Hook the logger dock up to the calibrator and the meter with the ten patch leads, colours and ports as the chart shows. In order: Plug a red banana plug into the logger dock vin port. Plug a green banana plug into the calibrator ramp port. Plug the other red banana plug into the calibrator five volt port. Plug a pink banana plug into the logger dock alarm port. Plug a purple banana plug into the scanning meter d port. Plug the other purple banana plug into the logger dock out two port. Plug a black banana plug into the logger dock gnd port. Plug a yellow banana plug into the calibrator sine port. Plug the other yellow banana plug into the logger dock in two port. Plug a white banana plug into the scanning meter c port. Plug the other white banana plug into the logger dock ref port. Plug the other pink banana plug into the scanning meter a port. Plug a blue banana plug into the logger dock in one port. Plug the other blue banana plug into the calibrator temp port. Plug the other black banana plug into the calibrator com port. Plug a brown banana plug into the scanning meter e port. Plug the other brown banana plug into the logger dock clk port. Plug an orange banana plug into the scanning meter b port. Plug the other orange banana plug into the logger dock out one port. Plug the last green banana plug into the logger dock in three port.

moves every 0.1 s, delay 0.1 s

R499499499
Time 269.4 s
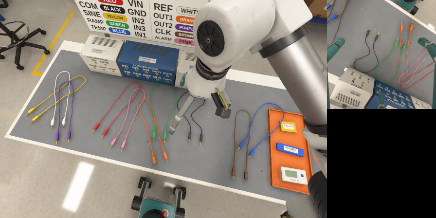C567 R523612297500600500403500522175t500404700i583548700m417548700e579575238

hold
hold
hold
R498499499
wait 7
R499500500
Re502499501
hold
Re502495499
Re503495499
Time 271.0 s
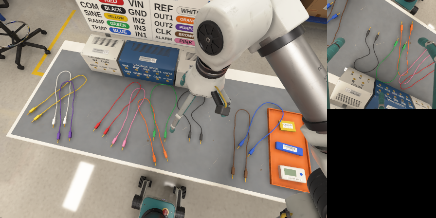C567 R524614300500600500403500522175t500404700i583548700m417548700e580576240

Re503494499
Re503494499
Re503493499
Re503492499
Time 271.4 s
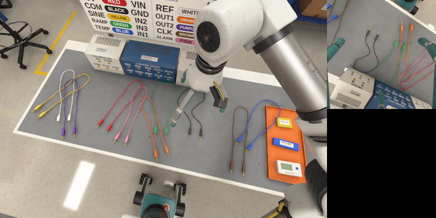C567 R525620306500600500403500522175t500404700i583548700m417548700e582579245

Re503491498
R498500499e503490498
Re503489498
Re503488497
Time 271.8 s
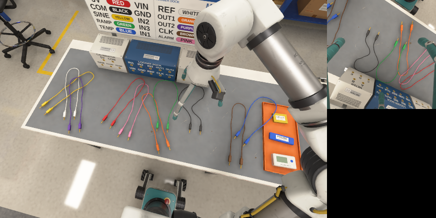C567 R527627315500600500403500522175t500404700i583548700m417548700e585582253

Re503487497
Re503487497
Re503486497
R499500499e503486498
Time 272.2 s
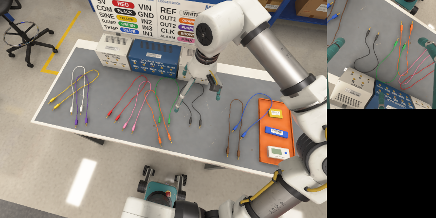C567 R530636326500600500403500522175t500404700i583548700m417548700e588585261

Re504485498
Re503484498
Re503484498
Re503484498
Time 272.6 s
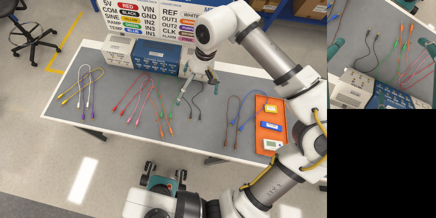C567 R532646337500600500403500522175t500404700i583548700m417548700e591589271

Re503484498
Re503484499
Re503484499
Re503484499
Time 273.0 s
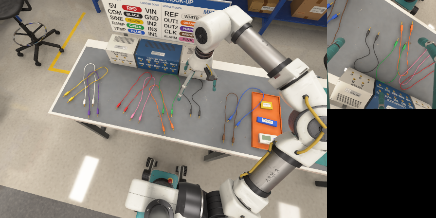C567 R534656347500600500403500522175t500404700i583548700m417548700e593592280

Re503484500
Re503484500
Re503484500
Re503484501
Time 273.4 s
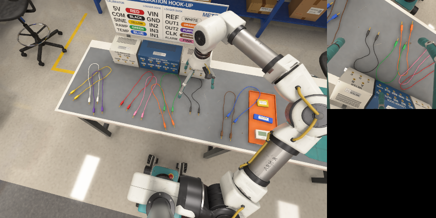C567 R536665354500600500403500522175t500404700i583548700m417548700e595595288

Re503484501
R499498499e503484501
Re503485502
Re503485502
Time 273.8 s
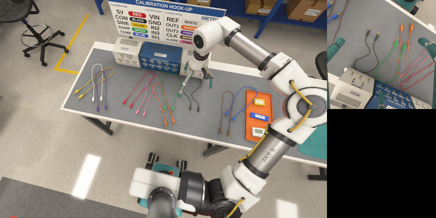C567 R537675360500600500403500522175t500404700i583548700m417548700e597598294

Re502485503
Re502485503
Re502485503
Re503486503
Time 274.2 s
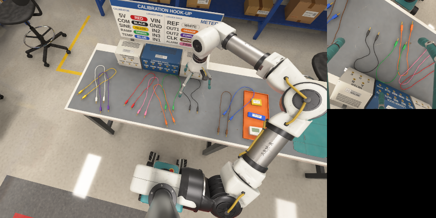C567 R538684364500600500403500522175t500404700i583548700m417548700e598601299

Re503486504
Re503485504
Re502485504
Re502486504
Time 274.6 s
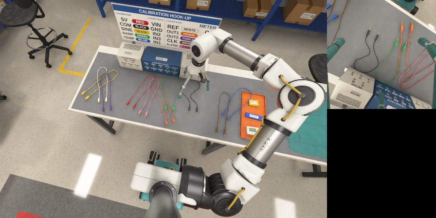C567 R539693366500600500403500522175t500404700i583548700m417548700e599604303

Re502487505
Re502487505
R498498499e502487505
Re502487505
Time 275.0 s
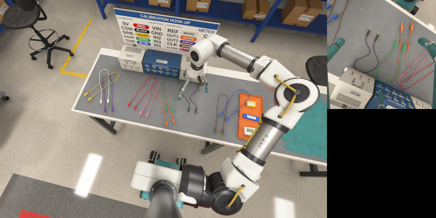C567 R539701368500600500403500522175t500404700i583548700m417548700e600608306

Re502487505
Re502489505
Re502491504
Re502492503
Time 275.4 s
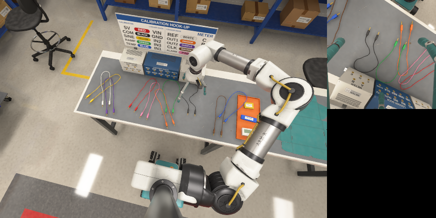C567 R539709368500600500403500522175t500404700i583548700m417548700e600611308

Re502493503
Re501494503
R499498499e501494502
Re501495502
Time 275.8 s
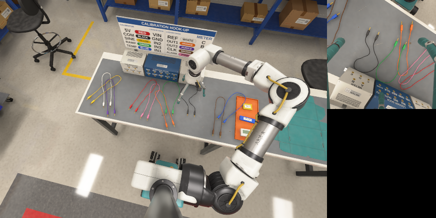C567 R539714368500600500403500522175t500404700i583548700m417548700e600613309

Re502496502
hold
Re502498502
hold
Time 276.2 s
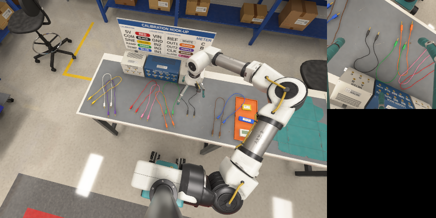C567 R539717368500600500403500522175t500404700i583548700m417548700e600614310

hold
hold
hold
R499498498
R499500493t500506500i495497500m505497500
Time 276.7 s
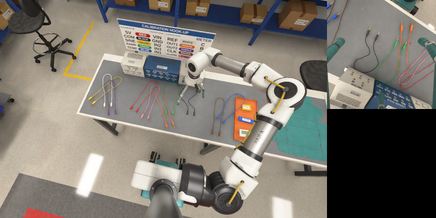C567 R539718368500600500403500522175t500404700i583548700m417548700e600615310

R500502486499500501500t500512500i490494500m510494500
R502505479495500505500t500512500i490494500m510494500
R505508474491499508500t500511500i491495500m509495500
R507513468487499512500t500511500i490495500m510495500
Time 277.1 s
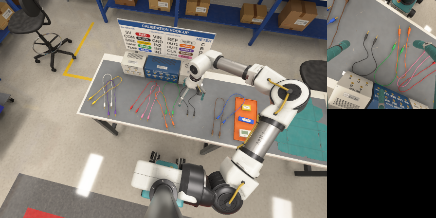C567 R540720362495600495403496522151t500418700i571541700m429541700e605617308

R508518463485499514500t500511500i490495500m510495500
R508522461484499515500t500511500i491495500m509494500
R507525460483499515500t500511500i491494500m509494500
R507529462483499515500t500511500i491494500m509494500
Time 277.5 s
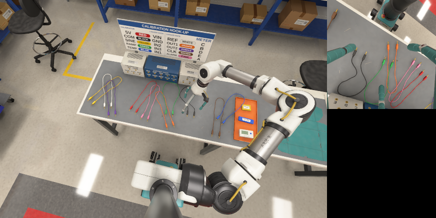C567 R542727347478594476404483523122t500433700i559534700m441534700e616629304

R507533464483499515500t500511500i490494500m510495500
R507538468484499515500t500511500i490494500m510495500
R506542470483499514500t500511500i490494500m510494500
R505546475483499514500t500512500i490494500m510494500
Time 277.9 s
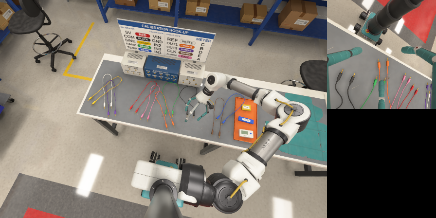C567 R544740334462582457408471526093t500448700i546526700m454527700e622646301

R504548480484499514500t500512500i490494500m510494500e501559499
R503547486486499513500t500512500i490494500m510494500e495558502
R502542490488500510500t500512500i489494500m511494500
R501533494492500507500t500512500i489494500m511494500
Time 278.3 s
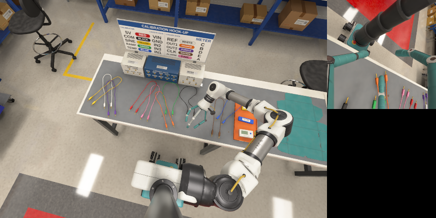C567 R544756327450564442413462532063t500464700i533519700m467519700e621666302

R500524497496500504500t500513500i489494500m511494500
R499515498t500513500i489494500m511494500
R499509499t500506500i490495500m510494500
Rt500504500i495497500m505497500
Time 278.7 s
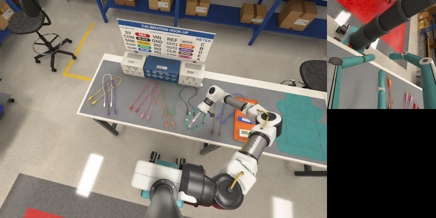C567 R545763326448560439415460533031t500479700i520511700m480512700e618672303

Rt500503499i497498499m503498499
R498499499t500501500i499499500m501499500
hold
hold
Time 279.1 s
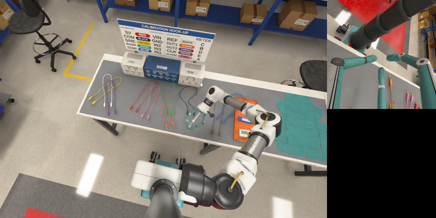C567 R545763326448560440415460533026t500481700i517510700m483510700e618672303

hold
hold
R498498499
R498498498
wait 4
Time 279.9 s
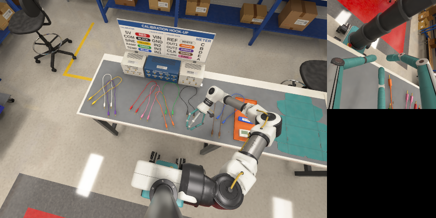C567 R545763326448561440415460533026t500481700i517510700m483509700e619672303

B502505502
B505514504
B508525507
B511535511
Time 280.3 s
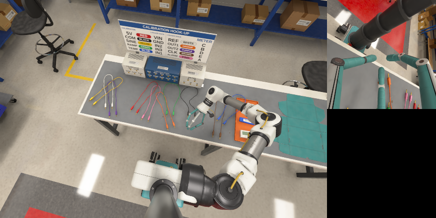C567 R542763327448560440415459533026t500481700i517510700m483509700e614672304

B514544513
B516551515
B518556517
B520559519
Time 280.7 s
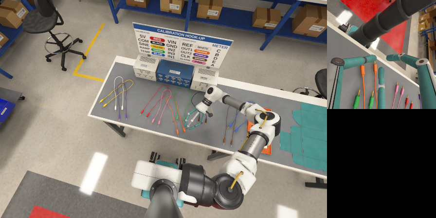C567 R541763327448561440415460533026t500481700i517510700m483509700e615672304

B520562519
R501499499 B520562519
B520561519
B519559519
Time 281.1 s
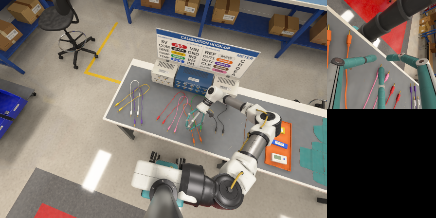C567 R544763326448561440414460533026t500481700i517510700m483509700e618672303

B517555517
B516548515
R501499498500500500500 B513541513
B510532510
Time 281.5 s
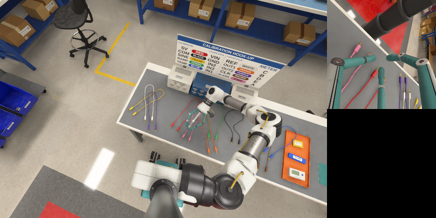C567 R546763326448561439414460533026t500481700i517510700m483509700e621672302

B508522507
B505512504
hold
hold
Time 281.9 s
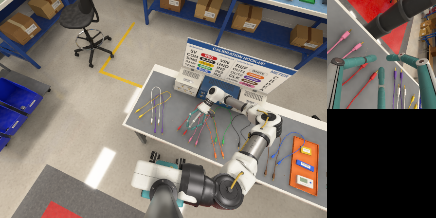C567 R547763325449560439414461533026t500481700i517510700m483509700e622672301

hold
hold
R497499500
hold
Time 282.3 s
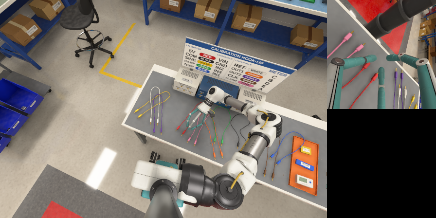C567 R545763326448560439415460533026t500481700i517510700m483509700e618672303

hold
hold
hold
hold
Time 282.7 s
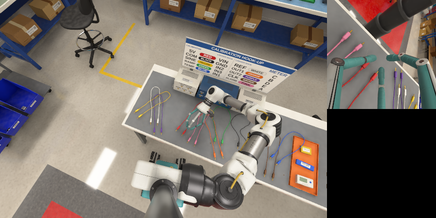C567 R545763326448560439415460533026t500481700i517510700m483509700e619672303

R499507499
R499517499
R500530499
R500537499
R501535499
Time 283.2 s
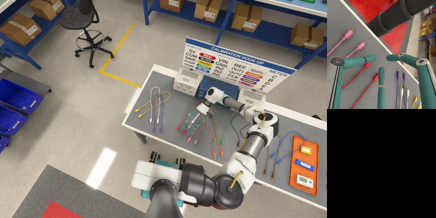C567 R545771326448560439415460533026t500481700i517510700m483509700e616678304

R500528499
R499518499
R499510499
hold
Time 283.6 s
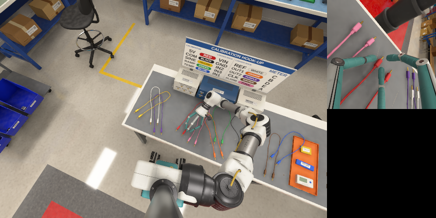C567 R545780326448560439415460533026t500481700i517510700m483509700e613683305

hold
hold
R489505497500497500500
R481510496500495500500
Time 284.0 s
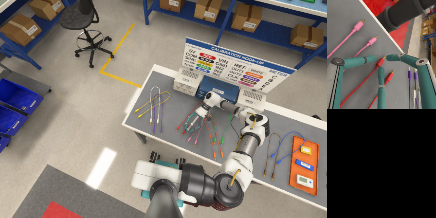C567 R545781326449560439414460533026t500481700i517510700m483509700e612684305

R481513495
R487512496
R494510496
R497507497
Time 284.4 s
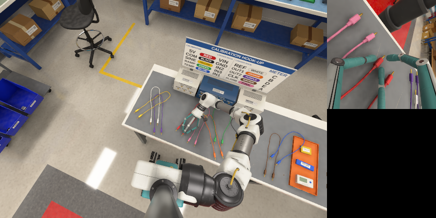C567 R540786325451560437413460529026t500481700i517510700m483509700e608687307

R499504499
hold
Rt500499500
hold
Rt500504501i495497500m505497500
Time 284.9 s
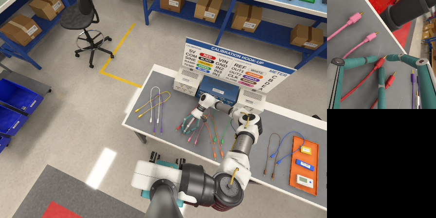C567 R540787325451560437413460530024t500482699i517510700m484510700e607688307

Rt500507501
Rt500504501i495497500m505497500
Rt500505500i495497500m505497500
Rt500505498i494496498m506495498
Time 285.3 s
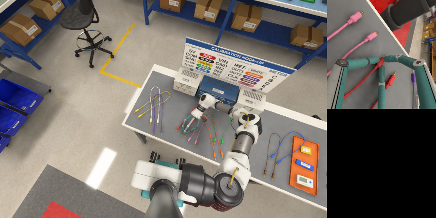C567 R540787325451560437413460530012t500488700i511506700m489508700e607688307

Rt500514494i484491492m516489492
R499498499t500514494m517488491
R499495499t500509496i494497497m512490494
R499490499t500512496i492495497m515487492
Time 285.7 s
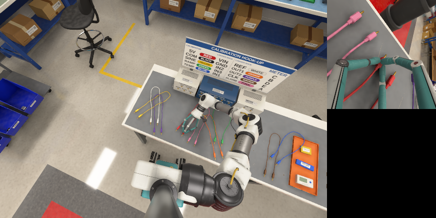C567 R540787324451560437413460529004t500491698i504502696m491508699e608688307

R499485499t500514495i490495496m517485491
R498485499i490494496m518484491
R498489499
Ri490495496
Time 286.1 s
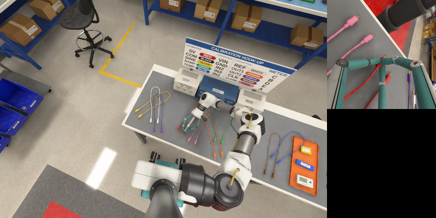C567 R540783325451560437413460529004t500491698i503502696m491508699e610685307

R499498499
Rm517483491
hold
hold
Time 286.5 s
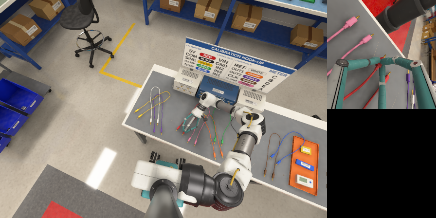C567 R540782324451560437413460529004t500490698i503502696m491507699e610685307

R499492499
R500480500i491496497m516482491
R502464503500506500500
R505452506499515500500
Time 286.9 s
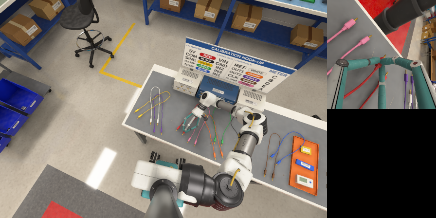C567 R540777325450560438414460531004t500490699i503501696m490507699e613681305

R509449509499524501500t500515494i490496496m518482490e542471467
R513454512499531501500t500517493i488495495m520480488
R514465514499536502500t500519493i486494494m522479487
R514475515499538502500t500520492i485493493m523478486
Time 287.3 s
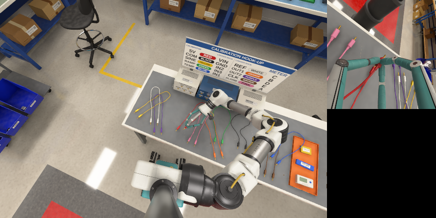C567 R543760331431560459430460559003t500491698i503501696m490507699e628671291

R513485515499538502500m523477486
R512492515499538502500m522478486
R512497515500538502500
R512499516500538502500t500517494i490496496m518480489
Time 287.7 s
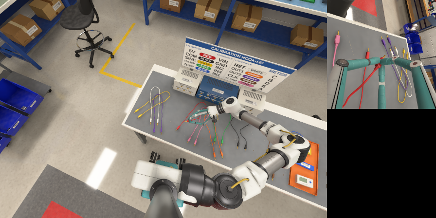C567 R546757339419558495466460585003t500491698i502501696m490507699e639670272

R512499517501538502500t499519492i488494494m521478487
R510499517501538501500t499517493i491496496m520479488
R510499518501538501500t499519492i488494494m522477486
R509499519501538501500t499521492i486493494m524476485
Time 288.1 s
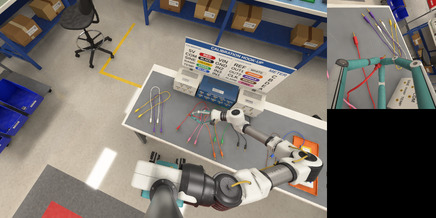C567 R551757349424556533509459591003t500490698i502501696m490506699e643671256

R508499519501537501500t499521491m525476484
R507500519501536501500t499522491
R507500519502535500500t499520492m524476485
R507500520502536500500t499520492i487494494
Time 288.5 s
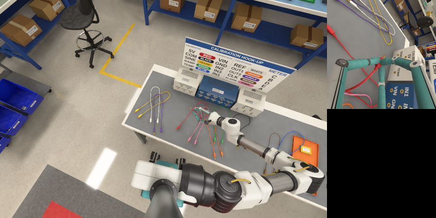C567 R556757358445555563548459578003t500491698i502501696m490506699e643678247

R507498523502538500500e487542494
R506498526502539501500e483542509
R505499528503539500500e478545522
R504503529503539500500t499520492i488494495m523476485
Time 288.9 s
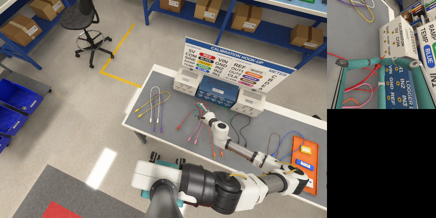C567 R561757369479554582578458547003t500490698i502501696m490506699e637694249

R504510529503539499500
R504521530502539499500e450560541
R503531529502536499500e445556539
R502539524502528499500t499520492i489495495e447549527
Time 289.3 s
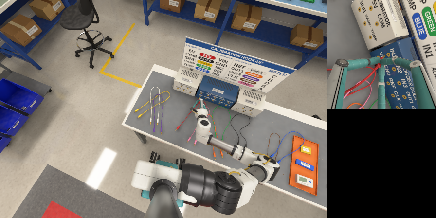C567 R567764379519552583590457506003t500490698i502501696m490506699e621714263

R501541518501519499500e453543510
R501537510e465534495
R500528505e476524489
R500518501t499518493i492496497m522477486e486515489
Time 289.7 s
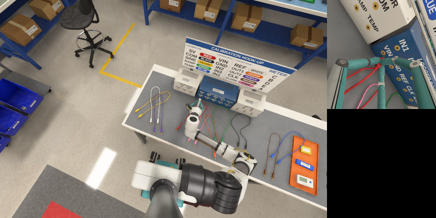C567 R570777384533551579590457491003t500490698i502501696m490506699e608727264

R498510500t499514495i498500500m517482490e492509492
Rt499514495
Rt499516494i498499499m518482489
R499499500t499515494i498499499m520481488
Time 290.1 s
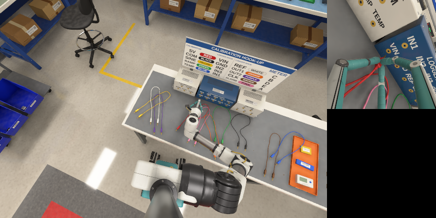C567 R569780384533551579590457491004t500490698i503502697m490506699e606729262

hold
Rt499516494i497498499m520480488
R499498500t499517494i496498499
R499497503501500499500
R499496506502500499500
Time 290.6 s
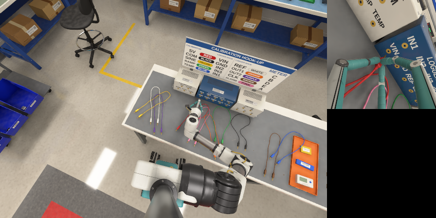C567 R569780384533551579590457491004t500490698i503502697m490506699e606729262

R500496507t499517494
R501497507t499516494i497499499
R501498506
R501499505
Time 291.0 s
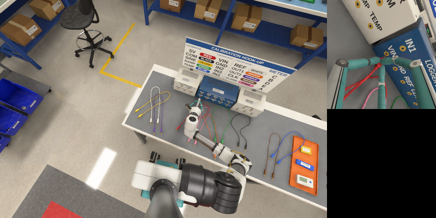C567 R570779387533549580589456490004t500490699i503502697m490506699e605729263

R501499505
R502499505
R502499506
R502499506
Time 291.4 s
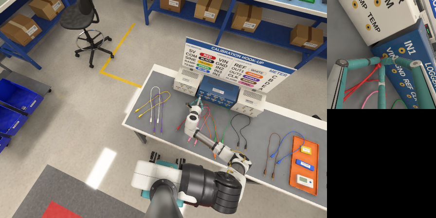C567 R571779389533549580589456490004t500490699i503502697m490506699e605729264

R503498507t499518493i496498498m521479487
R504499508t499520492i492496497m524477486
R504499509t499522491i489494496m526476484
R503499508t499523490i489494495m527475483
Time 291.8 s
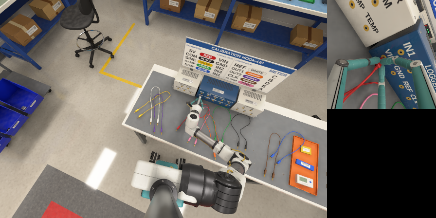C567 R572780391533550580589456490003t500490698i503501696m490506699e605729266

R504499509t499522491m525476484e502496506
R505500510t499522491i490494496
Rt499522491
Ri482490491m529485487
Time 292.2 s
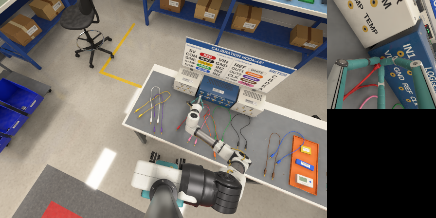C567 R572779393533550580589456490003t500490698i501501695m489505698e605729268

hold
hold
R501500501m527482487
R499500498t500516494i486492493m520486491
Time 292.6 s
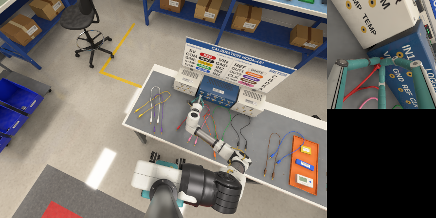C567 R573779394533550580589456490002t500491698i501501695m490507698e605729268

R498500497t500505498i495497498m507495497
R498499496t500499500i501500500m499500500
Rt500499500i501501500m499500500
R498498496t500499500i501501500m498500500
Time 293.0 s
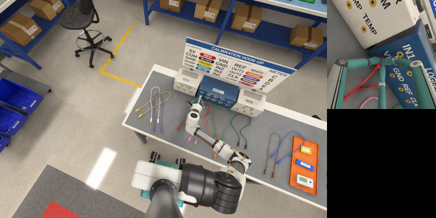C567 R572779392533549580589456490006t500489698i503501696m489508699e605729266

R497495495t500498500i501501500m498500500
R496491492i501501500m498501500
R493485484t500495500i508505501m496502500
R490478476500499500500t500495501i510506503e511495489
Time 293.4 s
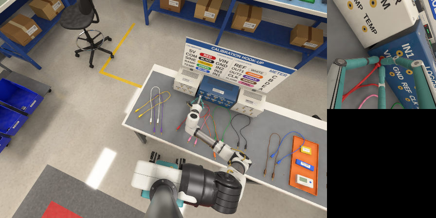C567 R571778390533550580589456490010t500487698i504503696m487509699e605729264

R493467473499494500500t500496501i510505503e525486484
R500458473497488501500t500498501m499500501e539474477
R511460465495478501500i503502501e553463455
R518466454494471501500t500499500i502501501e565444438
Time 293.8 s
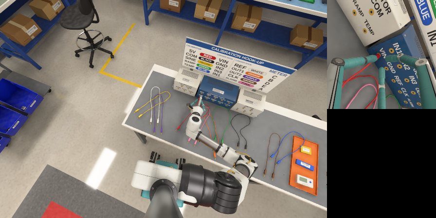C567 R570766381525552582590457500024t500482700i515508699m484510699e618722256

R525477442494468500500
R530486436495468500500
R536494436495468500500
R539497439494466500500
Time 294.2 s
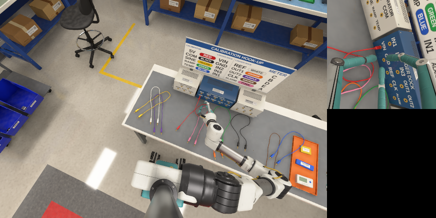C567 R577760361493558581583458537025t500481699i517509700m484510700e639692232

R538497446494463499500
R536497455494460498500
R532498465494458497500
R529498473494457497500
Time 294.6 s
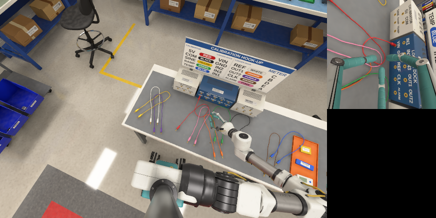C567 R588759342460563567557460572025t500481699i517509700m484510700e645665223

R526500478495457496500
R524501481496457497500e500521520
R522500483497458497500e499529530
R519500486498458498500e497535538
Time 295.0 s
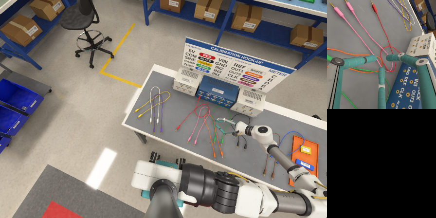C567 R595759332435567536511462592025t500481699i517509700m484510700e645669228

R517501488498458498500
R515502490499457499500
R513502491499457500500
R511504492498457501500
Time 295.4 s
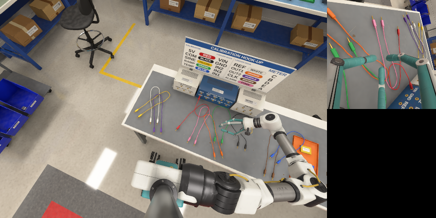C567 R601759325427569499463462585025t500481699i517509700m484510700e642681244

R509506493498457501500e483519567
R508507494498457501500e480514566
R507508494498457501500
R506511493497457502500
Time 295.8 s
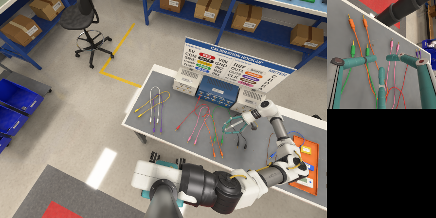C567 R606762319436566461426462555025t500481699i517509700m484510700e636687265

R505515493496457502500e475500560
R504519493495457501500e474494558
R503524493496462500500e476491551
R502529493497468500500e476497540
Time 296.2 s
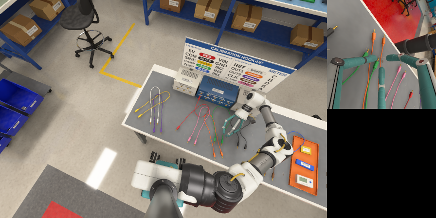C567 R610768314463562431409460513025t500481699i517509700m484510700e628686284

R502530494498479500500e478505529
R502528496
R501521497
R500514497
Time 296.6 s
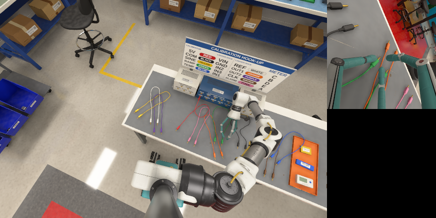C567 R613779312480559422409459492025t500481699i517509700m484510700e622689291

hold
R498501499
hold
hold
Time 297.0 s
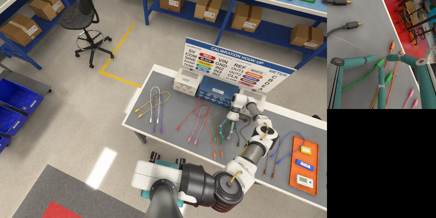C567 R613781311480560422409460492025t500481699i517509700m484510700e621690292

hold
R492504494
R486509489500501499500
R486512488
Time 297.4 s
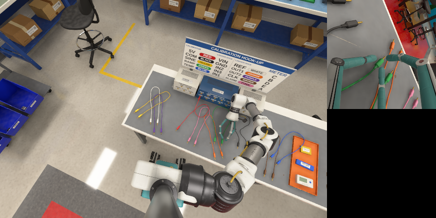C567 R611783310480560422409460492025t500481699i517509700m484510700e622690291

R491511491
R495509495
R497507497
R498504498
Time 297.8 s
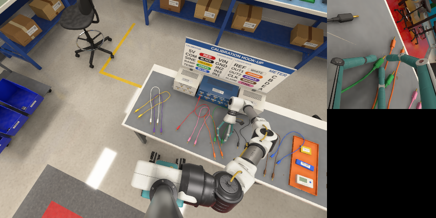C567 R608787308480560422408460493025t500481699i517509700m484510700e621692290

hold
Rm499499500
Rt500501501i497499500m502498500
Rt500507501i495497500m504497500
Rt500504501m504497500
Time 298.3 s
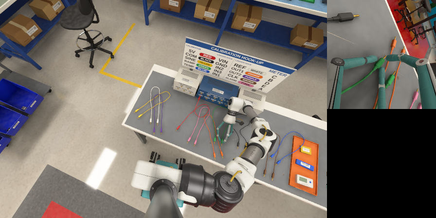C567 R609787308480560422408461493021t500484699i515509700m485509700e621692290

Rt500505500i495497500m504497500
Rt500501500i495497500m504497500
Rt500506498i494497497m506496497
Rt500514494i485491492m516489492
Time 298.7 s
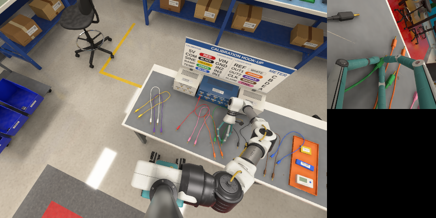C567 R608788308480560423408461493010t500489700i509505700m489508700e621693290

Rt500518492i481489490m521486489
Rt500514495i488493495m516487492
R498496499m517485491
R499493500t500513495
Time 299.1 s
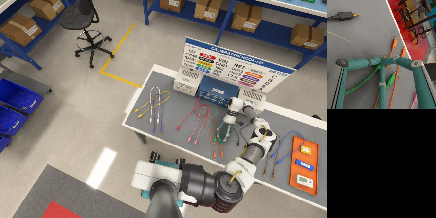C567 R608788308480560422408460493004t500491698i504503696m491508699e621693290

R499487500t500514495
R499483499
R498486499
hold
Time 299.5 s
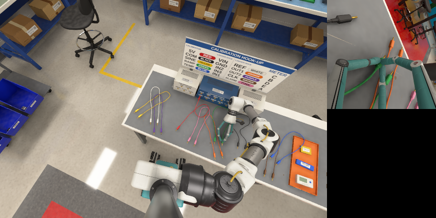C567 R608784308480560423408461493004t500491698i503502696m491508699e623690289

Rm517484491
hold
hold
hold
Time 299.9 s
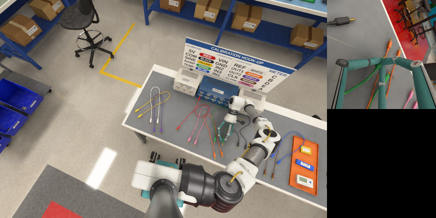C567 R608783308480560423408460493004t500491698i503502696m491508699e623690289

Rm517483491
hold
R498498499
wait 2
Ri490495496m516482491
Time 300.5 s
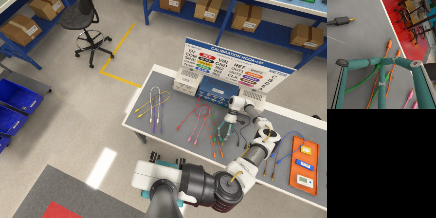C567 R608783308480560423408460493004t500491698i503502696m490507699e623690289

hold
hold
R498497499
R498487499500501500500
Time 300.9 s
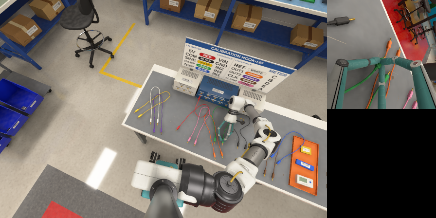C567 R608783308480560423408460493004t500490698i503502696m490507699e623690289

R497475501500502500500
R494461507499509501500
R489452513498517501500e511479497
R480450524497525502500t500516494i490495496m518481490
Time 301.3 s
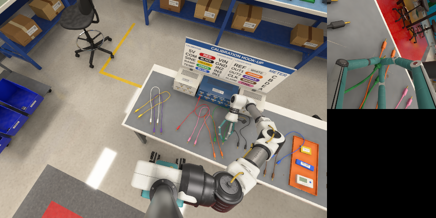C567 R607773310475560424408460499004t500490698i503502696m490507699e627684286

R471454532497530502500
R462467540497529502500t499518493i487493494m521479488
R456479544497527502500t499521492i484492493m523477486
R451490547497525503500t499522491i483491492m525476485
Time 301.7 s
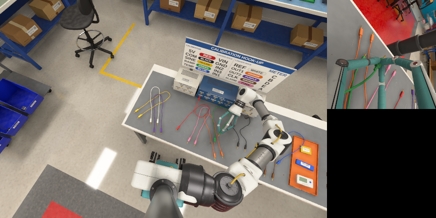C567 R594759323449557435414459531004t500491698i503502696m490507699e627683288

R450496547497525503500t499519492i488494494m521478487
R452499545498528503500t499521491i486492493m523478486
R454499542499532503500t499522491i485492493m525477485
R459500536499536503500t499522491m525476485
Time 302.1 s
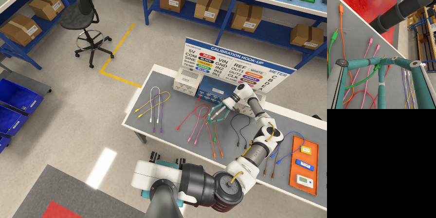C567 R576757341429553453430458558003t500491698i502501696m490506699e624688289

R464499531499537504500t499522491
R470499525500538504500
R472499522500538503500
R475499519501538503500e522502451
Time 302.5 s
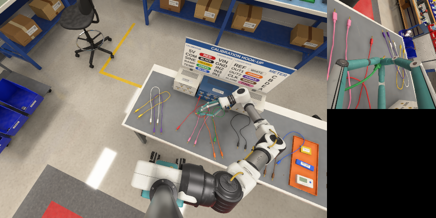C567 R562757355414549489464457583003t500491698i502501696m490506699e630692276

R475499518501538502500e519501452
R476499516501538502500t499522491i486492494m524476485
R476499515501538501500
R477499514501537501500
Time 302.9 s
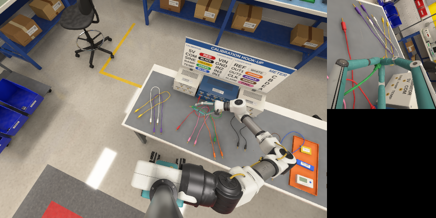C567 R553757365417547529506457590003t500491698i502501696m490506699e636692261

R477499515501537500500t499521492i487493494
R477498515501537500500
R477497516502538500500t499520491i488493494m524477485e498502504
R477496516501538500500e491510515
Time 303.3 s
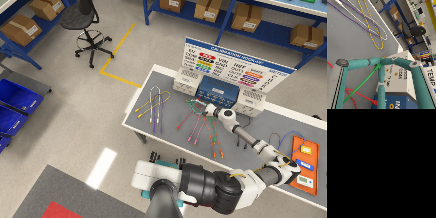C567 R547757374438547563546457578003t500491698i502501696m490506699e636692258

R477498517500538499500t499520492i489494495m523477486e482523524
R477502516498537498500t499522491i489493495m525476484e471536531
R478505517498537498500t499523491m526476484e459544538
R479508519498538498500e447549542
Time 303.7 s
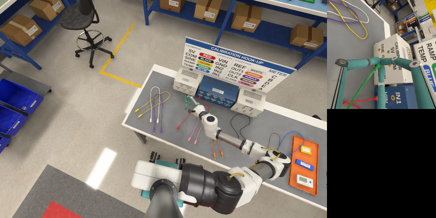C567 R542757382472547584576457549003t500490698i502501696m490506699e627703269

R480511522499538498500t499521491m525476484e435551544
R480517524498538499500t499521491e424552541
R481524525498536499500t499522491e414554530
R485532523498530499500t499522491e420547516
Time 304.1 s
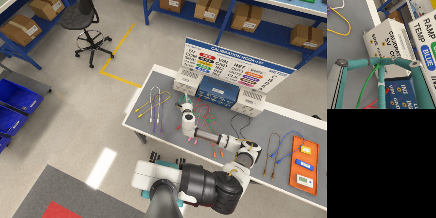C567 R539763391512550586590457512003t500490698i502501696m490506699e602722283

R490538518499521499500t499521491e433538503
R495536511500512499500t499521491e457524496
R498530505t499521491i490493495
R499519502t499518493i494496497m521478487
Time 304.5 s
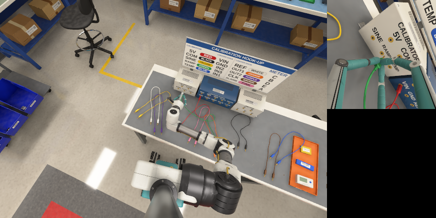C567 R538776396533551580590457490003t500490698i502501696m490506699e584732283

R499511501t499515495i498498499m517482490e494506494
R499505500t499516494m519481489
Rt499517494m520481488
Rt499517494
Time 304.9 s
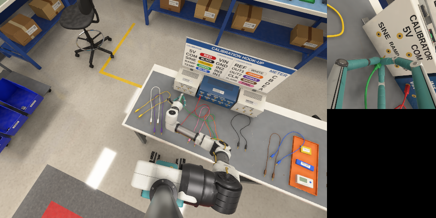C567 R538780397533551580590457490004t500490698i503501697m490506699e582734282

hold
hold
R500497504
R501495508500501500500
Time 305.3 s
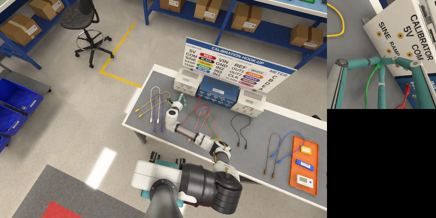C567 R538780397533551580590457490004t500490698i503502697m490506699e582733282

R502495510
R501496508
R501498506t499517494
R501499505t499517494
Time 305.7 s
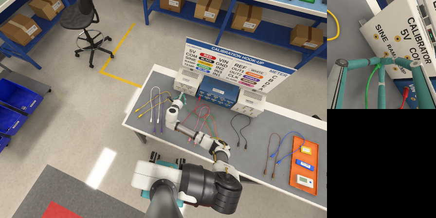C567 R539779400534551579590457489004t500490698i503502697m490506699e581733284

R502499505t499517494
R502499505t499517493
R502499506t499517493
R502499506t499517493
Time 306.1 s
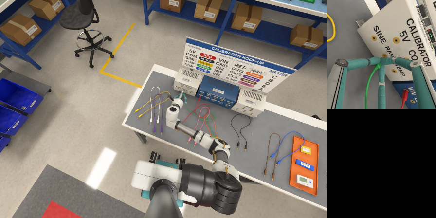C567 R540779402534551579590457489004t500490698i503502697m490506699e581732285

R503499507t499517494
R504499508t499519493i494496498m522479487
R505499509t499521491i491494496m525477485
R504500508t499523490i488493495m527475483
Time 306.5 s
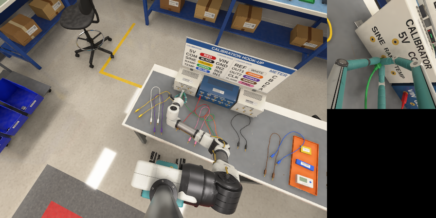C567 R541779405534551579590457489004t500490698i503501696m490506698e581732286

R505499509t499522491i489493495m526476484
R505500510t499521492m525477485
Rt499521492
Rt499521492i491494497
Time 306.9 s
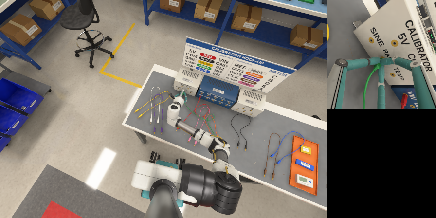C567 R542779407534551579590457490003t500490698i502501696m490506698e581732287

Rt499521492
Rt498522492
R503500505t498522492
Rt498522492
R501500502t498522491e503497503
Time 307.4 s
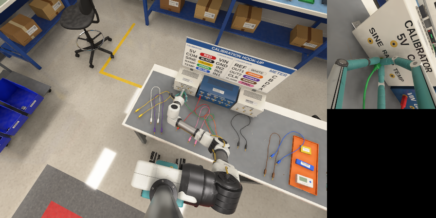C567 R542779407534551579590457490003t500490698i502501696m490506698e581732287

R499500499t499517494i494496498m520483489
R498499498t500506498i498499499m507494497
R498498497t500499500i500500499m499500500
Rt500499500i501500500m499500500
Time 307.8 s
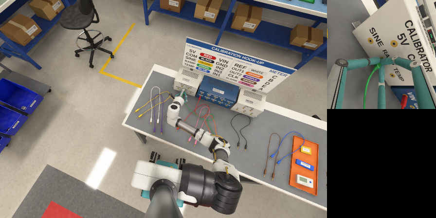C567 R541779406534551579590457489005t500489698i503501696m489507699e581731287

R498498497t500498500i502501500m498500500
R497495495t500498500i502501500m498500500
R496492492i502501500
R492485484t500495500i508505501m496502500
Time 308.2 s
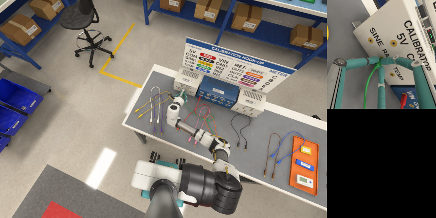C567 R540778404534551579590457489010t500487699i505502696m486507699e581731286

R490479476500499500500i509506502
R490467474500494500500t500496501i509505503e520497489
R494459475501488499500t500498501i505503503m500501501e536490488
R499461473502477499500e558481479
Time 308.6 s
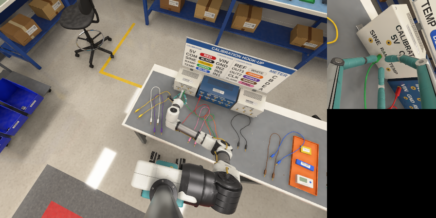C567 R538768396528550582590457495024t500481699i515508699m483509699e588731282

R501470468503468499500i501501500e575472468
R502481466503461500500i501501500e582462461
R502489467503459500500e578454460
R503495471502458500500
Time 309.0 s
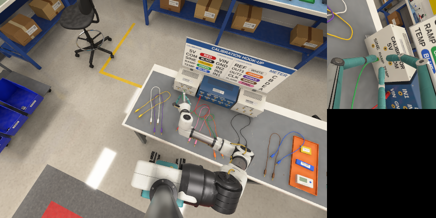C567 R536760386492547588584456532025t500481700i516510700m484510700e614719270

R503498473501457501500
R503499476501457501500
R503500478500457501500
R503499480500457500500
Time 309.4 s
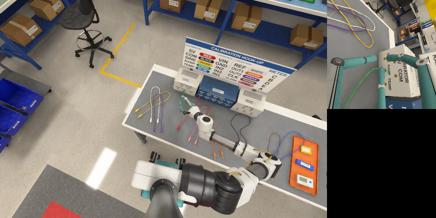C567 R533759376449546573557455569025t500481700i517510700m484510700e630702262

R504498482499457500500e518450523
R504498483499457500500e508456533
R504499483498457498500e498466541
R503498482498457497500e490474546
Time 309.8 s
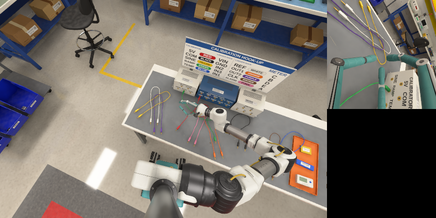C567 R532759367420546538515455588025t500481700i517510700m484510700e634687272

R502498481498458496500
R501498478498458495500
R499498475499458495500
R499499468500457494500
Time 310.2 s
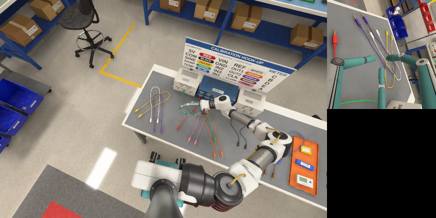C567 R532759356414551494468456584025t500481700i517510700m484510700e628681288

R499503461501457494500
R498514461502458493500
R497527466502459494500
R496536477502464494500
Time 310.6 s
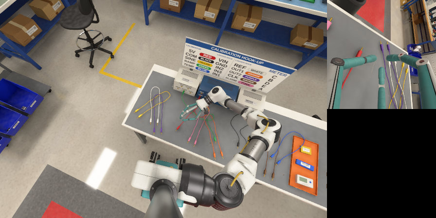C567 R533765340431557454428458555025t500481700i517510700m484510700e617680302

R496539486502471495500
R497535492502482497500
R498529495
R499520497
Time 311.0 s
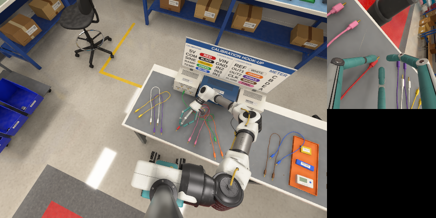C567 R534778335448560439415460533025t500481700i517510700m484510700e605686310

R499512498
R499505500
hold
hold
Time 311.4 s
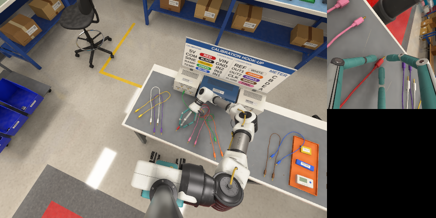C567 R534781335448560439415460533025t500481700i517510700m484510700e603688310

R499499499
hold
R498500499
R491504497500499500500
R484509495
R483512495
R488512496
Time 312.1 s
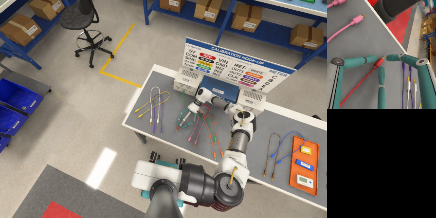C567 R531784334449560439414460532025t500481700i517510700m484510700e600690311

R494510497
R497507497
hold
R498502499
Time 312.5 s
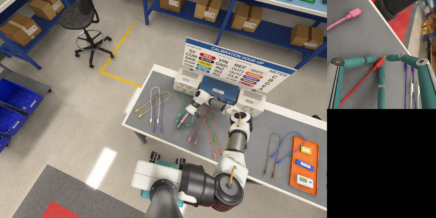C567 R529787333449560439414460532025t500482699i517510700m484510700e599692311

Rt500502501i497498500m503498500
Rt500507501i492496500m505497500
Rt500504501i495497500m504497500
Rt500505500i495497500m504497500
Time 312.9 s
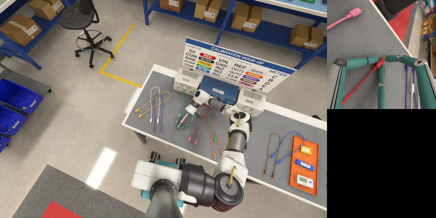C567 R529788333449560439414460532013t500488700i511507700m488508700e598692311

Rt500504499i496497498m505496498
Rt500512495i485491493m515490493
R499499499t500518492i478487489m523485488
R499496500t500510496i492495497m513489494
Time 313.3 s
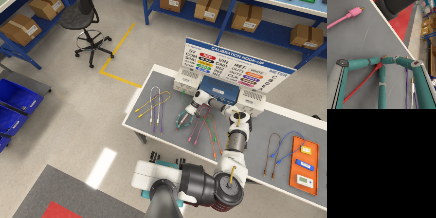C567 R529788333449560439414460532005t500491698i504503697m491508699e599692311

R500493500t500512496i490494496m516487493
R500488500t500514495i488493495m518485491
R499484499m518484491
R498486499t500514495m517484491
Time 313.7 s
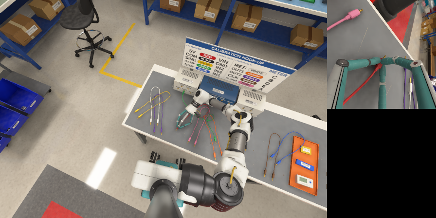C567 R529784333449560439414460532004t500491698i504502697m491508699e600690311

Ri489494495
R499497499
hold
hold
Rt500513495i490495496m516484492
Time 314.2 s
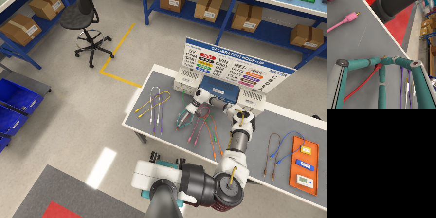C567 R529783333449560439414460532004t500491698i503502697m490508699e601689311

R499497499
R499487500e503490503
R499475501500501500500
R500461504499509500500m516483491
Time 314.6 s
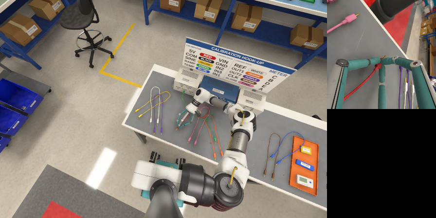C567 R529779333448560439414460533004t500491698i503502697m490507699e603686311

R501453507498517502500
R503455509497526503500t500515494i488495495m518482490
R504462510497532505500t500517493i486493493m521481488
R504472510497535505500t500520492i483492492m523479487
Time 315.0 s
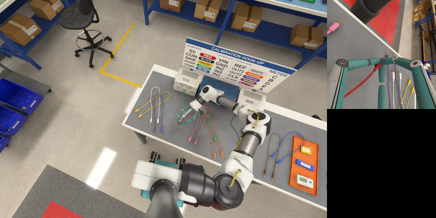C567 R529764338432557454428459556004t500491698i503502696m490507699e618679302

R503480509498536505500i482491491m525478485
R501487509498537505500t500521491m525477485
R500491508499537505500
R499494508500537505500
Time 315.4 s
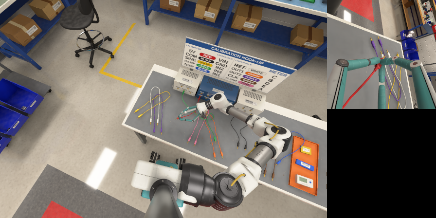C567 R528758344415552488463457582003t500491698i502502696m490507699e631679284

R498497508500537504500
R496498508501537504500
R495499508501537503500
R495500509501537502500m526476485
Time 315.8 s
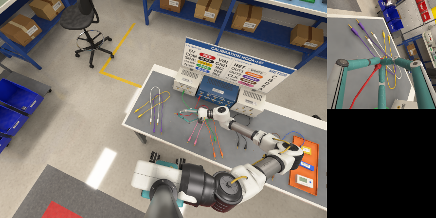C567 R527757350417548528505456590003t500491698i502502696m490507699e637683267

R494500510501537502500
R493500511501537501500
R493500513501537500500
R492499516501537499500t499521491i484492492m525476484
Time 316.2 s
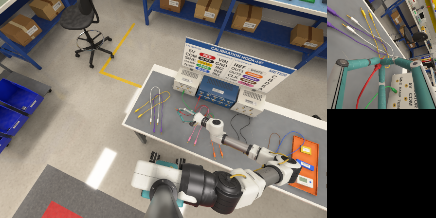C567 R527757357437547562544456578003t500491698i502501696m490507699e636695255

R491499520501538499500e468555496
R490498526501538500500e459556512
R489498532500538500500
R490498544500537499500
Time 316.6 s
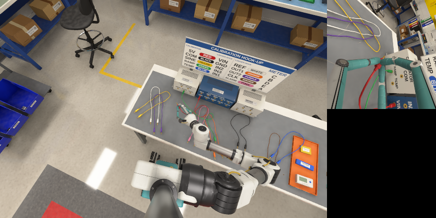C567 R527757368471547583574456551003t500491698i502502696m490507699e622715258

R491499554499536499500t499522491i485492494m525476485e428549547
R493503561498536499500e422539553
R495506561498536500500e418529553
R496511551498533500500t499520492i486492494e422521544
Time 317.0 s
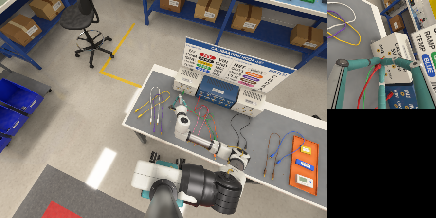C567 R529758388509549587589457515003t500491698i502501696m490507699e596730276

R497515537498528500500e432514534
R498518524499519499500t499520492i488493494m524476485e453508521
R500518515500511499500t499519492m523476485e473503511
R501515508t499516494i493496497m519479488
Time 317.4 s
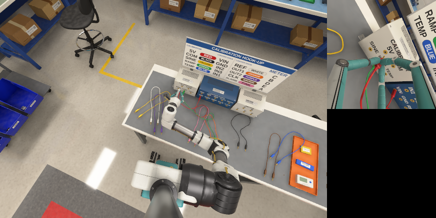C567 R532765398532551580590457491003t500491698i502501696m489506699e578734284

R500510503500501500500t499513495i497499499m516482490
R498505500t499516494m520481488
Rt499516494i496498499m520480488
Rt499517494
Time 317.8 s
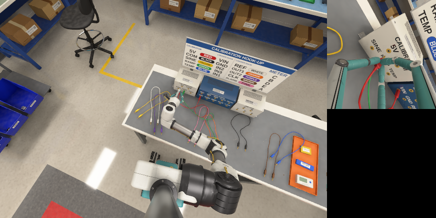C567 R532768399533551580590457490004t500490698i503502697m490506699e577734284

Rt499517493m520480488
Rt499517494
R499498500t499517494
R500497505t499517494
R501495509t499517493
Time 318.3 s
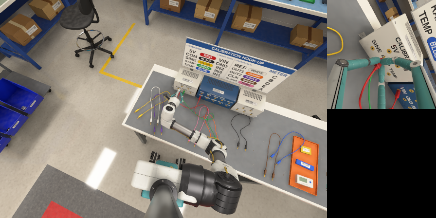C567 R532768400533551580590457490004t500490698i503502697m490506699e577734285

R502495510500501500500t499517493
R502497508t499517494
R502499506t499517494
R502499505t499517493
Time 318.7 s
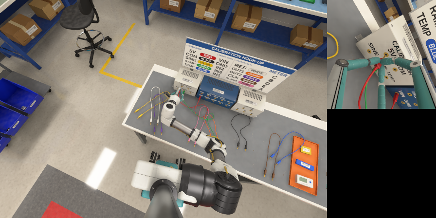C567 R533767403534551579590457490004t500490698i503502697m490506699e576733286

R502499505t499517493i496497498
R502499505t499517493
R502499506t499517494
R502499506t499517494
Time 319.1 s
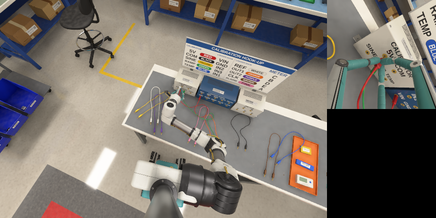C567 R534767405534551579590457490004t500490698i503502696m490506699e576733287

R502499507t499517494e503496505
R503499508t499519493i493496498m523478487
R504499509t499521491i490494496m525477485
R504500508t499524490i488492495m528475483
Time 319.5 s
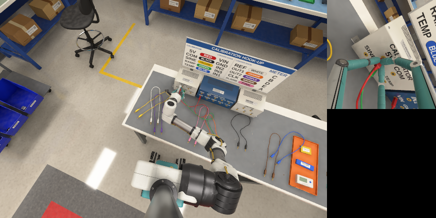C567 R534767407534551579590457490003t500490698i502501696m489506699e576732289

R505500508t499524490m526477485
R505501510t499522491i489493495
Rt498522491
Rt498522491i490494496
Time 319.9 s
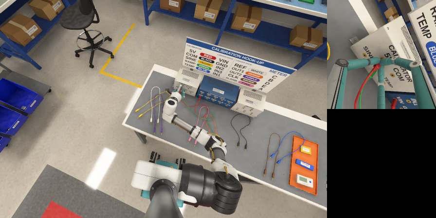C567 R536767410534551579590457490003t500490698i502500695m489505699e576731290

Ri481489490m528485486
hold
hold
Rm527482486
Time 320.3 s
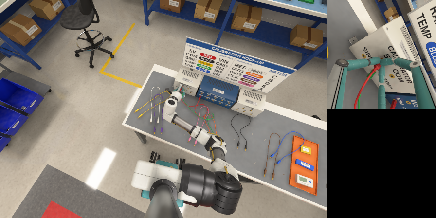C567 R536767410533551579590457490002t500491698i501501695m490507699e576731290

R501501502
R499500499
R498500497t500511496i490494496m514490494
R498499496t500501500i499500500m500500501
R498499496t500499500i501500500m499500500
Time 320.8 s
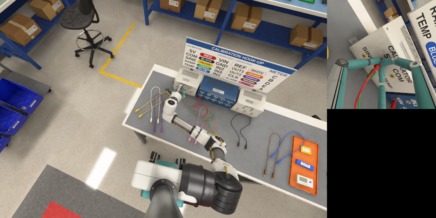C567 R535767409534551579590457490004t500490698i501501696m489508699e576732289

Rt500499500i501501500m499500500
R497497496t500498499i502501499m499500499
R497494494t500498499m498501499
R494488488t500496499i504502500m496502499
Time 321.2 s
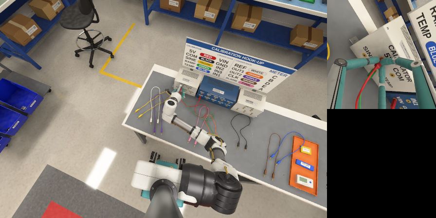C567 R534766407534551579590457490008t500487698i503502695m487509699e576732288

R491482480t500495501i509505503m495502500e505501496
R491481471501494499500t500495502i510506504m497501501e519501488
R497485466501485499500i508505503m499500501e542498476
R505491462502475499500i505503502e567491463
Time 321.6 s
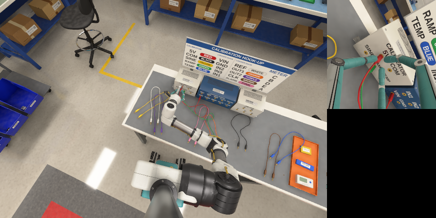C567 R532761398528550582590456496023t500481699i514508699m483510699e583732284

R511494460502466500500m500499500e586478455
R514497459503461500500e593464451
R514498461502458500500e589452452
R513499464502457500500t500499500i501500500e578444456
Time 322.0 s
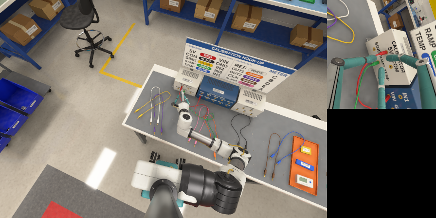C567 R534760385490548587583455534025t500481700i516509700m483510699e613722268

R513499467501457501500e566440464
R514499469501457501500e554439474
R514499471500457501500
R515498474500457501500
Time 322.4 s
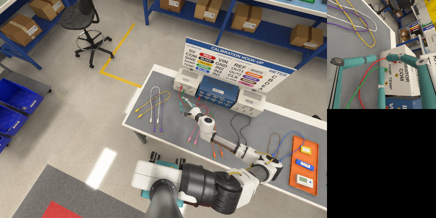C567 R535760373447546571555455570026t500480700i517509700m483510699e632701259

R515497476500457501500
R516497476499457500500
R517498475498457499500e502467533
R516498475498457498500e494478538
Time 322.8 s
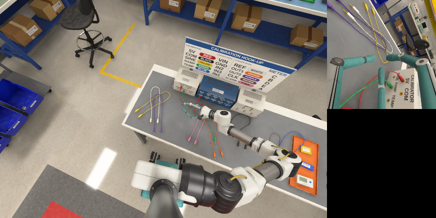C567 R538759362419546536513455588026t500480700i517509700m483510699e637685267

R516499473498457497500
R515498472499457496500
R515497469499457496500
R517497464500457495500
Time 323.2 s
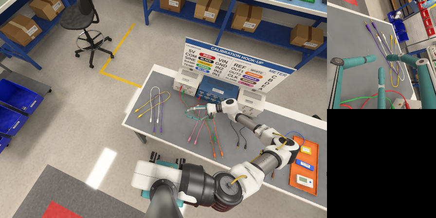C567 R544760348413549491466456583026t500480700i517509700m483510699e632680280

R520497457501458495500
R523499450501460495500
R526502443501462495500
R525510444502463495500
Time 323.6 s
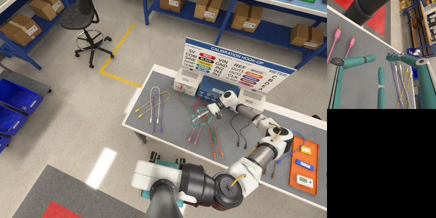C567 R553760328431554452429457556026t500480700i517509700m483510699e629676288

R521521449503462496500
R514531461503463496500
R508537474503466497500e474509530
R503536485503475497500e475511527
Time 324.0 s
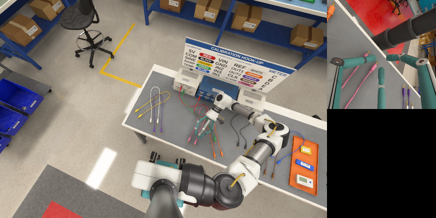C567 R561771311459558430411459518026t500480700i517509700m483510699e623677295

R501531492
R500524496501495499500
R500516497
R499509499
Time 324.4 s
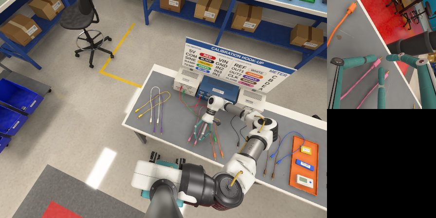C567 R563780308469560426409460507026t500480700i517509700m483510699e619681299

hold
hold
hold
R493504495
R488509492500501500500
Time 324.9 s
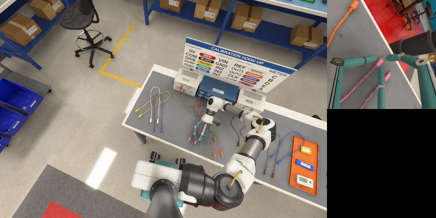C567 R563782309469560426409460506026t500480700i517509700m483510699e618682299

R487512491
R491511493
R495509496
R497507497
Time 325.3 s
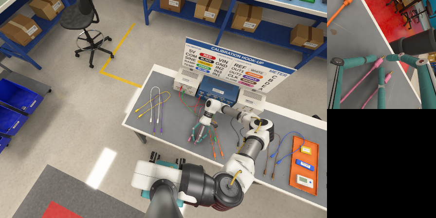C567 R560786306468560427409460507026t500480700i517509700m483510699e617685299

R498504498
R499502499
Rt500502500i497499500m502499500
Rt500507501i495498500m507496501
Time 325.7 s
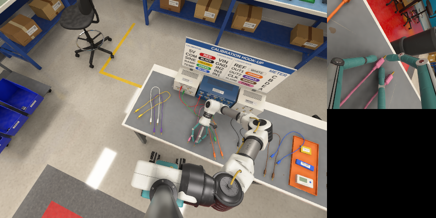C567 R559787306468560426409460507025t500482699i517509700m484510699e617686300

R498501499501501500500t500509501i495497500m508495501
Rt500504501i495497500m504497500
Rt500499500i495497500m500499499
Rt500508497i491495497m511492495
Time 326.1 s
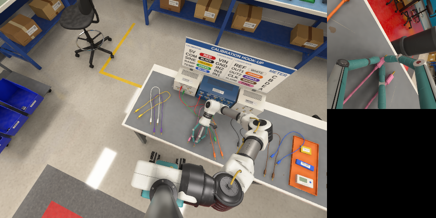C567 R559787306467560427409460508012t500489700i511506700m489508701e617686299

Rt500515494i484491492m521486491
R499497500t500519492i482490490m524485489
R499493500t500512496i493496497m514488494
R499487500t500510497i495497498
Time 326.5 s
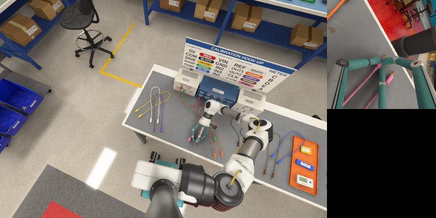C567 R559787306467560427409460508004t500491698i504502696m492508699e617685299

R499483499t500511496i494496498m515485493
R499487499i494497498m514485493
R499493499
Rt500511496i495498498m513486493
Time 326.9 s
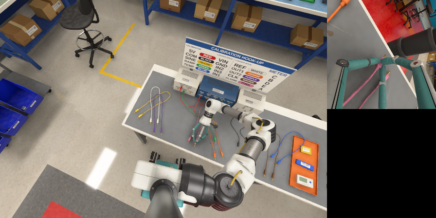C567 R559783306467560427409460508004t500491699i504502697m491508700e619683298

hold
hold
Ri496498498m512485493e500504498
Re502512492
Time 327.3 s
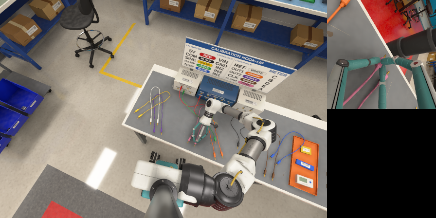C567 R559783306467560427409460508004t500491699i504502697m491508700e619683298

Re503520487
Re503524483
Rt500512496i495498499m513484493e501525483
Re500525483
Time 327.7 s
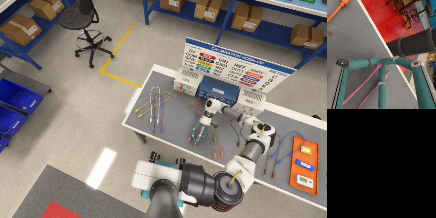C567 R559783306467560427409460508004t500490699i504502697m491508700e620691293

Re498525484
Re497525485
Rt500511496i497499499m512484493e496524485
Ri498500499e494525485
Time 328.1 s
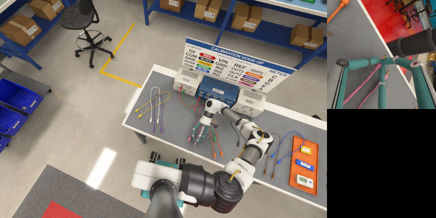C567 R559783306467560427409460508004t500490699i504502697m491507700e619699287

Rt500510496m511485493e493524486
R499491499t500511496i499500500
R499479500t500512496i498500500m512484493
R504463503501506499500t500513495i497499499m514483492
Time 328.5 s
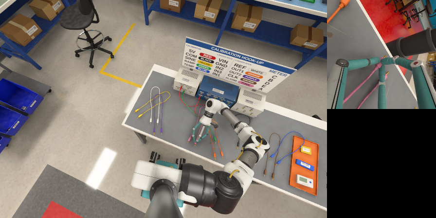C567 R559780306467560427409460508005t500490699i504503697m490507700e619704283

R510450506501514499500i496499499
R522445512502524498500t500514495i495498498m515482491
R532448519503531498500t500516494i493497497m518480490
R543461528503536497500t500518493i490495496m520479488
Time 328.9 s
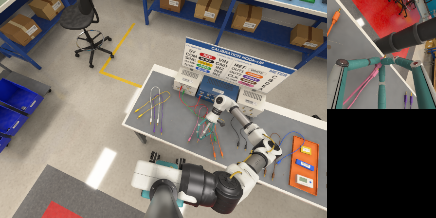C567 R565762311452564439412462529004t500490699i504502697m490507700e630695273

R552476535503536497500m521478488
R552489535502537497500m520478488
R548495531502537497500t500513496i498500500m514482492
R539498524501538497500t500513495i498499499m515482491
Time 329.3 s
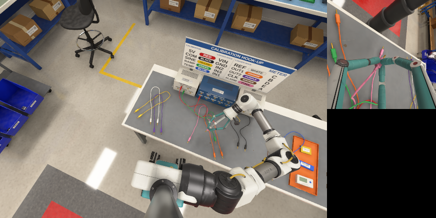C567 R582757326433567468433463565004t500490699i503502697m490507700e637688261

R532498520501538497500i499500500m514483492
R526499516501538498500
R522498514501538498500m515482491
R519498512501539499500t499516494i495498498m518481490
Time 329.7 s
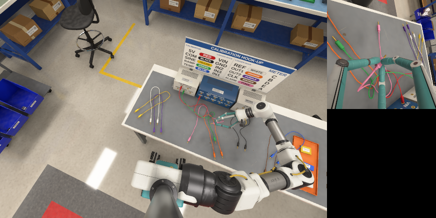C567 R592757335428569503469464588005t500490699i504503697m490507700e642682246

R517498511501539500500t499518493i493496497m520479488
R515499510501539501500t499519492i490495496m522478487
R514499510501539502500t499518493i491495497m521478488
R512499510502539502500t499518493
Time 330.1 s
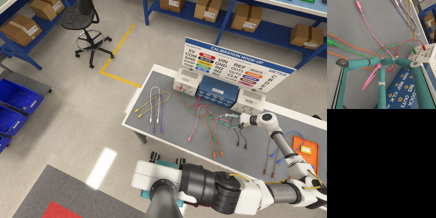C567 R599757342437569536514464592004t500491698i503502697m490507700e644673232

R511499511503538502500t499518493m521478487
R510499510504537502500
R509499511504535503500t499518493i493496497m521478488
R507500510504531502500
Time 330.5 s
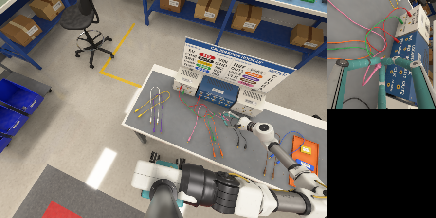C567 R604756348458565563554462575004t500491698i503502697m490507700e645664224

R504501508503523501500t499517494i494497498m520479488
R503501505502516500500
R501500505502512500500t499514495i499500500m516482491
R500500506502510500500t499512496i501500501m514484493e496518491
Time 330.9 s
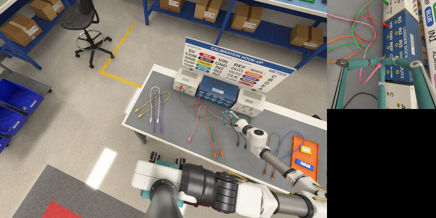C567 R608757350474563573571461559004t500491699i503502697m490507700e645664222

R500500506503510500500t499512496m514485493e496519491
R500501504502510500500t499512496m514484492e496517492
R501500505502510500500t499511496m513485493
R501502506502511500500t499511496
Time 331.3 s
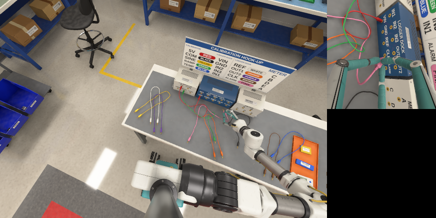C567 R609757352483561577578460549005t500490699i504503698m490507700e643670220

R503506510504520500500t499511496m513486493
R505511514506529500500t499511496i501500500m514485493
R506519518508536500500t499512496
R507526520508536499500t499513495i499499499m516484491e454599504
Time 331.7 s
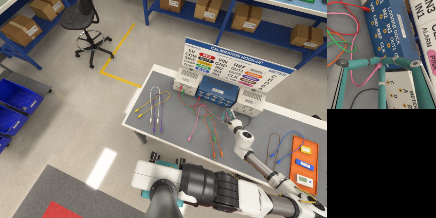C567 R613761357507556583589459520006t500490699i505503698m490507700e637690218

R505536519506530498500t499515495i495497498m518482490e450590510
R504540517504521498500t499516494i492496497m520481489e454570513
R502538511502512498500t499517493i491496496m521479488e466545509
R501530505t499514495i496498499m517482491
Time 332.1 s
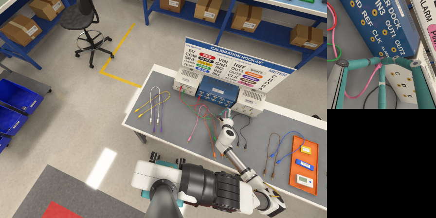C567 R618774363532551580590457491004t500491698i504503697m491507700e621717222

R500520501t499511496i501500500m514484492
R500511500t499511496
R499504500t499511496i499500500
Rt499513495i498499499m517482490
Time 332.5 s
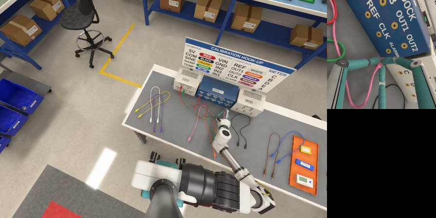C567 R618780364534551579589456490005t500491698i505503698m491507700e618721223

Rt499514495i496498499m518481490
Rt499514495
R499499499t499514495
R499499500501501500500t499513495i498499499m516482491
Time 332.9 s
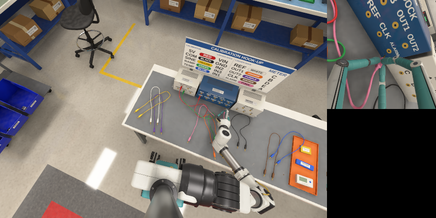C567 R618780364534551579589456490005t500491698i504503698m491507700e618721223

R499497505502504499500
R499496509502506499500t499512496m515483492
R500496510502505499500t499514495m517482490
R501497508
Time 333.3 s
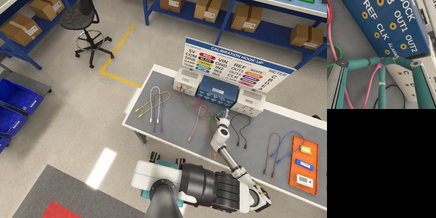C567 R619780366538549578588456484005t500491698i504503698m491507700e615725225

R501498506
R501498505
R501499505
R502499506
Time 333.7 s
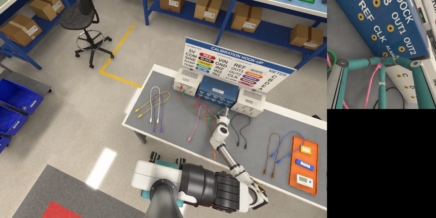C567 R620780368539549578588456484005t500491698i505503698m491507699e614726227

R502498506
R502498506
R502498507
R503499508t499516494i495498498m520479489
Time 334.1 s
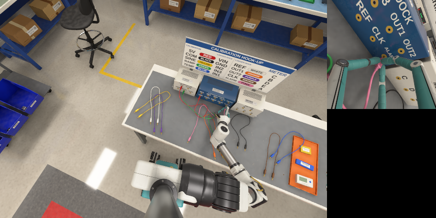C567 R620780371539549578588456484005t500491698i504503697m491507699e614726229

R504499509t499519493i492496497m523478487e503499508
R503499508t499521492i489494496m524476486
R504498508t499519492i490495496m523477486
R504499509t499519492i491495496
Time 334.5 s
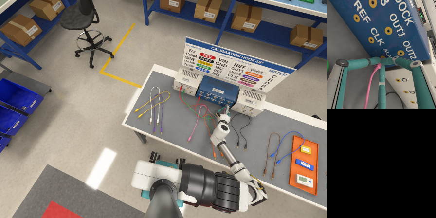C567 R621780373539549578588456484003t500491698i503502697m490507699e615726231

R504499509t499519493i492496497
Rt499520492i491495496m525477485
Rt499523491i488493495m527475484
Rt499523491m528475484
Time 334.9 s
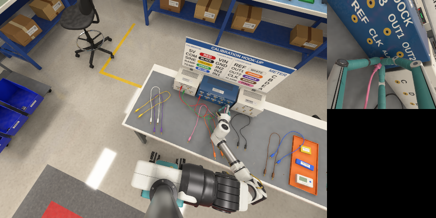C567 R622780374539549578588456484003t500491698i503502696m490507699e615726232

Rt499523491m528475483
R501499504t499522491
R500499501t499522491
R498499498t499516494i492495497m521483490
R498498497t500505499i497499499m506494498
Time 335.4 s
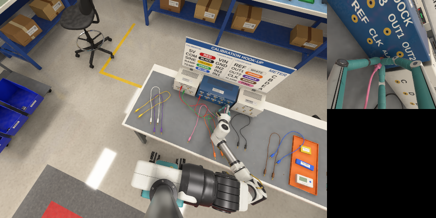C567 R622780373539549578588456484004t500491698i503502697m491507699e614726231

R497498497t500499500i500500499m499500500
Rt500499500i501501500m499500500
R498497497t500498500i502501500m498500500
R497494495t500498499i502501500m498500499
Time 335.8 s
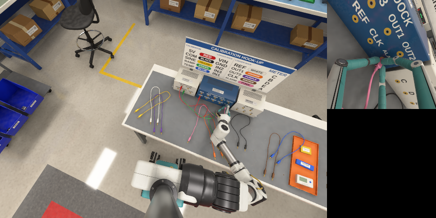C567 R621779372539548578588456484008t500489698i504503697m488509700e614726230

R497492494t500493500i508504501m495501499
R497493496t500492501i511506502m493503500e489508491
Rt500493501i510506502m495502500e473520489
Ri507504501e461528488
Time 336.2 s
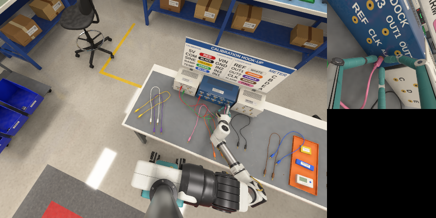C567 R620778371538549578588456484026t500480699i515509699m482511699e610729227

Ri504502501e456529489
Re453528492
Re451526495
Re450524498
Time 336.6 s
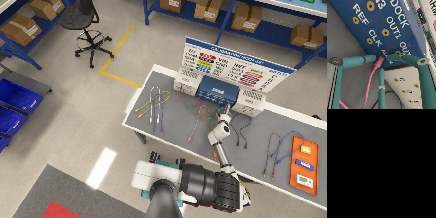C567 R621777371538549579588456484030t500479699i518511699m481511699e594739224

Re449521501
Re449519505
Re449517508
Re449514511
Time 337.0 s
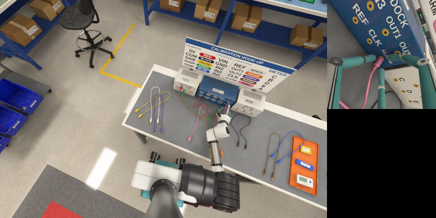C567 R621778371538549579588456484030t500479699i518511699m481511699e576746225

Re450511513
R496495494t500499500i499499500e458507508
R492488483t500505499i493495498m507496498e473503492
R488476476500498499500t500500501i499499500m501499500
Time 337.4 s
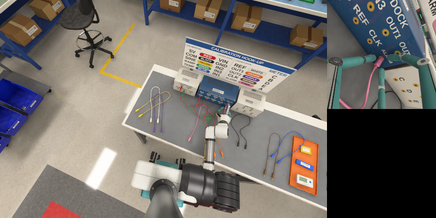C567 R620776369538549579588456484027t500480699i517509699m483510699e561749227

R484464476500493499500t500503500i495497499m504497499
R475458478501485499500t500499501i503502501m498501501
R462462476501475500500
R447472472501470500500i503502501e573462440
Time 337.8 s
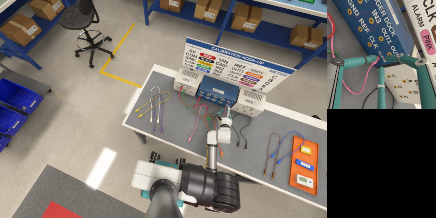C567 R612763361526548584589455498024t500481700i516509699m484509699e572745213

R437484471501470500500e567458446
R431493473501473501500e550462458
R428498476501477501500e534470470
R427499479501478501500
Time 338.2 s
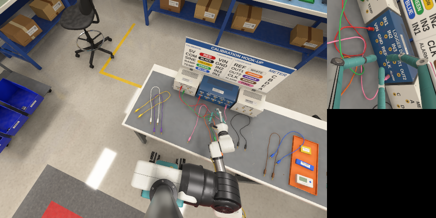C567 R586759352497547588585455527026t500481700i517510700m484509699e589732197

R427500481501478500500
R428499484501474500500
R429499487501470501500
R435499490501466501500
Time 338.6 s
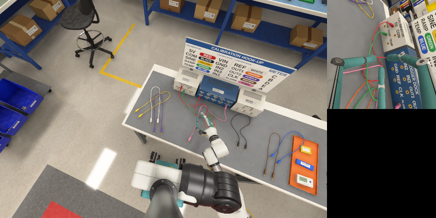C567 R558759346470545584573454551026t500481700i517510700m484509699e601725197

R445500493501465501500
R455501495500466501500e580446566
R465501497499469501500e566447569
R473501498499472500500e552451567
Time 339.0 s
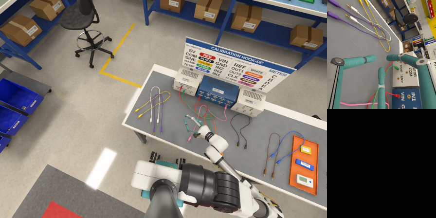C567 R537759342438544565547454575026t500481700i517510700m483509699e625711217

R478500499499475499500e539457563
R479500500499476499500e527465559
R478499501499475499500e516475557
R476497502499473499500
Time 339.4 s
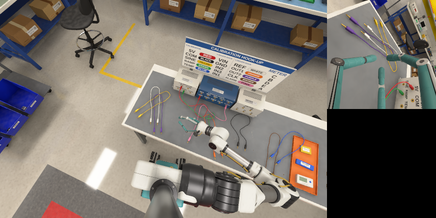C567 R528761340422545544523455586026t500481700i517510700m483509699e635700237

R473496503499471499500
R469495504499466499500
R465496504500460498500
R463497505500457498500
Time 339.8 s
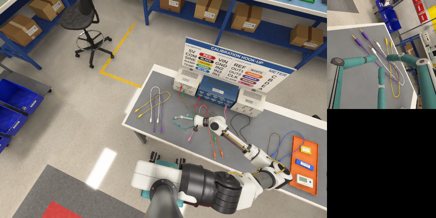C567 R517760339412546510486455588026t500481700i517510700m483509699e630705257

R463498505500456497500
R464500505500456496500
R464502504501457495500
R465503503502457495500e432495582
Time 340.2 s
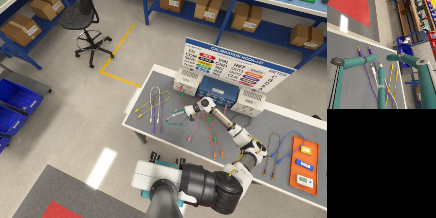C567 R505761337421549464441456568026t500481700i517510700m484510699e611711287

R465505502503457495500e425489576
R465507501503457495500e417485568
R465510499504457495500e409484558
R465514498505457496500e404477550
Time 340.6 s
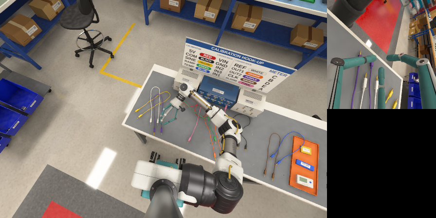C567 R496764335452554430413457526026t500481700i517510700m484510699e582706311

R466518497505459497500e401470541
R470524497505464497500e404471527
R476528497505471498500e412483511
R485529497504482499500e434495499
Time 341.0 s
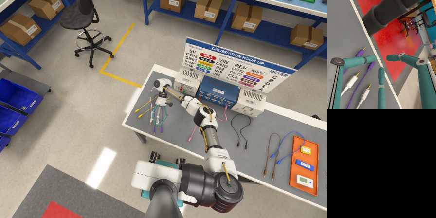C567 R488773333489558419410459483026t500481700i517510700m484509699e548698322

R492526497503491499500
R498519498
R499512499
R500506499
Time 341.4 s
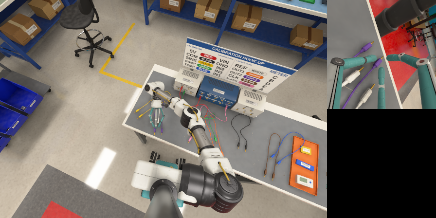C567 R487781333496560420412460475026t500481700i517510700m484509699e536698320

hold
hold
hold
hold
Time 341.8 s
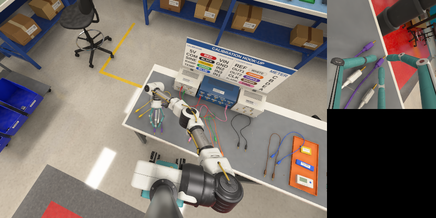C567 R487782333496560420412460475026t500481700i517510700m484510699e535699320

hold
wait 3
R494504492500499500500
R490509486500498500500
R489512484
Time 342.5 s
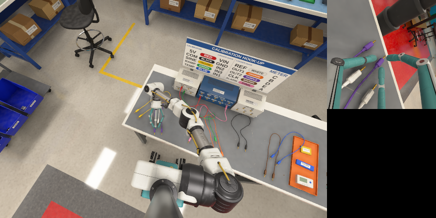C567 R485783331497560420412460474026t500481700i517510700m484510699e534700319

R493512489
R497510494
R499507496
R499503497
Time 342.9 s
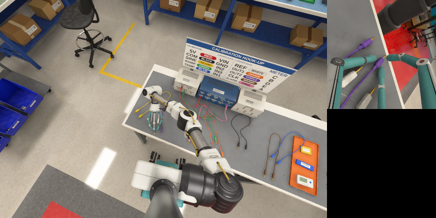C567 R484787328497560420412461473025t500482699i517510700m484510699e532702317

hold
hold
Rt500501501i497498500m501499501
Rt500507501i493496500m506496501
Rt500502499i495497498m504497499
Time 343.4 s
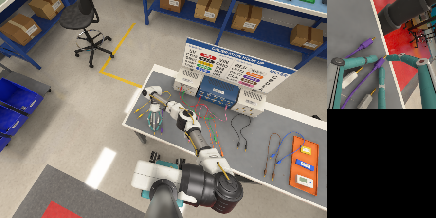C567 R484787329498560420412461473022t500484699i515509700m485510699e531702318

Rt500512496i484491494m516490494
Rt500520492i474485488m525484488
R500499499t500517495i482490493m518488493
Rt500512496i491494497m514489494
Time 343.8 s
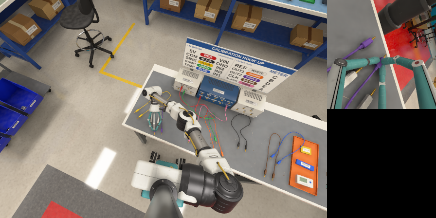C567 R484788328497560420412460473004t500490698i503503696m491507698e532702317

R500497499t500514496i489492496m517486492
R500494499t500516494i486490493m520483489
R500488499t500514495i489492495m517485491
R499483499
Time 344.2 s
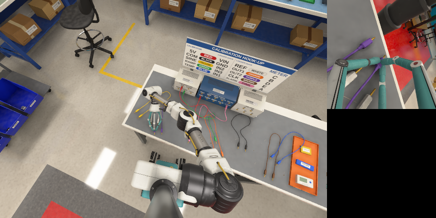C567 R484787328497560420412460473004t500490698i503502696m491507699e534702318

R499486498
Rm517485492
hold
Rm516484491
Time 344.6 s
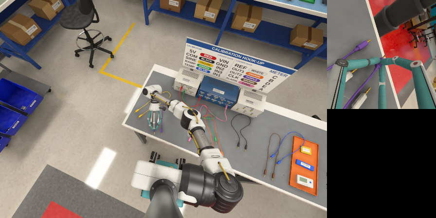C567 R484783328497560420412460473004t500490698i503502696m491507699e538701319

R500499499
R500497499
R501488499
R504476500500502500500e525491508
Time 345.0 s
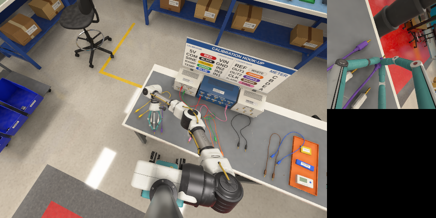C567 R484782328497560420412460473004t500490698i503502696m491507699e539701319

R512462502501509500500m516483491
R523454504502517500500t500515494i489492494m517482490
R535454504503526500500t500517493i486490492m520480488
R542460503504532500500t500520492i484489491m523479487
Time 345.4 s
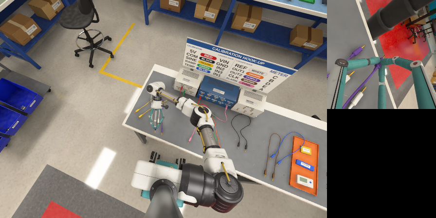C567 R489769329487562423409461484004t500490698i502502696m490506699e565697321

R544469503504536499500t500521491i483489491m524479486e604491472
R543477502503537499500e595491463
R541484502502537498500m524478486
R540488501501537498500
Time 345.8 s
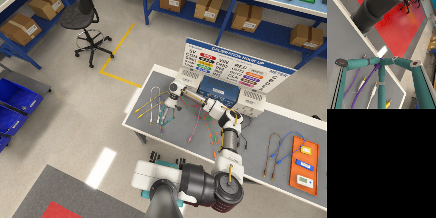C567 R501760332457567439410462522003t500490698i502501695m490506699e600694310

R539492501501537498500
R539494501501537499500
R540497500501537499500
R540498500500536499500t499519493i487491494m521479488e551486436
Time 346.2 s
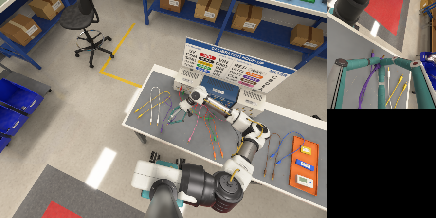C567 R514757335436569466428464560003t500490698i502501695m490506699e623692289

R540499500500536500500t499521492i485490492m524477486
R541499501500536501500t499515495i493495497m516482491
R542499500500537501500t499515494i494495497
R544499501500537502500t499516494
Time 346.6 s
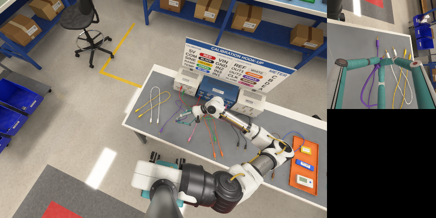C567 R529757338428569497462464585003t500489698i502501695m490506699e637686266

R546499502501537503500t499516494
R549500503501537503500
R553500504502537504500t499516494i494495497
R557500505503536504500t499516494m516482490
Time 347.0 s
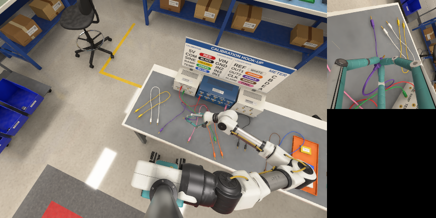C567 R547757342433567531505463593003t500489698i502501695m490505699e643679244

R560499506503533504500t499519493i492494496m519480489
R561499508504530504500t499522491i487491494m523477486
R563499511504527503500t499523491i486491493m525477485
R564499513504523503500t499523491
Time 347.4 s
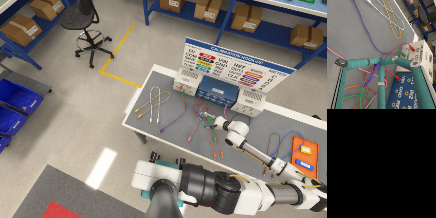C567 R570757347448563558543461581003t500489698i502501695m490505699e645672230

R565499515504521502500t499522491i487491493m525476485
R564500518504519502500t499519493i490493495m522478487
R557501520504519502500t499516494i495495497m518480489
R550500522504520502500t499516494i497496498m517481490e492527486
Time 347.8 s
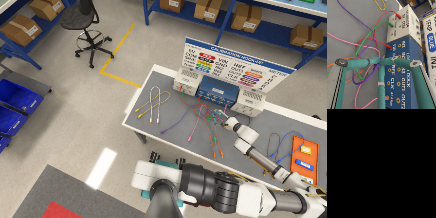C567 R594757354463559572563460566003t500489698i502500695m490505699e644673224

R543500521504521501500t499519493i493494497m520480489
R536500520505523501500t499521491i490493495m522478486
R527501519505523501500t499519493i493494497m520479488
R519501515505521500500t499521491i491493495m522478486
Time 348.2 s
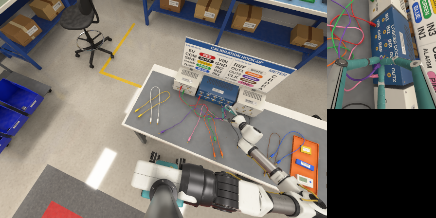C567 R611757362482554582579458545003t500489698i502501695m490505699e638688219

R512500512504516500500t499523491i488491494m525476485
R506501508t499522491
R503500506t499514495i496496498m517482490
R501500503t499514495m516482491
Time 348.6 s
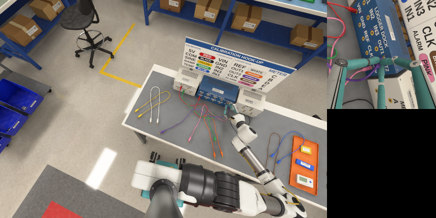C567 R617757367496551586586457529003t500489698i502500695m490505699e633700218

R500499501500501499500t499517494m517482490
Rt499517493
Rt499517493
Rt499517494
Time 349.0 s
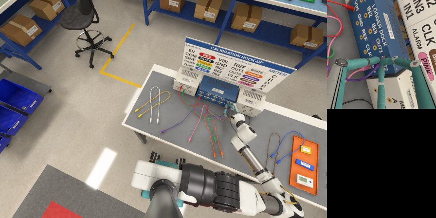C567 R618758368497551586586457528003t500489698i502501695m490505699e632700218

hold
R498499499
R497499500t499517494
Rt499517493
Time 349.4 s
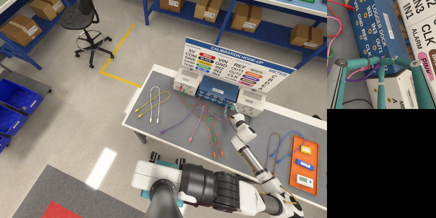C567 R617758368497551586586457528003t500489698i502501696m490505699e632701218

Rt499517493i496496498
R498498500t499517494
hold
hold
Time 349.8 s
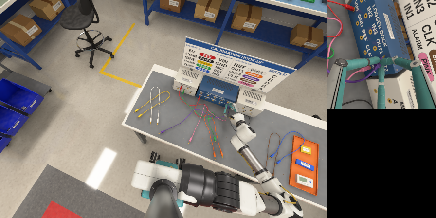C567 R617758368497551586586457528003t500489698i502501696m490505699e632701218

Rt499517494
Rt499517494
Rt499517493 B502503495
Rt499517493 B505508482
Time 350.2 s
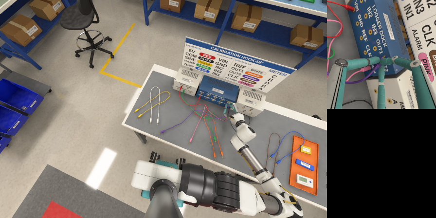C567 R617758368497551586586457528004t500489698i502501696m490505699e632701218

Rt499517494 B510514466
B515520453
Rt499517494 B519525442
B521527434
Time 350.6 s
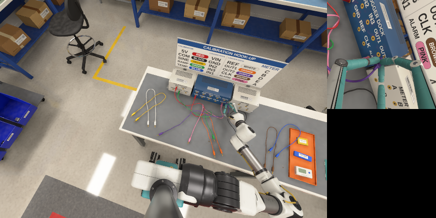C567 R615758368497551586586457528004t500489698i502501696m490505699e628701217

B522527431
B522527432
B520525437
B517521446
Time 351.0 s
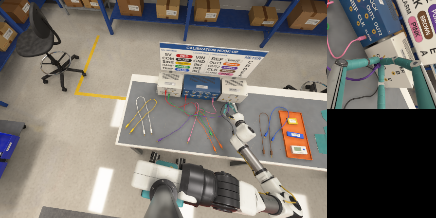C567 R617757368497551586585457529004t500489698i502501696m490505699e631701217

B513516459
B509511474
B504505489
Rt499517493i496495498
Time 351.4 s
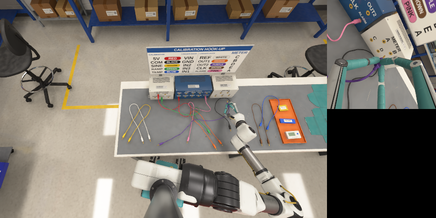C567 R619757368497551586585457529004t500489698i502501696m490505699e634700217

Rt499517493
Rt499517493
Rt499517494
hold
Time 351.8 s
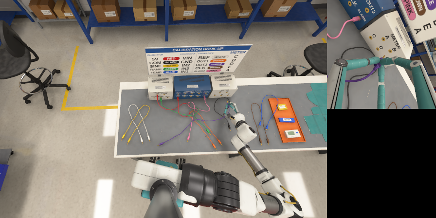C567 R618758368497551586586457528003t500489698i502500696m490505699e632701218

hold
hold
hold
hold
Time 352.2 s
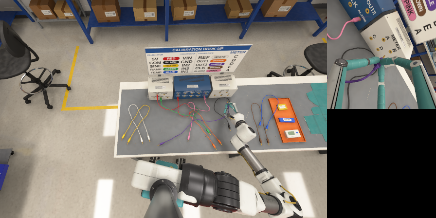C567 R617758368497551586586457528004t500489698i502500696m490505699e632701218

R498499506
R498501513
R499507522
R500515528t499517493
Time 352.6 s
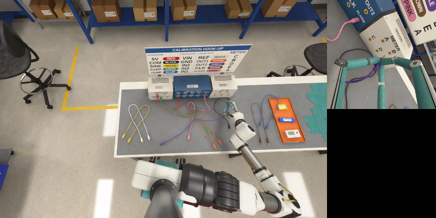C567 R617759372497551586586457528004t500489698i502500696m490505699e632703222

R500525530t499517493
R500534529t499517494
R499537522t499517494
R499535514
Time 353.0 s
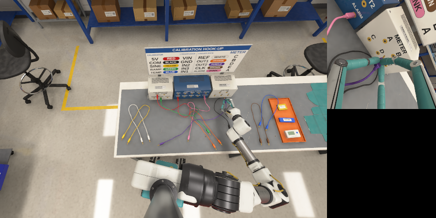C567 R617770382497551586586457528004t500489698i502500696m490505699e626713232

R499528507t499517494
R499521503t499517494
R499513501t499517494
R499508499t499517493
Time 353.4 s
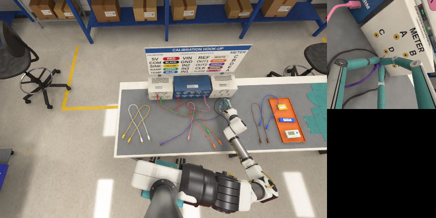C567 R618779385497551586586457529004t500489698i502500696m490505699e622718234

Rt499517493
Rt499517494
Rt499517494
hold
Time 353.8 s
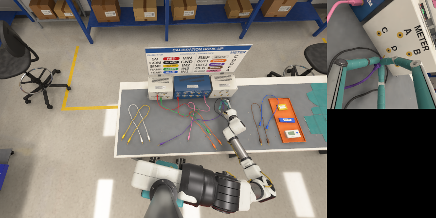C567 R618780384497551586586457528004t500489698i502500696m490505699e621719234

hold
hold
hold
R500498499
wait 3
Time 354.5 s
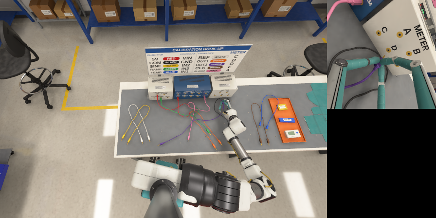C567 R618780384497551586586457528004t500489698i502500696m490505699e622719234

R497496505501500500500
R496495511
R496495512
R497497510
R498499506
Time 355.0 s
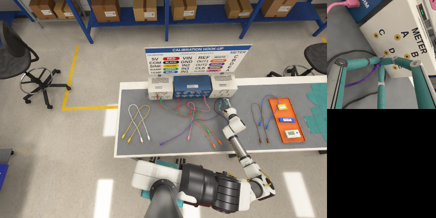C567 R617779388497550586586456528004t500489698i502500696m490505699e621720237

R498498505
R498498506
R498498506
R498499506
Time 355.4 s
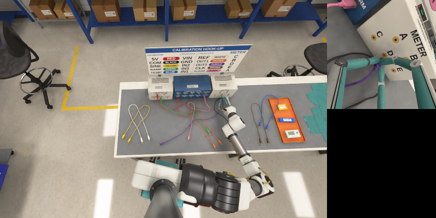C567 R617779390497550586586457528004t500489698i502500696m490505699e621720240

R499498507
R499498508t499518493i495495497m518481489
R499499509t499520492i492493496m521479488
R499500509t499523491i489491495m524478486
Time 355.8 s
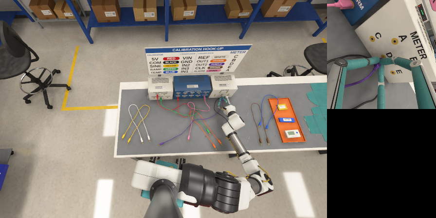C567 R617779393497550586586457528003t500489698i502500695m490505699e620720242

R498499509t499523491i488491494m525477485e500499510
R498499510t499521492i489492495e500499511
R498500512t498521492e499500510
Rt498522492i490493496m524479486e499501508
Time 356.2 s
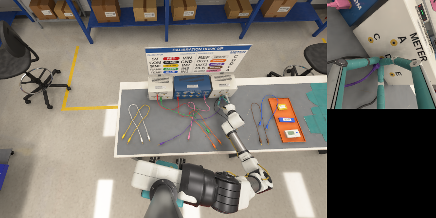C567 R617779395497550586585457528003t500489698i501499694m489504698e621720246

Rt500522491i482491491m528486486
R498500506
hold
Ri483491492m526483487
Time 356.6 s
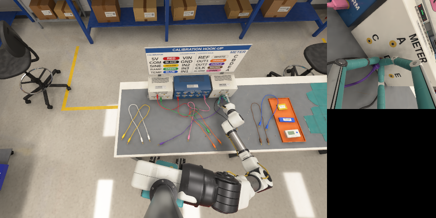C567 R617779396497550586586457528002t500489698i500499693m491506698e621720246

hold
R499500501t500521492i484491493m525482487
R500500498t500516494i488493495m519486491
R500499497t500505498i496497498m507495497
R500499497t500499500i500500499m499500500
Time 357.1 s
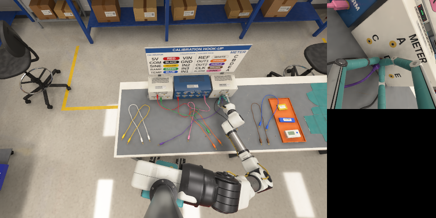C567 R617779395497550586586457528002t500489698i500499694m491506698e621720244

R499499497t500499500i501500500m499500500
R499498496t500499500i502501500m498500500
R499495495t500498500i502501500m498501500
R499491491
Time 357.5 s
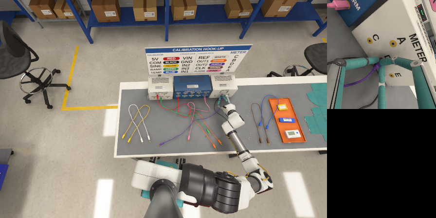C567 R617778394497550586586457528007t500486698i502500694m488507699e621720243

R500485483t500497500i502501500m498501500
R499478474i502501500
R494467472500497500500i508505502m498501500e523471475
R487459473499493500500t500498501i510506504m497501501
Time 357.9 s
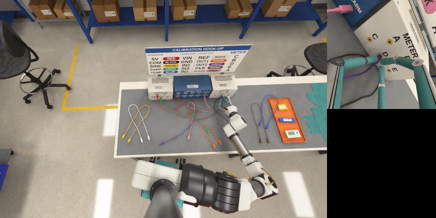C567 R617772386496550586585457529013t500483698i506502694m486508699e625715235

R476459469497486499500i509506505
R465467460494479499500t500498501i506504503
R456478453493475499500
R451487450493473499500
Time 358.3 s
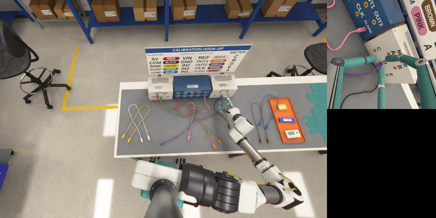C567 R605760373479555581576457549024t500481699i515509699m484509700e639692230

R448495451494473498500i501501500
R447497452495474498500e514451502
R444499454495474498500e509464503
R441499455495474498500
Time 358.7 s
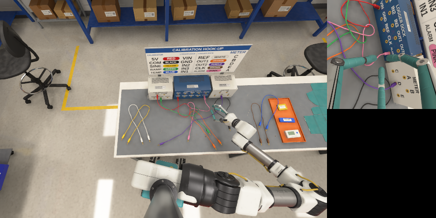C567 R585759356457561567556460573025t500481699i516510699m484509700e644674231

R437499456496474498500
R436498458497474497500
R435498460498474498500
R435498462498474498500
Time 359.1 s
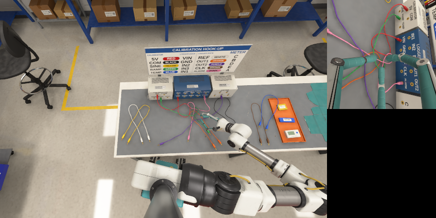C567 R563759340441564548529461587025t500481699i516510699m484509700e645671233

R436499463498473499500
R436499464499473499500
R435500465500472500500
R435501466500471500500
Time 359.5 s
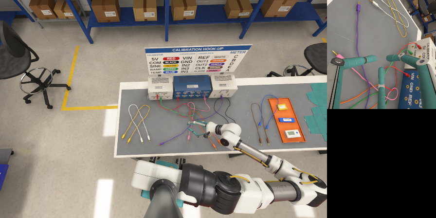C567 R539759325429565526498462592025t500481699i516510699m484509700e644677240

R435503467500469501500
R436508468500468502500e484530548
R438517470499466503500
R442526473499465504500
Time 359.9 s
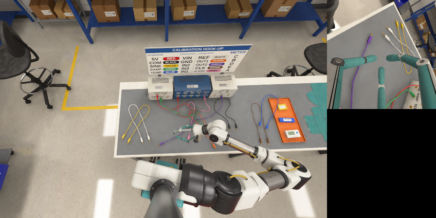C567 R516762312423564496464461585025t500481699i516510699m484509700e638689257

R453534478499469504500
R466538483499475503500
R480536489500485501500
R490530493
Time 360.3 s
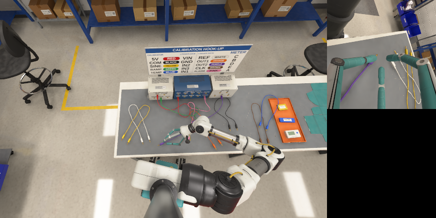C567 R503775303426560470440460569025t500481699i516510699m484509700e627702272

R496521496
R499512499
R499505500
hold
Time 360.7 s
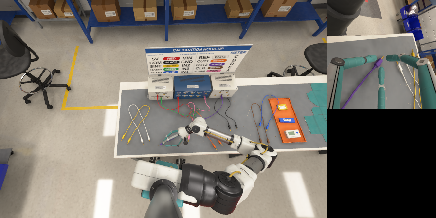C567 R503781302426560469439460568025t500481699i516510699m484509700e625705273

R499500499
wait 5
R499500500
hold
hold
hold
R490504501500498500500
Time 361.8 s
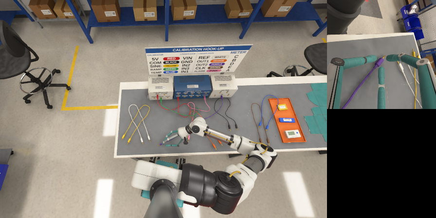C567 R503781302426560470439460568025t500481699i516510699m484509700e625705273

R483509502499497500500
R483513502
R488512501
R494510499
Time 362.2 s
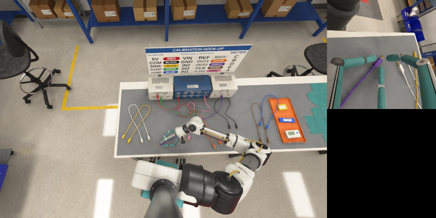C567 R498785303427560467437461567025t500481699i516510699m484509700e620709276

R496507498
R498504499
hold
Rt500502500i499499500m502498500
Rt500507500i494496500m504497500
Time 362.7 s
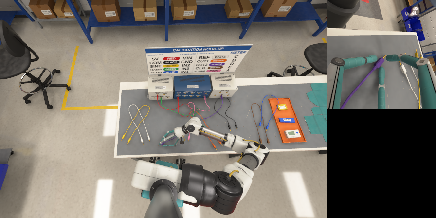C567 R498787303427560467437460567023t500483699i516510699m485509700e619710277

Rt500504500i491495500m504497500
Rt500504500i496498500m504497500
Rt500500501i496498500m504497500
Rt500506498i494497497m507495497
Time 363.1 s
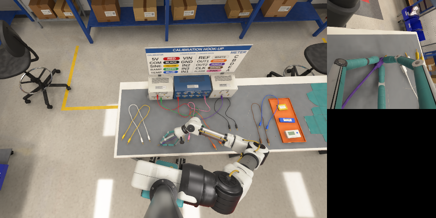C567 R498787303427560467437460567012t500487699i509506699m489507700e619710277

Rt500510496i488493495m513492494
Rt500513495i487493494m515491493
Rt500512495i490494495m515488492
R499497499t500514495i488492494m517486491
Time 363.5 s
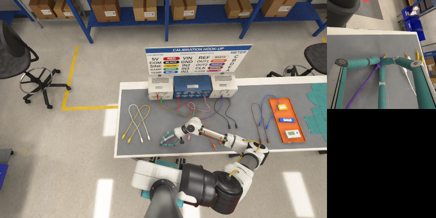C567 R498787303427560467437460567005t500490698i504503697m491507699e619710277

R499494499i488492494m518485491
R499488499t500514495e505492502
R499484499t500515494i488493494m518484490
R499487500m519484490
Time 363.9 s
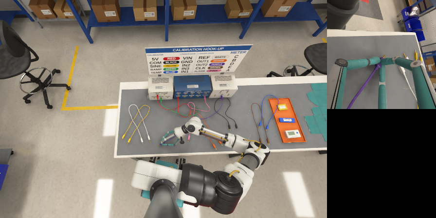C567 R498784303427560467437460567004t500490698i503502696m491507699e620708277

Rt500516494i487492494m519483489
Rm520483489
Ri486492494m520482489
R498499499t500517493m521481488
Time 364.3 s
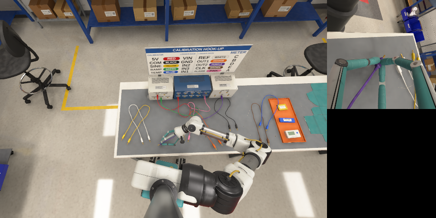C567 R498782303427560467437460567003t500490698i502502696m491507699e621707277

R499497499t500518493i485491493
R499487500m522480488
R502475501501501500500t500519493m523480487
R507461505501505499500t500519492i484491492m523479486
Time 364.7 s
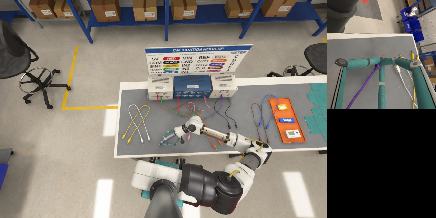C567 R498778303427560468437460567003t500490698i502502696m491506699e622705277

R515451510501511498500t500520492i484490492
R527449518500520497500i483490492m524478486
R538454525501527497500
R546466531500532497500
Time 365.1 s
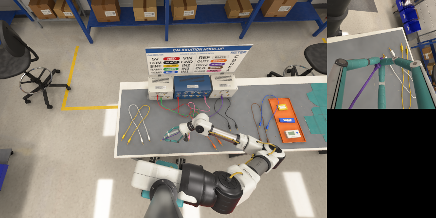C567 R507762311424563484452461579003t500490698i502501696m491506699e633695268

R552479534500534497500m524478485
R554490537500534497500
R555495538500533498500
R555498539500532499500
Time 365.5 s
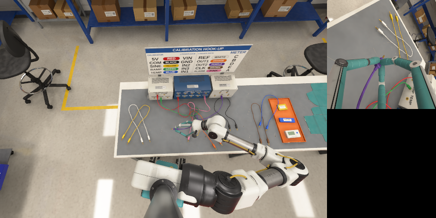C567 R526757326427566516487463592003t500490698i502501696m491506699e641685252

R555499539501532500500
R554500539501532501500i484491492m524477485
R553499540502532502500
R552500541502533502500
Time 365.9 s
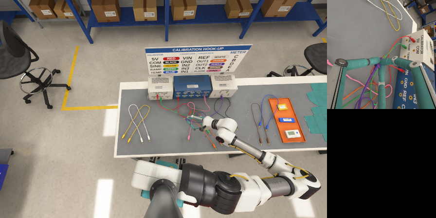C567 R547757343438565543524463590003t500490698i502501696m491506699e643681241

R551500542503533503500
R549500544505534503500
R546501547506535503500
R541504548508536503500t499521491i485491492m524476484
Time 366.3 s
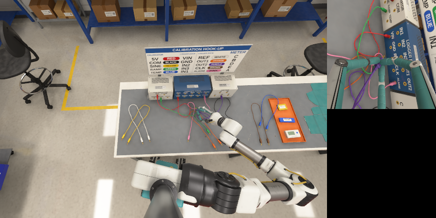C567 R567757361459561567558461571003t500490698i502501696m490506699e640690236

R536507548509537503500e461572493
R529514543509534502500
R521519537508529501500t499521492i486492493m523476485
R513523526505520500500
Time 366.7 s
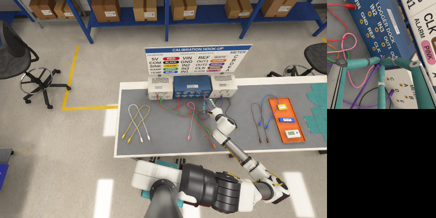C567 R580760378488553584582458538003t500490698i502501696m490505699e625715235

R507523517503511500500
R502517509
R500511504
hold
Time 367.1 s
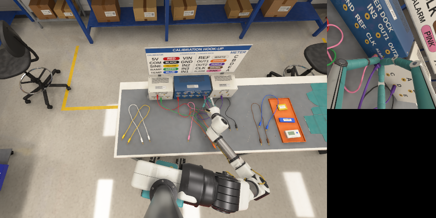C567 R583767383496551586586457529003t500489698i502501696m490505699e617724236

Rt499521492i487493494
hold
hold
R498498504503502500500
R497497509505503500500
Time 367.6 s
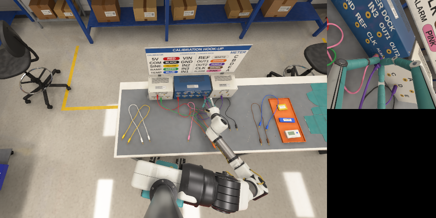C567 R583768383496551586586457529003t500489698i502501696m490505699e615726236

R497497510
R498497508503501500500t499521492i488493495
R499497507
R499499505
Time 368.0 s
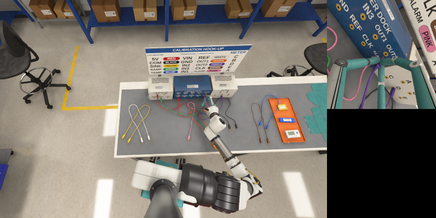C567 R583767387498546589586456525003t500489698i502501696m490505699e611729237

R499498506e504497507
R498499506e504497507
R499499506t499521491i489493495m523475484e503498507
R499499507e500499506
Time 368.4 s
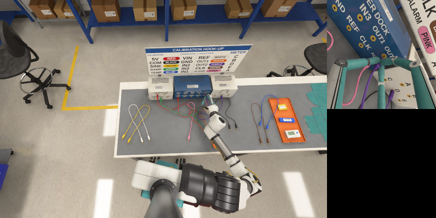C567 R583767389498546589586456525003t500489698i502501696m490505699e612729240

R499499508e499500507
R499499510t499521492i490494496
R498500510
R498500509t499522491i491495496
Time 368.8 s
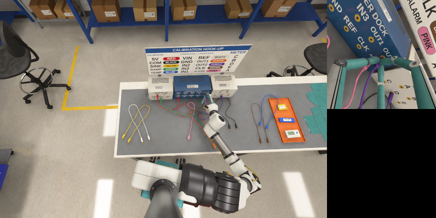C567 R583767392498546589586456525003t500489698i502500696m490504698e611729242

R498500511
R498501512
Rt499521491i492495497m525477485
R498501509t500521492i482490491m529487487
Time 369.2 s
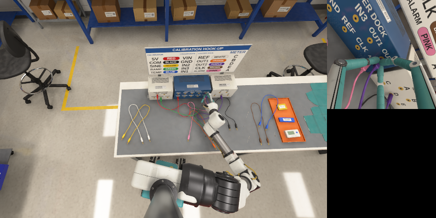C567 R583767395498546589586456525003t500489698i501500695m488503698e610729245

hold
hold
Ri483489491m526482487
R499501505
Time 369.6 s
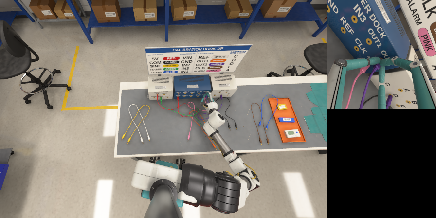C567 R583767395498546589586456525002t500490697i500500694m490506698e610729245

R499501502
R499501498t500515495i488492494m519485491
R499500497t500505498i496497498m507495497
R499500496t500499500i500501500m499500500
Rt500499500i501501500m499500500
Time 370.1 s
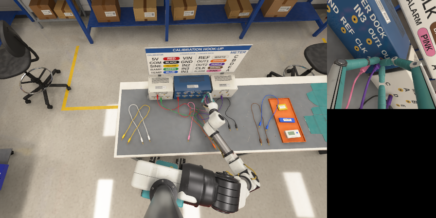C567 R583767393498546589586456525004t500489697i500501695m490507698e610729243

R499499496t500498500i501501500m498500500
R499496495t500498500i502501500m498500500
R499491492
R499484483t500498500i502501500m498501500
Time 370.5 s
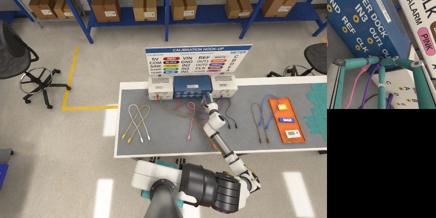C567 R583766391498546589586456525009t500487698i503503695m487508699e611729241

R501480474500498500500t500498500i506503501
R504482468500490500500t500497501i509504502m498501500
R507487467501480500500t500497501i509505503m498501500
R510493468502470500500t500497501i507504503m498501501
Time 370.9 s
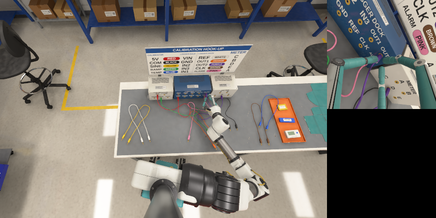C567 R584760382489546588583456534019t500483698i511507697m485509699e622719233

R511495470502464501500t500498501i505502502
R512496474502465501500i503501501
R512496479501470501500e537428522
R512497481501473501500
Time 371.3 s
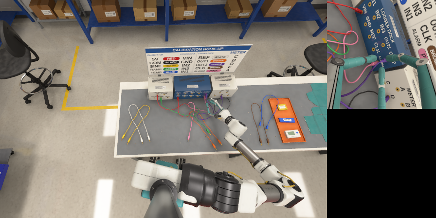C567 R584759372454543577563455563025t500481699i516509699m484510699e639692235

R510498481500469500500
R510499480500464500500t500499500
R511500480500460500500
R510501480499458500500
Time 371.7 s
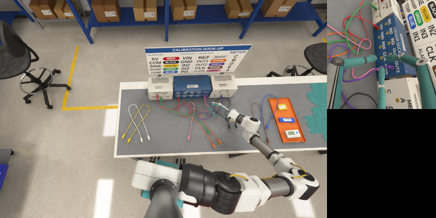C567 R587759364427542554534454582025t500480699i516509699m484510700e642683246

R508500481499457499500
R507498483499457498500
R505498484499458497500
R504497484499458497500
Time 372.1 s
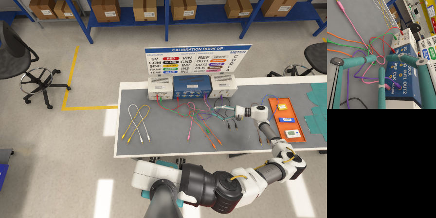C567 R589760354411544511488454588025t500480699i516509699m484510700e635686267

R503497482499458496500
R502496481500458496500
R501495479501458495500
R501495476502458495500
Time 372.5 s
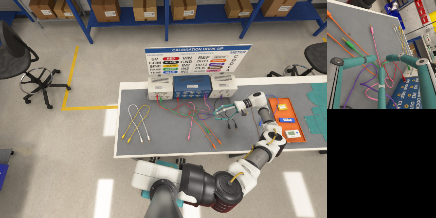C567 R591760344418547467445455571025t500480699i516509699m484510700e623688289

R503495470502458495500
R504496464503458495500
R506498458504458495500
R506500455505459496500
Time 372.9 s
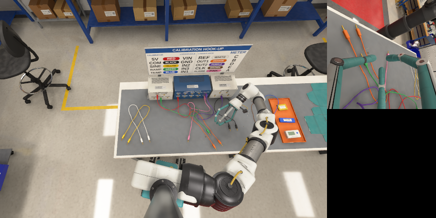C567 R595759329448553434416457532025t500480699i516509699m484510700e620681297

R505502461505462497500
R501504473505467498500e502482505
R499504484504474498500
R497504491503480499500
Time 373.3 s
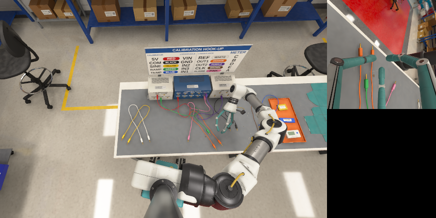C567 R599762318481559422409459492025t500480699i516509699m484510700e623674297

R498504494502488499500
R499505495
R499504497
hold
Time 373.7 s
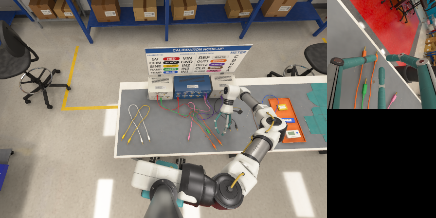C567 R600764316489560421410460482025t500480699i516509699m484510700e622673298

R498500499500500500500
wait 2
R499498499
B501495504
B502485511
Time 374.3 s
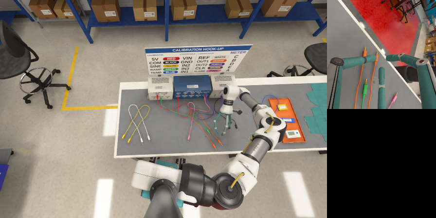C567 R600764316489560421410460482025t500480699i516509699m484510700e623674298

B503472520
B505460528
B507451535
B508447539
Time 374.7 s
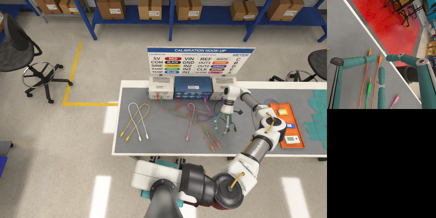C567 R604763316490560421410461482025t500480699i516509699m484510700e630674298

B508445541
B508446540
B508450537
B507457532
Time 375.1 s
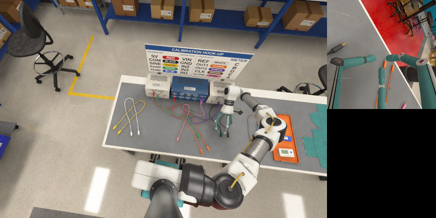C567 R601764316489560421410460482025t500480699i516509699m484510700e624674299

B505467526
B503478517
B502490508
hold
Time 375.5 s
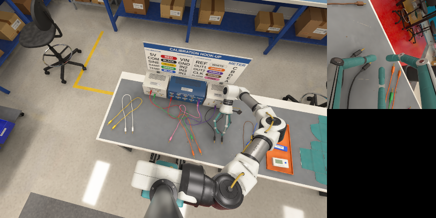C567 R597764317489560421410460482025t500480699i516509699m484510700e618673299

hold
hold
hold
hold
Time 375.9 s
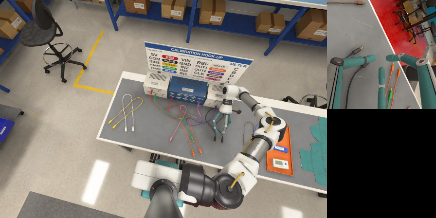C567 R599763317490560421410460482025t500480699i516509699m484510700e622673298

hold
hold
hold
hold
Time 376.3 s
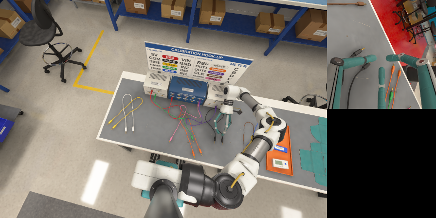C567 R600764316489560421410460482025t500480699i516509699m484510700e622674298

hold
R498506499
R497516500
R496528500
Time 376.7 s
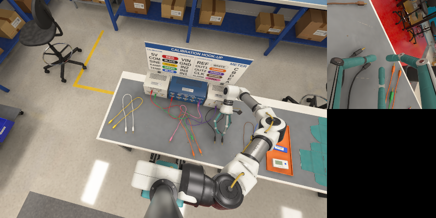C567 R600766316489560421410460482025t500480699i516509699m484510700e621675299

R494535501
R495534500
R495527500
R497517499
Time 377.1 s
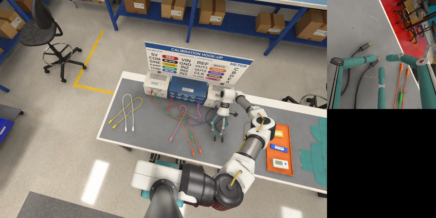C567 R598778317489560421410460482025t500480699i516509699m484510700e616683301

R498510499
hold
hold
hold
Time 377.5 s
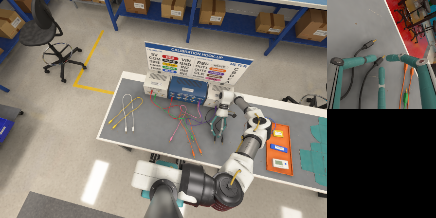C567 R598781317489560421410460482025t500480699i516509699m484510700e615685302

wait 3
R499498499
hold
hold
R496504492500502500500
R494509486500504500500
R493512485500504500500
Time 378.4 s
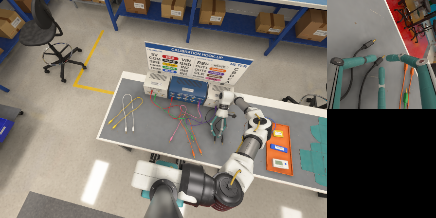C567 R597783315488560421410460483025t500480699i516509699m484510700e616685300

R495512489
R496509494
R498507497
R498504498
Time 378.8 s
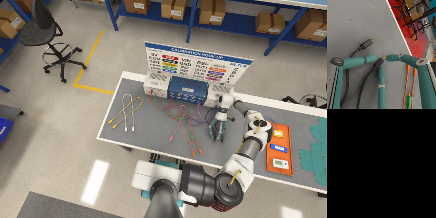C567 R596787312486560421410460485025t500481699i516509699m484510700e616687299

hold
hold
Rt500504501i496498501m505497500
Rt500509501i492495501m508495500
Rt500507498i490494497m510494497
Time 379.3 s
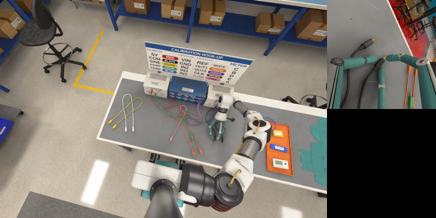C567 R596787312486560421409460485019t500484699i514508700m486508700e616688299

Rt500516494i478488491m522487491
Rt500515493i481489490m521486490
Rt500512496i490494496m514488493
R499497499t500514496i488493495m517486492
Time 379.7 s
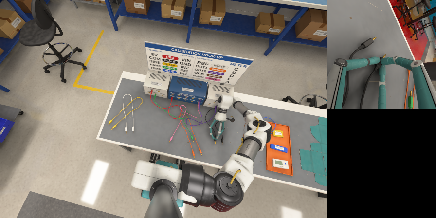C567 R596787312486560421410460485004t500489698i504502696m492507699e616688299

R499495499t500514495i489493495
R499490499m517485491
R499485499
R499484499
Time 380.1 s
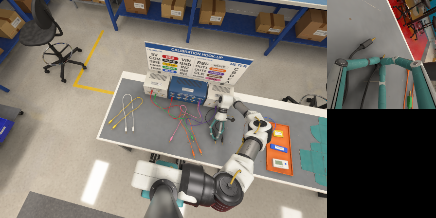C567 R596785312486560421410460485004t500490698i503502696m492507699e617686298

hold
Rm517483491
hold
hold
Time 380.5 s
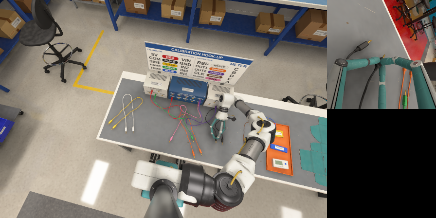C567 R596782312486560422410460485004t500489698i503502696m491507699e618685298

R498487500
R497474501499502500500
R493458506499509500500i491494496m516482491
R488449510498518500500t500515495i489493495m518481490
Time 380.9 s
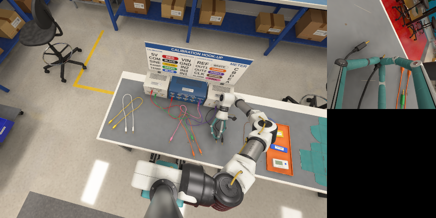C567 R596777312485560421409460487004t500489698i503502696m491506699e621681296

R479448519497527501500t500514495i491494496m516482491
R469454526496532502500t500516494i488493495m519481489
R457468533495532503500t500519492i486492493m522479487e500501500
R449481537496530503500t500521491i483490491m525478485e495507503
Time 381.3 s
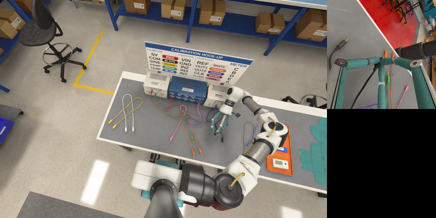C567 R586760321460557429410459518003t500489698i502501696m491506699e625677293

R445492538497530503500
R446497536497532503500i484490492m525477485
R453500530497535503500
R460500525498537504500
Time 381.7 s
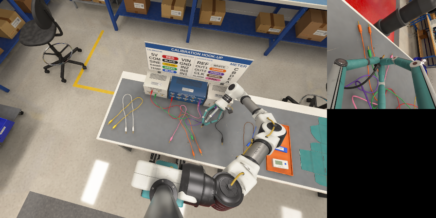C567 R565757335434553447425458551003t500489698i502501696m491505699e625681291

R467500520499538504500
R471500517500538503500
R474500514500538503500t499521492i486491493m525477485
R476500512501538503500
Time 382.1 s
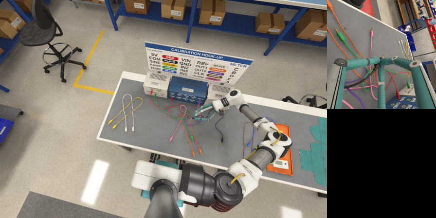C567 R552757346415549481457457580003t500489698i502501696m491505699e633684277

R477500510501539502500
R478499509501539501500
R478499509501538501500
R478499509501538501500i487491493m525476484
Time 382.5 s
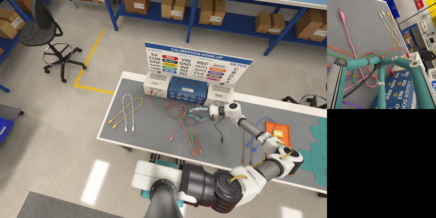C567 R543757353415547522499457590003t500489698i502501696m491505699e638685261

R477499510501538500500
R478500509501538499500
R478499510501538499500
R477499511500538499500t499521492i488492494m525475484
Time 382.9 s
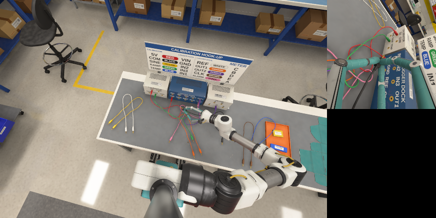C567 R537757360433547558540456581003t500489698i502500696m491505699e637692253

R477500513500539499500
R477502514500539498500
R478505516499539498500e450562525
R478509517499538498500e438563532
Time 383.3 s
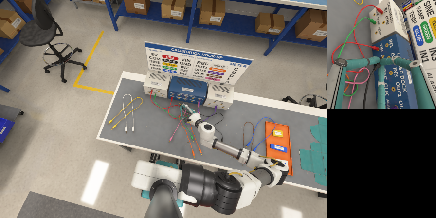C567 R532758367467548581572457555003t500489698i502500696m491505699e625712258

R479517520498538498500t499521492i489493495e426562533
R481524521498537499500e418557530
R484532519499531499500e427543522
R488538515499522499500e443529513
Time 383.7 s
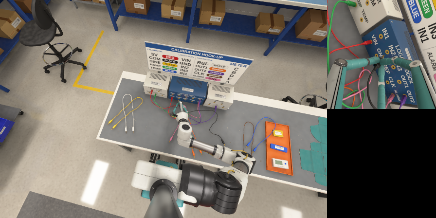C567 R528766374506551586589458519003t500489698i502500696m491505699e598732269

R493536510500512499500e466516506
R497529506500505499500t499517494i494495498m521477487
R499520502t499514495i499497499m517481489
R499511500t499515494m519481489
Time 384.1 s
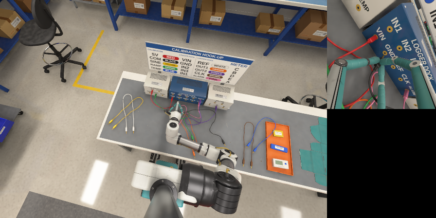C567 R528778378519551584590457505003t500489698i502500696m491505699e590736270

R499505499t499517494
Rt499517494
hold
hold
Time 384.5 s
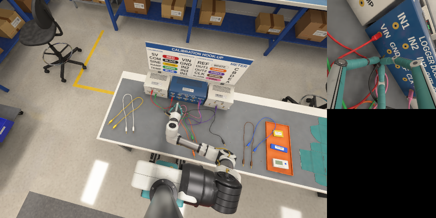C567 R528780378519551584590457506004t500489698i503500696m491505699e589736270

R501497504500503500500
R502495508499505500500
R502495510
R501497508
R501498507
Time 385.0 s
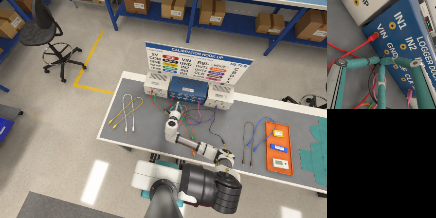C567 R529779381523552582590457502004t500489698i503500696m491505699e587737272

R500499506
R500499506
R500499506t499517493i497498499e501497505
R501499506t499517493e502497506
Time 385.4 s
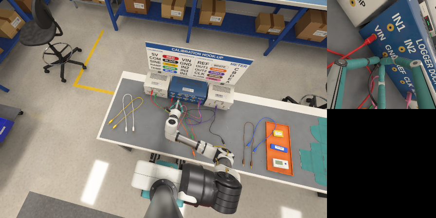C567 R530779383523552582590457502004t500489698i503501696m491505699e587736273

R501499506t499517493e501497505
R502499507t499518493i496496498m520479488e501498504
R502499509t499520492i493495497m522478486e500498504
R503500510t499522491i490493496m525476484e500498505
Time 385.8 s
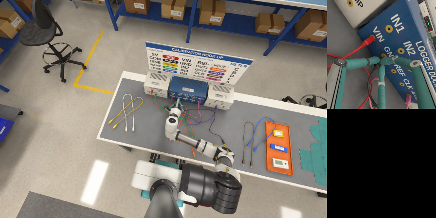C567 R530779386523552582590457502004t500489698i503501696m491505698e587735275

R502500509t499522491i489493495m526475483e500498504
R503500509t499521492i490493496m525476484e500497505
R503501511t499521492m524477485
R503501510t499521492i491494497
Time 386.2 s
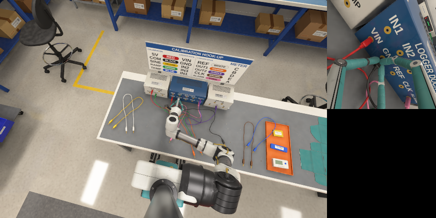C567 R531779388523552582590457502003t500488698i502500695m491504698e587735277

Rt499521492
Ri481490491m528485487
hold
hold
R501501502m526482487
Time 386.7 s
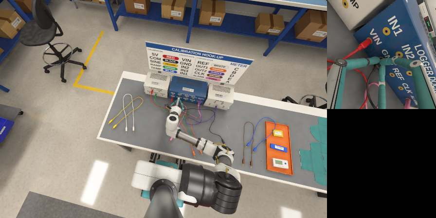C567 R531779389522552583590457502002t500489698i502500695m492506698e587735277

R500501499t500515495i486492494m519486491
R499500497t500505498i495497498m507495497
R499500497t500499500i501500500m499500500
R499499497t500499500i501501500m499500500
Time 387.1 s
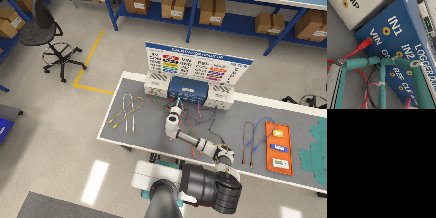C567 R531779387523552583590457502004t500488698i502501695m491507699e586735275

R499498496t500499500i502501500m498500500
R499496495t500498500i502501500m498501500
R498492492
R495485483t500497500i502502500m497501500
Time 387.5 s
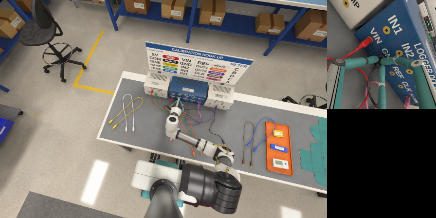C567 R531778386523552582590457502010t500485698i505502695m489508699e587735274

R493478475i502501500m498501500e507501492
R493467474501496500500i506504501m497501500e516496493
R494459479501490499500i508505503m497501501e528489494
R496460480502479499500t500499501i508505503e548478488
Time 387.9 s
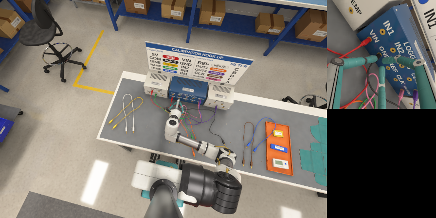C567 R528768378519551584590457507018t500483698i510506697m486509699e592734272

R496469478502469500500i505503502m498500500e565467481
R496481477503462500500t500499501i503502501e574456476
R496489479503460501500i502501501m499500500e571449476
R496496483502459501500t500499500
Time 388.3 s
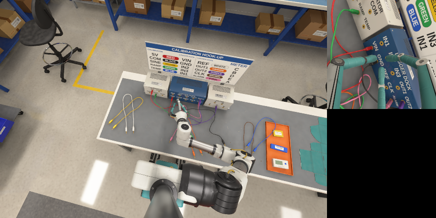C567 R525760371483548586580456541024t500481699i516509699m484509699e615721265

R496499486501458501500
R496499489500458501500
R496499492499458500500
R496498494499460500500
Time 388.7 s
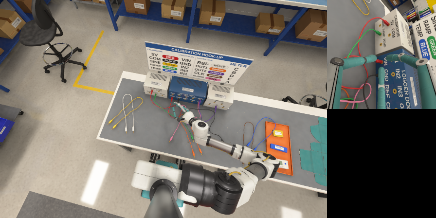C567 R520760365443548567550455575025t500481699i516509699m484509699e630703264

R496498497499461500500
R495498498498461499500
R494497499498460497500e490441565
R492498500498460495500e478450567
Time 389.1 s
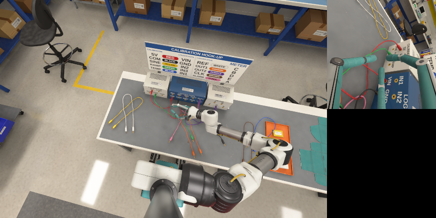C567 R516759362419549533509456589025t500481699i516509699m484509699e631682282

R488499499498459494500
R484499499498459494500
R480499499499459493500
R480501499500463493500e446492553
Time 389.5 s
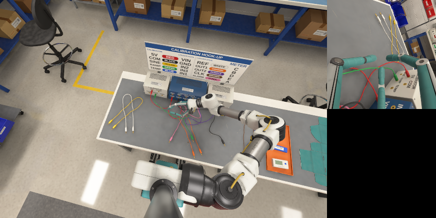C567 R511760358417554490463458583025t500481699i516509699m484509699e617671304

R483503499501467494500e450504540
R489505499501474495500e458510529
R493505499501480496500
R496506499501488497500
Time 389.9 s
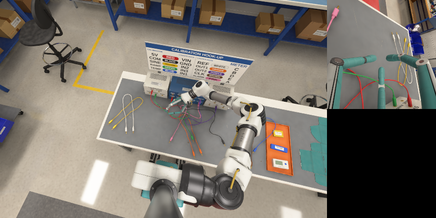C567 R508762355428559463434460564025t500481699i516509699m484509699e602673316

R497506498
hold
hold
hold
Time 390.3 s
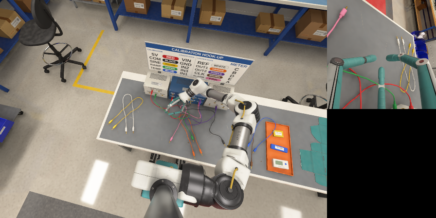C567 R508764355431560460430460560025t500481699i516509699m484509699e599673318

hold
B499504504
B498515512
B497528521
R492500501 B495540530
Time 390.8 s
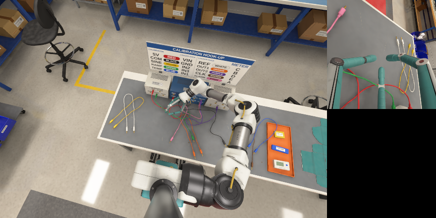C567 R505763356431560460431460560025t500481699i516509699m484509699e591673321

B493550537
B492557543
R496499499 B491560547
B490561548
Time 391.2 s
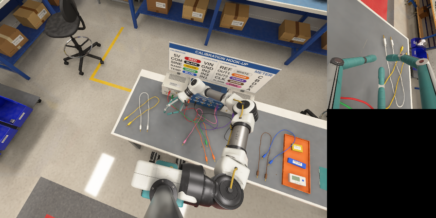C567 R503764356431561460430461560025t500481699i516509699m484509699e589674322

B490559547
B491555544
B493549539
B494541532
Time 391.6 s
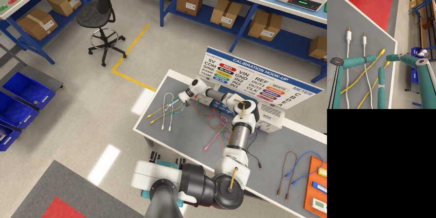C567 R508764355431561460430461560025t500481699i516509699m484509699e597673319

B496530524
B498518515
hold
hold
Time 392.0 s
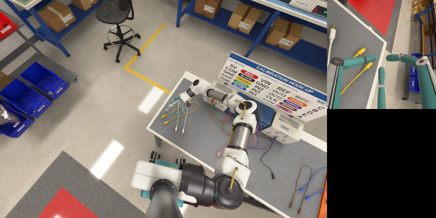C567 R511764354432561460430461560025t500481699i516509699m484509699e605673316

hold
hold
hold
hold
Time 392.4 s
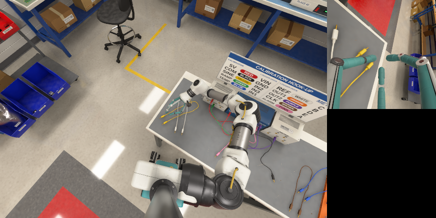C567 R508764355431560460431460560025t500481699i516509699m484509699e599674318

hold
hold
hold
hold
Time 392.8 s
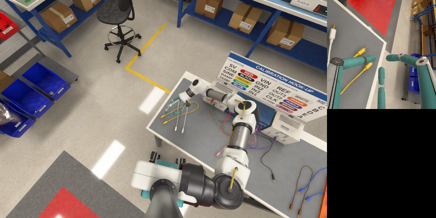C567 R508764355431561460430461560025t500481699i516509699m484509699e599674318

R498507499
R496516500
R493529501500499500500
R491536502e480535499
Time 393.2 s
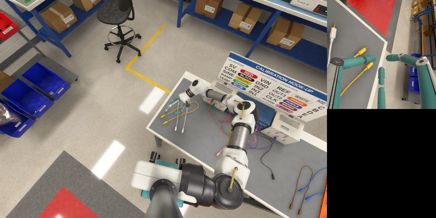C567 R507767355431560460430460560025t500481699i516509699m484509699e596678319

R491534501e481535498
R493527500
R496517500501500500500
R497510499
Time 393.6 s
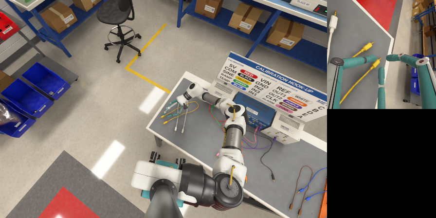C567 R505779356431560459430460559025t500481699i516509699m484509699e590688318

hold
R499501499
hold
hold
hold
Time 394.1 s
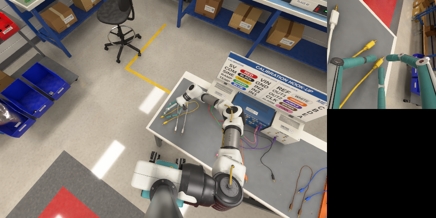C567 R504781356431560460430460559025t500481699i516509699m484509699e590689318

hold
R498499500
hold
hold
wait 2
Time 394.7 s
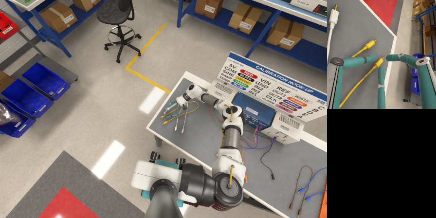C567 R504781356431560460430460559025t500481699i516509699m484509699e589689318

R492504499
R486509500
R485513499
R489512498
R494510498
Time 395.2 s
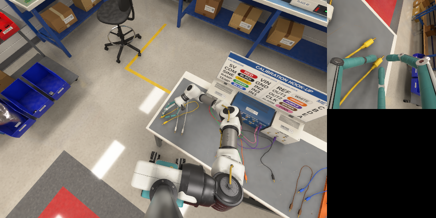C567 R500785356431560459430460559025t500481699i516509699m484509699e585692318

R496507498500500500500
R498504499
R499502499
Rt500499501m499500500
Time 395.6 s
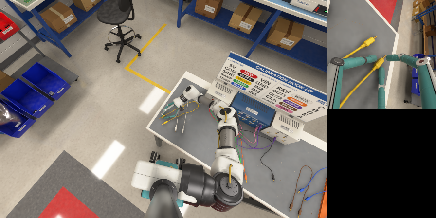C567 R500787356431560459430460559024t500482699i516509699m484510699e584694318

hold
Rt500503501i495497500m504497500
Rt500509501i491495500m508495500
Rt500507498i490494497m510494497
Rt500516494i479488491m521488491
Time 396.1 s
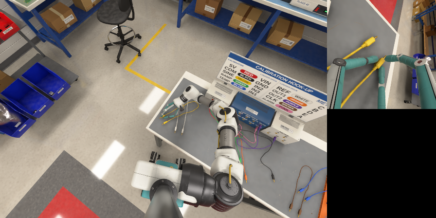C567 R500787356431560459430460559012t500488700i510506699m489507700e583694318

Rt500521490i475485486m528482485
Rt500514495i487493494m517487492
R499498499t500514495i487492494m518485491
R499496500t500516494i485491493m521483489
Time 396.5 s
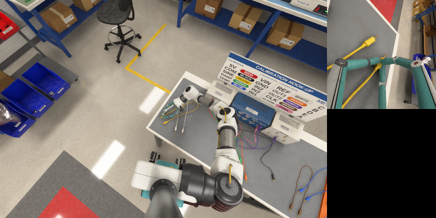C567 R499787356431560459430460559004t500490698i504502696m491508698e584694318

R499491500t500513496i489493496m517485492
R499485499
R499484499i490494496m517484492
R499489499
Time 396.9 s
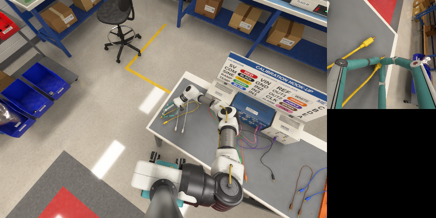C567 R500784356431560459430460559004t500490698i503501696m491507699e586691318

hold
hold
Rt500514495i490495496m516484491
hold
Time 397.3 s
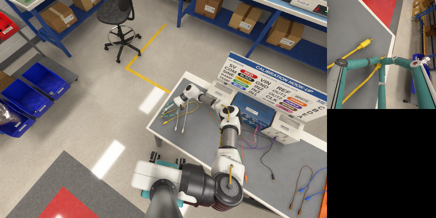C567 R500782356431560459430460559004t500489698i503501696m491506699e586690318

R499493499
R500482499
R505468499500505500500m516483491
R511455499499513502500
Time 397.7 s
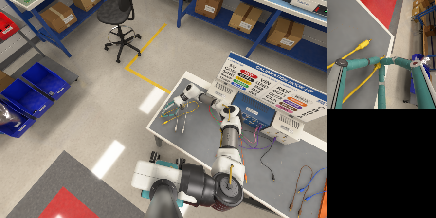C567 R500779356431560460430460559004t500489698i503501696m491506699e590686318

R518452498498522503500t500515494i489495495m517482490
R523456497498529505500t500518493i487493494m520480488
R525466496499533506500t500520492i484492492m523479486
R525476495499535506500t500521491i483491491m524478485
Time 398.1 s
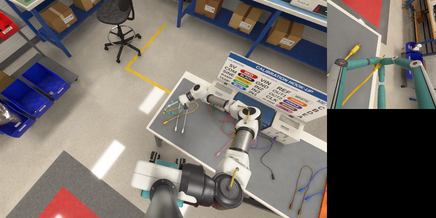C567 R506763357420557480451459577003t500489698i502501696m490506699e614678305

R524484494499536506500m524477485
R522489494500537506500i484491492
R521494494501537505500
R520496495502537504500
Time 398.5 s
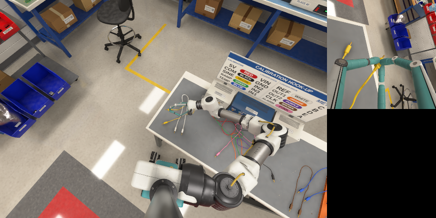C567 R514757358416551517493457590003t500490698i502501696m490506699e631680284

R520498495502537503500
R520500495502537502500
R521500495502537502500t499521492i485492493m524476485
R522500496502537501500
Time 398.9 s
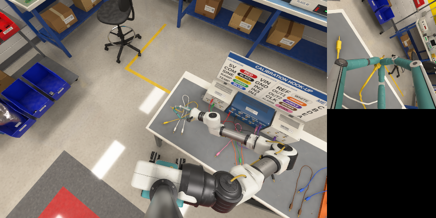C567 R522757360431548554534456583003t500490698i502501696m490506699e635692263

R523499498501538500500e490540457
R524499500501538500500e486535472
R526498501501538500500e483533484
R530498503501538500500t499521492i486492494e480533491
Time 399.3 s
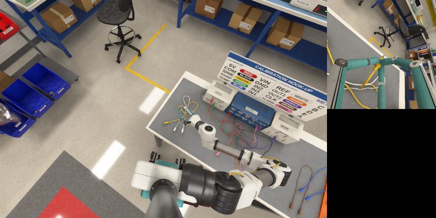C567 R533757361462547579568456559003t500490698i502501696m490505699e631705252

R537498505500538500500e479530497
R546499509500537499500e482524501
R554500514499534499500e486516504
R560501519499531499500t499521491i487493493m524476484e490510507
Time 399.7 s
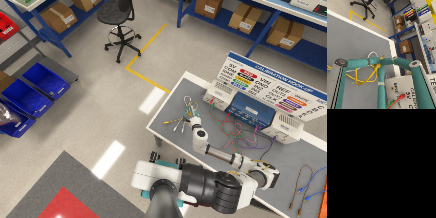C567 R551756364500548588587456523003t500489698i502501696m490505699e625714252

R558510523498531500500e486514513
R550525527498533500500t499521491i488493494e473524521
R537538525498530500500e465529523
R523544520499523500500t499520492e462532514
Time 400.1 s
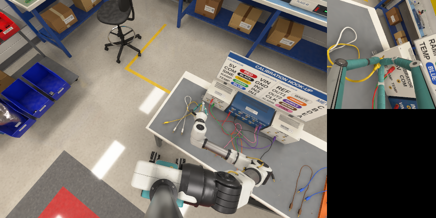C567 R574762372533550580590457490003t500489698i502500696m490505699e616721258

R512543512499514500500e466530500
R506535506t499520492i489494495e472525490
R502525502t499517493i493496497m520478487e482516489
R500516501t499514495i498498499m517483490
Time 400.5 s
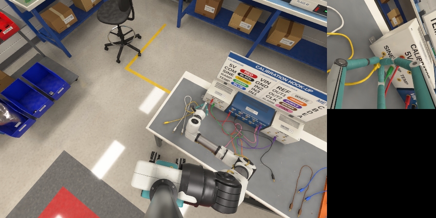C567 R581777376546551573587457475003t500489698i502500696m490505699e606731256

R499509500t499516494m518482489
Rt499516494m519482489
Rt499516494
hold
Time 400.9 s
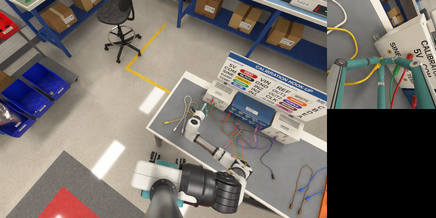C567 R581780376546551573587457475004t500489698i503501696m490505699e605732256

hold
R502496503501502500500
R505493507501503499500
R506493509
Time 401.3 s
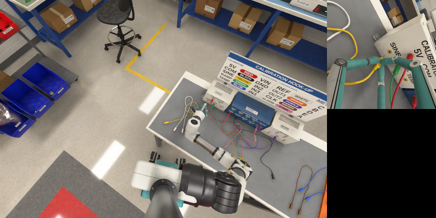C567 R581780377547551572586457474004t500489698i503501696m490505699e604732257

R504496508
R503499505
R503499504
R503499504
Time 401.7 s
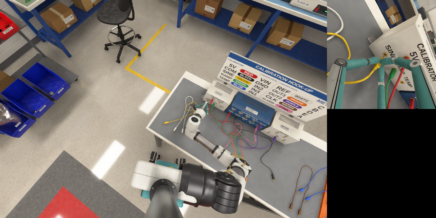C567 R583779379548550572586456473004t500489698i503501696m490505699e604732258

R503498505
R503499505
R503498506
R503499506t499516494i498498499
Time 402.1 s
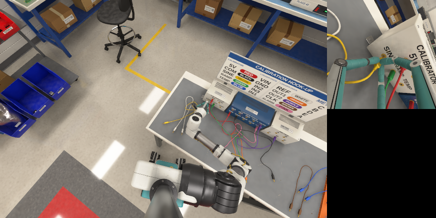C567 R585779381548550572586456473004t500489698i503501696m490505699e604731259

R505499507t499519493i495496498m522480487
R506499508t499521492i492494497m524478485
R506499508t499523490i489493495m527477483
R506499508t499521492i490493496m526477484
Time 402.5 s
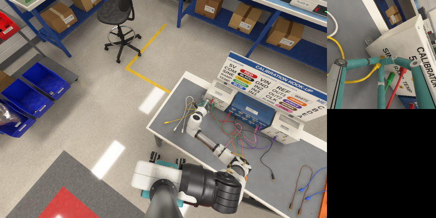C567 R586779383548550572586456473003t500489698i502500696m490504698e604731260

R506500509t500522492i481490490m528485487e504496505
R506500508
hold
hold
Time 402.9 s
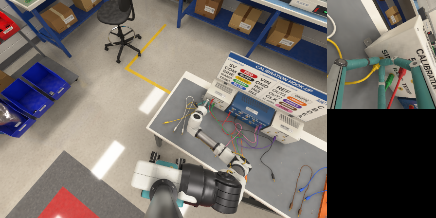C567 R587779385548550572586456473001t500490698i500500694m491507698e606730262

hold
R501500500
R499500497t500520492i484491492m526483487
R498500496t500513495i491495496m518488491
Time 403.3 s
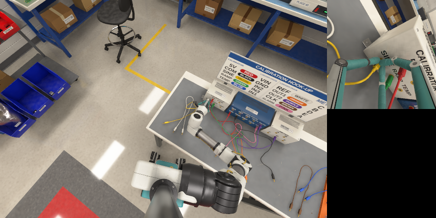C567 R587779385548550572586457473001t500490698i500500694m492507698e605731261

R497499496t500499499i506504502m502497498
R497499496t500490502i517510505m491503501
R497497496t500489502i519511505m489504501
R496495495t500489502m488504501
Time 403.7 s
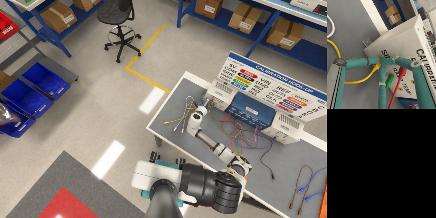C567 R586779384548550572586456473016t500484699i511506698m488508699e604731260

R495491493t500499501i502501501m497501501
R490485486t500502500m502499500
R485478479500499500500i498499500e506498490
R483467477500496500500e514493488
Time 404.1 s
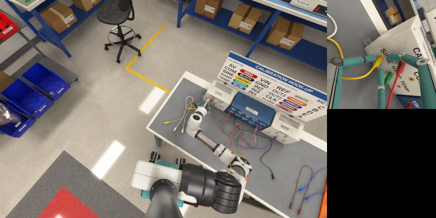C567 R584776380548550572586456473028t500480700i517510700m482510700e605731258

R483460479501490499500e524485486
R480462477502479499500
R475469474502468499500
R473480472502462499500
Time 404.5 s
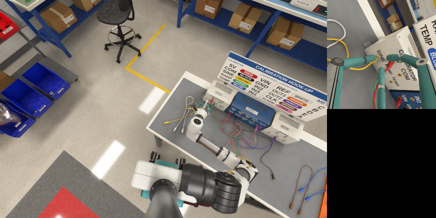C567 R577763373535549580589456488026t500480700i517510700m483510699e617723250

R473489474503460500500e552444462
R474496478502459500500
R476499481501458500500
R476500483500458500500
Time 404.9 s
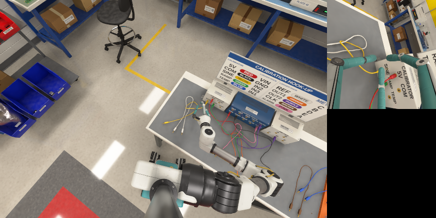C567 R565759365494546588584455529026t500480700i517510700m483510699e633705239

R476500484499458501500
R475499486499458500500
R475498489498458500500
R473498491498458499500e509478531
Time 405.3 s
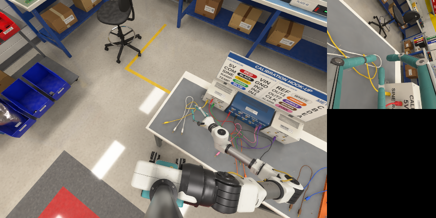C567 R553759359452547574559455567026t500480700i517510700m483510699e639693240

R470497492497458498500e503486541
R464499490497458497500e497494549
R458499489497458496500e490499557
R449499487497460495500e484503562
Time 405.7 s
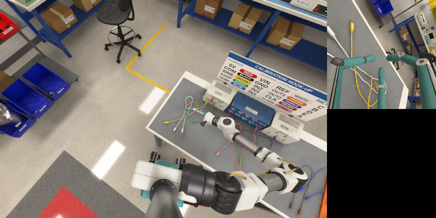C567 R539759353423550540517456588026t500480700i517510700m483510699e638690256

R441502486498462494500
R439514486498463493500
R444526488499464493500
R458536492500468494500
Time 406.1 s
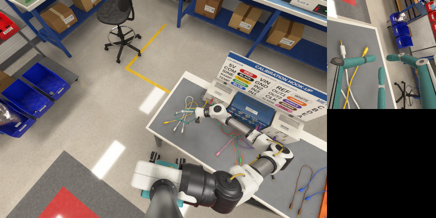C567 R519762345417556500472458586026t500480700i517510700m483510699e627694280

R473540495500474495500
R486536497501484496500
R493529497
R498520497
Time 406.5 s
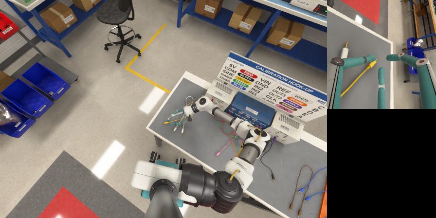C567 R511776341423560477446460574026t500480700i517510700m483510699e616700292

R499512498
R499505499500500500500
hold
hold
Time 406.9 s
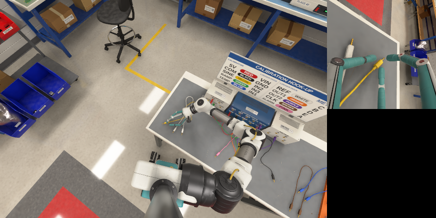C567 R510781341424560476446460574026t500480700i517510700m483510699e614701292

R499499500
hold
R498500500
R493504502500503500500
R488510504500505500500
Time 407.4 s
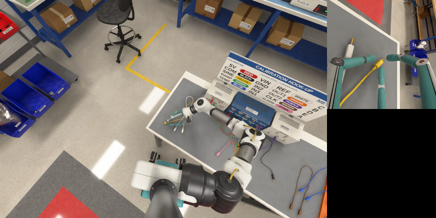C567 R510781341423560477446460574026t500480700i517510700m483510699e614702292

R487512504
R490512502
R493510500
R496508499
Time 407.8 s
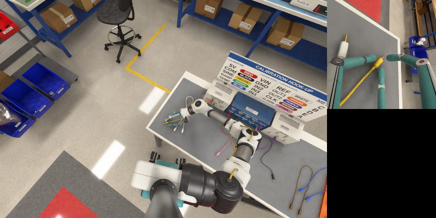C567 R506786343423560479449460576026t500480700i517510700m483510699e611705293

hold
hold
Rt500502500i497498499m502499500
Rt500507500i495497499m507496500
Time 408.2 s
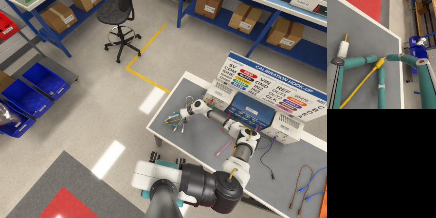C567 R506787343423560479449460576024t500482699i516510700m484510699e610705293

Rt500509500i496497500m508495500
Rt500504500i497498500m504497500
Rt500499500i497498500m499499500
R499499499t500498500i496498500
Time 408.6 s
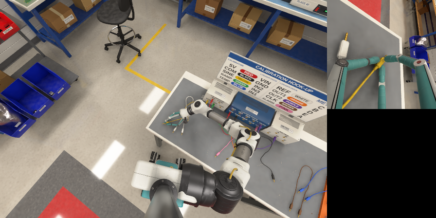C567 R506787343423560480449460576013t500488699i511506699m489508700e610705293

Rt500499500i500501500m501498499
Rt500509497i491495496m512493495
Rt500517494i482489491m522487491
Rt500513495i487492494m516490493
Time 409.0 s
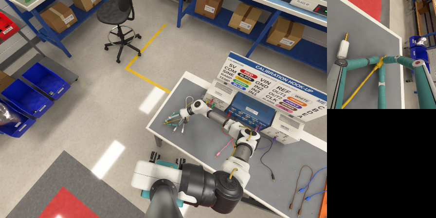C567 R506787343423560480449460576005t500490698i505503697m492508699e610705293

Rt500510497i493496498m512489495
R499497499t500512496i491495497m514487493
R499494499t500515495i488493495m517484492
R499488500t500515494m518484491
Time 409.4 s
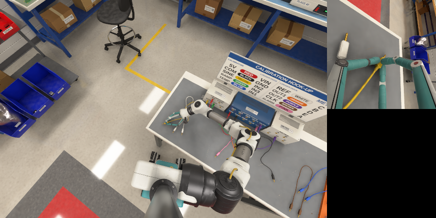C567 R506786343423560480449460576004t500490698i504502697m492508699e611705292

R499484500i488493494m518483490
R499486500t500516494m519483490
Ri487493494m519482490
Rt500517494
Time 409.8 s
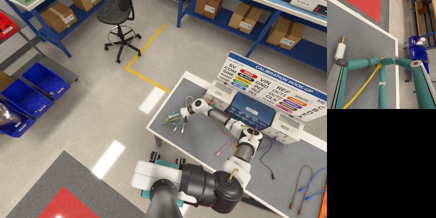C567 R506782343423560480449460576004t500490698i503502696m492507699e612703293

R499499499t500517493i487492494m520481489
Ri486492493m520480488
R499497499
R500487499
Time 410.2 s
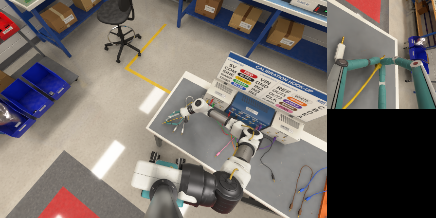C567 R506782343423560480449460576003t500490698i503502696m491507699e612703293

R503474499500502500500
R512460497500508501500
R522451495500517502500t500518493i488493494m520479488
R534453492500526504500t500520492i485491493m523478487
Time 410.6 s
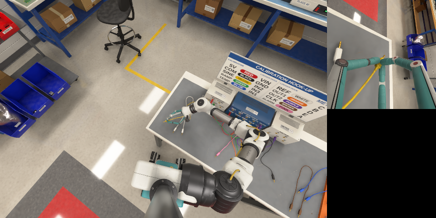C567 R510770342421560487457460581003t500490698i502502696m491507699e622696287

R541460489500533506500t500521491i483490491m524476485
R544472487500537507500
R543480487501538507500i484491492
R541488488502538506500
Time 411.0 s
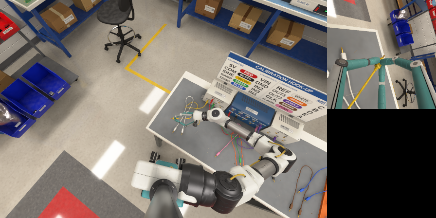C567 R525758342419554523498458591003t500490698i502501696m491506699e637689261

R538493488502537505500
R532497490502532503500
R526499492502525502500
R521500494502521501500
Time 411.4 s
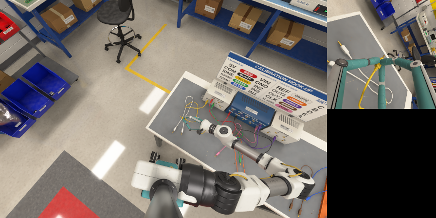C567 R539756341432549555535457583003t500490698i502501696m491506699e641686239

R518500495501520501500t499522491i485491493m524475485
R519499494501520501500
R521498494501521500500
R524498494501522500500t499521491i486492493
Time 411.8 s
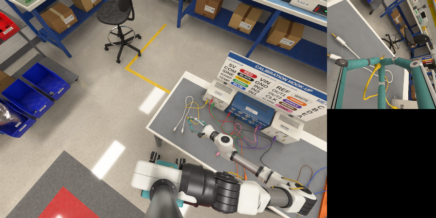C567 R548757340447548570555456571003t500490698i502501696m490506699e639689225

R528498494501526500500
R538499493501531500500e488508464
R549499492501535500500e487507467
R559498492501536500500t499522491i487493494e484509463
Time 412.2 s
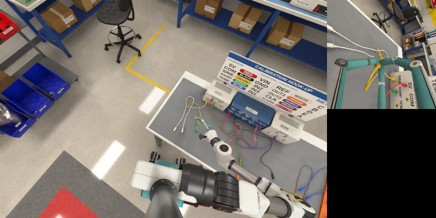C567 R564756339475547584577456547003t500490698i502501696m490506699e636692214

R565498493500534500500e479513459
R569499495499530499500e474517456
R571500496499525499500e473516460
R573500499499521499500e479510469
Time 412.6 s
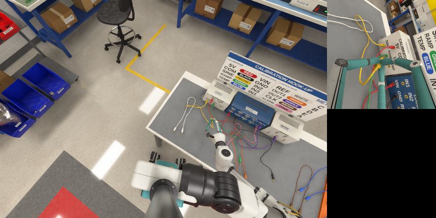C567 R591756337508548587588456516003t500490698i502501696m490506699e628697200

R573501503499520500500t499521492i488493495m524475485e481513479
R572502508499521500500
R566508512499524500500
R554514515499525500500t499522491i489493495e486536521
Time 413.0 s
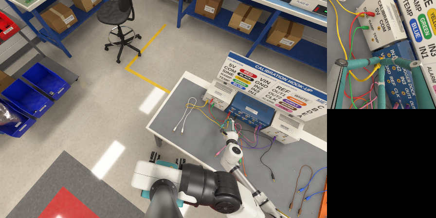C567 R619757339529549582590457494003t500490698i502501696m490506699e623702196

R539519515498523500500e484539526
R523521512499515500500e486531521
R512519508499508500500e489520513
R505515504e494510505
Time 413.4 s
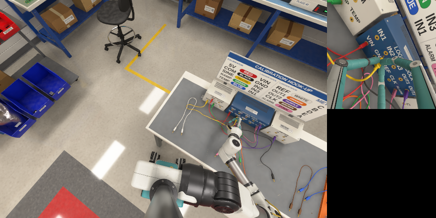C567 R631765343546551573587457475003t500490698i502501696m490506699e618714203

R502508501t499522491i490494495m524475484
hold
Rt499522491i491494495
Rt499522491i491494496m524474484
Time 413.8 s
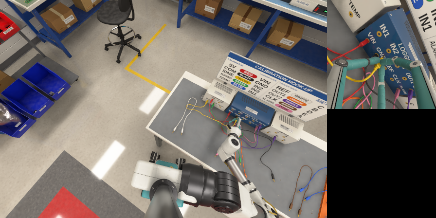C567 R632768343546551572587457475003t500490698i502501696m490506699e617715204

Rt499519492i494495497m521476486
Rt499515495i499498500m517481490
Rt499515495
R499499501t499518493m519480488
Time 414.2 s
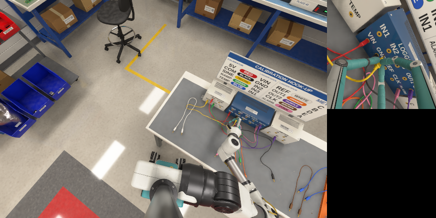C567 R632768343546551573587457475004t500489698i503501696m490505699e617715204

R501497505502502498500t499518493m519480489
R503496509504504497500
R503496510
R503497508
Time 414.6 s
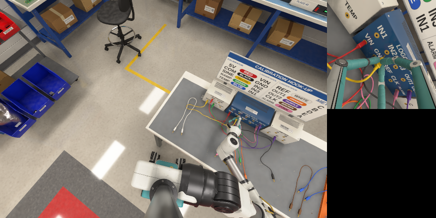C567 R634767346550548572585456471004t500490698i503501697m490506699e614719206

R503497506
R502498505501500500500
R502498505
R502499505
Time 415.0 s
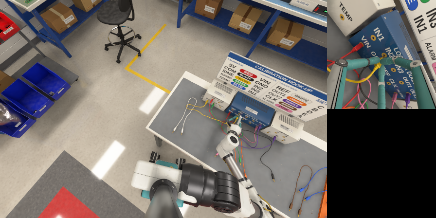C567 R635767348550547573585456470004t500490698i503501696m490506699e614720208

R503499505e505498505
R503499506
R504498507t499519493i496496498m520479488
R504498508t499521492i493495497m523478486
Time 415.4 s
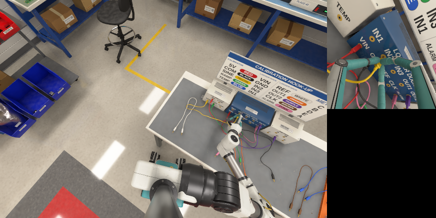C567 R636766350550547573585456470004t500490698i503501696m490505699e615720210

R505499508t499523490i491493495m526476484
R504499508t499523490i490493495m527475483
R505499508t499522491m525476485
R506500509t499522492i491494496
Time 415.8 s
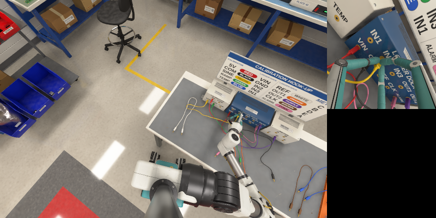C567 R638766352550547573585456470003t500490698i502500695m490505699e616721212

R505500509t499522492i492494497
Rt498522492
Ri482490491m529485486
hold
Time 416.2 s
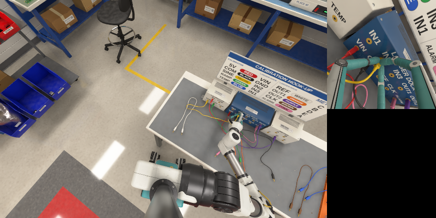C567 R638767353550547573585456470003t500490698i501500695m490505699e616721213

hold
R501499502t500521492m528482486
R499499499t500516494i487492493m521486490
R498499498t500505498i496497498m507495497
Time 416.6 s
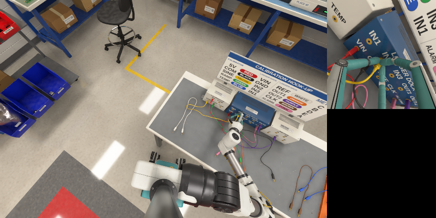C567 R638766352550547573585456470002t500490698i501501695m491507699e615721212

R498498497t500499500i501500500m499500500
Rt500499500i501501500m499500500
R497497498t500499500i502501500m498501500
R496495496t500499500i502501500m498501500
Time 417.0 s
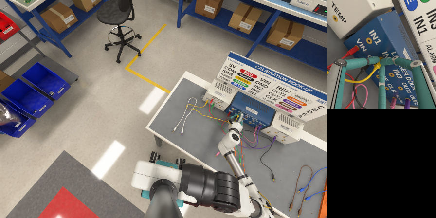C567 R637766351550547573585456470006t500487698i502501695m489508699e615721211

R494491493i502501500e505492495
R490485486t500495500i508505502m496502500e506488488
R484480478500499499500t500494501i510506503m496501500e507482480
R475482475500490499500t500496501i510506503
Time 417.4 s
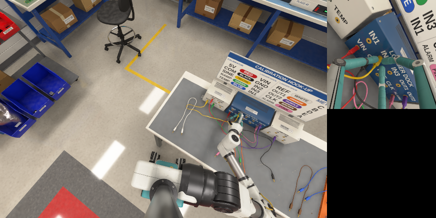C567 R634762347550547573585456470018t500483699i510506697m485510699e616718207

R466487475501481499500t500498501m498500500
R453493477501473499500i503502501
R441496478501470500500i502501501e497473459
R434498480501472500500e489485465
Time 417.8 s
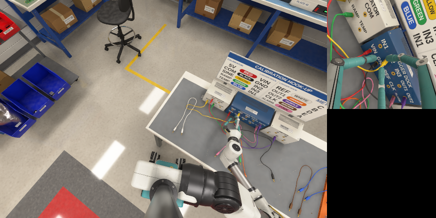C567 R618759340528546584589455495025t500481700i516509699m483510699e619705194

R431498483502476500500e487493474
R430498487502477500500e493494485
R431499491501475500500e500493493
R434500495501470500500e510489502
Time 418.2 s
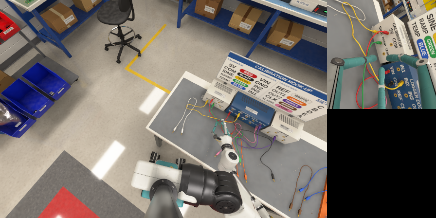C567 R591759335501544590587455521025t500481700i516510699m483510699e617703188

R437500498501464500500e520485514
R445500500501461500500
R453499503500459501500
R462499504499459501500e534483547
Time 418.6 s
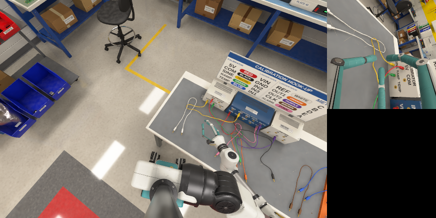C567 R568759333462543582569454557026t500481700i516509699m483510699e626698196

R469499506499460500500
R474499507499463499500
R477499507499465499500
R478498508498465498500
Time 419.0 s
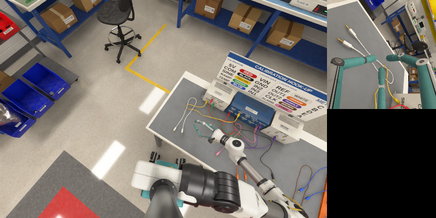C567 R555759333429544555536454582026t500481700i516509699m483510699e634695215

R478499508498464498500
R477500509498463497500
R476501510498461496500
R475501510499459495500
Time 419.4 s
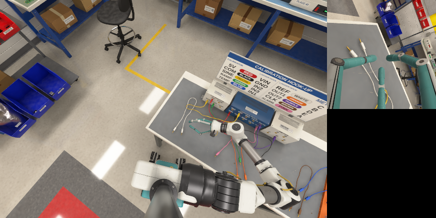C567 R545760334414547518495455589026t500481700i516509699m483510699e632704237

R473503509499458494500
R472505508500458494500e467519586
R472507507501459494500
R472509507502459494500
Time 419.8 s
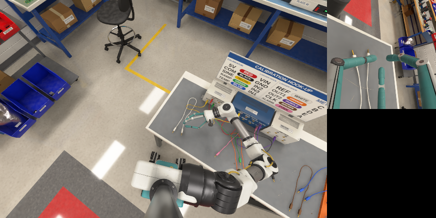C567 R536763333418552474449457574026t500481700i516509699m483510699e621712268

R472513506503459493500
R472518505503460494500
R475525503503465495500
R480529501503473496500
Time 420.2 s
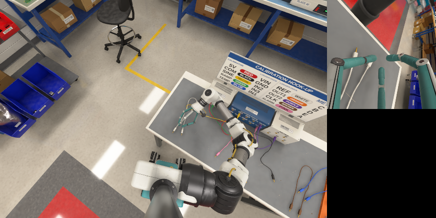C567 R529770333443557441418459539026t500481700i516509699m483510699e603711294

R487529499503484497500
R493526498
R498519498
R499511499
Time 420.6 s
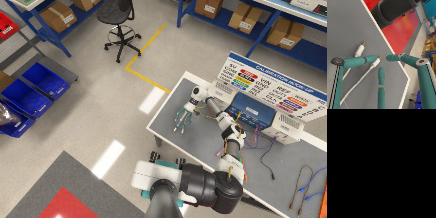C567 R527780332453560435412460526026t500481700i516509699m483510699e595712300

hold
R498501499
hold
hold
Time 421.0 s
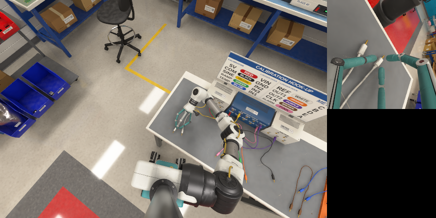C567 R527781332453560436412460526026t500481700i516509699m483510699e594712300

hold
R492504497500498500500
R486510494500496500500
R485513493
R489512495500498499500
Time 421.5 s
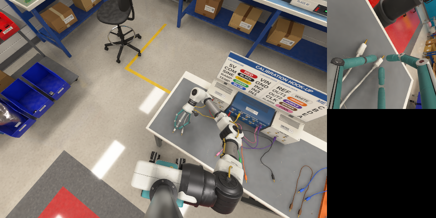C567 R524783331455560434412460524026t500481700i516509699m483510699e591714301

R494509496
R497507497
R499504498500500500500
hold
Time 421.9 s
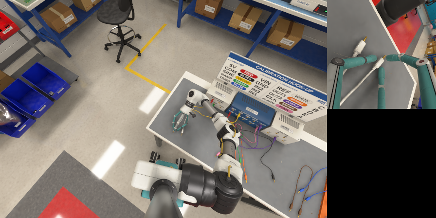C567 R523787330456560433411460523025t500482699i516509699m483510699e590715301

hold
Rt500498501
Rt500501501i498499500m501498500
Rt500504500i493496500m506495500
Rt500504500i496497500m508494500
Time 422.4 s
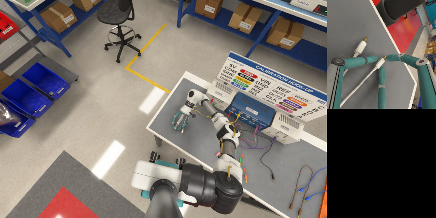C567 R523787330456560433411460523022t500484699i515509699m485509699e589715301

Rt500504500i496497500m504498500
Rt500499500i499500500
Rt500507498i489494496m510494496
Rt500515494i479488490m521486490
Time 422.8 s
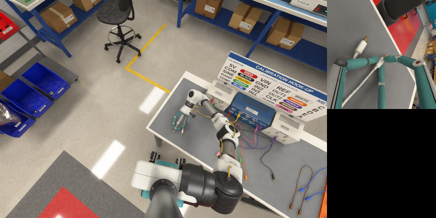C567 R523787330456560433411460523013t500487699i510506699m489507700e589715301

Rt500519493i478487489m523485489
Rt500514494i488493494m517487491
R499497500t500513495i489493495m517486491
R499494500m517485491
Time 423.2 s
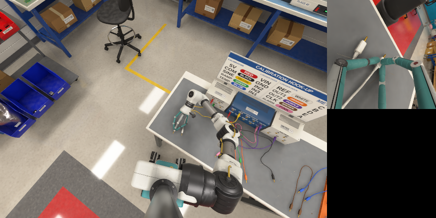C567 R523787330456560433411460523004t500489698i503502696m492507699e589715301

R499488500
R499484499i490494496
R499486499m517484491
hold
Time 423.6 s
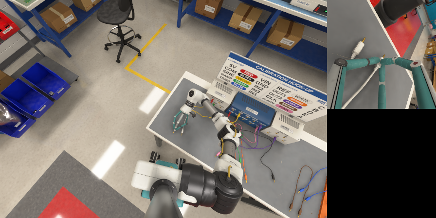C567 R523783330456560434411460523004t500489698i503502696m491507699e592713301

hold
hold
R500487499i491495496m516483490
R504475498500502500500
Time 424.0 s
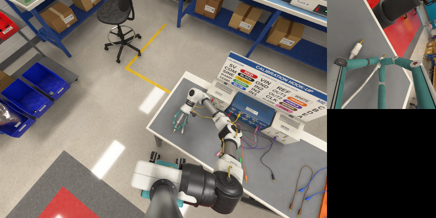C567 R523781330456560433411460523004t500489698i503502696m491506699e592713301

R514461496499508501500
R527454493498514501500
R543453490498520502500t500516494i489494495m519481489
R556458487497524503500t500519493i486492494m521479487
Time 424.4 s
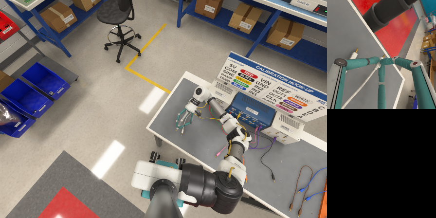C567 R531766329446559440416460536004t500489698i502501696m491506699e608710292

R565468484497523503500t500521492i483491492m524477485
R570477482497521503500e549485440
R571486482498518503500i484492492
R571493482498516502500t500518493i487493494m521478487
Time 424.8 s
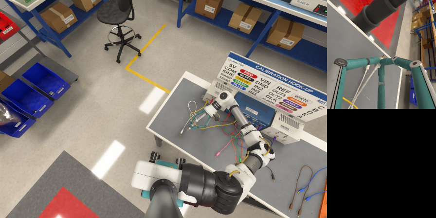C567 R554757325430556456431459559003t500489698i502501696m491505699e626704270

R571497482499514502500t500514495i494497498m516481490
R572499481499515502500
R572499480499517502500
R573499479499520502500
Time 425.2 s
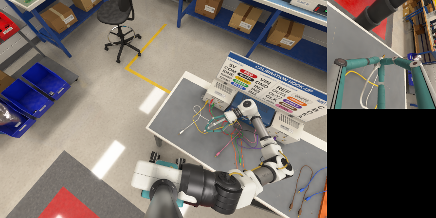C567 R580756319421553470445458572004t500488698i502501696m491505699e635696254

R572499479499523502500
R572499479500527503500
R569499478500531503500t499515494i494498498
R567499478500534503500
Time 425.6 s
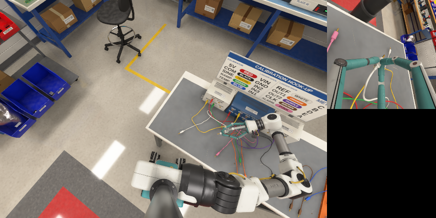C567 R605756314413550497472456586004t500488698i502501696m491505699e641686237

R562499479500536502500
R556499481501537502500
R550498484501537502500t499517494i494497498m518479489
R545498486501538501500t499519493i491495496m521478487
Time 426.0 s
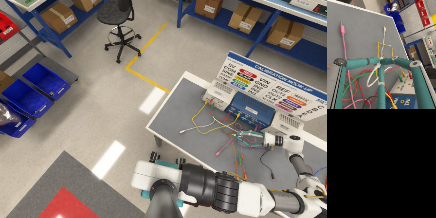C567 R627756311419547536514456589004t500489698i502501696m491505699e643669222

R542498487501538501500t499521492i488493495m523476485
R539499488500538500500t499522491i487493494m525475484
R537499489500539500500t499522491
R535499490500539499500t499521491m524476484
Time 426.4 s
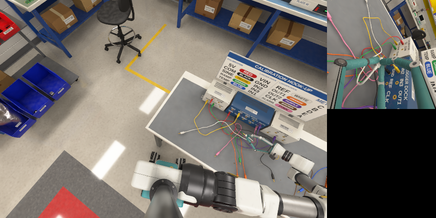C567 R643756309444546569553456573003t500489698i502501696m491505699e644647222

R533499491500539499500
R532499492500539499500
R531500495499539500500t499520492i489494495
R530502497498538500500
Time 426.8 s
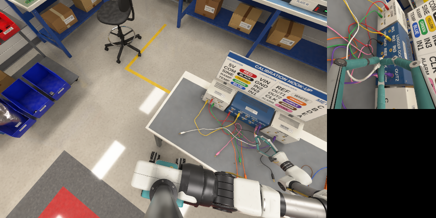C567 R659756308482547587580455541003t500489698i502501696m490505699e643636221

R528506500498538500500
R528510502498538500500
R528518505498538500500
R527525508498537501500t499521492i490494495m524475484
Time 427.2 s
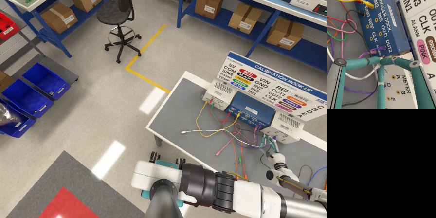C567 R673760308523549584590456501003t500489698i502501696m490505699e643637219

R523535510498530501500
R519539510498521501500t499520492i491494496
R513537506499512501500
R507529503
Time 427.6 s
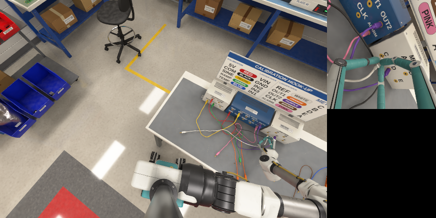C567 R682774310545551574587457476003t500489698i502501696m490504699e645652220

R502518501t499514496i499498500m517483490
R500510500i489493494m520490491
R499504500
Rt500515495i488493494
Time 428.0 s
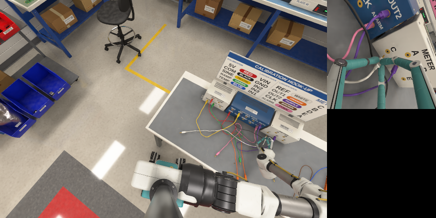C567 R683779311546551573587457475003t500489698i502501696m491506699e645658220

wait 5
R499498500
hold
hold
R500497504502503498500
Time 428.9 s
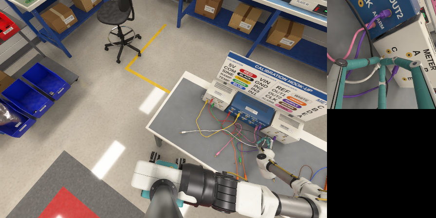C567 R683780311546551573587457475003t500489698i502501696m492507699e645658220

R502496508505505497500
R503496510505504497500
R503497508
R503498506
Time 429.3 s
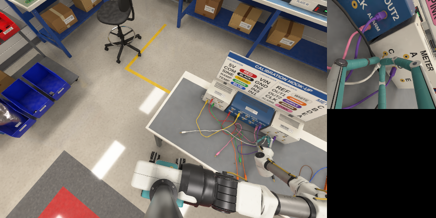C567 R685779314551546573584456469003t500489698i502501696m492507699e644662221

R502498505
R502498505
R502498505
R503498505
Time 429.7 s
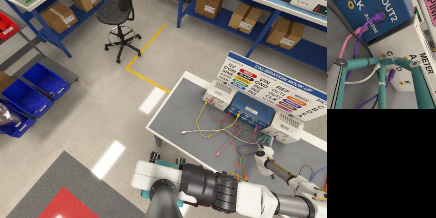C567 R686779316551546573584456469003t500489698i502501696m492507699e644663221

R503498506
R503498507t500516494i487492493m520486490
R504498508t500518493i484491492m523485489
R505499509t500520492i482489490m526483487
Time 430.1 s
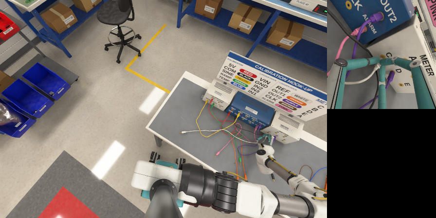C567 R687779318551546573584456469002t500489698i501501696m492507698e645664222

R505499509t500521492i480488490m527482486
R505499509
R506499510
hold
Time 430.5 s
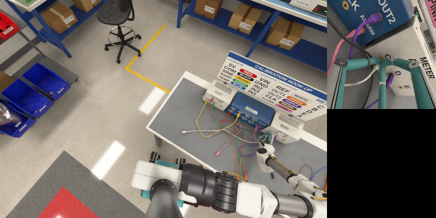C567 R689778320551545573584456469001t500491697i496498693m499507697e645665223

Rt500516494i489494495m516484491
Rt500511497i496498499m509488495
Rt500500502i511506506m493497502
Rt500498501i506504505m497495501
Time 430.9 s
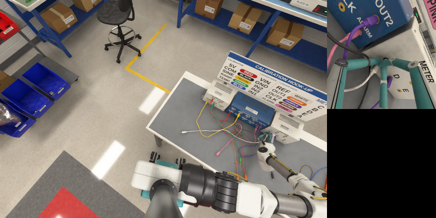C567 R690778321551545573584456469001t500490698i497498694m498508698e645665222

Ri508505505m496496501
R499500499t500507497i494498498m507490497
R497499498t500510496i489496495m510489495
R496499496t500505498i495499497m504493497
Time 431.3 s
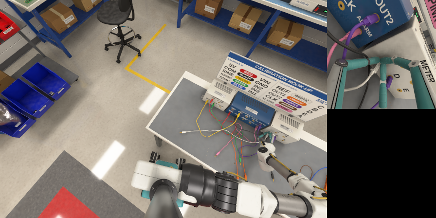C567 R690778321551545573584456469000t500490698i503499698m497506698e645665222

R496499495t500494501i508507501m492501500
Rt500487502i515512502m484505502
Rt500487502i515511503m484505502
Ri510506501m486505502
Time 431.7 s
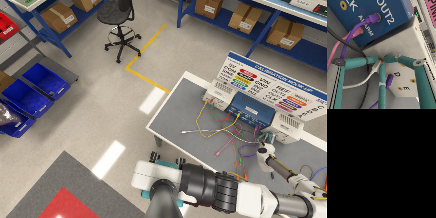C567 R689779319551546573584456469024t500479700i514508699m484510699e645665222

Rt500499500i505503501m496502500
Ri505503501
Ri505503502m502499500
Ri506503502
hold
Ri507504502
Ri508504502
hold
R499498500t500503500i503501502m503498500
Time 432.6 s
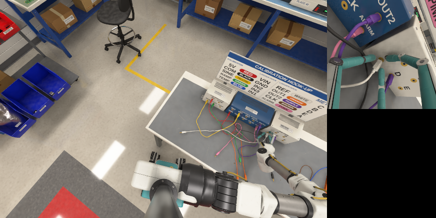C567 R688779319551546573584456469029t500478700i516510698m481511700e644665222

R497497496499499500500t500504499i499499500m505497499
R494497492499498500500t500509497i491494497m511494496
R492497488498497501500t500514495i482490493m517490493
R491498486498497501500t500498501i502501501m497501501
R492498488t500493503m492503503
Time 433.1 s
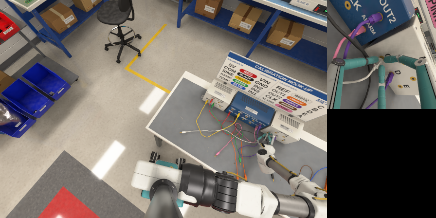C567 R687778316549547574585456472005t500489696i504502694m491507697e644661221

R494498491499499500500t500491504m491504504
R496498496500499500500t500497501m497502501
R498498499t500500499
Rt500501499
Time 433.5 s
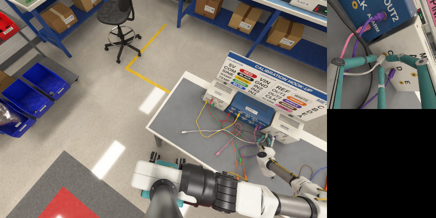C567 R685778314547548574586456474025t500481700i516509699m483510700e645660221

Rm501500500
Rt500501501i498499501m503498500
Rt500504501i496498501m505497500
Rt500505500i496498500m505497500
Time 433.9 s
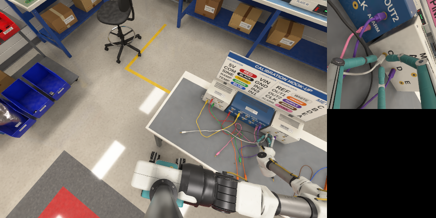C567 R685778314547548574586456474020t500483700i514508700m486508700e645660221

Rt500506500i495497500m505497500
Rt500506500i495497500m505497500
Rt500505500i495497500m505497500
Rt500506500i495497500m505497500
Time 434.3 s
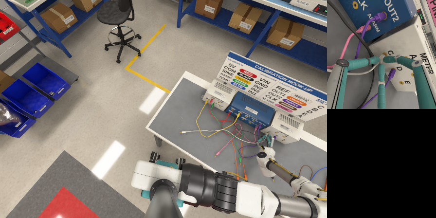C567 R685778314547548574586456474007t500490700i508505700m491505700e645660221

Rt500506499i495497499m501499499
Rt500507500i495497500
Rt500507499i495497500
Rt500507499i495497500
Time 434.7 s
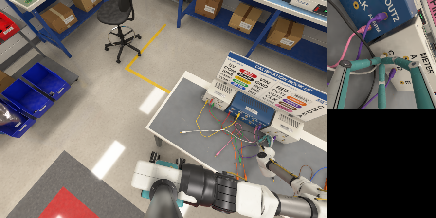C567 R685778314547549574586456474002t500494701i504503701m491505700e645659221

Rt500504498i497497498m502498499
Rt500510496i489492494m510494496
hold
Rt500511496m510494496
R502498503i489492495
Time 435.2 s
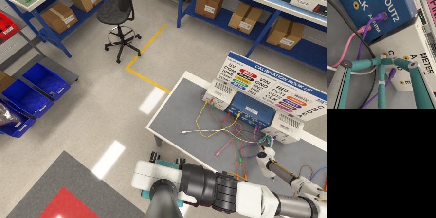C567 R685778314547549574586456474000t500495700i503503700m493504699e645659221

R503498504t500512496i487491494m511493496
R504498506t500513495i486490493m512493495
R505498507t500514495i485490493m513492495
R505497509t500515495i483489492m514491494
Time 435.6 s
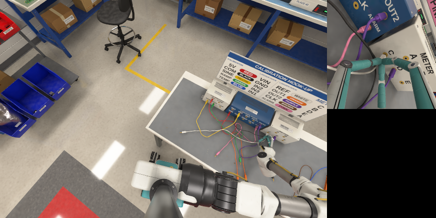C567 R685778314547549574586457474000t500495700i502503700m494504699e645660221

R506497510t500510497i490492495m508495497
R507497511
R508498511
Rt500511496i488491494m510494496
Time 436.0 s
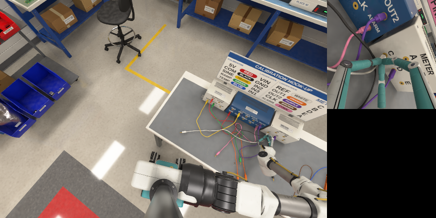C567 R686778315546549573586457474000t500495700i503503700m494504699e646660222

Rt500512496i487491494m511493496
R507498510t500513495i485490493m513493495
Rt500514495i484489492m514492494
Rt500516494i483488491m516493494
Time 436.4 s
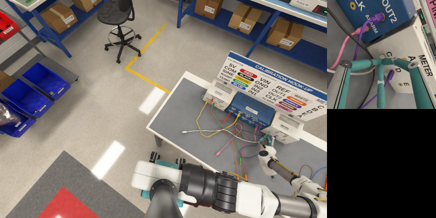C567 R687778316547549574586456474000t500495700i502503700m493502698e646660222

Rt500517494i482488491m517492494
R501501504t500518493i481487490m519491493
R500501502
R499501501t500510495i490491493m512495495
R499501500t500495498i505500498m499503499
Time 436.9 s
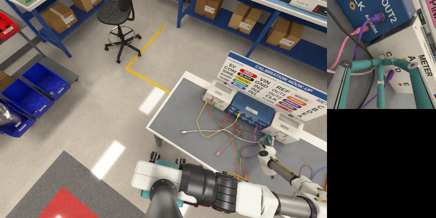C567 R687778316547548574586456474000t500496699i501503700m493502698e646660221

R499500500t500484500i516506500m490508501
R498499499t500484501i516507501m488509502
R496495497
R494491494t500499501i503502501m498501501
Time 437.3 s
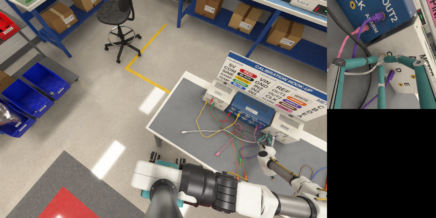C567 R686778315547548574586456474026t500480699i516509699m483510699e645660221

R489484486t500501500i499500500
R484477479500499500500
R479467480500496500500
R474460485501490499500
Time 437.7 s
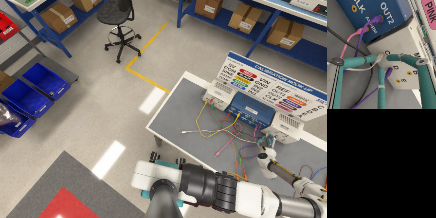C567 R682772310546549574586456475026t500481699i517510700m483510700e644650220

R462461489502479499500
R450468490502468499500
R442480492502461500500
R441490495502458500500
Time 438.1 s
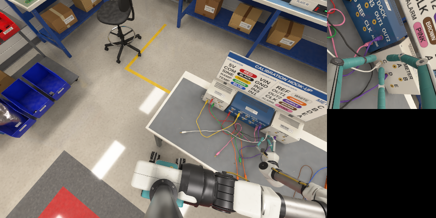C567 R667760307525547585589455499026t500480699i517510700m483510700e643635219

R441497498502456500500
R442499501501456500500
R440501504500456500500
R439500507499456500500
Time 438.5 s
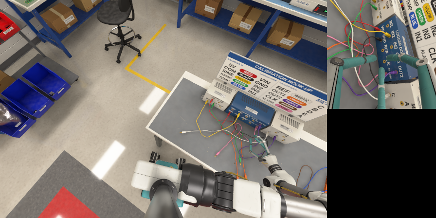C567 R643758307479546586578455543026t500480699i517510700m483510700e643636221

R436500510498456500500
R433499513497457499500
R430499515497459498500
R429499517498463497500
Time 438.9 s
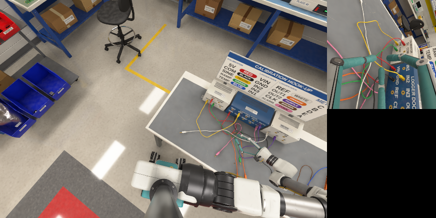C567 R617758309438548562545456578026t500480699i517510700m483510700e645643223

R431499517498468496500
R434499516498473496500
R434499516499478496500
R432500518499481497500
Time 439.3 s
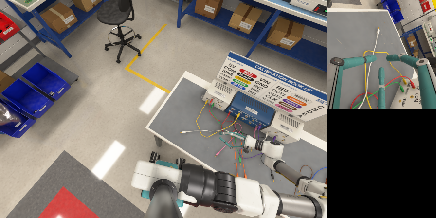C567 R591758313421552533509458590026t500480699i517510700m483510700e644663221

R428502520499483497500
R426505521499483497500
R426513521499481496500
R429521520500478496500
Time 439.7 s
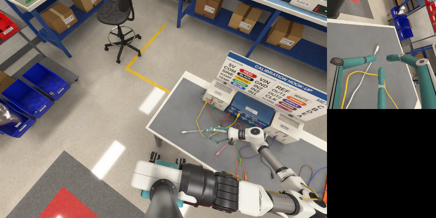C567 R565760318418555515489458590026t500480699i517510700m483510700e639690228

R440531517500477495500
R455537512500478495500
R472537506500484496500
R485532502
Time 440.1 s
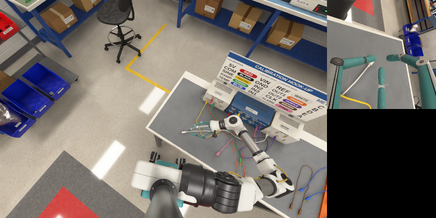C567 R546772322420559492463460584026t500480699i517510700m483510700e629708247

R494523499
R498514499
R499507499
hold
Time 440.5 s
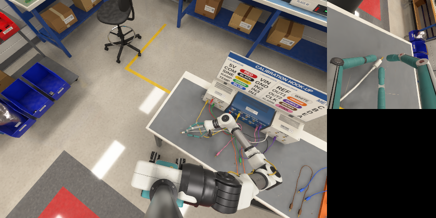C567 R544780322421560489458460582026t500480699i517510700m483510700e627712249

hold
hold
hold
hold
R493504504500499500500
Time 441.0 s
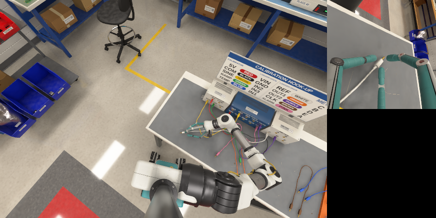C567 R544781322421560489458460582026t500480699i517510700m483510700e627712248

R488509507
R486512506
R490512503
R494510500
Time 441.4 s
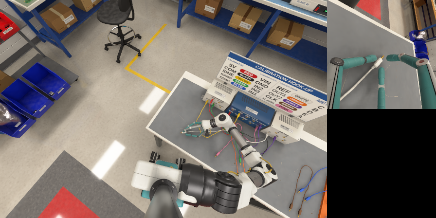C567 R540785324421560488458460581026t500480699i517510700m483510700e624715251

R496507500
R497504500
hold
R499501499
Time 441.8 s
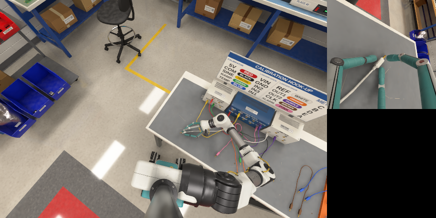C567 R539787325421560488458460581025t500481699i517510700m484510700e623716252

Rt500501501i497498500m502498500
Rt500507501i493495500m507495500
Rt500509501i496497500m504497500
Rt500505500i495497500m505497500
Rt500503498i495497498m506497498
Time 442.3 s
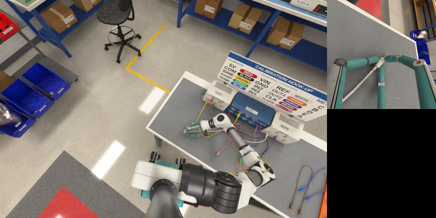C567 R539787324421560488458460581013t500488700i511506700m488507700e623716252

Rt500511495i484491493m517489493
Rt500514494i483490492m519488491
R499496499t500509497i494497497m510490495
R499493499t500511496i493496497m514488493
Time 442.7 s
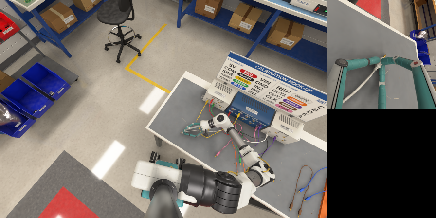C567 R539787324421560488458460581004t500490698i504502697m491507699e623716252

R499487500t500513495i490494495m517486491
R499484500t500514495i488494495m518485491
R499486500m517484491
hold
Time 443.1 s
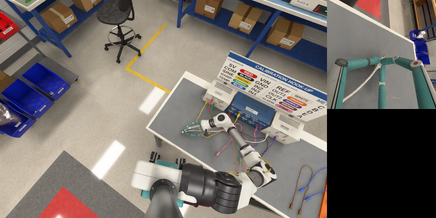C567 R539783324421560488458460581004t500490698i503502696m491507699e624714252

Ri489494496
hold
R498499499i490495496m517483491
hold
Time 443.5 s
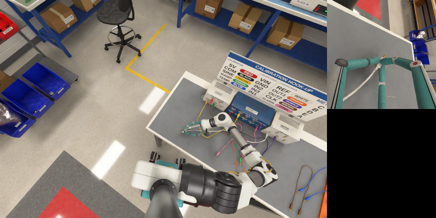C567 R540782324421560488458460581004t500490698i503502697m491507699e625714252

hold
R499499499
Rm517482490
hold
R499495499
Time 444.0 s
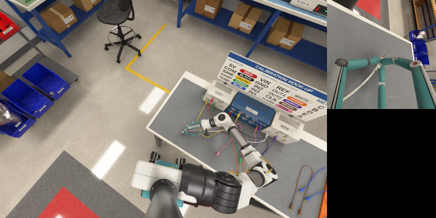C567 R539782324421560488458460581004t500490698i503501697m491506699e625714252

R500484499
R504470499500503500500
R512456499500510501500
R521451497500519503500t500516494i489495495m518480489
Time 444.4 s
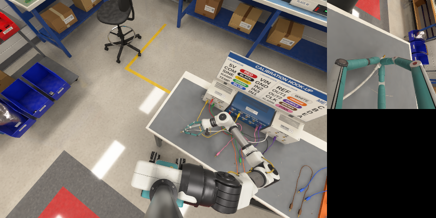C567 R541775324421560490460460582004t500489698i503501697m490506699e629709248

R529454495501528505500t499518493i486493494m521478487
R534463493501533506500t499520492i484492492m524477485e525452432
R535473492502536507500t499522491i483491491m525476484e521444434
R531482493502534506500t499522491i484492492e518440447
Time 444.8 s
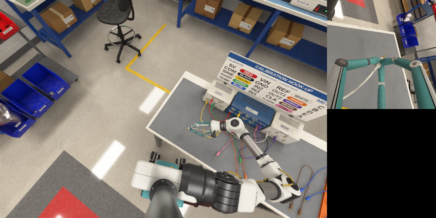C567 R551760325419556519492458590003t500490698i502501696m490505699e638693227

R524492495502528504500t499522491e513448466
R517497498501521502500e508462480
R513499499501516502500e504474485
R511500498501515502500t499517494i492496497m518480489e502479485
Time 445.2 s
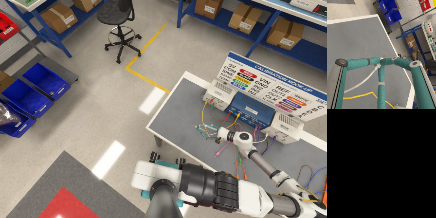C567 R560756326427551545524457587003t500490698i501501696m490505699e642677218

R511500497501515501500t499515495i495498498m516481490
R511500497501515501500t499516494m518480489
R511500497501515501500t499516494
R512501497501516501500
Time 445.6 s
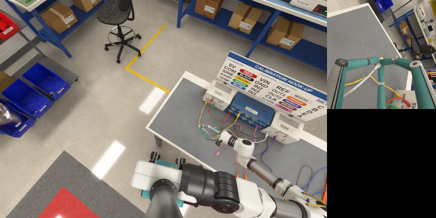C567 R566756326435549558540457581004t500489699i502501696m490505699e641673211

R513500497501517500500
R517500497501520500500
R524500496502526500500t499516494i496498499
R532500495501533500500
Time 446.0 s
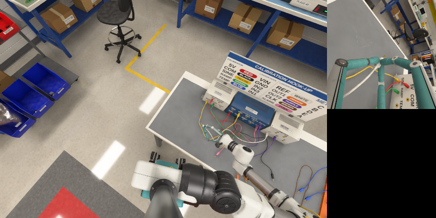C567 R573756326450548572557456570004t500489699i502501696m490505699e632681195

R539499495501537500500t499518493i495497498m521479487
R545498497500538500500t499518493
R553499500500537500500t499518493
R560499503500534500500t499520492i492495496m523478486
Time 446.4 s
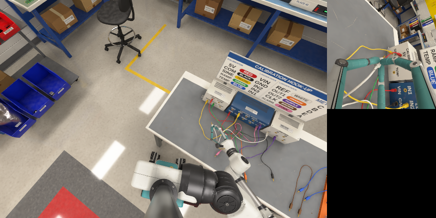C567 R590756326485548587582456538004t500489699i502501696m490505699e611697177

R565499506499529500500t499522491i489493495m526476484
R568500508499525500500t499523490i488492494m527475482
R569501512499522500500t499522491i488493495m526476484e498521516
R567508516499522500500t499521491i489493495m525476484e499527525
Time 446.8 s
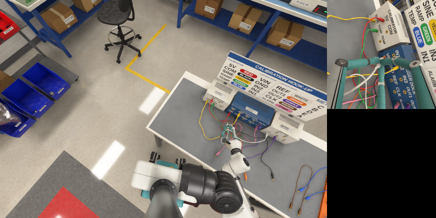C567 R617756328516548586590457508003t500490698i502501696m490505699e604707178

R560521520498524500500t499519493i492495497m522478486e490543536
R548534522498525500500t499521491i490493495m525476484e477555542
R532542519498520500500t499521491e469553541
R518542514499514500500t499521491e470541533
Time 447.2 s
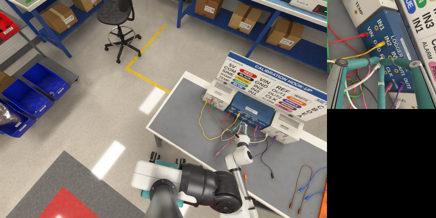C567 R639765334540550577589457482003t500489698i502501696m490505699e597724191

R508536508t499521492
R503528504t499516494i497497499m519480488
R501517501t499514495i498498500m517482490
R500510500t499516494m520481488
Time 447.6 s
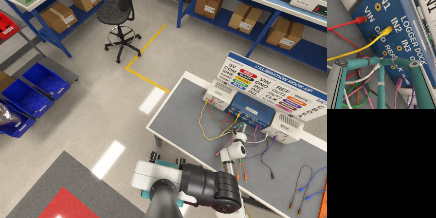C567 R644778337546551573587457475003t500489698i502501696m490505699e590732196

R499503500t499517494
Rt500516494i487493493m520489491
hold
hold
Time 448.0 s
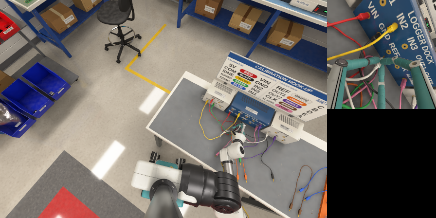C567 R644780337546551573587457475003t500490698i502501696m491506699e589732197

hold
hold
R501497504503502498500
R503496507505503496500
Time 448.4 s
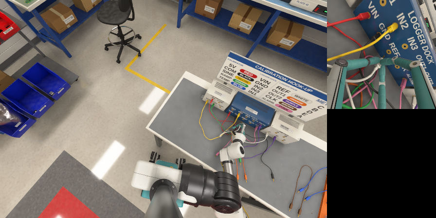C567 R644780337547550573586457474003t500490698i502501696m491507699e588733197

R503497509505503497500
R503498507
R503499506
R503499505
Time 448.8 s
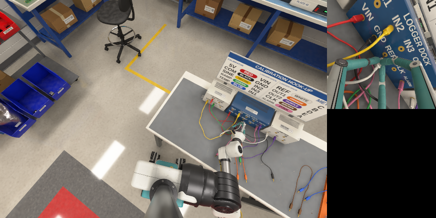C567 R646779340550545574584456470003t500490698i502501696m491507699e583737201

R502498505
R502498505
R503498506
R503499506e510498505
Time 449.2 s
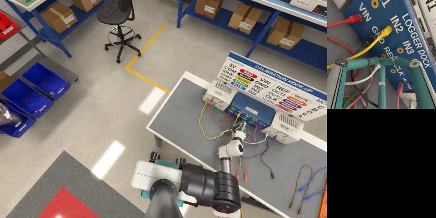C567 R647779342550545574584456470003t500490698i501501696m491507699e584737202

R503499507t500516494i487492494m521486490e510499506
R504499508t500519493i485491492m524485488e508499507
R505500509t500521492i482489491m526483487
R504499508t500522492i481489490m528482486
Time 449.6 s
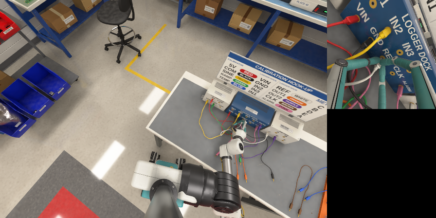C567 R649779344550545574584456470002t500490698i501501695m491507699e587737204

R505500509
R506500510
hold
Rt500517493i490493495m517483490
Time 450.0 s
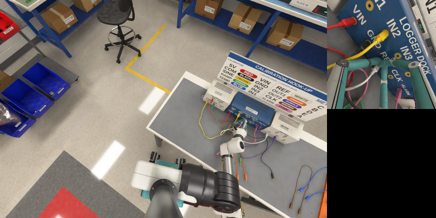C567 R650778346550545574584456470001t500493698i496498693m499508697e588737207

Rt500511496i496497499m510487494
Rt500497501i510505506m495495501
Rt500503499i503501503m502491498
Rm503491498
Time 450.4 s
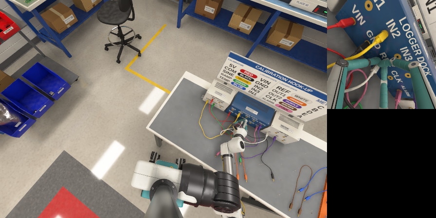C567 R651778346550545574584456470002t500490698i498498694m497508698e588737207

R500501499t500506498i500500501m506490497
R499501498t500507498
R498501497t500502499i505503503m500494498
R497501496t500494500i514509504m490500500
Rt500488501i521513505m484503501
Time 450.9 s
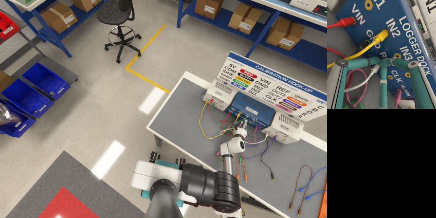C567 R650779346550545574584456470002t500489698i498498695m497508698e588737206

Rt500488502i518512504m484503502
Rt500493501m488503501
Rt500499500m497501500
Rt500501500
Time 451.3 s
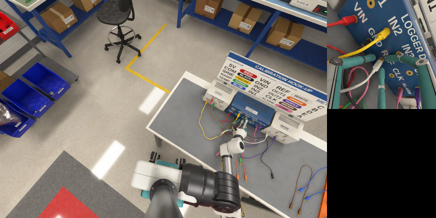C567 R649779345550545574585456470029t500477700i515509698m480511699e587737206

Ri506504502m502500500
Ri507504502
Ri508504502
Ri508505502
Ri509505503
hold
R499498500t500503500i503502502m502498500
R497497496499499500500t500504499i499499500m503498499
R494497492t500509497i491495497m510494497
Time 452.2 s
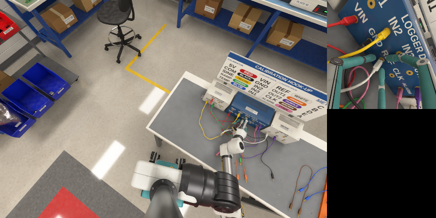C567 R649779345550545574585456470026t500480700i516510699m482510699e587737205

R492498488498498501500t500514495i483490494m516491494
R491498486498498501500i486492495
R493498489498498501500t500493503i508505503m493503503
R495498492t500489504m490503503
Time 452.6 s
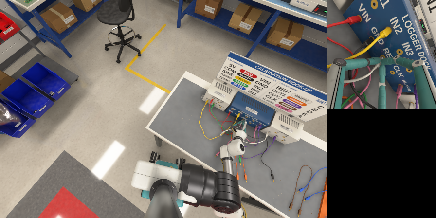C567 R646779341548548574586456473003t500491696i502502694m492507697e588734200

R497498495t500488504m489503504
Rt500497500m496501501
Rt500502500m501500500
Rt500505499i499499500m505498499
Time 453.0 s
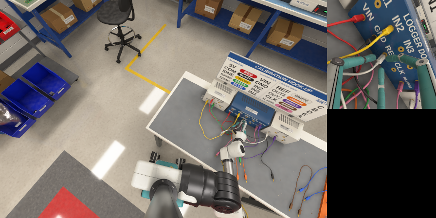C567 R646779339547548574586456474027t500479700i515509699m482510700e589734199

Rt500506500i497498501m506497500
Rt500506500m505497500
Rt500505500i496498500m505497500
Rt500505500i495497500m505497500
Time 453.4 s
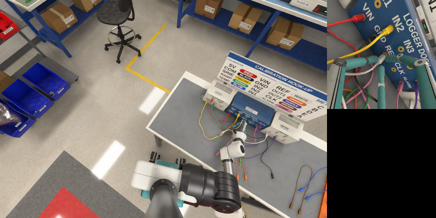C567 R646779339547548574586456474015t500487700i513508700m488507700e589734199

Rt500505500i495497500m505497500
Rt500505500i496497500m505497500
Rt500500499i495497500m506497500
Ri495497500m502499499
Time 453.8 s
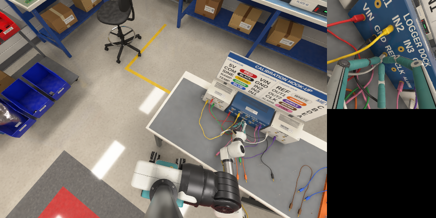C567 R646779339547548574586456474005t500491700i507504700m492505701e589733199

Rt500502499i499499499m504498498
Rt500509498i493496496m511494495
Rt500515496i486492493m518489492
Rt500518494i481489491m523486489
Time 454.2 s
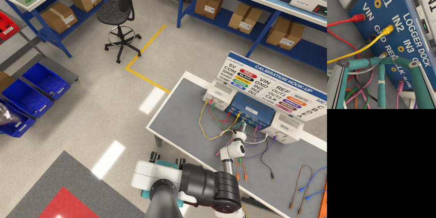C567 R646779339547548574586456474000t500492699i503502698m493505700e589733199

R501499502t500517493i483490491
R502498504
R503498506
R503498507i485491492
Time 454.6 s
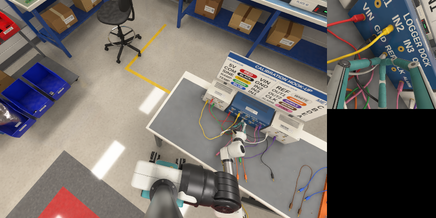C567 R646778340547548574586456474000t500493699i500501697m494506700e589733200

R503498507e509499506
R504498508
R505499509
R505499510
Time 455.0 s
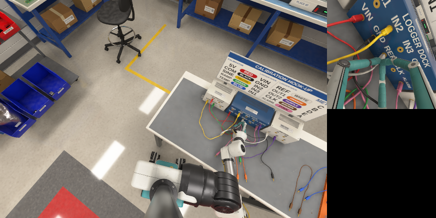C567 R647778341547549574586456474000t500493699i500501697m494506700e592733201

hold
Rt500514495i488492494m520486490
Rt500516494i487491493m521486489
Rt500515495m521486490
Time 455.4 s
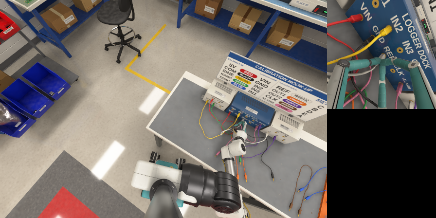C567 R648778341547549574586456474000t500493698i501501698m494506700e592733202

Rt500510497i493495497m514490494
Rt500507499i497498499m510492496
R501499505
R500500503
R499500501t500502499i501500499m505495497
R498500501t500492500i510505501m495500499
R498499500t500486500i515508501m489504499
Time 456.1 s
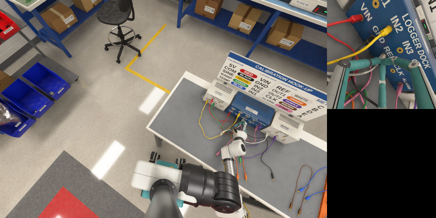C567 R647778341547548574586456474001t500493699i503503698m493506700e591733200

Rt500486501i514508502m487505500
R497496497
R495492494t500501500i501500500m498501500
R490485486t500502500i499499500m502499500
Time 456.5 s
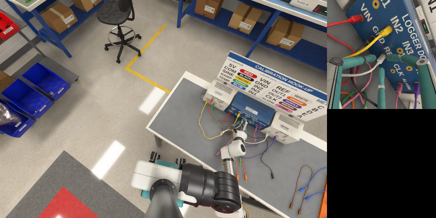C567 R646778340547548574586456474030t500478700i518511700m481511700e590733199

R485478479500499500500
R482468478500494500500e516472467
R479460482501487499500e533456464
R469461483501476499500e544438459
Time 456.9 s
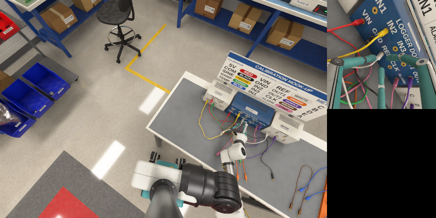C567 R641769334544548576587456478026t500480699i517510700m483509700e595724189

R456469482501467499500
R443481481501465500500
R435490483502468500500
R431496487502471500500
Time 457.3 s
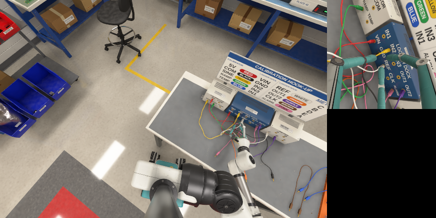C567 R623760328513547587589455511026t500480699i517510700m483509700e607702177

R430498491502472500500
R432499495501469501500
R435500498501466501500
R442501501500462501500
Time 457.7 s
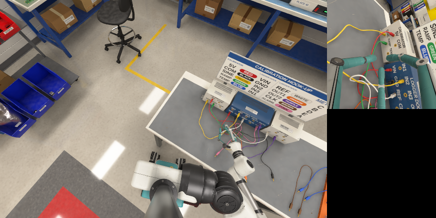C567 R596759325481545587579455541026t500480699i517510700m483509700e617691180

R451500503500461500500e558463559
R465499504500465500500e550467561
R475500504500471500500
R481499504500475500500
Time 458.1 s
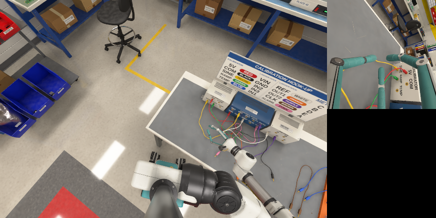C567 R577759324445545570554455571026t500480699i517510700m483509700e634680199

R483499504500478500500e521488546
R486499504500480500500e514496539
R487499504499481500500e508505531
R488499503499481499500e504512527
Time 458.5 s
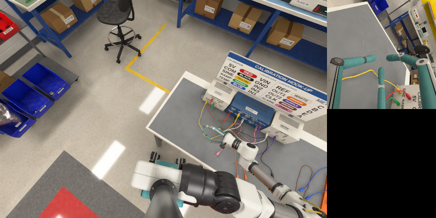C567 R570759324428544553533455583026t500480699i517510700m483509700e640678213

R488499503499481499500e500519524
R486499505500478499500e497528527
R482499506500474499500
R479499508499469499500
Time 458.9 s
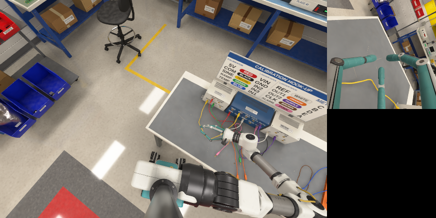C567 R564759324417545533511455588026t500480699i517510700m483509700e640687224

R476499509499463498500
R474498510499459497500
R473498511500457497500
R473497510500457496500
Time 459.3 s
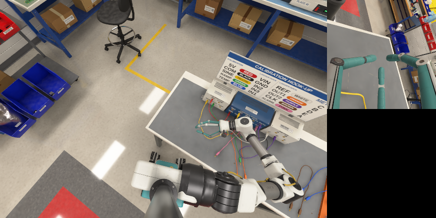C567 R556759325412546494471455585026t500480699i517510700m483509700e632703248

R472497509501457496500
R472497508502458496500
R472498507502458496500
R472499506503458496500e459487578
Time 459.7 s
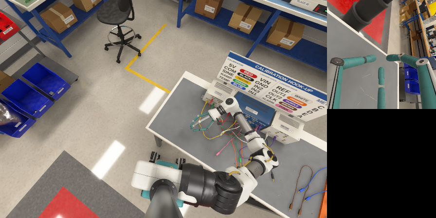C567 R548759325428550451431456557026t500480699i517510700m483509700e619707278

R472499505503458496500e459475576
R472499504504459496500e458466572
R473500502505459497500e455464565
R474501501505461498500e452464558
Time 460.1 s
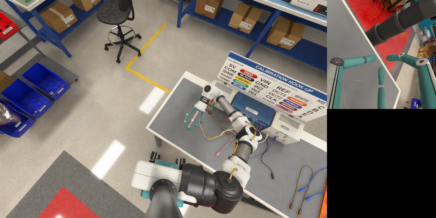C567 R540760324464554424410458513026t500480699i517510700m483509700e603698304

R477502500505464498500e454467547
R481502499504470499500e459471537
R485503498503477499500e468478525
R488504498503484500500e476483518
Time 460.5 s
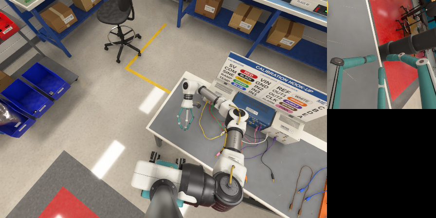C567 R536761324499559419413460472026t500480699i517510700m483509700e589687319

R492505498502491500500e485489511
R495504499e491493506
Re497496502
hold
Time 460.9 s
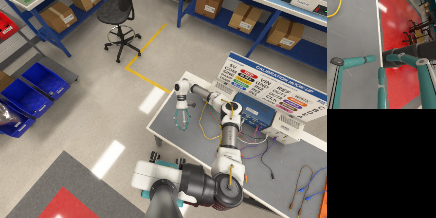C567 R535763324508560420417460461026t500480699i517510700m483509700e585684322

hold
hold
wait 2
R498500499
hold
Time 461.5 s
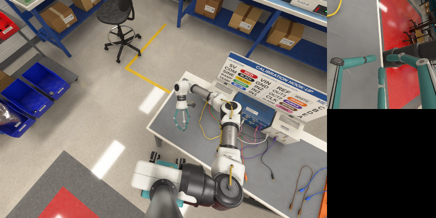C567 R534763324508560421417460462026t500480699i517510700m483509700e585684322

hold
hold
hold
B499494498
B498484496
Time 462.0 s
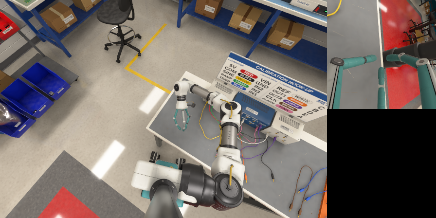C567 R535764324508560420417460462026t500480699i517510700m483509700e586684321

B498474494
R505499497 B497464492
B496455489
B495448487
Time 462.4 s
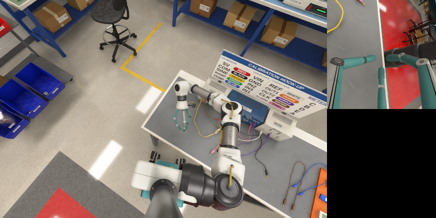C567 R538764323508560420416461462026t500480699i517510700m483509700e590684320

B494443486
B493439485
B493436484
B493434484
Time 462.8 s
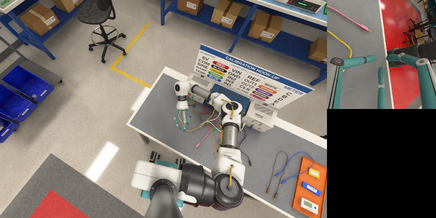C567 R536764323508560421417460462026t500480699i517510700m483509700e587684321

B493433484
B493434484
B493437484
B494442485
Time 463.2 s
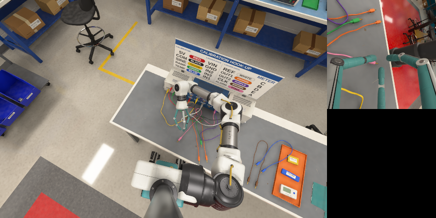C567 R534764324508560421417460462026t500480699i517510700m483509700e585684322

B495447487
B495454488
B496462490
B497470493
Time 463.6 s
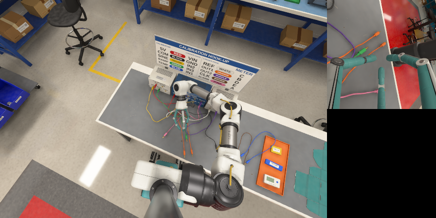C567 R532764324508560421417460462026t500480699i517510700m483509700e581684323

B498480495
B499490497
hold
hold
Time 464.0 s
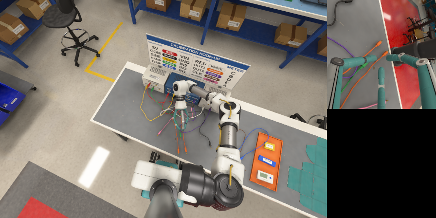C567 R531764325508560421417460462026t500480699i517510700m483509700e580684323

hold
hold
hold
hold
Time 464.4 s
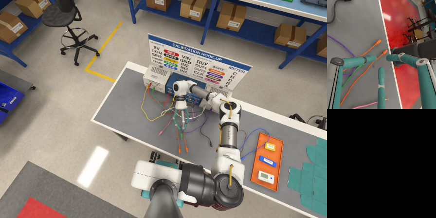C567 R534764324508560420417460462026t500480699i517510700m483509700e585684322

hold
hold
hold
R499500499
R499507499e496500502
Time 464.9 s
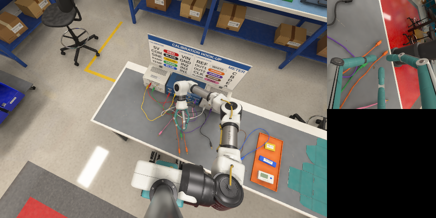C567 R534764324508560421417460462026t500480699i517510700m483509700e585684322

R499516499e492501503
R500528499e487508502
R500535499
R500535499
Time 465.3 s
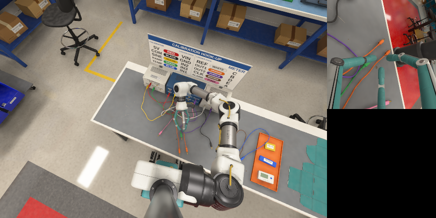C567 R534771324508560420417460462026t500480699i517510700m483509700e581686322

R500528499
R500518499
R499510499
hold
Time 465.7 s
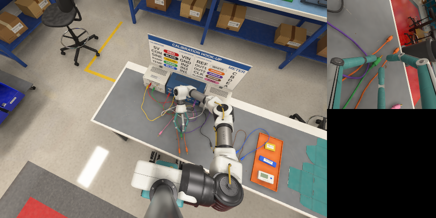C567 R535780324508560420417460462026t500480699i517510700m483509700e577691322

hold
hold
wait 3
R500499499
R501499499
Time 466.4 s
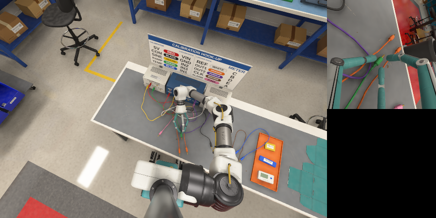C567 R535781324508560420417460462026t500480699i517510700m483509700e577691322

hold
hold
hold
R498490499
R497480499500501500500
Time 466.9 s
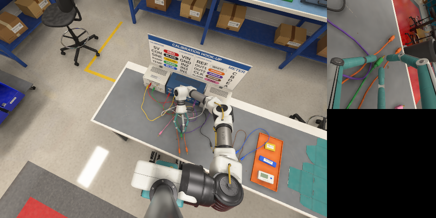C567 R535781324508560420417460462026t500480699i517510700m483509700e578691321

R495467499501504500500
R490459499502508500500
R477461499503517500500
R462470499503525500500
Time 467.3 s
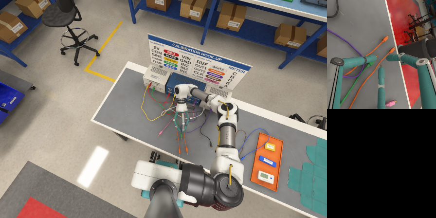C567 R533770324503562421414461466026t500480699i517510700m483509700e586684321

R450483499502531500500
R445493500501534500500
R446504500499535501500
R451513499497534502500
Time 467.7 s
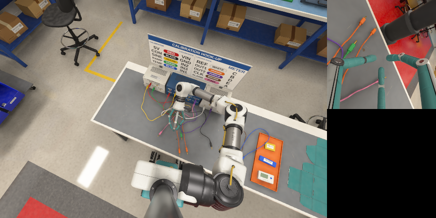C567 R513764324474564428407462499026t500480699i517510700m483509700e592686318

R464526499496529503500
R477535499497522503500
R488536499498513502500
R494530499500506501500
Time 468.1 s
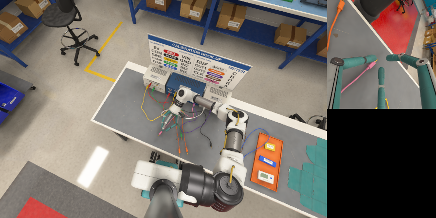C567 R500774325450560438413460531026t500480699i517510700m483509700e594697312

R497520499
R498512499
hold
hold
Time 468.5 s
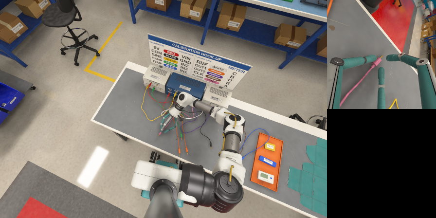C567 R499781325448560439415460533026t500480699i517510700m483509700e593700311

R499500499
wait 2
R494505497500499499500
R489510494500498499500
R488513494
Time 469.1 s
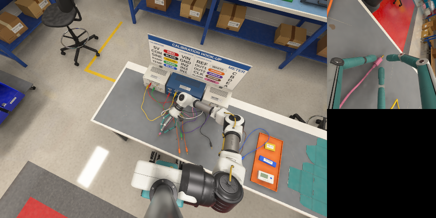C567 R498782325449560439414460533026t500480699i517510700m483509700e591701311

R490512495500499500500
R495510497
R497507498
R498504498
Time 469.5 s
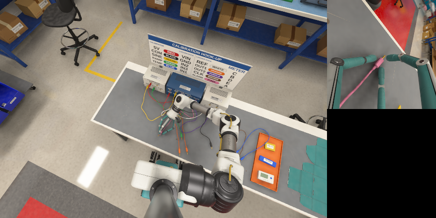C567 R495787323449560438414460532026t500481699i517510700m483509700e588703311

hold
hold
Rt500504501i495497500m505497500
Rt500509501i491495500m508494500
Rt500506498i489494496m510494496
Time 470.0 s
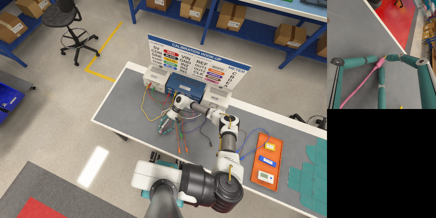C567 R495787323450560438414460532019t500485699i514508700m486508700e588703311

Rt500515494i479488491m521487491
Rt500521490i474485486m528483485
Rt500514495i487492495m517487493
R499498499t500514495i488492495m518486492
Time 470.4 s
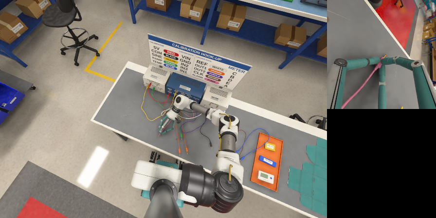C567 R495787323449560438414460532004t500490697i503503696m492507698e588703311

R499496500t500516494i485490493m521483490
R499491500t500514495i488492494m518484490
R499485499t500513496i490493496m516485492
R499484499
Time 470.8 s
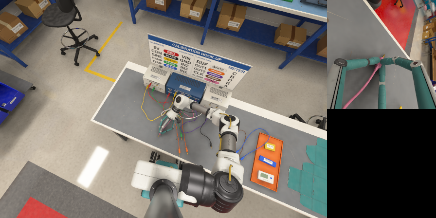C567 R495786323449560438414460532004t500489698i503502696m491507699e589702311

hold
hold
hold
Ri491494495m516485491
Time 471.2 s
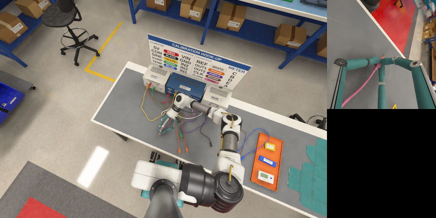C567 R495783323449560438414460532004t500489698i503501696m491506699e590701311

R499499499
R499493499
R500481500i491495496m516484491
R505467501499505500500
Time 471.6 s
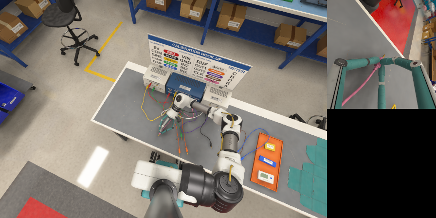C567 R495780323449560438414460532004t500489698i503501696m491506699e591700311

R512455502498514501500
R521453502498523503500t500516494i490494495m517483490
R526458502497530504500t500518493i488492494m520481489
R529467501497535505500t500520492i485491493m523479487
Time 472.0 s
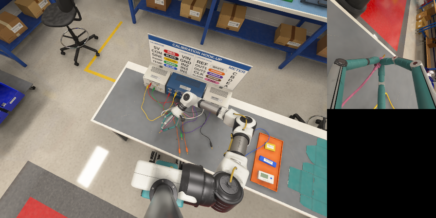C567 R501765325435558451425459552004t500489698i502501696m491505699e610693302

R528477501497537505500t500521492i484490492m524478486
R527484500498538506500
R525489500498537506500
R525493499499537505500
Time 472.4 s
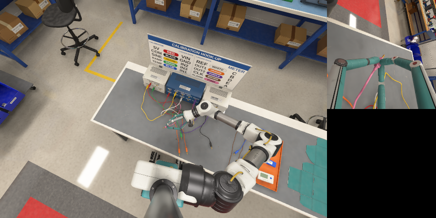C567 R509758328416552485460457581003t500489698i502501696m491505699e629691278

R524496499500537504500
R523498498501538504500
R522500498501538503500t499521491i486491492m524477485
R522500499501538502500
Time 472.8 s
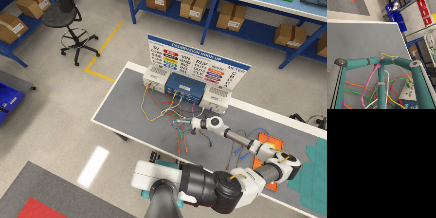C567 R518757331416548526502456590003t500489698i502500696m491505699e638689255

R522500500501537502500
R523500501501537501500t499521492i487491493
R524500502501538500500
R526498504501538500500
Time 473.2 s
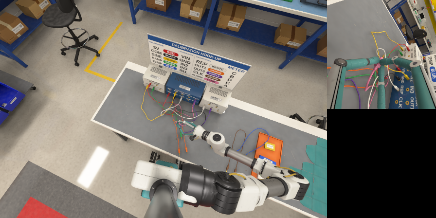C567 R528757334436547561543456579003t500489698i502500695m490505699e639692238

R528497507501539500500e490520473
R534497510500539500500t499521492i488492494m524476485
R541498515500539499500
R549499519499536499500
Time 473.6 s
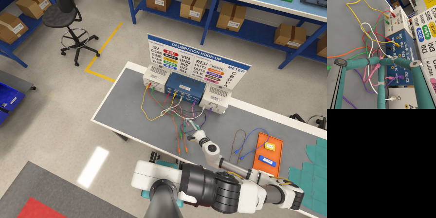C567 R543757339470547583574456551003t500489698i502500695m490505699e636699231

R555499524499533499500
R558500529499531499500e494512509
R556504534498532499500t499521492i489493495m525476484e489520517
R548508536498532500500e481531524
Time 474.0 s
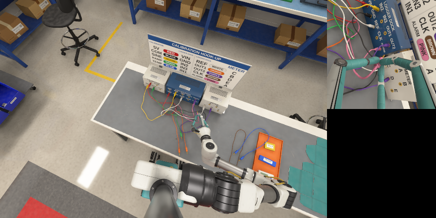C567 R567757349505549587588457520003t500489698i502500695m490504699e632705234

R535514532498531500500e472540526
R522518525499525500500e471538524
R512520517499516500500e477526517
R506519510500509499500t499518493i493495497m521477486e487514509
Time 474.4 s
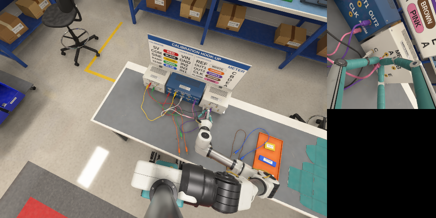C567 R579763358531551580590457492003t500489698i502500696m490504699e623717241

R503514505t499514495i499497500m517482490e494506503
R500508502t499514495m518482490
R499503500500500500500t499517494
Rt499517494
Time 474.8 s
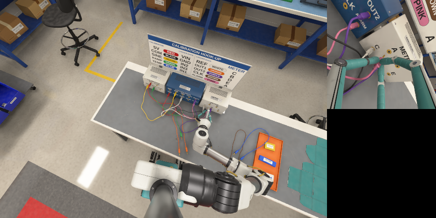C567 R581768360534550579589457489004t500488698i503500696m490504699e621720243

hold
hold
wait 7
R502496505500501500500
R505494509499502500500
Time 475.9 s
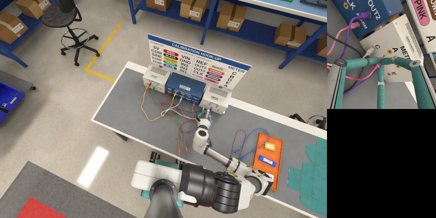C567 R581768360534551579590457489004t500488698i503500696m490504699e621720243

R506494510
R504496508
R502498506
R501499505
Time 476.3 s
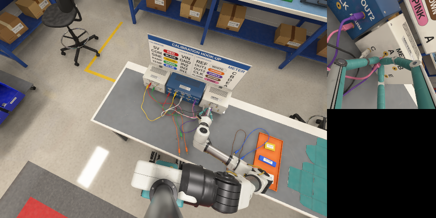C567 R583767363535551578589457488004t500488698i503500696m490504699e621720245

R502499505
R502499505
R502499506
R502499506
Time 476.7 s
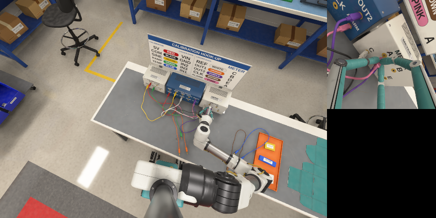C567 R584767365535552578589457488004t500488698i503500696m490504699e621720246

R502498507
R503499508t499519493i495495498m521480488
R504499509t499521492i492494496m524479486
R504500508t499523491i489492495m527477484
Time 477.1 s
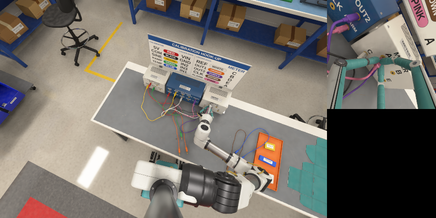C567 R585767368535552578589457488004t500488698i502500696m490504699e621720247

R504499508t499522491i490493495
R504500510t499521492m525478485e502497505
R504500509t499521492i491493496e502497504
R504500508t499521492i492494497e502497503
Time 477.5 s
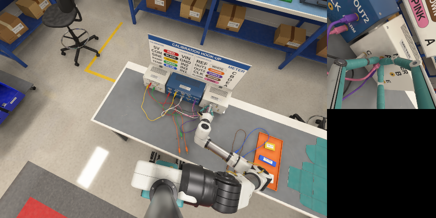C567 R586767370535552578589457488004t500488698i502499695m489504698e621720249

Ri481491491m528486487e502498501
hold
hold
hold
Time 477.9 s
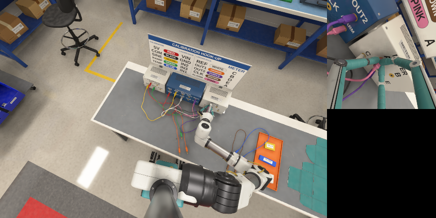C567 R586767370535552578590457488002t500489698i501500695m491506698e622719249

R500500501m526483486
R499500498t500515494i487493493m520486490
R498499497t500505498i495497498m507495497
R498499496t500499500i501500500m499500500
Rt500499500m499500500
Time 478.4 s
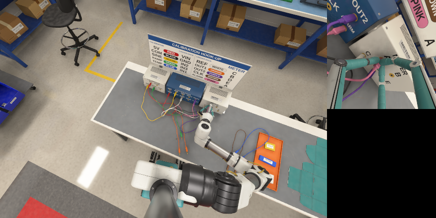C567 R585767369535551578589457488003t500488698i501500695m491506699e621720247

R498498496t500499500i502501500m498501500
R497495495t500498500i502501500m498501500
R496491492
R492485484t500497500i503502500m497501500
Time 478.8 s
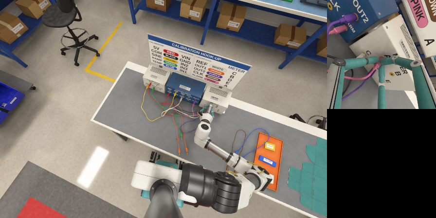C567 R585766368535551578589457488009t500485698i504501695m488508699e621719247

R490481475500499500500e510490488
R497481467496491501500i507505502m497501500
R508485461492482503500t500499501i508506503
R521490453489477503500t500499501i508505503m498501500
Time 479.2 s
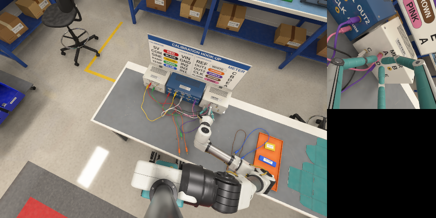C567 R583760358530554579590457495017t500483698i509505697m485509699e630710239

R528493446488475503500t500499501i505503502
R533494441489475502500t500499500i503502501
R538495441490476501500i502501501m499500501
R534496450491480501500t500499500
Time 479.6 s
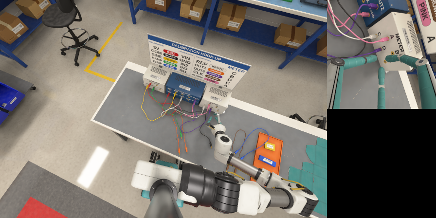C567 R592759340505565576588461527024t500481699i515509699m484509699e644671222

R526498464492484500500
R518498477494487500500
R516499482495488499500
R516498483495488499500
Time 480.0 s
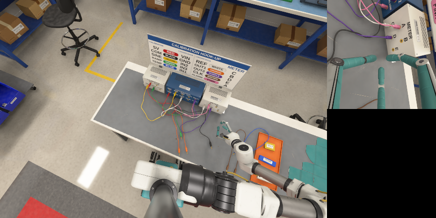C567 R600759327490571570581464547026t500481699i516509700m483509700e644648219

R515498483495489499500
R515498484495488499500
R515499486495486499500
R515498487495484499500
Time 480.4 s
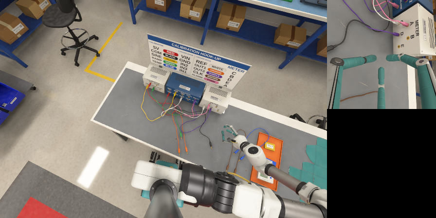C567 R606759320482575563572466561026t500481699i516509700m483509700e643643212

R514498487495483498500
R514497488495482498500
R517497485495475497500
R523497482495467497500
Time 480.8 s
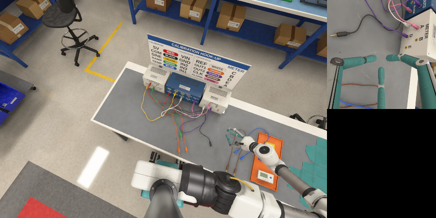C567 R612759314471579553556469577026t500481699i516509700m483509700e641645207

R526497480496461497500
R526498481497459498500
R524500483499458500500
R523501484500458502500
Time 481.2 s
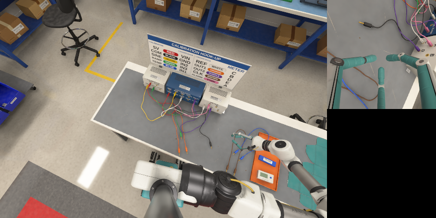C567 R620759306453583532513471595026t500481699i516509700m483509700e642649211

R521503485501458505500
R520506486501459507500
R519509488500459510500
R518512489498459511500
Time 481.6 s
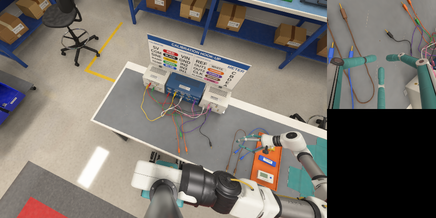C567 R627761299438578505467468589026t500481699i516509700m483509700e645660225

R516516490497459513500
R514521491495460513500
R511528492494465512500
R508533493494471509500
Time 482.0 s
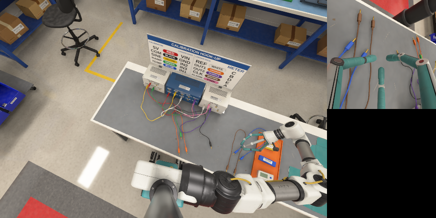C567 R634767293432567469433462564026t500481699i516509700m483509700e642677249

R504533494495481505500
R501529495497490502500
R499522495
R499514496
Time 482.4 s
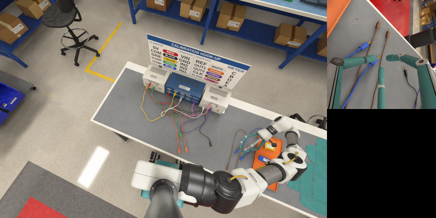C567 R636778290436560452424460551026t500481699i516509700m483509700e636688262

R499507498
R498502499
hold
hold
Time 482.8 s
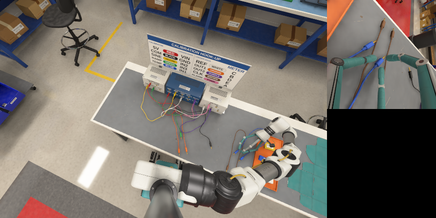C567 R636781290436560451424460551026t500481699i516509700m483509700e635689263

hold
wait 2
R497497498
hold
hold
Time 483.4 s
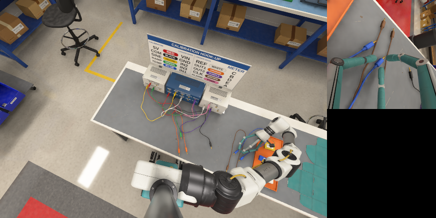C567 R636781290437560451423460551026t500481699i516509700m483509700e636689263

hold
R490504498500501500500
R483510497500502500500
R483513496
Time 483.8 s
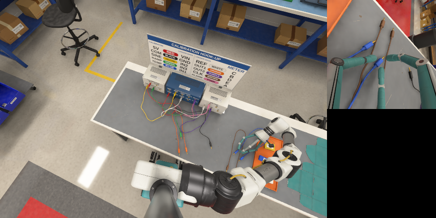C567 R634783289436560452424460551026t500481699i516509700m483509700e636689262

R487512496
R493509498
R495506498
R497503498
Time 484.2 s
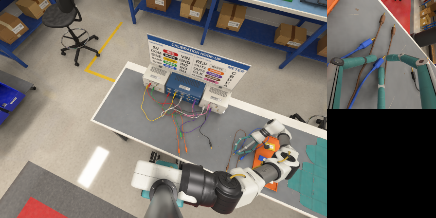C567 R631787289436560452424460552025t500481699i516509700m483509700e635691262

hold
Rt500501501i497499500m503498500
Rt500506501i495498500m505497500
Rt500509501i495497500m505497500
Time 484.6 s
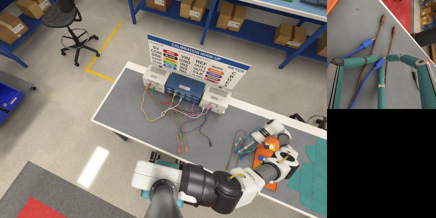C567 R631787289436560452424461552020t500484699i514508700m486508700e635692262

Rt500504500i496497500m505497500
Ri496497500m501499500
Rt500509497i489494496m512492495
R498499499t500518494i480489491m522486490
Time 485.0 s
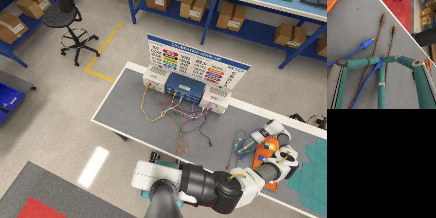C567 R631787289436560452424460552009t500489699i507504699m489507700e635692262

Rt500524490i475486486m530482485
Rt500521491i479488489m527482486
R498496499t500517493i484490492m522484489
R499493499t500518493i483490492m524483488
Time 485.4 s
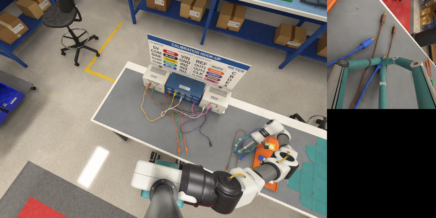C567 R631787289436560452424460552003t500492698i503502696m491509699e635692262

R499487499
R498483499t500512496i491494496m516487492
R498486499
Rm516487493
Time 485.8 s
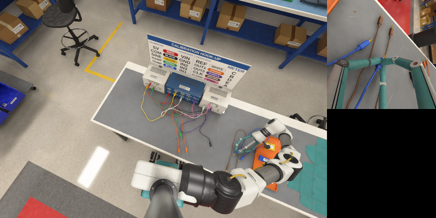C567 R631783289436560453424460552003t500491698i503502696m491509699e637689259

R498496499t500512496i491495496m515487493
hold
hold
R497486500t500511496i492495497m515488493
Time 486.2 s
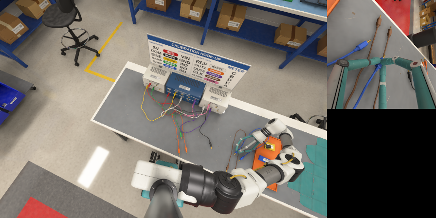C567 R631782289436560452424460552004t500491699i503502696m491509700e637688259

R495474502500502500500m514488493
R488459507500508500500i493496497
R479452512500515501500
R466452520500523501500t500512496i492495497m515487493
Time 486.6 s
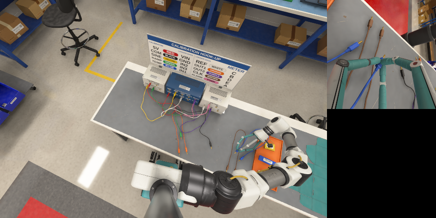C567 R627770292432560458429460558004t500491699i503502697m491509699e641681252

R456457527500529502500t500514495i490494495m517486492e510475463
R447467532499533502500t500515494i488493494m519485491e508476465
R441477535500535503500t500516494i487493494
R438487536500535503500
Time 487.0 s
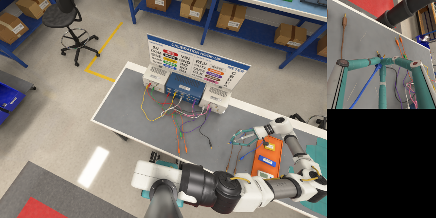C567 R609758305421559486455460580003t500491698i503502696m491509700e644672239

R436493536500534503500i487492494m520484490
R435497537500533502500
R435499537501533502500
R435500537501533502500
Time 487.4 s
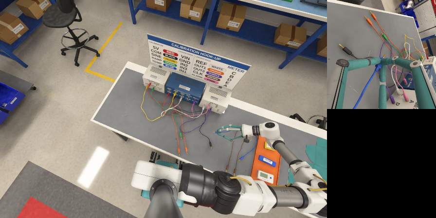C567 R586756321420558518491459591003t500491698i503502696m491509699e645667230

R434500537501532502500
R434500538501531501500
R433501539501531501500
R433501539501531501500
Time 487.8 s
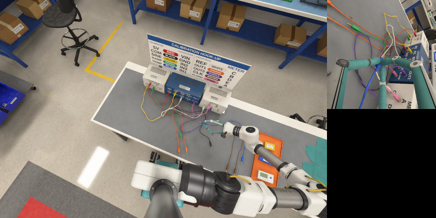C567 R564756336432556547527459587003t500491698i503502696m491509699e645671231

R433500540501532501500
R432498542502532500500t500515494i488493494m519484490
R432498544502533500500
R433500543501533500500
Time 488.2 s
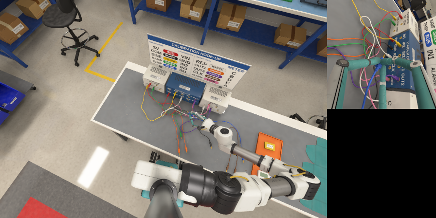C567 R542756353454554571558458570003t500492698i503502696m491509699e640687249

R435501542501533500500t500516494i487492494m520483490
R438500543502534499500m521483490e423578574
R440501544502535499500e406572572
R443503545502536499500e392562566
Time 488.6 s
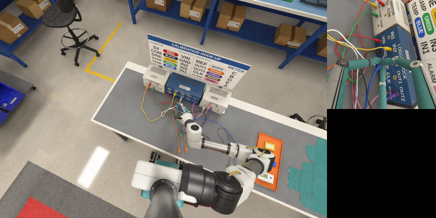C567 R523757370486553584582458540003t500492698i503502696m491509700e615714275

R446506546501538499500m520483490e380552556
R453510543502536499500
R462515538501533498500t500515494i488493494m519484490e391529523
R475518528501524498500e418519509
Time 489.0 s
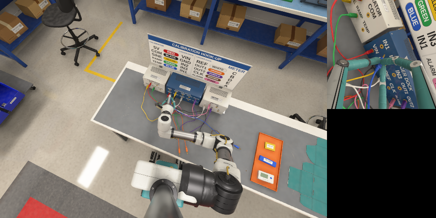C567 R510760386523551583591458501003t500492698i503502696m491509700e576730291

R485521519500514499500
R494518510
R498513505t500513495i491495496m515486492
R499507501t500511496i493496497m513487493
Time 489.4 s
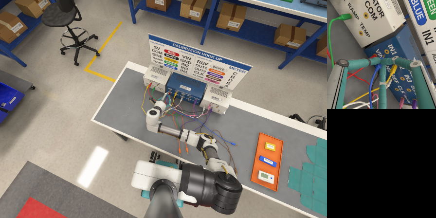C567 R508767391534551579590457490003t500492698i503502696m491509700e564733291

Rm514487493
hold
Rm514486493
hold
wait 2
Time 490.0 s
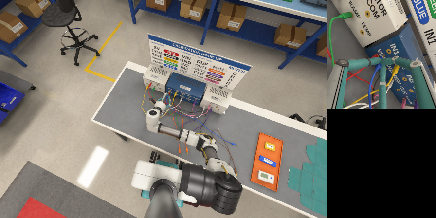C567 R507768391533551579590457490003t500491698i503502696m491509700e563733291

hold
R499499500
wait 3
R497498502501506500500e483502499
R496497505501511500500e468505496
R496497506501511499500e465505496
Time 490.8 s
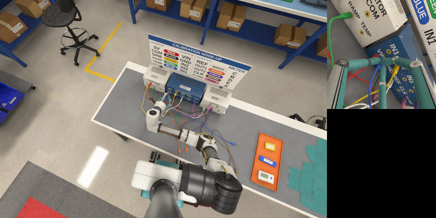C567 R507767392536551578589457486003t500491698i503502696m491509700e557734291

R498498506501508499500e476503496
R501498506e486502497
R502498506e493502497
R503499505e497501498
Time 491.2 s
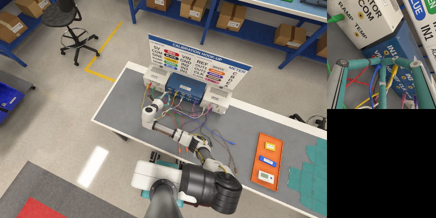C567 R508767394543550575587457478003t500491698i503502696m491509700e551735289

R502499505
R502499505
R502499505
R502499506
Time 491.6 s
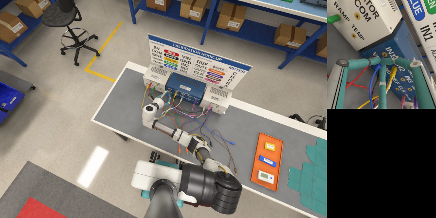C567 R509767396544550575587457478003t500491698i503502696m491509700e551735289

R502499506
R503499507t500513495i492496497m516486492
R504499508t500515494i490494496m519485490
R504500509t500517494i487493495m521483489
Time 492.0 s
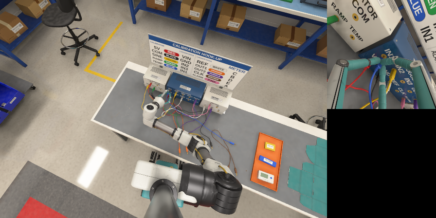C567 R510767398544550575587457478003t500491698i502502696m491508700e551734291

R504500508t500518493i486492494m522482488
R505500509m523482488
R505501510
R505501509i489493495
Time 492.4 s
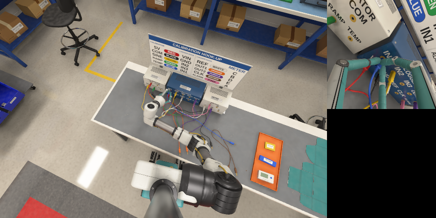C567 R511767401543550575588457478002t500492698i500501695m490508700e551734292

hold
Rt499518493i489492496m525481487
hold
hold
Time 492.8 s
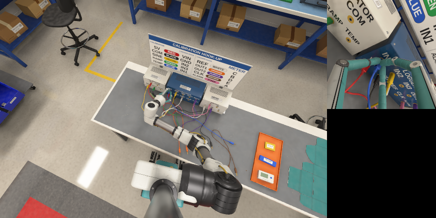C567 R512767401543550575588457478002t500492698i500501695m491508700e551733292

R501501501
R499501499t499514495i492494497m518486491
R498501498t500505499i497498499m506495498
R498500497t500499500i500500499m499500500
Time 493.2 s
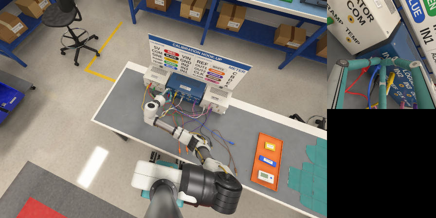C567 R511767401544550575587457478003t500492698i501502696m491509700e551734291

Rt500499500i501500500m499500500
R498499497t500498500i501501500m498500500
R497496495t500498500i502501500m498500500
R496492492
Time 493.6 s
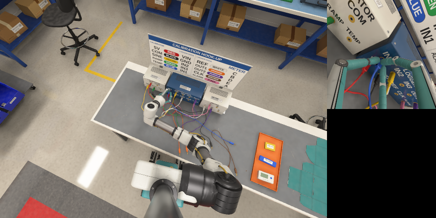C567 R511767399544550575587457478007t500489699i503503696m488510700e550734290

R492485484t500494500i509505501m495501499e501501499
R491480475500501500500t500494501i511505503e499504494
R500481466499506500500t500494501i510505503m497500500e491512480
R514486461499511500500i506503502m499499500e482520464
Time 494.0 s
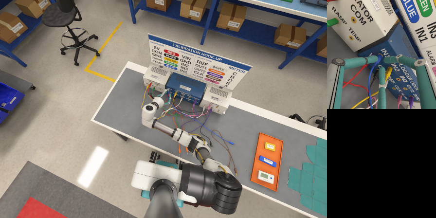C567 R509761391545550574587457477022t500482699i513508698m484511699e550736287

R528491456499516501500e474525451
R537495453499519501500e469524443
R545497451499521500500e472519444
R549499452499521499500i501500500e476514448
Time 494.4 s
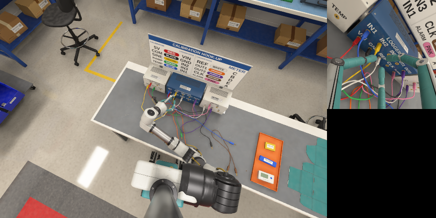C567 R522759375558553562582458460025t500481699i516509699m484510699e541744268

R552499454499521499500e481510453
R554500456499520500500e488507461
R555499458500520500500e496506468
R556499460500519500500e499504472
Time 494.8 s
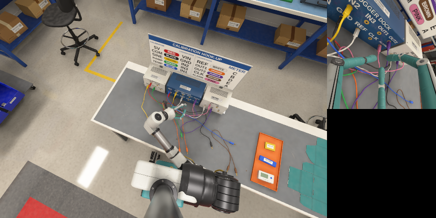C567 R543759358570554545570458442025t500481699i517509699m484510699e537748253

R557499462500519500500e501503476
R557498463499519500500e499502478
R558498464499519500500e497501481
R558499464499519500500e497501484
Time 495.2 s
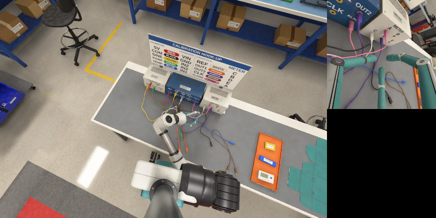C567 R565759343578556528555459427025t500481699i517509699m484510699e536749244

R559499465500519501500e497501488
R559499466500519501500e496500492
R560499467500520501500e500500498
R561500468500521501500e494498504
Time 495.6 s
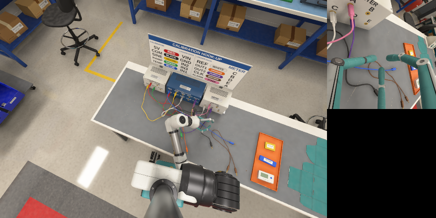C567 R587759330581557508537459416025t500481699i517509699m484510699e535749241

R561503468500522501500e497499510
R560508469500523501500e504500514
R558516470500524501500e514501518
R555525472500525501500e518501521
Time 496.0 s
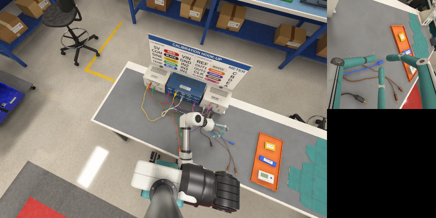C567 R609763317579559485513460409025t500481699i517509699m484510699e536749245

R543533478500522501500e515500518
R529537484500517501500e511500513
R516534490501510500500
R507528494
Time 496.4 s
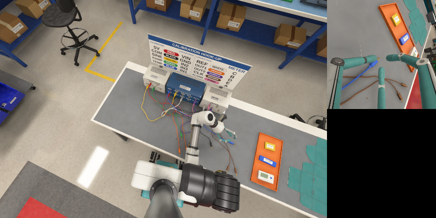C567 R621775310573560467492460409025t500481699i517509699m484510699e540749250

R502518497
R500510498
R499504499
hold
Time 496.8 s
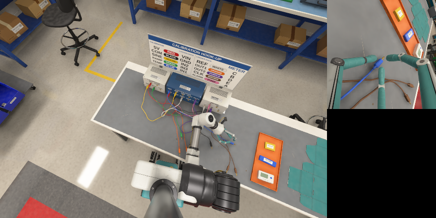C567 R622781309573560467491460409025t500481699i517509699m484510699e540749249

hold
hold
R502504493
R505510487500501500500
R507513487
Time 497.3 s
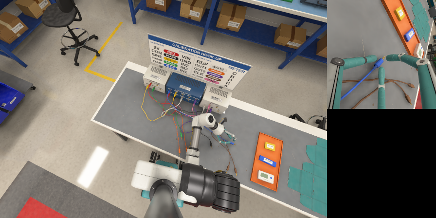C567 R623783307573560467491460409025t500481699i517509699m484510699e540749247

R505512491
R503509495
R501507497
hold
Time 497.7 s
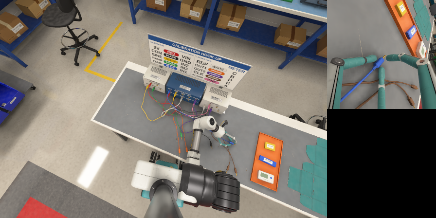C567 R625787305573560466490460409025t500482699i517509699m484510699e541749246

R499502499
Rm499500500
Rt500504500i496498500m504497500
Rt500508500i491495500m508494500
Rt500506498i491495497m509494497
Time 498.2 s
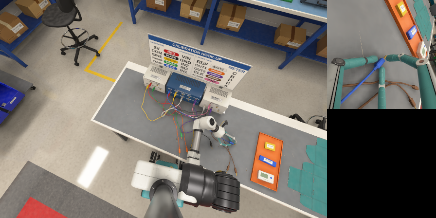C567 R625787305573560467490461409015t500487699i513507699m488508699e541749246

Rt500514495i480489492m519488492
Rt500514494m518488491
Rt500507498i496498499m508492497
R498497499t500509497i495496498m511490495
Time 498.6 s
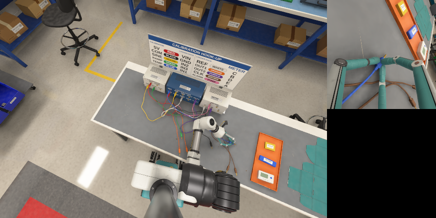C567 R625787305573560466490460409005t500490697i504503696m491507698e541749246

R498495499t500511496i492494496m514488493
R499490499t500512496i490493495m516487492
R499485500
R499484500i491495496m515486492
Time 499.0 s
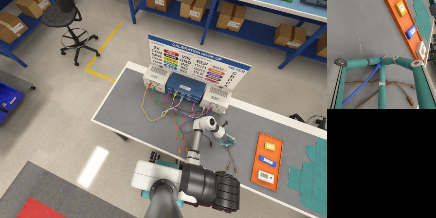C567 R625785305573560466491460409004t500489698i504502695m491507698e541749246

hold
hold
hold
hold
R498487500t500513496i492495497m514485493
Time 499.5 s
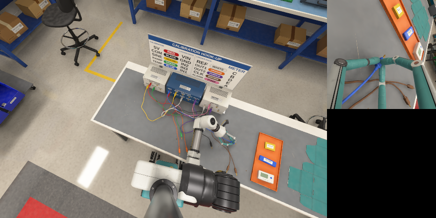C567 R625782305573560466491460409004t500489698i503502695m491507698e540749246

R495474502500499500500e489497509
R487460507500495501500e483496509
R476453512500491501500e482497505
R463452518500484502500e484498497
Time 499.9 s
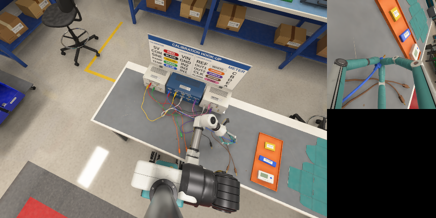C567 R622773307573561469494460408004t500489698i503502696m491506699e535748248

R453457523501479502500t500514495i491495496m516484491e489499489
R444467527501474502500t500513495i493495497m514484492e496501481
R440476529500471502500t500515494i490494495m517482490e504502478
R437486530500470502500t500518493i487492494m520481489e505502478
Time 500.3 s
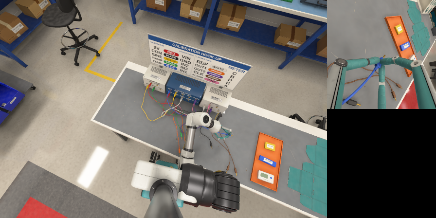C567 R606759317577563491520462410004t500489698i503501696m491506698e533748242

R436493531500470502500t500520492i485491492m523479487e508502480
R436497531500470501500e505501482
R436499531500471500500e502500486
R436499532500473499500e504500492
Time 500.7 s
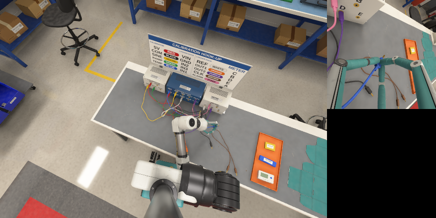C567 R583756331574564519553462424003t500490698i502501695m491506698e535749236

R435500532501474498500e507501498
R436500533502476498500i486492493m522478486e504501503
R437500533502478498500e502501508
R437499534502480498500e503500516
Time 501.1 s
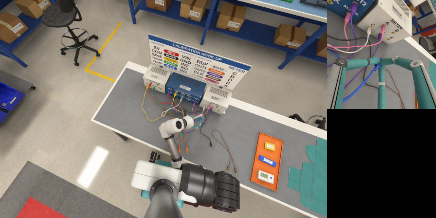C567 R560757344566562542573460444003t500490698i502501695m491506698e536749237

R437499535502482498500e505500524
R438500536502484498500t499520492i487492494m522478486e504499532
R438500536502486499500e501497537
R438500537502488499500e494494539
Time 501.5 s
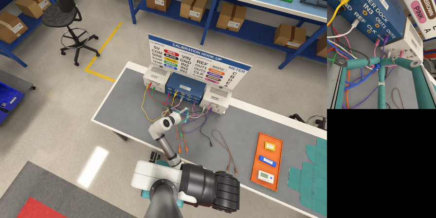C567 R537757358558559557582459460003t500490698i502501695m490506698e537748248

R438500539502489499500e489491541
R439499541502490499500e481488540
R441499542502491499500t499521491i488493494m523477486e476485538
R443502543502490499500e475484535
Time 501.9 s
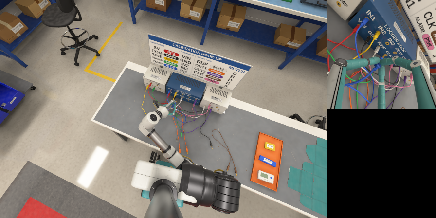C567 R514757373551556565585458469003t500490698i502501695m490506698e530744263

R446507544502489500500e480483533
R453519545503486499500t499520492i489493495
R461531543504484499500
R473542534503486499500
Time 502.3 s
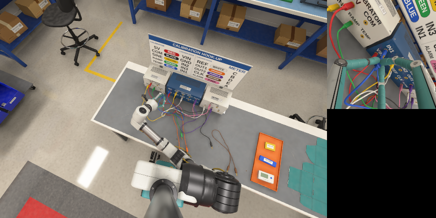C567 R496761390543553573588457480003t500490698i502501695m490506698e525739274

R484544524502489500500
R492539513
R497531506
R499521502t499520492i490493495m523476485
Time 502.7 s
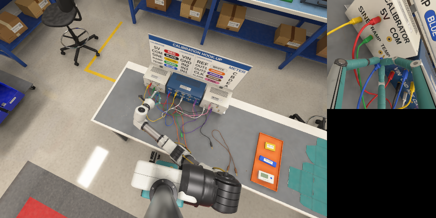C567 R489776399535551579589456489003t500490698i502501695m491506698e526737276

R500512500t499513495i499498500m516481490
R500505499t500514496i490495496m519489492
R500502499500499500500
R500500499
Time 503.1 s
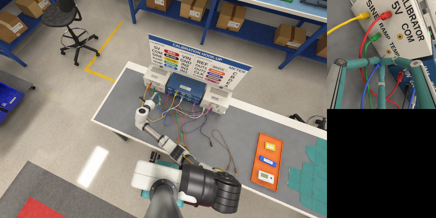C567 R489780399534551579590457489004t500490698i503501696m491507698e526737277

hold
Rt500514495i489493495
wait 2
R500499499
R501499499
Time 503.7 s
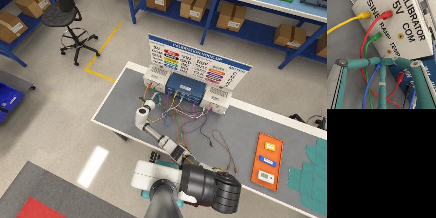C567 R489780399533551579590457490003t500490698i502502696m491508699e526738276

hold
R500499499
hold
hold
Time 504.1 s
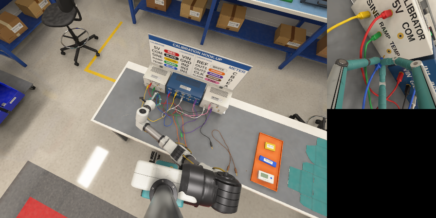C567 R489780399533551579590457490003t500490698i502502696m491508699e526738276

hold
R499499500501501500500
R499497503503503499500
R500496507505506498500
R500496508504505498500
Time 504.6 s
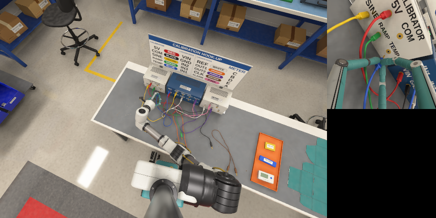C567 R489780400537548579589456486003t500490698i503502696m491508699e524736278

R501498507
R502499506
R502498505
R502499505
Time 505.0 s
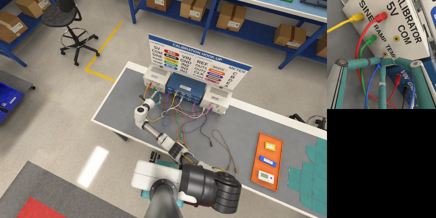C567 R490779403539547579588456483003t500490698i503502696m491508699e523734281

R502499505
R503499505
R503499506
R503499507
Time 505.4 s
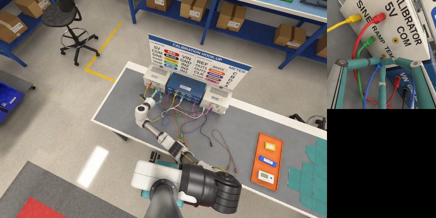C567 R491779405539547579588456483003t500490698i502502696m491508699e523734282

R504499508t500517494i486491494m522485490
R505500509t500519493i484490492m525483488
R505500508t500521491i481488490m527482486
R505500508
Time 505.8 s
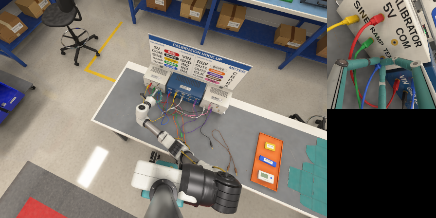C567 R492779407539547579588456483002t500491698i501501695m491507699e523733284

R505501509i482489491
R505501508
hold
hold
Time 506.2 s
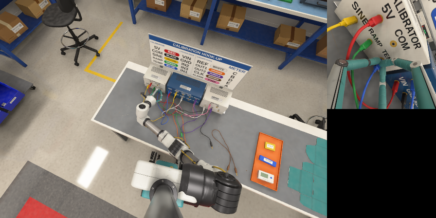C567 R493779409539547579588456483002t500491697i499501694m492508699e523732285

hold
hold
R501501500
R499501497t500520492
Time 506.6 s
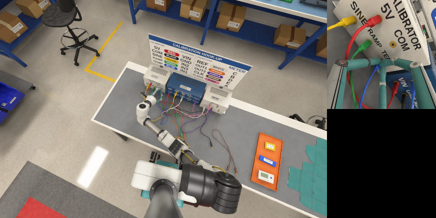C567 R493779409539547579588456483002t500491697i499501694m492508699e523732285

R499501496t500512496i492494497m518486491
R499500495t500498500i507503503m502495498
R499499495t500488502i517509505m491501501
Rt500487502i520510505m489502501
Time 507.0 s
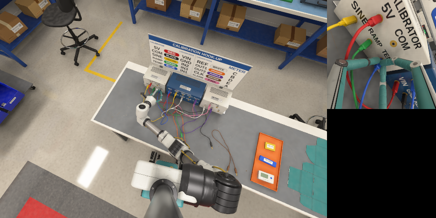C567 R492779408539547579588456483009t500487698i506504697m491508698e523733283

R497495495t500489502i514507503m488503501
R496492493t500498501i503501501m497501501e503503498
R493486484i498499500m501499500e504506492
R491479476500499500500t500503500
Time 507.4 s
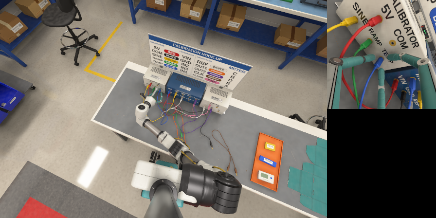C567 R491777405539547579588456483029t500479700i518510700m482510700e524734282

R496468473498495501500
R506461475496488501500m501500500
R517463475493479502500e547525470
R524470472491472502500e562524470
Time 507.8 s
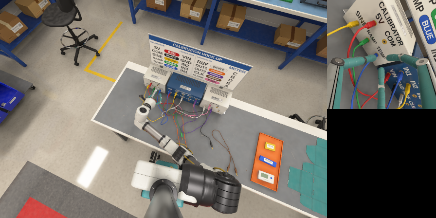C567 R492766396527552581590457498026t500480700i517510700m483510700e533741272

R527477471489466502500e572518475
R527482471488463501500e577509484
R527487473488462499500e581499495
R526490475488461498500e584489504
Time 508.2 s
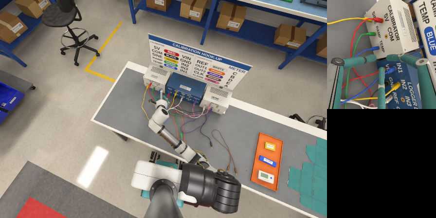C567 R499760386491564577582461542026t500480700i517510700m483510700e560746266

R525493476489461497500e585478511
R525495477490460496500
R525497478491460495500
R525497479492460494500
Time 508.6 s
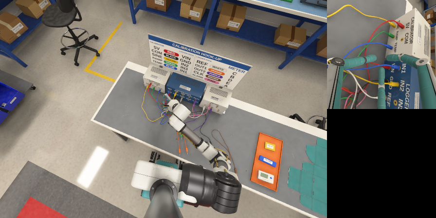C567 R506760376461573556549465580026t500480700i517510700m483510700e589737270

R525497480493460494500
R525497480494459494500
R526497479495459495500
R527497479497459496500
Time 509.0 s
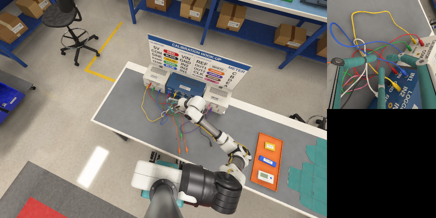C567 R514760366446580527502469595026t500480700i517510700m483510700e608721276

R528498479498459497500
R529498479498459498500
R530498478499459500500
R531498476499459501500
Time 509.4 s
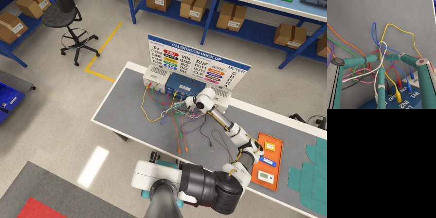C567 R524760356442581497454471584026t500480700i517510700m483510700e616710282

R534498474499459502500
R536499472498459503500
R540499470497459504500
R543499467496459504500e503485512
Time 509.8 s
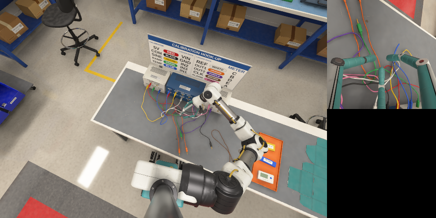C567 R538760344448579467420469552026t500480700i517510700m483510700e617704286

R548499464496461504500e511473511
R551500462495464504500e519460509
R555501460495469503500e522455506
R556502459494473502500e521459500
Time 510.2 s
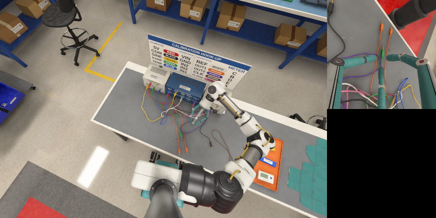C567 R557759329464574443407466514026t500480700i517510700m483510700e623692289

R555506459494474502500e517464499
R553511460494473502500e511469503
R546520464492469501500e500476513
R538527470491465501500e488484524
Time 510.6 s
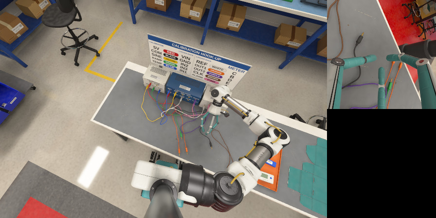C567 R578763315484568428408463485026t500480700i517510700m483510700e627680290

R526532477491466500500e479492531
R516533484493471499500e475497532
R509532489496480499500e478499526
R505528494498490499500e484503516
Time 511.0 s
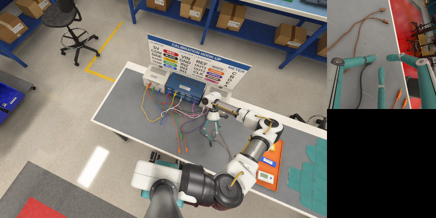C567 R588775307512560421419460457026t500480700i517510700m483510700e619678300

R502520496
R500513498
R499506499
R499502499
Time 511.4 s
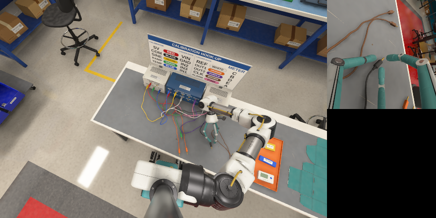C567 R589781307514560421420460455026t500480700i517510700m483510700e617680302

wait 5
R498499500
hold
hold
hold
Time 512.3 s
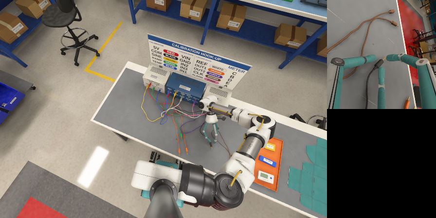C567 R589781307514560421420460455026t500480700i517510700m483510700e617680302

R495504493500502500500
R492509487500504500500
R492512486
R495511490
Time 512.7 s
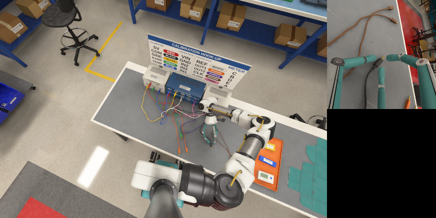C567 R587784304512560421419460457026t500480700i517510700m483510700e617682301

R497510494
R498507497
R499504499
Rt500499500
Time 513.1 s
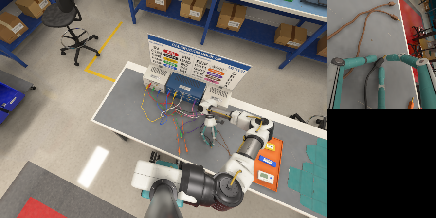C567 R587787302512560421419460458025t500482699i517510700m484510700e617684301

hold
Rt500504501i495497500m504497500
hold
Rt500504501i495497500m504497500
Rt500504500i495497500m504497500
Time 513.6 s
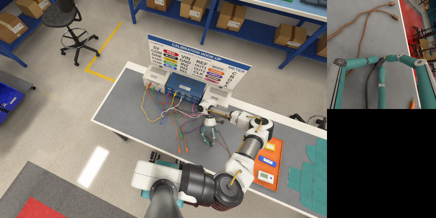C567 R587787303512560421419460458015t500487700i513507700m487508700e616684301

Rm504497500
Rt500505498i494497497m506496497
Rt500512495i486492493m516489492
Rt500515494i483490492m519487491
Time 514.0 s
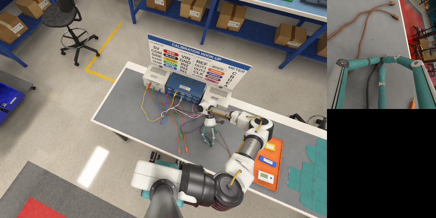C567 R587787302512560421419460458007t500490699i506504698m490508700e616684301

R499497499t500512496i490494496m514488494
R499495499t500512495i489493495m516487492
R499491499i490494495m516486492
R499485499i491495496m515486492
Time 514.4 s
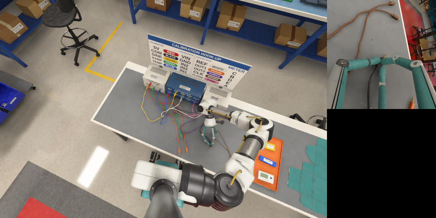C567 R587787302512560421419460458004t500491698i504502697m491508699e617683300

R499484499i490495496m516485492
Rt500514495i489494495m517485491
R499495499i488494495m518484491
hold
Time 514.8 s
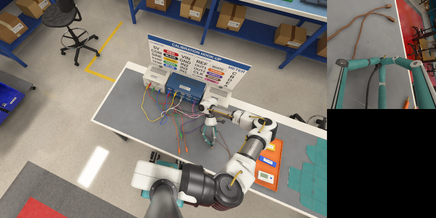C567 R587782302512560421419460457004t500491698i503502697m491508699e619681300

hold
hold
R498487500e503491500
R496474502501503500500m517483491e508483498
R491459508504511500500e516474492
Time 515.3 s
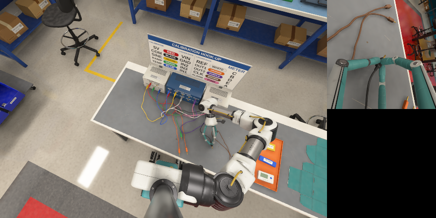C567 R586780302511560421419460458004t500491698i503502697m490507699e620678300

R485452513506520500500t500516494i488494495m518482490e522471484
R479452519508529499500t500518493i485493493m521480488e524471479
R474459522509534499500t500520492i483491492m524479486e522476478
R470469525509536498500t500521491i482490491m525478485e520480477
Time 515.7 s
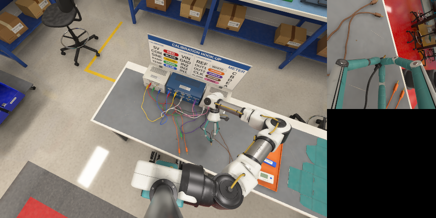C567 R580765308492567426410463477004t500491698i503502696m490507699e628668293

R467476526509537498500
R463483527508538496500t500518493i487493494m521480488
R461488527507538496500t500515494i489495495m518481489
R458493528506538495500t500514495i491496496m517481490
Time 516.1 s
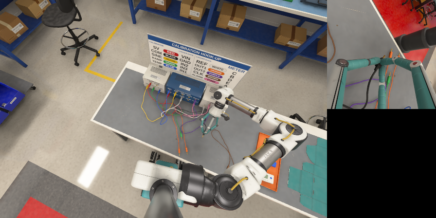C567 R566757319464575444407468516003t500491698i502502696m490507699e633663286

R457496529505538495500t499517494i488494495m520480489e508495487
R455497530504539496500t499519493i485492493m523478487e505495492
R453498531504539496500t499522491i482491491m525477485e502495497
R452499532503539496500t499522491
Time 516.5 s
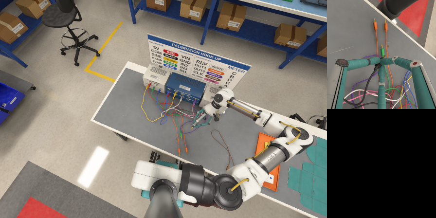C567 R549757332449581470422471556003t500490698i502501696m490506699e634661284

R451499532502539497500t499521491i484492492
R451499533501539499500t499521491m524477485
R451499533501539500500
R451499532501539501500t499522491m525476484e490516513
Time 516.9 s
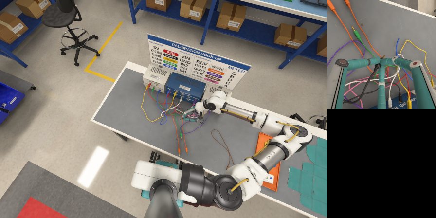C567 R532757346444583498456473586003t500491698i502501696m490506699e632662289

R451499532502539502500e487535511
R451500532502539504500e483551509
R452500532503539505500
R454500533505539505500
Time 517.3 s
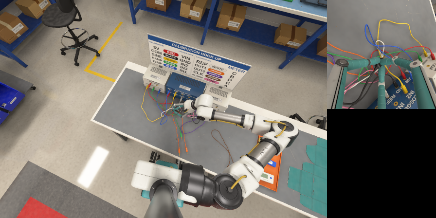C567 R515757360448582524501472596003t500491698i502501696m490506699e625676294

R455500533506539505500
R456500533508539505500t499522491i485492493m525476485
R459501532509539505500e442566512
R461501531511539505500e434560512
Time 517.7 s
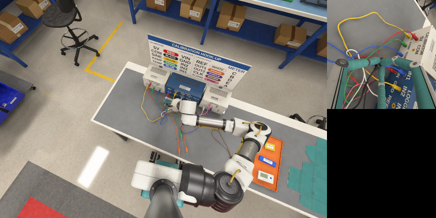C567 R500757373461577551546469583003t500491698i502501696m490506699e608700300

R463502531512539504500t499522491i486492493e426553512
R465503530513539503500e418546511
R467505530513538502500t499521491i487493494e412539510
R469508529514538500500e407530508
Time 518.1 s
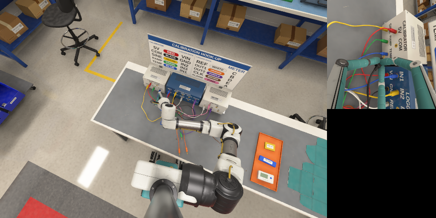C567 R490757386487567573580464548003t500491698i502501696m490506699e580716304

R472511528514537498500t499522491m525476484
R477513525513534497500e405518495
R482516521511529497500e414511490
R488518515507520497500t499521491i488493494
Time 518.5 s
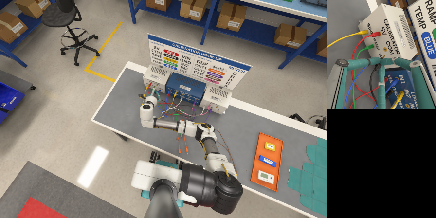C567 R484761397521556580591459504003t500491698i502501696m490506699e548723304

R494518511504511498500t499521491
R498515506t499521491i488493495
R500511502501501499500t499515494i497498499m518481489
R500506500t499515495m517481490
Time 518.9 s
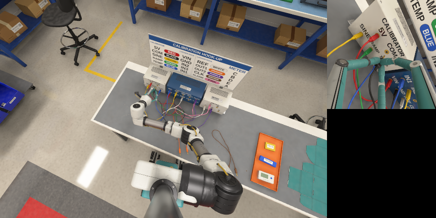C567 R483767401533551579590457490003t500491698i502501696m490506699e539723302

Rt499517494m520480488
Rt499517494
Rt499517494
Rt499517494
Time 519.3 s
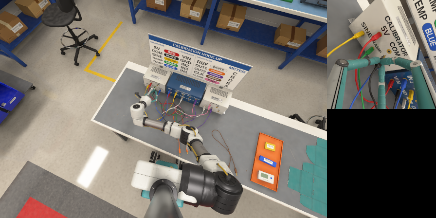C567 R483768401534551579590457490004t500490698i503502697m490506699e538723302

Rt499517494
Rt499517494
Rt499517494
R500499499t499517494
Rt499517493
Rt499517493
Rt499517493
Rt499517494
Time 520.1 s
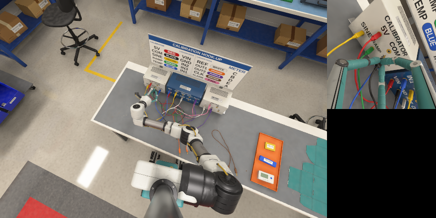C567 R483768401534551579590457490004t500490698i503502697m490506699e538723302

Rt499517494
R500498501500501500500t499517494
R501496506t499517494
R502495509501502500500t499517494
R502497508t499517493
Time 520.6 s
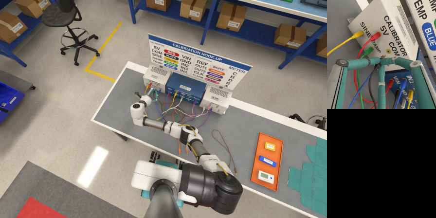C567 R483767403534551579589457489004t500490698i503502697m490506699e537722303

R502498506t499517493
R502499505t499517493i497498499
R502499505t499517494
R503499505t499517494
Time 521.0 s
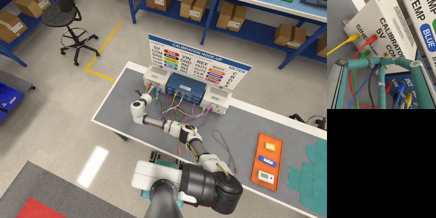C567 R484767405535550579589457488004t500490698i503502697m490506699e536722303

R503499506t499517494
R503499506t499517494
R503499506t499517493
R504499508t499519492i493496497m523478486
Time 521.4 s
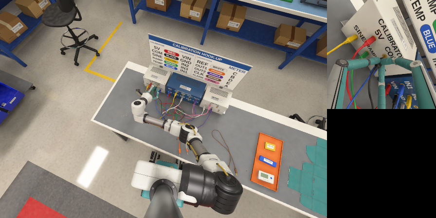C567 R485767408535550579589457488004t500490698i503502697m490506699e537721304

R506500509t499521491i490494496m525477484
R505500508t499523490i488493495m528475483
R506500508t499522491m525476484
R507501510t499522492
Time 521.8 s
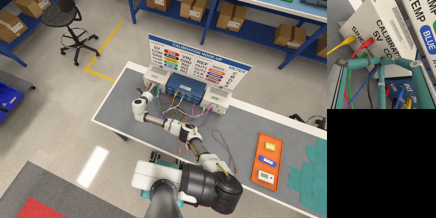C567 R486767410535550579589457488003t500490698i502501696m490506698e537721305

R507501510t499522491i490494496e502495506
Rt498522492
Rt498522491
Rt498522491i491495497
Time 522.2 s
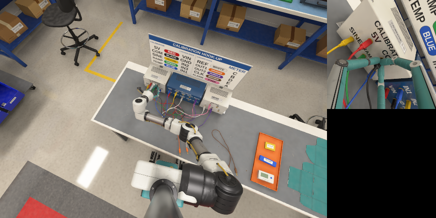C567 R487767412535550579589457488003t500490698i502501696m489505698e537720306

Rt498522491i492495497
Rt498522491
R503501503t498522491
R501501501t498522491m527478484
R500500499t499511496i496497499m514488494
R500500498t500499500i499500500m500499500
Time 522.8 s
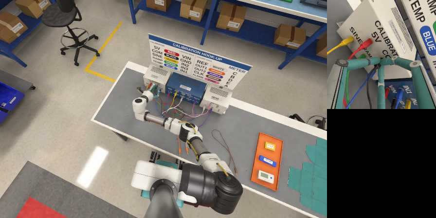C567 R486767411535550579589457488003t500490698i502501696m489506698e537720306

R500499498i500500499m499500500
R499499498t500499500i501501500m499500500
R499497497t500499500i502501500m499500500
R498494494t500498500i503501500m498500500
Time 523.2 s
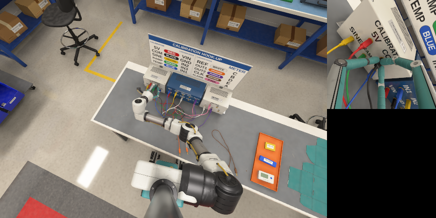C567 R486767410535550579589457488008t500488699i503502696m487507699e537720305

R495489488t500495500i506503501m496502500
R491483479t500495500i509506502m496503500
R496482468500495500500t500496501i509506503
R510484459499487500500t500498501i507504502m500501500e550524481
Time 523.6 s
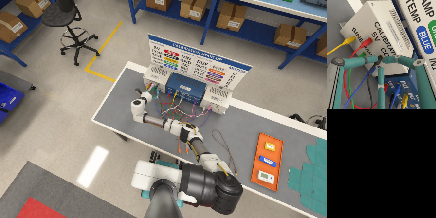C567 R484762403534550580590457489022t500482699i512507698m483509699e540722303

R529490450499477500500i504502501e581533466
R543493443499470500500i502501501e605529454
R551495439500467500500e619512452
R554496438500466500500m500500501e624490452
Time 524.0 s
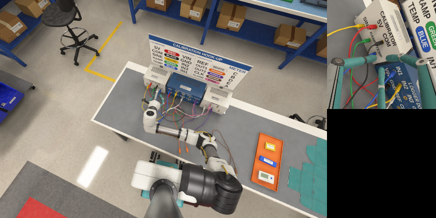C567 R495759385506552585588457520025t500481699i516509700m483510699e574732290

R554498439499467499500e622471451
R554498441499467499500e616455446
R554498442499468499500e607442441
R554499443499468500500e595431436
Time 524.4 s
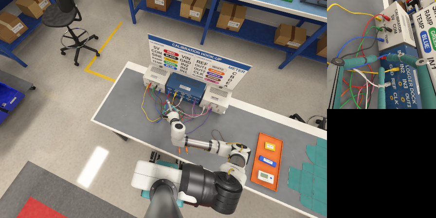C567 R512759364472553580573457553025t500481700i516509700m483510700e614718271

R555499445498469500500e581424433
R556499447498469500500e566420433
R556499448499469499500e550422436
R557499449499469499500
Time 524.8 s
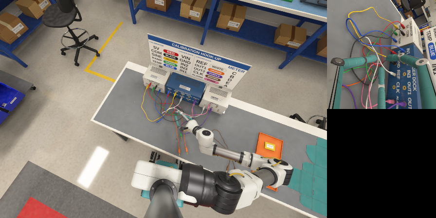C567 R529759344445554564548457577025t500481700i516509700m483510700e638692249

R558499450499469499500
R559499451498469500500e516444460
R559499452498468500500
R560500451498468499500
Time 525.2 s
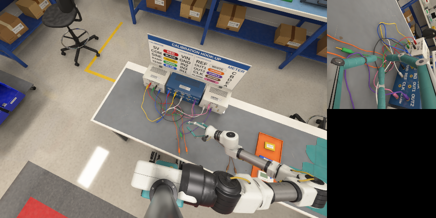C567 R549759325426555539515457589025t500481700i516509700m483510700e645671234

R559500452499467499500
R559500453499467499500
R559500454499466499500
R559499454498466498500
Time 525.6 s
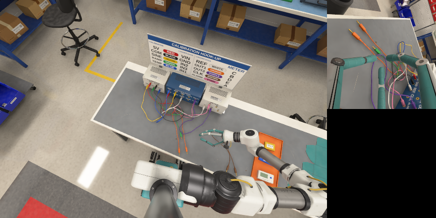C567 R569759306418556507479457588025t500481700i516509700m483510700e646666230

R558500455499464498500
R557502455499463498500
R556505456499461498500
R554509457499459498500
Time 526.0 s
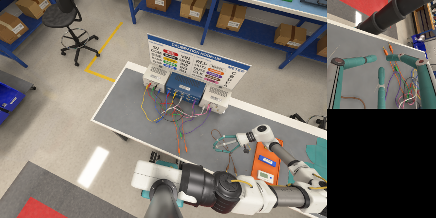C567 R590760287424558472442458570025t500481700i516509700m483510700e645667234

R550514459500457498500e499509532
R545519462500456498500
R537525467500459498500
R528531474500465498500
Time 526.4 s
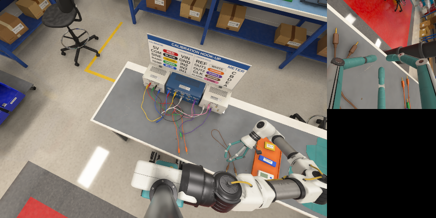C567 R608767271448560439415458532025t500481700i516509700m483510700e645670244

R518533481500474498500
R511531489
R505524494
R502516497
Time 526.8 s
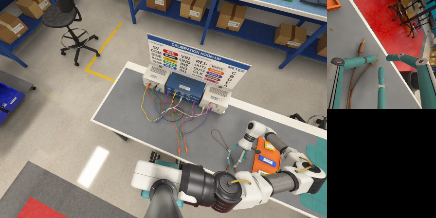C567 R615778265464560429409459512025t500481700i516509700m483510700e643675250

R500508498
R499503499
hold
hold
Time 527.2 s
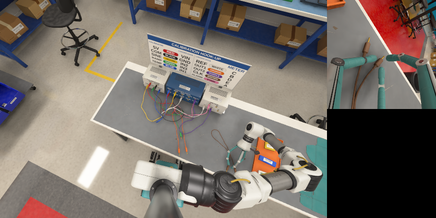C567 R615781265464560429409460512025t500481700i516509700m483510700e643676251

hold
R493504496
R489509493
R488512492
R491511493
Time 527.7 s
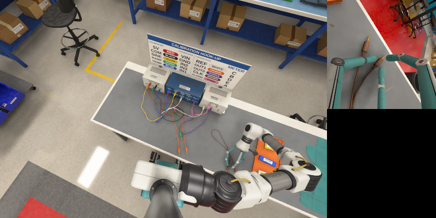C567 R613784263464560428409460512025t500481700i516509700m483510700e643677251

R495509496
R497507497
hold
hold
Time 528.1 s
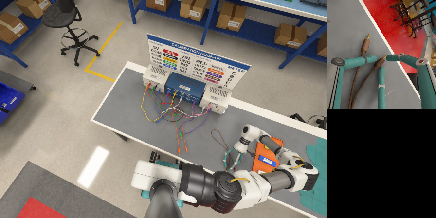C567 R612786262464560428409460512024t500483699i516509700m484510700e642678252

R498501499t500501501i497499500m502498500
Rt500503501i495497500m504497500
Rt500504501m504497500
Rt500504500i495497500m504497500
Rt500504500i496498500m505497500
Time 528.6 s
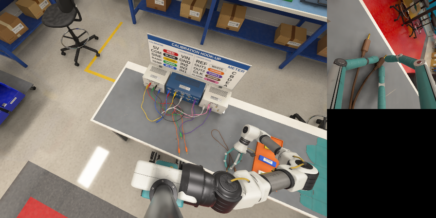C567 R612787262464560429409460512014t500487700i512507700m488508700e642679252

Rt500507497i490495496m510494496
Rt500515494i482490491m519488490
Rt500511495i489493494m514489492
Rt500511496i491494496m514488493
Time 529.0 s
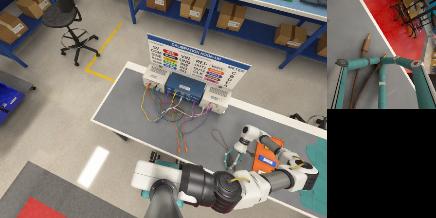C567 R611787262464560429409460512005t500490698i504503697m491508699e642679252

R499497500t500513495i489493495m517486492
R499494500i488493495m517485491
R499487500
R499483499t500514495i489494495m517484491
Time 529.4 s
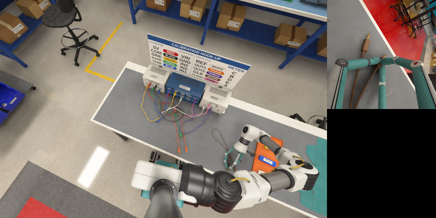C567 R611786262464560429409460512004t500490698i503502697m491507699e642678251

R499486499
hold
R498497499
hold
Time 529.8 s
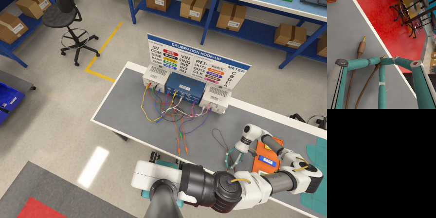C567 R612782262464560429409460512004t500490698i503502697m491507699e643676250

Ri490494496m517483491
hold
hold
R499487500
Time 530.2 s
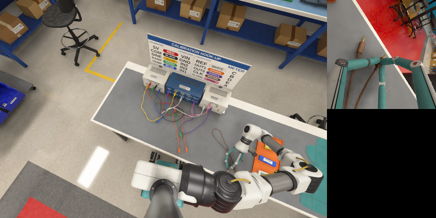C567 R611782262464560429409460512004t500490698i503502697m491507699e643676249

R499475502500501499500m516482491
R499460506503509498500
R498452509505518497500t500515494i489494495m518481490
R498453512507526495500t500518493i487492494m521480488
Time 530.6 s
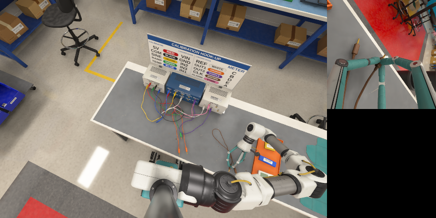C567 R611771264459563434410462519004t500490698i503502697m490506699e645669241

R497461513508531494500t500520492i484491492m523478486
R497470515508534492500t500521491i483490491m525477485
R496477515507535492500
R495483515505536492500i484491492
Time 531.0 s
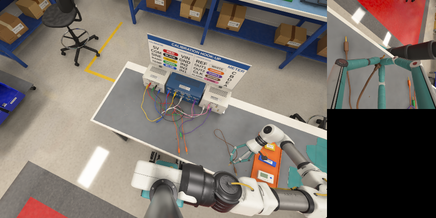C567 R609760272444573461420466550003t500490698i502501696m490506699e645659224

R494488515504536492500t500519493i487493494m522478487
R494491515503536493500t500514495i493496497m517481490
R493493515502536493500t500516494i492495496m518480489
R493495516501536494500e490488467
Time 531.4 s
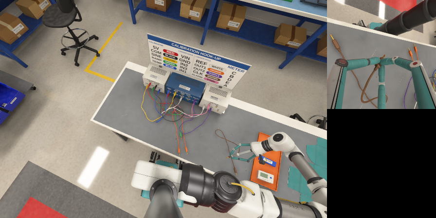C567 R607757280441580490447471579004t500490698i502502696m490506699e642652211

R492497517501536496500t499515494i493497497m517481489
R492498518501537497500
R492499518500537499500t499516494i492496497m518480489
R492499519500537500500i494497498m517481490
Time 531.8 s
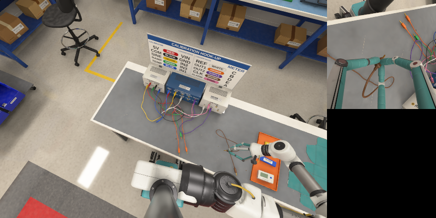C567 R605756289446583517486472595004t500490698i502502696m490506699e639648201

R492499520501537502500t499516494
R492499521503537503500t499517494i493496497m519480489e492494484
R491499523504536504500t499516494i494497498m517480490e493499485
R490499526505536504500t499518493i491495496m520478488e497497492
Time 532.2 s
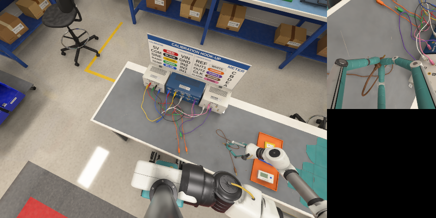C567 R604757298457581541531471591004t500490698i503502697m490506699e636646196

R489499529507536504500t499520492i488493495m523477486
R488499534508536504500t499523490i486492493m526476484
R486500541510535504500t499523491
R485499552511533503500t499522491i487492494m525476484
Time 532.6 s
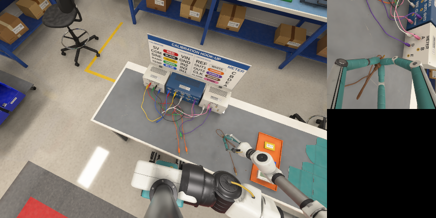C567 R601757312476574563568467565003t500490698i502502696m490506699e639645201

R485500561511532502500t499521492m524476485
R486503567511532501500
R488507567512531499500
R491514555511527498500t499521491i488493494
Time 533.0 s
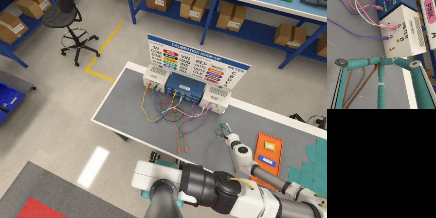C567 R599758335501564577588463530003t500490698i502501696m490505699e645662222

R493519541510524497500e495564552
R495523532510522497500e486568538
R496530525509519497500t499521492i489493495e478572524
R498537521507516497500e473570512
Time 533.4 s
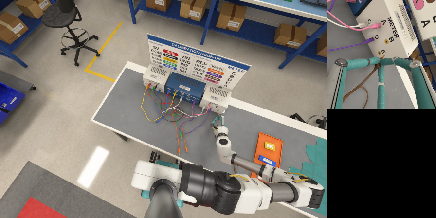C567 R599766348525555580591459500003t500490698i502501696m490505699e641686238

R499538514505511497500e474557502
R500533507e480539496
R500522502501502499500t499520492i491494496m524476485e488522494
R499514501t499514495i499498500m517482490e494511495
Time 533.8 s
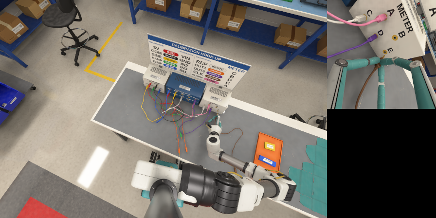C567 R600778351534551579590457489003t500490698i502501696m490505699e633703238

Rt499514495
R498502500t499517493m520481488
R499500499t499517494
Rt499517494i497497499
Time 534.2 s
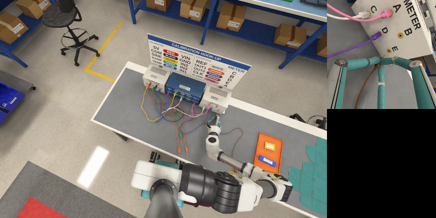C567 R600780352534551579590457490004t500490698i503502697m490506699e632705238

Rt499517494
Rt499517494
R500497503501501500500t499517494
R501495508501503499500t499517494e496506500
R502495510t499517494e495508499
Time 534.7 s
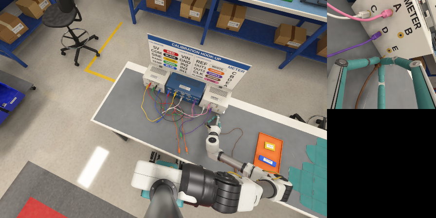C567 R600780352534550579590457489004t500490698i503502697m490506699e632706238

R501497509501502499500t499517494e495508497
R501498507t499517494e497505496
R501498505t499517494m519480489e498503496
R502498505t499517494e498502496
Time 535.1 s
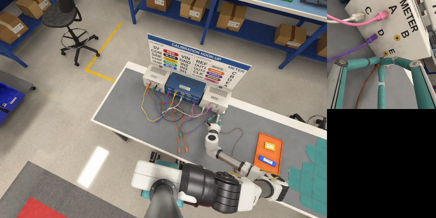C567 R601779356536549579589456486004t500490698i503502697m490506699e630709237

R501498505t499517494e498503496
R501499506t499517493e498504496
R502499506e497504496
R503499507t499518493i497497498m520480488e497504496
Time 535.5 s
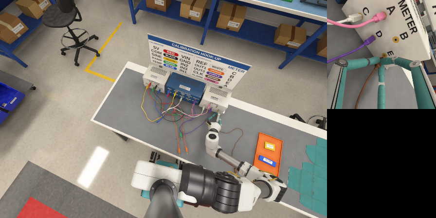C567 R602779358536549579589456486004t500489698i503501697m490505699e629711237

R504499508t499520492i493495497m522478486e497504496
R504500509500500500500t499522491i491494496m525477485e497505497
R503499508t499523491i489493495m527476483e497505497
R504499509t499521491m526476484e496505497
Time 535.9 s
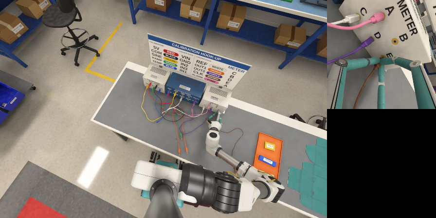C567 R603779360536550579589457487003t500490698i503501696m490505698e627713236

R505500510t499521491m525477485e496505498
R505500510t499521491i491494496e497503499
Rt499522492
Rt499522492
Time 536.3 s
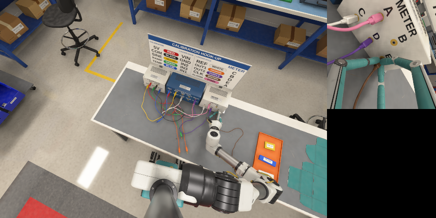C567 R604779362536550579589457487003t500489698i502501696m490505698e626714236

Rt500521492i481489490m527485487
hold
hold
R502500503
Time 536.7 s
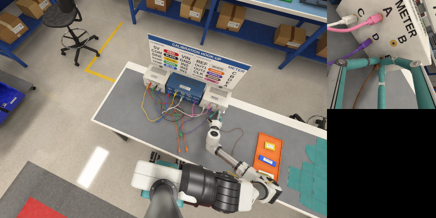C567 R604779362536550579589457487003t500490698i502501695m491506698e626715236

R500500499t500519493i483490492m524485489e498503494
R499500498t500509497i492496497m511493496e496504491
R498500497t500499500i501500500m499500500e496505491
R498499497i501500500e496504492
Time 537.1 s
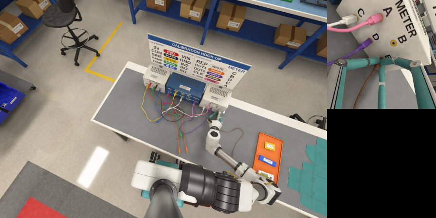C567 R604779361536550579589457487004t500489698i502501696m491507699e625716233

Rt500498500i501501500m498500500e496504492
R498496496t500498500i501501500m498500500
R497493494t500500499m499500500e498501489
R493487487t500497500i503502500m497501500e496502482
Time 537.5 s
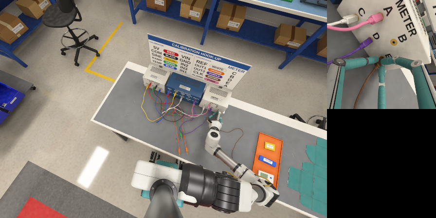C567 R603779360536550579589456487009t500486698i504502696m488507699e623717230

R489481478e497500474
R491470473499496500500i503502500m498501500
R497460474497489501500i507504502m498501500e535449480
R503459475494480502500t500499501i508505503m498501500e553414486
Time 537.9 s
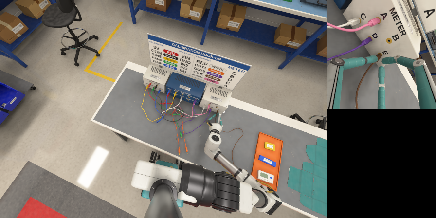C567 R601769352532551580590457492016t500483698i508505696m486508699e627711222

R507466474490472502500t500498501i507504502
R507475471488466502500i504502501
R507481472487462501500i503501501m499501501
R505488475488465500500
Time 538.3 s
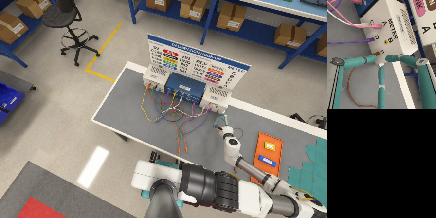C567 R601760342500561579586460532024t500481699i516509699m484509699e643671220

R504494482490473499500
R502497488493480499500i500501500
R502499491495485499500
R502499492495486499500
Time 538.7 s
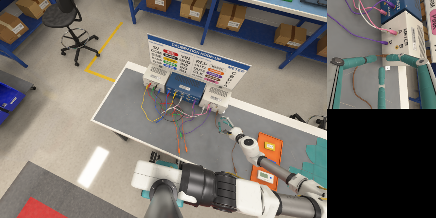C567 R601759336479569570572463558025t500481699i516510699m483510700e645653222

R501499493495487499500
R501499493495483498500
R502498489494474497500
R503496485493465496500
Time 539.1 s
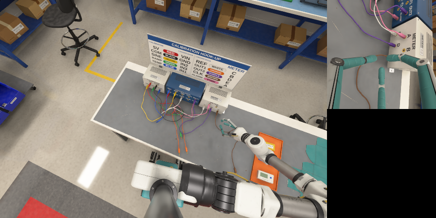C567 R602760331467574559557466575025t500481699i516510699m483510700e645651220

R505496482493460495500
R506497480494458494500
R507497478495457495500
R507498477496457495500
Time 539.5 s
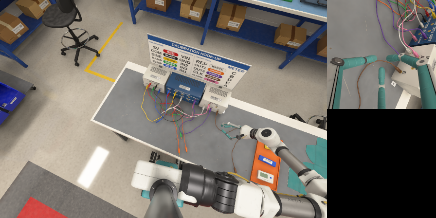C567 R603759323449580531510469595025t500481699i516510699m483510700e645657222

R507498476498457497500
R506499476499457498500e500528519
R506499475499457499500e499528522
R507498475499457500500e498528524
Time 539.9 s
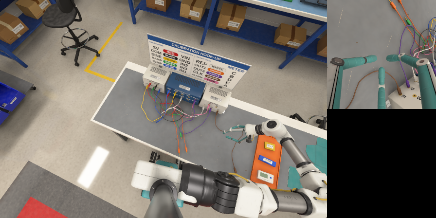C567 R606759312443582501460471587025t500481699i516510699m483510700e645666228

R508499473498457502500e497528525
R508500471498457504500e497523526
R509500469497457505500e497518525
R511500465496457505500
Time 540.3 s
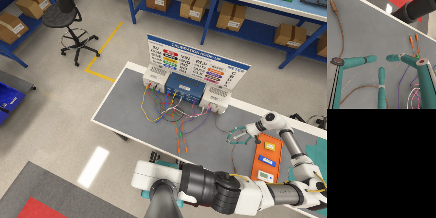C567 R610759300447580470422469555025t500481699i516510699m483510700e644674236

R514499459494458505500
R517502452493459505500
R520507445492459505500
R520515444490459504500
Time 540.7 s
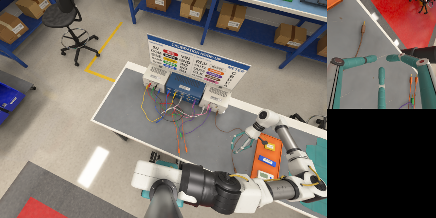C567 R618760281466573441407466512025t500481699i516510699m483510700e644677240

R515523453489459503500
R508530466489461502500
R502535478490465501500e492523522
R500536486492473500500e492519524
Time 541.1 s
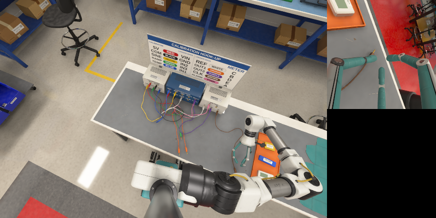C567 R625770266497563423412461472025t500481699i516510699m483510700e642683244

R499532492496484499500e494513519
R499525495e496508511
R499517497
R499510498
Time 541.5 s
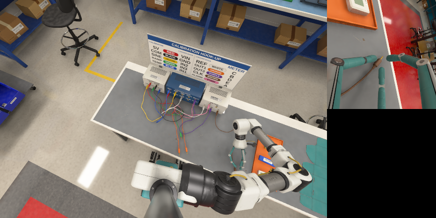C567 R626780264508560420417460462025t500481699i516510699m483510700e640687250

hold
hold
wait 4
R498499500
hold
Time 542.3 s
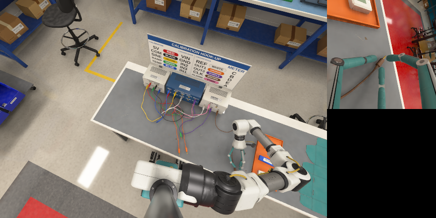C567 R626781264508560421417460461025t500481699i516510699m483510700e640687250

hold
hold
R494504491500498500500
R490509484500497500500
R490512483500497500500
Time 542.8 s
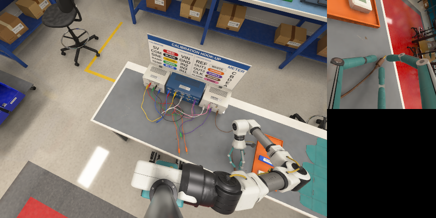C567 R625782262509560421417460460025t500481699i516510699m483510700e640688249

R493511488
R496510494
R498507497
R499504498
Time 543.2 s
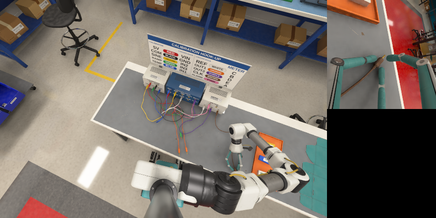C567 R623786259511560421418460459025t500481699i516510699m483510700e639689249

R499501499t500499501
Rt500498501m499499500
Rt500503501i496497500m504496500
Rt500508501i491495500
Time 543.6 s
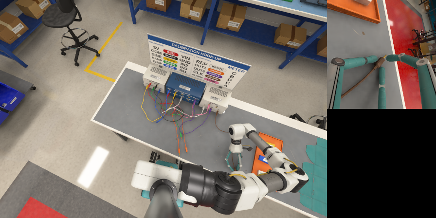C567 R623787259511560421418461459022t500483699i516509699m485510700e639689249

Rt500503501i496497500m504496500
Rt500504500i496497500m504497500
Rt500505498i495497498m506495498
Rt500514494i484491493m517489492
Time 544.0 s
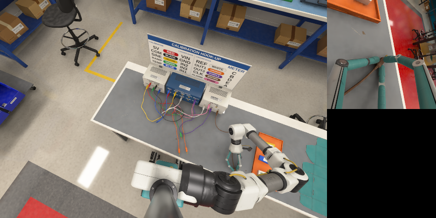C567 R623787259510560421418460459010t500489700i508505699m489507700e639689249

R499499499t500519492i479488489m523485488
Rt500513495i488493495m517487492
R499498499t500513495m517486491
R499496500t500515495i486492494m519484490
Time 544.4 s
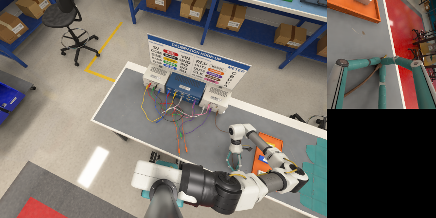C567 R623787258510560421418460459004t500491698i504502697m491508699e639689249

R499491500t500514495i488493495m518484491
R499484500
R499484499i489494495
R498489499
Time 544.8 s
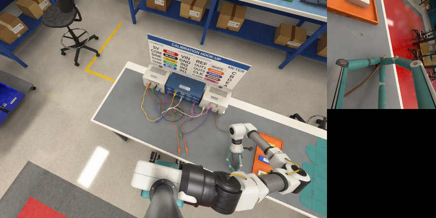C567 R623783259510561421418460459004t500491698i503502697m491508699e640687247

Rt500513495i490495495m517484491
R499498499499500500500m516484491
hold
Rm517484491
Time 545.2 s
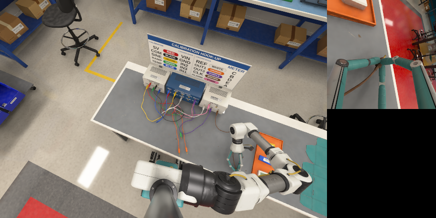C567 R623782259510560421418460459004t500491698i503502696m490507699e640687247

R498492500
R497481501500501500500t500514495i490495496m518483491
R495467506500506500500
R492455513500515500500
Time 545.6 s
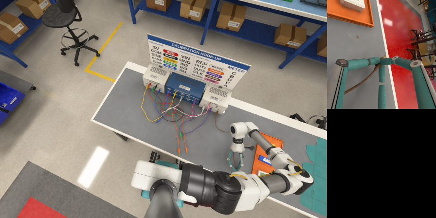C567 R623777259509560420417460461004t500491698i503502696m490507699e641685246

R487453523500525500500t500517493i487493494m520481488
R483457529499533500500t500519493i484492493m522479487
R479466533498537500500t500521491i482491491m525477485
R477474534498538501500
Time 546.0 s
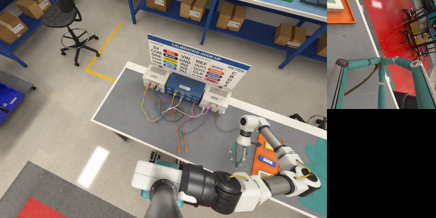C567 R615762269480560422409460493003t500491698i502501696m490507699e642681245

R475482535498539501500i483491492
R473488535499539501500t500520492
R472493536499539501500
R470496536499539501500
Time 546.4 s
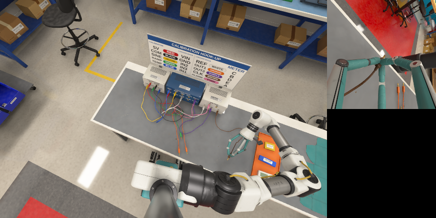C567 R604757283445558440416460537003t500491698i502501696m490507699e642681244

R468498537499539501500
R467499537500539501500
R465499537500539501500i484492492m524476485
R464499537500539501500
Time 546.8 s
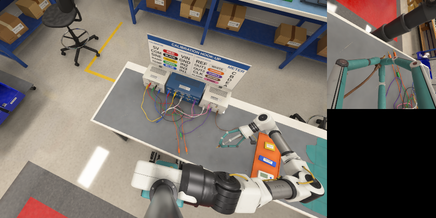C567 R591756299423557471443459572003t500491698i502501696m490507699e643679237

R463499537500539502500
R462499537501539502500
R462500538501539501500
R461500538501539501500t499521492i485492493
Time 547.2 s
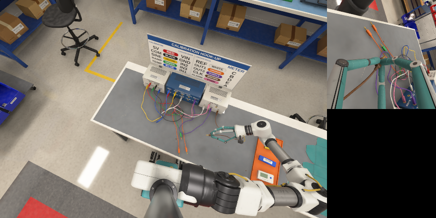C567 R577756316417555510484459590003t500491698i502501696m490506699e644674229

R460500538501539501500
R460499538502540501500
R460499537502540500500t499520492i486493494
R461500537501540500500
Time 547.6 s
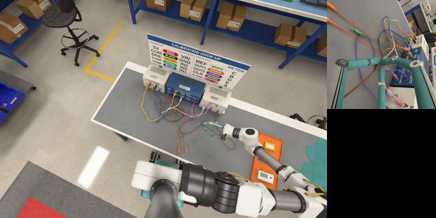C567 R565757333431554548528458586003t500491698i502501696m490506699e644673226

R462500538501539500500
R462498540502539500500t499520492i487493494m524476485
R462497541502539500500
R463498539502539500500t499519492i488494495
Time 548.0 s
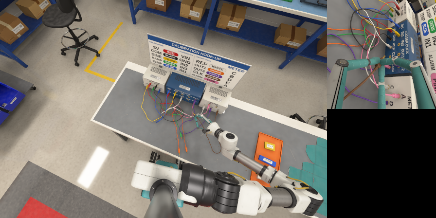C567 R555757349461553575565458563003t500491698i502501696m490506699e639690232

R466502538501539499500
R469506537501539499500
R471513537501540499500t499521491
R474521537502540499500t499522491m525476484
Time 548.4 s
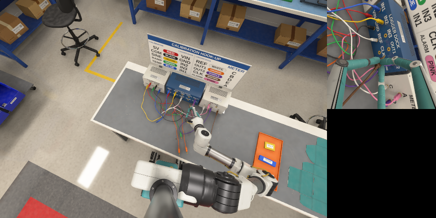C567 R547760364500553585587458526003t500490698i502501696m490506699e616724246

R477529533502535498500e406558537
R483535528502528498500t499521492e425537529
R489536520501518498500t499520492e451520519
R495532511t499517493i493496497m521478486e474509509
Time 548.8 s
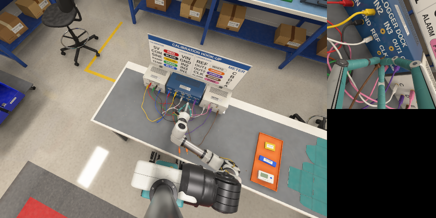C567 R545773374532551580590457492003t500490698i502501696m490506699e588741257

R498524505500503500500t499515495i496498499m519481489e491503502
R499516501t499515495i498499500m518482490
R499508500t499516494i497498499m521481488
R498503500t499516494m520481488
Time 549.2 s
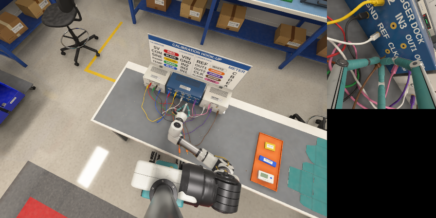C567 R545780375534551579590457489004t500490699i503501697m490506699e585742257

hold
hold
hold
R500497503501499500500
R501495507
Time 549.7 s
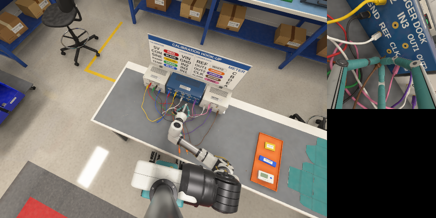C567 R544780376534551579590457490004t500490699i503501697m490506699e585742257

R502495508
R502497507
R501499506
R501499505
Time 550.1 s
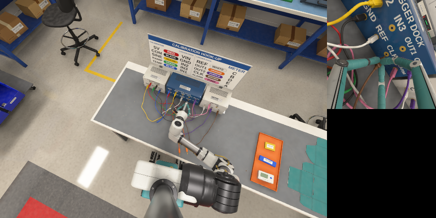C567 R545779379533551580590457490004t500490699i503501697m490506699e585741259

R501499505
R502499505
R502499506
R502499506
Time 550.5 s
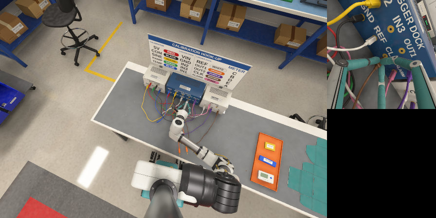C567 R546779381533551580590457490004t500490699i503501697m490506699e585741260

R503499507t499518493i496498498m520480488
R504499508t499520492i492496497m523478486
R504499509t499523491i489494496m526477484e505496507
R504499508t499524490i488493495m528476483
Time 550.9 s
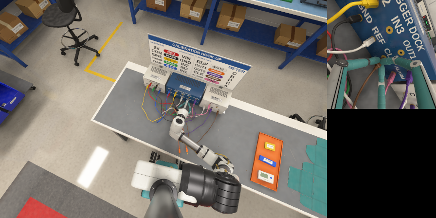C567 R547779383533551580590457490003t500490698i503501696m490506699e586741262

R505500509t499522490m526477484
R505501510t499522491
Rt499522491i490494496
Rt499522492
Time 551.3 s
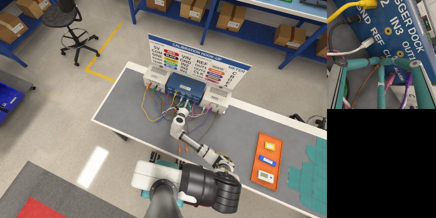C567 R548779385533551580590457490003t500490698i502500695m489505698e587740264

Rt499522492
Rt499522492
Rt498522491i491495497
Rt498522491
R501500502t498522491
R499500500t499517494i493496498m520483489
R498499498t500506498i498499499m507494497
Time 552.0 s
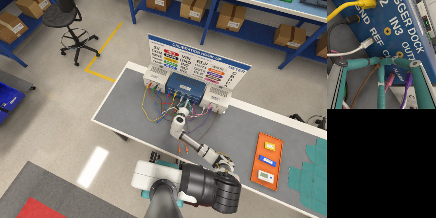C567 R548779385533551580590457490003t500490698i502501696m490505698e586740263

R498499498t500499500i500500499m499500500
R498499498i501500500m499500500
R498498497t500498500i502501500m499500500
R497495496t500498500i502501500m498500500
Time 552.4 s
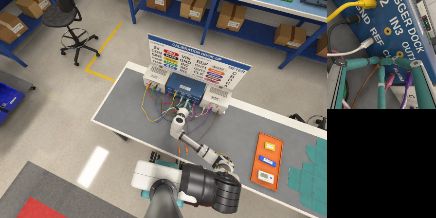C567 R548779384533551580590457490007t500488698i503501696m488507699e586741262

R496492492i502501500
R492485484t500495500i508505502m496502500
R489479476501499499500i509506502e506501489
R490468474501494499500t500496501i509506503e518496487
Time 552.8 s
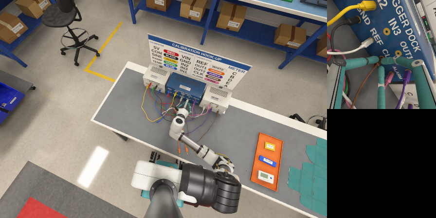C567 R546776380533551580590457490016t500484698i509504697m485508699e586741259

R494461474501487499500e534488484
R498463472501476499500i503502501e558475475
R500471469502467499500e576460467
R500481467502462500500e584445464
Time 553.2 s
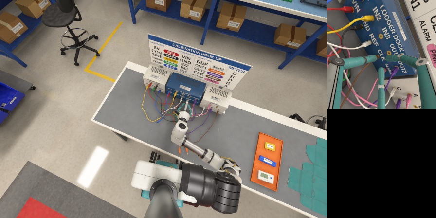C567 R544763371517549585590456508025t500481699i516509699m483509699e604734251

R500487468502460501500e580435466
R500493471502459501500
R500497474502458501500
R500498476501458501500
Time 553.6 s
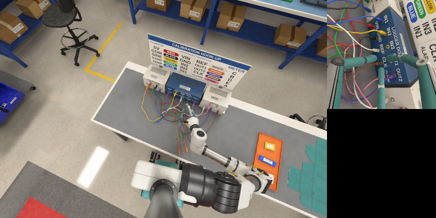C567 R540759361474547585576456548025t500481699i516509699m483509699e628711241

R501499478501458501500
R501499480500458501500
R501499482500458501500
R501497484500458500500e513463535
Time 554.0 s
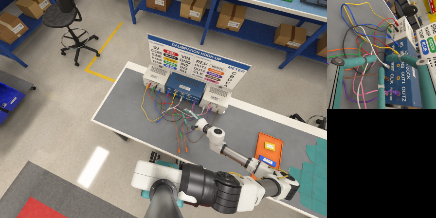C567 R537759351436546561543455578025t500481699i516509699m483509699e638693244

R501498484500458500500
R500500483499458499500
R499500483498458498500
R497499484499458497500
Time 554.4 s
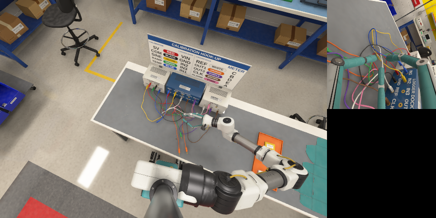C567 R535759342414545523500454589025t500481699i516509699m483509699e638687258

R495499483499458497500
R494499482500458497500
R493499480500458496500
R491498477501458496500
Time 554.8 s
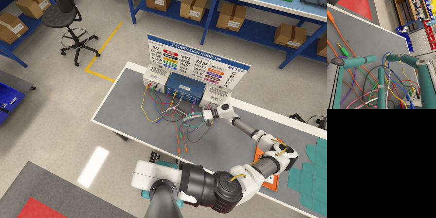C567 R534759332415548478455455577025t500481699i516509699m483509699e631687278

R490498474501458495500
R489498468502458496500
R488499462503459496500
R486504453503459496500
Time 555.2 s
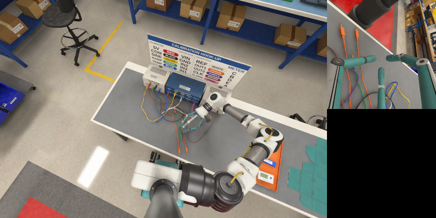C567 R533759319439552440421456544025t500481699i516509699m483509699e621686294

R486510447504459496500
R486519452504459497500e463502535
R487527463505460498500
R489533475504464499500
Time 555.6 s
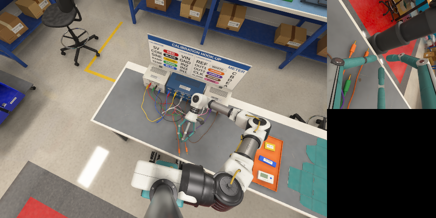C567 R531764300477557421409459497025t500481699i516509699m483509699e608687307

R492534484504471499500
R495532490502483499500
R498527494502492500500
R499519497501498500500
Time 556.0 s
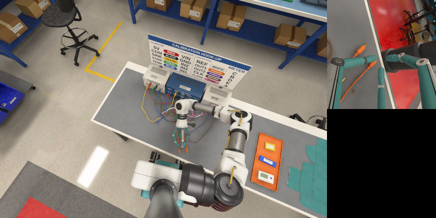C567 R532777295503559420414460467025t500481699i516509699m483509699e597692313

R500512499
hold
hold
hold
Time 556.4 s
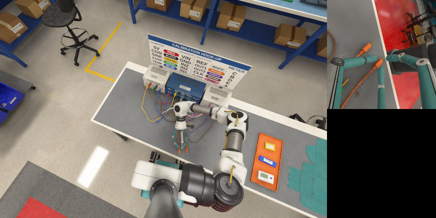C567 R532781294504560420415460466025t500481699i516509699m483509699e596694313

hold
R494505494
R491510489
R491513488
R494512492
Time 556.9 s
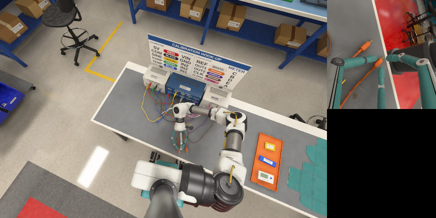C567 R529784292504560420415460466025t500481699i516509699m483509699e594696312

R497510495
R498507496
R499504498
Rt500499500
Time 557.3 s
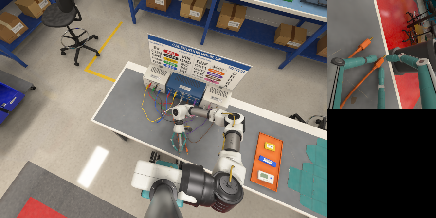C567 R529787291504560420415460466024t500483699i516509699m484510699e593698312

Rt500504501i496498501m504498501
Rt500508501i492495501m508495501
Rt500504499i494496498m505496498
Rt500514495i481489492m518489493
Rt500520491i476486487m525484487
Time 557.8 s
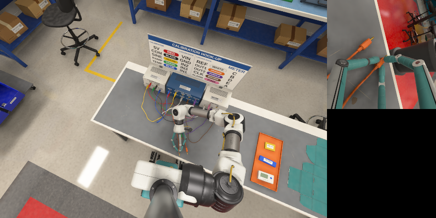C567 R529787290504560420415460466010t500488699i509505698m489507699e593698312

Rt500513496i488493496m515489494
R499498499t500514495i488493495m517487492
R499496499t500516494i486491493m520484490
R499491499t500514495i488493495m517485492
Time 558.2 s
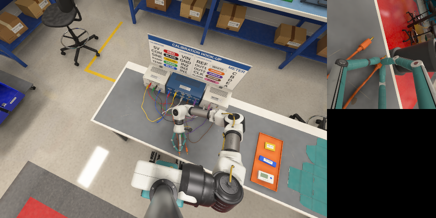C567 R529787290504560420415460466004t500490698i503502696m491508699e593698312

R499485500i489493495
R499484500
hold
R498495499
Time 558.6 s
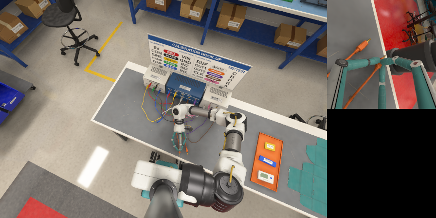C567 R529783291503560420415460466004t500490698i503502696m491507699e595695312

hold
Rm517484491
hold
R500493499
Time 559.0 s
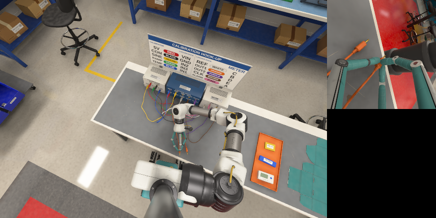C567 R529782291503560420415460466004t500490698i503502696m491507699e595695312

R500482500500501500500
R504468503501506500500
R510456506502515500500t500514495m516483491
R516452509503524500500t500515495i488493495m518482491
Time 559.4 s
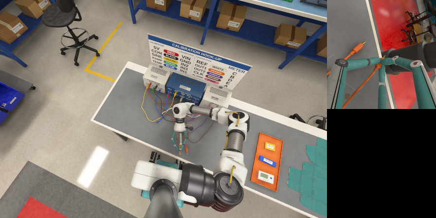C567 R530775291500561421413460469004t500490698i503502696m490507699e603690310

R521456512503531500500t500517494i486491493m520481489
R524465513503535499500t500520492i483490492m523479487
R525474513503536499500t500521491i482490491m525479486
R526481514502537498500i483490491
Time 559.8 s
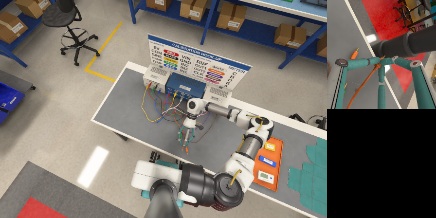C567 R535761296471565429408462502003t500490698i502501696m490506699e624680294

R525487514502537498500
R525492514502537498500
R525495514502536498500t499514495i492495496m516482491
R526498514501537498500t499514495
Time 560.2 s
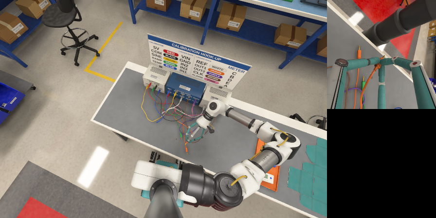C567 R543757304445568451417463543003t500490698i502501696m490506699e637675273

R526499514501537498500t499514495
R526499514501537499500t499515495
R526499515501537499500
R525499515500537500500
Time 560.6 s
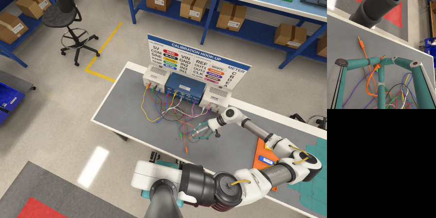C567 R551757311430569481444464575004t500490698i502501696m490506699e644671252

R524498515500537500500
R524499516500537501500i493496497
R524499516501537501500
R524499516501537501500
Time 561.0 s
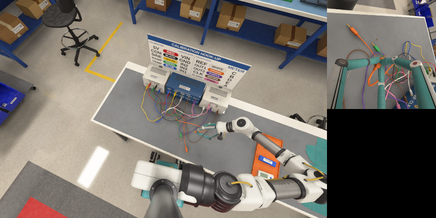C567 R560757320429569514484464592004t500489699i502501696m490506699e646666236

R523499516502537502500t499516494
R521499516502537502500t499516494m517482490
R520500517502537503500t499518493i491494496m520480489
R516499516503532502500t499520492i488492494m522479487
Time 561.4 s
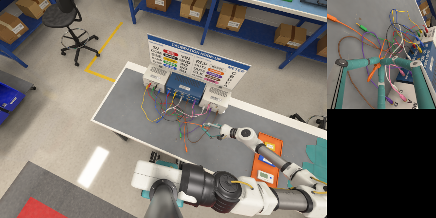C567 R570757329441567546527463589004t500490698i502501696m490506699e645662226

R511499511502522501500t499518493i491494496m520480489
R506498507502515500500t499520492i488493494m522479487
R502497506501511500500t499516494i495496497m517482490
R501497506501510500500t499516494i495496498
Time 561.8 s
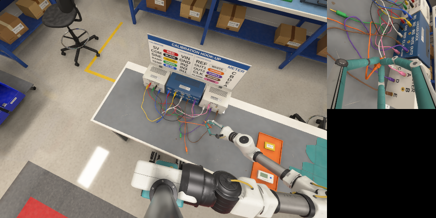C567 R576757333455565562551462577003t500490698i502501696m490505699e645662223

R501496507501509500500t499516494m518482490
R500495507502510500500t499516494
R501496507502510501500
R504496511503517501500e499508501
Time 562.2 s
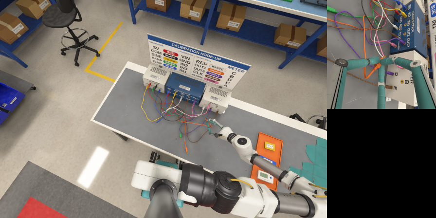C567 R578757335463563568560461570004t500490698i502501696m490506699e645662224

R508497517504526501500e499516506
R510500520505533501500t499518493i494495497m519480489e499526512
R513502521506536501500t499520492i491493495m522479487
R513506522507537500500t499522491i488492494m524477485
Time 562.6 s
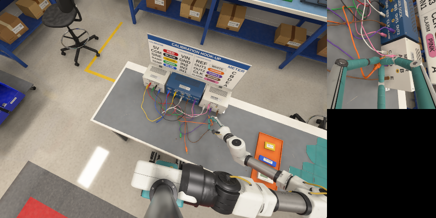C567 R583757342485560579579460546004t500490698i502501696m490505699e645671228

R512509523507537499500t499523490i487491493m526476484
R509512521506535499500t499522491
R507514520506531498500t499520492i488492494m524477485
R505517516504522498500t499520492m524477486e479547524
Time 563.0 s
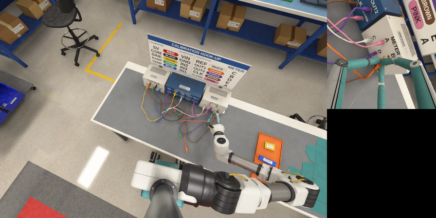C567 R590761350520553582591458505003t500490698i502501696m490505699e639692241

R504518512503513498500t499521492m525477485e483534510
R503515507t499516494i495496498m519480489e489521498
R501511503t499514495i497497498m517482490e494512494
Rt499516494m518481489e498505494
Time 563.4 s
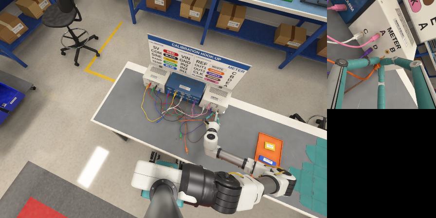C567 R593767354534550579590457489003t500490698i502501696m490505699e634702243

R499502500t499516494m518481490
R499499499500500500500t499516494
Rt499516494
Rt499516494
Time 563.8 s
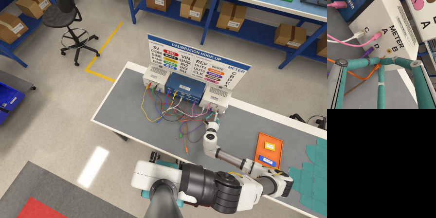C567 R593768354534550579590457489004t500490698i503501696m490505699e634703243

Rt499516494
Rt499516494i496496499
Rt499516494
R500497503499500500500t499516494
R501495507t499516494
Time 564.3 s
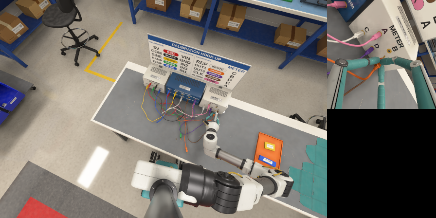C567 R594768355534551579590457489004t500490698i503501696m489505699e634703243

R502493510499500501500t499516494e501499498
R502495509t499516494e500501496
R502497507t499516494e499503495
R502498506t499516494e499503495
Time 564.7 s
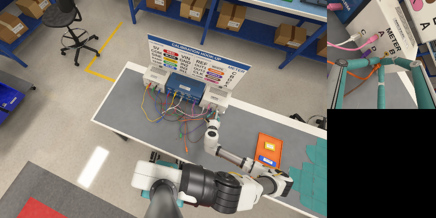C567 R595767358533552579590458490004t500490698i503501696m489505699e633704243

R501499505t499516494e498504495
R501499505t499516494e498503495
R501499506t499516494e499502497
R502499506t499516494e500500499
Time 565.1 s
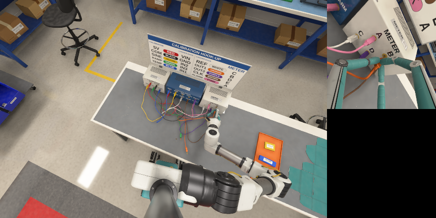C567 R596767360533552579590458490004t500490698i503501696m489505699e632706242

R503499507t499516494e501499500
R503499507t499519493i493495497m521480488
R504499509t499521492i490493495m524479486
R504500509t499523490i487492493m527477484
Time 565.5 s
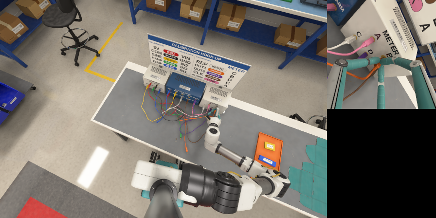C567 R597767363533552579590458490004t500490698i502500696m489505699e632706243

R504499508t499523491i488492494
R504500510t499521492m524478486
R505500510t498521492
Rt498521492i490493496m525479486
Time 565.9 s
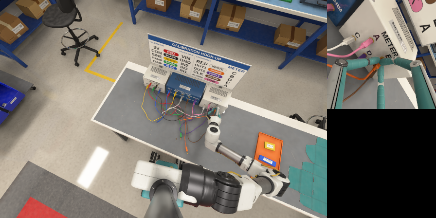C567 R598767365533552579590458490003t500490698i501500694m488504698e632706244

Ri482491492m529486487
R504501508500500499500
hold
Rm527483487
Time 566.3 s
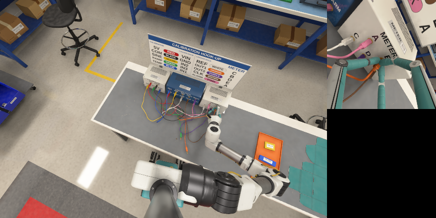C567 R598767365533552579590457491002t500490698i500500694m491507698e632706244

Ri484491492m525481487
R502501504
R501501502
R499500499t500520492i485492493m524482488
R498500497t500510497i492496497m512491495
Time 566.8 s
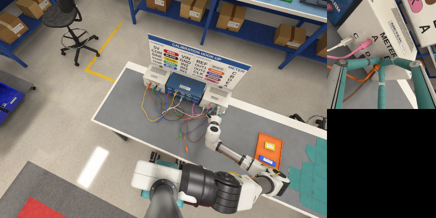C567 R598767365533552579590457491002t500490698i500500694m490506698e632706244

R498499496t500499500i499500500m500499500
R498499496i501500500m499500500
R498499496t500499500i501501500m498500500
R497497495t500499499i502501499m498500499
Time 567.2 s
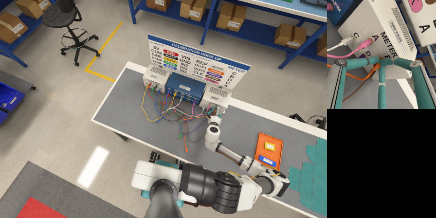C567 R597767363533552579590457490006t500488699i502501695m489508699e632706243

R497493494t500501499i499500499m500499499
R494487488t500496500i506503501m496502500
R490481479t500493501i510506503
R487480473499494500500i512507504m496502501
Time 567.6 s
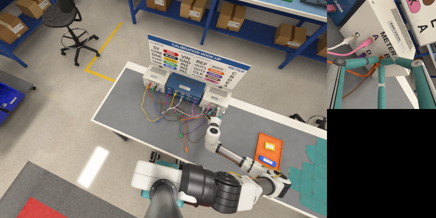C567 R596763359533552579590457490015t500483698i507504696m485509699e632705240

R486484472498484501500t500497501i508505503e523458475
R487489472496474501500i505503502
R486493470494466501500
R484495469493461501500i502501501
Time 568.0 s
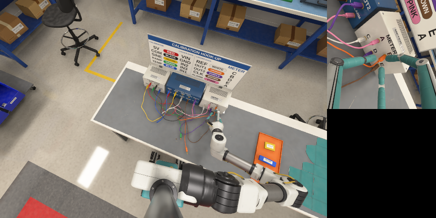C567 R590759350511556582589458516025t500480699i516509699m484510699e641688231

R483496469493459500500
R482497471493458499500
R482499472493458499500
R481498474494458498500
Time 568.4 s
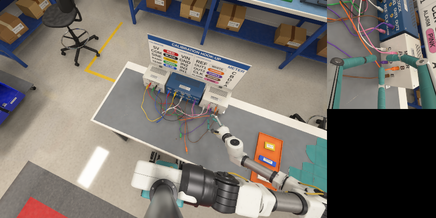C567 R581759339472562573569460560025t500480699i517509699m484510699e645667223

R480497476495458498500
R479497479496458497500
R479498481496458497500
R479499481497458497500
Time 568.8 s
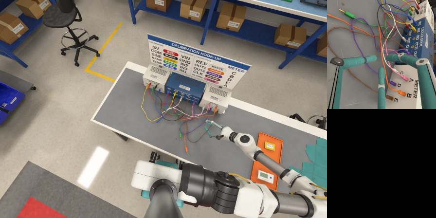C567 R572759329443567548529462588026t500480699i517509699m484510699e645665224

R479498481497458497500
R479498482498458497500
R478499483498458498500
R478499485499458499500
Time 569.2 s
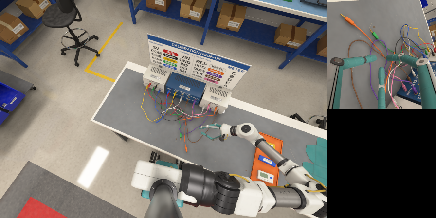C567 R564759319429570513480464591026t500480699i517509699m484510699e644674234

R477499485499458500500
R477499486499458500500e488530551
R477499487499459500500e485527554
R478499488499459501500e481525557
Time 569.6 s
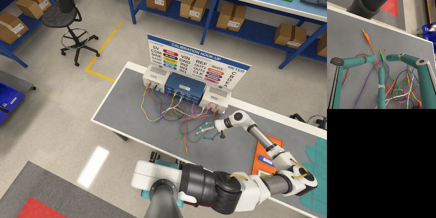C567 R556759312432569476438464570026t500480699i517509699m484510699e640686251

R478501488499458501500e477523558
R478503488498458501500
R478505489498458501500
R478509489497458502500
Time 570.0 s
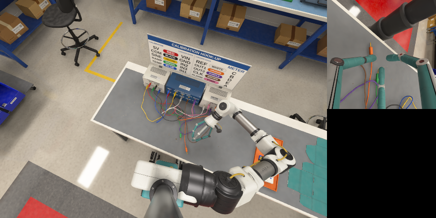C567 R550761305452567443412463530026t500480699i517509699m484510699e631694272

R479512490497459502500
R479516490496459501500e458505560
R480520490496459500500e455494563
R482525491496463500500e454488560
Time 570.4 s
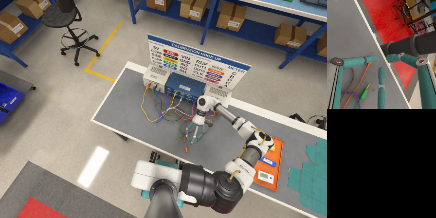C567 R546766300486563423409461485026t500480699i517509699m484510699e615697294

R486530492497468500500e455490549
R491531493498478499500e464496533
R495529495e478502516
R498523497
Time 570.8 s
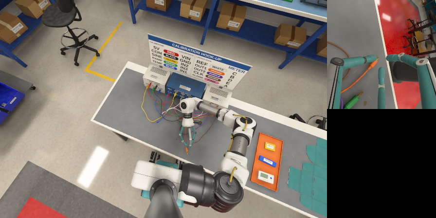C567 R545777297511559420418460459026t500480699i517509699m484510699e602696307

R499515498
R499508499
hold
hold
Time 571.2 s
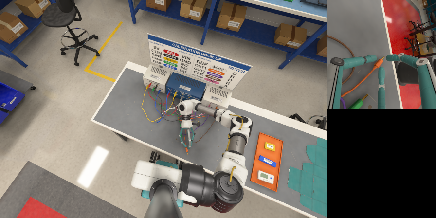C567 R544781297511560421418460459026t500480699i517509699m484510699e601697307

hold
R498500498
R495504493500499500500
R492509488
R492512487
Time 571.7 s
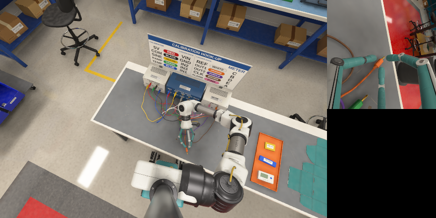C567 R543783295511560421418460458026t500480699i517509699m484510699e600699307

R494512490501499500500
R497510494
R498507496
hold
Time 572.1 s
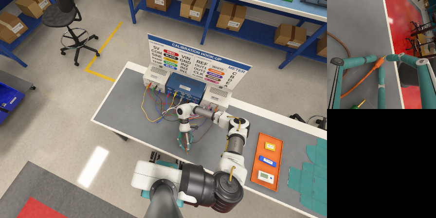C567 R542787293512560421419460458025t500481699i517509699m484510699e599701306

hold
Rt500501501i498499500m502499500
Rt500507501i493496500m507496500
Rt500502500i495498499m504497499
Rt500512496i484491494m516491494
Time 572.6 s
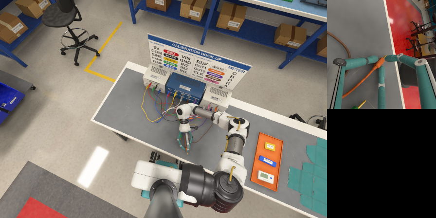C567 R542787292512560421419460457014t500487700i512507699m488507699e599701306

Rt500519492i475486489m525485489
Rt500513496i486492495m514491495
Rt500509497i494496498m510490496
R499497500t500511496i493494497m514487493
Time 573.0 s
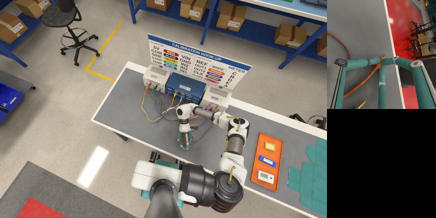C567 R542787292512560421419460457005t500489698i503503696m491507699e599701306

R499494500t500513495i490493495m517485491
R499488500
R499484499
R499487499m516485492
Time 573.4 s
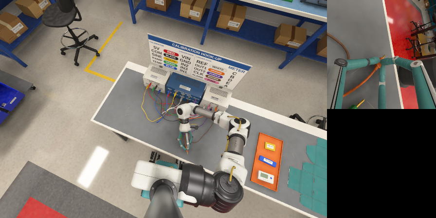C567 R542784293512561421419460457004t500489698i503502696m491507698e600699306

hold
R499497499499500500500
Ri491494496m516484491
hold
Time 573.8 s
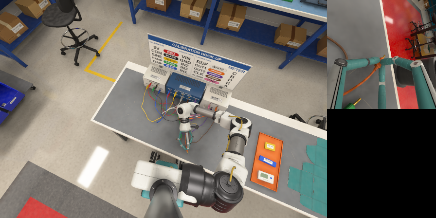C567 R542782293512560421419460458004t500489698i503502696m491506698e600699307

hold
hold
R499487500500501500500m516483491
R499474502500503500500
R501459508499510500500
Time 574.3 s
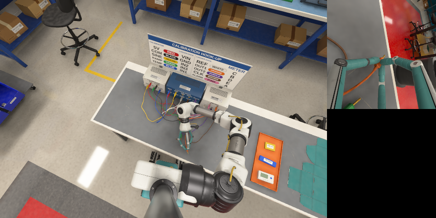C567 R542780293511560421418460458004t500489698i502501696m491506698e602697306

R503451514498519500500t500515495i490494496m517482491
R505450524496529500500t500518494i488492494m520480489
R505455534496534500500t499520493i485491493m523479487
R505468546495537501500t499521492i484490492m524478486
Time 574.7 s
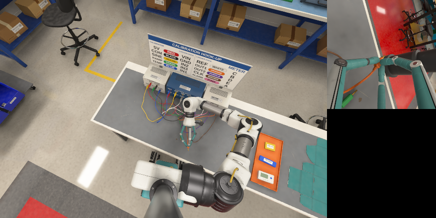C567 R542763299490558419411459481003t500488698i502501696m491505698e613690301

R503481555496537502500
R503491556496538502500i485491492
R503497551496538502500
R503499542497538502500
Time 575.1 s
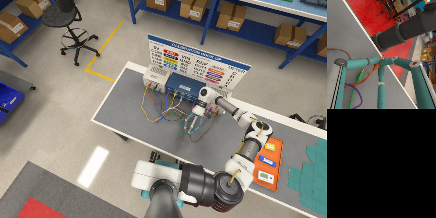C567 R541756319453553430413458526003t500489698i501500696m491505698e618690295

R503500533498538503500
R503500526499538503500t499522491i486491492m524477485
R503500521499538503500
R503499518499538502500t499522491i487492493
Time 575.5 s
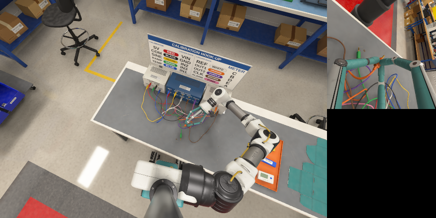C567 R540757333424550457436457563003t500489698i501500695m491505698e627692282

R502499516499538502500
R501499514500538502500
R499499513501538502500t499521492i488492494m524476485
R498499512501538502500
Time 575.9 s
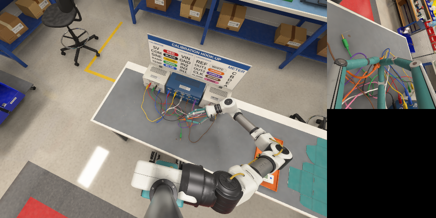C567 R540757342412548496473456586003t500489698i501500695m491505698e635692264

R497499511501538501500
R496500511501538501500
R495499511500538501500
R495499511500538500500t499521492i489493495
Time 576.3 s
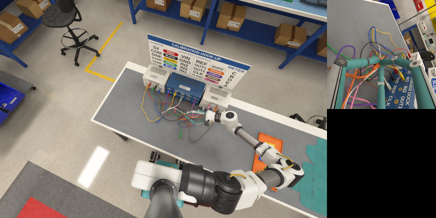C567 R540757350419546537515456588003t500488698i501500695m490504698e639691249

R495499512500539499500
R494498513501539499500
R493497514501539500500e490520506
R492498515500538500500t499521491i490493495
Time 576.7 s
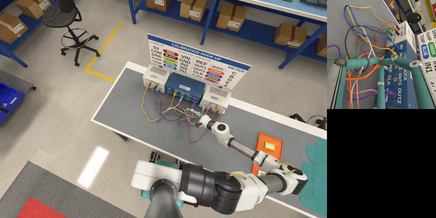C567 R540757357446547570554456572003t500488698i501500695m490504698e638693248

R492500515499538499500t499521492
R493502517498539499500t499521492i491493496
R493504518498539499500t499521492e452558534
R493506520498539499500t499521492m524476484e441559538
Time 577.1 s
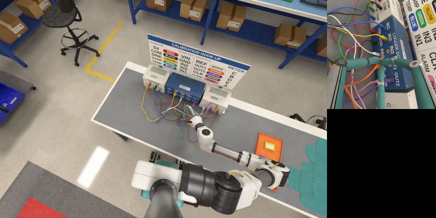C567 R541757364483548586581457540003t500488698i501500695m490504698e626711258

R494508521498538499500t499521492i492493496e434555539
R495510522498535499500t499521492e432547535
R496512520499531499500t498521492i492494496e438536530
R497516516499521499500t498521492
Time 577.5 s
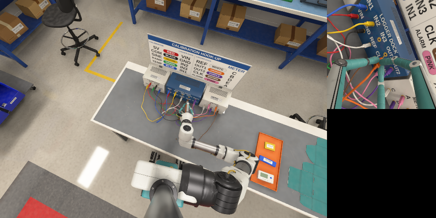C567 R543761372521550584590457503003t500488698i501500696m490504698e603728270

R499517512500512500500t498521492
R500514507t499517494i495495498m520479488
R501510503t499514495i499497499m516483491
R499505501t499515495m518482490
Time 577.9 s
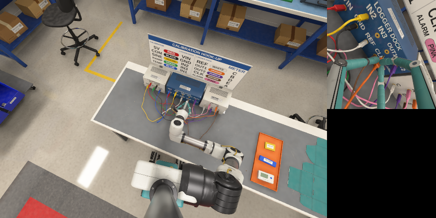C567 R544767375534551579590457489003t500488698i502500696m490504698e597731272

Rt499517494
Rt499517494
Rt499517494
Rt499517494
R499498500t499517494
R501496504t499517494
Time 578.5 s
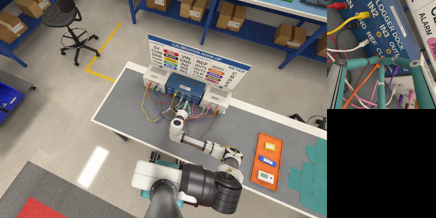C567 R544768376534551579590457489004t500488698i502500696m491505698e597731272

R503494508499500500500t499517494
R504495509t499517494
R503497508t499517494
R502498506t499517494
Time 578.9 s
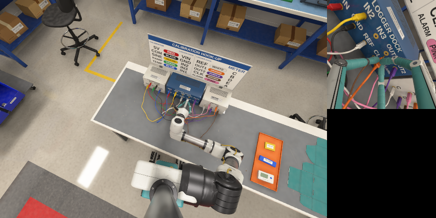C567 R546767378534551579590457490004t500488698i502500696m491505698e597731273

R501498505t499517494e504496504
R501499505t499517494
R502499506t499517494
R502500506t499517494i498498499
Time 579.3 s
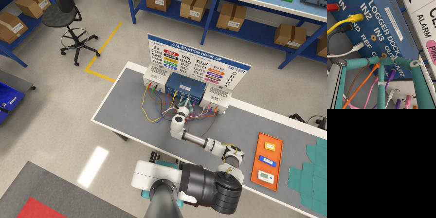C567 R547767381534551579590457490004t500488698i502500696m491505698e597730275

R502499506t499517494
R503499507t499518493i496497499m519481489
R504499508t499520492i493495497m521479487
R504499509t499523491i491493496m524477486
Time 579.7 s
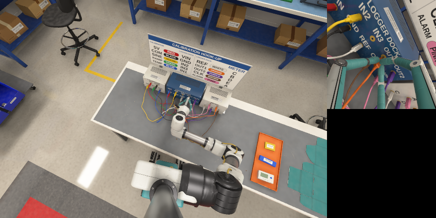C567 R548767383533552579590457490003t500488698i502500696m491504698e598729276

R504499508t499523490i490493495m525477484
R504499509t499521492
R505500510t499521492m524478486
Rt499521492i492494497
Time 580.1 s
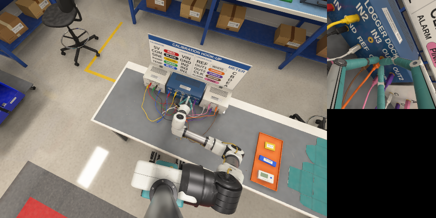C567 R548767385533552579590457490003t500488698i501499695m490503698e598729277

Rt498521492
Rt498521492m524478486
Rt498521492i493495497
Rt498521492
Rt498521492
R501500502t498522492i494495498
R499500499t499516494i495496498m519484490
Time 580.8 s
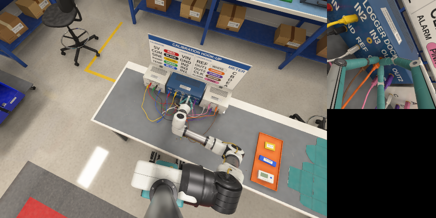C567 R549767386533552579590457490003t500488698i501499695m490503698e598729277

R498499498t500506498i498499499m506494497e502498500
R498499497t500499500i500500499m499500500
R498498497t500499500i501500500m499500500
R498498497t500498500i502501500m499500500
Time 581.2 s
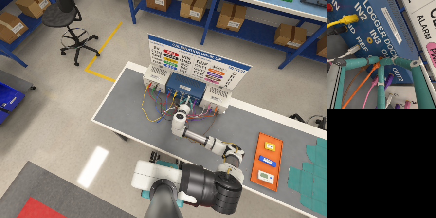C567 R548767384534551579590457490006t500486698i502500695m489505698e598729276

R497495496t500498500i502501500m498500500
R496492493i502501500
R492485484t500498500i503501501m497501500
R489481475500498500500t500499500i502501501
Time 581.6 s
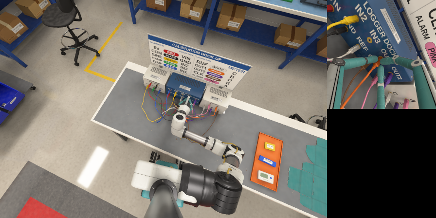C567 R547764382533552579590457490011t500484698i505501695m486505699e598729275

R490482471500490500500i507505502m498502500e523493484
R494487470500480500500t500499501i509506503m498503501e544480476
R498493469499470500500t500498501i509506503e563465466
R499496467499463500500i505504502e571453459
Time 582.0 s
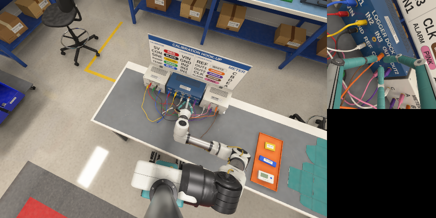C567 R544760372516552584590457509022t500482699i514507698m484508699e611724268

R499497467499460500500i503503501e570443456
R499498468499458500500m500501500e562437458
R499498470498458500500e552435463
R499499472498458500500e542438470
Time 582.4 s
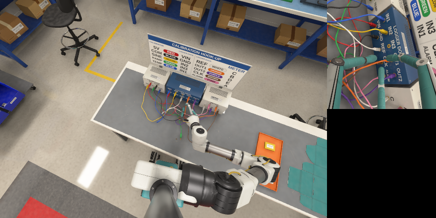C567 R540759361475553581574457551025t500481699i516510699m484509699e632704254

R499499474498458500500e532442481
R500499476498458500500e524445495
R500498481499462500500
R500496486499468500500
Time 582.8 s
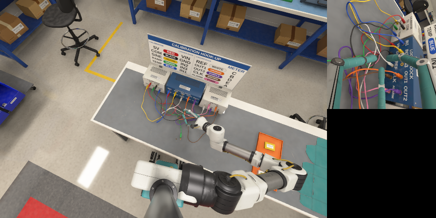C567 R537760350440555558540458581025t500481699i516510699m484510699e641685252

R500497489499471500500
R500498488499468499500e502464533
R500499486499463499500e496472539
R501501484499460498500
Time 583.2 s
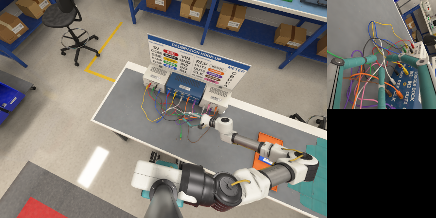C567 R536759344422555531506457590025t500481699i516510699m484510699e642672263

R500500486499458498500e486489546
R499499487499458497500e480495551
R497499488499458497500
R495499489499458498500
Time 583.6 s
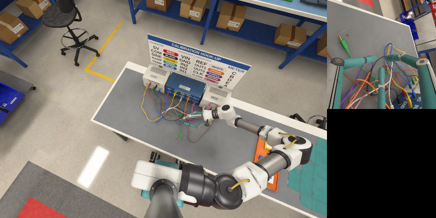C567 R536759336418557489460458582025t500481699i516510699m484510699e635669280

R494500490500458498500e464505557
R493503490500458498500e459510555
R493505490501458498500
R492508490501458498500
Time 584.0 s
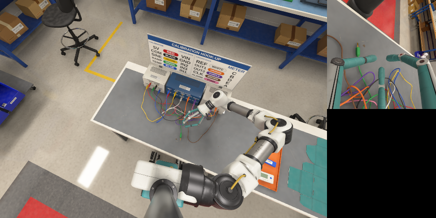C567 R536760329436558450424459550025t500481699i516510699m484510699e621671300

R491511491501459498500
R491517491501459498500
R491522491501459499500e440520537
R491527491501464499500e444525528
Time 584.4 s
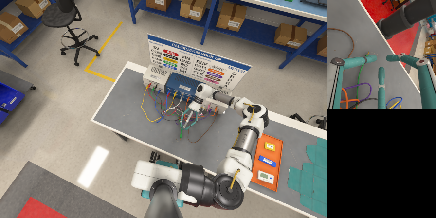C567 R536766324469559426409459506025t500481699i516510699m484510699e601674316

R492531492501470499500e450524520
R495531494501481499500e463520512
R498528496
R500520498
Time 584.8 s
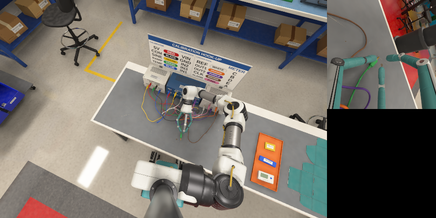C567 R536777322491560420411460480025t500481699i516510699m484510699e588683321

R500513498
R499506499
hold
hold
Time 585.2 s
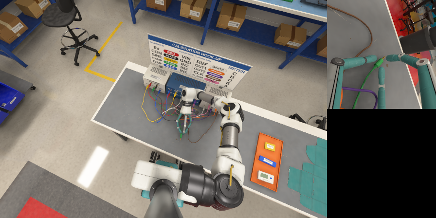C567 R536781322491560421411460480025t500481699i516510699m484510699e586685321

hold
R494504494
R490509489500501500500
R490512488
R493512491
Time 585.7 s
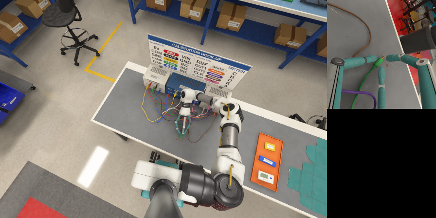C567 R534784319490560421410460481025t500481699i516510699m484510699e586687320

R496510495
R498508497
hold
hold
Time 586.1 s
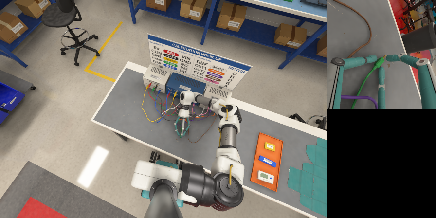C567 R533787318490560420410460481024t500482699i516510699m484510699e585689320

R498501499m499500500
Rt500504500i496497500m504497500
Rt500509500i491495500m508494500
Rt500506498i491494497m510494497
Rt500515494i480488491m520488491
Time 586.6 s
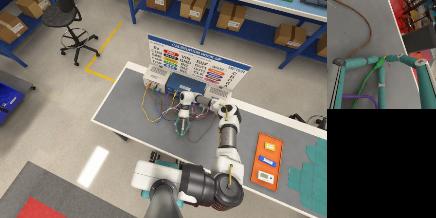C567 R533787318490560421410460481012t500488699i510506699m489507700e584689320

Rt500517494i481489491m521487490
Rt500513496i488494496m516488493
R499498499t500515496i487492495m518487492
R499496499t500514495
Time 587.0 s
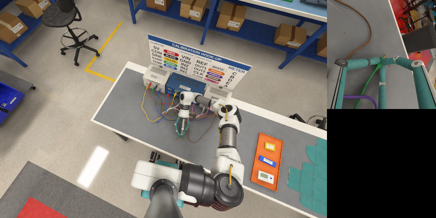C567 R533787318490560421410460481004t500490698i504503696m491508699e585689320

R499491499
R499485499m519486491
R499484499
hold
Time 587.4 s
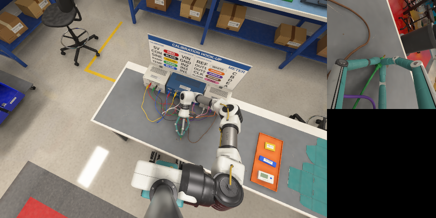C567 R533784318490560421410460481004t500490698i503502696m492508699e587686320

hold
hold
hold
R499487500
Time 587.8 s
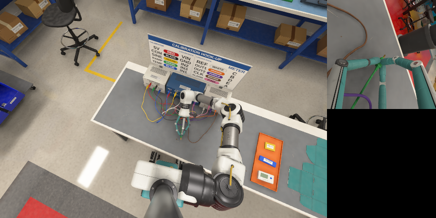C567 R533783318490560421410460481004t500490698i503502696m492508699e587686320

R499474501500502500500
R501460505499511500500
R502454507497520500500t500515494i486492493m520485490
R505457510496529501500t500518493i483490492m523484489
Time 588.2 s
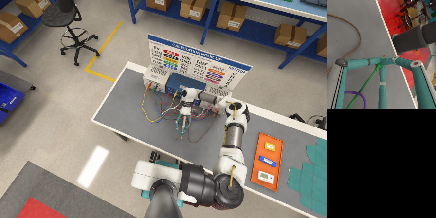C567 R533771319481559422409460491004t500490698i503502696m492508699e596679318

R505464511496534502500t500520492i481489490m526482487
R505474510496536503500t500521492i480488489m527481486e551493465
R504480509496537503500
R503486508496537503500
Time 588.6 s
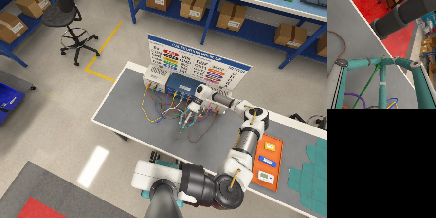C567 R533760324448555435415458532003t500491698i502502696m492508699e614675307

R503490507497538504500
R502493506498538504500
R502495505498538504500
R501496505498538503500
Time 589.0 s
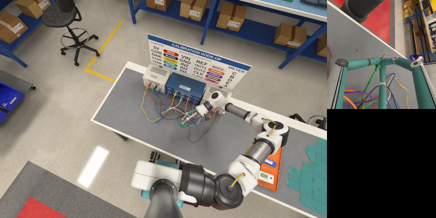C567 R531757329422551464441457568003t500491698i502502696m492508699e629676288

R500498504499537503500
R498499504500537503500
R497500504501538503500
R496500505501538502500
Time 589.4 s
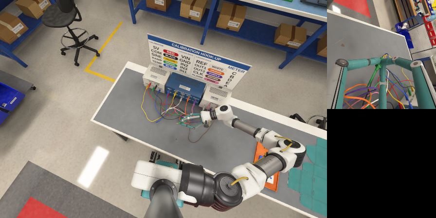C567 R530757334412547503479456587003t500491698i502502696m492508699e639678268

R495499505501537502500
R495499505500532501500
R495500505500527500500
R495500505501524500500
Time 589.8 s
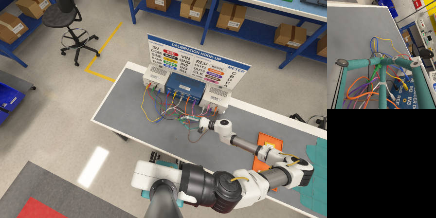C567 R530756339420546538517456588003t500491698i502502696m492508699e641682253

R495500505501522500500
R495499504500521500500
R495499505500521500500i481488490m526480485
R494499507500522500500e479544466
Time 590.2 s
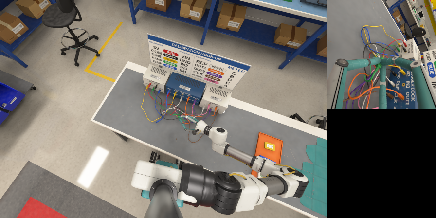C567 R529757343433546557539456581003t500491698i502502696m492508699e638694242

R492499511500527499500t500518493i484490492m524481487e470554469
R491498516500532499500t500520492i481489491m527480486e459563476
R489498523500537499500e447571489
R489498531500539499500m526479485e434574503
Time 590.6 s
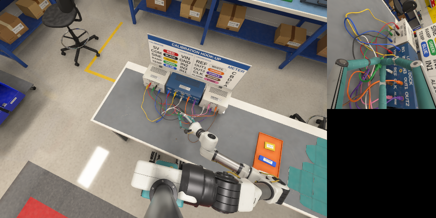C567 R529757350458547577565456562003t500491698i502502696m492508699e625715234

R489497542500539499500e421573521
R490498552499538499500e411566536
R492502554499538499500e405555544
R493506551498538500500e405541546
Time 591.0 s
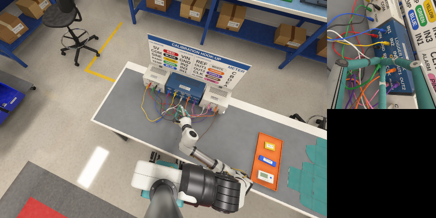C567 R530758367498549587586457527002t500491698i502502696m492508699e595739245

R494510541499535500500e414527541
R495513531499530500500e427515534
R497516522499521500500e452507523
R499517514500512500500t500515494i489493495m520483489e474502514
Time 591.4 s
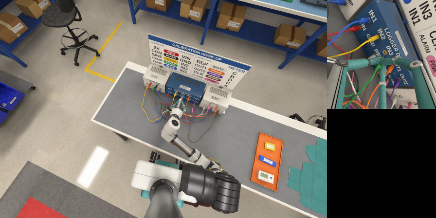C567 R532763379530551580590457493002t500491698i502502696m492508699e569747256

R500515508t500514495i490494496m519484490
R500510503
R499505501
hold
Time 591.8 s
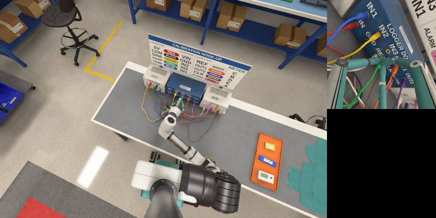C567 R533768381534551579590457489003t500490698i502502696m492508699e567747258

hold
hold
R498498503504505498500
R498497507507509497500
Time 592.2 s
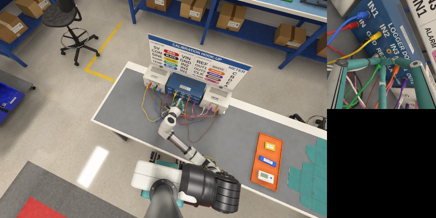C567 R533768381535550579589457488003t500490698i502502696m492508699e566747258

R498498509507508497500
R499498508
R501499506
R502498505
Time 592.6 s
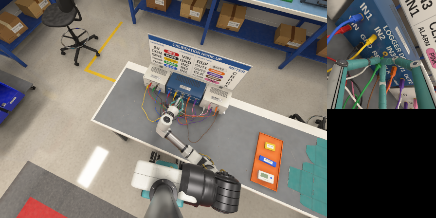C567 R533767384542544580587456479003t500490698i502502696m492508699e562747261

R502499505
R502499505
R502499505
R502499506
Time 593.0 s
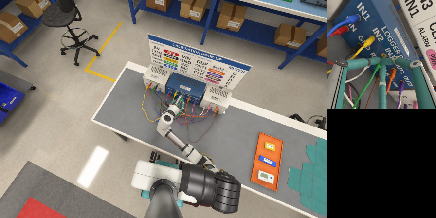C567 R534767386542544580587456479003t500490698i502502696m492508699e562747262

R502499507i488493495m520482489
R503499509t500517493i486491493m523481487
R504500509t500520492i483490491m526480485
R504500508t500521492i482489491m527479485
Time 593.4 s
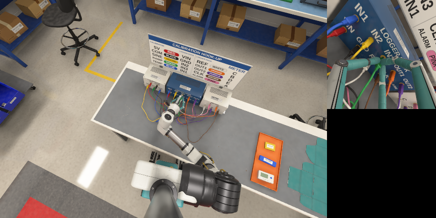C567 R535767388542544580587456479003t500490698i502501696m491507699e562746263

R504500509e504498508
R505501510i483490492e504497508
R505501509e504498507
Ri483489491m527482486
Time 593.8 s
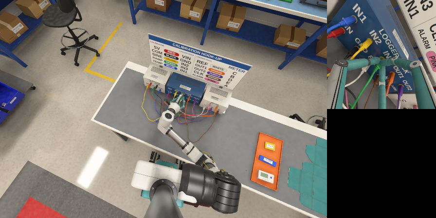C567 R536767391542544580587456479002t500491698i501501695m491507699e563746266

R503501506
hold
hold
R500501502
R499501499t500516494i487492494m521486490
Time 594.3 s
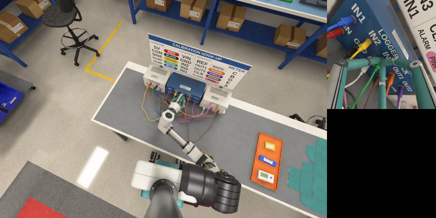C567 R536767391542544580587456479002t500491698i500501695m492507699e564746266

R498500498t500505498i495497498m507495497
R498500497t500499500i500500499m499500500
R498499497t500499500i501500500m499500500
R498498497t500498500i501501500m498500500
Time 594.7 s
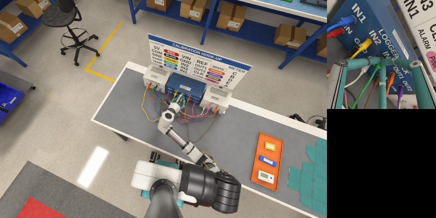C567 R536767389542544580587456479005t500489698i502502695m490509699e563746264

R497496495t500498500i501501500m498500500
R496492492t500498500i501501500
R492485484t500496501i508504502m496501500
R489479476t500496501i510505503
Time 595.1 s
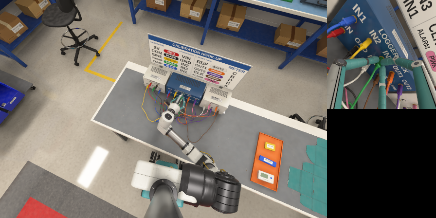C567 R535765387542544580587456479009t500487698i503503695m488509699e562746262

R487474474498500501500i510505503m497500500e496502490
R488470475497500501500t500497500i507503502m498500500e495502494
R488467474494499502500t500492500i509505501m493503500e492502495
R487466470492498503500t500487500i512507501m489506500e488503495
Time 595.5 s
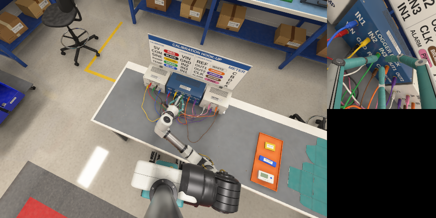C567 R531756379541547579588456480023t500482699i515509699m484510699e560747259

R485464466491498504500t500489500i511506500m490505500e485502495
R484465464491498504500m494503500e481502496
R484467464491498504500e473502494
R484468465491498504500i501501500e460502488
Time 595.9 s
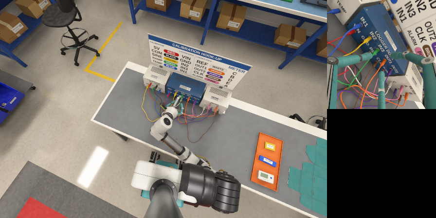C567 R526745366535557574591459488049t500469699i527515699m473515700e554748257

R486470468491498504500e448501484
R488473473491498503500e450498489
R492479481492498503500
R494484488493498502500
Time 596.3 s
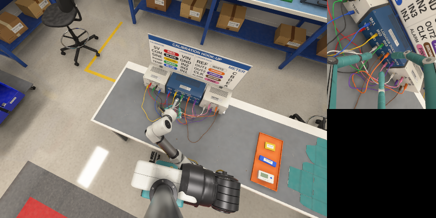C567 R521735355530566569593463496050t500469699i527516699m473516700e538748254

R497489494
R498492497
R499495499499500500500
R499497499
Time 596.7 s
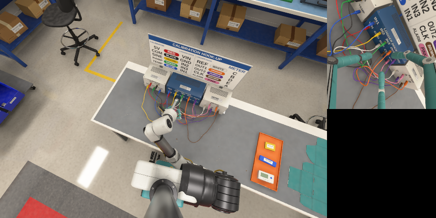C567 R520732353528570566593464499050t500469699i527516699m473516700e534747255

hold
hold
hold
hold
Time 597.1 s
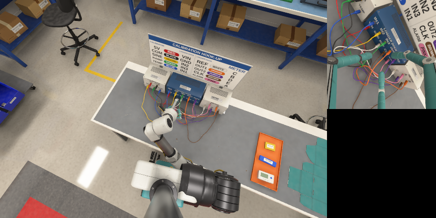C567 R520732353527571565594465499050t500469699i527516699m473516700e534747256

hold
hold
hold
hold
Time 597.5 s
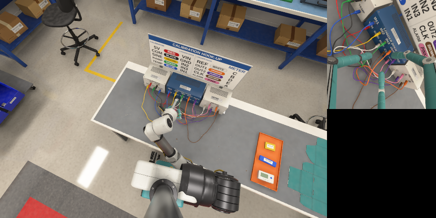C567 R520732353527571565594465499050t500469699i527516699m473516700e534747256

hold
hold
hold
hold
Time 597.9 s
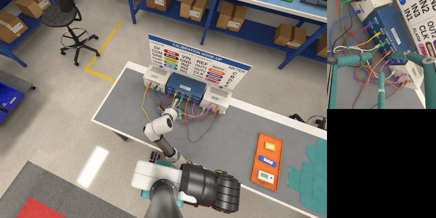C567 R520732353527571565593465499050t500469699i527516699m473516700e534747256

done
